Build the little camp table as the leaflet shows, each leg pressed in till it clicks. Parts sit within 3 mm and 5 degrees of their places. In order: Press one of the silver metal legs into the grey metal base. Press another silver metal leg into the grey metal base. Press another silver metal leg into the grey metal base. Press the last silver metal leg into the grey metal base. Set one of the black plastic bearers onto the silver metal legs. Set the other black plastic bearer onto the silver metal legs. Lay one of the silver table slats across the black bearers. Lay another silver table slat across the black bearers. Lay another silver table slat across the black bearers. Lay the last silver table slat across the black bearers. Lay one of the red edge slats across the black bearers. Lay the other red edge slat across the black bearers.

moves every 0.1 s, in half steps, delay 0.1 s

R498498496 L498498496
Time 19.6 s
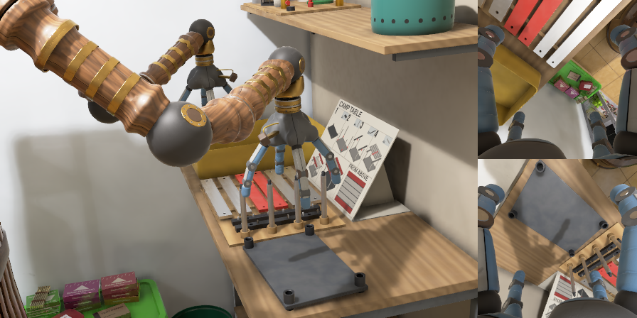C519 R525631574500600500481500598195t500390679i609500679m500609679r391500679e472568484 L471629724500600500519500402195t500610679i610500679m500390679r390500679e406593650

hold
Le521496489
L498496499e530494481
Le529494483
Le527494483
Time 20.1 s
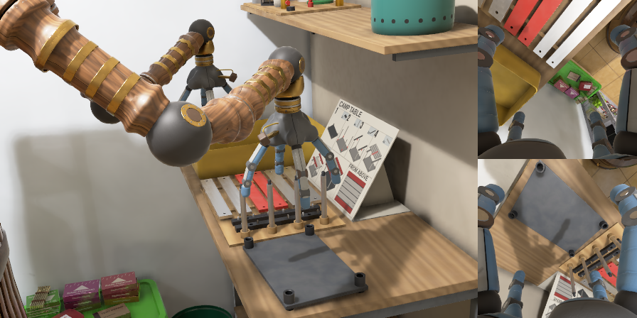C519 R525631574500600500481500598195t500390679i609500679m500609679r391500679e472568484 L471628724500600500519499402195t500610679i610500679m500390679r390500679e410592647

Le528492482
Le530492481
Le530492481
Le530490481
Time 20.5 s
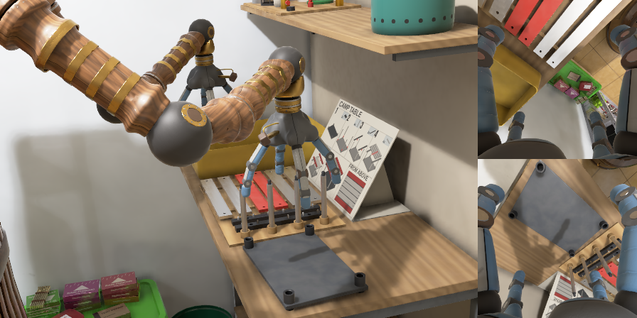C519 R525631574500600500481500598195t500390679i609500679m500609679r391500679e472569484 L471628724500600500519499402195t500610679i610500679m500390679r390500679e415591643

Le530488481
Le530488481
Le533486480
Le533486480
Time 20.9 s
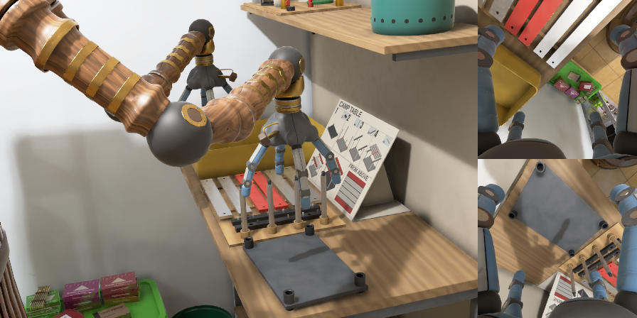C519 R525631574500600500481500598195t500390679i609500679m500609679r391500679e472568484 L471629724500600500519499402195t500610679i610500679m500390679r390500679e421589638

Le535484481
Le536482480
Le536480480
Le537478481
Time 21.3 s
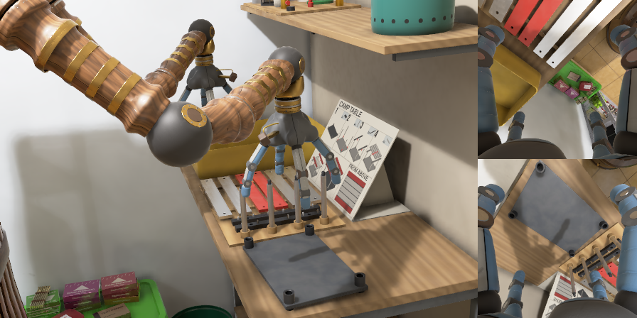C519 R525631574500600500481500598195t500390679i609500679m500609679r391500679e472568484 L471628724500600499519499402195t500610679i610500679m500390679r390500679e428586634

Le540476480
Le540474480
Le540472480
Le539470482
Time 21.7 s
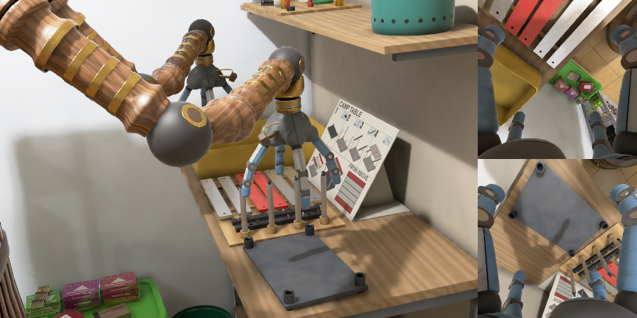C519 R525631574500600500481500598195t500390679i609500679m500609679r391500679e472568484 L471629724500600500519499402195t500610679i610500679m500390679r390500679e436581629

Le541468483
Le541466483
Le543464484
Le542460485
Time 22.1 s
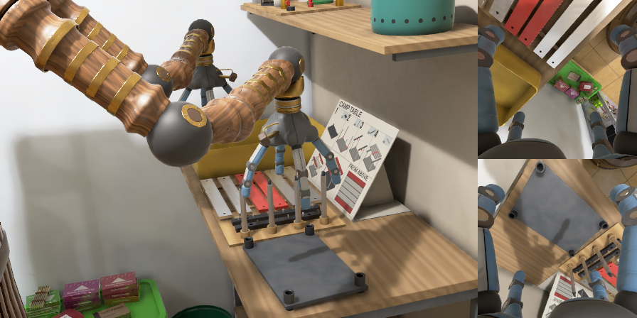C519 R525631574500600500481500598195t500390679i609500679m500609679r391500679e472568484 L471629724500600499519499402195t500610679i610500679m500390679r390500679e444574625

Le541458487
Le541456487
Le541454490
Le540452492
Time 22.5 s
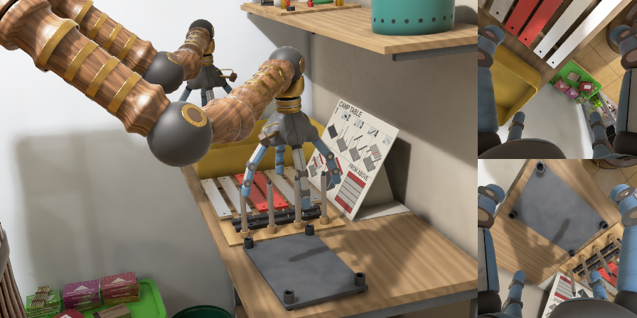C519 R525631574500600500481500598195t500390679i609500679m500609679r391500679e472568484 L471629724500600499519499402195t500610679i610500679m500390679r390500679e453565622

R498498499 Le539450493
Le537448497
Le534446497
Le532444501
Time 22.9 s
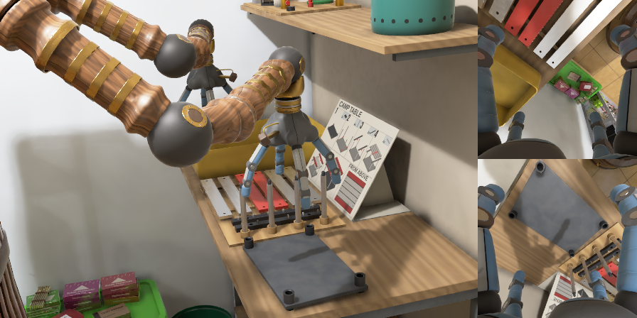C519 R525631574500600500481500598195t500390679i609500679m500609679r391500679e472568484 L471629724500600500519499402195t500610679i610500679m500390679r390500679e461553621

Le531444503
Le530444504
Le528442508
Le526440511
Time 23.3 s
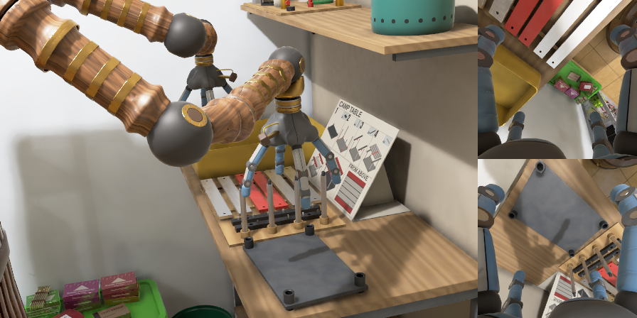C519 R525631574500600500481500598195t500390679i609500679m500609679r391500679e472568484 L471629724500600500519500402195t500610679i610500679m500390679r390500679e468541622

Le523440512
Le521440515
Le519440519
R499502497500506500500t500506500i494500500m500494500r506500500 L490488494e514454508
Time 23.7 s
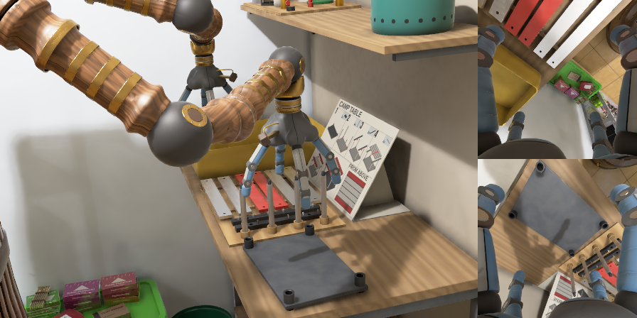C519 R525631574500600500481500598195t500390679i609500679m500609679r391500679e472568484 L471629724500600500519500402195t500610679i610500679m500390679r390500679e473527625

R505506496500514500500t500512500i489500500m500489500r511500500 L475476487e508474491
R508510495500522500500t500511500i489500500m500489500r511500500 L454460479e507480481
R510514495501530498500t500508500i489500500m500489500r511500500 L437446473e507478476
R513518494501536498500t500506500i489500500m500489500r511500500 L429438471e507476476
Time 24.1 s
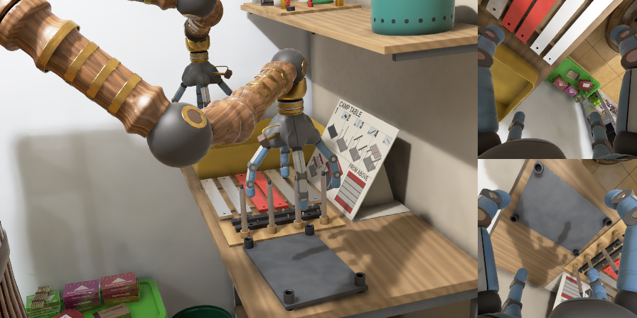C519 R527633574500600500494500600176t500402679i598500679m500598679r402500679e471570485 L464622721500600500519500402195t500610679i610500679m500390679r390500679e475521621

R514520492500536500500t500505500i489500500m500489500r511500500 L425436469e507476481
R515518495500536500500t500506500i489500500m500489500r511500500 L426436471e507474485
R514518497501536498500t500507500i489500500m500489500r511500500 L426438471e506476487
R515518495501536498500t500508500i489500500m500489500r511500500 L427438470e505478489
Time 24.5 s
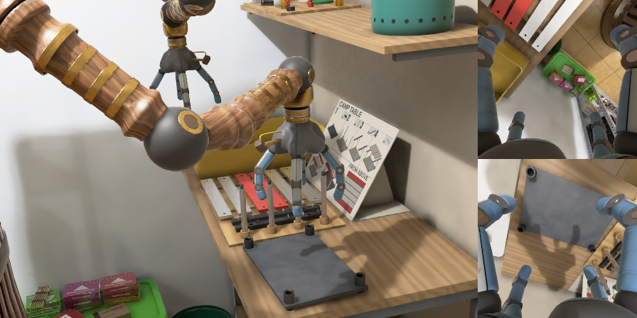C519 R531637573499600500522500597155t500410679i584500679m500584679r416500679e470572488 L448609715501600501519500402195t500610679i610500679m500390679r390500679e476515617

R515518495499536497500t500508500i489500500m500489500r511500500 L424438470e505476491
R512516496499532497500t500508500i489500500m500489500r511500500 L423436469e504472500
R508512495501524498500t500509500i489500500m500489500r511500500 L424436470
R505506496500514500500t500509500i488500500m500488500r512500500 L424436470
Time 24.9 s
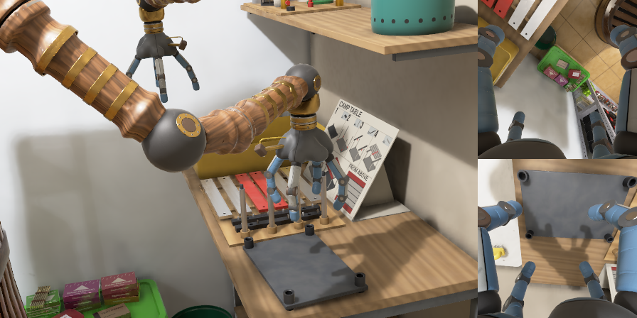C519 R534642572500600500547500588131t500420679i571500679m500571679r429500679e468573491 L432595709501600501519500402195t500610679i610500679m500390679r390500679e477509616

Rt500509500i488500500m500488500r512500500 L426438471
Rt500510500i488500500m500488500r512500500 L436446475
R497498498501500498500t500511500i487500500m500487500r513500500 L451460480e501482510
Rt500512500i487500500m500487500r513500500 L470476489e501486505
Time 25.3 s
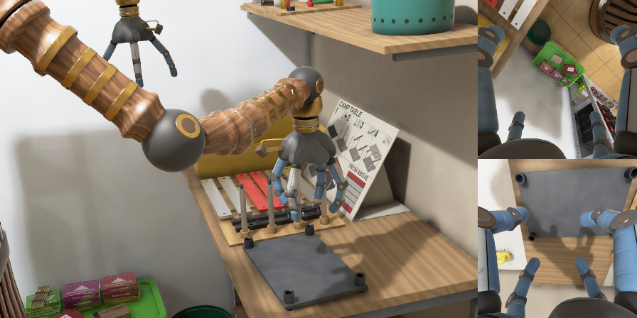C519 R535642572500600500550500586104t500433679i557500679m500557679r443500679e468573491 L418583703501600500519500402195t500610679i610500679m500390679r390500679e478504619

Rt500512500i487500500m500487500r513500500 L487488494
Rt500513500i487500500m500487500r513500500
Rt500513499i487500499m500487499r513500499
Rt500513499i486500499m500486499r514500499
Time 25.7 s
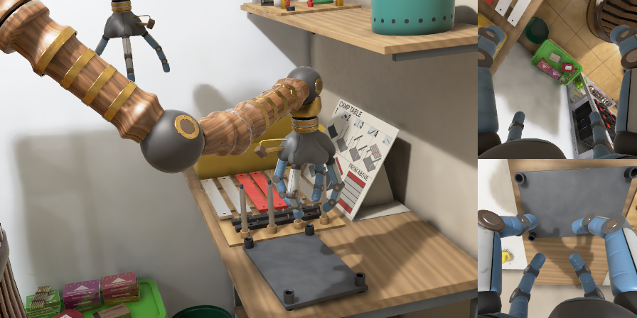C519 R535642572500600500550500586072t500449679i541500679m500541679r459500679e468573491 L416581702500600500519500402195t500610679i610500679m500390679r390500679e478503620

Rt500513500i487500500m500487500r513500500
Rt500512500i495500500m500495500r505500500
R495496497t500512500i495500500m500495500r505500500 L493496496
Rt500506500i498500499m500498499r502500499
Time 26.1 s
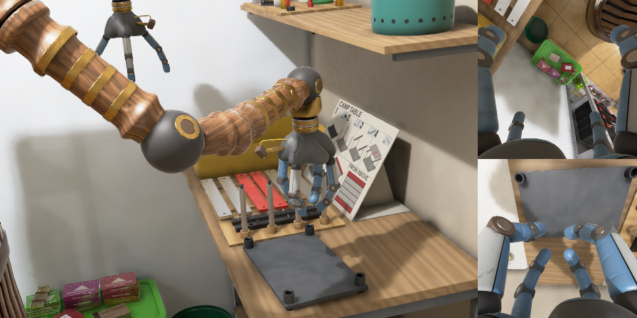C519 R535642572500600500550500586044t500465679i529500679m500529679r471500679e468574491 L415581702500600500519500402195t500610679i610500679m500390679r390500679e478503620

Rt500504498i488500496m500488496r512500496
Rt500502500i499500500m500499500r501500500
Rt500502499i498500499m500498499r502500499
Rt500510496i489500494m500489494r511500494
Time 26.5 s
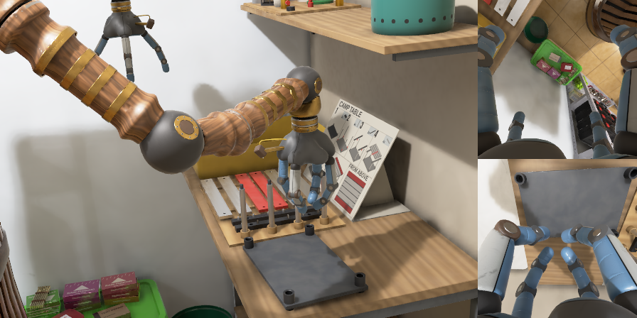C519 R534642572500600500550500586032t500471678i523500678m500523678r477500678e468574491 L415580702500600500519500402195t500610679i610500679m500390679r390500679e478503620

Rt500501501i502500501m500502501r498500501 L497500498
Rt500500501i499500500m500499500r501500500 L497502498
Rt500505498i493500497m500493497r507500497e507502504 L497504498e501508494
Rt500501500i502500501m500502501r498500501 L497508498
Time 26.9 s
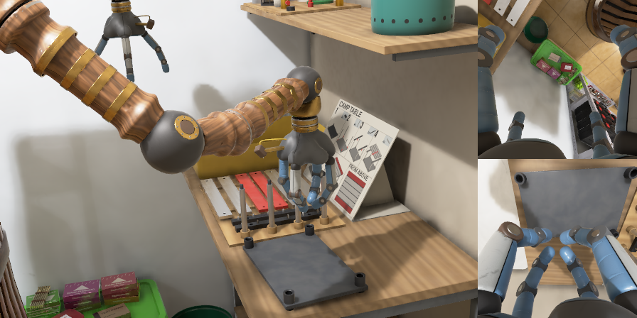C519 R534642572500600500550500586027t500474678i520500677m500520677r480500677e468574490 L415581702500600500519500402195t500610679i610500679m500390679r390500679e478504620

R498498496t500499502i507500503m500507503r493500503e508508502 L498512499e500514493
Re508510502 L498514499e500518493
R497498498e510512503 L498516496e500522493
Re510512503 L498518496e500522493
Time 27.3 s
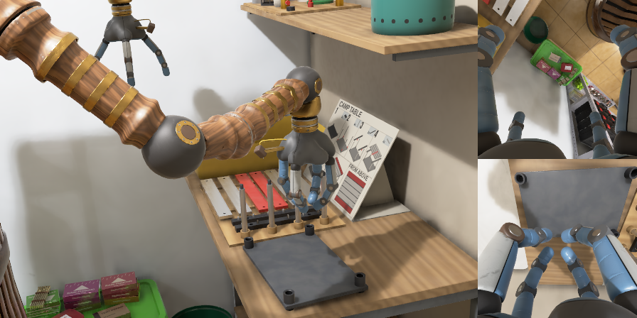C519 R534642572500600500550500586030t500474679i524500678m500524678r476500678e469577490 L415584702500600500519500402195t500610679i610500679m500390679r390500679e478508620

Re511514505 L497524498e501526494
Re512516503 L498526499e501528494
Re512518503 L498528499e501530494
Re512520503 L497530498e501534494
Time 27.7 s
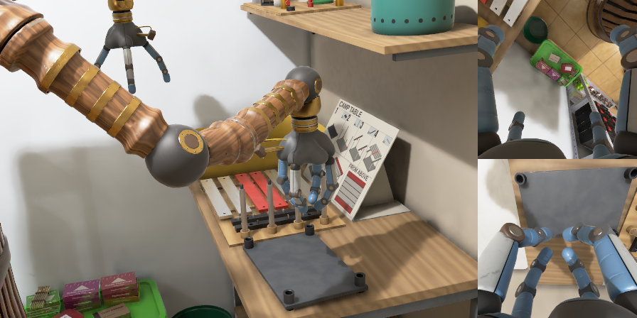C519 R534642572500600500550500586031t500474679i525500679m500525679r475500679e470582489 L415590702500600500519500402195t500610679i610500679m500390679r390500679e478514620

Re514522504 L497532498e501536494
Re514522504 L497534498e500538493
Re514522504 L499536497e500538493
Re514522504 L499538497e500540493
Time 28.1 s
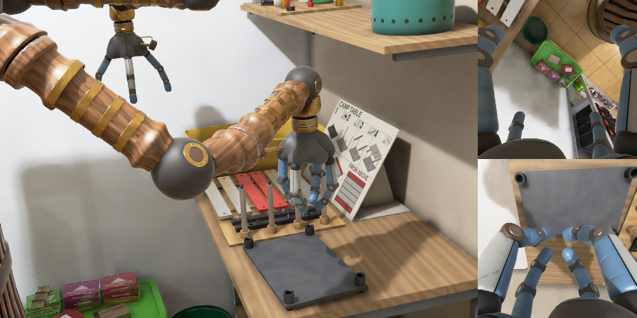C519 R534642572500600500550500586031t500474679i525500679m500525679r475500679e472587489 L415598702500600500519500402195t500610679i610500679m500390679r390500679e478522620

Re516524505 L497540498e501542494
Re516524505 L497542498e500544496
R498498499e515524507 L497542498e500544496
Re515522507 L498542499e500544493
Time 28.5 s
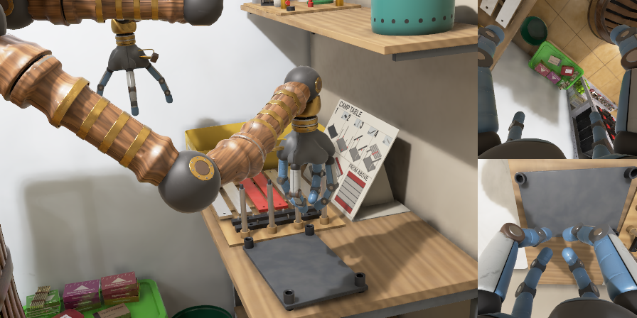C519 R534642572500600500550500586031t500474679i525500679m500525679r475500679e475594489 L415607702500600500519500402195t500610679i610500679m500390679r390500679e478531620

Re516522505 L498544499e500544493
Re516522505 L498544499e500544493
Re515522507 L497538498e501542494
Re515522507 L497536498e501540494
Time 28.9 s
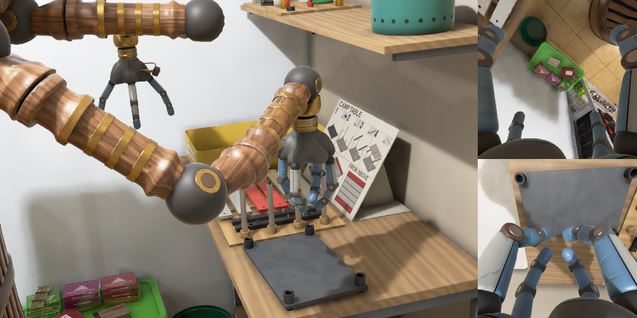C519 R534642572500600500550500586031t500474679i525500679m500525679r475500679e477600489 L415618702500600500519500402195t500610679i610500679m500390679r390500679e477541620

Re515522507 L498538499e501542494
Re515522507 L498540499e500542493
Re515520507 L498538499e501540494
Re515520507 L498536499e501540494
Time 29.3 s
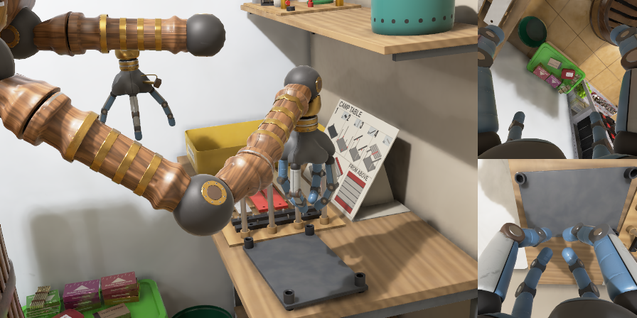C519 R534642572500600500550500586031t500474679i525500679m500525679r475500679e480605489 L415626702500600500519500402195t500610679i610500679m500390679r390500679e477550620

Re516518505 L497538498e501540494
Re518514501 L498538496e500542493
Re521506496 L499538497e500540493
Re523502493 L498536499e500538496
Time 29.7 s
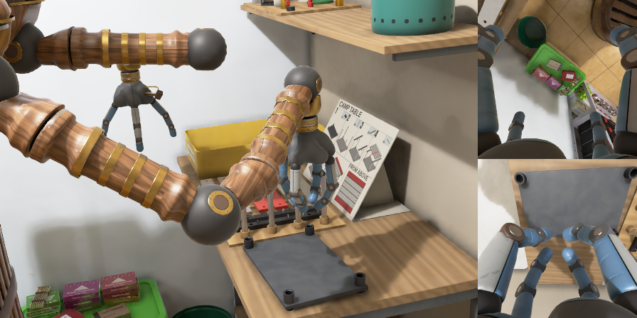C519 R534642572500600500550500586031t500474679i525500679m500525679r475500679e483609489 L415635702500600500519500402195t500610679i610500679m500390679r390500679e478558620

Re522502495 L497534498e500538496
Re519504495 L497530498e501538494
Re518504497 L498528499e501534494
Re518504497 L498528499e500532496
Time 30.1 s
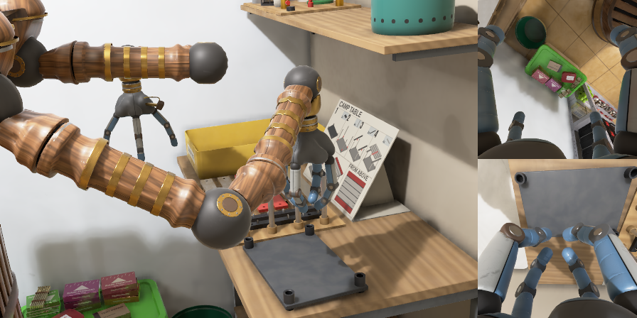C519 R534642572501600500550500586031t500474679i525500679m500525679r475500679e487610487 L415643702500600500519500402195t500610679i610500679m500390679r390500679e478566620

R499500497e515502498 L497524498e500528496
Re510500499 L497520498e501524494
Re509500501 L498518499e500522493
R497500498e507500500 L498518499e500520493
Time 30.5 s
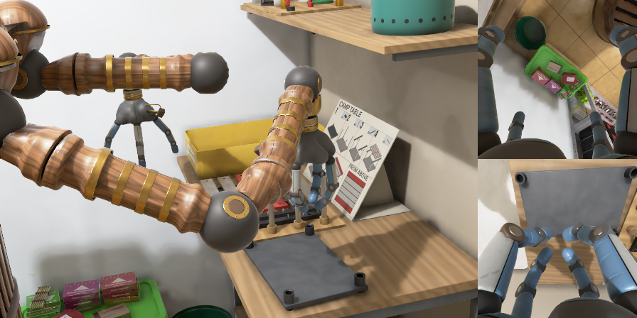C519 R535642572500600500550500586031t500474679i525500679m500525679r475500679e490611486 L415648702500600500519500402195t500610679i610500679m500390679r390500679e478571620

Re506500501 L497514498e501516494
L497510498e501512494
L498506499
L498502499
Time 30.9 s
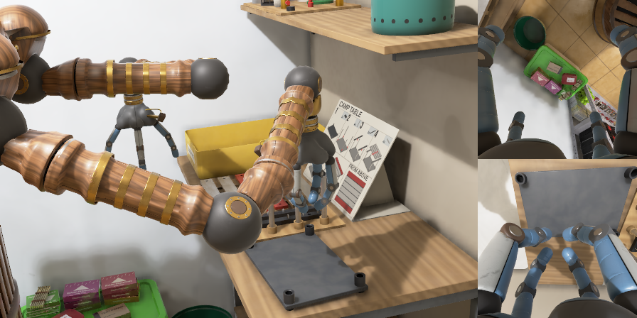C519 R534642572500600500550500586031t500474679i525500679m500525679r475500679e491611486 L415651702500600500519500402195t500610679i610500679m500390679r390500679e478574620

hold
hold
hold
B501502500
B505509501
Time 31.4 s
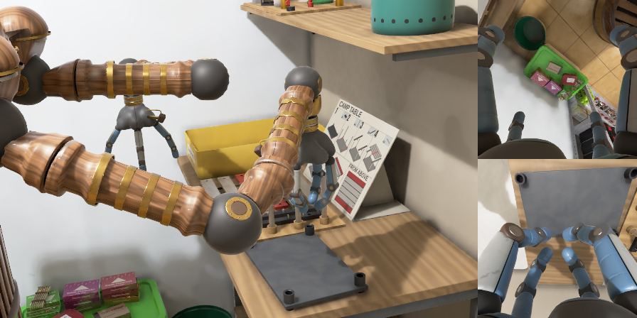C519 R534642572500600500550500586031t500474679i525500679m500525679r475500679e491611486 L415651702500600500519500402195t500610679i610500679m500390679r390500679e478574621

B511519502
B517530503
B521540504
B525547505
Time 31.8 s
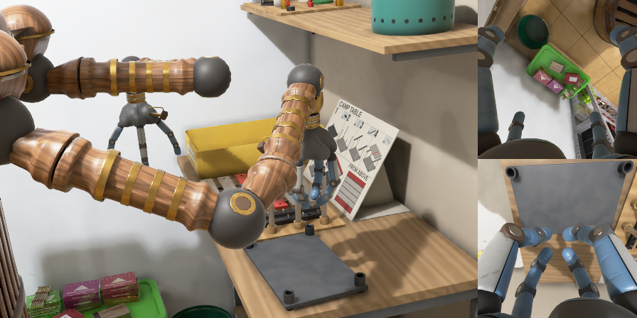C519 R538642583500600501550499587031t500474679i525500679m500525679r475500679e495611501 L417651712500600500520500402195t500610679i610500679m500390679r390500679e481574635

B528551506
B530554506
B530555505
B529553505
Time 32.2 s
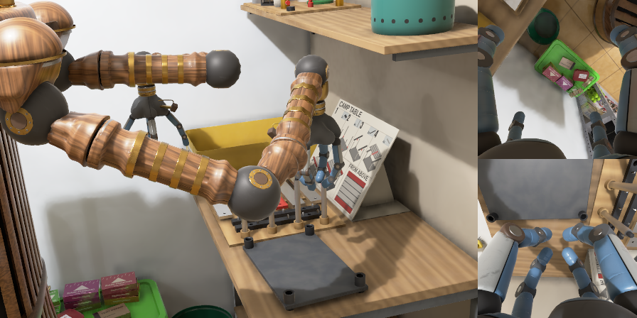C519 R545642612500600500548500588031t500474679i525500679m500525679r475500679e504611529 L423651739500600500521500402195t500610679i610500679m500390679r390500679e488574663

B527549506
B524544505
B520537504
B515527503
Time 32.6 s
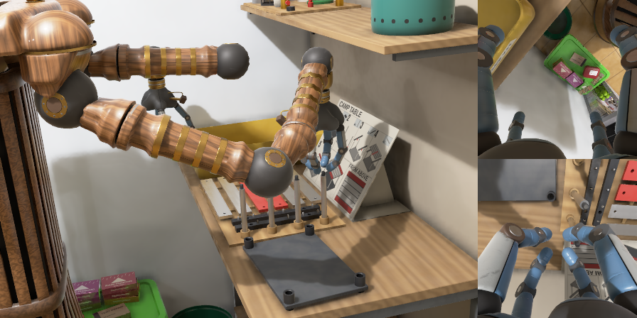C519 R551642638500600500547500588031t500474679i525500679m500525679r475500679e511611552 L427652764500600499523499403195t500610679i610500679m500390679r390500679e493574686

B509516502
hold
hold
hold
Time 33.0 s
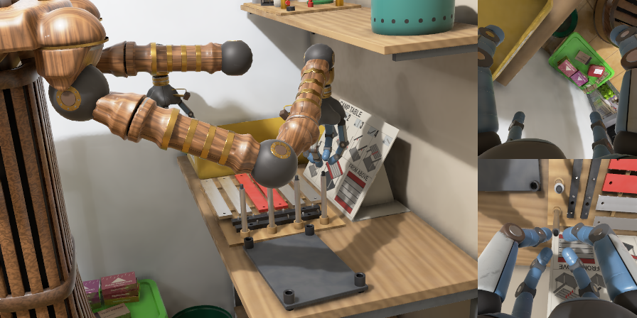C519 R553642645500600500546500589031t500474679i525500679m500525679r475500679e513611557 L428651770500600499523499403195t500610679i610500679m500390679r390500679e494574690

hold
hold
hold
hold
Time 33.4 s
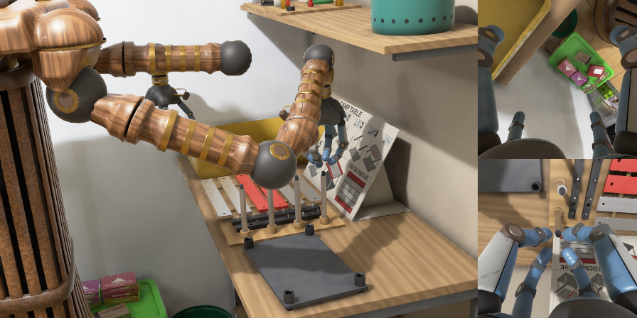C519 R553642645500600500546500589031t500474679i525500679m500525679r475500679e513611557 L428651770500600500523500403195t500610679i610500679m500390679r390500679e494574691

hold
hold
R499516497e503494492
R500536500e505486482
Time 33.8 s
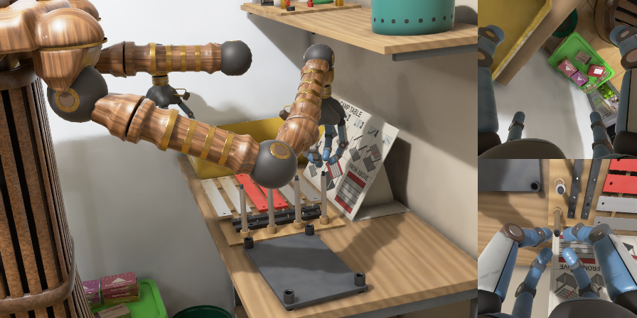C519 R553642645500600500546500589031t500474679i525500679m500525679r475500679e513611556 L428651770500600500523500403195t500610679i610500679m500390679r390500679e494574691

R498546499e506482477
R499548497t500504499i498500500m500498500r502500500e507478476
R498548496t500506499i496500500m500496500r504500500e507478478
R498538496t500505500i495500500m500495500r505500500e507480483
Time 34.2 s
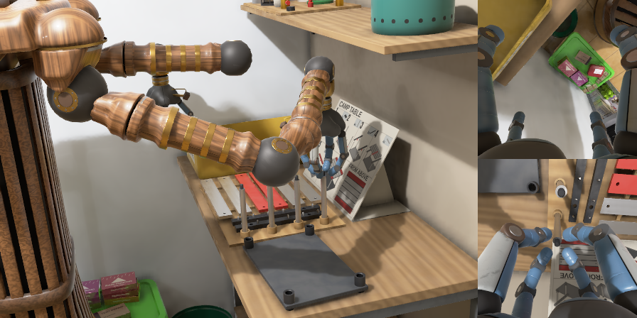C519 R553653645500600499547500589029t500476679i525500679m500525679r475500679e515606551 L428651770500600500523500403195t500610679i610500679m500390679r390500679e494574691

R498520499t500504500i495500500m500495500r505500500e503490492
R498504499t500504500i495500500m500495500r505500500
Rt500505500i495500500m500495500r505500500
Rt500504500i495500500m500495500r505500500
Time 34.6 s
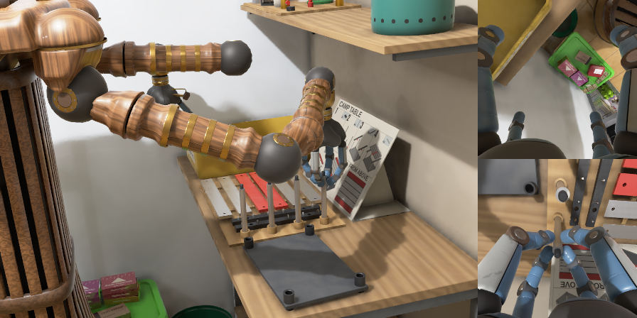C519 R553657645500600500546500589017t500482679i519500679m500519679r481500679e515605549 L428651770500600500523500403195t500610679i610500679m500390679r390500679e494574691

Rt500505500i495500500m500495500r505500500
Rt500499500i499500500m500499500r503500500
Rt500509495i487500492m500486492r513500492
R499500502t500517489i475500483m500474483r525500483
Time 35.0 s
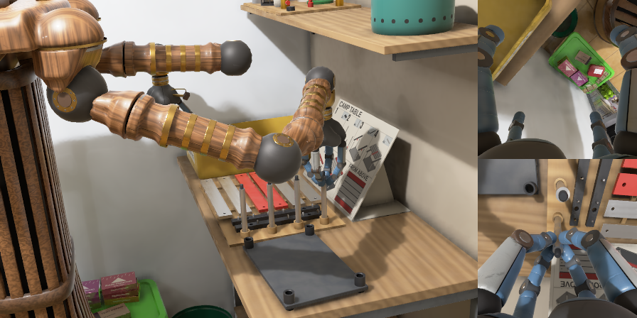C519 R553657645500600500546500589013t500484679i517500680m500517680r484500680e515605549 L428651770500600500523500403195t500610679i610500679m500390679r390500679e494574691

Rt500524484i466500475m500466475r533500475
Ri468500476
Ri468500477
Rr531501477
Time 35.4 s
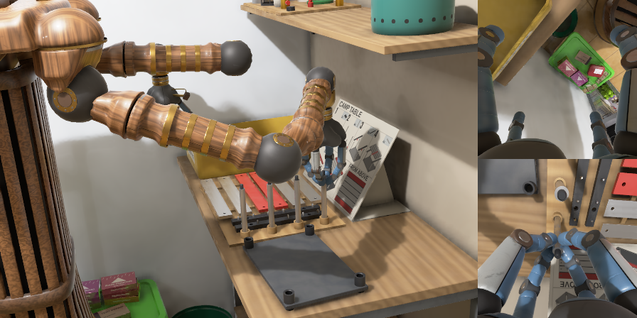C519 R553657645500600500546500589009t500486678i514500678m500515678r486500678e515605550 L428651770500600500523500403195t500610679i610500679m500390679r390500679e494574691

R497486498e506486502
R497466498e515458496
R499448494e518446495
R499438490e518434491
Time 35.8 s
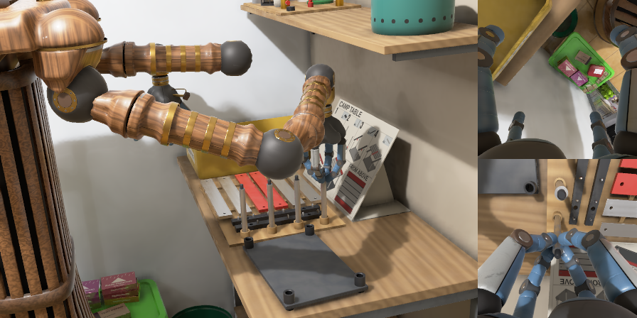C519 R553653645501600500546500589009t500486678i514500678m500515678r486500678e517598548 L428651770500600500523500403195t500610679i610500679m500390679r390500679e494574691

R501446474e512440475
R504468447e500472457
R505488424e491492438
R507498406501500503500e487474419
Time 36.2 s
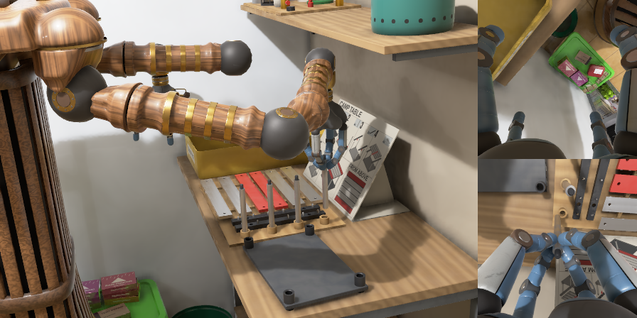C519 R554644637501600500546500589009t500486678i514500678m500515678r486500678e518590538 L428652770500600500523500403195t500610679i610500679m500390679r390500679e494574691

R509500397e481474413
R507498396i469499477m501468476e475490418
R506498398e471504425
R507500399e469502428
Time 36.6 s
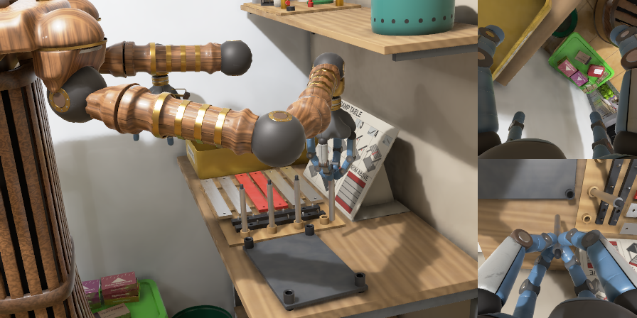C519 R556644615500600500546500589009t500486678i514500678m500515678r486500678e512587518 L428651769500600500523500403195t500610679i610500679m500390679r390500679e494574691

R507500399499500502500e466504432
R507500399e466500436
R507500399e464502439
R507498399e462498441
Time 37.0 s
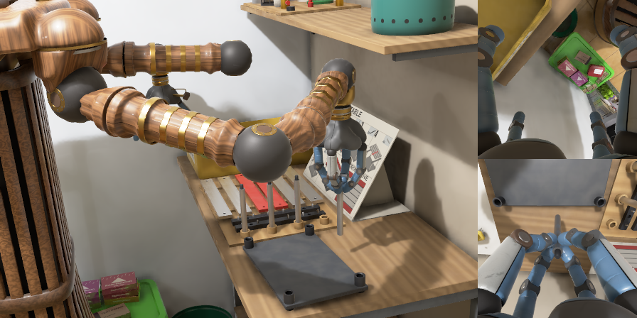C519 R558644593499600501546500589009t500486678i514500678m500515678r486500678e503587502 L428651769500600500523500403195t500610679i610500679m500390679r390500679e494574691

R507498399499500502500e462498446
R507498399e463498451
R507500403e462498453
R506500408e466498461
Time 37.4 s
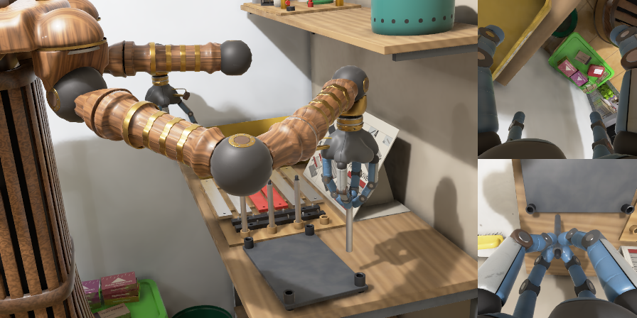C519 R560644570499600500546500589009t500486678i514500678m500515678r486500678e493587489 L428651769500600500523500403195t500610679i610500679m500390679r390500679e494574691

R506504427e472498469
R502514453i469498478m502468477
R498514477
R497506493
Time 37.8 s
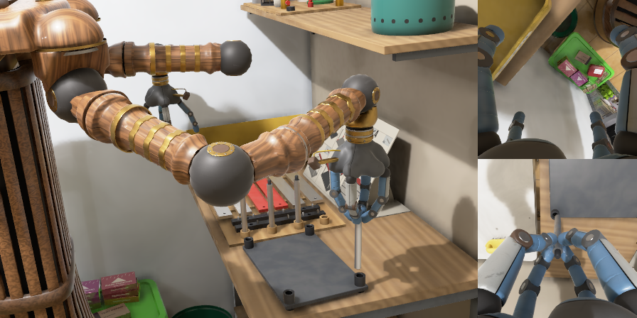C519 R561647556498600501546500589009t500486678i515500678m500515678r486500678e487588483 L428651769500600500523500403195t500610679i610500679m500390679r390500679e494574691

hold
R498498503
hold
hold
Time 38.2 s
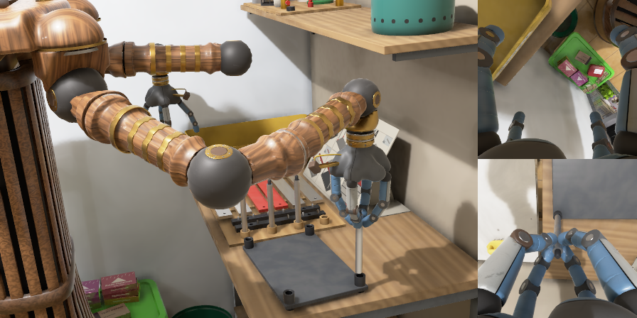C519 R562647555499600500546501589009t500486678i515500678m500515678r486500678e487588483 L428651769500600500523500403195t500610679i610500679m500390679r390500679e494574691

R498502503498502499500
R498506506
R498508506
R498510503
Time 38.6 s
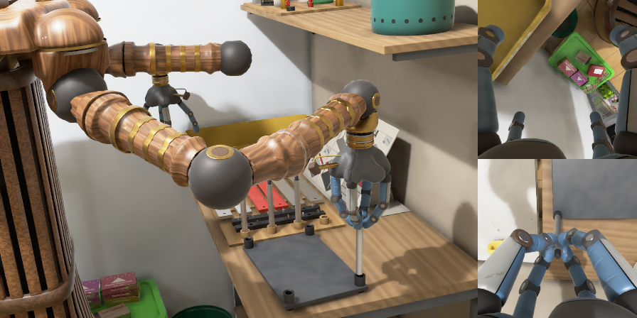C519 R562649556499600499547501588009t500486678i515500678m500515678r486500678e488589484 L428651769500600500523500403195t500610679i610500679m500390679r390500679e494574691

R497514501
R497518501
R497522501
R497522501
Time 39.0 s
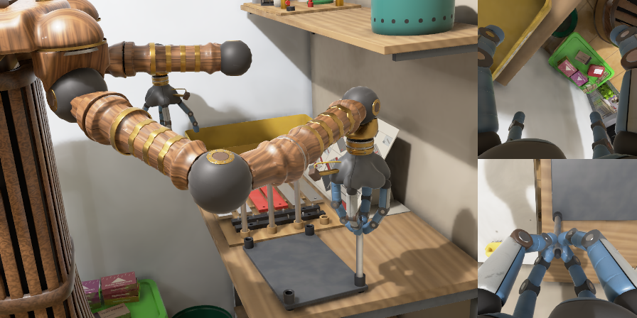C519 R562653556499600499547501588009t500486678i515500678m500515678r486500678e487591484 L428651769500600500523500403195t500610679i610500679m500390679r390500679e494574691

R497518501
R497516501
R496520502
R497522501
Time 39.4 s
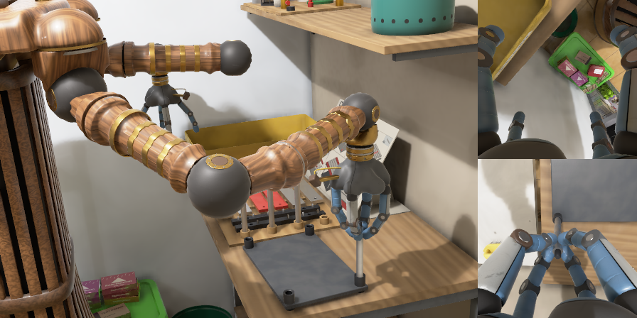C519 R562656556500600499547501588009t500486678i514500678m500515678r486500678e487593484 L428651769500600500523500403195t500610679i610500679m500390679r390500679e494574691

R497520501500500500500i468500477m500468477r531500477
R497516501
R497508501
R497500501
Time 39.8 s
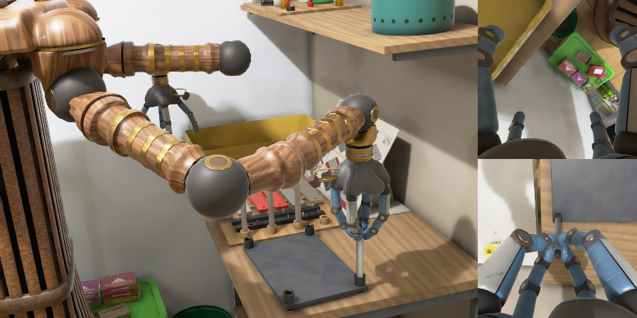C519 R562656556500600500547501588009t500486678i514500678m500515678r486500678e487593484 L428651769500600500523500403195t500610679i610500679m500390679r390500679e494574690

R497492501e504488501
R497488501e506488502
hold
hold
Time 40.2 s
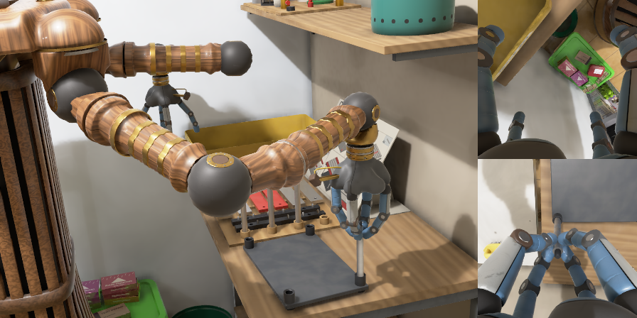C519 R562655556499600500547501588009t500486678i514500678m500515678r486500678e487592484 L428651769500600500523500403195t500610679i610500679m500390679r390500679e494574691

hold
hold
R499500502t500511494i483500490m500483490r517500490
R499504502t500499500i499500500m500499500r501500500
R496504502i501500500m500501500r499500500
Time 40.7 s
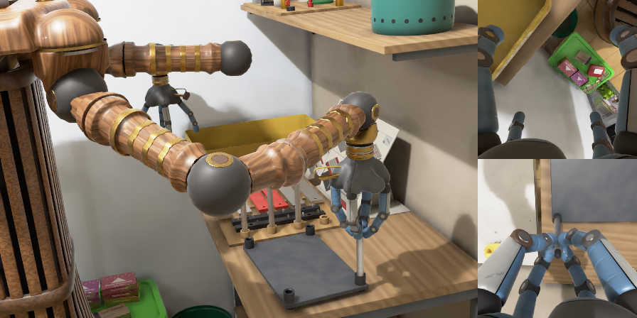C519 R562655556499600499547501588010t500486678i515500678m500515678r485500678e487592484 L428651769500600500523500403195t500610679i610500679m500390679r390500679e494574691

Rt500499499i501500499m500501499r499500499
R496500502t500499499i502500499m500502499r499500499
Rt500498499i503500499m500502499r498500499
Rt500491500i509500500m501508500r492500500
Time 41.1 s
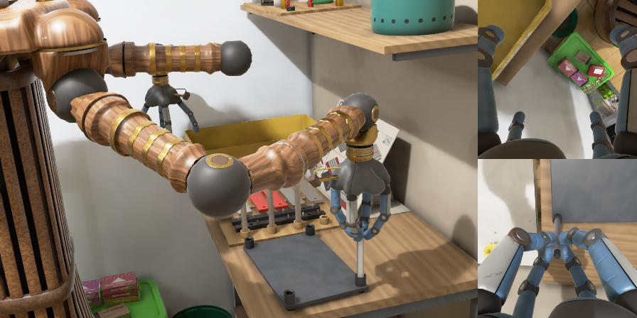C519 R562655556499600500547501588015t500483678i517500678m499518678r483500678e487592484 L428651769500600500523500403195t500610679i610500679m500390679r390500679e494574691

Rt500491501i508500501r490500500
Rt500494501r493500501
Rm500503501
Rr500500501 L486500500
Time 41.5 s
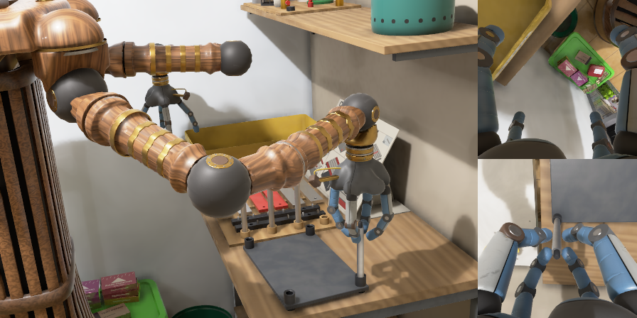C519 R562656556499600500547501588031t500475678i525500678m500525678r474500678e487592484 L428651769500600500523500403195t500610679i610500679m500390679r390500679e494574691

R497496501 L463502497
R497482501 L435504493
R496460502 L410506490e489516560
R492446509 L395506488e483518575
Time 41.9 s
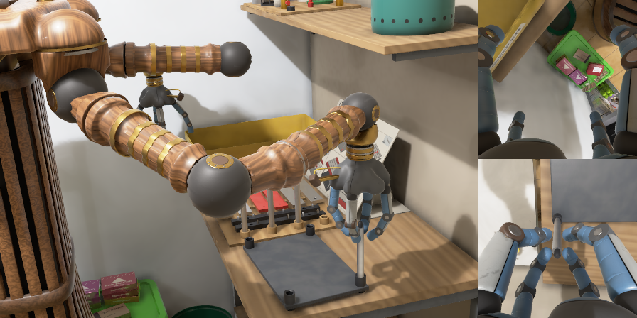C519 R562653555499600500547501588032t500474679i525500678m500526679r474500679e487590483 L418652768500600500523500403195t500610679i610500679m500390679r390500679e492577700

R482444519 L392506485e478518584
R468460537 L394506486e473520588
R451482556 L394506486
R439494570e516500516 L394506486
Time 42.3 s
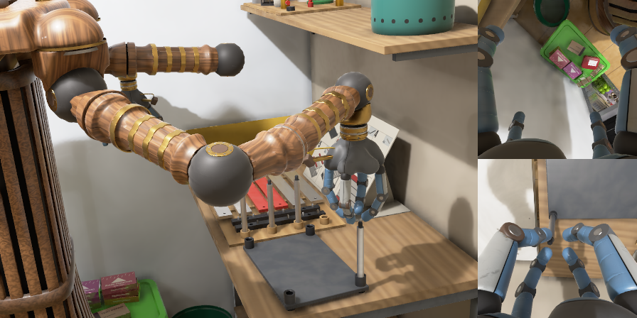C519 R557643561500600499547501588032t500475679i525500678m500526679r474500679e489587484 L395653764500600500523500403195t500610679i610500679m500390679r390500679e485581722

R430498576e522472514 L394508486
R427498581e527468521 L392506485
R426498583e529492529 L392506485
R427500581e530510537 L405506487
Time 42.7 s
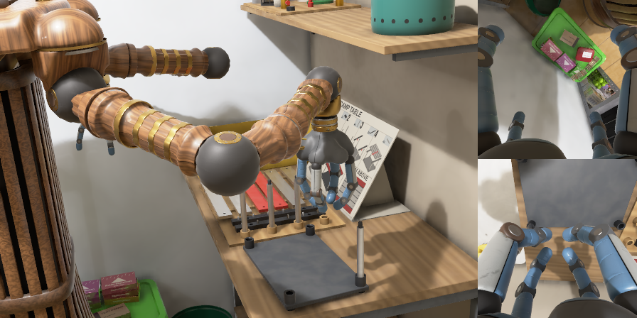C519 R542643578500600499547501588032t500475679i525500678m500526679r474500679e494583488 L371654761500600500523500403195t500610679i610500679m500390679r390500679e470587747

R428500579e533512544 L427504490
R428500579e535510548 L455500492
R428500579e538510554 L482500495
R428500579e539512560
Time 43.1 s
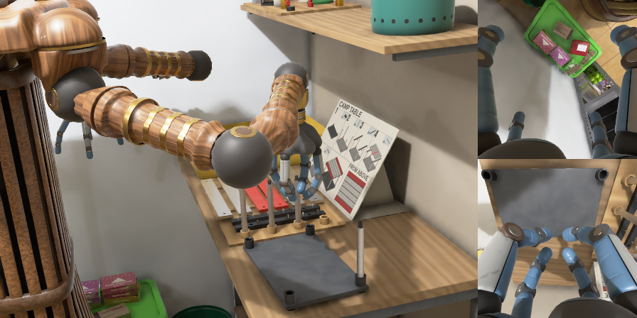C519 R526643597500600499547501588032t500475679i525500678m500526679r474500679e501585498 L358655759500600500523500403195t500610679i610500679m500390679r390500679e460590756

R429498578e539512564
R426498578e540504570 L498498499
R425498580e545470573
R427500576e543464579
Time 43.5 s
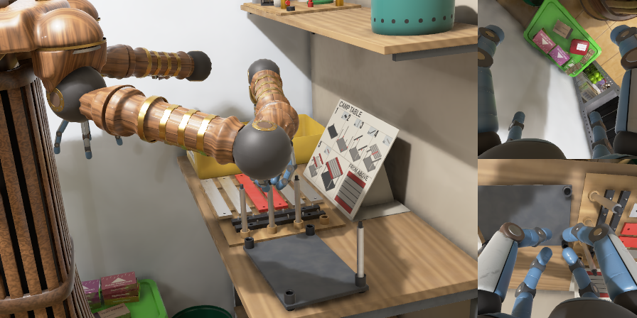C519 R510643615500600499547501588032t500475679i525500678m500526679r474500679e511583514 L358655759500600500523500403195t500610679i610500679m500390679r390500679e460590756

R431498574e536486582
R442502562e526508573
R461510541e515514546
R478512519
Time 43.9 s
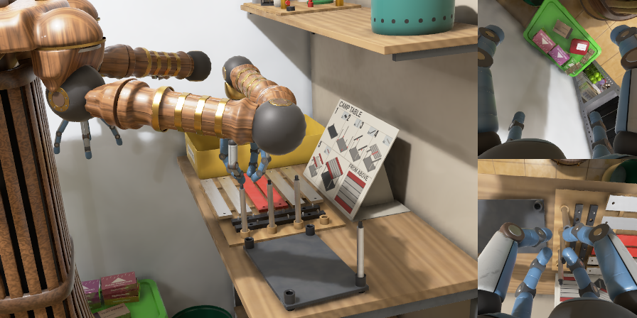C519 R496644630500600499547501588032t500475679i525500678m500526679r474500679e517582530 L358655760500600500523500403195t500610679i610500679m500390679r390500679e461590756

hold
hold
R499500497
hold
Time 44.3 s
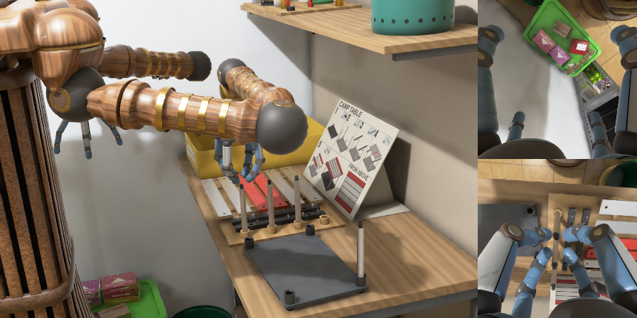C519 R495645631500600499547501588032t500475679i525500678m500526679r474500679e517583531 L358655759500600500523500403195t500610679i610500679m500390679r390500679e461590756

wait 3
L498498499
hold
hold
L499500497
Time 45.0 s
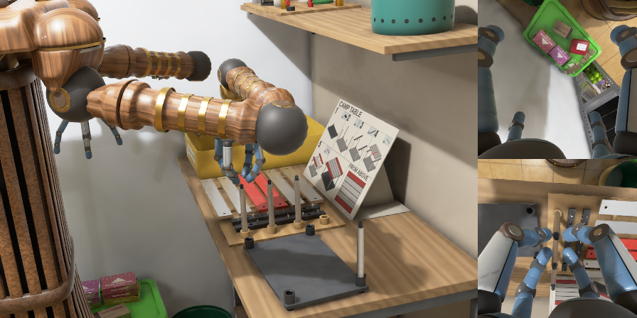C519 R495645632499600499547501588032t500475679i525500678m500526679r474500679e517583531 L358655760500600500523500403195t500610679i610500679m500390679r390500679e460590756

hold
R498512496501498498500
R498526496
R498536496
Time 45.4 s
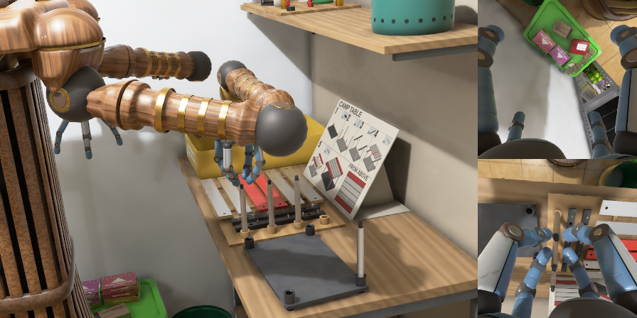C519 R495648632500600500546500589032t500475679i525500678m500526679r474500679e517585530 L358655760500600500523500403195t500610679i610500679m500390679r390500679e461590756

R499542497t500502500i498500500m500497500r503500500
R499538497t500504500i496500500m500495500r505500500
R497530498t500504500m500495500r506500500
R497516498t500504500i496500500m500495500r506500500
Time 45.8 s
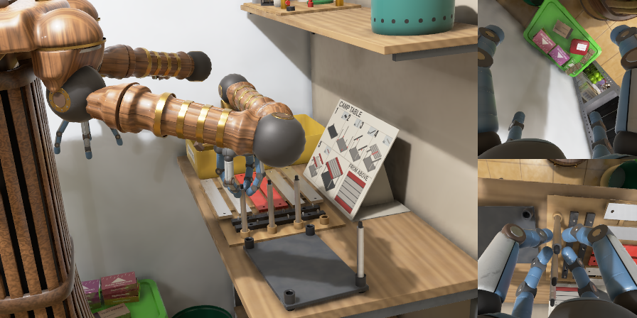C519 R495657631500600500546500589024t500478679i522500679m500522679r478500679e515590530 L358655760500600500523500403195t500610679i610500679m500390679r390500679e461590756

Rt500504500i496500500m500495500r506500500
Rt500504500i496500500m500495499r506500499
Rt500505500i495500500m500494499r506500499
Rt500505500i495500500m500495500r506500500
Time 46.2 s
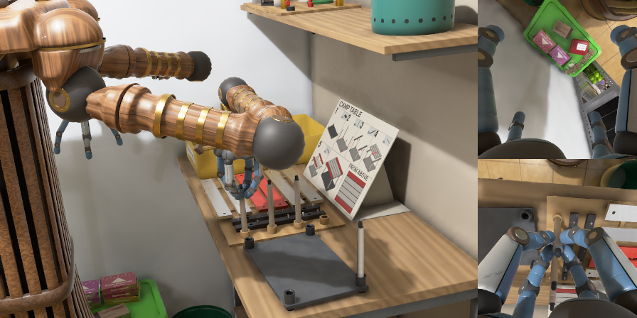C519 R495657631500600500546500589014t500483679i518500679m500517679r484499679e515590530 L358655760500600500523500403195t500610679i610500679m500390679r390500679e461590756

R499494497t500503500i499500500m500501500r500501500
R499476497t500508495i487500492m500488492r513500492e504482501
R499456497t500516489i475500483m500475483r525500482e507472500
R500442493t500522485i467500476m500466476r534500475e506468494
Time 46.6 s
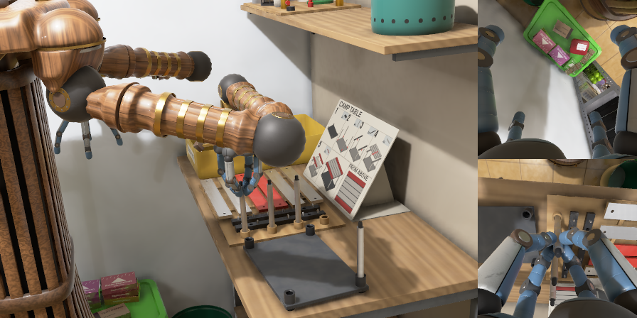C519 R495652631500600500546500589010t500485678i516500678m500515678r486500678e516587530 L358655760500600500523500403195t500610679i610500679m500390679r390500679e461590756

R501440484t500521486m500468477r532500476e503468485
R509460458e491478460
R516482433i469500478m501469478e476494431
R522496414501500503500e462498410
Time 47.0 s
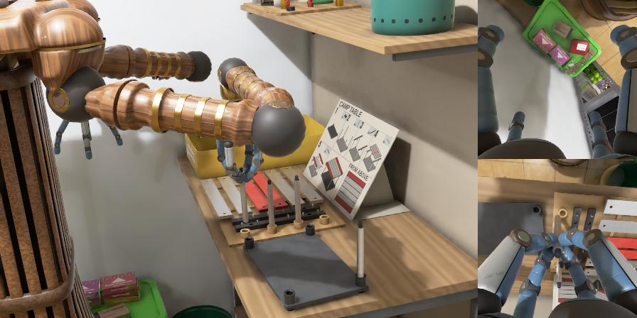C519 R497644623500600500546500589009t500486678i516500678m500514677r487500678e514582521 L358656760500600500523500403195t500610679i610500679m500390679r390500679e461590756

R525500401e451496397
R527500398e444498397
R527500398499500502500e439496404
R526500400e434498408
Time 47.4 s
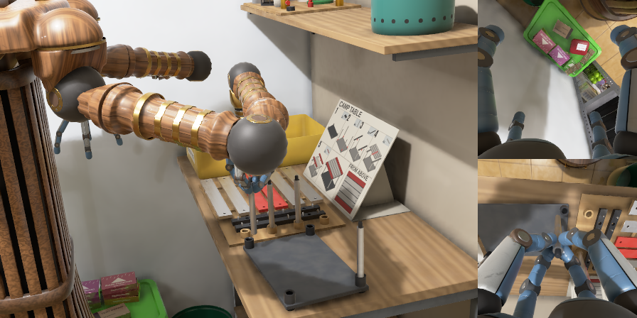C519 R503644601499600501546500589009t500486678i516500678m500514677r487500678e501581497 L358655760500600500523500403195t500610679i610500679m500390679r390500679e461590756

R526500400499502502500e432494418
R525500399498502503500e429490419
R526500397
R526500400 L498498499
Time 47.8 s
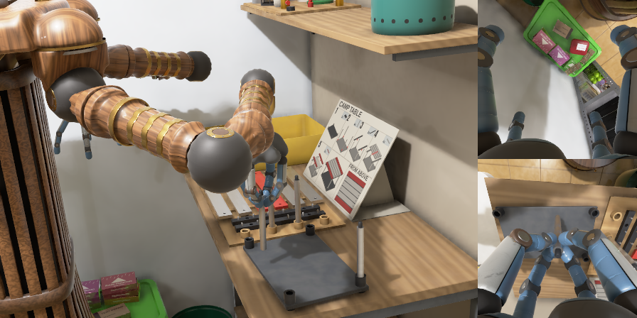C519 R509644579497600501547501588009t500486678i516500678m500514677r487500678e484580478 L358655760500600500523500403195t500610679i610500679m500390679r390500679e461590756

R526500400497500501500
R526500400e431490449
R527500402e435486457
R525500406499500502500e439486462
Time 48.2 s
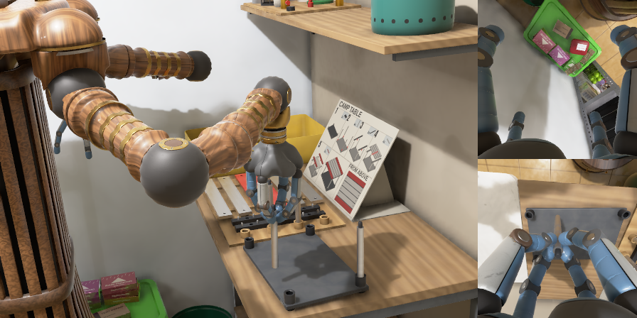C519 R515644557496600500547502588009t500486678i516500678m500514677r487500678e467579466 L358655759500600500523500403195t500610679i610500679m500390679r390500679e461590756

R522500414
R515510438
R507518464
R502512487
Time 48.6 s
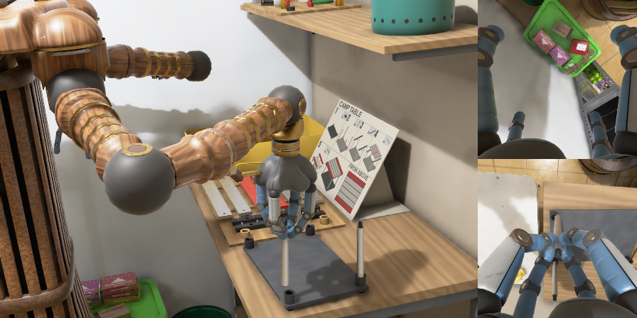C519 R519647542495600500546502589009t500486678i516500678m500514677r487500678e458579461 L358655759500600500523500403195t500610679i610500679m500390679r390500679e461590756

R499502497
hold
hold
hold
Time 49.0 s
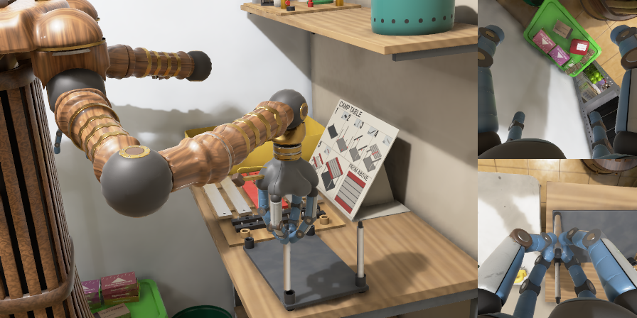C519 R519647542495600500547503588009t500486678i516500678m500514677r487500678e457579461 L358655759500600500523500403195t500610679i610500679m500390679r390500679e461590756

hold
R499500502
R498500503
hold
Ri469499478m502469478r532501477
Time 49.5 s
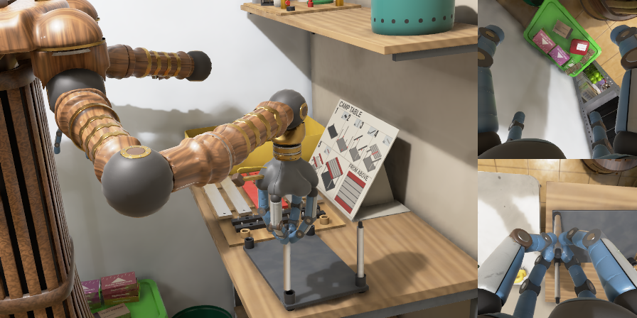C519 R519647542495600500547503588009t500486678i516500678m500514677r487500678e458579461 L358655759500600500523500403195t500610679i610500679m500390679r390500679e461590756

hold
hold
R498500499499500497500
R498504499500500493500
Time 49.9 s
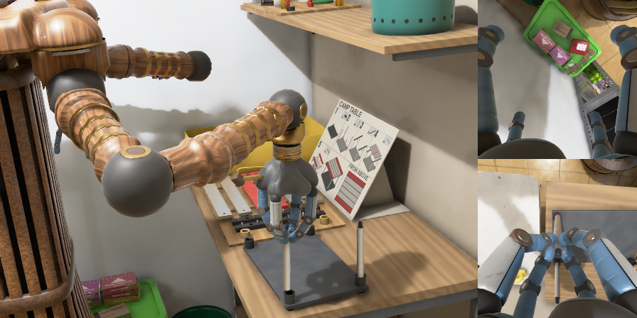C519 R519648542496600499547502588009t500486678i516500678m500514677r487500678e457579461 L358655759500600500523500403195t500610679i610500679m500390679r390500679e461590756

R496508499
R496510499
R497514501
R500516500
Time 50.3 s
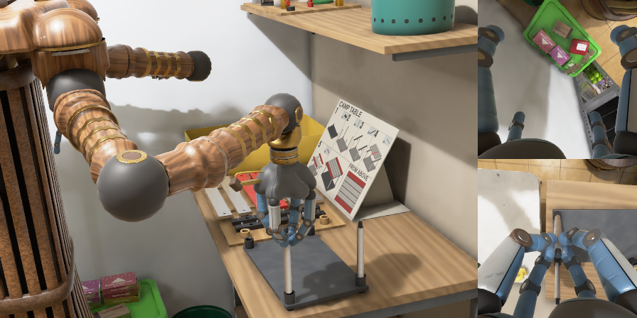C519 R519650542498600500547501588009t500486678i516500678m500514677r487500678e456581460 L358655759500600500523500403195t500610679i610500679m500390679r390500679e461590756

R500522500
R497524501
R497522501
R498518499
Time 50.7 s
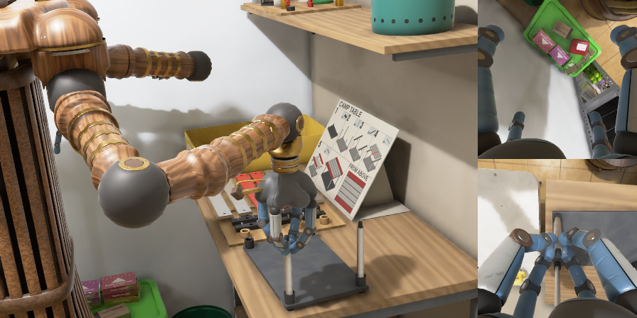C519 R519655542498600500547501588009t500486678i516500678m500514677r487500678e456584461 L358655759500600500523500403195t500610679i610500679m500390679r390500679e461590756

R497516501
R497522501
Ri469500478m500469478
hold
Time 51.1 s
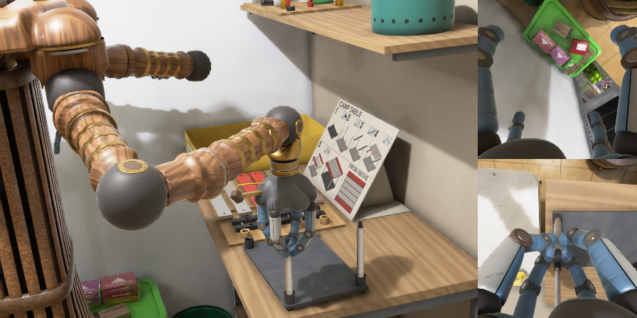C519 R519656542499600499547501588009t500486678i515500677m500514677r487500678e456585461 L358655760500600500523500403195t500610679i610500679m500390679r390500679e461590755

R498512499
R498504499
R497496501e503492499
R497490501
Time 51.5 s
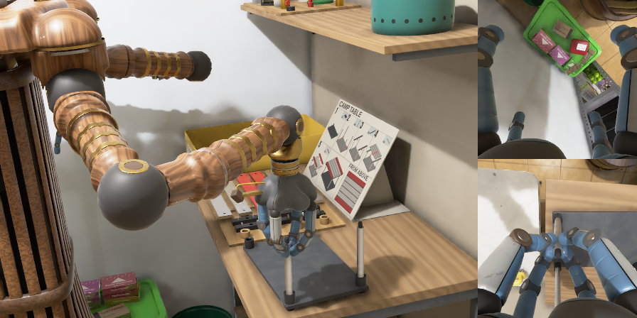C519 R519656542498600499547501588009t500486678i516500678m500514677r487500678e456584461 L358655760500600500523500403195t500610679i610500679m500390679r390500679e461590755

R497488501
hold
hold
hold
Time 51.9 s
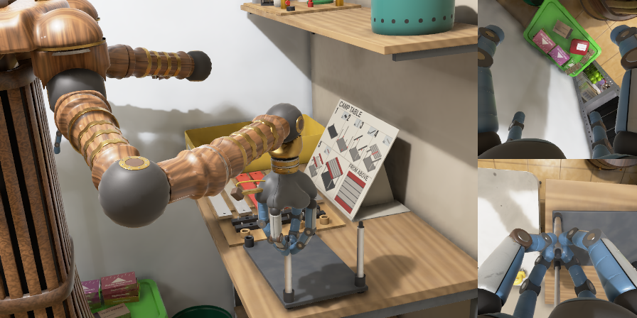C519 R519654542498600500547501588009t500486678i516501678m500515677r487500678e456583461 L358655759500600500523500403195t500610679i610500679m500390679r390500679e461590756

hold
R498502499t500517489i474499483m500474483r526500482
R498506499t500506496i490500494m500490494r511500494
Rt500499500i501500500m500501500r499500500
R497500501
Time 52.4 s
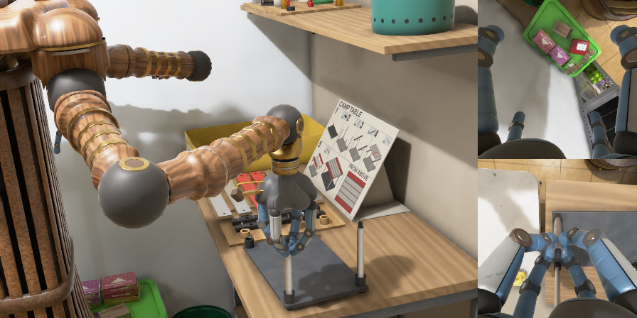C519 R519655542498600500547501588011t500485678i516500678m500515678r486499678e456584461 L358655759500600500523500403195t500610679i610500679m500390679r390500679e461590756

Rt500499500i501500500m500502500r499500500
Rt500498499i501500499m500502499r498500499
Rt500495500i505500500m500505500r494500500
Rt500491500i509500500m500508501r489501500
R497498501t500493501i507500501r491501501
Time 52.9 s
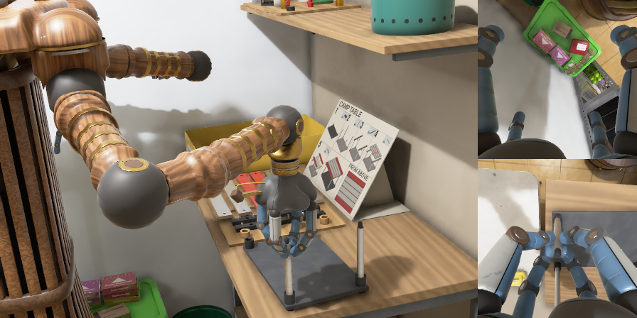C519 R519656542498600500547501588020t500480678i520500678m500519677r481499678e455584461 L358655759500600500523500403195t500610679i610500679m500390679r390500679e461590756

R497496501i504500501
R497482501
R497462501
R498450506
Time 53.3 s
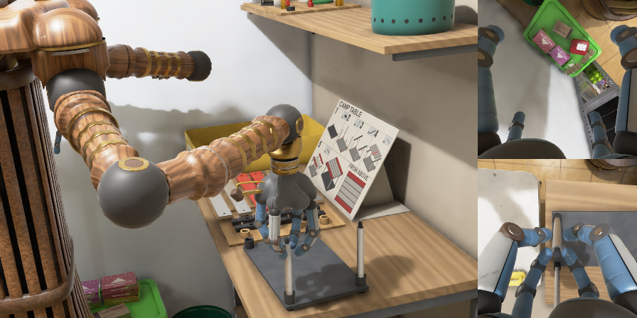C519 R519653542498600500547501588031t500474679i526500679m500525679r474500679e456582460 L358655759500600500523500403195t500610679i610500679m500390679r390500679e461590756

R498446518m500501500
R497460541e540476515
R494482566
R493494587
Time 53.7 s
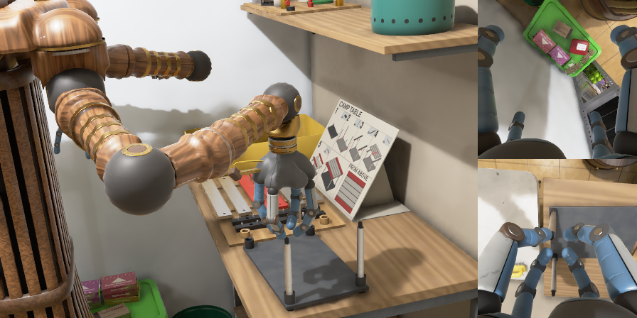C519 R519644549499600499547501588032t500474679i526500679m500526679r474500679e464578464 L358655759500600500523500403195t500610679i610500679m500390679r390500679e461590756

R493498597
R493500601e585506560
R491500603e585502564
R490498601501500498500e579504565
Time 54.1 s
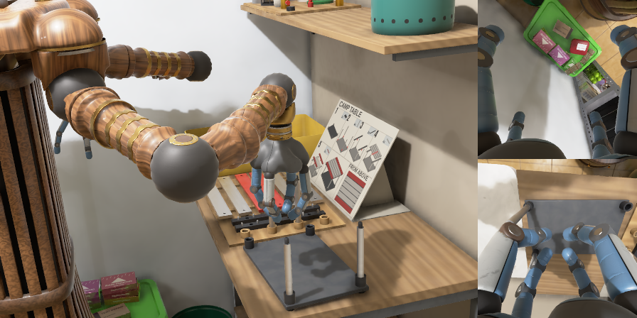C519 R518643570498600499547502588032t500474679i526500679m500526679r474500679e482578476 L358655760500600500523500403195t500610679i610500679m500390679r390500679e461590756

R491498600e576508573
R493498601e575508579
R493500601e571506584
R493500601e566504585
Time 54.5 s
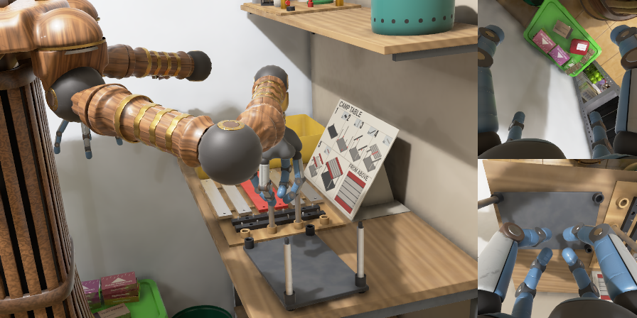C519 R517643593499600499547501588032t500474679i526500679m500526679r474500679e499579494 L358655760500600500523500403195t500610679i610500679m500390679r390500679e461590756

R491498600
R491498600
R491500600
R493498597e543500594
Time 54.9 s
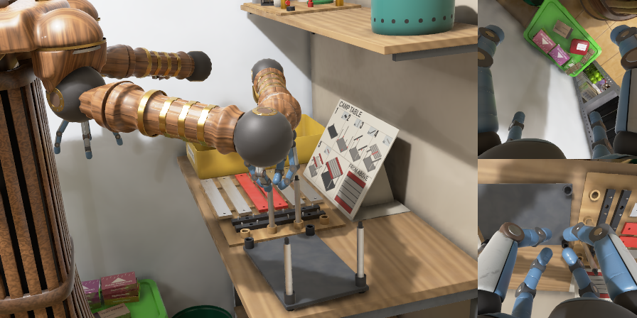C519 R515643616499600499547502588032t500474679i526500679m500526679r474500679e512580516 L358655760500600500523500403195t500610679i610500679m500390679r390500679e461590756

R494498592504500498500e535498588
R493502575e524502572
R495510547
R498512521501500498500
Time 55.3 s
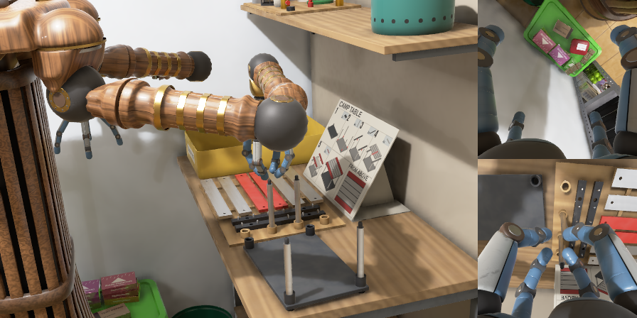C519 R514644635499600499547501588032t500474679i526500679m500526679r474500679e518580532 L358655760500600500523500403195t500610679i610500679m500390679r390500679e461590756

hold
R497498498
R497498498
hold
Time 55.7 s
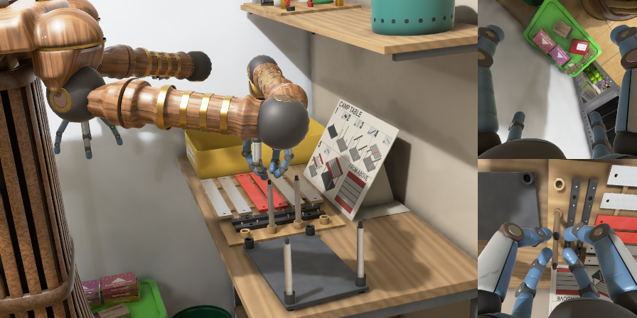C519 R514645636500600500547501588032t500474679i526500679m500526679r474500679e518581533 L358655760500600500523500403195t500610679i610500679m500390679r390500679e461590756

hold
hold
R499498494
hold
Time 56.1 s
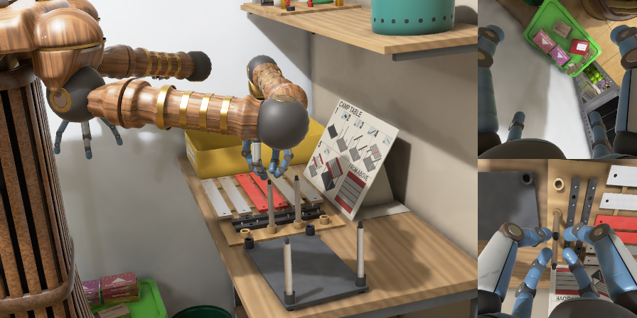C519 R514645636500600500547500588032t500474679i526500679m500526679r474500679e518581532 L358655760500600500523500403195t500610679i610500679m500390679r390500679e461590756

hold
hold
R499512497
R499528497
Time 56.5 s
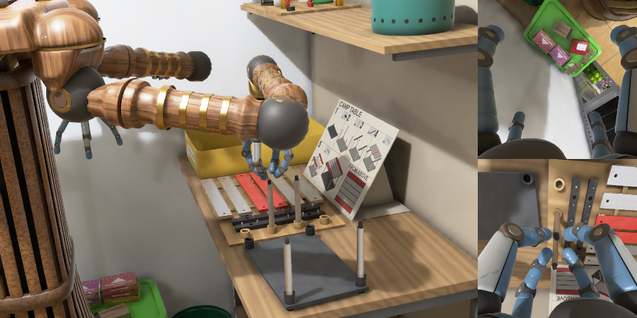C519 R514646636500600500547500588032t500474679i526500679m500526679r474500679e518581532 L358655760500600500523500403195t500610679i610500679m500390679r390500679e461590756

R498538496
R498542496t500502500i497500500m500498500r503500500
R498538499t500505500i495500500m500495500r505500500
R498530499i495500500
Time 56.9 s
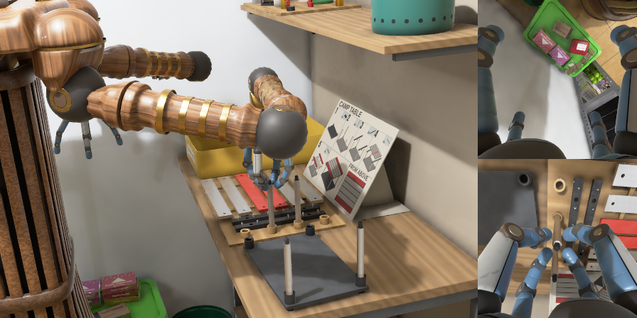C519 R514655636500600500547501588028t500476679i524500679m500524679r476500679e517587532 L358655760500600500523500403195t500610679i610500679m500390679r390500679e461590756

R497516498t500505500i495500500m500495500r505500500
Rt500505500i495500500m500495500r505500500
Rt500505500i495500500m500495500r505500500
R499498497t500505500i494500500m500495500r506500500
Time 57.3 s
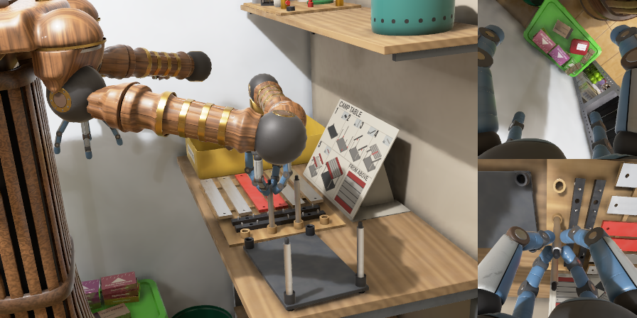C519 R514657636500600500547500588016t500483679i518500679m500518679r482500679e517588532 L358655760500600500523500403195t500610679i610500679m500390679r390500679e461590756

Rt500505500i494500500m500495500r506500500
R499488497t500501499i498500499m500498499r502500499e503488499
R498470496t500509494i486500491m500486491r514500491
R498452496t500517488i474500482m500474482r526500482
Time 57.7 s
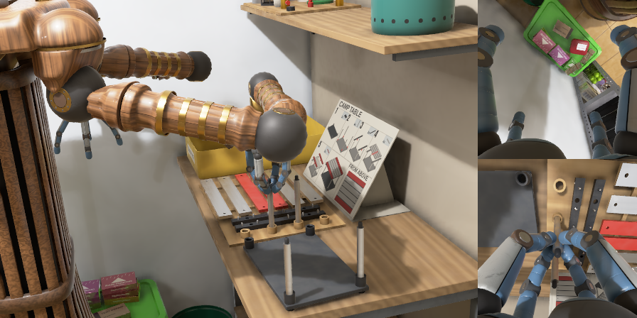C519 R514654636500600500547500588012t500485679i515500679m499516679r484500679e517586532 L358655760500600500523500403195t500610679i610500679m500390679r390500679e461590756

R494440494t500523485i466500475m501467476r534500475
R488448482i468500476
R476468464i468499477e494482469
R463488444501500503500t500521486
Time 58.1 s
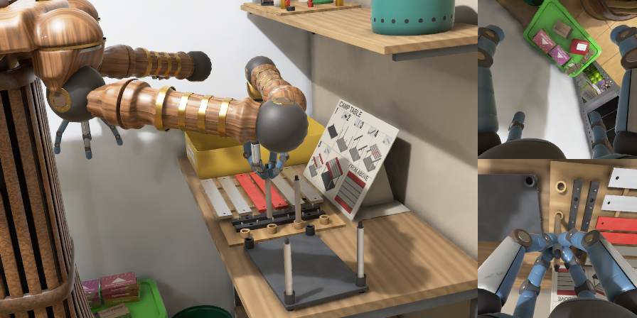C519 R512644632500600500547500588009t500486678i514500678m499515678r485500678e517581528 L358655760500600500523500403195t500610679i610500679m500390679r390500679e461590756

R452498427499500504500
R449502422498500506500
R450502428
R459508443498500503500e476506450
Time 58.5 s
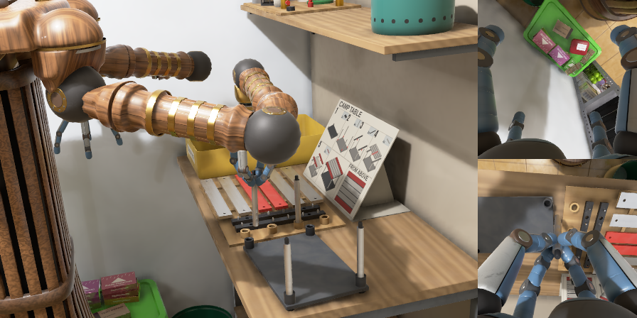C519 R501644617498600500547501588009t500486678i514500678m499515678r485500678e510583513 L358655760500600500523500403195t500610679i610500679m500390679r390500679e461590756

R472516462e483504467
R486518481
hold
R498500496499500502500
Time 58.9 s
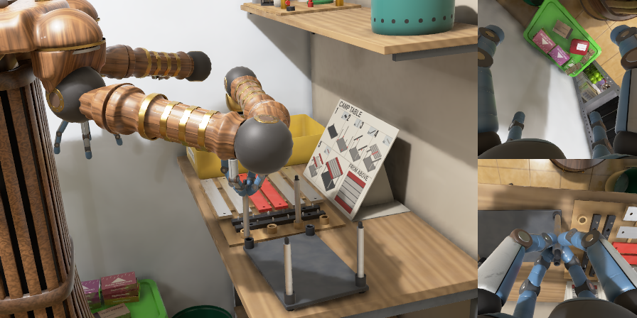C519 R497647612497600499547502588009t500486678i514500678m499515678r485500678e508584509 L358655760500600500523500403195t500610679i610500679m500390679r390500679e461590756

hold
hold
R498502496501498496500
R498506496503498492500
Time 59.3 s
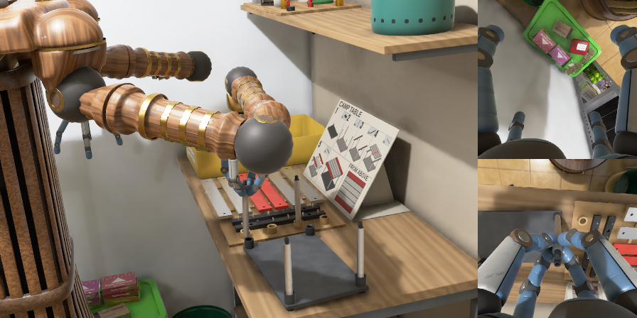C519 R497647611497600499546502589009t500486678i514500678m499515678r485500678e508584508 L358655760500600500523500403195t500610679i610500679m500390679r390500679e461590756

R498508496502500494500
R499512497
R498514499
R498516499
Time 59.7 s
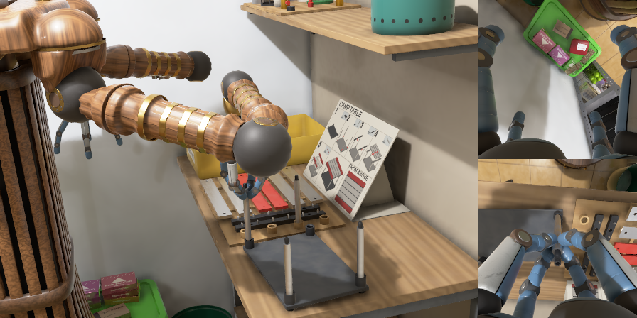C519 R497650611500600500546500589009t500486678i514500678m499515678r485500678e507585508 L358655760500600500523500403195t500610679i610500679m500390679r390500679e461590756

R498522499
R497526498
R498522496
R499518497
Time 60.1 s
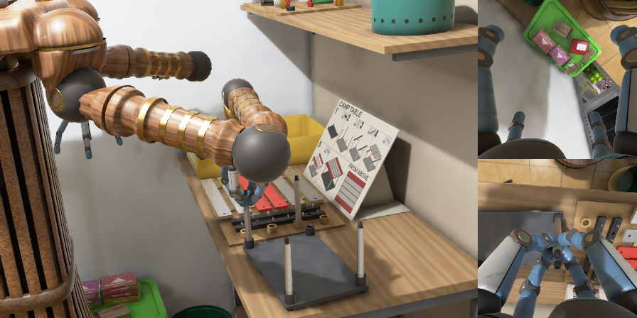C519 R497655611500600500546500589009t500486678i514500678m499515678r486500678e506588508 L358655760500600500523500403195t500610679i610500679m500390679r390500679e461590756

R498516499
R498522499
hold
hold
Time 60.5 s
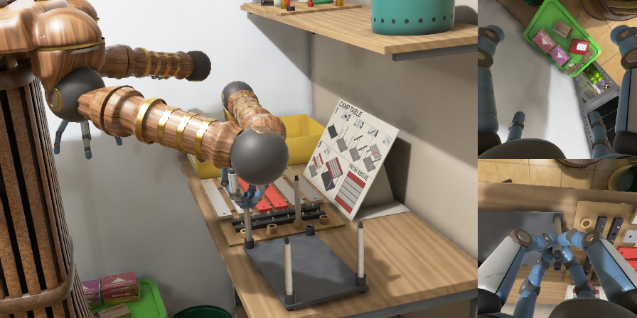C519 R497656611500600500546500589009t500487677i514500678m499515677r486500678e506589508 L358655760500600500523500403195t500610679i610500679m500390679r390500679e461590756

R498512496
R498504496
R499496497
R497490498
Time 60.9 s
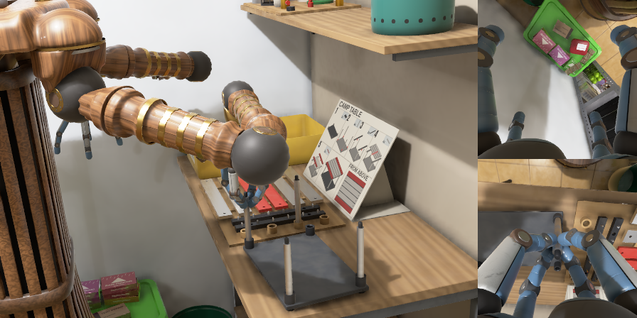C519 R498656611500600500546500589009t500486677i514500678m499515678r486500678e506589508 L358655760500600500523500403195t500610679i610500679m500390679r390500679e461590756

R497488498
hold
hold
hold
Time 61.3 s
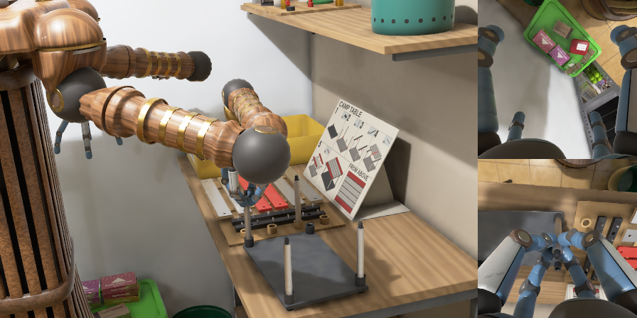C519 R497654611500600500546500589009t500486678i514500678m499515678r486500678e506588508 L358655760500600500523500403195t500610679i610500679m500390679r390500679e461590756

R498502499t500517490i475500484m501475484r525500484
R498506499t500506497i491500495m500491495r509500495
R498504499t500499500i501500500m500501500r499500500
Rr499500500
R499500497t500498499i501500499m500501499r499500499
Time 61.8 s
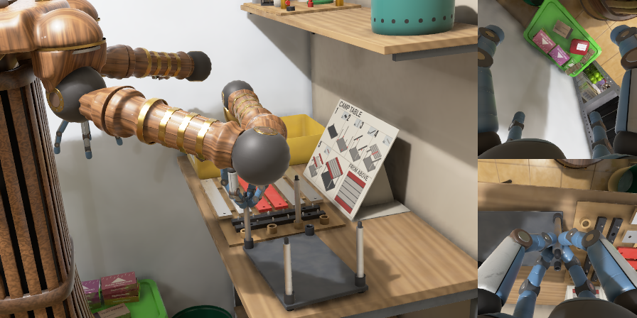C519 R497655611500600500546500589013t500484678i516500679m499517678r483500679e506589508 L358655760500600500523500403195t500610679i610500679m500390679r390500679e461590756

Rt500498499i501500499m500502499r498500499
R499500497t500494500i506500500m500505500r494500500
Rt500492501i510500500m500509501r491500501
Rm500507501r493500501
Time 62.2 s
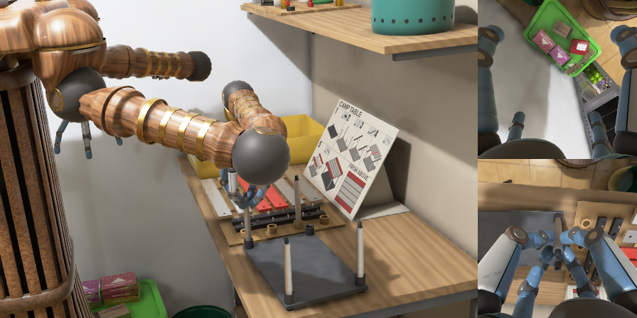C519 R497656611500600500546500589024t500478678i521500678m499522678r479500678e506589508 L358655760500600500523500403195t500610679i610500679m500390679r390500679e461590756

R497486498t500496501i505500501
R497466498i501500501e506478499
R503450502e511466502
R512446508
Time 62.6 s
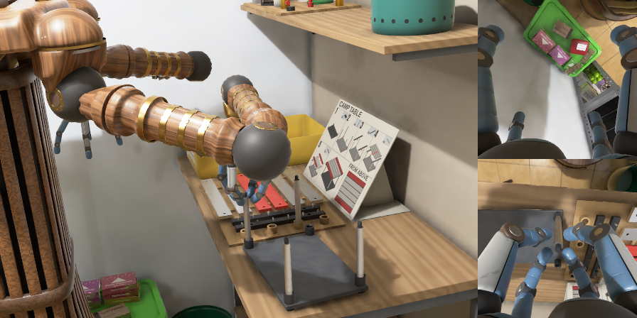C519 R498649611500600500546500589032t500475679i526500679m499526679r475500679e507585508 L358655760500600500523500403195t500610679i610500679m500390679r390500679e461590756

R525458519
R543480536
R559494549
R570498557e527492554
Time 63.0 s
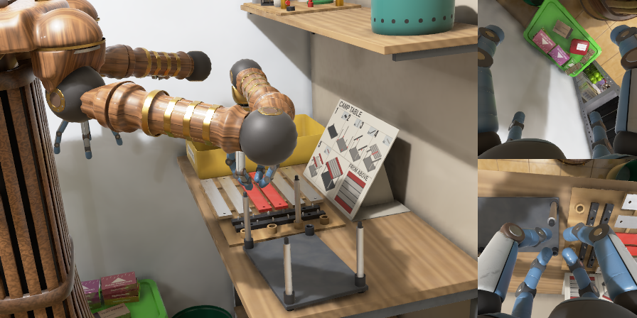C519 R507643619500600499546501589032t500474679i526500679m499526679r475500679e512581516 L358655760500600500523500403195t500610679i610500679m500390679r390500679e461590756

R575498560e526490558
R575498560e524494562
R574500559e522492561
R570500557
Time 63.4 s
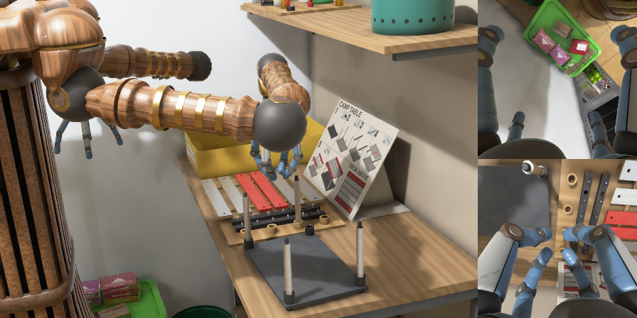C519 R524643633499600499546501589032t500474679i526500679m499526679r475500679e517579529 L358655760500600500523500403195t500610679i610500679m500390679r390500679e461590756

R556504545
R536510529
R518512512
R506506502
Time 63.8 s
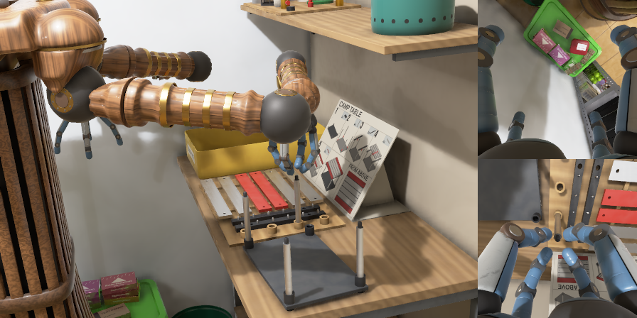C519 R533645640499600499546501589032t500474679i526500679m499526679r475500679e519579537 L358655760500600500523500403195t500610679i610500679m500390679r390500679e461590756

hold
hold
hold
R498512499
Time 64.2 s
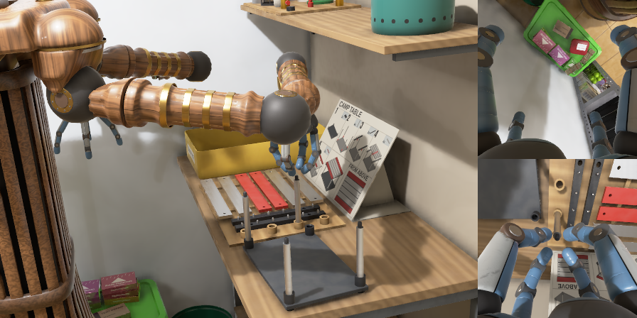C519 R534645640500600500546500589032t500474679i526500679m499526679r475500679e519580537 L358655760500600500523500403195t500610679i610500679m500390679r390500679e460590756

R498526499503500499500
R498538496
R499540494t500503500i497500500m501498500r503500500e497516501
R499538497t500505500i495500500m501496500r505500500
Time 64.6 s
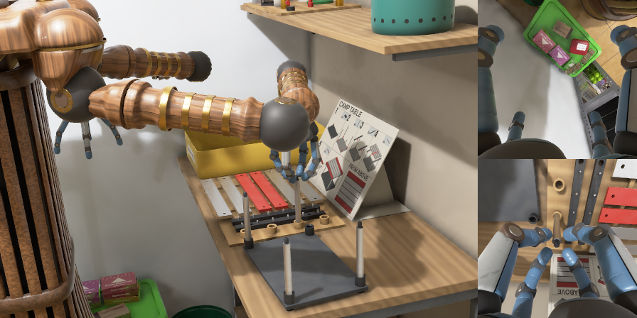C519 R534653640500600500546500589031t500475679i525500679m500526679r475500679e519584537 L358655760500600500523500403195t500610679i610500679m500390679r390500679e461590756

R498530499t500505500i494500500m500495500r505500500
R497516498t500505500i494500500m500495500r506500500
Rt500505500i494500500m500495500r506500500
Rt500505500i494500500m500495500r506500500
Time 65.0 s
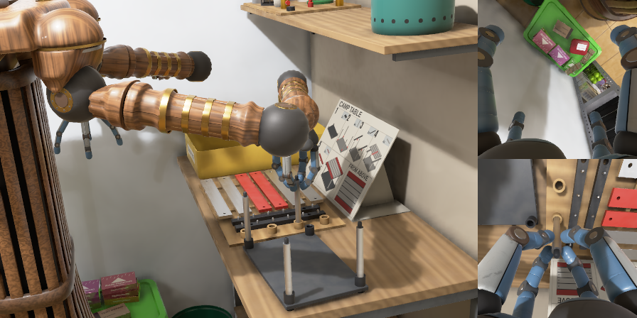C519 R534657641500600501546500589019t500482679i519500679m500520679r482500679e518586537 L358655760500600500523500403195t500610679i610500679m500390679r390500679e461590756

Rt500506500i494500500m500495500r506500500
R498496499t500506500i498500499m500495500r502500499
R498482499t500502499i496499498m500498499r504500498
R499462497t500510493i483499490m500485491r517500490
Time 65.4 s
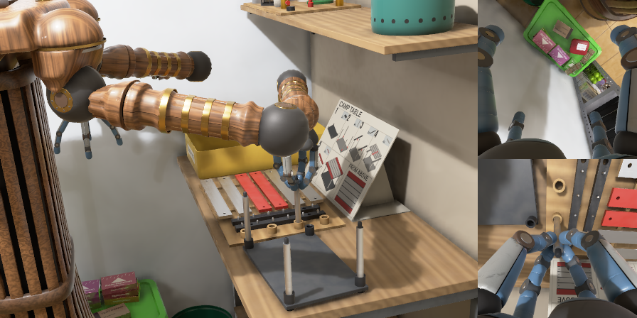C519 R534656641500600501546499589013t500485680i516501680m500518680r484500680e518585537 L358655760500600500523500403195t500610679i610500679m500390679r390500679e461590756

R499446494t500518487i471499481m500473481r529500481
R502442489t500524483i465500474m500466475r535500474
R508458474499500502500t500523485i466500475m500467476e500476486
R518476455499500504500t500522485r534500475e494484469
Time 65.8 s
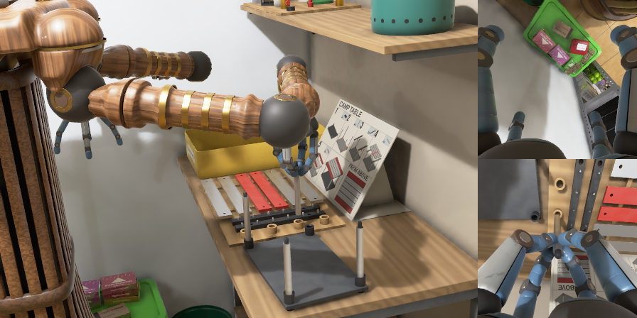C519 R535645638500600500546500589009t500487678i514500679m500516678r486500679e519580535 L358655760500600500523500403195t500610679i610500679m500390679r390500679e461590756

R523492441499500504500e488496456
R525502435499500504500e485506454
R519512450499500504500e488512468
R510518471e492512483
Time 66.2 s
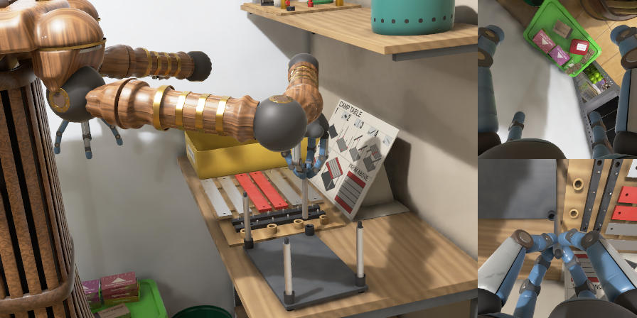C519 R540645626496600500546501589009t500487678i514500679m500516678r486500679e516580525 L358655760500600500523500403195t500610679i610500679m500390679r390500679e461590756

R502514489e498506496
hold
hold
R498498496
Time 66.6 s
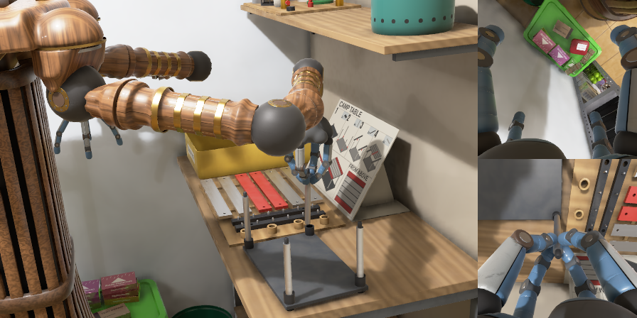C519 R540647625496600500546502589009t500487678i514500679m500516678r486500679e515581524 L358655760500600500523500403195t500610679i610500679m500390679r390500679e461590756

hold
hold
R498500496502500497500
R496502495503500492500
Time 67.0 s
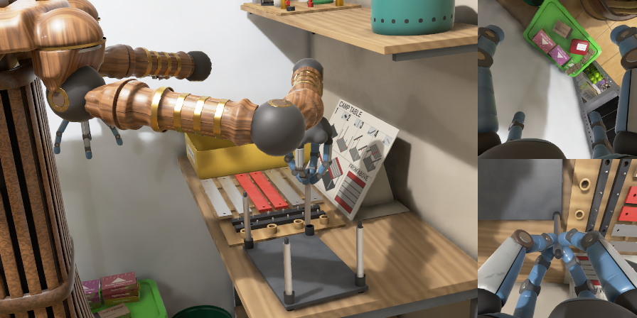C519 R540648625497600501546501589009t500487678i514500679m500516678r486500679e515581523 L358655760500600500523500403195t500610679i610500679m500390679r390500679e461590756

R496506495
R497510498
R498514499
R498518499
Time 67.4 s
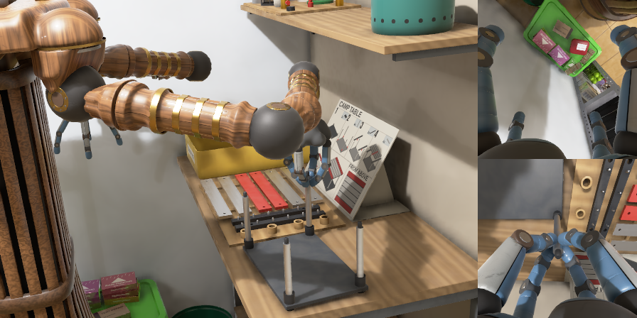C519 R540650624500600501546499589009t500487678i514500679m500516678r486500679e514582522 L358655760500600500523500403195t500610679i610500679m500390679r390500679e461590756

R499522497
R498524496
R497522498
R497518498
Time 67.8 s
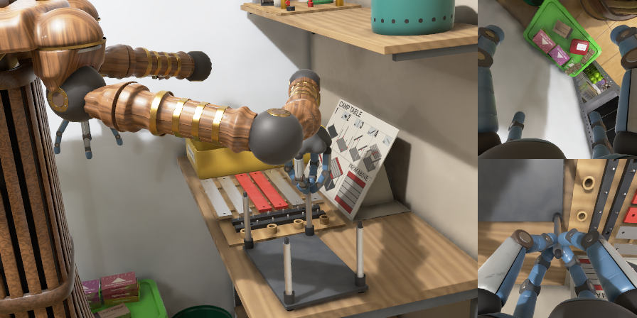C519 R540655624500600501546499589009t500487678i514500679m500515678r486500679e514586522 L358655760500600500523500403195t500610679i610500679m500390679r390500679e461590756

R499516497i467500477r534501476
R498520496e501504503
R498520496
Ri466499476m500468477r534500476
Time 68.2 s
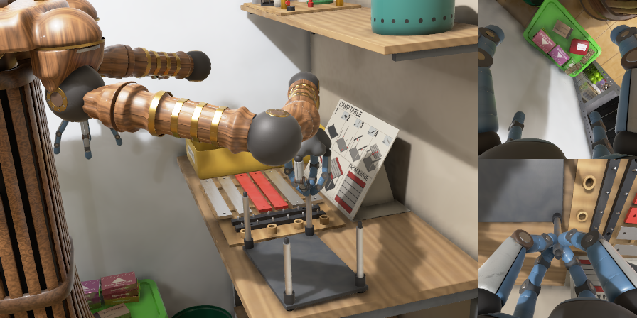C519 R540656624500600501546499589009t500487678i514501678m500516678r486500678e514585522 L358655760500600500523500403195t500610679i610500679m500390679r390500679e461590756

R498512496
R498504496
R498496496
R498488496
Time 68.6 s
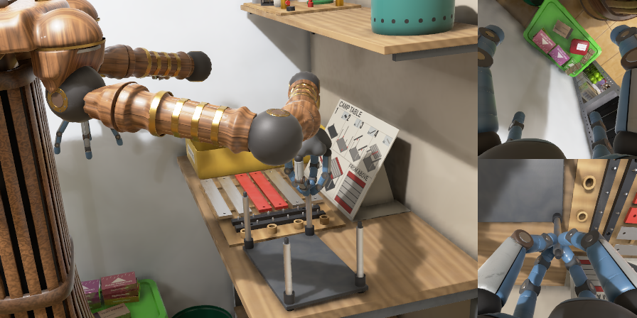C519 R540655624500600501546499589009t500487678i514501679m500516678r486500679e514585522 L358655760500600500523500403195t500610679i610500679m500390679r390500679e461590756

hold
R497490498
hold
R498496499
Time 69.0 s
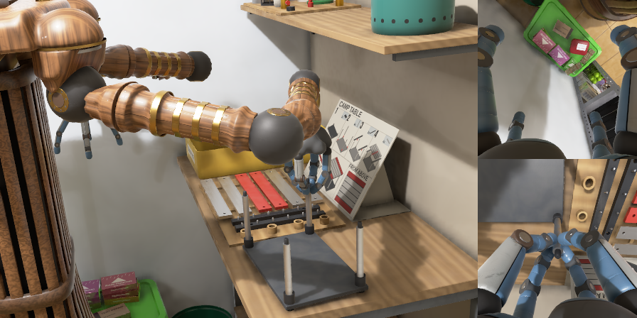C519 R540654624500600501546499589009t500487678i514500679m500515678r486500679e514584522 L358655760500600500523500403195t500610679i610500679m500390679r390500679e460590756

hold
R498500499t500512493i482500489m500483490r518500489
R498504499t500501500i499500500m500499500r501500500
R498504499t500499500i501500500m500501500r499500500
Rt500499500i501500500m500501500r499500500
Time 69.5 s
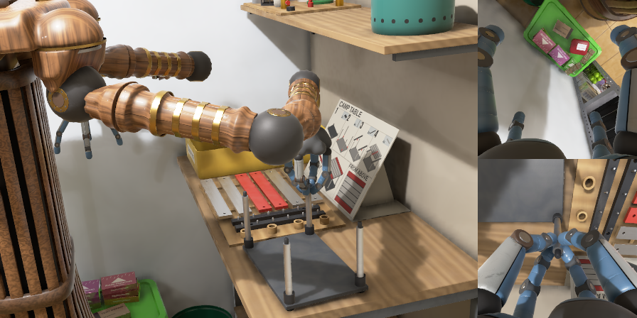C519 R540655624500600501546499589012t500486679i516501679m500517679r484500680e514585522 L358655760500600500523500403195t500610679i610500679m500390679r390500679e460590756

R498500496t500498499i501500499m500501499r499500499
Rt500498499i502500499m500502499r498500499
Rt500491499i509500499m500509499r491500499
Rt500491501i510499500m500511500r491500500
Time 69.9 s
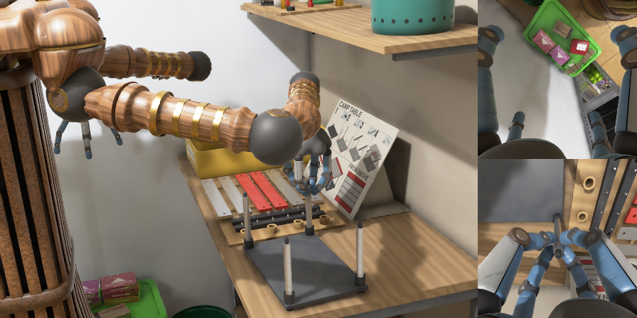C519 R540655624500600501546499589020t500481678i519501678m500521678r481500678e514585522 L358655760500600500523500403195t500610679i610500679m500390679r390500679e461590756

Rt500493501i507499501m500507501
R498492499m500501501
R498470499r499500500
R497452498t500496500i503500500m500502500r497500500
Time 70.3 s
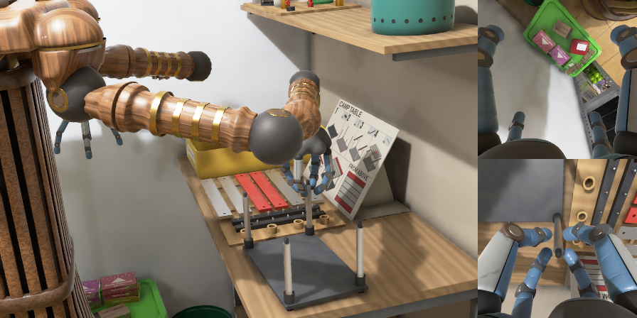C519 R540653624500600501546499589033t500474679i526500679m500527679r474500679e514584522 L358655760500600500523500403195t500610679i610500679m500390679r390500679e461590756

R492446504500502500500t500495500i505500500m500504500r495500500e507472507
R483454518e511474517
R469474539500502500500e514488536
R453492560500504500500e518500556
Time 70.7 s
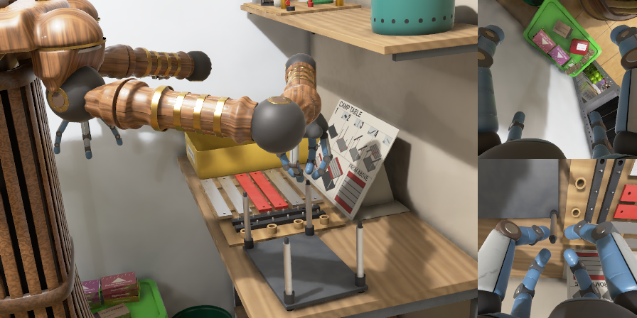C519 R536643629500600501548499588041t500470679i531500679m500530679r469500679e516579526 L358655760500600500523500403195t500610679i610500679m500390679r390500679e461590756

R443500575498506499500e521500569
R439508577498506499500
R444530569500506500500
R457558550
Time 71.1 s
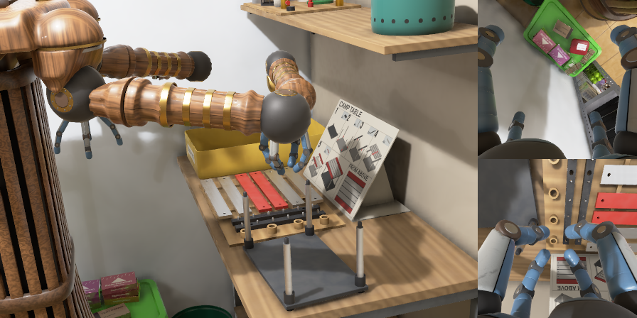C519 R524647646500600500552500586041t500470679i531500679m500530679r469500679e520581541 L358655760500600500523500403195t500610679i610500679m500390679r390500679e461590756

R476582525502502501500e497544529
R489596505e492550509
R498602496e487556501
R501600496e486554503
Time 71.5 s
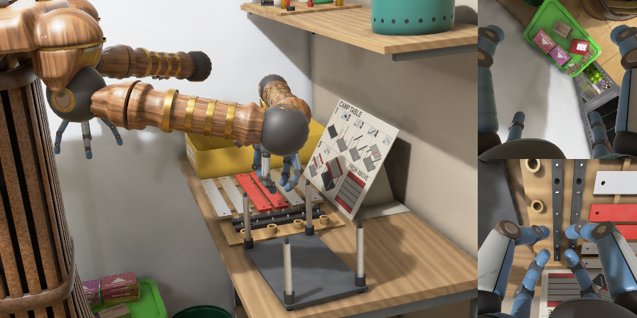C519 R521667649500600500553500585041t500469679i531500679m500531679r469500679e519592545 L358655760500600500523500403195t500610679i610500679m500390679r390500679e461590756

R499580497
R497556498
R497526498
hold
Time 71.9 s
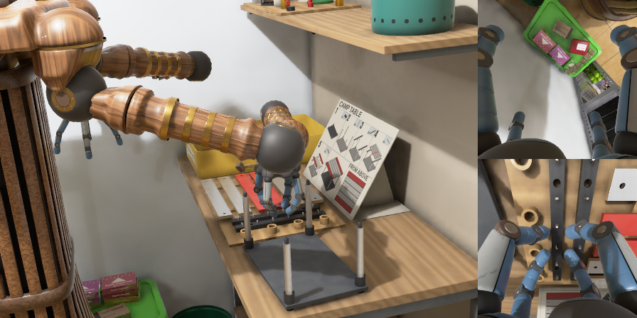C519 R521680649500600500552500585041t500469679i531500679m500530679r469500679e517599545 L358655760500600500523500403195t500610679i610500679m500390679r390500679e461590756

R501498496
hold
hold
R499500497
R498508499
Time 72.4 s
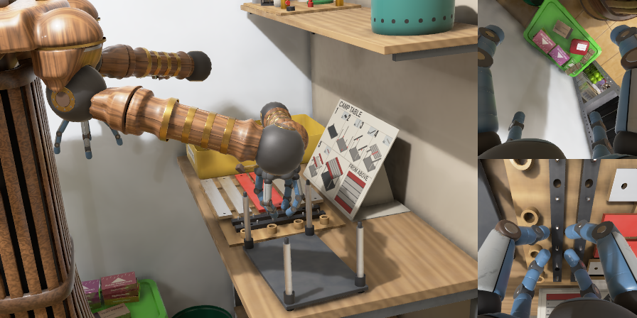C519 R521680649500600500552500585041t500469679i531500679m500530679r469500679e516599545 L358655760500600500523500403195t500610679i610500679m500390679r390500679e461590756

R498518499
R499522497498500499500
R499522497
R498520499
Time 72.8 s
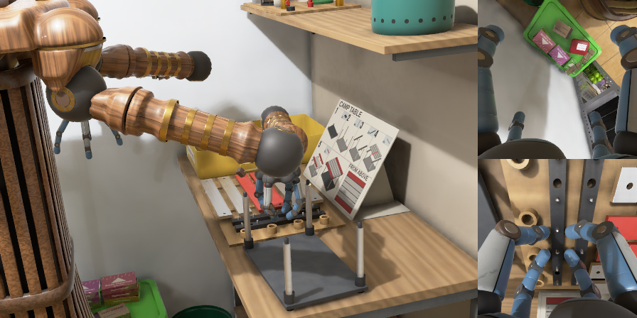C519 R521685649500600499552500585041t500469679i531500679m500530679r469500679e516601546 L358655760500600500523500403195t500610679i610500679m500390679r390500679e461590756

R498518499
R498510499
hold
hold
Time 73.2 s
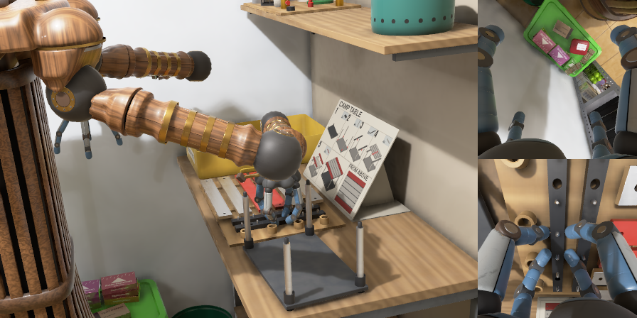C519 R521687649501600499552500585041t500469679i531500679m500530679r472500678e515603547 L358655760500600500523500403195t500610679i610500679m500390679r390500679e461590756

Rt500503500i496500500m500497500r500500502
Rt500505500i494501500m500495500r502500501
Rt500505500m500495500r503500501
Rt500501499i496500498m500497498r501500499
Rt500504497i493499496m500493496r506501497
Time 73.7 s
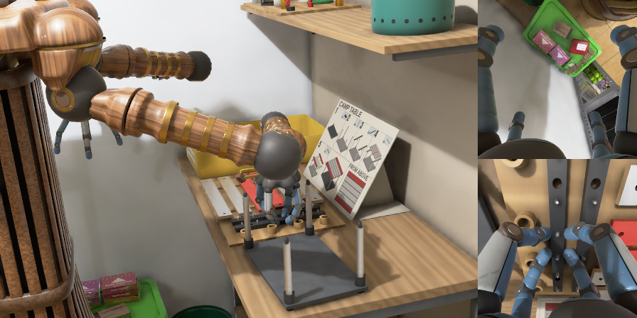C519 R521688649501600499552500585035t500473679i527501680m500528680r474499679e515603546 L358655760500600500523500403195t500610679i610500679m500390679r390500679e461590756

Rt500507496i489499494m499489494r510501495
Rt500504498i494498497m499494497r505501497
hold
Rm498495498
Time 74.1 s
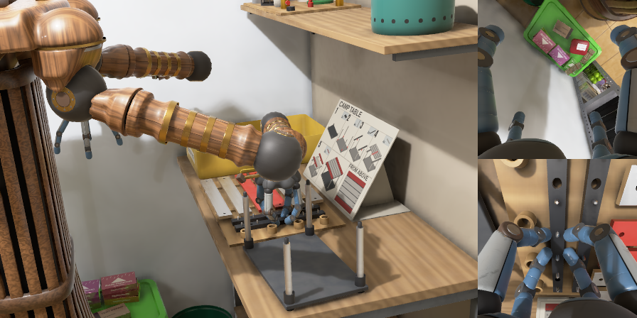C519 R521688649500600499552500585033t500474678i526501678m501526678r475499677e515603546 L358655760500600500523500403195t500610679i610500679m500390679r390500679e461590756

hold
Rm497495498
R498494496e503494502
R498474496e507482500
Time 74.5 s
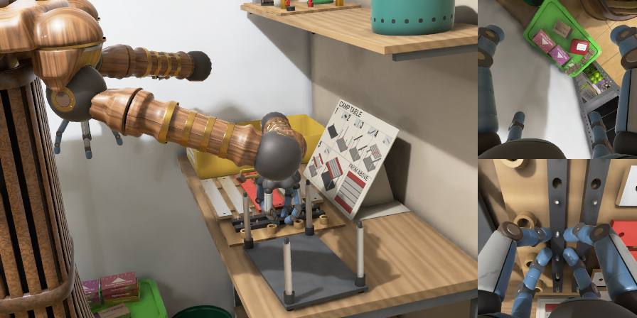C519 R521688649500600499552500585033t500473678i526501678m500526678r474499677e516602546 L358655760500600500523500403195t500610679i610500679m500390679r390500679e461590756

R499450497502498501500i495496497r505502498e508474498
R498422499e511462498
R498400499500496500500e514452500
R498392499t500505498i494496497m497494497r507503497e515446503
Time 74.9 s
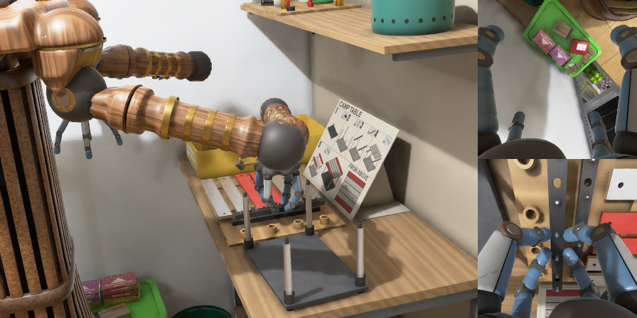C519 R521672649500600500551500586033t500473678i526500678m500526678r474499677e518594545 L358655760500600500523500403195t500610679i610500679m500390679r390500679e461590756

R499392497500496500500t500506497i492496496m497493496r508503496e513444502
R501392488499496502500m497492496r509503496e511444495
R503398473499496502500e507446483
R508420445t500506497
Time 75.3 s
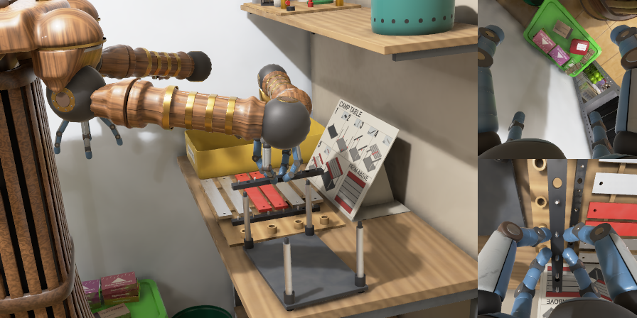C519 R522648647500600500548500588032t500474678i526500677m500526677r475499677e520581542 L358655760500600500523500403195t500610679i610500679m500390679r390500679e461590756

R514446418500498500500
R519472400
R519490392e470496408
R519498392e466494407
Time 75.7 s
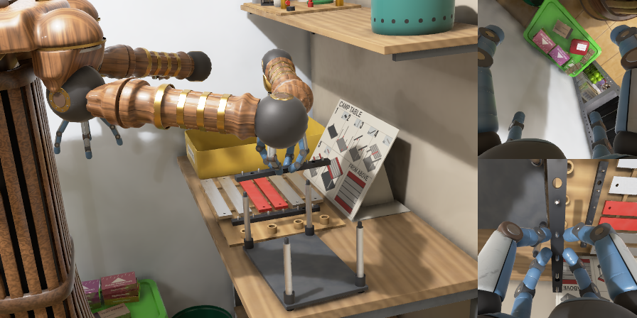C519 R526641627501600501547499588032t500474678i526500677m500526677r475499677e515578523 L358655760500600500523500403195t500610679i610500679m500390679r390500679e461590756

R519500392497500501500i493495497m496493497e462494412
R519500392e457500413
R518498394e454498418
R516498393e450496421
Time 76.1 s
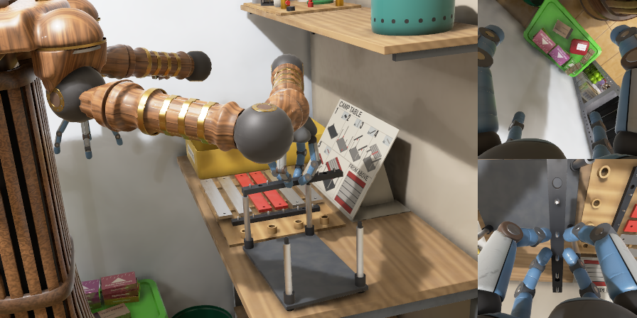C519 R530641603501600500547500588032t500474678i526500678m500526677r475499677e505578502 L358655760500600500523500403195t500610679i610500679m500390679r390500679e461590756

R517498391e446498426
R519498392i493494497r509504496e442498425
R518500394e442496432
R518502394e442498439
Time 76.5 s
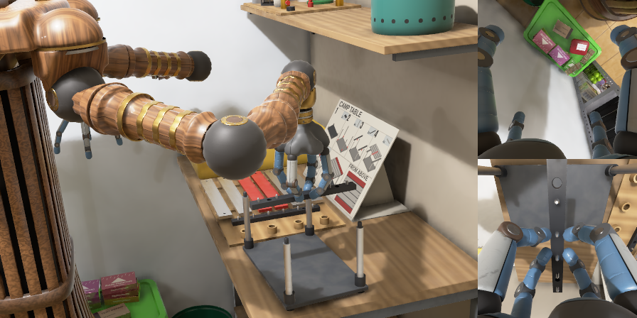C519 R534641580500600500547500588032t500474678i526500678m500526677r475499677e491577485 L358655760500600500523500403195t500610679i610500679m500390679r390500679e461590756

R520502395e441498444
R520504395e442498449
R516506400e447498457
R514506418m495493497
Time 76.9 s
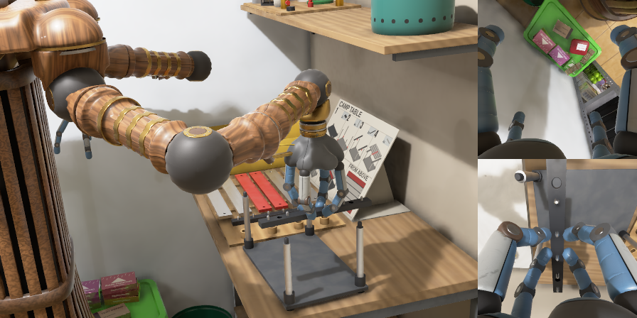C519 R539643557500600500547500588032t500474678i526500678m501526677r475499677e477577472 L358655759500600500523500403195t500610679i610500679m500390679r390500679e461590756

R508504441
R504500469
R501498491
hold
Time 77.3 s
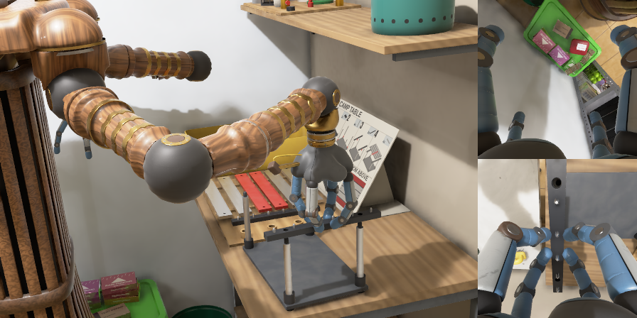C519 R541643548500600500547500588033t500474678i526500678m500526677r475499677e473578469 L358655759500600500523500403195t500610679i610500679m500390679r390500679e461590756

hold
Rt500507497m494493497r510504495
hold
R497498501
R496498502
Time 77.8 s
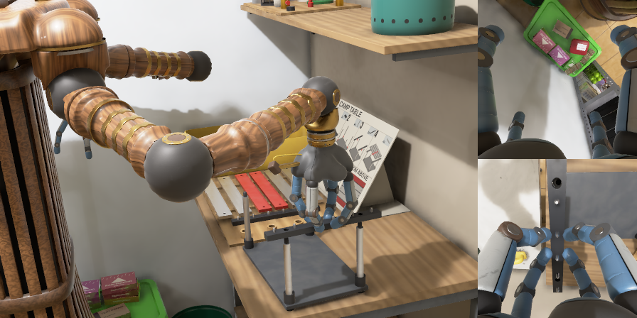C519 R540643548500600499547500588032t500474678i526500678m500526678r475499677e473578469 L358655759500600500523500403195t500610679i610500679m500390679r390500679e461590756

hold
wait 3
R499500502
R499504502
R497508501
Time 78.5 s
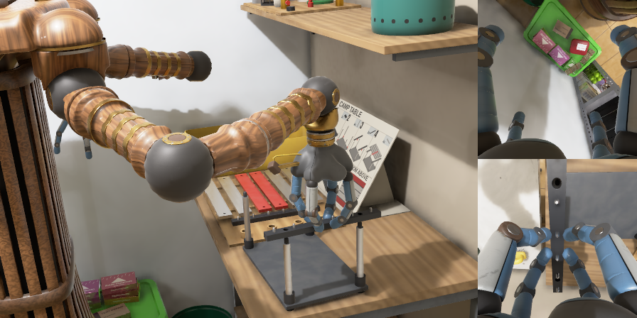C519 R540644549500600499547500588032t500474678i526500678m500526678r475499677e473578469 L358655759500600500523500403195t500610679i610500679m500390679r390500679e461590756

R498510499
R498512499
R497514501
R497516501
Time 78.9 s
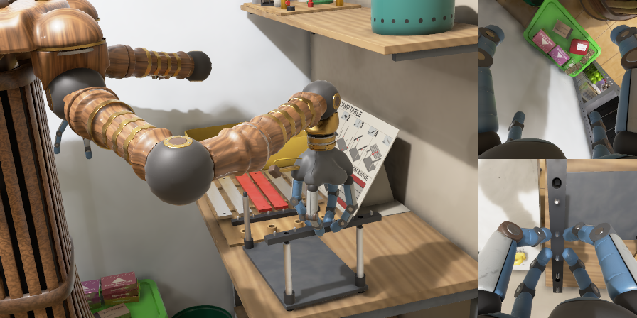C519 R541646549500600499547500588032t500474678i526500678m500526678r475499677e473580470 L358655759500600500523500403195t500610679i610500679m500390679r390500679e461590756

hold
hold
hold
R497500501t500505498i495496498m496495498r507503497
Rt500502499i498498499m499498499r502501499
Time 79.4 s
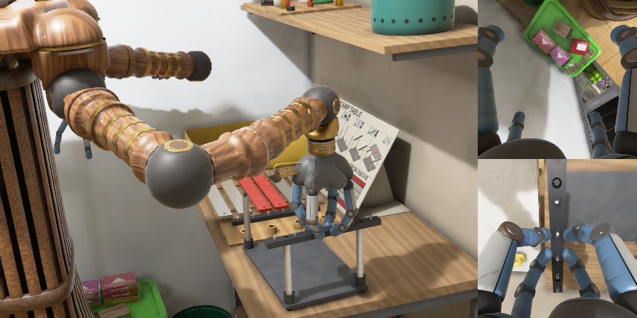C519 R540648549500600499547500588033t500473678i526500678m501526678r475499677e473581470 L358655759500600500523500403195t500610679i610500679m500390679r390500679e461590756

Rt500499500i501500500m500501500r499500500
Rt500499500m500501500r499500500
Rt500498500i502499500m499502500r498500500
Rt500497500i503499500m499503500r497501500
Ri503499500m499503500
Rt500498500
hold
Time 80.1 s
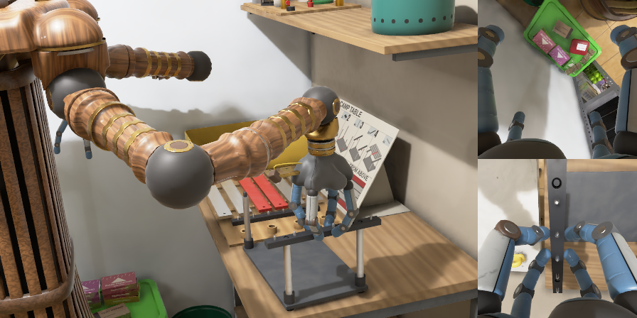C519 R540648549500600499547500588042t500469678i530500678m500530678r471499677e473581470 L358655759500600500523500403195t500610679i610500679m500390679r390500679e461590756

Rt500499500i502500500m500501500r498500500
Rt500499501m500502501r497500501
Rt500499501i502500501
Rt500499501
R498494499t500499500r499501501
R498476499m500501500r499501501
R496458502t500501500i498500500m500499500r501501501e507470500
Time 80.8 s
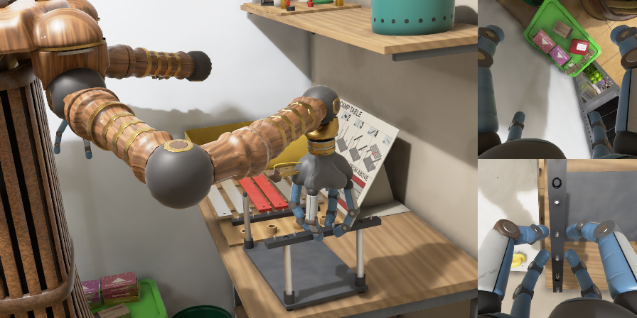C519 R541646549500600499547500588045t500467679i533500679m500532679r468500679e473580470 L358655759500600500523500403195t500610679i610500679m500390679r390500679e461590756

R493458517t500504499i496500499m500496499r503500499e516470506
R492470538t500502500i499500500m500499500r501500500
R486484568
R480494590
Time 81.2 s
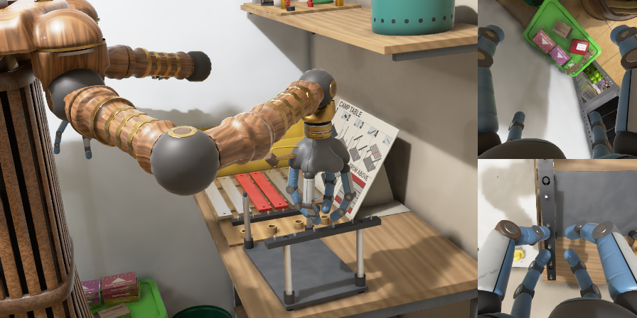C519 R539640557501600499547500588041t500470679i530500679m500530678r469500679e478576473 L358655759500600500523500403195t500610679i610500679m500390679r390500679e461590756

R478500601500502500500e564504555
R479500604e565498558
R476498604502502501500
R476498604
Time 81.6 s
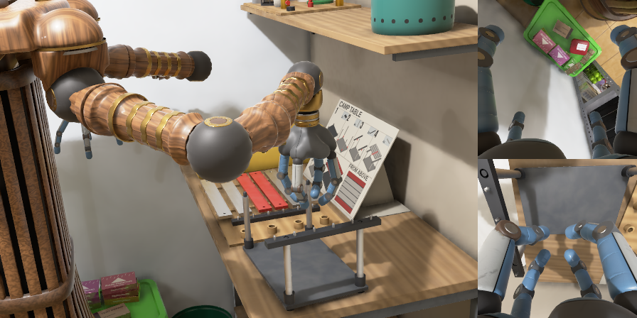C519 R534640580500600499549501587041t500470679i531500679m500531678r469500679e492576485 L358655760500600500523500403195t500610679i610500679m500390679r390500679e461590756

R476498604
R476498604501502498500e561502582
R478498605e556498581
R479498604502502501500e553500586
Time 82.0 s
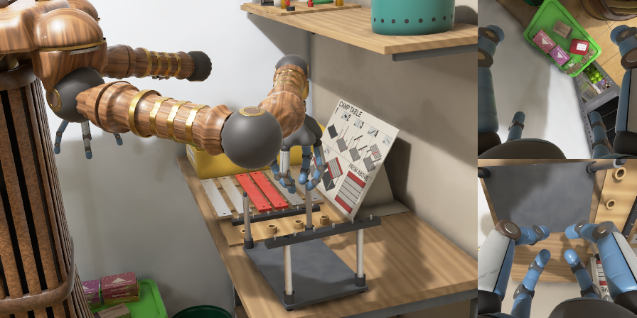C519 R530640604501600499550500587041t500470679i531500679m500531678r469500679e506576503 L358655760500600500523500403195t500610679i610500679m500390679r390500679e461590756

R477500603502502501500e550502591
R477500603e544504592
R477498603503502499500e539502596
R478500601
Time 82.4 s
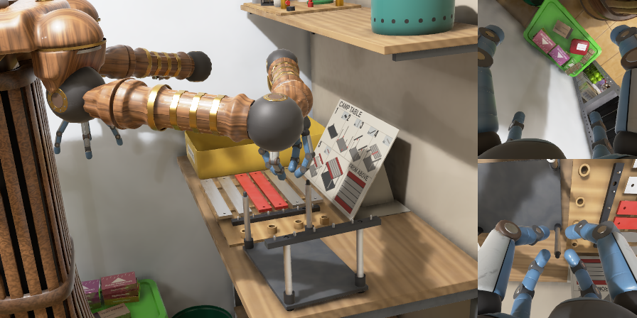C519 R525640627500600499551501586041t500470679i531500679m500531678r469500679e516576524 L358655760500600500523500403195t500610679i610500679m500390679r390500679e461590756

R478510601
R479522596
R480546583501502498500e513526585
R483568568e505534571
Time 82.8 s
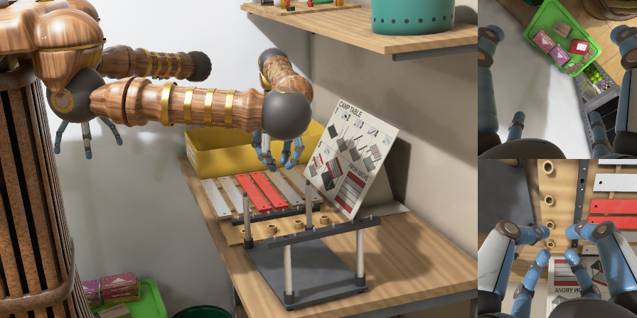C519 R521646649500600499552501585041t500470679i531500679m500531678r469500679e521580545 L358655760500600500523500403195t500610679i610500679m500390679r390500679e461590756

R488586550503500499500e498548549
R492598533e493554532
R494602523e491554525
R493598517e488554521
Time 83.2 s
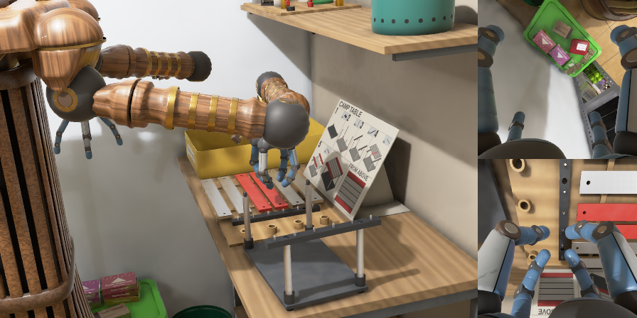C519 R519666658499600499552501585041t500470679i531500679m500531678r469500679e520590555 L358655760500600500523500403195t500610679i610500679m500390679r390500679e461590756

R496582509e488548514
R496560502e491534506
R497532498e494518501
hold
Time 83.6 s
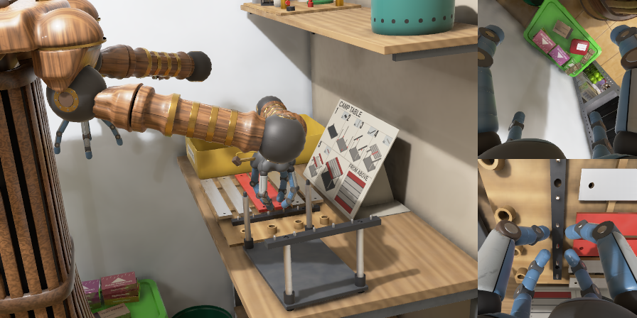C519 R519680660500600500552501585041t500470679i531500679m500531678r469500679e518598557 L358655760500600500523500403195t500610679i610500679m500390679r390500679e461590756

hold
hold
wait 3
R499500497
hold
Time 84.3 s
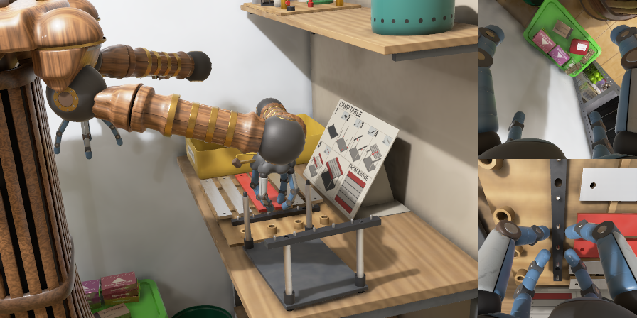C519 R519680660500600500552500585041t500470679i531500679m500531678r469500679e518598556 L358655760500600500523500403195t500610679i610500679m500390679r390500679e461590756

hold
hold
R498510496
R498522496
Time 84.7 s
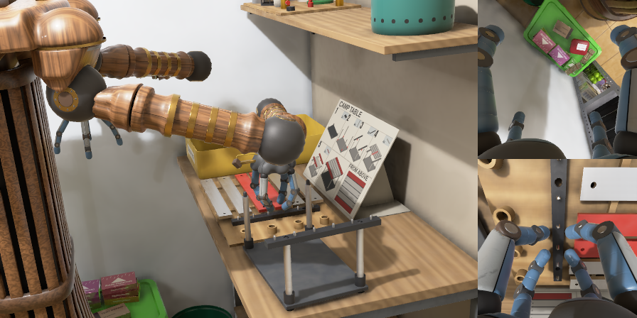C519 R519681660500600500552500585041t500470679i531500679m500531678r469500679e518598556 L358655760500600500523500403195t500610679i610500679m500390679r390500679e461590756

R499526497
R499524497
R497524498
R497520498
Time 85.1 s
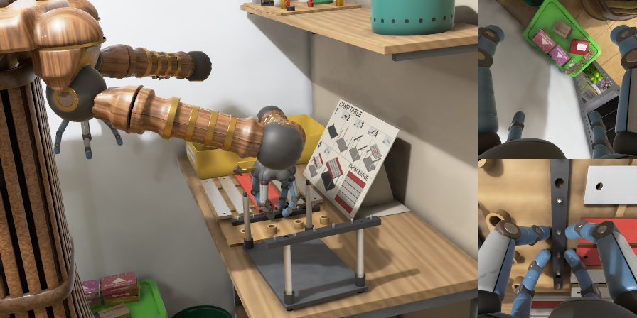C519 R519687660500600500552500585041t500470679i531500679m500531678r469500679e517602557 L358655760500600500523500403195t500610679i610500679m500390679r390500679e461590756

R498512499
hold
R499504497
Rt500499500
Rt500502500i497500500m500498500r503500500
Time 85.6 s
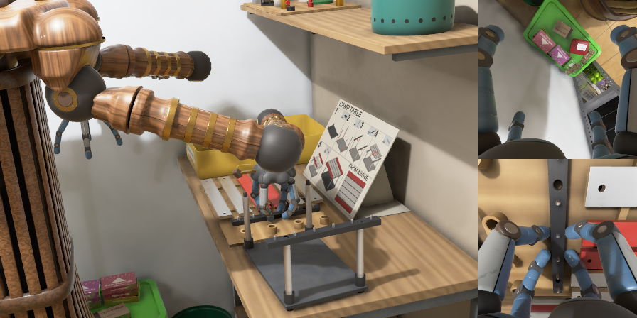C519 R519688660500600500552500585041t500470679i531500679m500531678r469500679e517602557 L358655760500600500523500403195t500610679i610500679m500390679r390500679e461590756

R499500497t500505500i495500500m500496500r505500500
R499496497
Rt500504500i496500500m500496500r504500500
Rt500502498i496500498m500497498r503500498
Rt500505497i492500496m499492496r507500496
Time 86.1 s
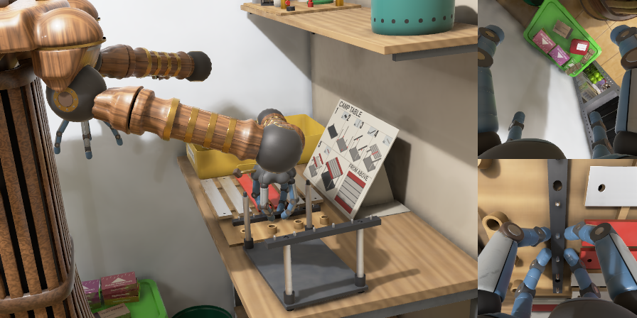C519 R519688660500600500552500585035t500473679i528500679m500528679r473500679e517602557 L358655760500600500523500403195t500610679i610500679m500390679r390500679e461590756

Rt500507496i488499494m499489494r511500494
R498494499
R499478497i490498495m499492496r509502496e506484502
R499458494i491497495e508476498
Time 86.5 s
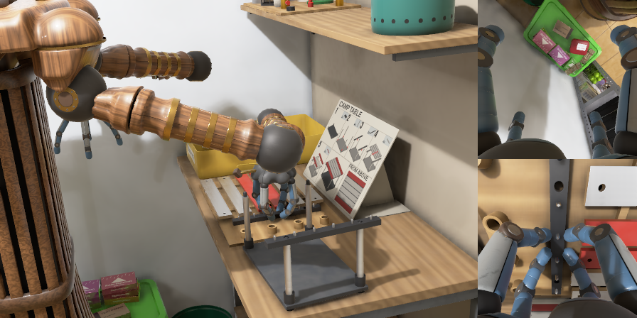C519 R519687660500600500552500585031t500474678i526501678m501525677r475498677e517601556 L358655760500600500523500403195t500610679i610500679m500390679r390500679e461590756

R498436489m498493497r508503497e509468489
R498420482500498500500r508504497e511460483
R499410473500496500500e510458478
R498408467500496500500e509454472
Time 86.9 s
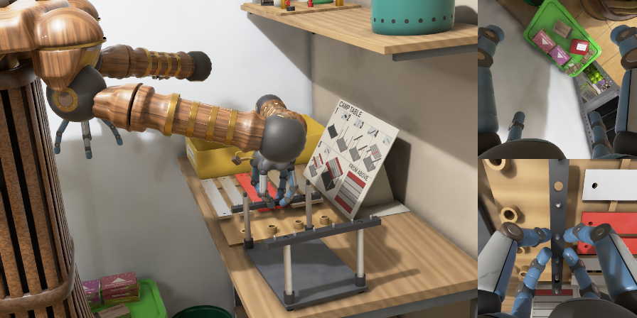C519 R519672657501600500551499586031t500475678i525501677m501525677r475499678e519592552 L358655760500600500523500403195t500610679i610500679m500390679r390500679e461590756

R499408466499496502500i491495496e507454471
R498410463499494502500e506452470
R499416451e502454458
R499424437499496502500e496462445
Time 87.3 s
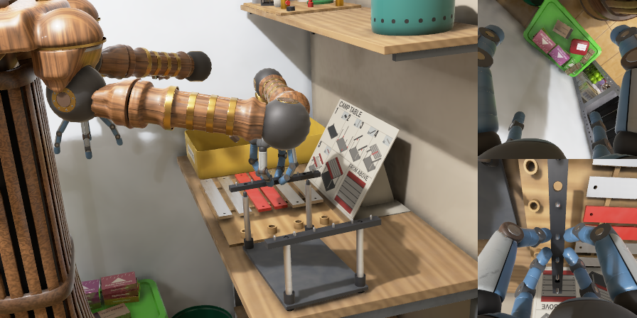C519 R519652650501600501548499588031t500475678i526501678m501525677r475499678e520582543 L358655760500600500523500403195t500610679i610500679m500390679r390500679e461590756

R497442421e489474430
R498462410500498500500e481484420
R497482404e474494413
R497496407i491494496m496493497r508505496e470500415
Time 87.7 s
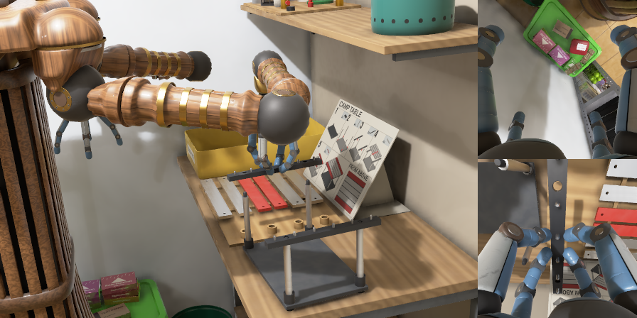C519 R518641632501600501546499589031t500475678i526501678m502525677r475499678e516578525 L358655760500600500523500403195t500610679i610500679m500390679r390500679e461590756

R498508424e473508436
R498512448e480510455
R498510474e491504482
R498502492
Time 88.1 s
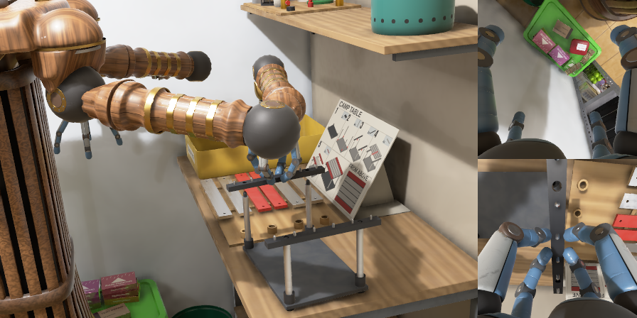C519 R518643618501600501546499589031t500475678i526501678m501526677r475499678e511579513 L358655760500600500523500403195t500610679i610500679m500390679r390500679e461590756

hold
R498498499499500502500
hold
hold
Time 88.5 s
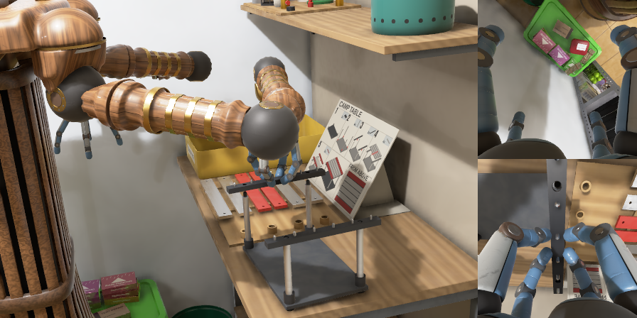C519 R518643618500600500546500589031t500475678i526501678m501526677r475499678e511579514 L358655760500600500523500403195t500610679i610500679m500390679r390500679e461590756

R498502496500502500500
R498504496499502497500
R497506498499502497500i491493496m495493497
R498508499
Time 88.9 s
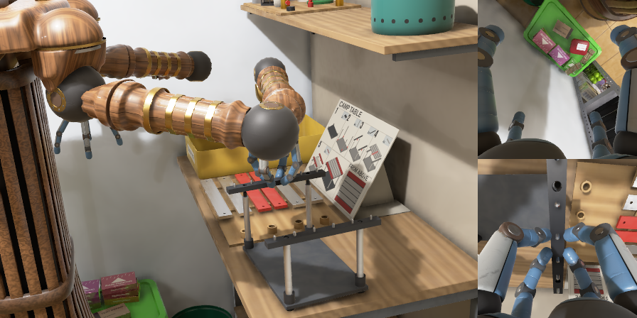C519 R518644618501600500547500588031t500475678i526501678m501526677r475499678e511579514 L358655760500600500523500403195t500610679i610500679m500390679r390500679e461590756

R498512499
R497512498
R498514496
R499514497
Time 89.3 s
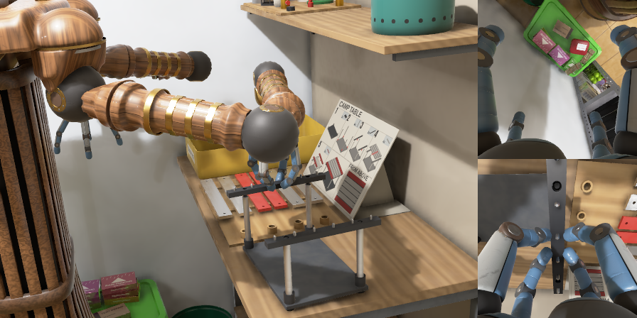C519 R518647618501600500547500588031t500474678i526500678m501526677r475499678e511581514 L358655760500600500523500403195t500610679i610500679m500390679r390500679e461590756

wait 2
Rm494493497r507506496
hold
Rt500505498i493496497m496495498r506504497
Rt500502499i498498499m499498499r502501499
Rt500499500i501500500m500501500r499500500
Rt500498500i501500500m500501500
Rt500498500i502499500m499502500r498500500
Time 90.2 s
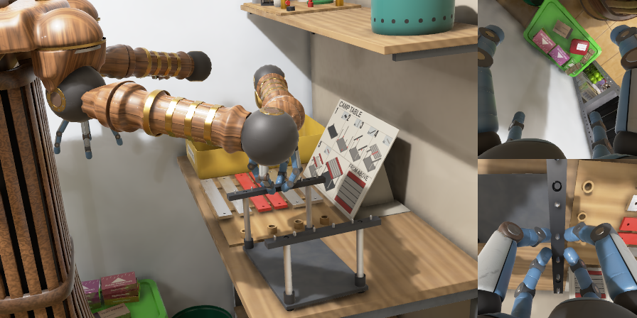C519 R518648618501600500547500588035t500473678i527501678m502527678r474499678e511582514 L358655760500600500523500403195t500610679i610500679m500390679r390500679e461590756

Rt500498500i502499500m499503500r497501500
Rt500497500i504499500m499504500r496501500
Rt500497500
Ri502500500m500501500
Rm499501501r498500501
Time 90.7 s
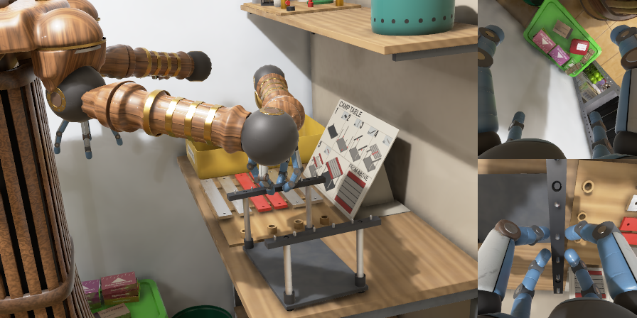C519 R518649618501600500547500588043t500469678i531500678m501531678r469500678e511582514 L358655760500600500523500403195t500610679i610500679m500390679r390500679e461590756

Rt500499501i501500501m499501501r498500501
Rm499501501r498500501
Ri501500501m499501501
Rt500499500r499500500
hold
R499496497r499500500
R499478497
R497460501t500498500i503500500m500503500r497500501
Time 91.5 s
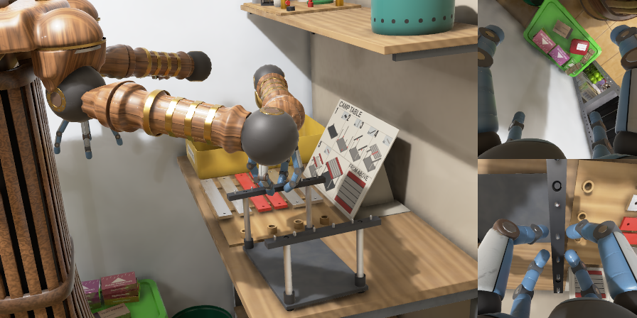C519 R518647618501600500547500588046t500467679i532500679m500533679r468500679e511581514 L358655760500600500523500403195t500610679i610500679m500390679r390500679e461590756

R500458514t500492500i508500500m500508500r492500500
R506468531t500487500i513500500m500513500r487500500e519478537
R516482559500504500500t500490500e528482562
R519494583e533494584
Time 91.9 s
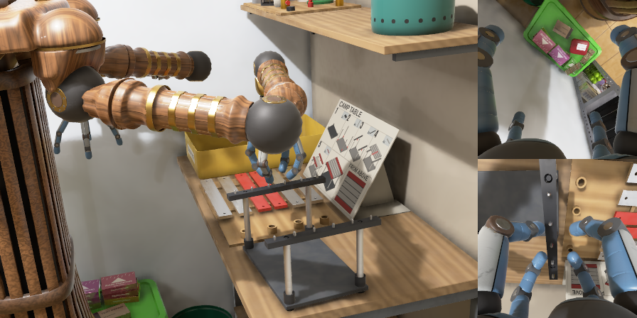C519 R520640625501600500549500587068t500456679i543500679m500543679r457500679e515576521 L358655760500600500523500403195t500610679i610500679m500390679r390500679e461590756

R522500597500504500500e532498596
R524502600502506501500e527498600
R523508599
R521518598501502498500
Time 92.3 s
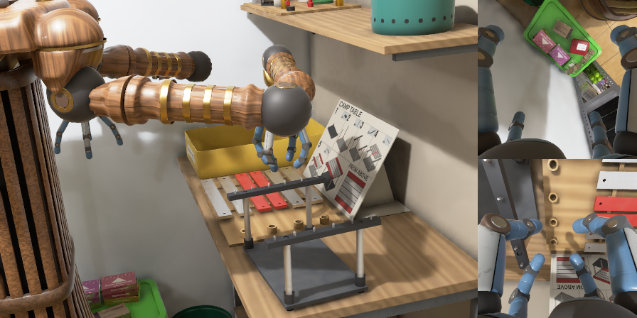C519 R526641647499600499551501586072t500454679i546500679m500546679r454500679e521576544 L358655760500600500523500403195t500610679i610500679m500390679r390500679e461590756

R522528597502502497500
R523534595e504512594
R521542591
R521546587
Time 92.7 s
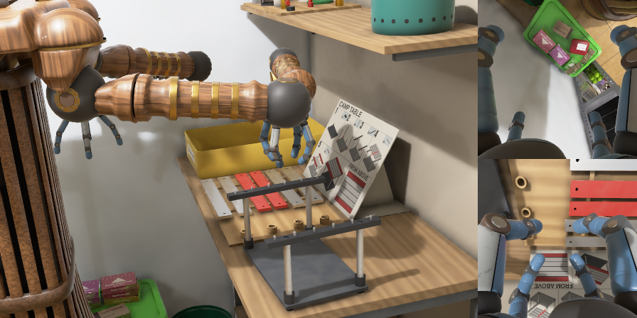C519 R531648669499600499552501585072t500454679i546500679m500546679r454500679e522579565 L358655760500600500523500403195t500610679i610500679m500390679r390500679e461590756

R521550587
R521550587e485520598
R520550588e480514598
R520550588
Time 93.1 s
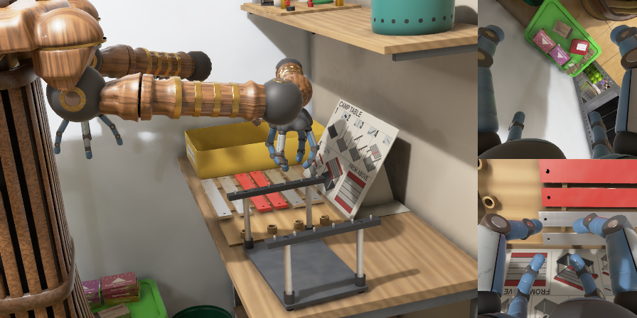C519 R536660689499600499552501585072t500454679i546500679m500546679r454500679e519583587 L358655760500600500523500403195t500610679i610500679m500390679r390500679e461590756

R520550588
R520548585
R520548581502502497500
R517548572
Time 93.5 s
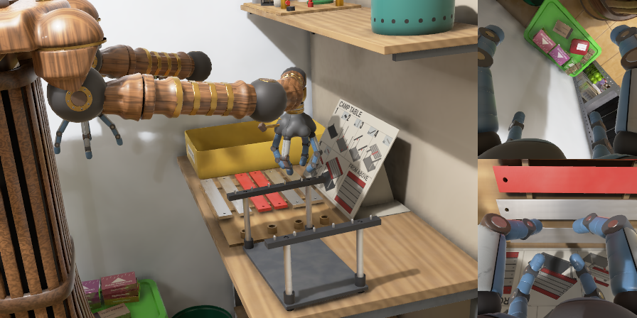C519 R541671709499600499553502585072t500454679i546500679m500546679r454500679e510588610 L358655760500600500523500403195t500610679i610500679m500390679r390500679e461590756

R512548547e455514578
R507546522
R504528505
hold
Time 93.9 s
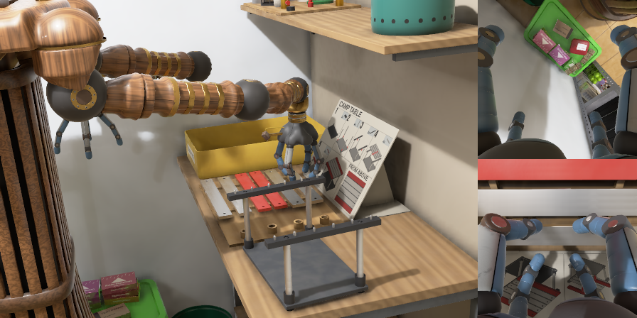C519 R542680716499600499553501585072t500454679i546500679m500546679r454500679e503591621 L358655760500600500523500403195t500610679i610500679m500390679r390500679e461590756

hold
hold
R498510499
R498520499
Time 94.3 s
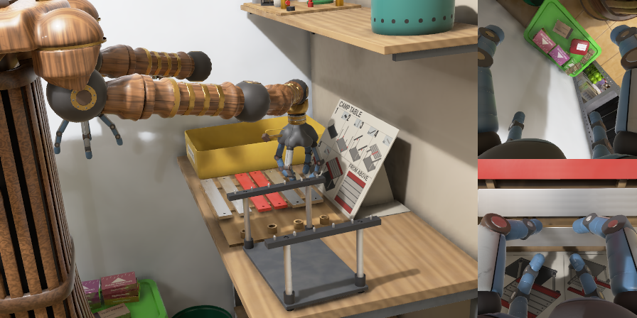C519 R543681716500600500553500585072t500454679i546500679m500546679r454500679e503591621 L358655760500600500523500403195t500610679i610500679m500390679r390500679e461590756

R497520498500498500500
R498514496
R499508497
R501502498
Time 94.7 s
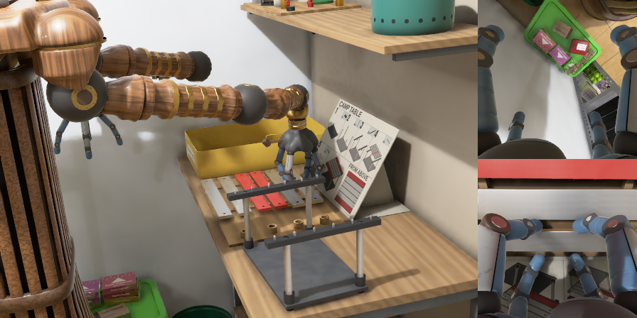C519 R543685716500600500552500585072t500454679i545501679m500546679r454500679e501593622 L358655760500600500523500403195t500610679i610500679m500390679r390500679e461590756

R506500499
R508498498
R508498498
R506500499
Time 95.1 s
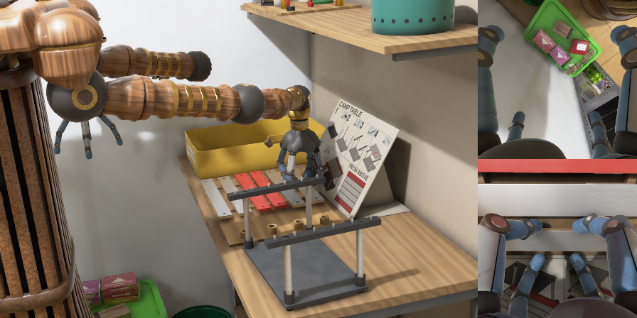C519 R545685717500600500552500585072t500454679i546500679m500546679r454500679e500593624 L358655760500600500523500403195t500610679i610500679m500390679r390500679e461590756

R497500498
R489498495
R490502493
R493506496
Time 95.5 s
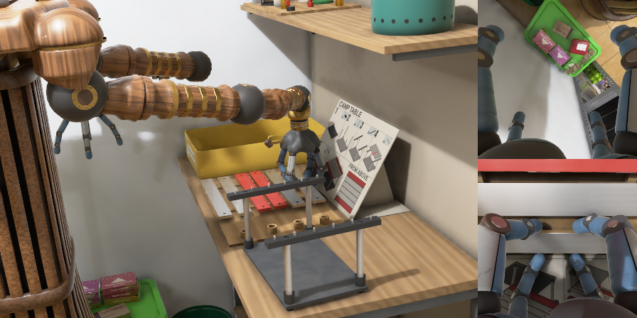C519 R544686717500600500552500585072t500454679i546500679m500546679r454500679e500594624 L358655760500600500523500403195t500610679i610500679m500390679r390500679e461590756

hold
hold
hold
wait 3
R498496496
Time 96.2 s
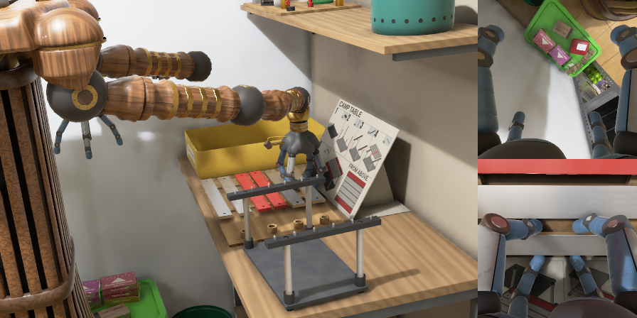C519 R544686717500600500552500585072t500454679i546500679m500546679r454500679e500594624 L358655760500600500523500403195t500610679i610500679m500390679r390500679e461590756

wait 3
Rt500505500i494500500m500494500r505500500
hold
Rt500505500r505500500
Rt500501499i497500498m500497498r502500499
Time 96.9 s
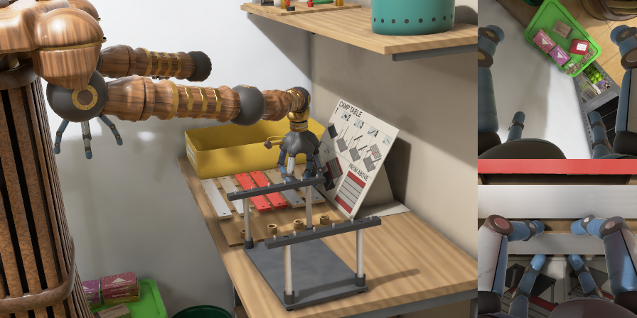C519 R544686717500600500552500585064t500459679i541500679m499542679r458500679e500594624 L358655760500600500523500403195t500610679i610500679m500390679r390500679e461590756

Rt500504498i493500497m501493497r506500498
Rt500507497i490500496m501489496r510500496
Ri490501496r510499496
Ri491502497
Rt500506498i492504497m503492497r507496498
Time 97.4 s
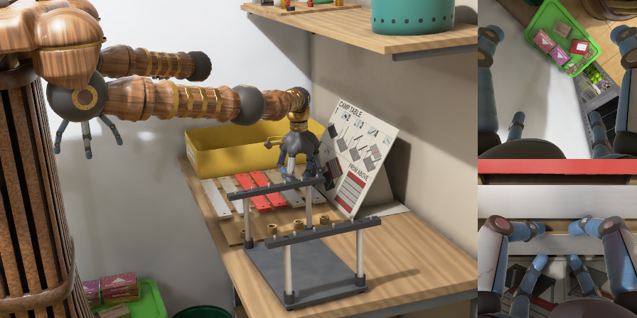C519 R544687717500600500552500585058t500460678i539498678m498538678r461502678e500594624 L358655760500600500523500403195t500610679i610500679m500390679r390500679e461590756

hold
Rm504492497r507495498
R496484495i492504497
R497464493
R499440483e521472476
R499422466500498500500i492505497m505492497r508494497e536464457
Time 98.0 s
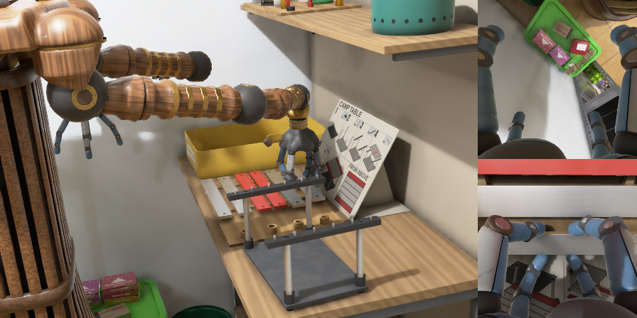C519 R544681716500600500552500585058t500460678i539498678m498538678r460501678e504591620 L358655760500600500523500403195t500610679i610500679m500390679r390500679e461590756

R499412451e542462441
R498410441499496502500e540462437
R501410438499496502500e535462437
R501410438499496502500i492506497r508493497e530462441
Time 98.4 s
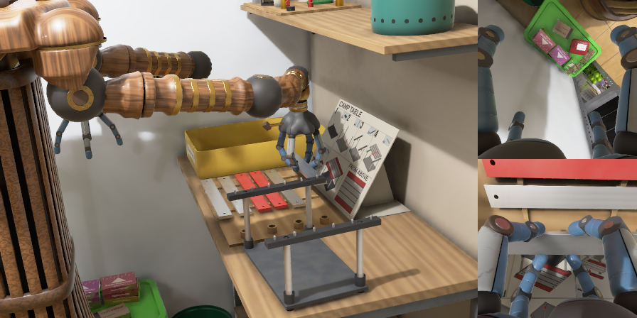C519 R544663706501600500550499587058t500460678i539499678m498538678r461501678e514582603 L358655760500600500523500403195t500610679i610500679m500390679r390500679e461590756

R500414432e527462441
R498420424498496503500e525466435
R500436413i492506497m506493497r508493497e522474423
R501452405499498502500e520482420
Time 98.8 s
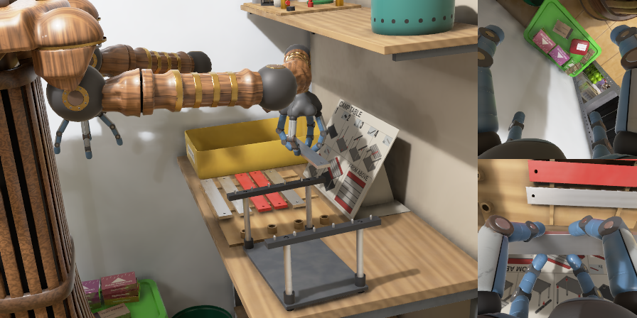C519 R544645690501600500548499588059t500460678i539499678m498538678r460501678e520574585 L358655760500600500523500403195t500610679i610500679m500390679r390500679e460590756

R500468396e516492412
R500482392e510502406
R501494390i492507497m507492497e506504405
R501498390e500506406
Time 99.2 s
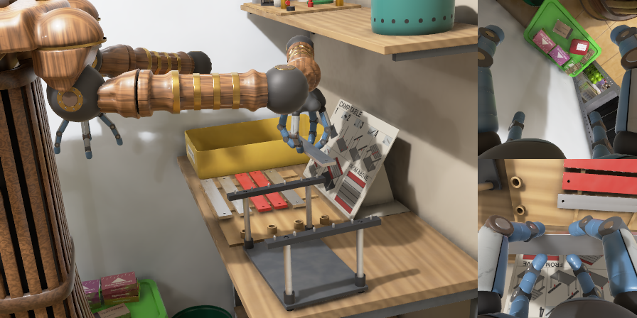C519 R545640668502600500547499588059t500460678i539499678m498539678r460501678e523573562 L358655760500600500523500403195t500610679i610500679m500390679r390500679e460590756

R501498390e495508407
R501498390e490504407
R500500389e486504406
R500500389e480508407
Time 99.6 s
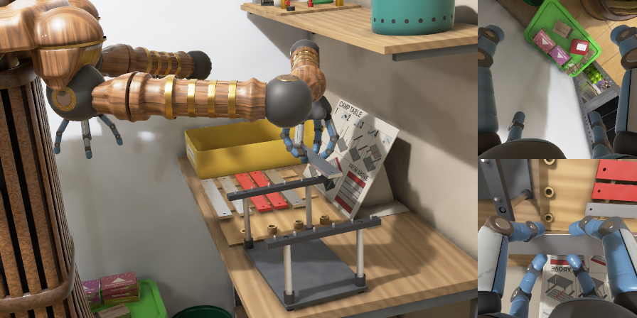C519 R545640644502600500547499588059t500460678i539499678m498539678r461501678e520574539 L358655760500600500523500403195t500610679i610500679m500390679r390500679e460590756

R500498392m508492497r507493497e476504410
R502500393e472502412
R501500390e469504417
R500500392e462502412
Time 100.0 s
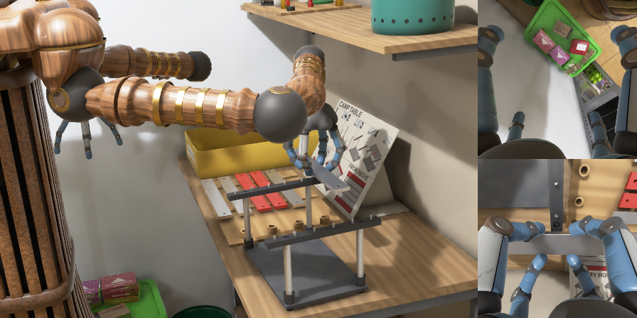C519 R546640621501600500547499588059t500460678i539499678m498539678r461501677e514575518 L358655760500600500523500403195t500610679i610500679m500390679r390500679e460590756

R500502392e459504417
R500504392e456506422
R500504406e460504434
R501502426e469498453
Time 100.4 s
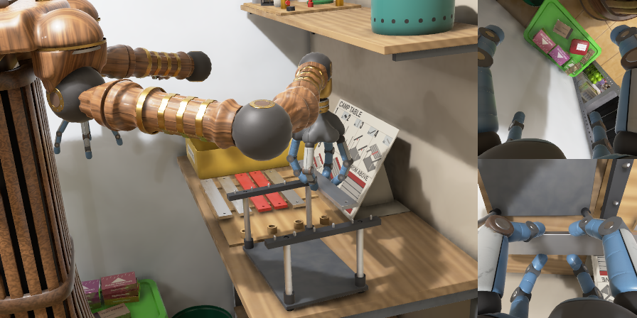C519 R546641597501600500547499588059t500460678i539499678m498539678r460501677e503576499 L358655760500600500523500403195t500610679i610500679m500390679r390500679e461590756

R500500454
R498498482
hold
hold
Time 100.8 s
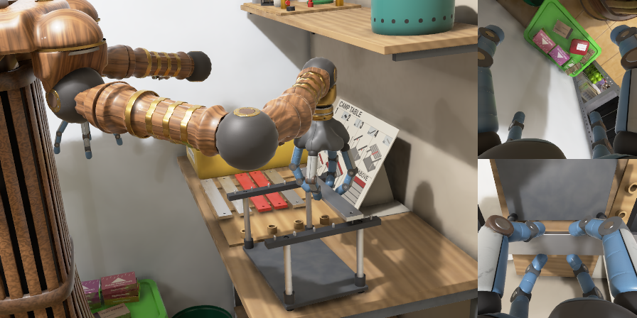C519 R546641589501600500547500588059t500460678i539499678m498539678r460501677e500576495 L358655760500600500523500403195t500610679i610500679m500390679r390500679e461590756

R498498499
hold
R498500499
R500500500
hold
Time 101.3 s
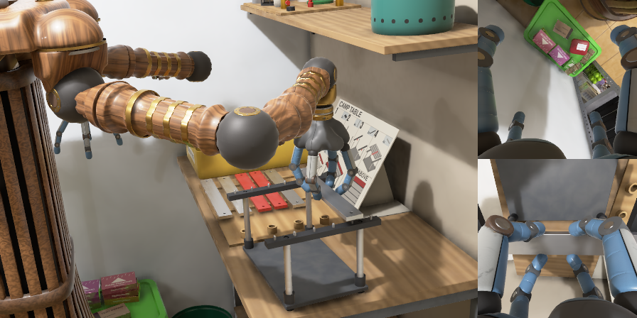C519 R546641589501600500547500588059t500460678i539499678m498539678r460501677e501576495 L358655760500600500523500403195t500610679i610500679m500390679r390500679e461590756

hold
hold
R498500499500498500500
R497502501497498501500
R497504501t500507497r508493497
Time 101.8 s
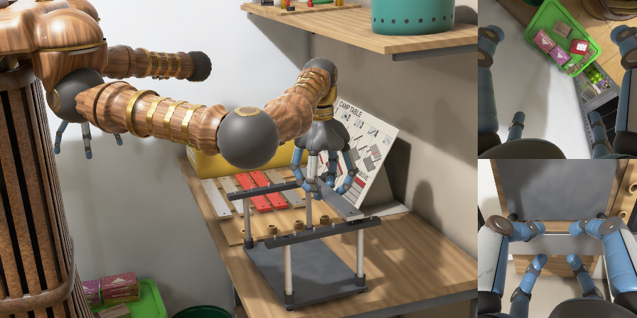C519 R546641589500600499547500588059t500460678i539499678m498539678r460501677e501576496 L358655760500600500523500403195t500610679i610500679m500390679r390500679e461590756

R497508501
R497510498
R497510498
R498510499
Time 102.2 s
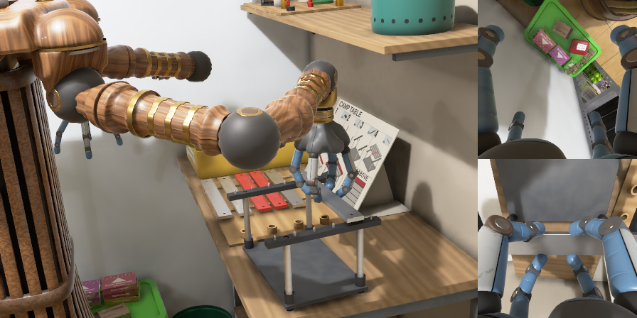C519 R546644589500600498547502588059t500461678i539499678m498539678r461501677e501577496 L358655760500600500523500403195t500610679i610500679m500390679r390500679e461590756

R498510499
R498506499
hold
hold
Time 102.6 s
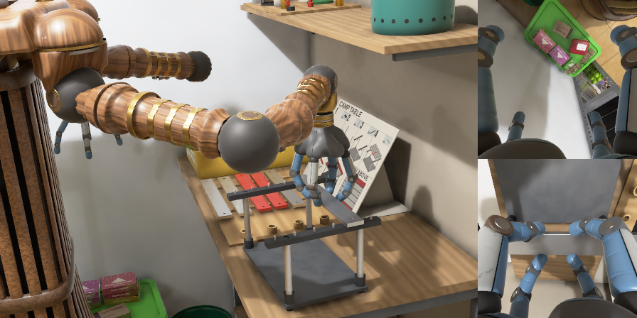C519 R546646590500600498547501589059t500461678i539499678m498539678r461501677e501578496 L358655760500600500523500403195t500610679i610500679m500390679r390500679e461590756

Rt500505498i494504498m504494498r506496498
Rt500502499i498502499m502498499r502498499
R498498499t500499500i501500500m500501500r499500500
Rt500499500i501500500
Rt500498500i502501500m501502500r498499500
Rt500498500i503501500m501503500r498499500
Rt500496500i504501500m501504500r496499500
hold
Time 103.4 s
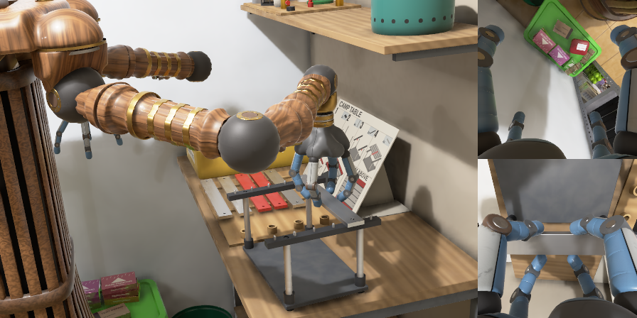C519 R546645590500600498547501588066t500457678i542499678m498542678r457501678e501578496 L358655760500600500523500403195t500610679i610500679m500390679r390500679e461590756

Rt500498500m500503500
Ri502500501m501502501r498499501
Rt500499501i503501501m501502501
Rt500498501m501502501r498499501
hold
Rm501501500
hold
R498496499
R496478502
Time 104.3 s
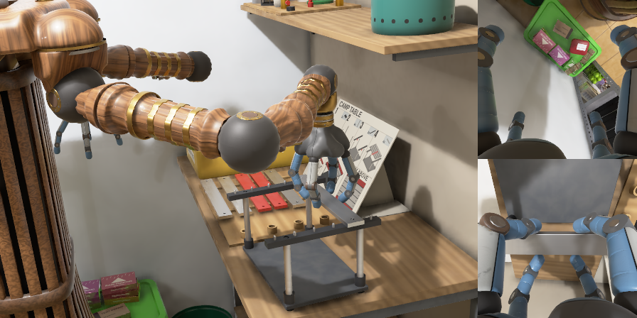C519 R546645590500600498547501589074t500453679i546500679m500547679r453500679e501578496 L358655760500600500523500403195t500610679i610500679m500390679r390500679e461590756

R493464507t500501500i499500500m500499500r501500500
R479472527t500504499i495500499m500494499r505500499
R462488549t500501500i500500501m500499500r501500500e522494532
R448496571500502500500i501500500e529498543
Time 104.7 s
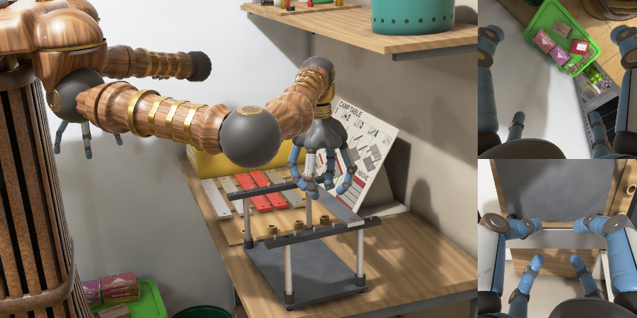C519 R543640594500600498547501588069t500455679i544500678m500544678r455500678e504576500 L358655759500600500523500403195t500610679i610500679m500390679r390500679e461590756

R440498583503504499500e533504556
R437500588502504501500e535508562
R437498588e537506571
R438498589502502501500e535506574
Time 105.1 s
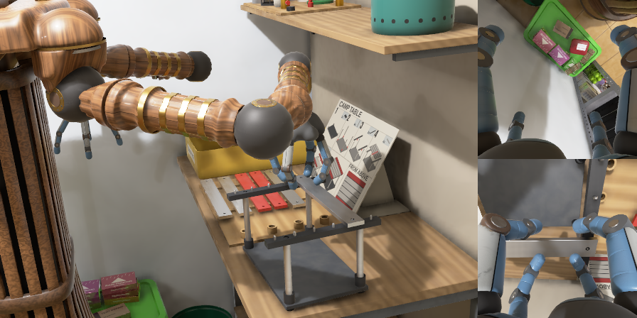C519 R530640613500600499549501587071t500454679i546500679m500545679r455500679e511576513 L358655760500600500523500403195t500610679i610500679m500390679r390500679e461590756

R439498587e533506577
R438500586502502501500e530506580
R435500586502504501500
R438506586
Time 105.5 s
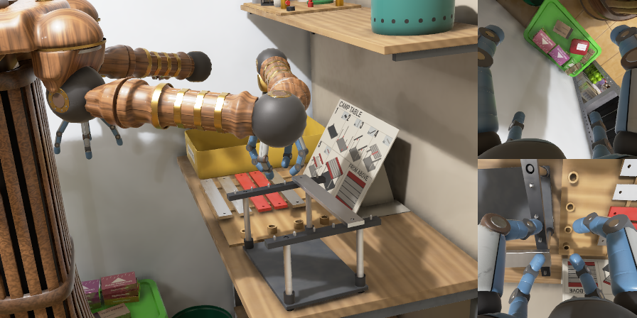C519 R517640632500600499551501586071t500454679i546500679m500545679r455500679e518577532 L358655760500600500523500403195t500610679i610500679m500390679r390500679e461590756

R439514584503502499500
R440524583e513520593
R441532581e509516590
R442540579
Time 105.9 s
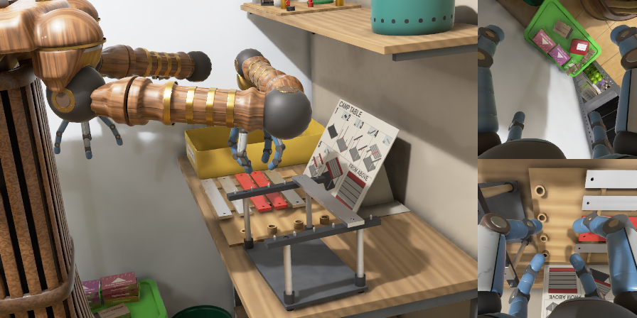C519 R504644652500600499552501585071t500454679i546500679m500545679r455500679e522580553 L358655760500600500523500403195t500610679i610500679m500390679r390500679e461590756

R444546576
R445550574
R444550573e489530584
R445550574e485526587
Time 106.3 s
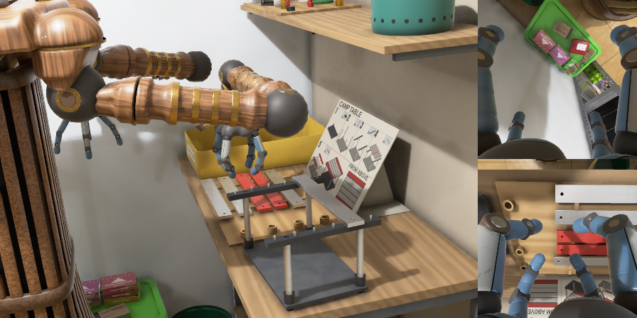C519 R492655670500600499552501585071t500454679i546500679m500545679r455500679e520587573 L358655760500600500523500403195t500610679i610500679m500390679r390500679e461590756

R444550576e481530586
R444550576e475532587
R447550573e472530582
R449548569e469526578
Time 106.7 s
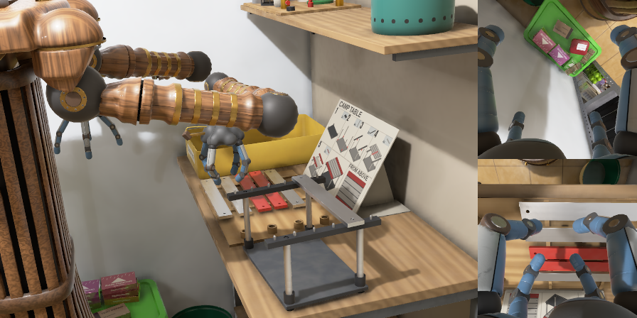C519 R479667687500600499552501585071t500454679i546500679m500545679r455500679e515593592 L358655760500600500523500403195t500610679i610500679m500390679r390500679e461590756

R453546563
R469548542
R484544520
R494528506
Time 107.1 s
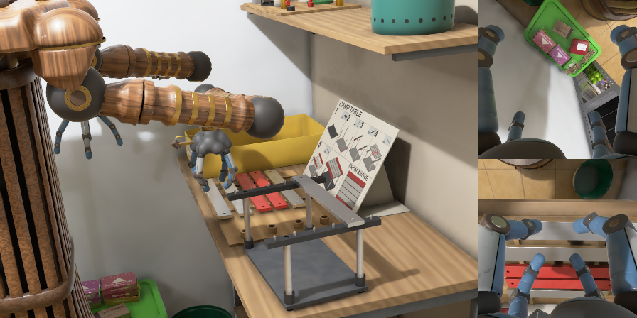C519 R471678699500600499552501585071t500454679i546500679m500545679r455500679e509599603 L358655760500600500523500403195t500610679i610500679m500390679r390500679e461590756

hold
hold
hold
R501510498502502501500
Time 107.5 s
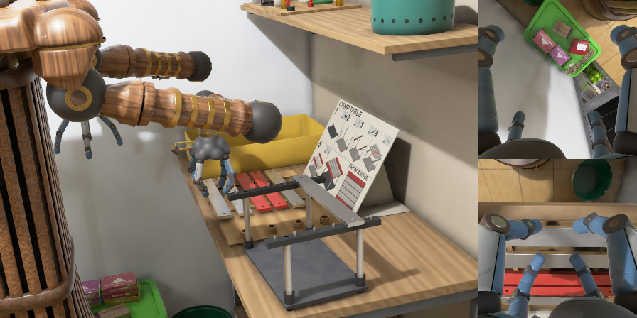C519 R471680699500600500552500585071t500454679i546500679m500545679r455500679e509600603 L358655760500600500523500403195t500610679i610500679m500390679r390500679e461590756

R501522498
R499522497
R497514498e497502505
R497506498
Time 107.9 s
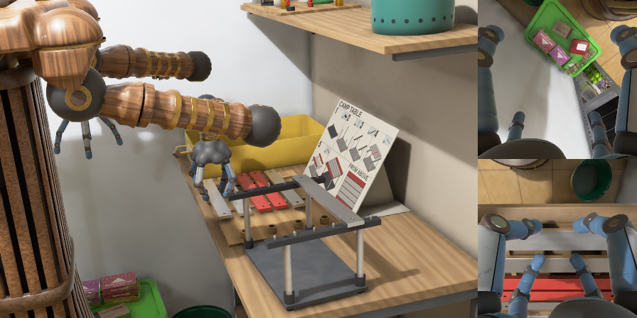C519 R471684700500600500553500585071t500454679i546500679m500545679r455500679e509602603 L358655760500600500523500403195t500610679i610500679m500390679r390500679e461590756

R495502497
R491500496
R489500495
R487500494
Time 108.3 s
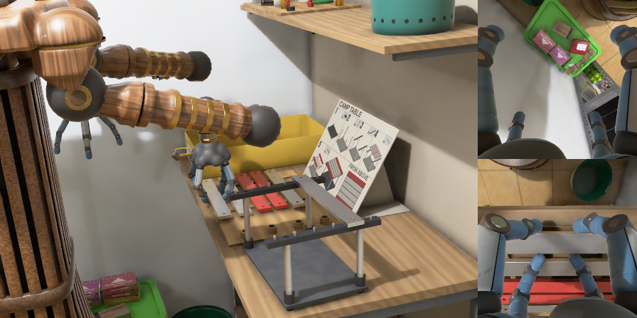C519 R470685699500600500553500585071t500454679i546500679m500545679r455500679e508603603 L358655760500600500523500403195t500610679i610500679m500390679r390500679e461590756

R489500495
R498500499
R507500500
R507502500
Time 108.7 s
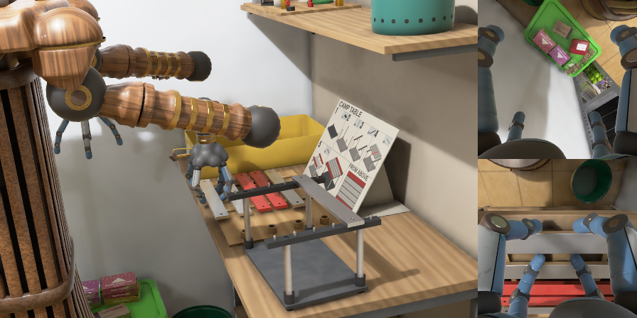C519 R469685699500600500553500585072t500454679i546500679m500546679r455500679e508603603 L358655760500600500523500403195t500610679i610500679m500390679r390500679e461590756

R502506497
R499506497
hold
hold
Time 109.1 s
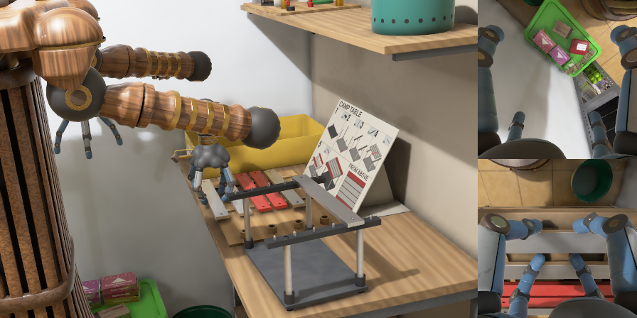C519 R470687699500600500553500585072t500454679i546500679m500546679r455500679e508604603 L358655760500600500523500403195t500610679i610500679m500390679r390500679e461590756

hold
Rt500505500i496500500m500495500r505500500
hold
Rt500505500i496500500m500495500
Rt500501500i499500500m500499500r501500500
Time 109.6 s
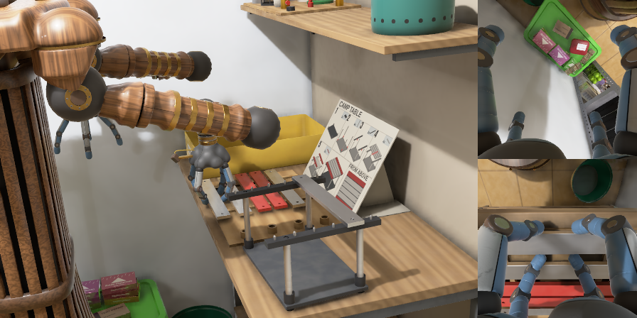C519 R470687699500600500553500585064t500458679i543500679m500542679r458500679e508604603 L358655760500600500523500403195t500610679i610500679m500390679r390500679e461590756

Rt500504498i495500498m500495498r505500498
Rt500507497i491500497m500491496r510500496
Rt500508497i489500497m500489496r512499496
Ri491501497m501491497
Ri493503498m503493498r509496497
Rr508495497
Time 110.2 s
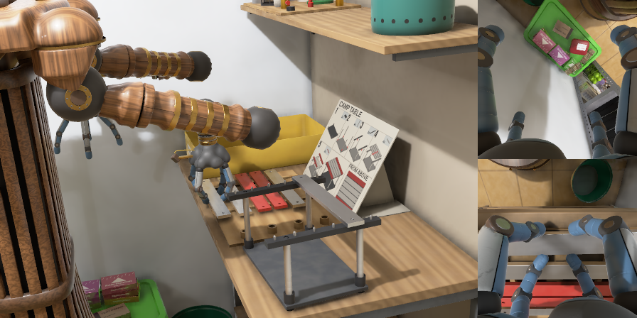C519 R470687699500600500553500585057t500461678i539498678m498538677r461502678e508604603 L358655760500600500523500403195t500610679i610500679m500390679r390500679e461590756

Ri494504498r508494497
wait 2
R498474496i493505498m505493498r508493497
R501448491e512472501
R511430476e520462485
R521420458500498500500e526460465
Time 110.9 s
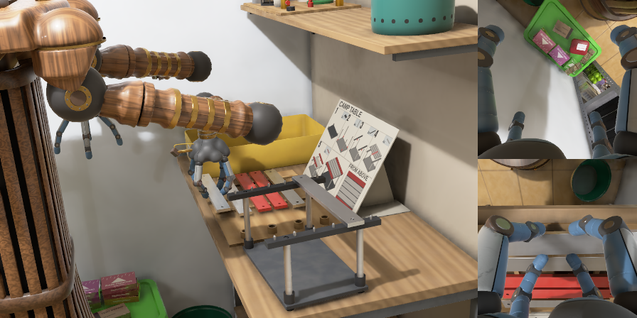C519 R471677697500600501553500585057t500461678i539498678m498538678r461502678e511599601 L358655760500600500523500403195t500610679i610500679m500390679r390500679e461590756

R528414447i493506497m506494498r508492497e529458452
R531416439500496500500e530458445
R534414438e526458443
R534416438499498502500e524458439
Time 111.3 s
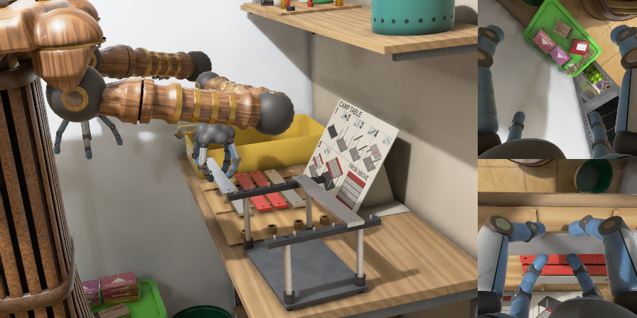C519 R478659685500600502551498586057t500461678i539499678m498538678r461502678e517589588 L358655760500600500523500403195t500610679i610500679m500390679r390500679e461590756

R535420434497498501500
R539428427497496501500
R543442418
R547456411i493507497m507494497r508492497e511478408
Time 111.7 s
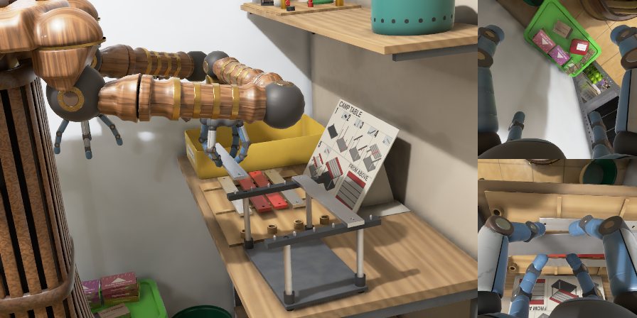C519 R486643670500600502549499587057t500461678i539499678m498538678r461502678e521582571 L358655760500600500523500403195t500610679i610500679m500390679r390500679e461590756

R551474406e506484398
R552488405e499490398
R552496405e492496396
R552498405e486500395
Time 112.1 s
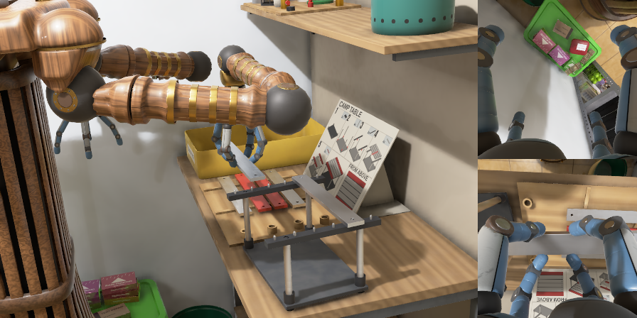C519 R498640649500600502549499587058t500461678i539499677m498538677r461502678e521579547 L358655760500600500523500403195t500610679i610500679m500390679r390500679e461590756

R550498404i493508497m508493498e480502397
R550498404e475498397
R552500405
R552498405
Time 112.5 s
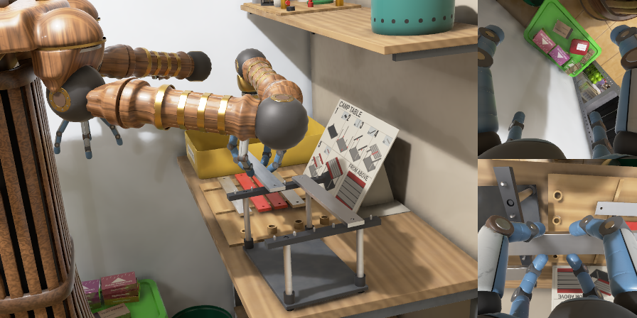C519 R510640628500600501549499587058t500461678i539499677m498538677r461502678e515580524 L358655760500600500523500403195t500610679i610500679m500390679r390500679e461590756

R552498405
R553498403e459496414
R553500403501500496500e454490414
R550502404503500488500
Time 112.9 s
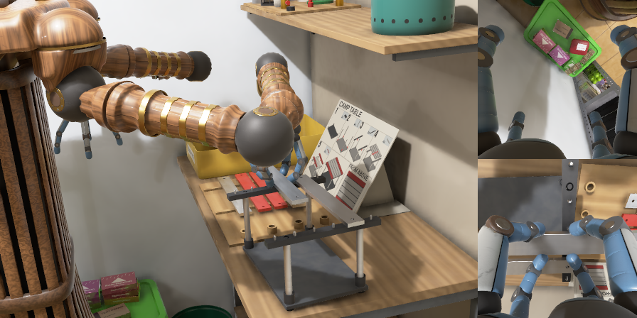C519 R522640607501600502549498587058t500461678i539499677m498538678r461502678e505579503 L358655760500600500523500403195t500610679i610500679m500390679r390500679e461590756

R547502404504500479500
R545502407505500474500
R536504425506500477500e435508428
R525504445505500482500e448508448
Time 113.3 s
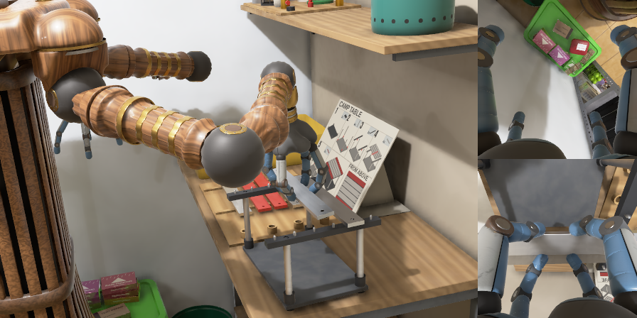C519 R532641588516598507547486587058t500461678i539499677m498538678r461502678e490581484 L358655759500600500523500403195t500610679i610500679m500390679r390500679e461590756

R513502470502502489500e473504475
hold
hold
hold
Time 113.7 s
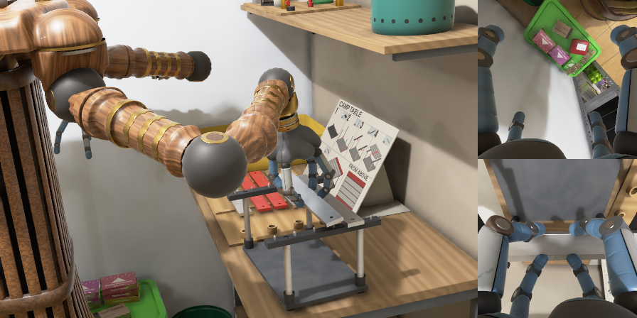C519 R535641584521598508547483587058t500461678i539499677m498538678r461502678e487582481 L358655760500600500523500403195t500610679i610500679m500390679r390500679e461590756

hold
hold
R498498499500498500500
R498500499500496500500
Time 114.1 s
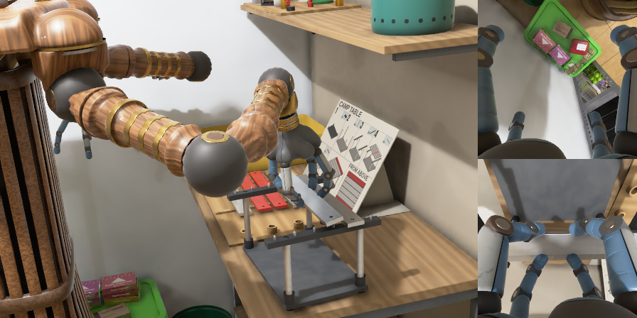C519 R534641584521598507546483587058t500461678i539499677m498538678r461502678e487582481 L358655760500600500523500403195t500610679i610500679m500390679r390500679e461590756

R498504499
R498508499
R498508499
R498506499
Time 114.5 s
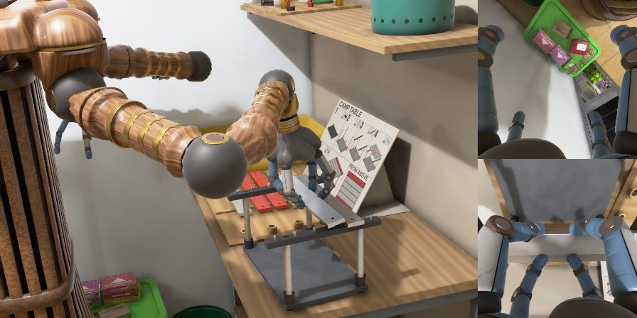C519 R535643584521598508545484588058t500461678i539499677m498538678r461502678e486583481 L358655760500600500523500403195t500610679i610500679m500390679r390500679e461590756

R498504499
R497504501
hold
hold
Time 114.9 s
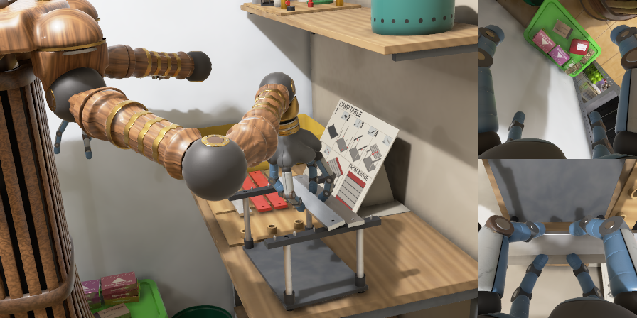C519 R535644585521598508545483588058t500461678i540499677m498538678r461502678e486583481 L358655760500600500523500403195t500610679i610500679m500390679r390500679e461590756

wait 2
Rt499505498i495504498m504495498r506496498
Rt500502499i498502499m502498499r502498499
Rt500499500i501500500m500501500r499500500
Rt500498500i501500500m500501500r499499500
Rt500499500r500499500
Rt500499500i501501500m501501500r499499500
Rt500496500i504501500m501504500r496499500
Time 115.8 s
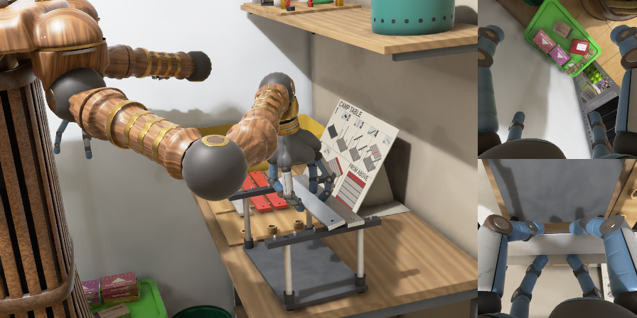C519 R535644585521598508545483588061t500459678i541498678m497540678r460503678e486583481 L358655760500600500523500403195t500610679i610500679m500390679r390500679e461590756

Rt500495500i505501500m501505500r495499500
Rt500497500i503501500
Rm500501500r498500500
Rm501502500r499499500
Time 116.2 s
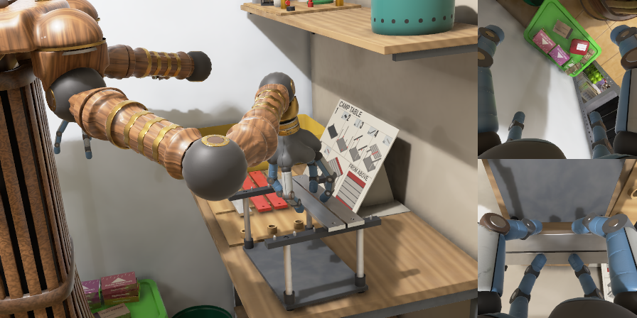C519 R535644585521598508545483588071t500454678i545500678m499545678r455501678e486583481 L358655760500600500523500403195t500610679i610500679m500390679r390500679e461590756

Rt500499501i501500501m501502501r498499501
Ri502500501
Rt500499500m501502501r498499501
hold
R498496499
R495484504
R490472515m500499500r500499500
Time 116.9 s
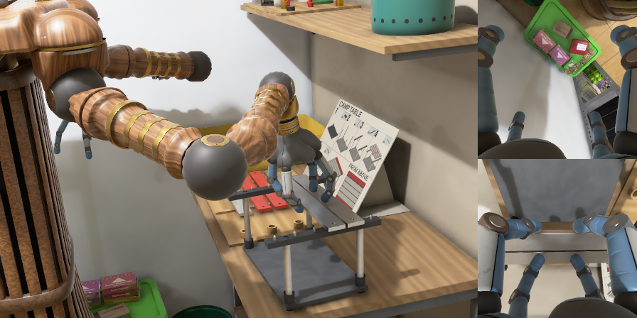C519 R534642585521598508545483588074t500453679i547500679m500547679r453500679e487583481 L358655760500600500523500403195t500610679i610500679m500390679r390500679e461590756

R481478540498502503500t500503500i496500499m500495499r505500499
R474490564498502506500t500501500i499500500m500499500r501500500e554492556
R469498583497502508500t500502499i497500499m500497499r504500499e564492569
R463500591496502509500t500499500i501500500m500502500r499500500e569498584
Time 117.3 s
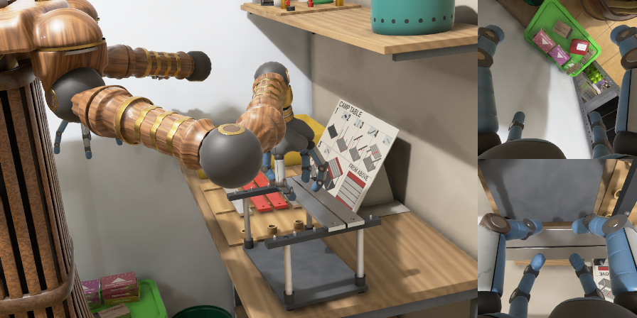C519 R529640598517598506547486587070t500455678i545500678m500544678r456500678e497580492 L358655760500600500523500403195t500610679i610500679m500390679r390500679e461590756

R458500595496502509500i501500501e567500593
R458498595498502511500t500499501m500502501e561500596
R461498594499502509500e554500599
R459498593499502509500
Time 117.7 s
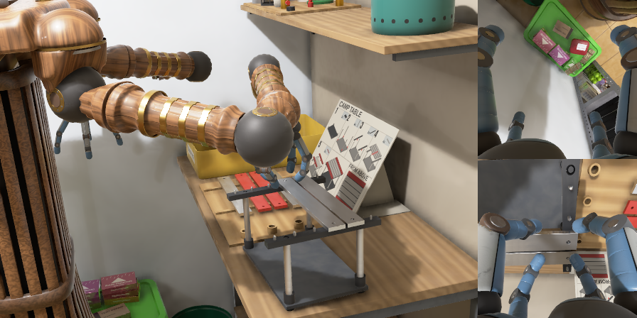C519 R521640619510599503550492586072t500454679i546500679m500546679r455500678e511580513 L358655760500600500523500403195t500610679i610500679m500390679r390500679e461590756

R459500593499502509500
R461502594499502509500
R460508591497502508500e529504604
R460514591498502506500e523506599
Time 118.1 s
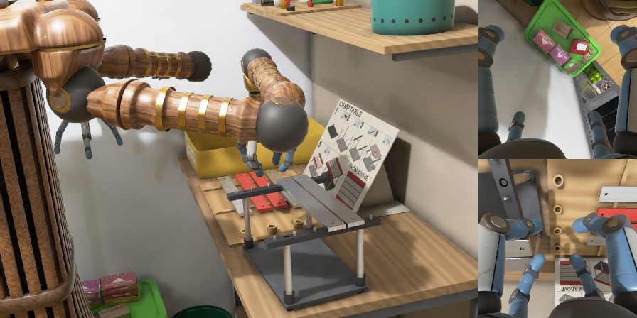C519 R512641640503600500552498585072t500454679i546500679m500546679r455500678e519581537 L358655760500600500523500403195t500610679i610500679m500390679r390500679e461590756

R460524589499502504500e515516597
R462532585501500503500e508522592
R464540582502500501500e503524586
R464546579
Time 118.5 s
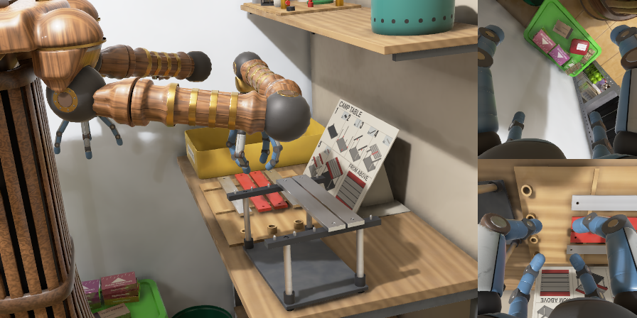C519 R504648660500600499553501585072t500454679i546500679m500546679r455500678e521585558 L358655760500600500523500403195t500610679i610500679m500390679r390500679e461590756

R464548579
R465550580
R465550580e486526582
R465552578e483522580
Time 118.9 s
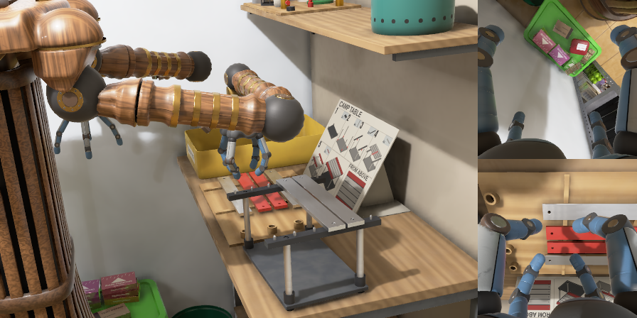C519 R496659679500600499553501585072t500454679i546500679m500546679r455500678e519591578 L358655760500600500523500403195t500610679i610500679m500390679r390500679e461590756

R465550578e478524579
R467550579e474526579
R467550574e472526575
R471548565e471524565
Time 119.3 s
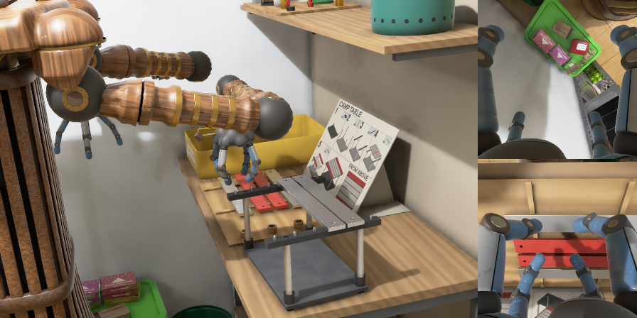C519 R489671696500600499553501585072t500454679i546500679m500546679r455500678e513596596 L358655760500600500523500403195t500610679i610500679m500390679r390500679e461590756

R481548543e477524542
R489544519e484524520
R498526503e493516503
R499506497
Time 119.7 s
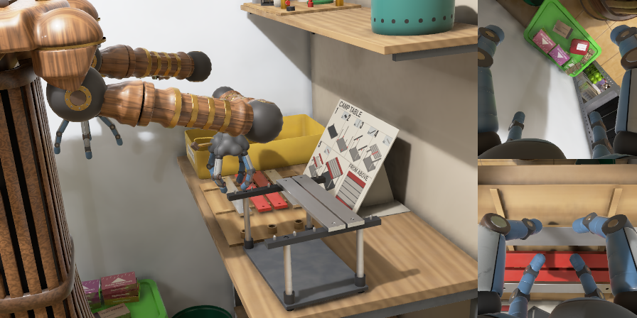C519 R486680703500600499553500585072t500454679i546500679m500546679r455500678e510600602 L358655760500600500523500403195t500610679i610500679m500390679r390500679e461590756

R499498497
hold
R498500499
R499510497
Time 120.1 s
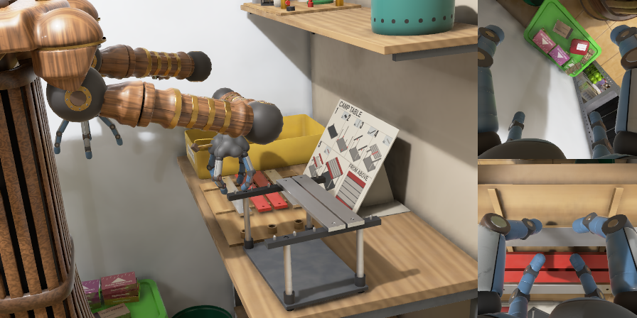C519 R486680703500600500553500585072t500454679i546500679m500546679r455500678e510600602 L358655760500600500523500403195t500610679i610500679m500390679r390500679e461590756

R499520497502498501500
R499522497
R499516497
hold
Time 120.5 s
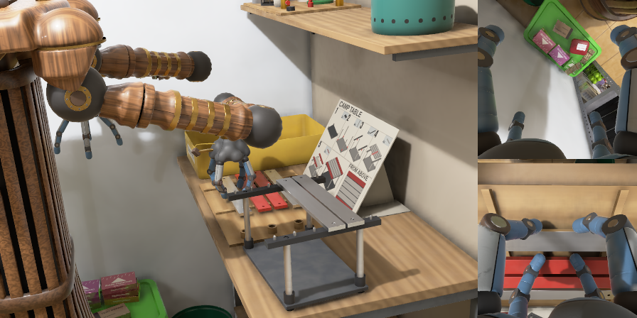C519 R486685703500600500552500585072t500454679i546500679m500546679r455500678e509603601 L358655760500600500523500403195t500610679i610500679m500390679r390500679e461590756

R495502497
R491500496
R489500495
R489500495
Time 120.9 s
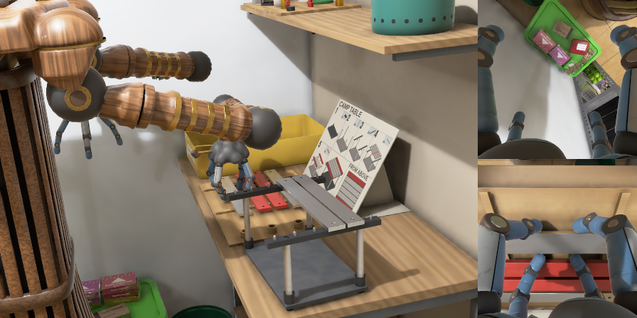C519 R485685703500600501552500585072t500454679i546500679m500546679r455500678e509603601 L358655760500600500523500403195t500610679i610500679m500390679r390500679e461590756

R491500496
R499498497
R507498500
R507502500
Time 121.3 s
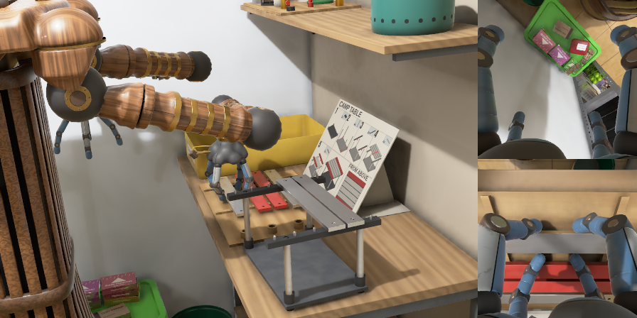C519 R485685703500600501552500585072t500454679i546500679m500546679r455500678e509604601 L358655760500600500523500403195t500610679i610500679m500390679r390500679e461590756

R501508498
hold
hold
hold
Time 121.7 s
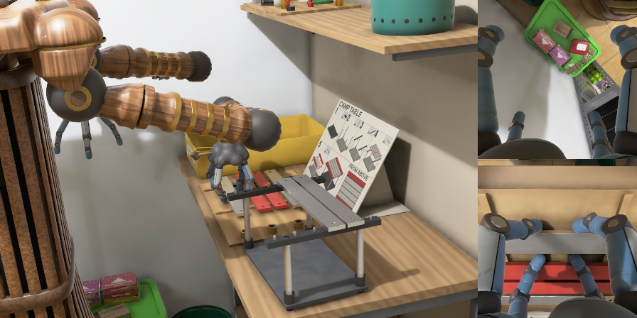C519 R485687703500600501552500585072t500454679i546500679m500546679r455500678e508604601 L358655760500600500523500403195t500610679i610500679m500390679r390500679e461590756

Rt500505500i494500500m500494500r504500501
hold
Rt500505500r505500500
Rt500502499i496500498m500496498r504500498
Rt500505498i492501497m500492497r507500497
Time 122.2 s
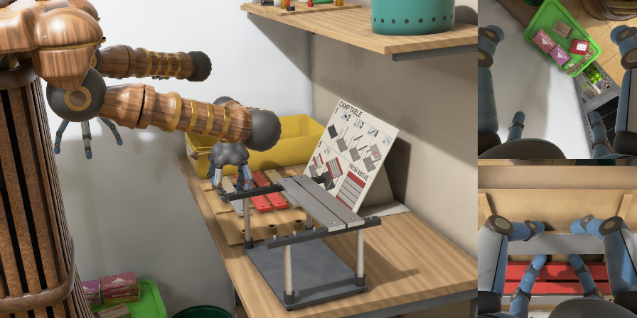C519 R485687703500600501552500585063t500458679i541499679m500541679r458501679e508604601 L358655760500600500523500403195t500610679i610500679m500390679r390500679e461590756

Rt500507497i489501496m501489496r511499496
Rt500507497
Rr509498497
Ri491503497r508497497
Rm503491497
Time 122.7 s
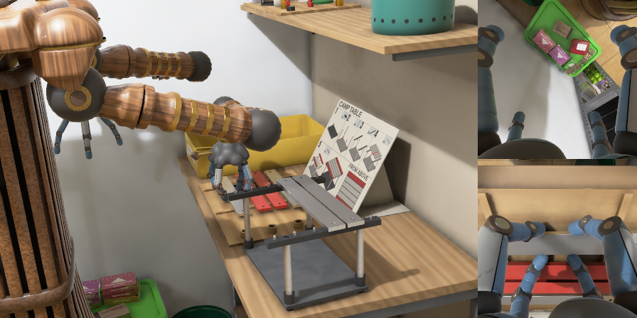C519 R485687703500600501552500585059t500460678i539498678m498539678r461502678e508604601 L358655760500600500523500403195t500610679i610500679m500390679r390500679e461590756

Rr508496497
R499486497e504486505
R501464496
R503442485
R507426468
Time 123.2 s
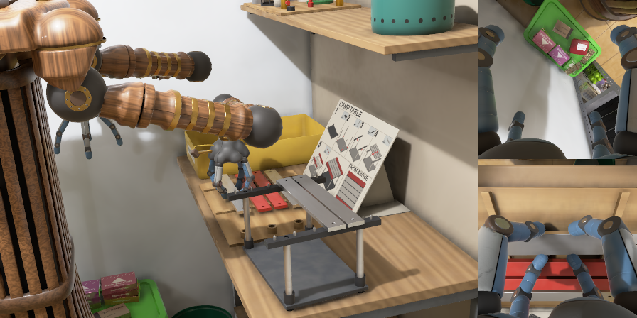C519 R485682702500600501552499585059t500460678i539498678m498539678r461502678e510600600 L358655760500600500523500403195t500610679i610500679m500390679r390500679e461590756

R513418451500498500500t500506498i491505497m504492497r508495497e526462462
R517416442500496500500e528456454
R517414439499496502500e526458450
R516414436499496502500e522462450
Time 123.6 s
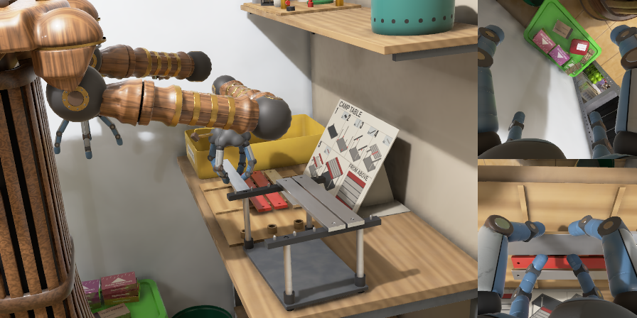C519 R489664692500600502550498586059t500460678i539499678m498539678r461501678e517592588 L358655760500600500523500403195t500610679i610500679m500390679r390500679e461590756

R518418433497496501500e521462444
R521424430497496501500m505491497r508494497e518464440
R523434422e516470429
R526448411e513476420
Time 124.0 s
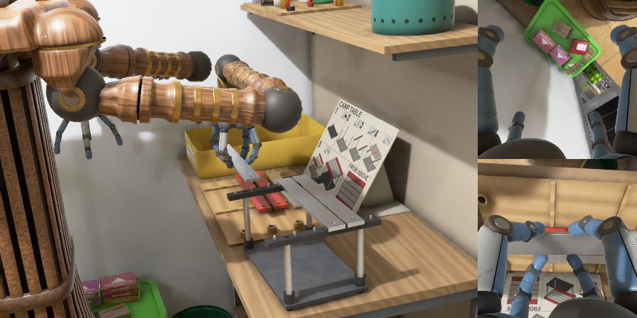C519 R493646677500600502548498588059t500460678i539499678m498539678r461501678e521584574 L358655760500600500523500403195t500610679i610500679m500390679r390500679e461590756

R528464404499498502500e507486411
R529480399e501496402
R530490397i491506497m506492497r508493498e495500400
R530498397e489502401
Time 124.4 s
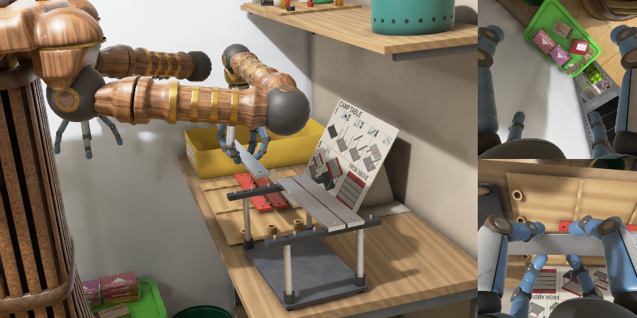C519 R500640656500600502547498588059t500460678i539499678m498539678r461501678e521582551 L358655760500600500523500403195t500610679i610500679m500390679r390500679e461590756

R530500397e484500398
R529500396
R529498396
R530498397
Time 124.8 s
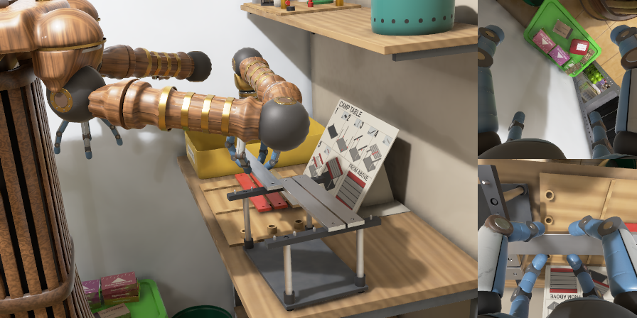C519 R507640634500600502547499588059t500460678i539499678m498539678r461500678e516583527 L358655760500600500523500403195t500610679i610500679m500390679r390500679e461590756

R532498399m507492497r508493497e462496405
R530498397e457494409
R530500397499500497500e450498406
R527502398501500491500e443496406
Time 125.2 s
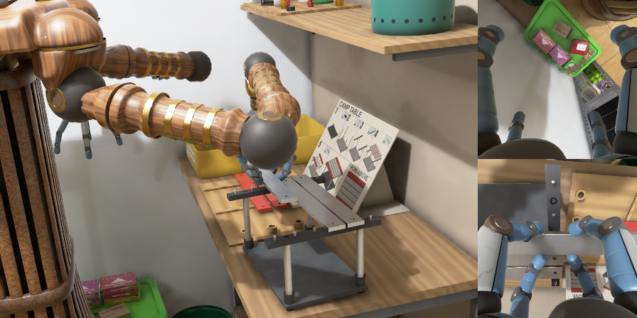C519 R514640612500600502547499588059t500460678i539499678m499539678r461500678e506583505 L358655760500600500523500403195t500610679i610500679m500390679r390500679e461590756

R527502398503502485500
R526504397506502477500
R522504409507500476500
R516502429504500479500
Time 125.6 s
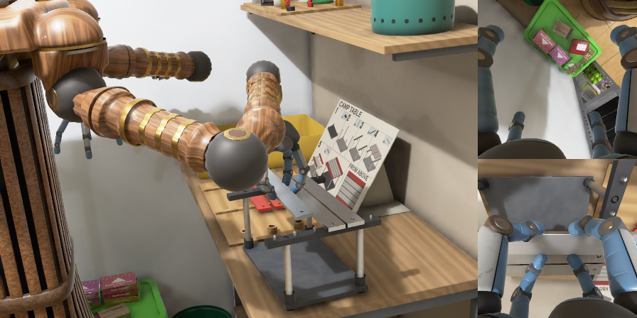C519 R521641590513599506547489588059t500460678i539499678m499539678r461500678e487585482 L358655760500600500523500403195t500610679i610500679m500390679r390500679e461590756

R509502458502500487500e456500458
R504502483
hold
R499498502
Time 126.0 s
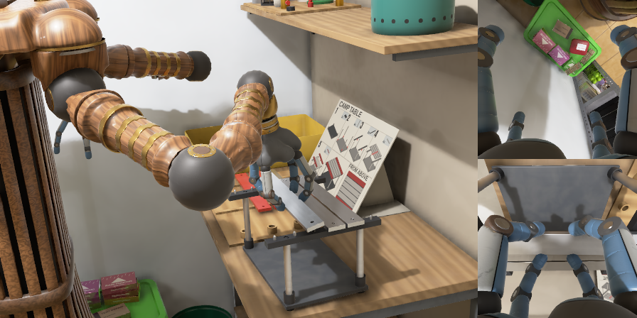C519 R523642582521597507545484588059t500460678i539499678m499539678r461500678e481585477 L358655759500600500523500403195t500610679i610500679m500390679r390500679e461590756

hold
hold
hold
R498500499498498499500
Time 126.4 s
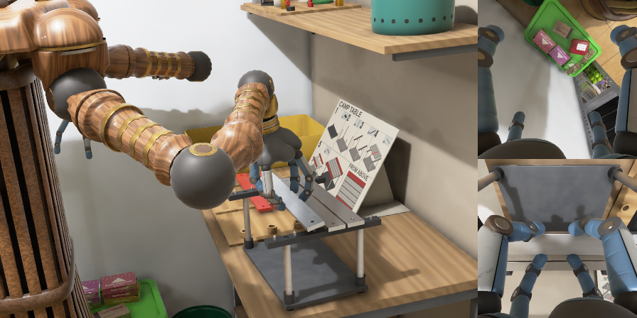C519 R523641582521598507545484588059t500460678i539499678m499539678r461500678e481585477 L358655760500600500523500403195t500610679i610500679m500390679r390500679e461590756

R500504500i491507497m508492497
R497508501
R497510501
R498508499
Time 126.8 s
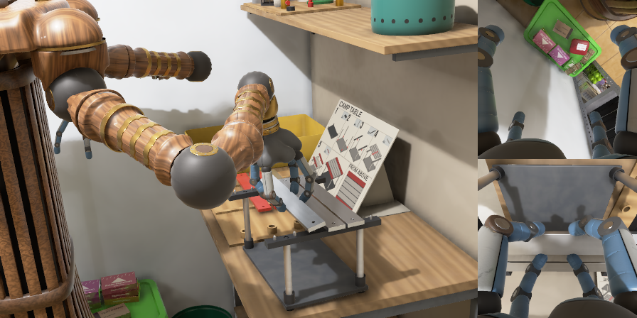C519 R523643582521597506544484588059t500460678i539499678m499539678r461500678e482586477 L358655760500600500523500403195t500610679i610500679m500390679r390500679e461590756

R498504499
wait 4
Rt500503499i496504499m504496499r504496499
Rt500499500i499500500m500499500r501500500
Ri501500500m500501500r499500500
Rt500499500i502500500m500502500r498500500
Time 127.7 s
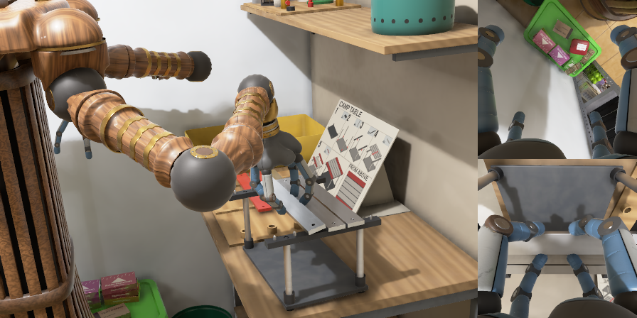C519 R523644582521597507544484588062t500458678i540498679m498540679r460501679e481586477 L358655760500600500523500403195t500610679i610500679m500390679r390500679e461590756

Rt500499500
Rr499499500
Rt500496500i504501500m501505500r495499500
Ri506501500
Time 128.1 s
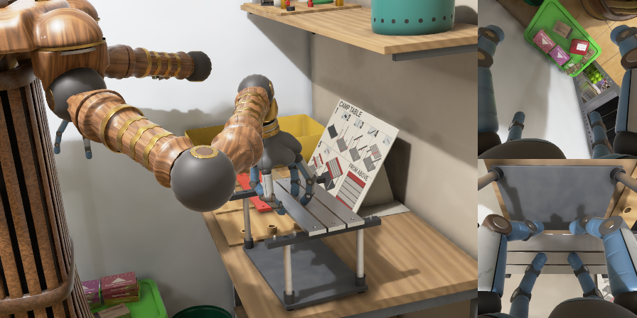C519 R523644582521597507544484588066t500457678i542498679m498542679r458501679e481586477 L358655760500600500523500403195t500610679i610500679m500390679r390500679e461590756

Ri505501500m501505500r495499500
Rt500498500i503501500
hold
Rm501501500
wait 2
R498484506
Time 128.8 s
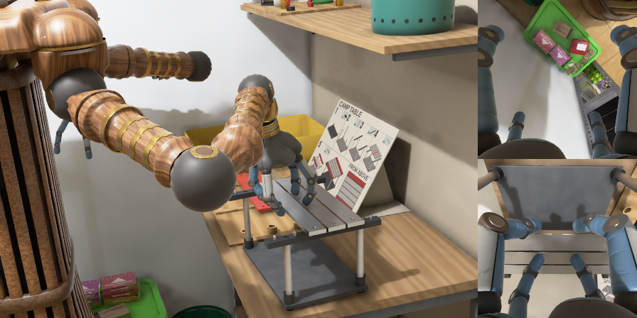C519 R523644582521597507544484588075t500453678i547500679m500547679r453500679e481586477 L358655760500600500523500403195t500610679i610500679m500390679r390500679e461590756

R499470519t500502500i499500500m500499500r502500500
R499478545499502504500i496500499m500496499r504500499
R501492570498502506500t500501500i499500500m500499500r501500500
R505500590497502508500t500501499i497500499m500497499r503500499e582492589
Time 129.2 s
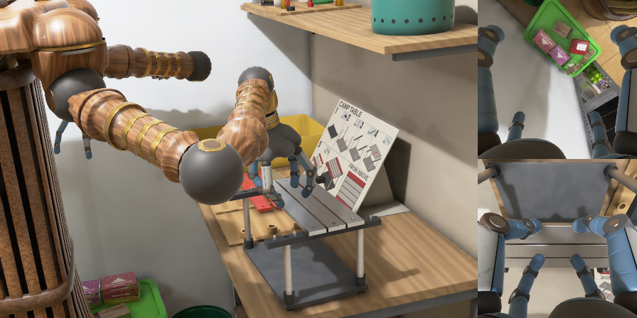C519 R523640589519598506545485588071t500454678i545500678m500545678r455500678e491585486 L358655759500600500523500403195t500610679i610500679m500390679r390500679e461590756

R504500602497504508500t500500501i501500501m500501501r499500501e584494602
R503498603497504508500t500500501e577494607
R501496602499502509500e566498607
R501496602499502509500e557500606
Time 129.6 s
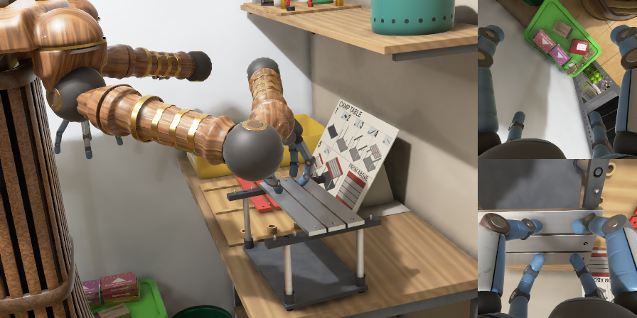C519 R524640611513599503549491587072t500454679i546500679m500546679r454500679e508583509 L358655760500600500523500403195t500610679i610500679m500390679r390500679e461590756

R504498602499502509500e550498605
R504500602499502509500e541502607
R504500602500502507500e534500607
R503506600501502506500e526502604
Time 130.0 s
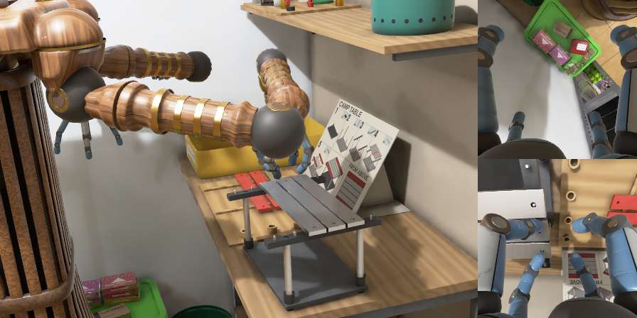C519 R525640635505600501551497586072t500454679i546500679m500546679r454500679e518582533 L358655760500600500523500403195t500610679i610500679m500390679r390500679e461590756

R503512600501502506500e520506600
R502522598501502506500e513510603
R504530594e506516598
R504540592e501516595
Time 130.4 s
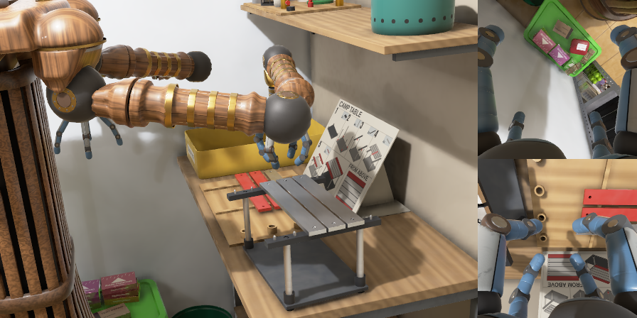C519 R526644657500600500552500585072t500454679i546500679m500546679r454500679e521584556 L358655760500600500523500403195t500610679i610500679m500390679r390500679e461590756

R501546588501500498500e497516587
R503550586e491522588
R504552584e488522583
R504554584e484522585
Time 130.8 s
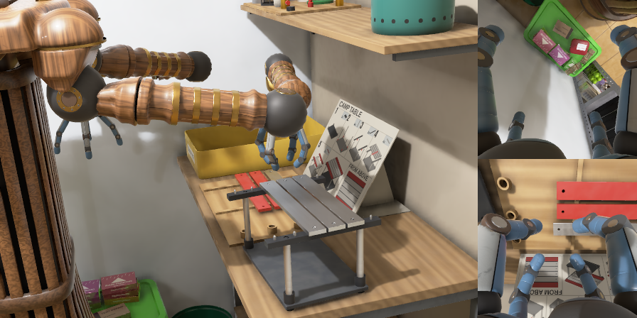C519 R527654678499600499552501585072t500454679i546500679m500546679r454500679e520588577 L358655760500600500523500403195t500610679i610500679m500390679r390500679e461590756

R504552584e479520585
R504552584e474520589
R504552584e469518590
R504552580504500498500e465518588
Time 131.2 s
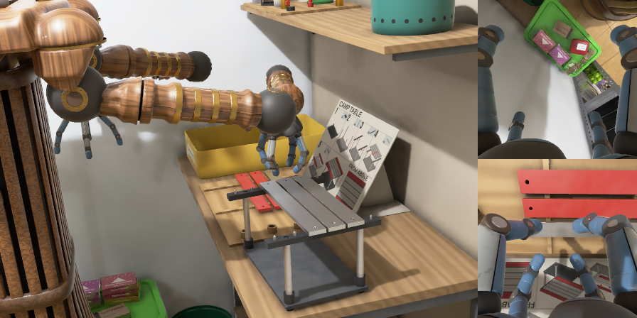C519 R528666697499600499552502585072t500454679i546500679m500546679r454500679e514591597 L358655760500600500523500403195t500610679i610500679m500390679r390500679e461590756

R504550570e464516579
R502548544
R501544520
R502526504
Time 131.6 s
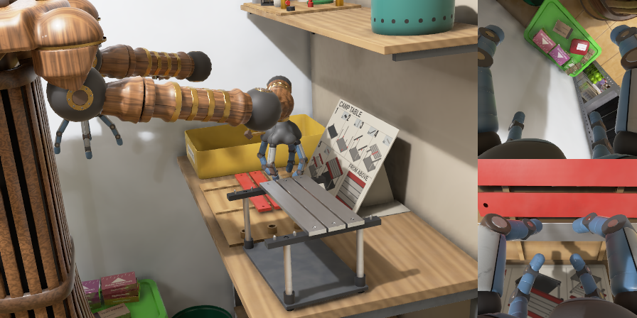C519 R528678711499600499552501585072t500455679i546500679m500546679r454500679e508595610 L358656760500600500523500403195t500610679i610500679m500390679r390500679e461590756

hold
hold
hold
R498512499
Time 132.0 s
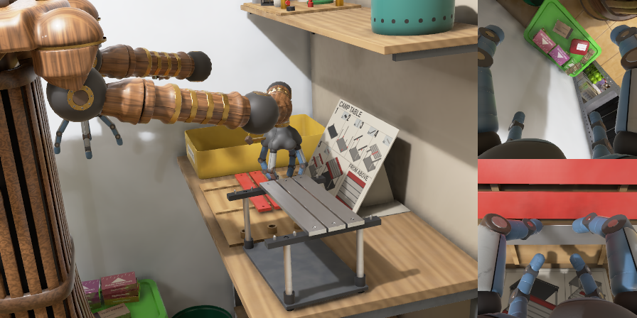C519 R529680712500600500552500585072t500455679i546500679m500546679r454500679e508596609 L358655760500600500523500403195t500610679i610500679m500390679r390500679e461590756

R498522499
R498522496
R501514496
R502510497
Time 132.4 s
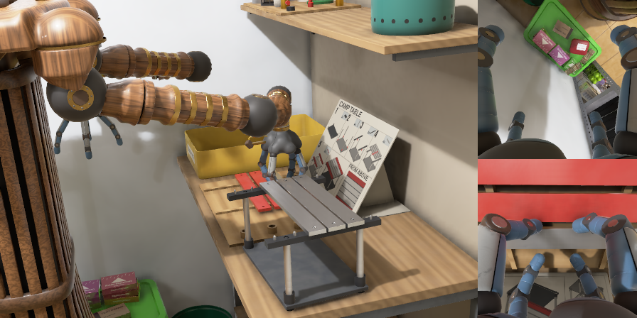C519 R529684712500600500552500585072t500455679i546500679m500546679r454500679e507598610 L358655760500600500523500403195t500610679i610500679m500390679r390500679e461590756

R504510498
R508510498499500497500
R513510499i500501500
R513510499
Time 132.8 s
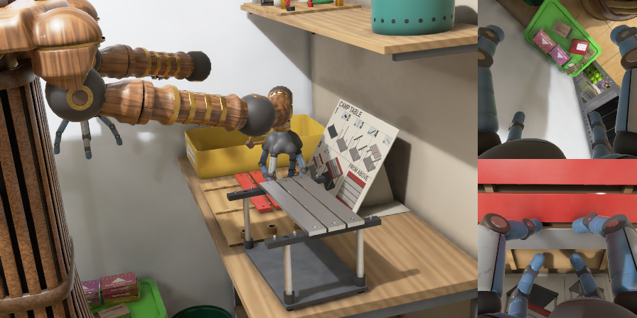C519 R530684712499600499552501585072t500455679i546499679m500546679r454500679e506598612 L358655760500600500523500403195t500610679i610500679m500390679r390500679e461590756

R510508499t500498500
R510500499
R507496500
R497496498
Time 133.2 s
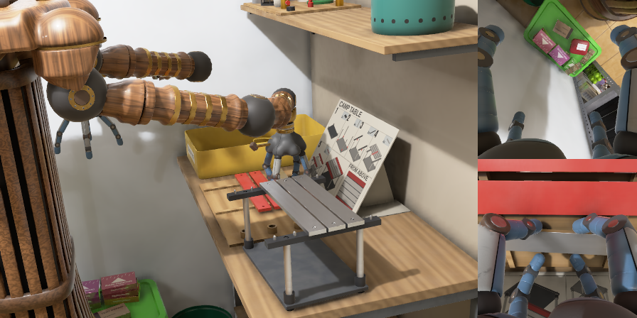C519 R533686712500600500552500585073t500454679i545500679m500546679r454500679e505598613 L358655760500600500523500403195t500610679i610500679m500390679r390500679e461590756

R489498495
R491504496
R495506497
R497504498
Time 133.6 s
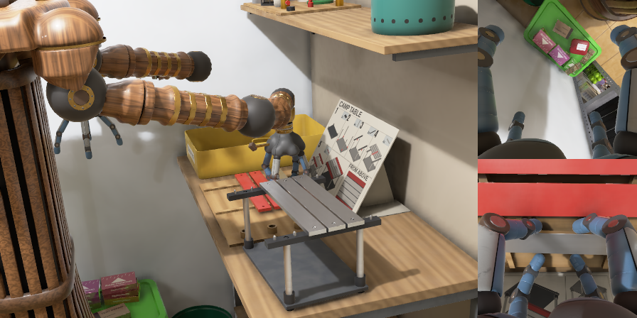C519 R531686712500600500552500585073t500454679i545500679m500546679r454500679e505599612 L358655760500600500523500403195t500610679i610500679m500390679r390500679e461590756

hold
hold
hold
Rt500504500i495500500m500494500r506500500
hold
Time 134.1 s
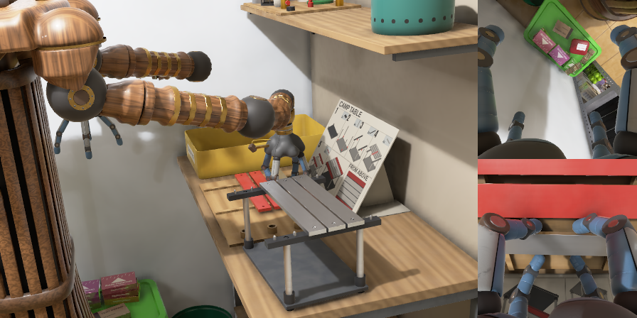C519 R531687712500600500552500585071t500455679i545500679m500545679r455500679e505599612 L358655760500600500523500403195t500610679i610500679m500390679r390500679e461590756

Rt500504500i495500500
Rt500501500i499500500m500498499r502500499
Rt500503499i495500498m500493498r506500498
Rt500506498i490500496m501489496r511500496
Rt500507497i489500496m501488496r511499496
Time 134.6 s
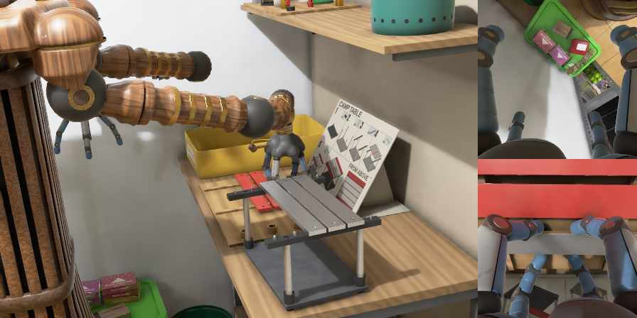C519 R531687712500600500552500585062t500458678i540499678m499540679r461501678e505599612 L358655760500600500523500403195t500610679i610500679m500390679r390500679e461590756

Rt500507497i490502496m502491496
Rr508497497
Ri492504497m504493497r508496497
Ri492505497r508495497
R498486496r508494497e502488504
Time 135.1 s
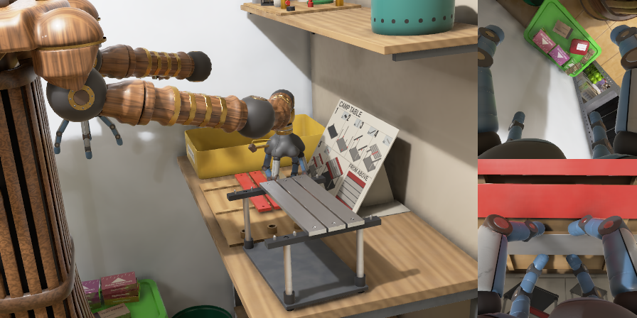C519 R531687712500600500552500585059t500459678i539498677m498538678r462502678e505599612 L358655760500600500523500403195t500610679i610500679m500390679r390500679e461590756

R499466494
R497442486
R494426469500498500500
R493418452500496500500i492506497m505493497r508493497e531466453
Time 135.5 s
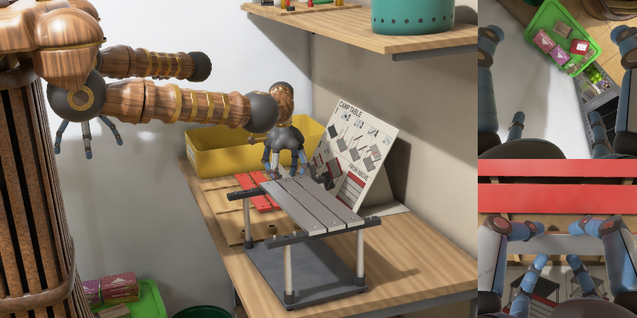C519 R531676709501600500552499586059t500459678i539498677m498538678r462502678e510594607 L358655760500600500523500403195t500610679i610500679m500390679r390500679e461590756

R492412444e532462445
R491412438499496502500e528466447
R491414438i492506497m506493498r507492497e525466449
R489418437499496502500e522466445
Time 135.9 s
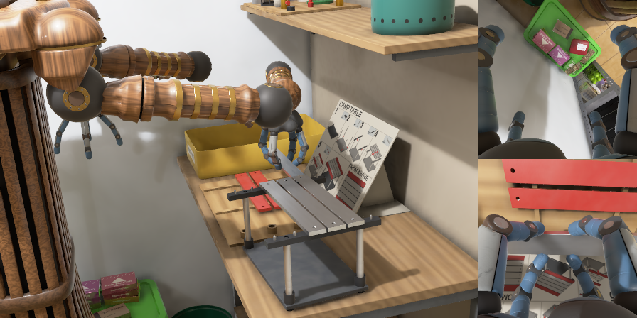C519 R529657697502600501549499587059t500459678i539498677m498538677r462501678e517586592 L358655760500600500523500403195t500610679i610500679m500390679r390500679e461590756

R486422431499496502500
R487432419496496502500
R488446410
R485464403i492507497m507493497e511490418
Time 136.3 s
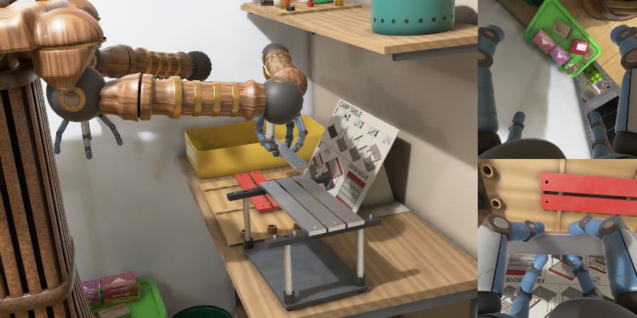C519 R527643680502600500547499588060t500459678i539499677m498538678r462501678e521581576 L358655760500600500523500403195t500610679i610500679m500390679r390500679e461590756

R484480398499498502500e507496413
R484490395e502506407
R484496395e496512408
R484498395e492510408
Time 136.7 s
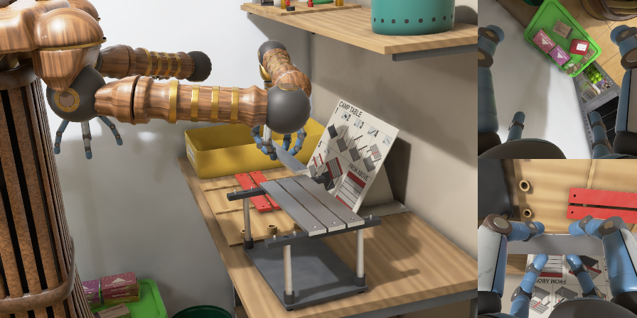C519 R523640658502600500546499589060t500459678i539499677m498538678r462501678e522582554 L358655760500600500523500403195t500610679i610500679m500390679r390500679e461590756

R484500395e487506407
R484500395e482508408
R482500394e477508405
R482500394e471510406
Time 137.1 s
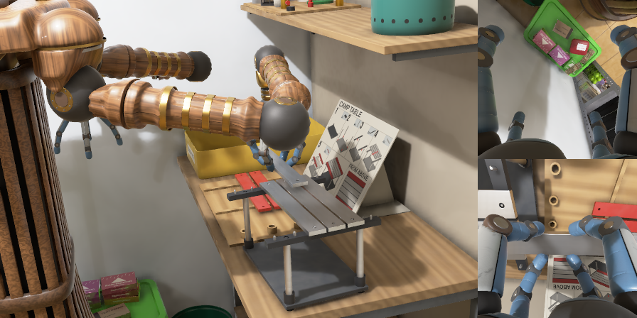C519 R520640635502600500546499589060t500459678i539499677m498538678r462501678e517583532 L358655760500600500523500403195t500610679i610500679m500390679r390500679e460590756

R484500395e469482402
R485498396e466458400
R485498393e457470402
R482500394498500499500e447494399
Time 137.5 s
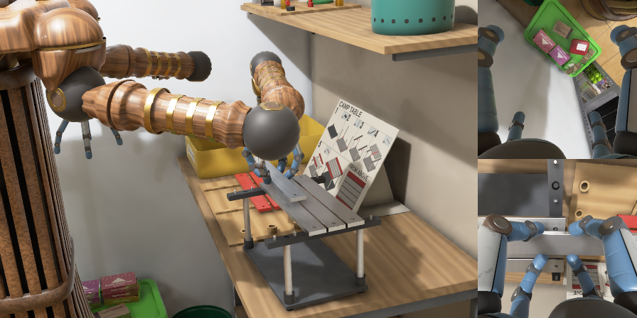C519 R517640612502600500546499589060t500459678i539499677m498538678r462501678e509578509 L358655760500600500523500403195t500610679i610500679m500390679r390500679e461590756

R481502396502502494500e437500400
R482504397504502486500
R481504396506500477500
R482504408506500477500
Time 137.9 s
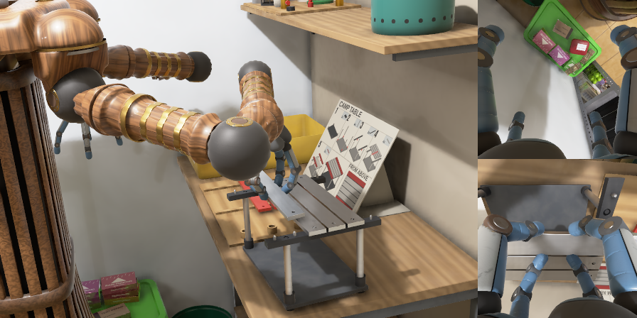C519 R513641590513599503546491588060t500459678i539499677m498538678r462501678e491580484 L358655760500600500523500403195t500610679i610500679m500390679r390500679e461591756

R485504430505500482500
R491502456503500488500
hold
R499500497
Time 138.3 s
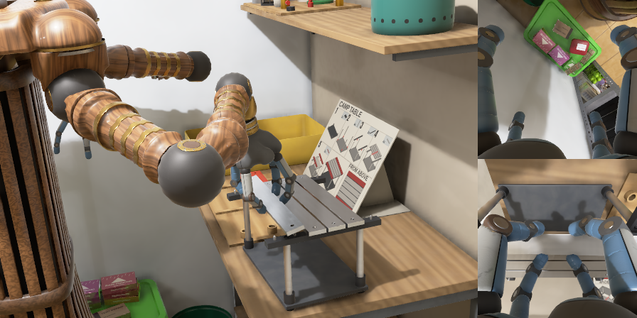C519 R512641579523597507545483588060t500459678i539499677m498538678r462501678e477582473 L358655759500600500523500403195t500610679i610500679m500390679r390500679e461591756

hold
hold
R496498499497498501500
R496500499
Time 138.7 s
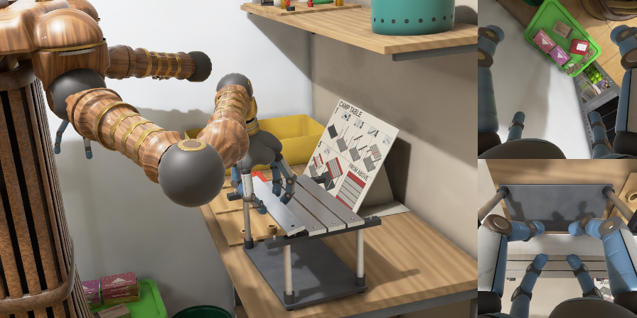C519 R512642579522597506544485588060t500459678i539499677m498538678r462501678e478582473 L358655760500600500523500403195t500610679i610500679m500390679r390500679e461591756

R497504501
R500508500
R498510499
R498510499
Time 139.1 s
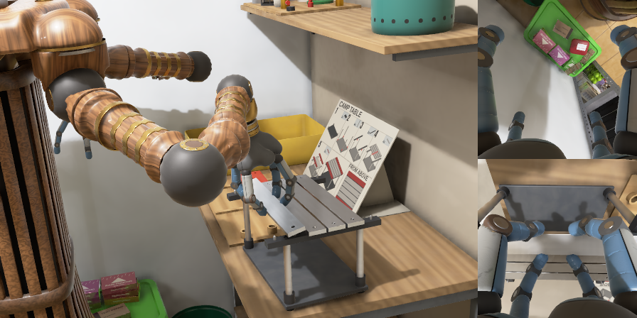C519 R512644580522597505544485589060t500459678i539499677m498538678r462501678e478583474 L358655760500600500523500403195t500610679i610500679m500390679r390500679e461591756

hold
hold
Rt500505498i494504498m504495498r506496498
Rt500502499i498502499m502498499r502498499
Rt500499500i501500500m500501500r499500500
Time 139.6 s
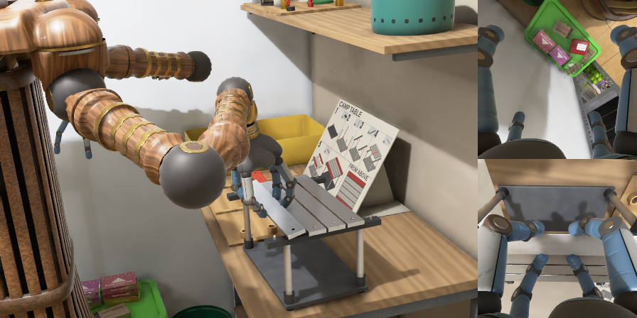C519 R512644580522597505544485589060t500459678i539498677m498539677r462502678e478583474 L358655760500600500523500403195t500610679i610500679m500390679r390500679e461591756

Rt500498500i501500500m500501500r499499500
Rt500498500i502501500m501502500r498499500
Rt500498500i503501500m501503500r497499500
Rt500497500i503501500m501504500r497499500
Rt500498500
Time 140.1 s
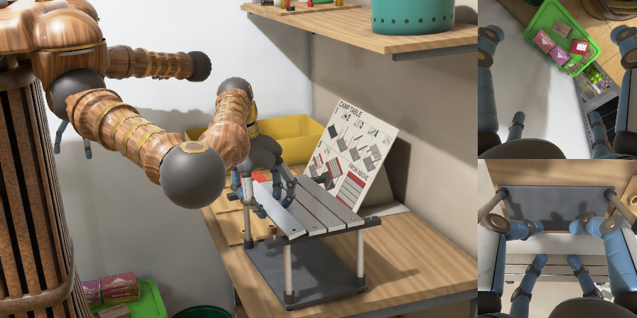C519 R512644580522597505544485589065t500456678i542498678m498541677r459501678e478583474 L358655760500600500523500403195t500610679i610500679m500390679r390500679e461591756

Rt500501500m500503500
Rt500501500
Rt500501500m500502501
Rm500500501
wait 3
R498484506
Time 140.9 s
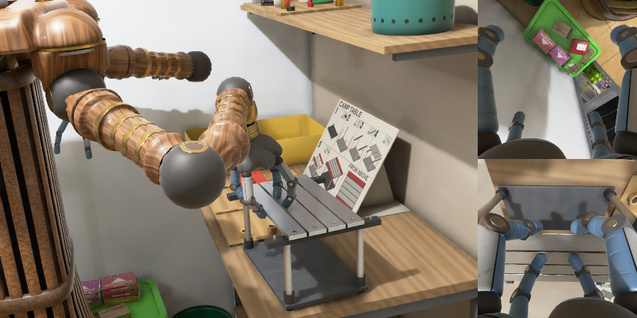C519 R512644580522597506544485589068t500455678i543499678m498543678r458501678e478583474 L358655760500600500523500403195t500610679i610500679m500390679r390500679e461591756

R498470518499500502500t500502500i498500500m500498500r501500500e530476520
R499478545498500503500t500501500i500501500m501500500r498500500e558478543
R502492573498502506500t500499501i502501501m501502501r497499501
R504498592499504509500
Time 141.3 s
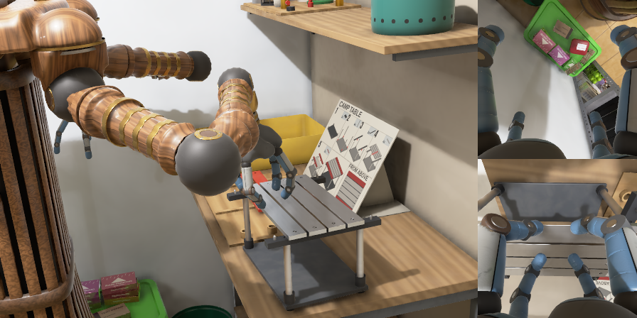C519 R512640589519598505545487588067t500456678i543499678m499543678r456501678e489580483 L358655759500600500523500403195t500610679i610500679m500390679r390500679e461590756

R503498600498504511500
R500500604499502509500t500499500e582498611
R500498604499502509500m501501500
R500496604499504509500
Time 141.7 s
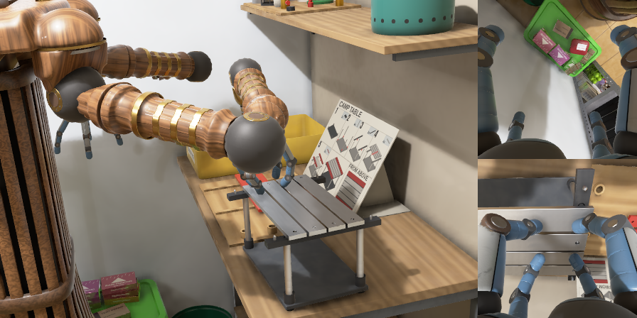C519 R513640612512599502548493587070t500455679i545499679m499545679r455500679e508580507 L358655760500600500523500403195t500610679i610500679m500390679r390500679e461591756

R500498604499504509500i501501500
R500500604499504509500e545502609
R503502603500504507500r499500500e536500608
R501508602501502506500e527506607
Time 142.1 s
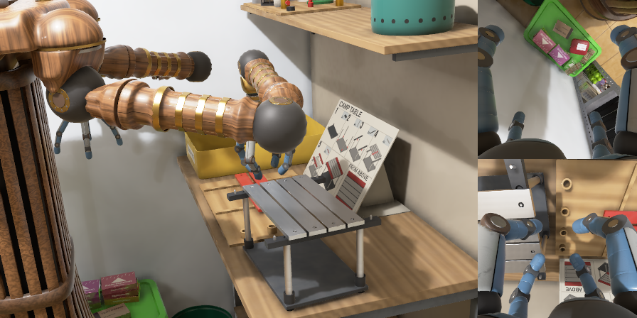C519 R513640636504600500552498586071t500454679i546500679m500545679r455500679e518580533 L358655760500600500523500403195t500610679i610500679m500390679r390500679e461590756

R501516599501502506500e520512600
R502524598502502504500e513516595
R501532595503500502500e507518594
R501540592502500501500e502520590
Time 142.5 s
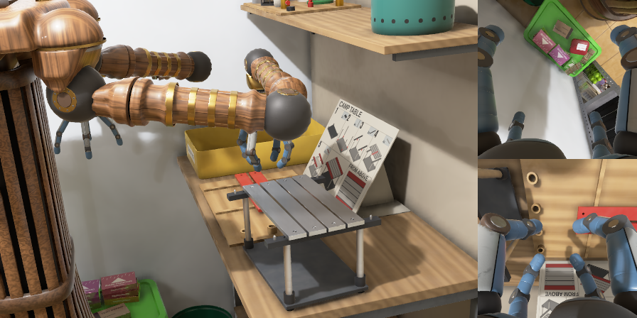C519 R514646658500600499553501585071t500454679i546500679m500545679r454500679e522583555 L358655760500600500523500403195t500610679i610500679m500390679r390500679e461591756

R502546590e497522587
R501550588e493522587
R501552588e488524586
R501550588e484524585
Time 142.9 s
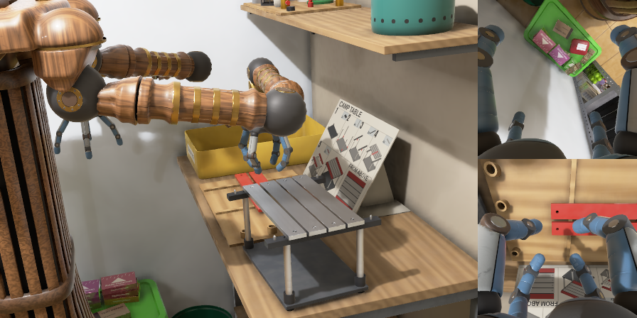C519 R514657679499600499553502585071t500454679i546500679m500545679r454500679e520587576 L358655760500600500523500403195t500610679i610500679m500390679r390500679e461590756

R503550586e480522588
R504550587e476520583
R503552586e471520586
R502550583e467520586
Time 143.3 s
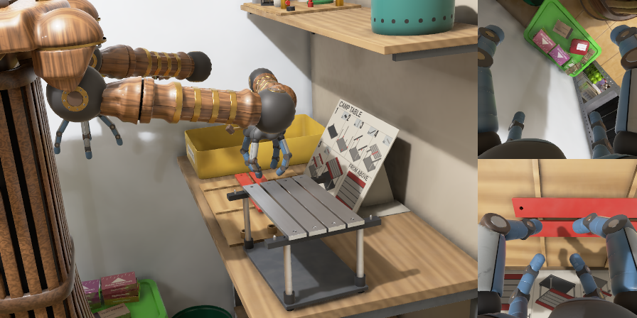C519 R515668699499600499553502585071t500454679i546500679m500545679r454500679e515591596 L358655760500600500523500403195t500610679i610500679m500390679r390500679e461590756

R502548573e465520573
R502548547e473520552
R503546521
R502528504
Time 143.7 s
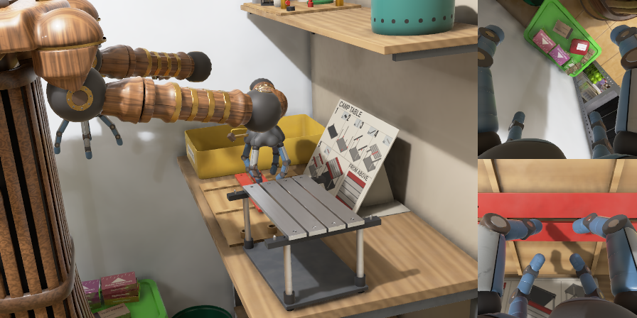C519 R515679711499600499553502585071t500454679i546500679m500545679r454500679e509595608 L358655760500600500523500403195t500610679i610500679m500390679r390500679e461590756

hold
hold
hold
R499510497
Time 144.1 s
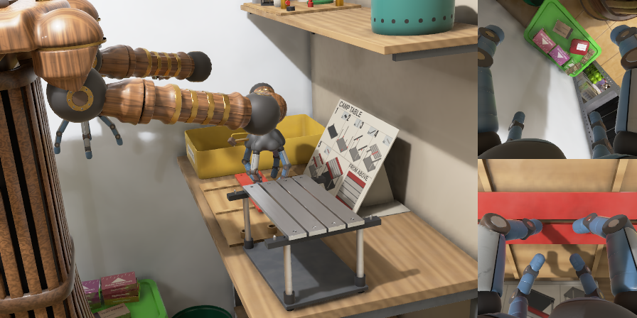C519 R515680711500600500553500585071t500454679i546500679m500545679r454500679e509596608 L358655760500600500523500403195t500610679i610500679m500390679r390500679e461590756

R499522497
R498522496
R499514497
R502508497
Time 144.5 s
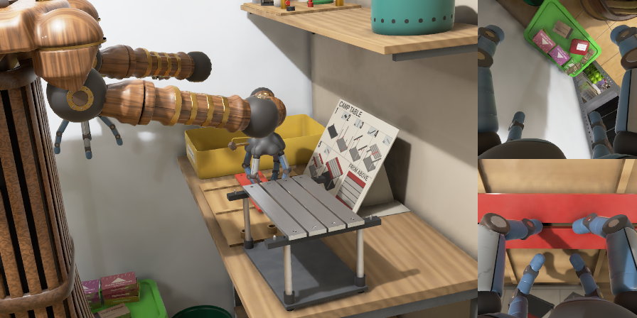C519 R515684711500600500553500585071t500454678i545500678m500545679r454500679e508598608 L358655760500600500523500403195t500610679i610500679m500390679r390500679e461590756

R504510498
R508510498501500498500i501500501
R513510499t500500501
R514510500
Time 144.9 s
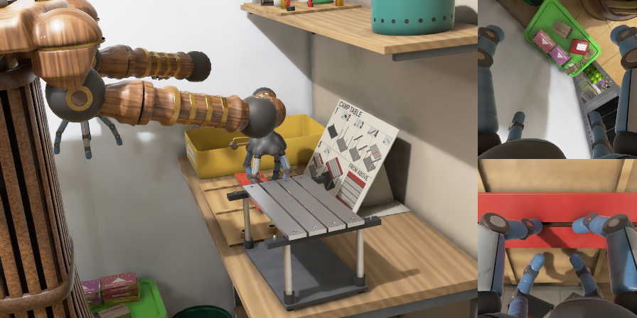C519 R517684712499600499553501585070t500455678i546500679m500545679r454500679e507598609 L358655760500600500523500403195t500610679i610500679m500390679r390500679e461590756

R512508501
R512502501
R510502499i499500500
R501502496
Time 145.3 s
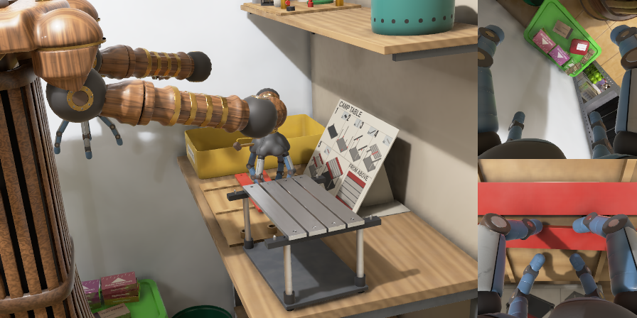C519 R519685712499600499553501585071t500454679i546500679m500545679r454500679e507598610 L358655760500600500523500403195t500610679i610500679m500390679r390500679e461590756

R492504494
R493508496t500499501
R497508498
R497502498
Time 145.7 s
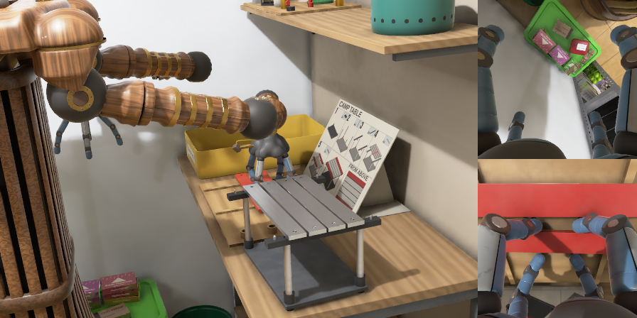C519 R518687712500600500553500585072t500454680i546500679m500545679r454500679e507599609 L358655760500600500523500403195t500610679i610500679m500390679r390500679e461590756

Rt500500499
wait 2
Rt500503500i497500500m500497500r503500500
Rt500505500i495500500m500495500r505500500
Ri495500500m500495500r505500500
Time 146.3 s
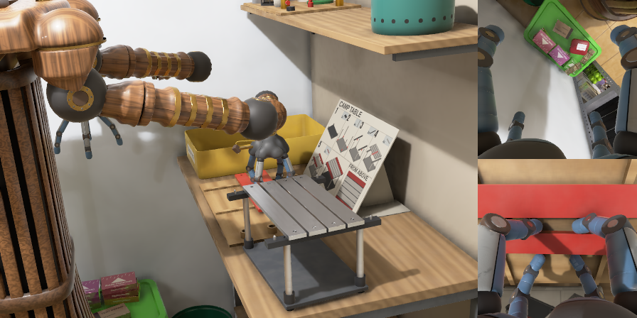C519 R518687712500600500553500585067t500456679i543500679m500543679r456500679e507600609 L358655760500600500523500403195t500610679i610500679m500390679r390500679e461590756

Rt500501499i498500499m500498499r502500499
Rt500503499i495500498m500495498r505500498
Rt500506497i491501496m500490496r509500496
Rt500507497i490501496m501490496r510500496
Rt500506498r508499497
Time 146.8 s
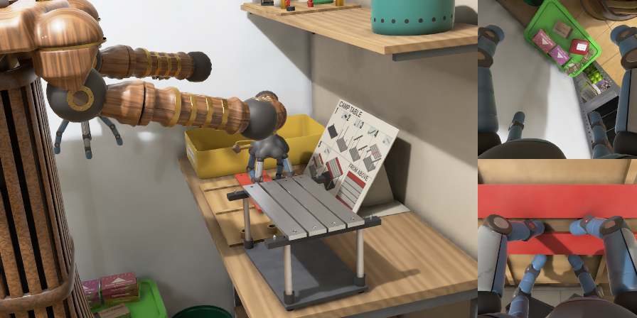C519 R518687712500600500553500585060t500459678i539499677m498539678r461502677e507600609 L358655760500600500523500403195t500610679i610500679m500390679r390500679e461590756

Rm503494498r506496498
Ri493503498
Rm504494498
R499494497r506495498
R499476497e503484502
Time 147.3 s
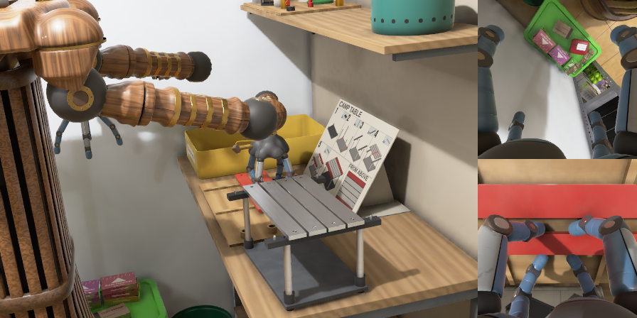C519 R518687712500600500553500585059t500460678i539498677m498538677r461502677e507599609 L358655760500600500523500403195t500610679i610500679m500390679r390500679e461590756

R500454493e509472497
R506432477e518468483
R512420460500498500500i493504497m505494498r506495498e526466465
R516414448500496500500e529464457
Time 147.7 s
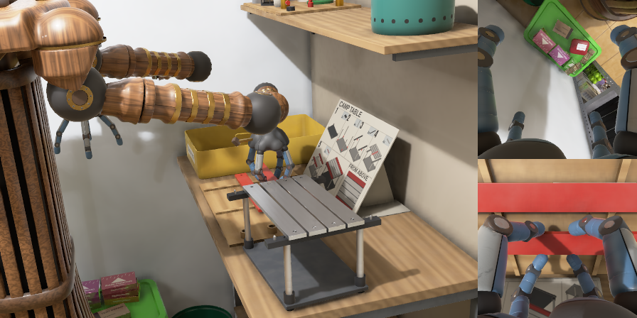C519 R519676709500600500553500585059t500460678i539498677m498538677r461501677e512592603 L358655760500600500523500403195t500610679i610500679m500390679r390500679e461590756

R517414442499496502500e528460451
R520412438499496502500i493505498r506494498
R520414438497496501500
R520420434497496501500
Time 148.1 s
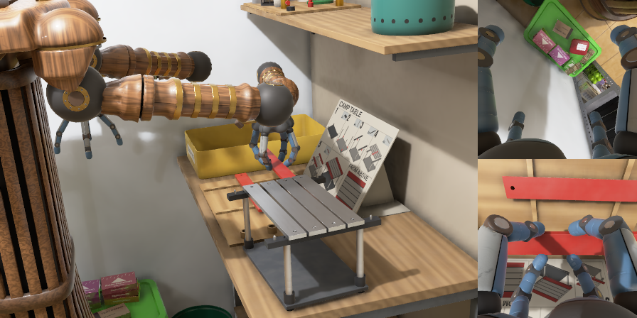C519 R523657697501600501550499587059t500460678i539498677m499538677r461501677e518584590 L358655760500600500523500403195t500610679i610500679m500390679r390500679e461590756

R523426426497496501500i492505497m506494498r506493498e518466440
R528440415e517468435
R531456407499498502500e514478425
R531474403e510490417
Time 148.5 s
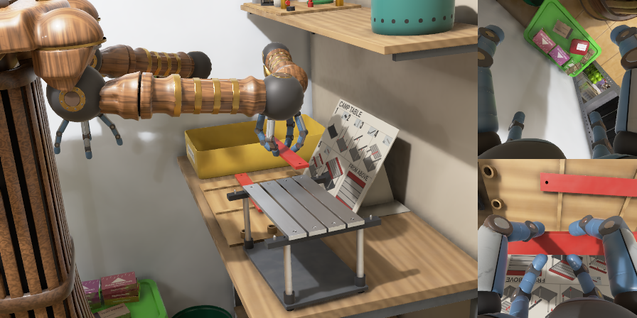C519 R529642680501600500548499588059t500459678i539499677m499538677r461501677e522578573 L358655760500600500523500403195t500610679i610500679m500390679r390500679e461590756

R532486399e505500414
R530494397e500504413
R532498399e496502416
R532498399t500506498i492506497m507494498r506493498e492502418
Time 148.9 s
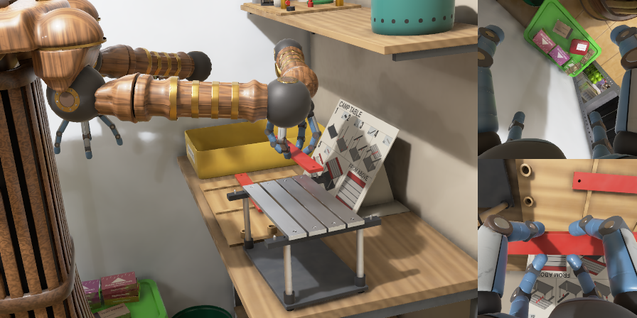C519 R536640658501600500547499588059t500459678i539499677m499538677r461501677e522578552 L358655760500600500523500403195t500610679i610500679m500390679r390500679e460590756

R532498399e489504420
R532498399e486502421
R532498399e484498424
R532498399e480500426
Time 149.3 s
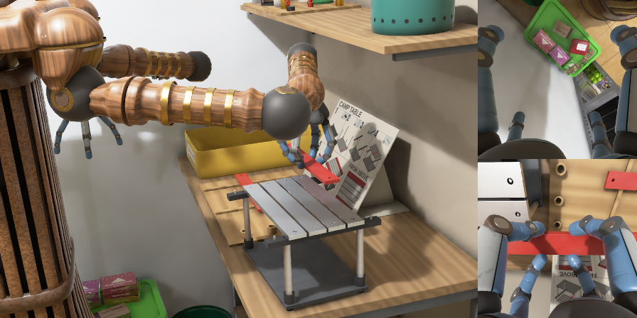C519 R544640636501600500547500588059t500460678i539499677m499539677r461501677e518578532 L358655760500600500523500403195t500610679i610500679m500390679r390500679e460591756

R532498399499500502500e478502432
R533500400497500505500e478500439
R533502400495500511500e480500451
R535504401492500519500e486498467
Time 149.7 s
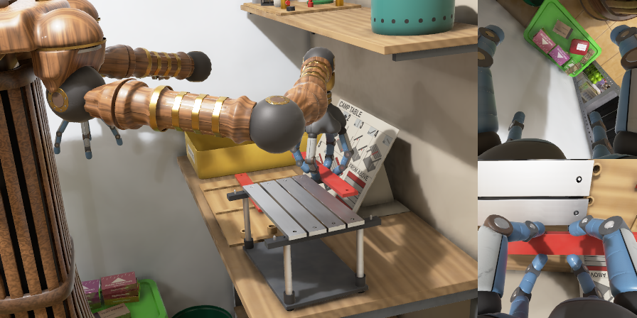C519 R551640614498600499547502588059t500460678i539499677m499539677r461501677e513578517 L358655760500600500523500403195t500610679i610500679m500390679r390500679e460590756

R533506407491500525500e494492484
R527504424492500523500e501476496
R518502445493500517500e503466499
R508500470e503474502
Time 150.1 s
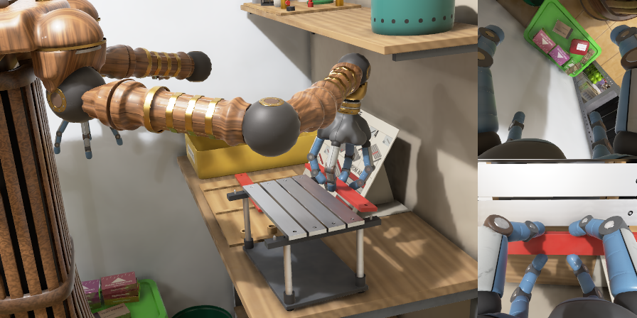C519 R557642595481598494545514588059t500460678i539499677m499539677r461501677e512574513 L358655760500600500523500403195t500610679i610500679m500390679r390500679e460590756

hold
hold
R498498499
Ri492507497m508494498
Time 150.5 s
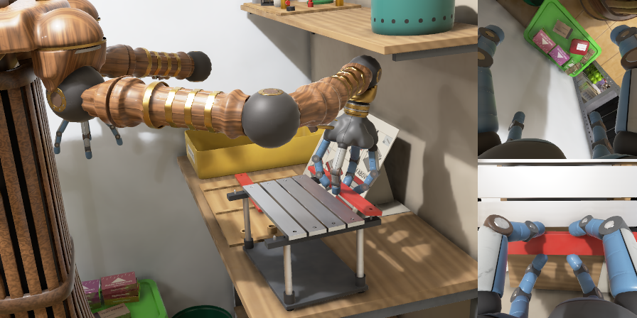C519 R558642593479597493545516588059t500460678i539499677m499539677r461501677e512573513 L358655760500600500523500403195t500610679i610500679m500390679r390500679e460590756

hold
R498500499497498501500
R498504499
R498508499500500500500
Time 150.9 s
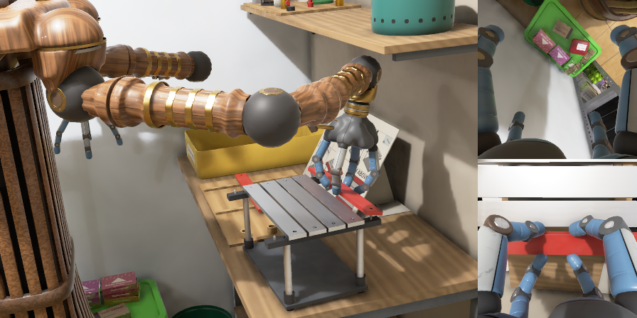C519 R558642593479597491544518588059t500460678i539499677m499539677r461501677e512572514 L358655760500600500523500403195t500610679i610500679m500390679r390500679e460590756

R498510499
R498510499
hold
hold
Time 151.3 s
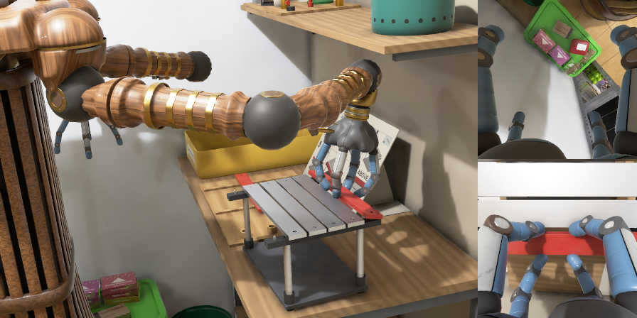C519 R558644593479597492544517588059t500460678i539499677m499539677r461501677e512574514 L358655760500600500523500403195t500610679i610500679m500390679r390500679e460590756

hold
Rt500504498i495504498m504495498r505496498
Rt500501500i498502500m502498500r502498500
Rt500499500i501500500m500501500r499500500
Rt500499500i501500500r499499500
Rt500498500i502501500m501502500r498499500
Rt500497500i503501500m501503500r498499500
Rt500497500i504501500m501503500r497499500
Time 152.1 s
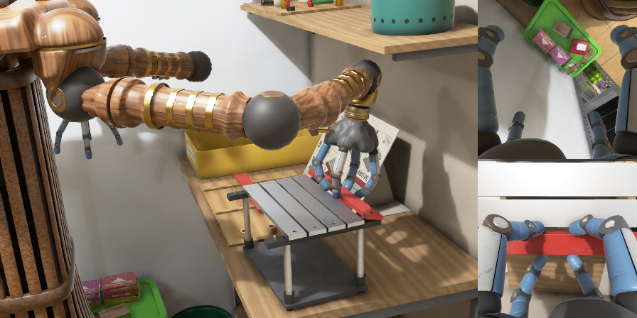C519 R558644593479597492544517588064t500457678i540498677m498541678r459502678e512574514 L358655760500600500523500403195t500610679i610500679m500390679r390500679e460590756

Ri504501500
hold
hold
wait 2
R495482504501500498500
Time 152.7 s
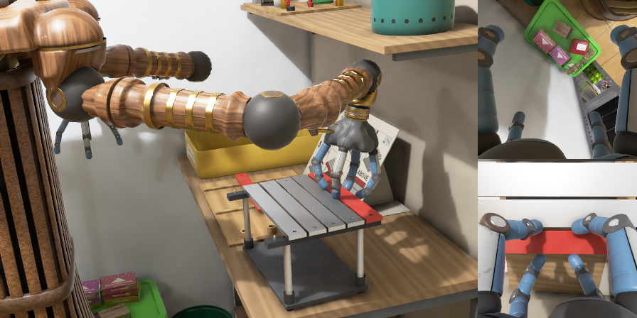C519 R558644593479597492545517588069t500455678i544499677m499543678r456501678e512574514 L358655760500600500523500403195t500610679i610500679m500390679r390500679e460590756

R488470514t500499501i502501502m501502501r498499501
R478476536501502496500t500501500i499501501m501498500r502499500e507488514
R467490560502502494500t500500501i501500501m501502501r498499501e513498528
R458498578503502492500e516504537
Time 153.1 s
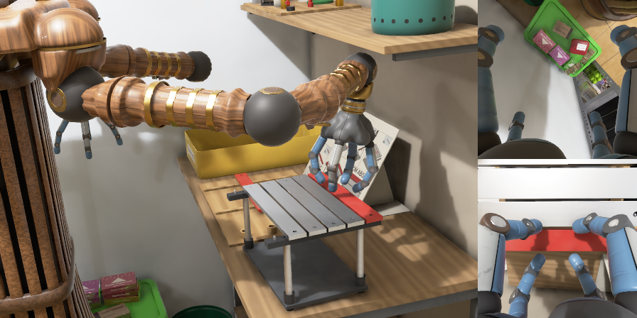C519 R555640599481598492546516588069t500455678i545500678m499543678r456500678e513572517 L358655760500600500523500403195t500610679i610500679m500390679r390500679e460591756

R454500587504504491500e517506543
R452498590504504491500r499500500e518504548
R452498590506502492500e517506550
R450498589506502492500e519504558
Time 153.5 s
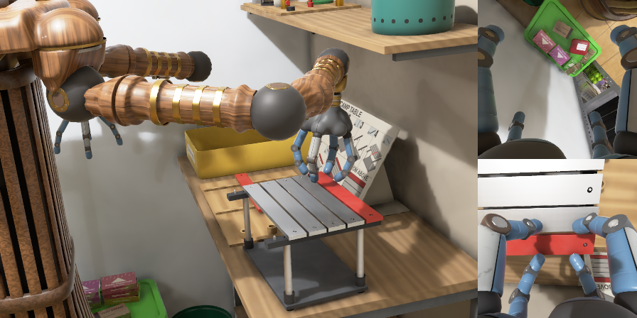C519 R546640619488599495549510587071t500455679i546500679m500545679r454500679e517572526 L358655760500600500523500403195t500610679i610500679m500390679r390500679e461590756

R451500588504504491500e518504560
R453500589504504491500e517502564
R453500589506502492500e515504568
R450508589506502492500e513508571
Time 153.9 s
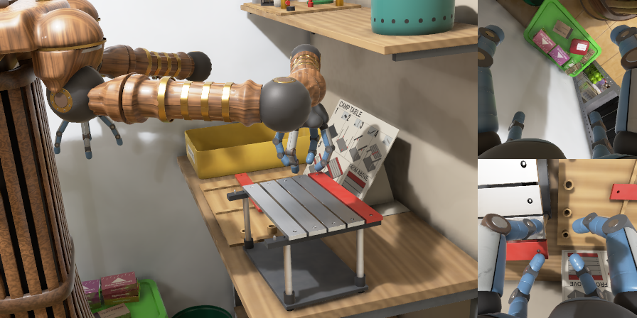C519 R536640639495600497551505586071t500455679i546500679m500545679r454500679e521572540 L358655760500600500523500403195t500610679i610500679m500390679r390500679e461591756

R451516588504502493500e510512574
R453524584503502495500e508518582
R457530582e504518580
R457540579
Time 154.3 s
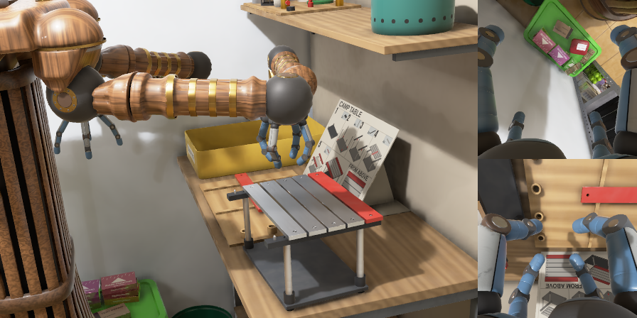C519 R526645660499600499553501585071t500455679i546500679m500545679r454500679e523575558 L358655760500600500523500403195t500610679i610500679m500390679r390500679e461591756

R458546578
R458548578
R460548577e489526582
R459550576e485524579
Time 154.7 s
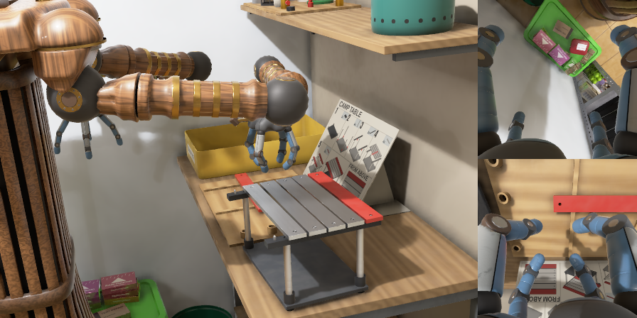C519 R517655678499600499553501585071t500455679i546500679m500545679r454500679e521581576 L358655760500600500523500403195t500610679i610500679m500390679r390500679e461590756

R459550576502500497500e481528579
R459550576e477528581
R457550575e473528580
R462548571e470528576
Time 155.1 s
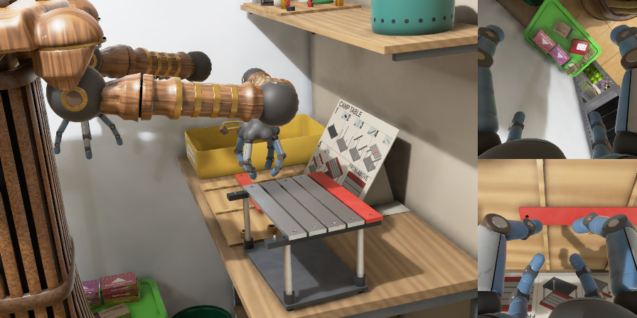C519 R508667695500600499553501585071t500455679i546500679m500545679r454500679e516587594 L358655760500600500523500403195t500610679i610500679m500390679r390500679e461590756

R466548562e470528567
R478546540e475528548
R488542521e483524525
R495524504
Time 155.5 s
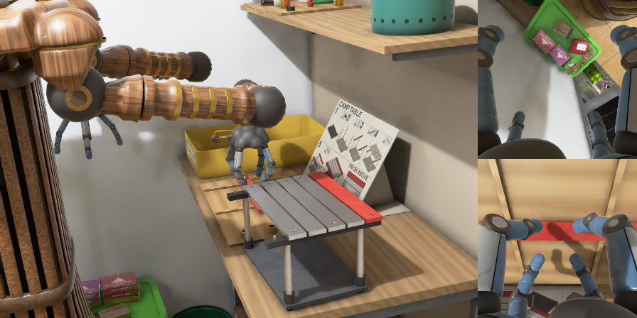C519 R502678707500600499553501585071t500455679i546500679m500545679r454500679e511592605 L358655760500600500523500403195t500610679i610500679m500390679r390500679e461590756

R499506497
hold
hold
R499510497
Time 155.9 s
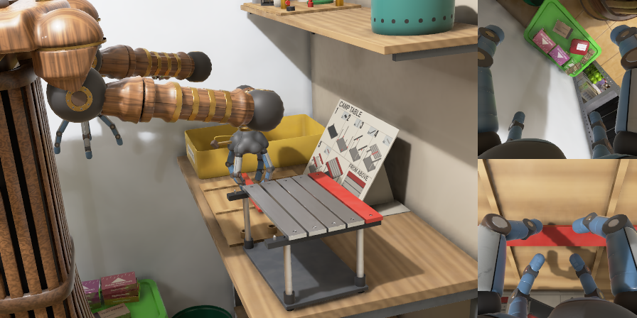C519 R501680708500600500553500585071t500455679i546500679m500545679r454500679e511593605 L358655760500600500523500403195t500610679i610500679m500390679r390500679e461590756

R499522497
R498524499
R497518498
R498512496
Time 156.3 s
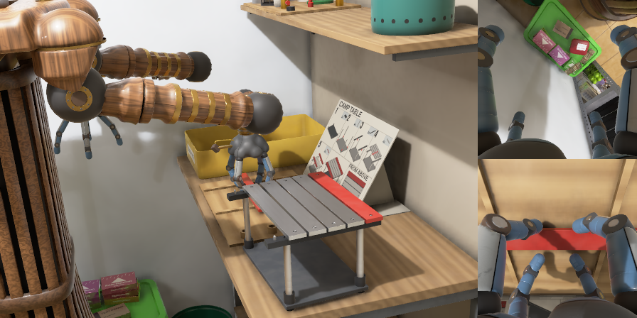C519 R502685708500600500553500585071t500455679i546500679m500545679r454500679e510596605 L358655760500600500523500403195t500610679i610500679m500390679r390500679e461591756

R499508497
R498504499
hold
hold
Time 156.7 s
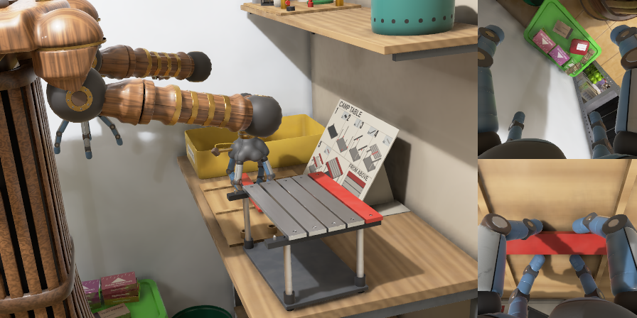C519 R501687708500600500553500585071t500455679i546500679m500545679r454500679e509597605 L358655760500600500523500403195t500610679i610500679m500390679r390500679e461590756

R499498497
Rt500504500i498500500m500497500r502500500
Rt500506500i496500500m500495500r504500500
Ri496500500r504500500
Ri496500500r504500500
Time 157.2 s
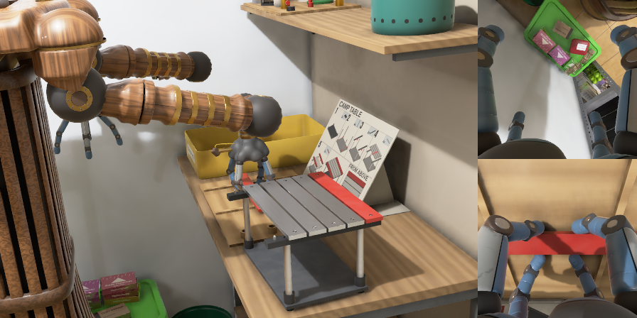C519 R502687708500600500553500585063t500459679i543500679m500542679r457500679e509597605 L358655760500600500523500403195t500610679i610500679m500390679r390500679e461591756

Rt500503499i497500499m501496499r503500499
Rt500506497i494500497m501492497r507500497
Rt500508497i491501497m501489496r510499497
Ri492501497m501491496r509498497
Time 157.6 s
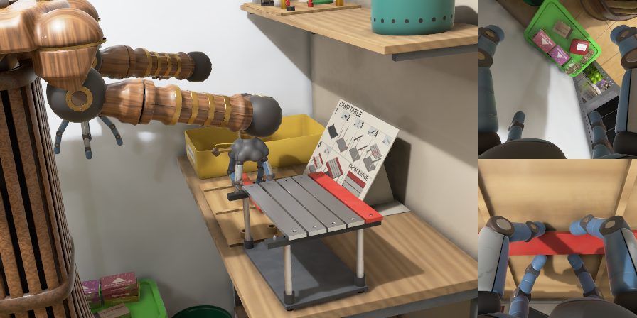C519 R502687708500600500553500585059t500461678i540499678m499540678r459501678e509597605 L358655760500600500523500403195t500610679i610500679m500390679r390500679e461591756

Rm501491497r509497497
Ri492502498
Rt500507497m502492497
Ri493503498r509496497
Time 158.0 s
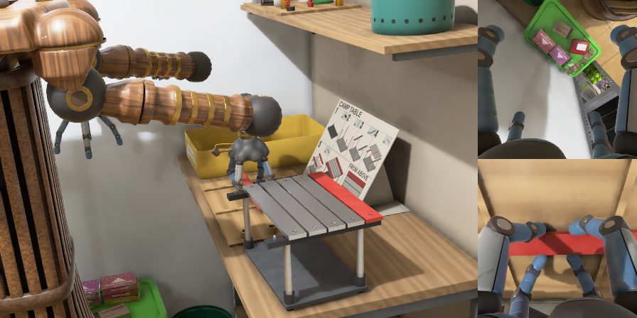C519 R502687708500600500553500585057t500462678i539498678m498539678r459501678e509597605 L358655760500600500523500403195t500610679i610500679m500390679r390500679e461590756

R498490499e498490503 L497492498e506490494
R498480499e498478503 L497480498e506478494
R499466497e498468503 L499468497e506466494
R498456496i493504497m503492497r509495496e499462502 L499456497e506460494
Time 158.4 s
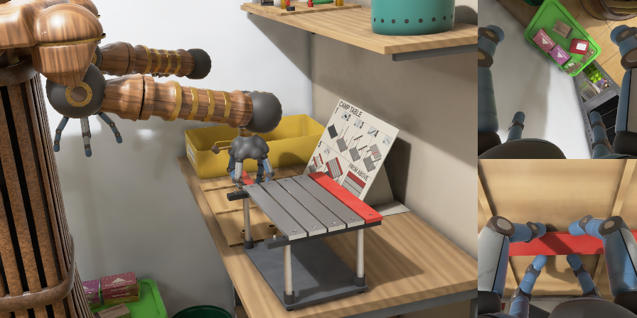C519 R502683708500600500553500585057t500462678i539498678m498539678r459501678e510592605 L358651760500600500523500403195t500610679i610500679m500390679r390500679e461586756

R498446496e501456503 L498446496e506456494
R498448499e499458504 L498448496e506456494
R498456499m504492497r509494497e497462505 L499460497e506462494
R498462499e498464503 L498464499e506464494
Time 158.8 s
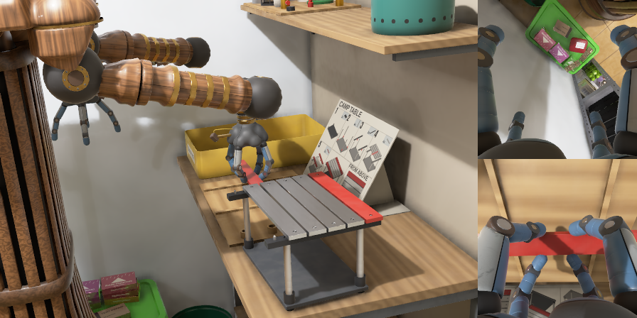C519 R502672708500600500553500585057t500462678i539499677m498539678r459501677e510583605 L358641760500600500523500403195t500610679i610500679m500390679r390500679e461577756

R499466497e498468503 L497466498e506466494
R498466496e498468503 L498466496e506468492
R498462496i493505497r509493497e498464503 L498462496e507464493
R498458499e498462503 L498460496e507460493
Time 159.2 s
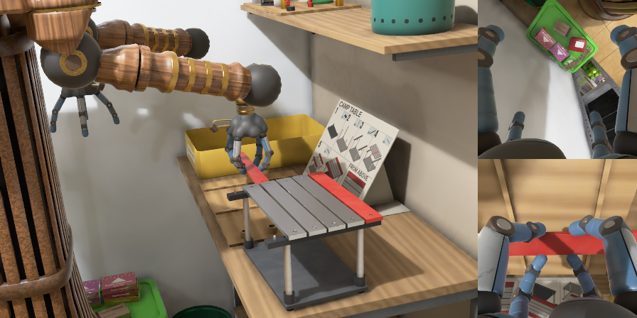C519 R502664708500600500553500585057t500462678i539499677m498539678r459501678e510575605 L358633760500600500523500403195t500610679i610500679m500390679r390500679e461569756

R498460499e497464505 L498460496e507462493
R498460496e498462503 L498460499e507462493
R498460496e498462503 L498460499e507462493
R499458497i493505498m505493498r509493497e498462503 L498460496e507460493
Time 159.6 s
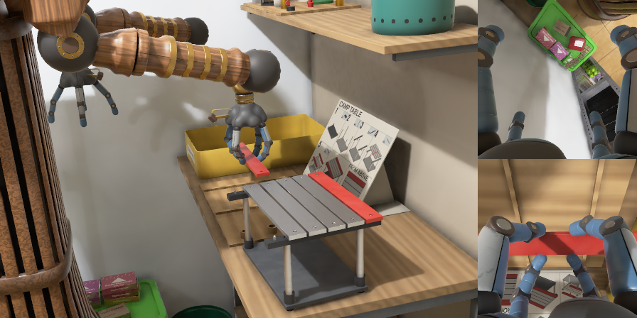C519 R502656708500600500553500585057t500462678i539499677m498539678r459501678e510566605 L358624760500600500523500403195t500610679i610500679m500390679r390500679e461560756

R498460499e497462505 L498460496e507462493
R498466499e497466505 L498468496e506466492
R498480496m506492497e497476505 L498480499e507476490
R498492496 L498492499
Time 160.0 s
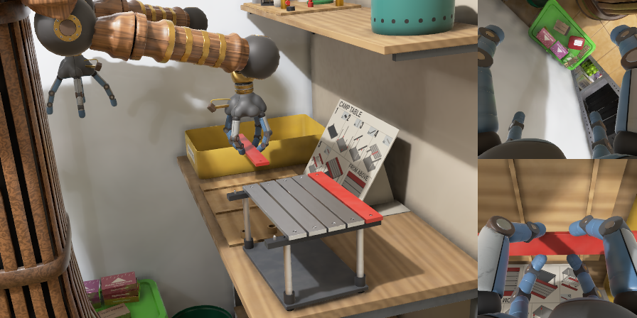C519 R502649708500600500553500585058t500462678i539499677m498539678r459501678e510559605 L358618760500600500523500403195t500610679i610500679m500390679r390500679e461553756

hold
hold
hold
hold
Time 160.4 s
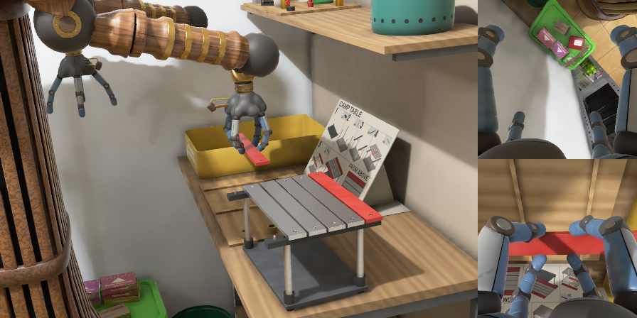C519 R502649708500600500553500585058t500462678i539499677m499539678r459501678e510559605 L358618760500600500523500403195t500610679i610500679m500390679r390500679e461553756

R499474494
R499454487 L498498496
R498456463502498501500
R498472434499496502500e525488442
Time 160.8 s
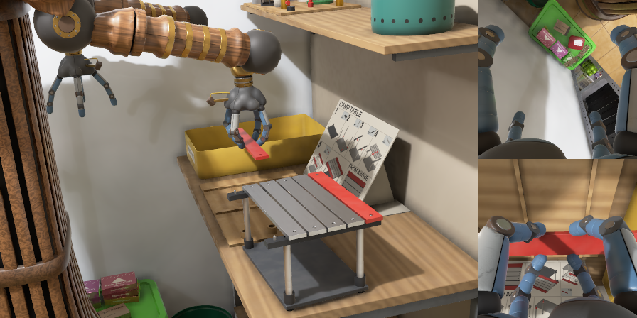C519 R502642705500600500553500585058t500462678i539499678m499539678r459501678e512556601 L358618760500600500523500403195t500610679i610500679m500390679r390500679e461553756

R498484410499496502500e527494424
R498490395500496500500i493506498m507492497e526498411
R499492391499496502500e523496405
R499494391e517498406
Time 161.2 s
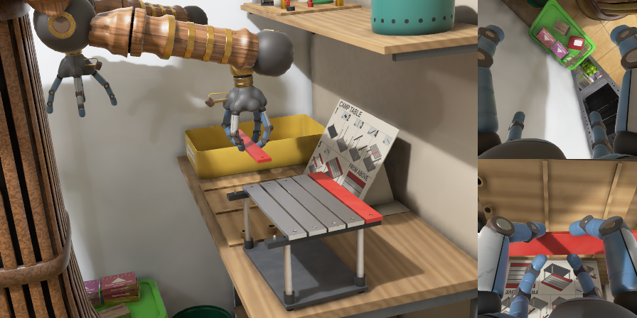C519 R502640683500600501550499587058t500462678i540499678m499539678r459501678e518555580 L358618760500600500523500403195t500610679i610500679m500390679r390500679e461553756

R499496391499498502500e511500404
R499496391e506498401
R497496390e501496402
R497500390497500501500e496496401
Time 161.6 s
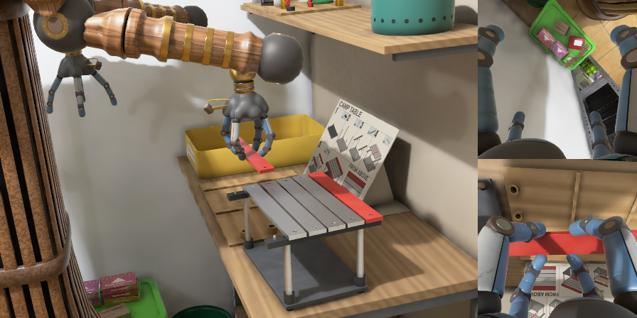C519 R501639660500600501549499587058t500462678i540499678m499539678r459501678e520554557 L358618760500600500523500403195t500610679i610500679m500390679r390500679e460553756

R499500391e492496401
R497500390e487492397
R497498390e480490400
R500498389e474486398
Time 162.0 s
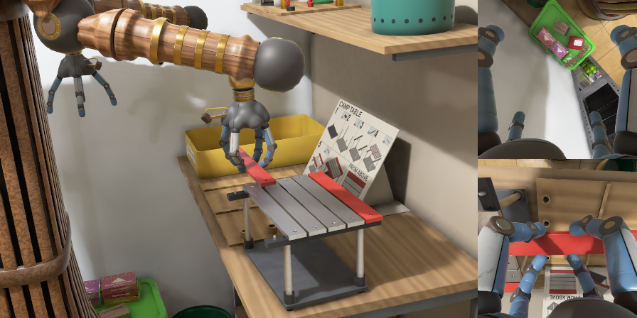C519 R501639636500600501549499587058t500462678i540499678m499539678r459501678e516553533 L358618760500600500523500403195t500610679i610500679m500390679r390500679e460553756

R500500389e468486397
R499500391e464480399
R497500392
R499498391
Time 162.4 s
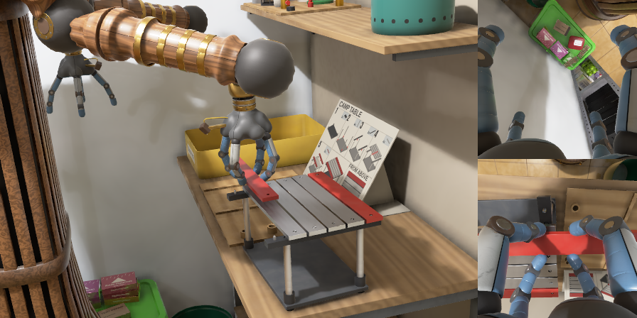C519 R501639612500600501549499587058t500462678i540499678m499539678r459501678e508549509 L358618760500600500523500403195t500610679i610500679m500390679r390500679e460553756

R497500390501500496500
R497502390502500489500e430472396
R496504391505500482500e417470394
R495504396507500476500
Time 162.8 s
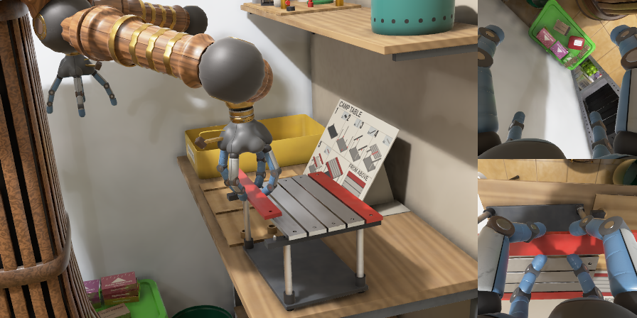C519 R501640588508600503548493587058t500462678i540499678m499539678r459501678e491544485 L358618760500600500523500403195t500610679i610500679m500390679r390500679e461553756

R495502415506500477500
R493502438504500483500
R498502467501500491500
Ri492507497m507492497
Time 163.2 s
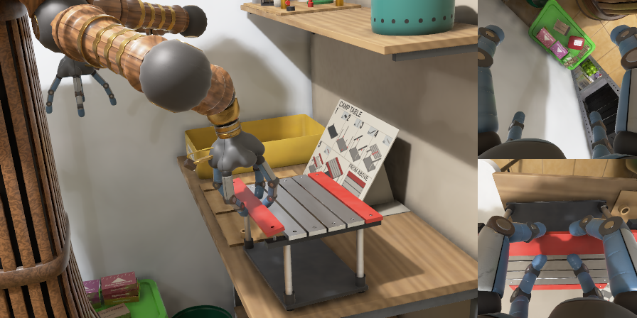C519 R501641574521597507547483587058t500462678i540499678m499539678r459501678e474541470 L358618759500600500523500403195t500610679i610500679m500390679r390500679e461553756

hold
hold
hold
hold
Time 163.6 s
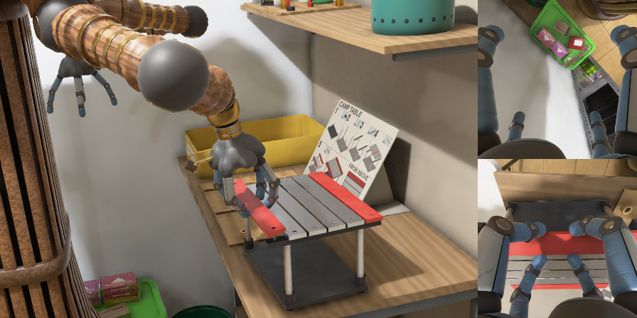C519 R501641574521598507547484587058t500462678i540499678m499539678r459501678e474541470 L358618760500600500523500403195t500610679i610500679m500390679r390500679e461553756

R494498498
hold
hold
hold
R500500500
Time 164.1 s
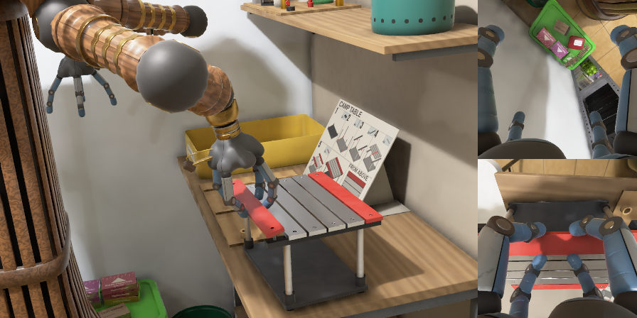C519 R501641574521598507547484587058t500462678i540499678m499539678r459501678e474542470 L358618760500600500523500403195t500610679i610500679m500390679r390500679e461553756

R499504502501500498500
R497508501
R498508499
R498508499
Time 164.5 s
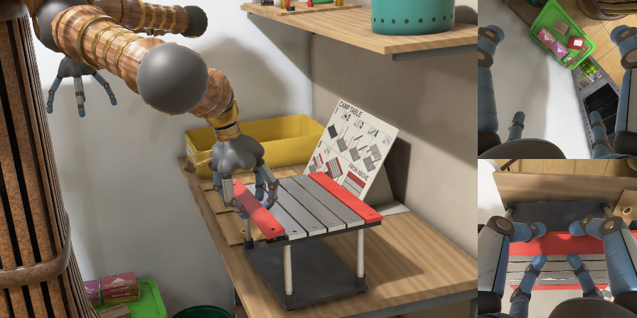C519 R501642574522597507547483587058t500462678i540499678m499539678r459501678e474543470 L358618760500600500523500403195t500610679i610500679m500390679r390500679e461553756

R498508499
R497506498
R497504498
R498502499
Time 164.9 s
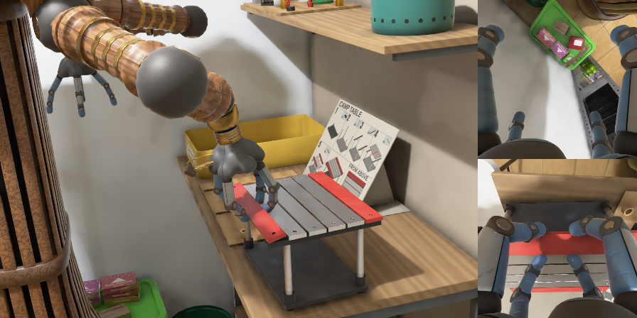C519 R501644574522597507547483587058t500462678i539499678m499539678r459501678e474544470 L358618760500600500523500403195t500610679i610500679m500390679r390500679e461553756

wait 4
R500500500
hold
R499500502
hold
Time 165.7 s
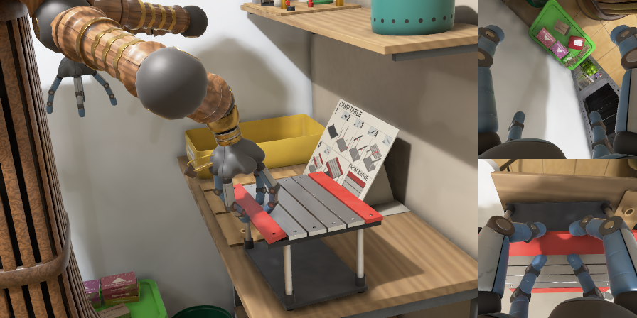C519 R501644574522597507547483587058t500462678i540499678m499539678r459501678e474544471 L358618760500600500523500403195t500610679i610500679m500390679r390500679e461553756

hold
Rt499505498i494504498m504494498r507496498
R500498500t500502499i498502499m502498499r502498499
Rt500499500i501500500m500501500r499500500
Rt500499500i501501500
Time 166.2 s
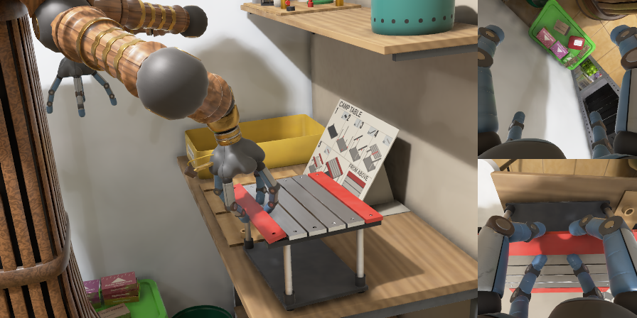C519 R501644574522597507547483587059t500460678i540498678m499539678r459501678e474544471 L358618760500600500523500403195t500610679i610500679m500390679r390500679e461553756

Rt500498500i502501500m500502500r498500500
Rt500498500i503501500m501503500r497499500
Rt500495500i505502500m501505500r495499500
Rt500495500i505501501m501505501r495499501
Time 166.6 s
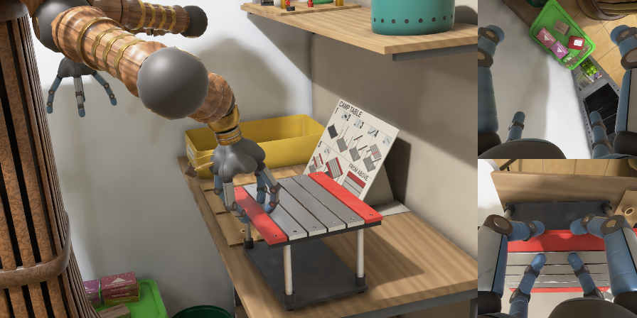C519 R501644574522597507547483587066t500457678i544499678m499542678r456500678e474544471 L358618760500600500523500403195t500610679i610500679m500390679r390500679e461553756

Ri503501501m501504501
Rr499500501
Rt500499500i501500500m500502500
hold
Rm500501500r499500500
hold
R498496499r499499500
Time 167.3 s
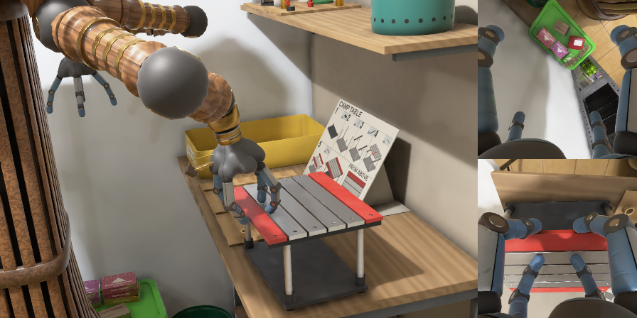C519 R501644574522597507547483587074t500453679i547500679m500547679r453500679e474544471 L358618760500600500523500403195t500610679i610500679m500390679r390500679e461553756

R497478498
R499458494t500496500i504500500m500504500r496500500
R503444481499498504500t500492500i508500500m500508500r493500500e497434491
R507438461498498511500i507500500e485412483 Le506500494
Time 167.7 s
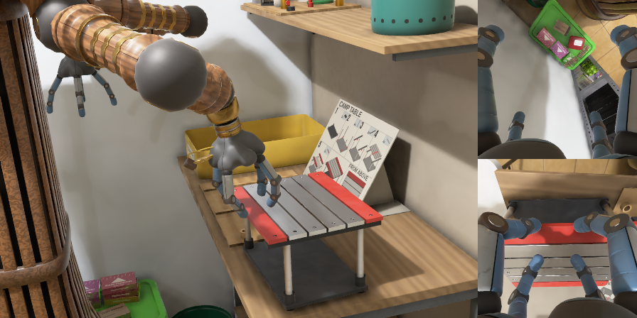C519 R502636572521598507547484587082t500449679i551500679m500550679r449500679e473536469 L358618760500600500523500403195t500610679i610500679m500390679r390500679e461553756

R514438440496498514500
R518440426495498518500
R519440421494498520500
R518442426495498518500
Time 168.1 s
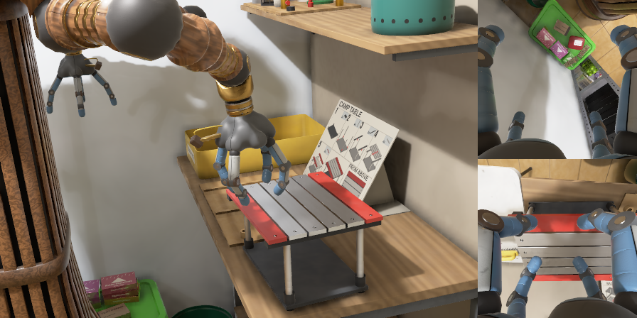C519 R505623557508600503547493588090t500445679i555500679m500555679r445500679e465515464 L358618759500600500523500403195t500610679i610500679m500390679r390500679e461553756

R516454441494498516500
R510468456495500511500
R506484477
R500494493499500502500
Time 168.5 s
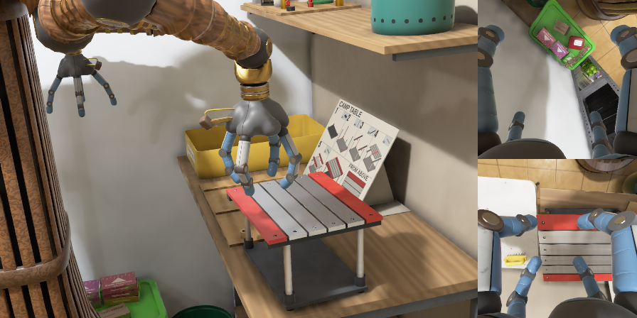C519 R508615547500600501547500589090t500445679i555500679m500555679r445500679e459507463 L358618759500600500523500403195t500610679i610500679m500390679r390500679e461553756

hold
hold
hold
hold
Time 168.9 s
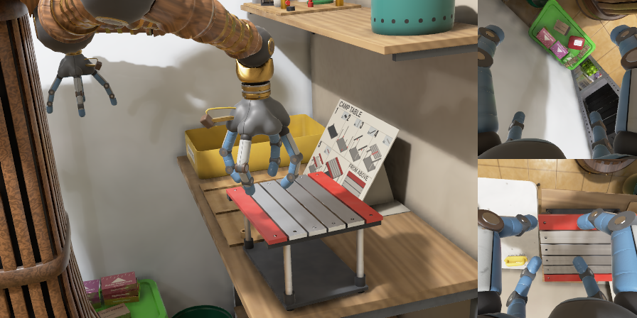C519 R507615548500600500546500589090t500445679i555500679m500555679r445500679e459507463 L358618759500600500523500403195t500610679i610500679m500390679r390500679e461553756

hold
hold
hold
hold
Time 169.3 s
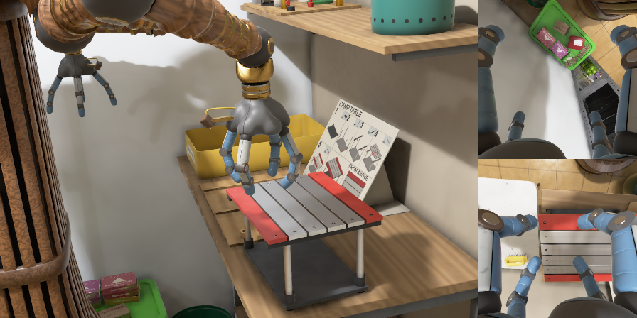C519 R507615547500600500546500589090t500445679i555500679m500555679r445500679e459507463 L358618759500600500523500403195t500610679i610500679m500390679r390500679e461553756

hold
hold
hold
hold
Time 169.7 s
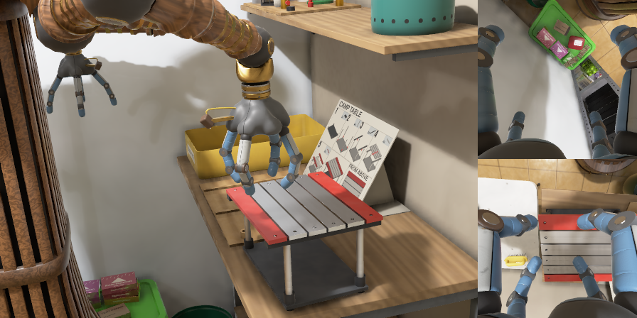C519 R507615547500600500546500589090t500445679i555500679m500555679r445500679e459507463 L358618759500600500523500403195t500610679i610500679m500390679r390500679e461553756

done
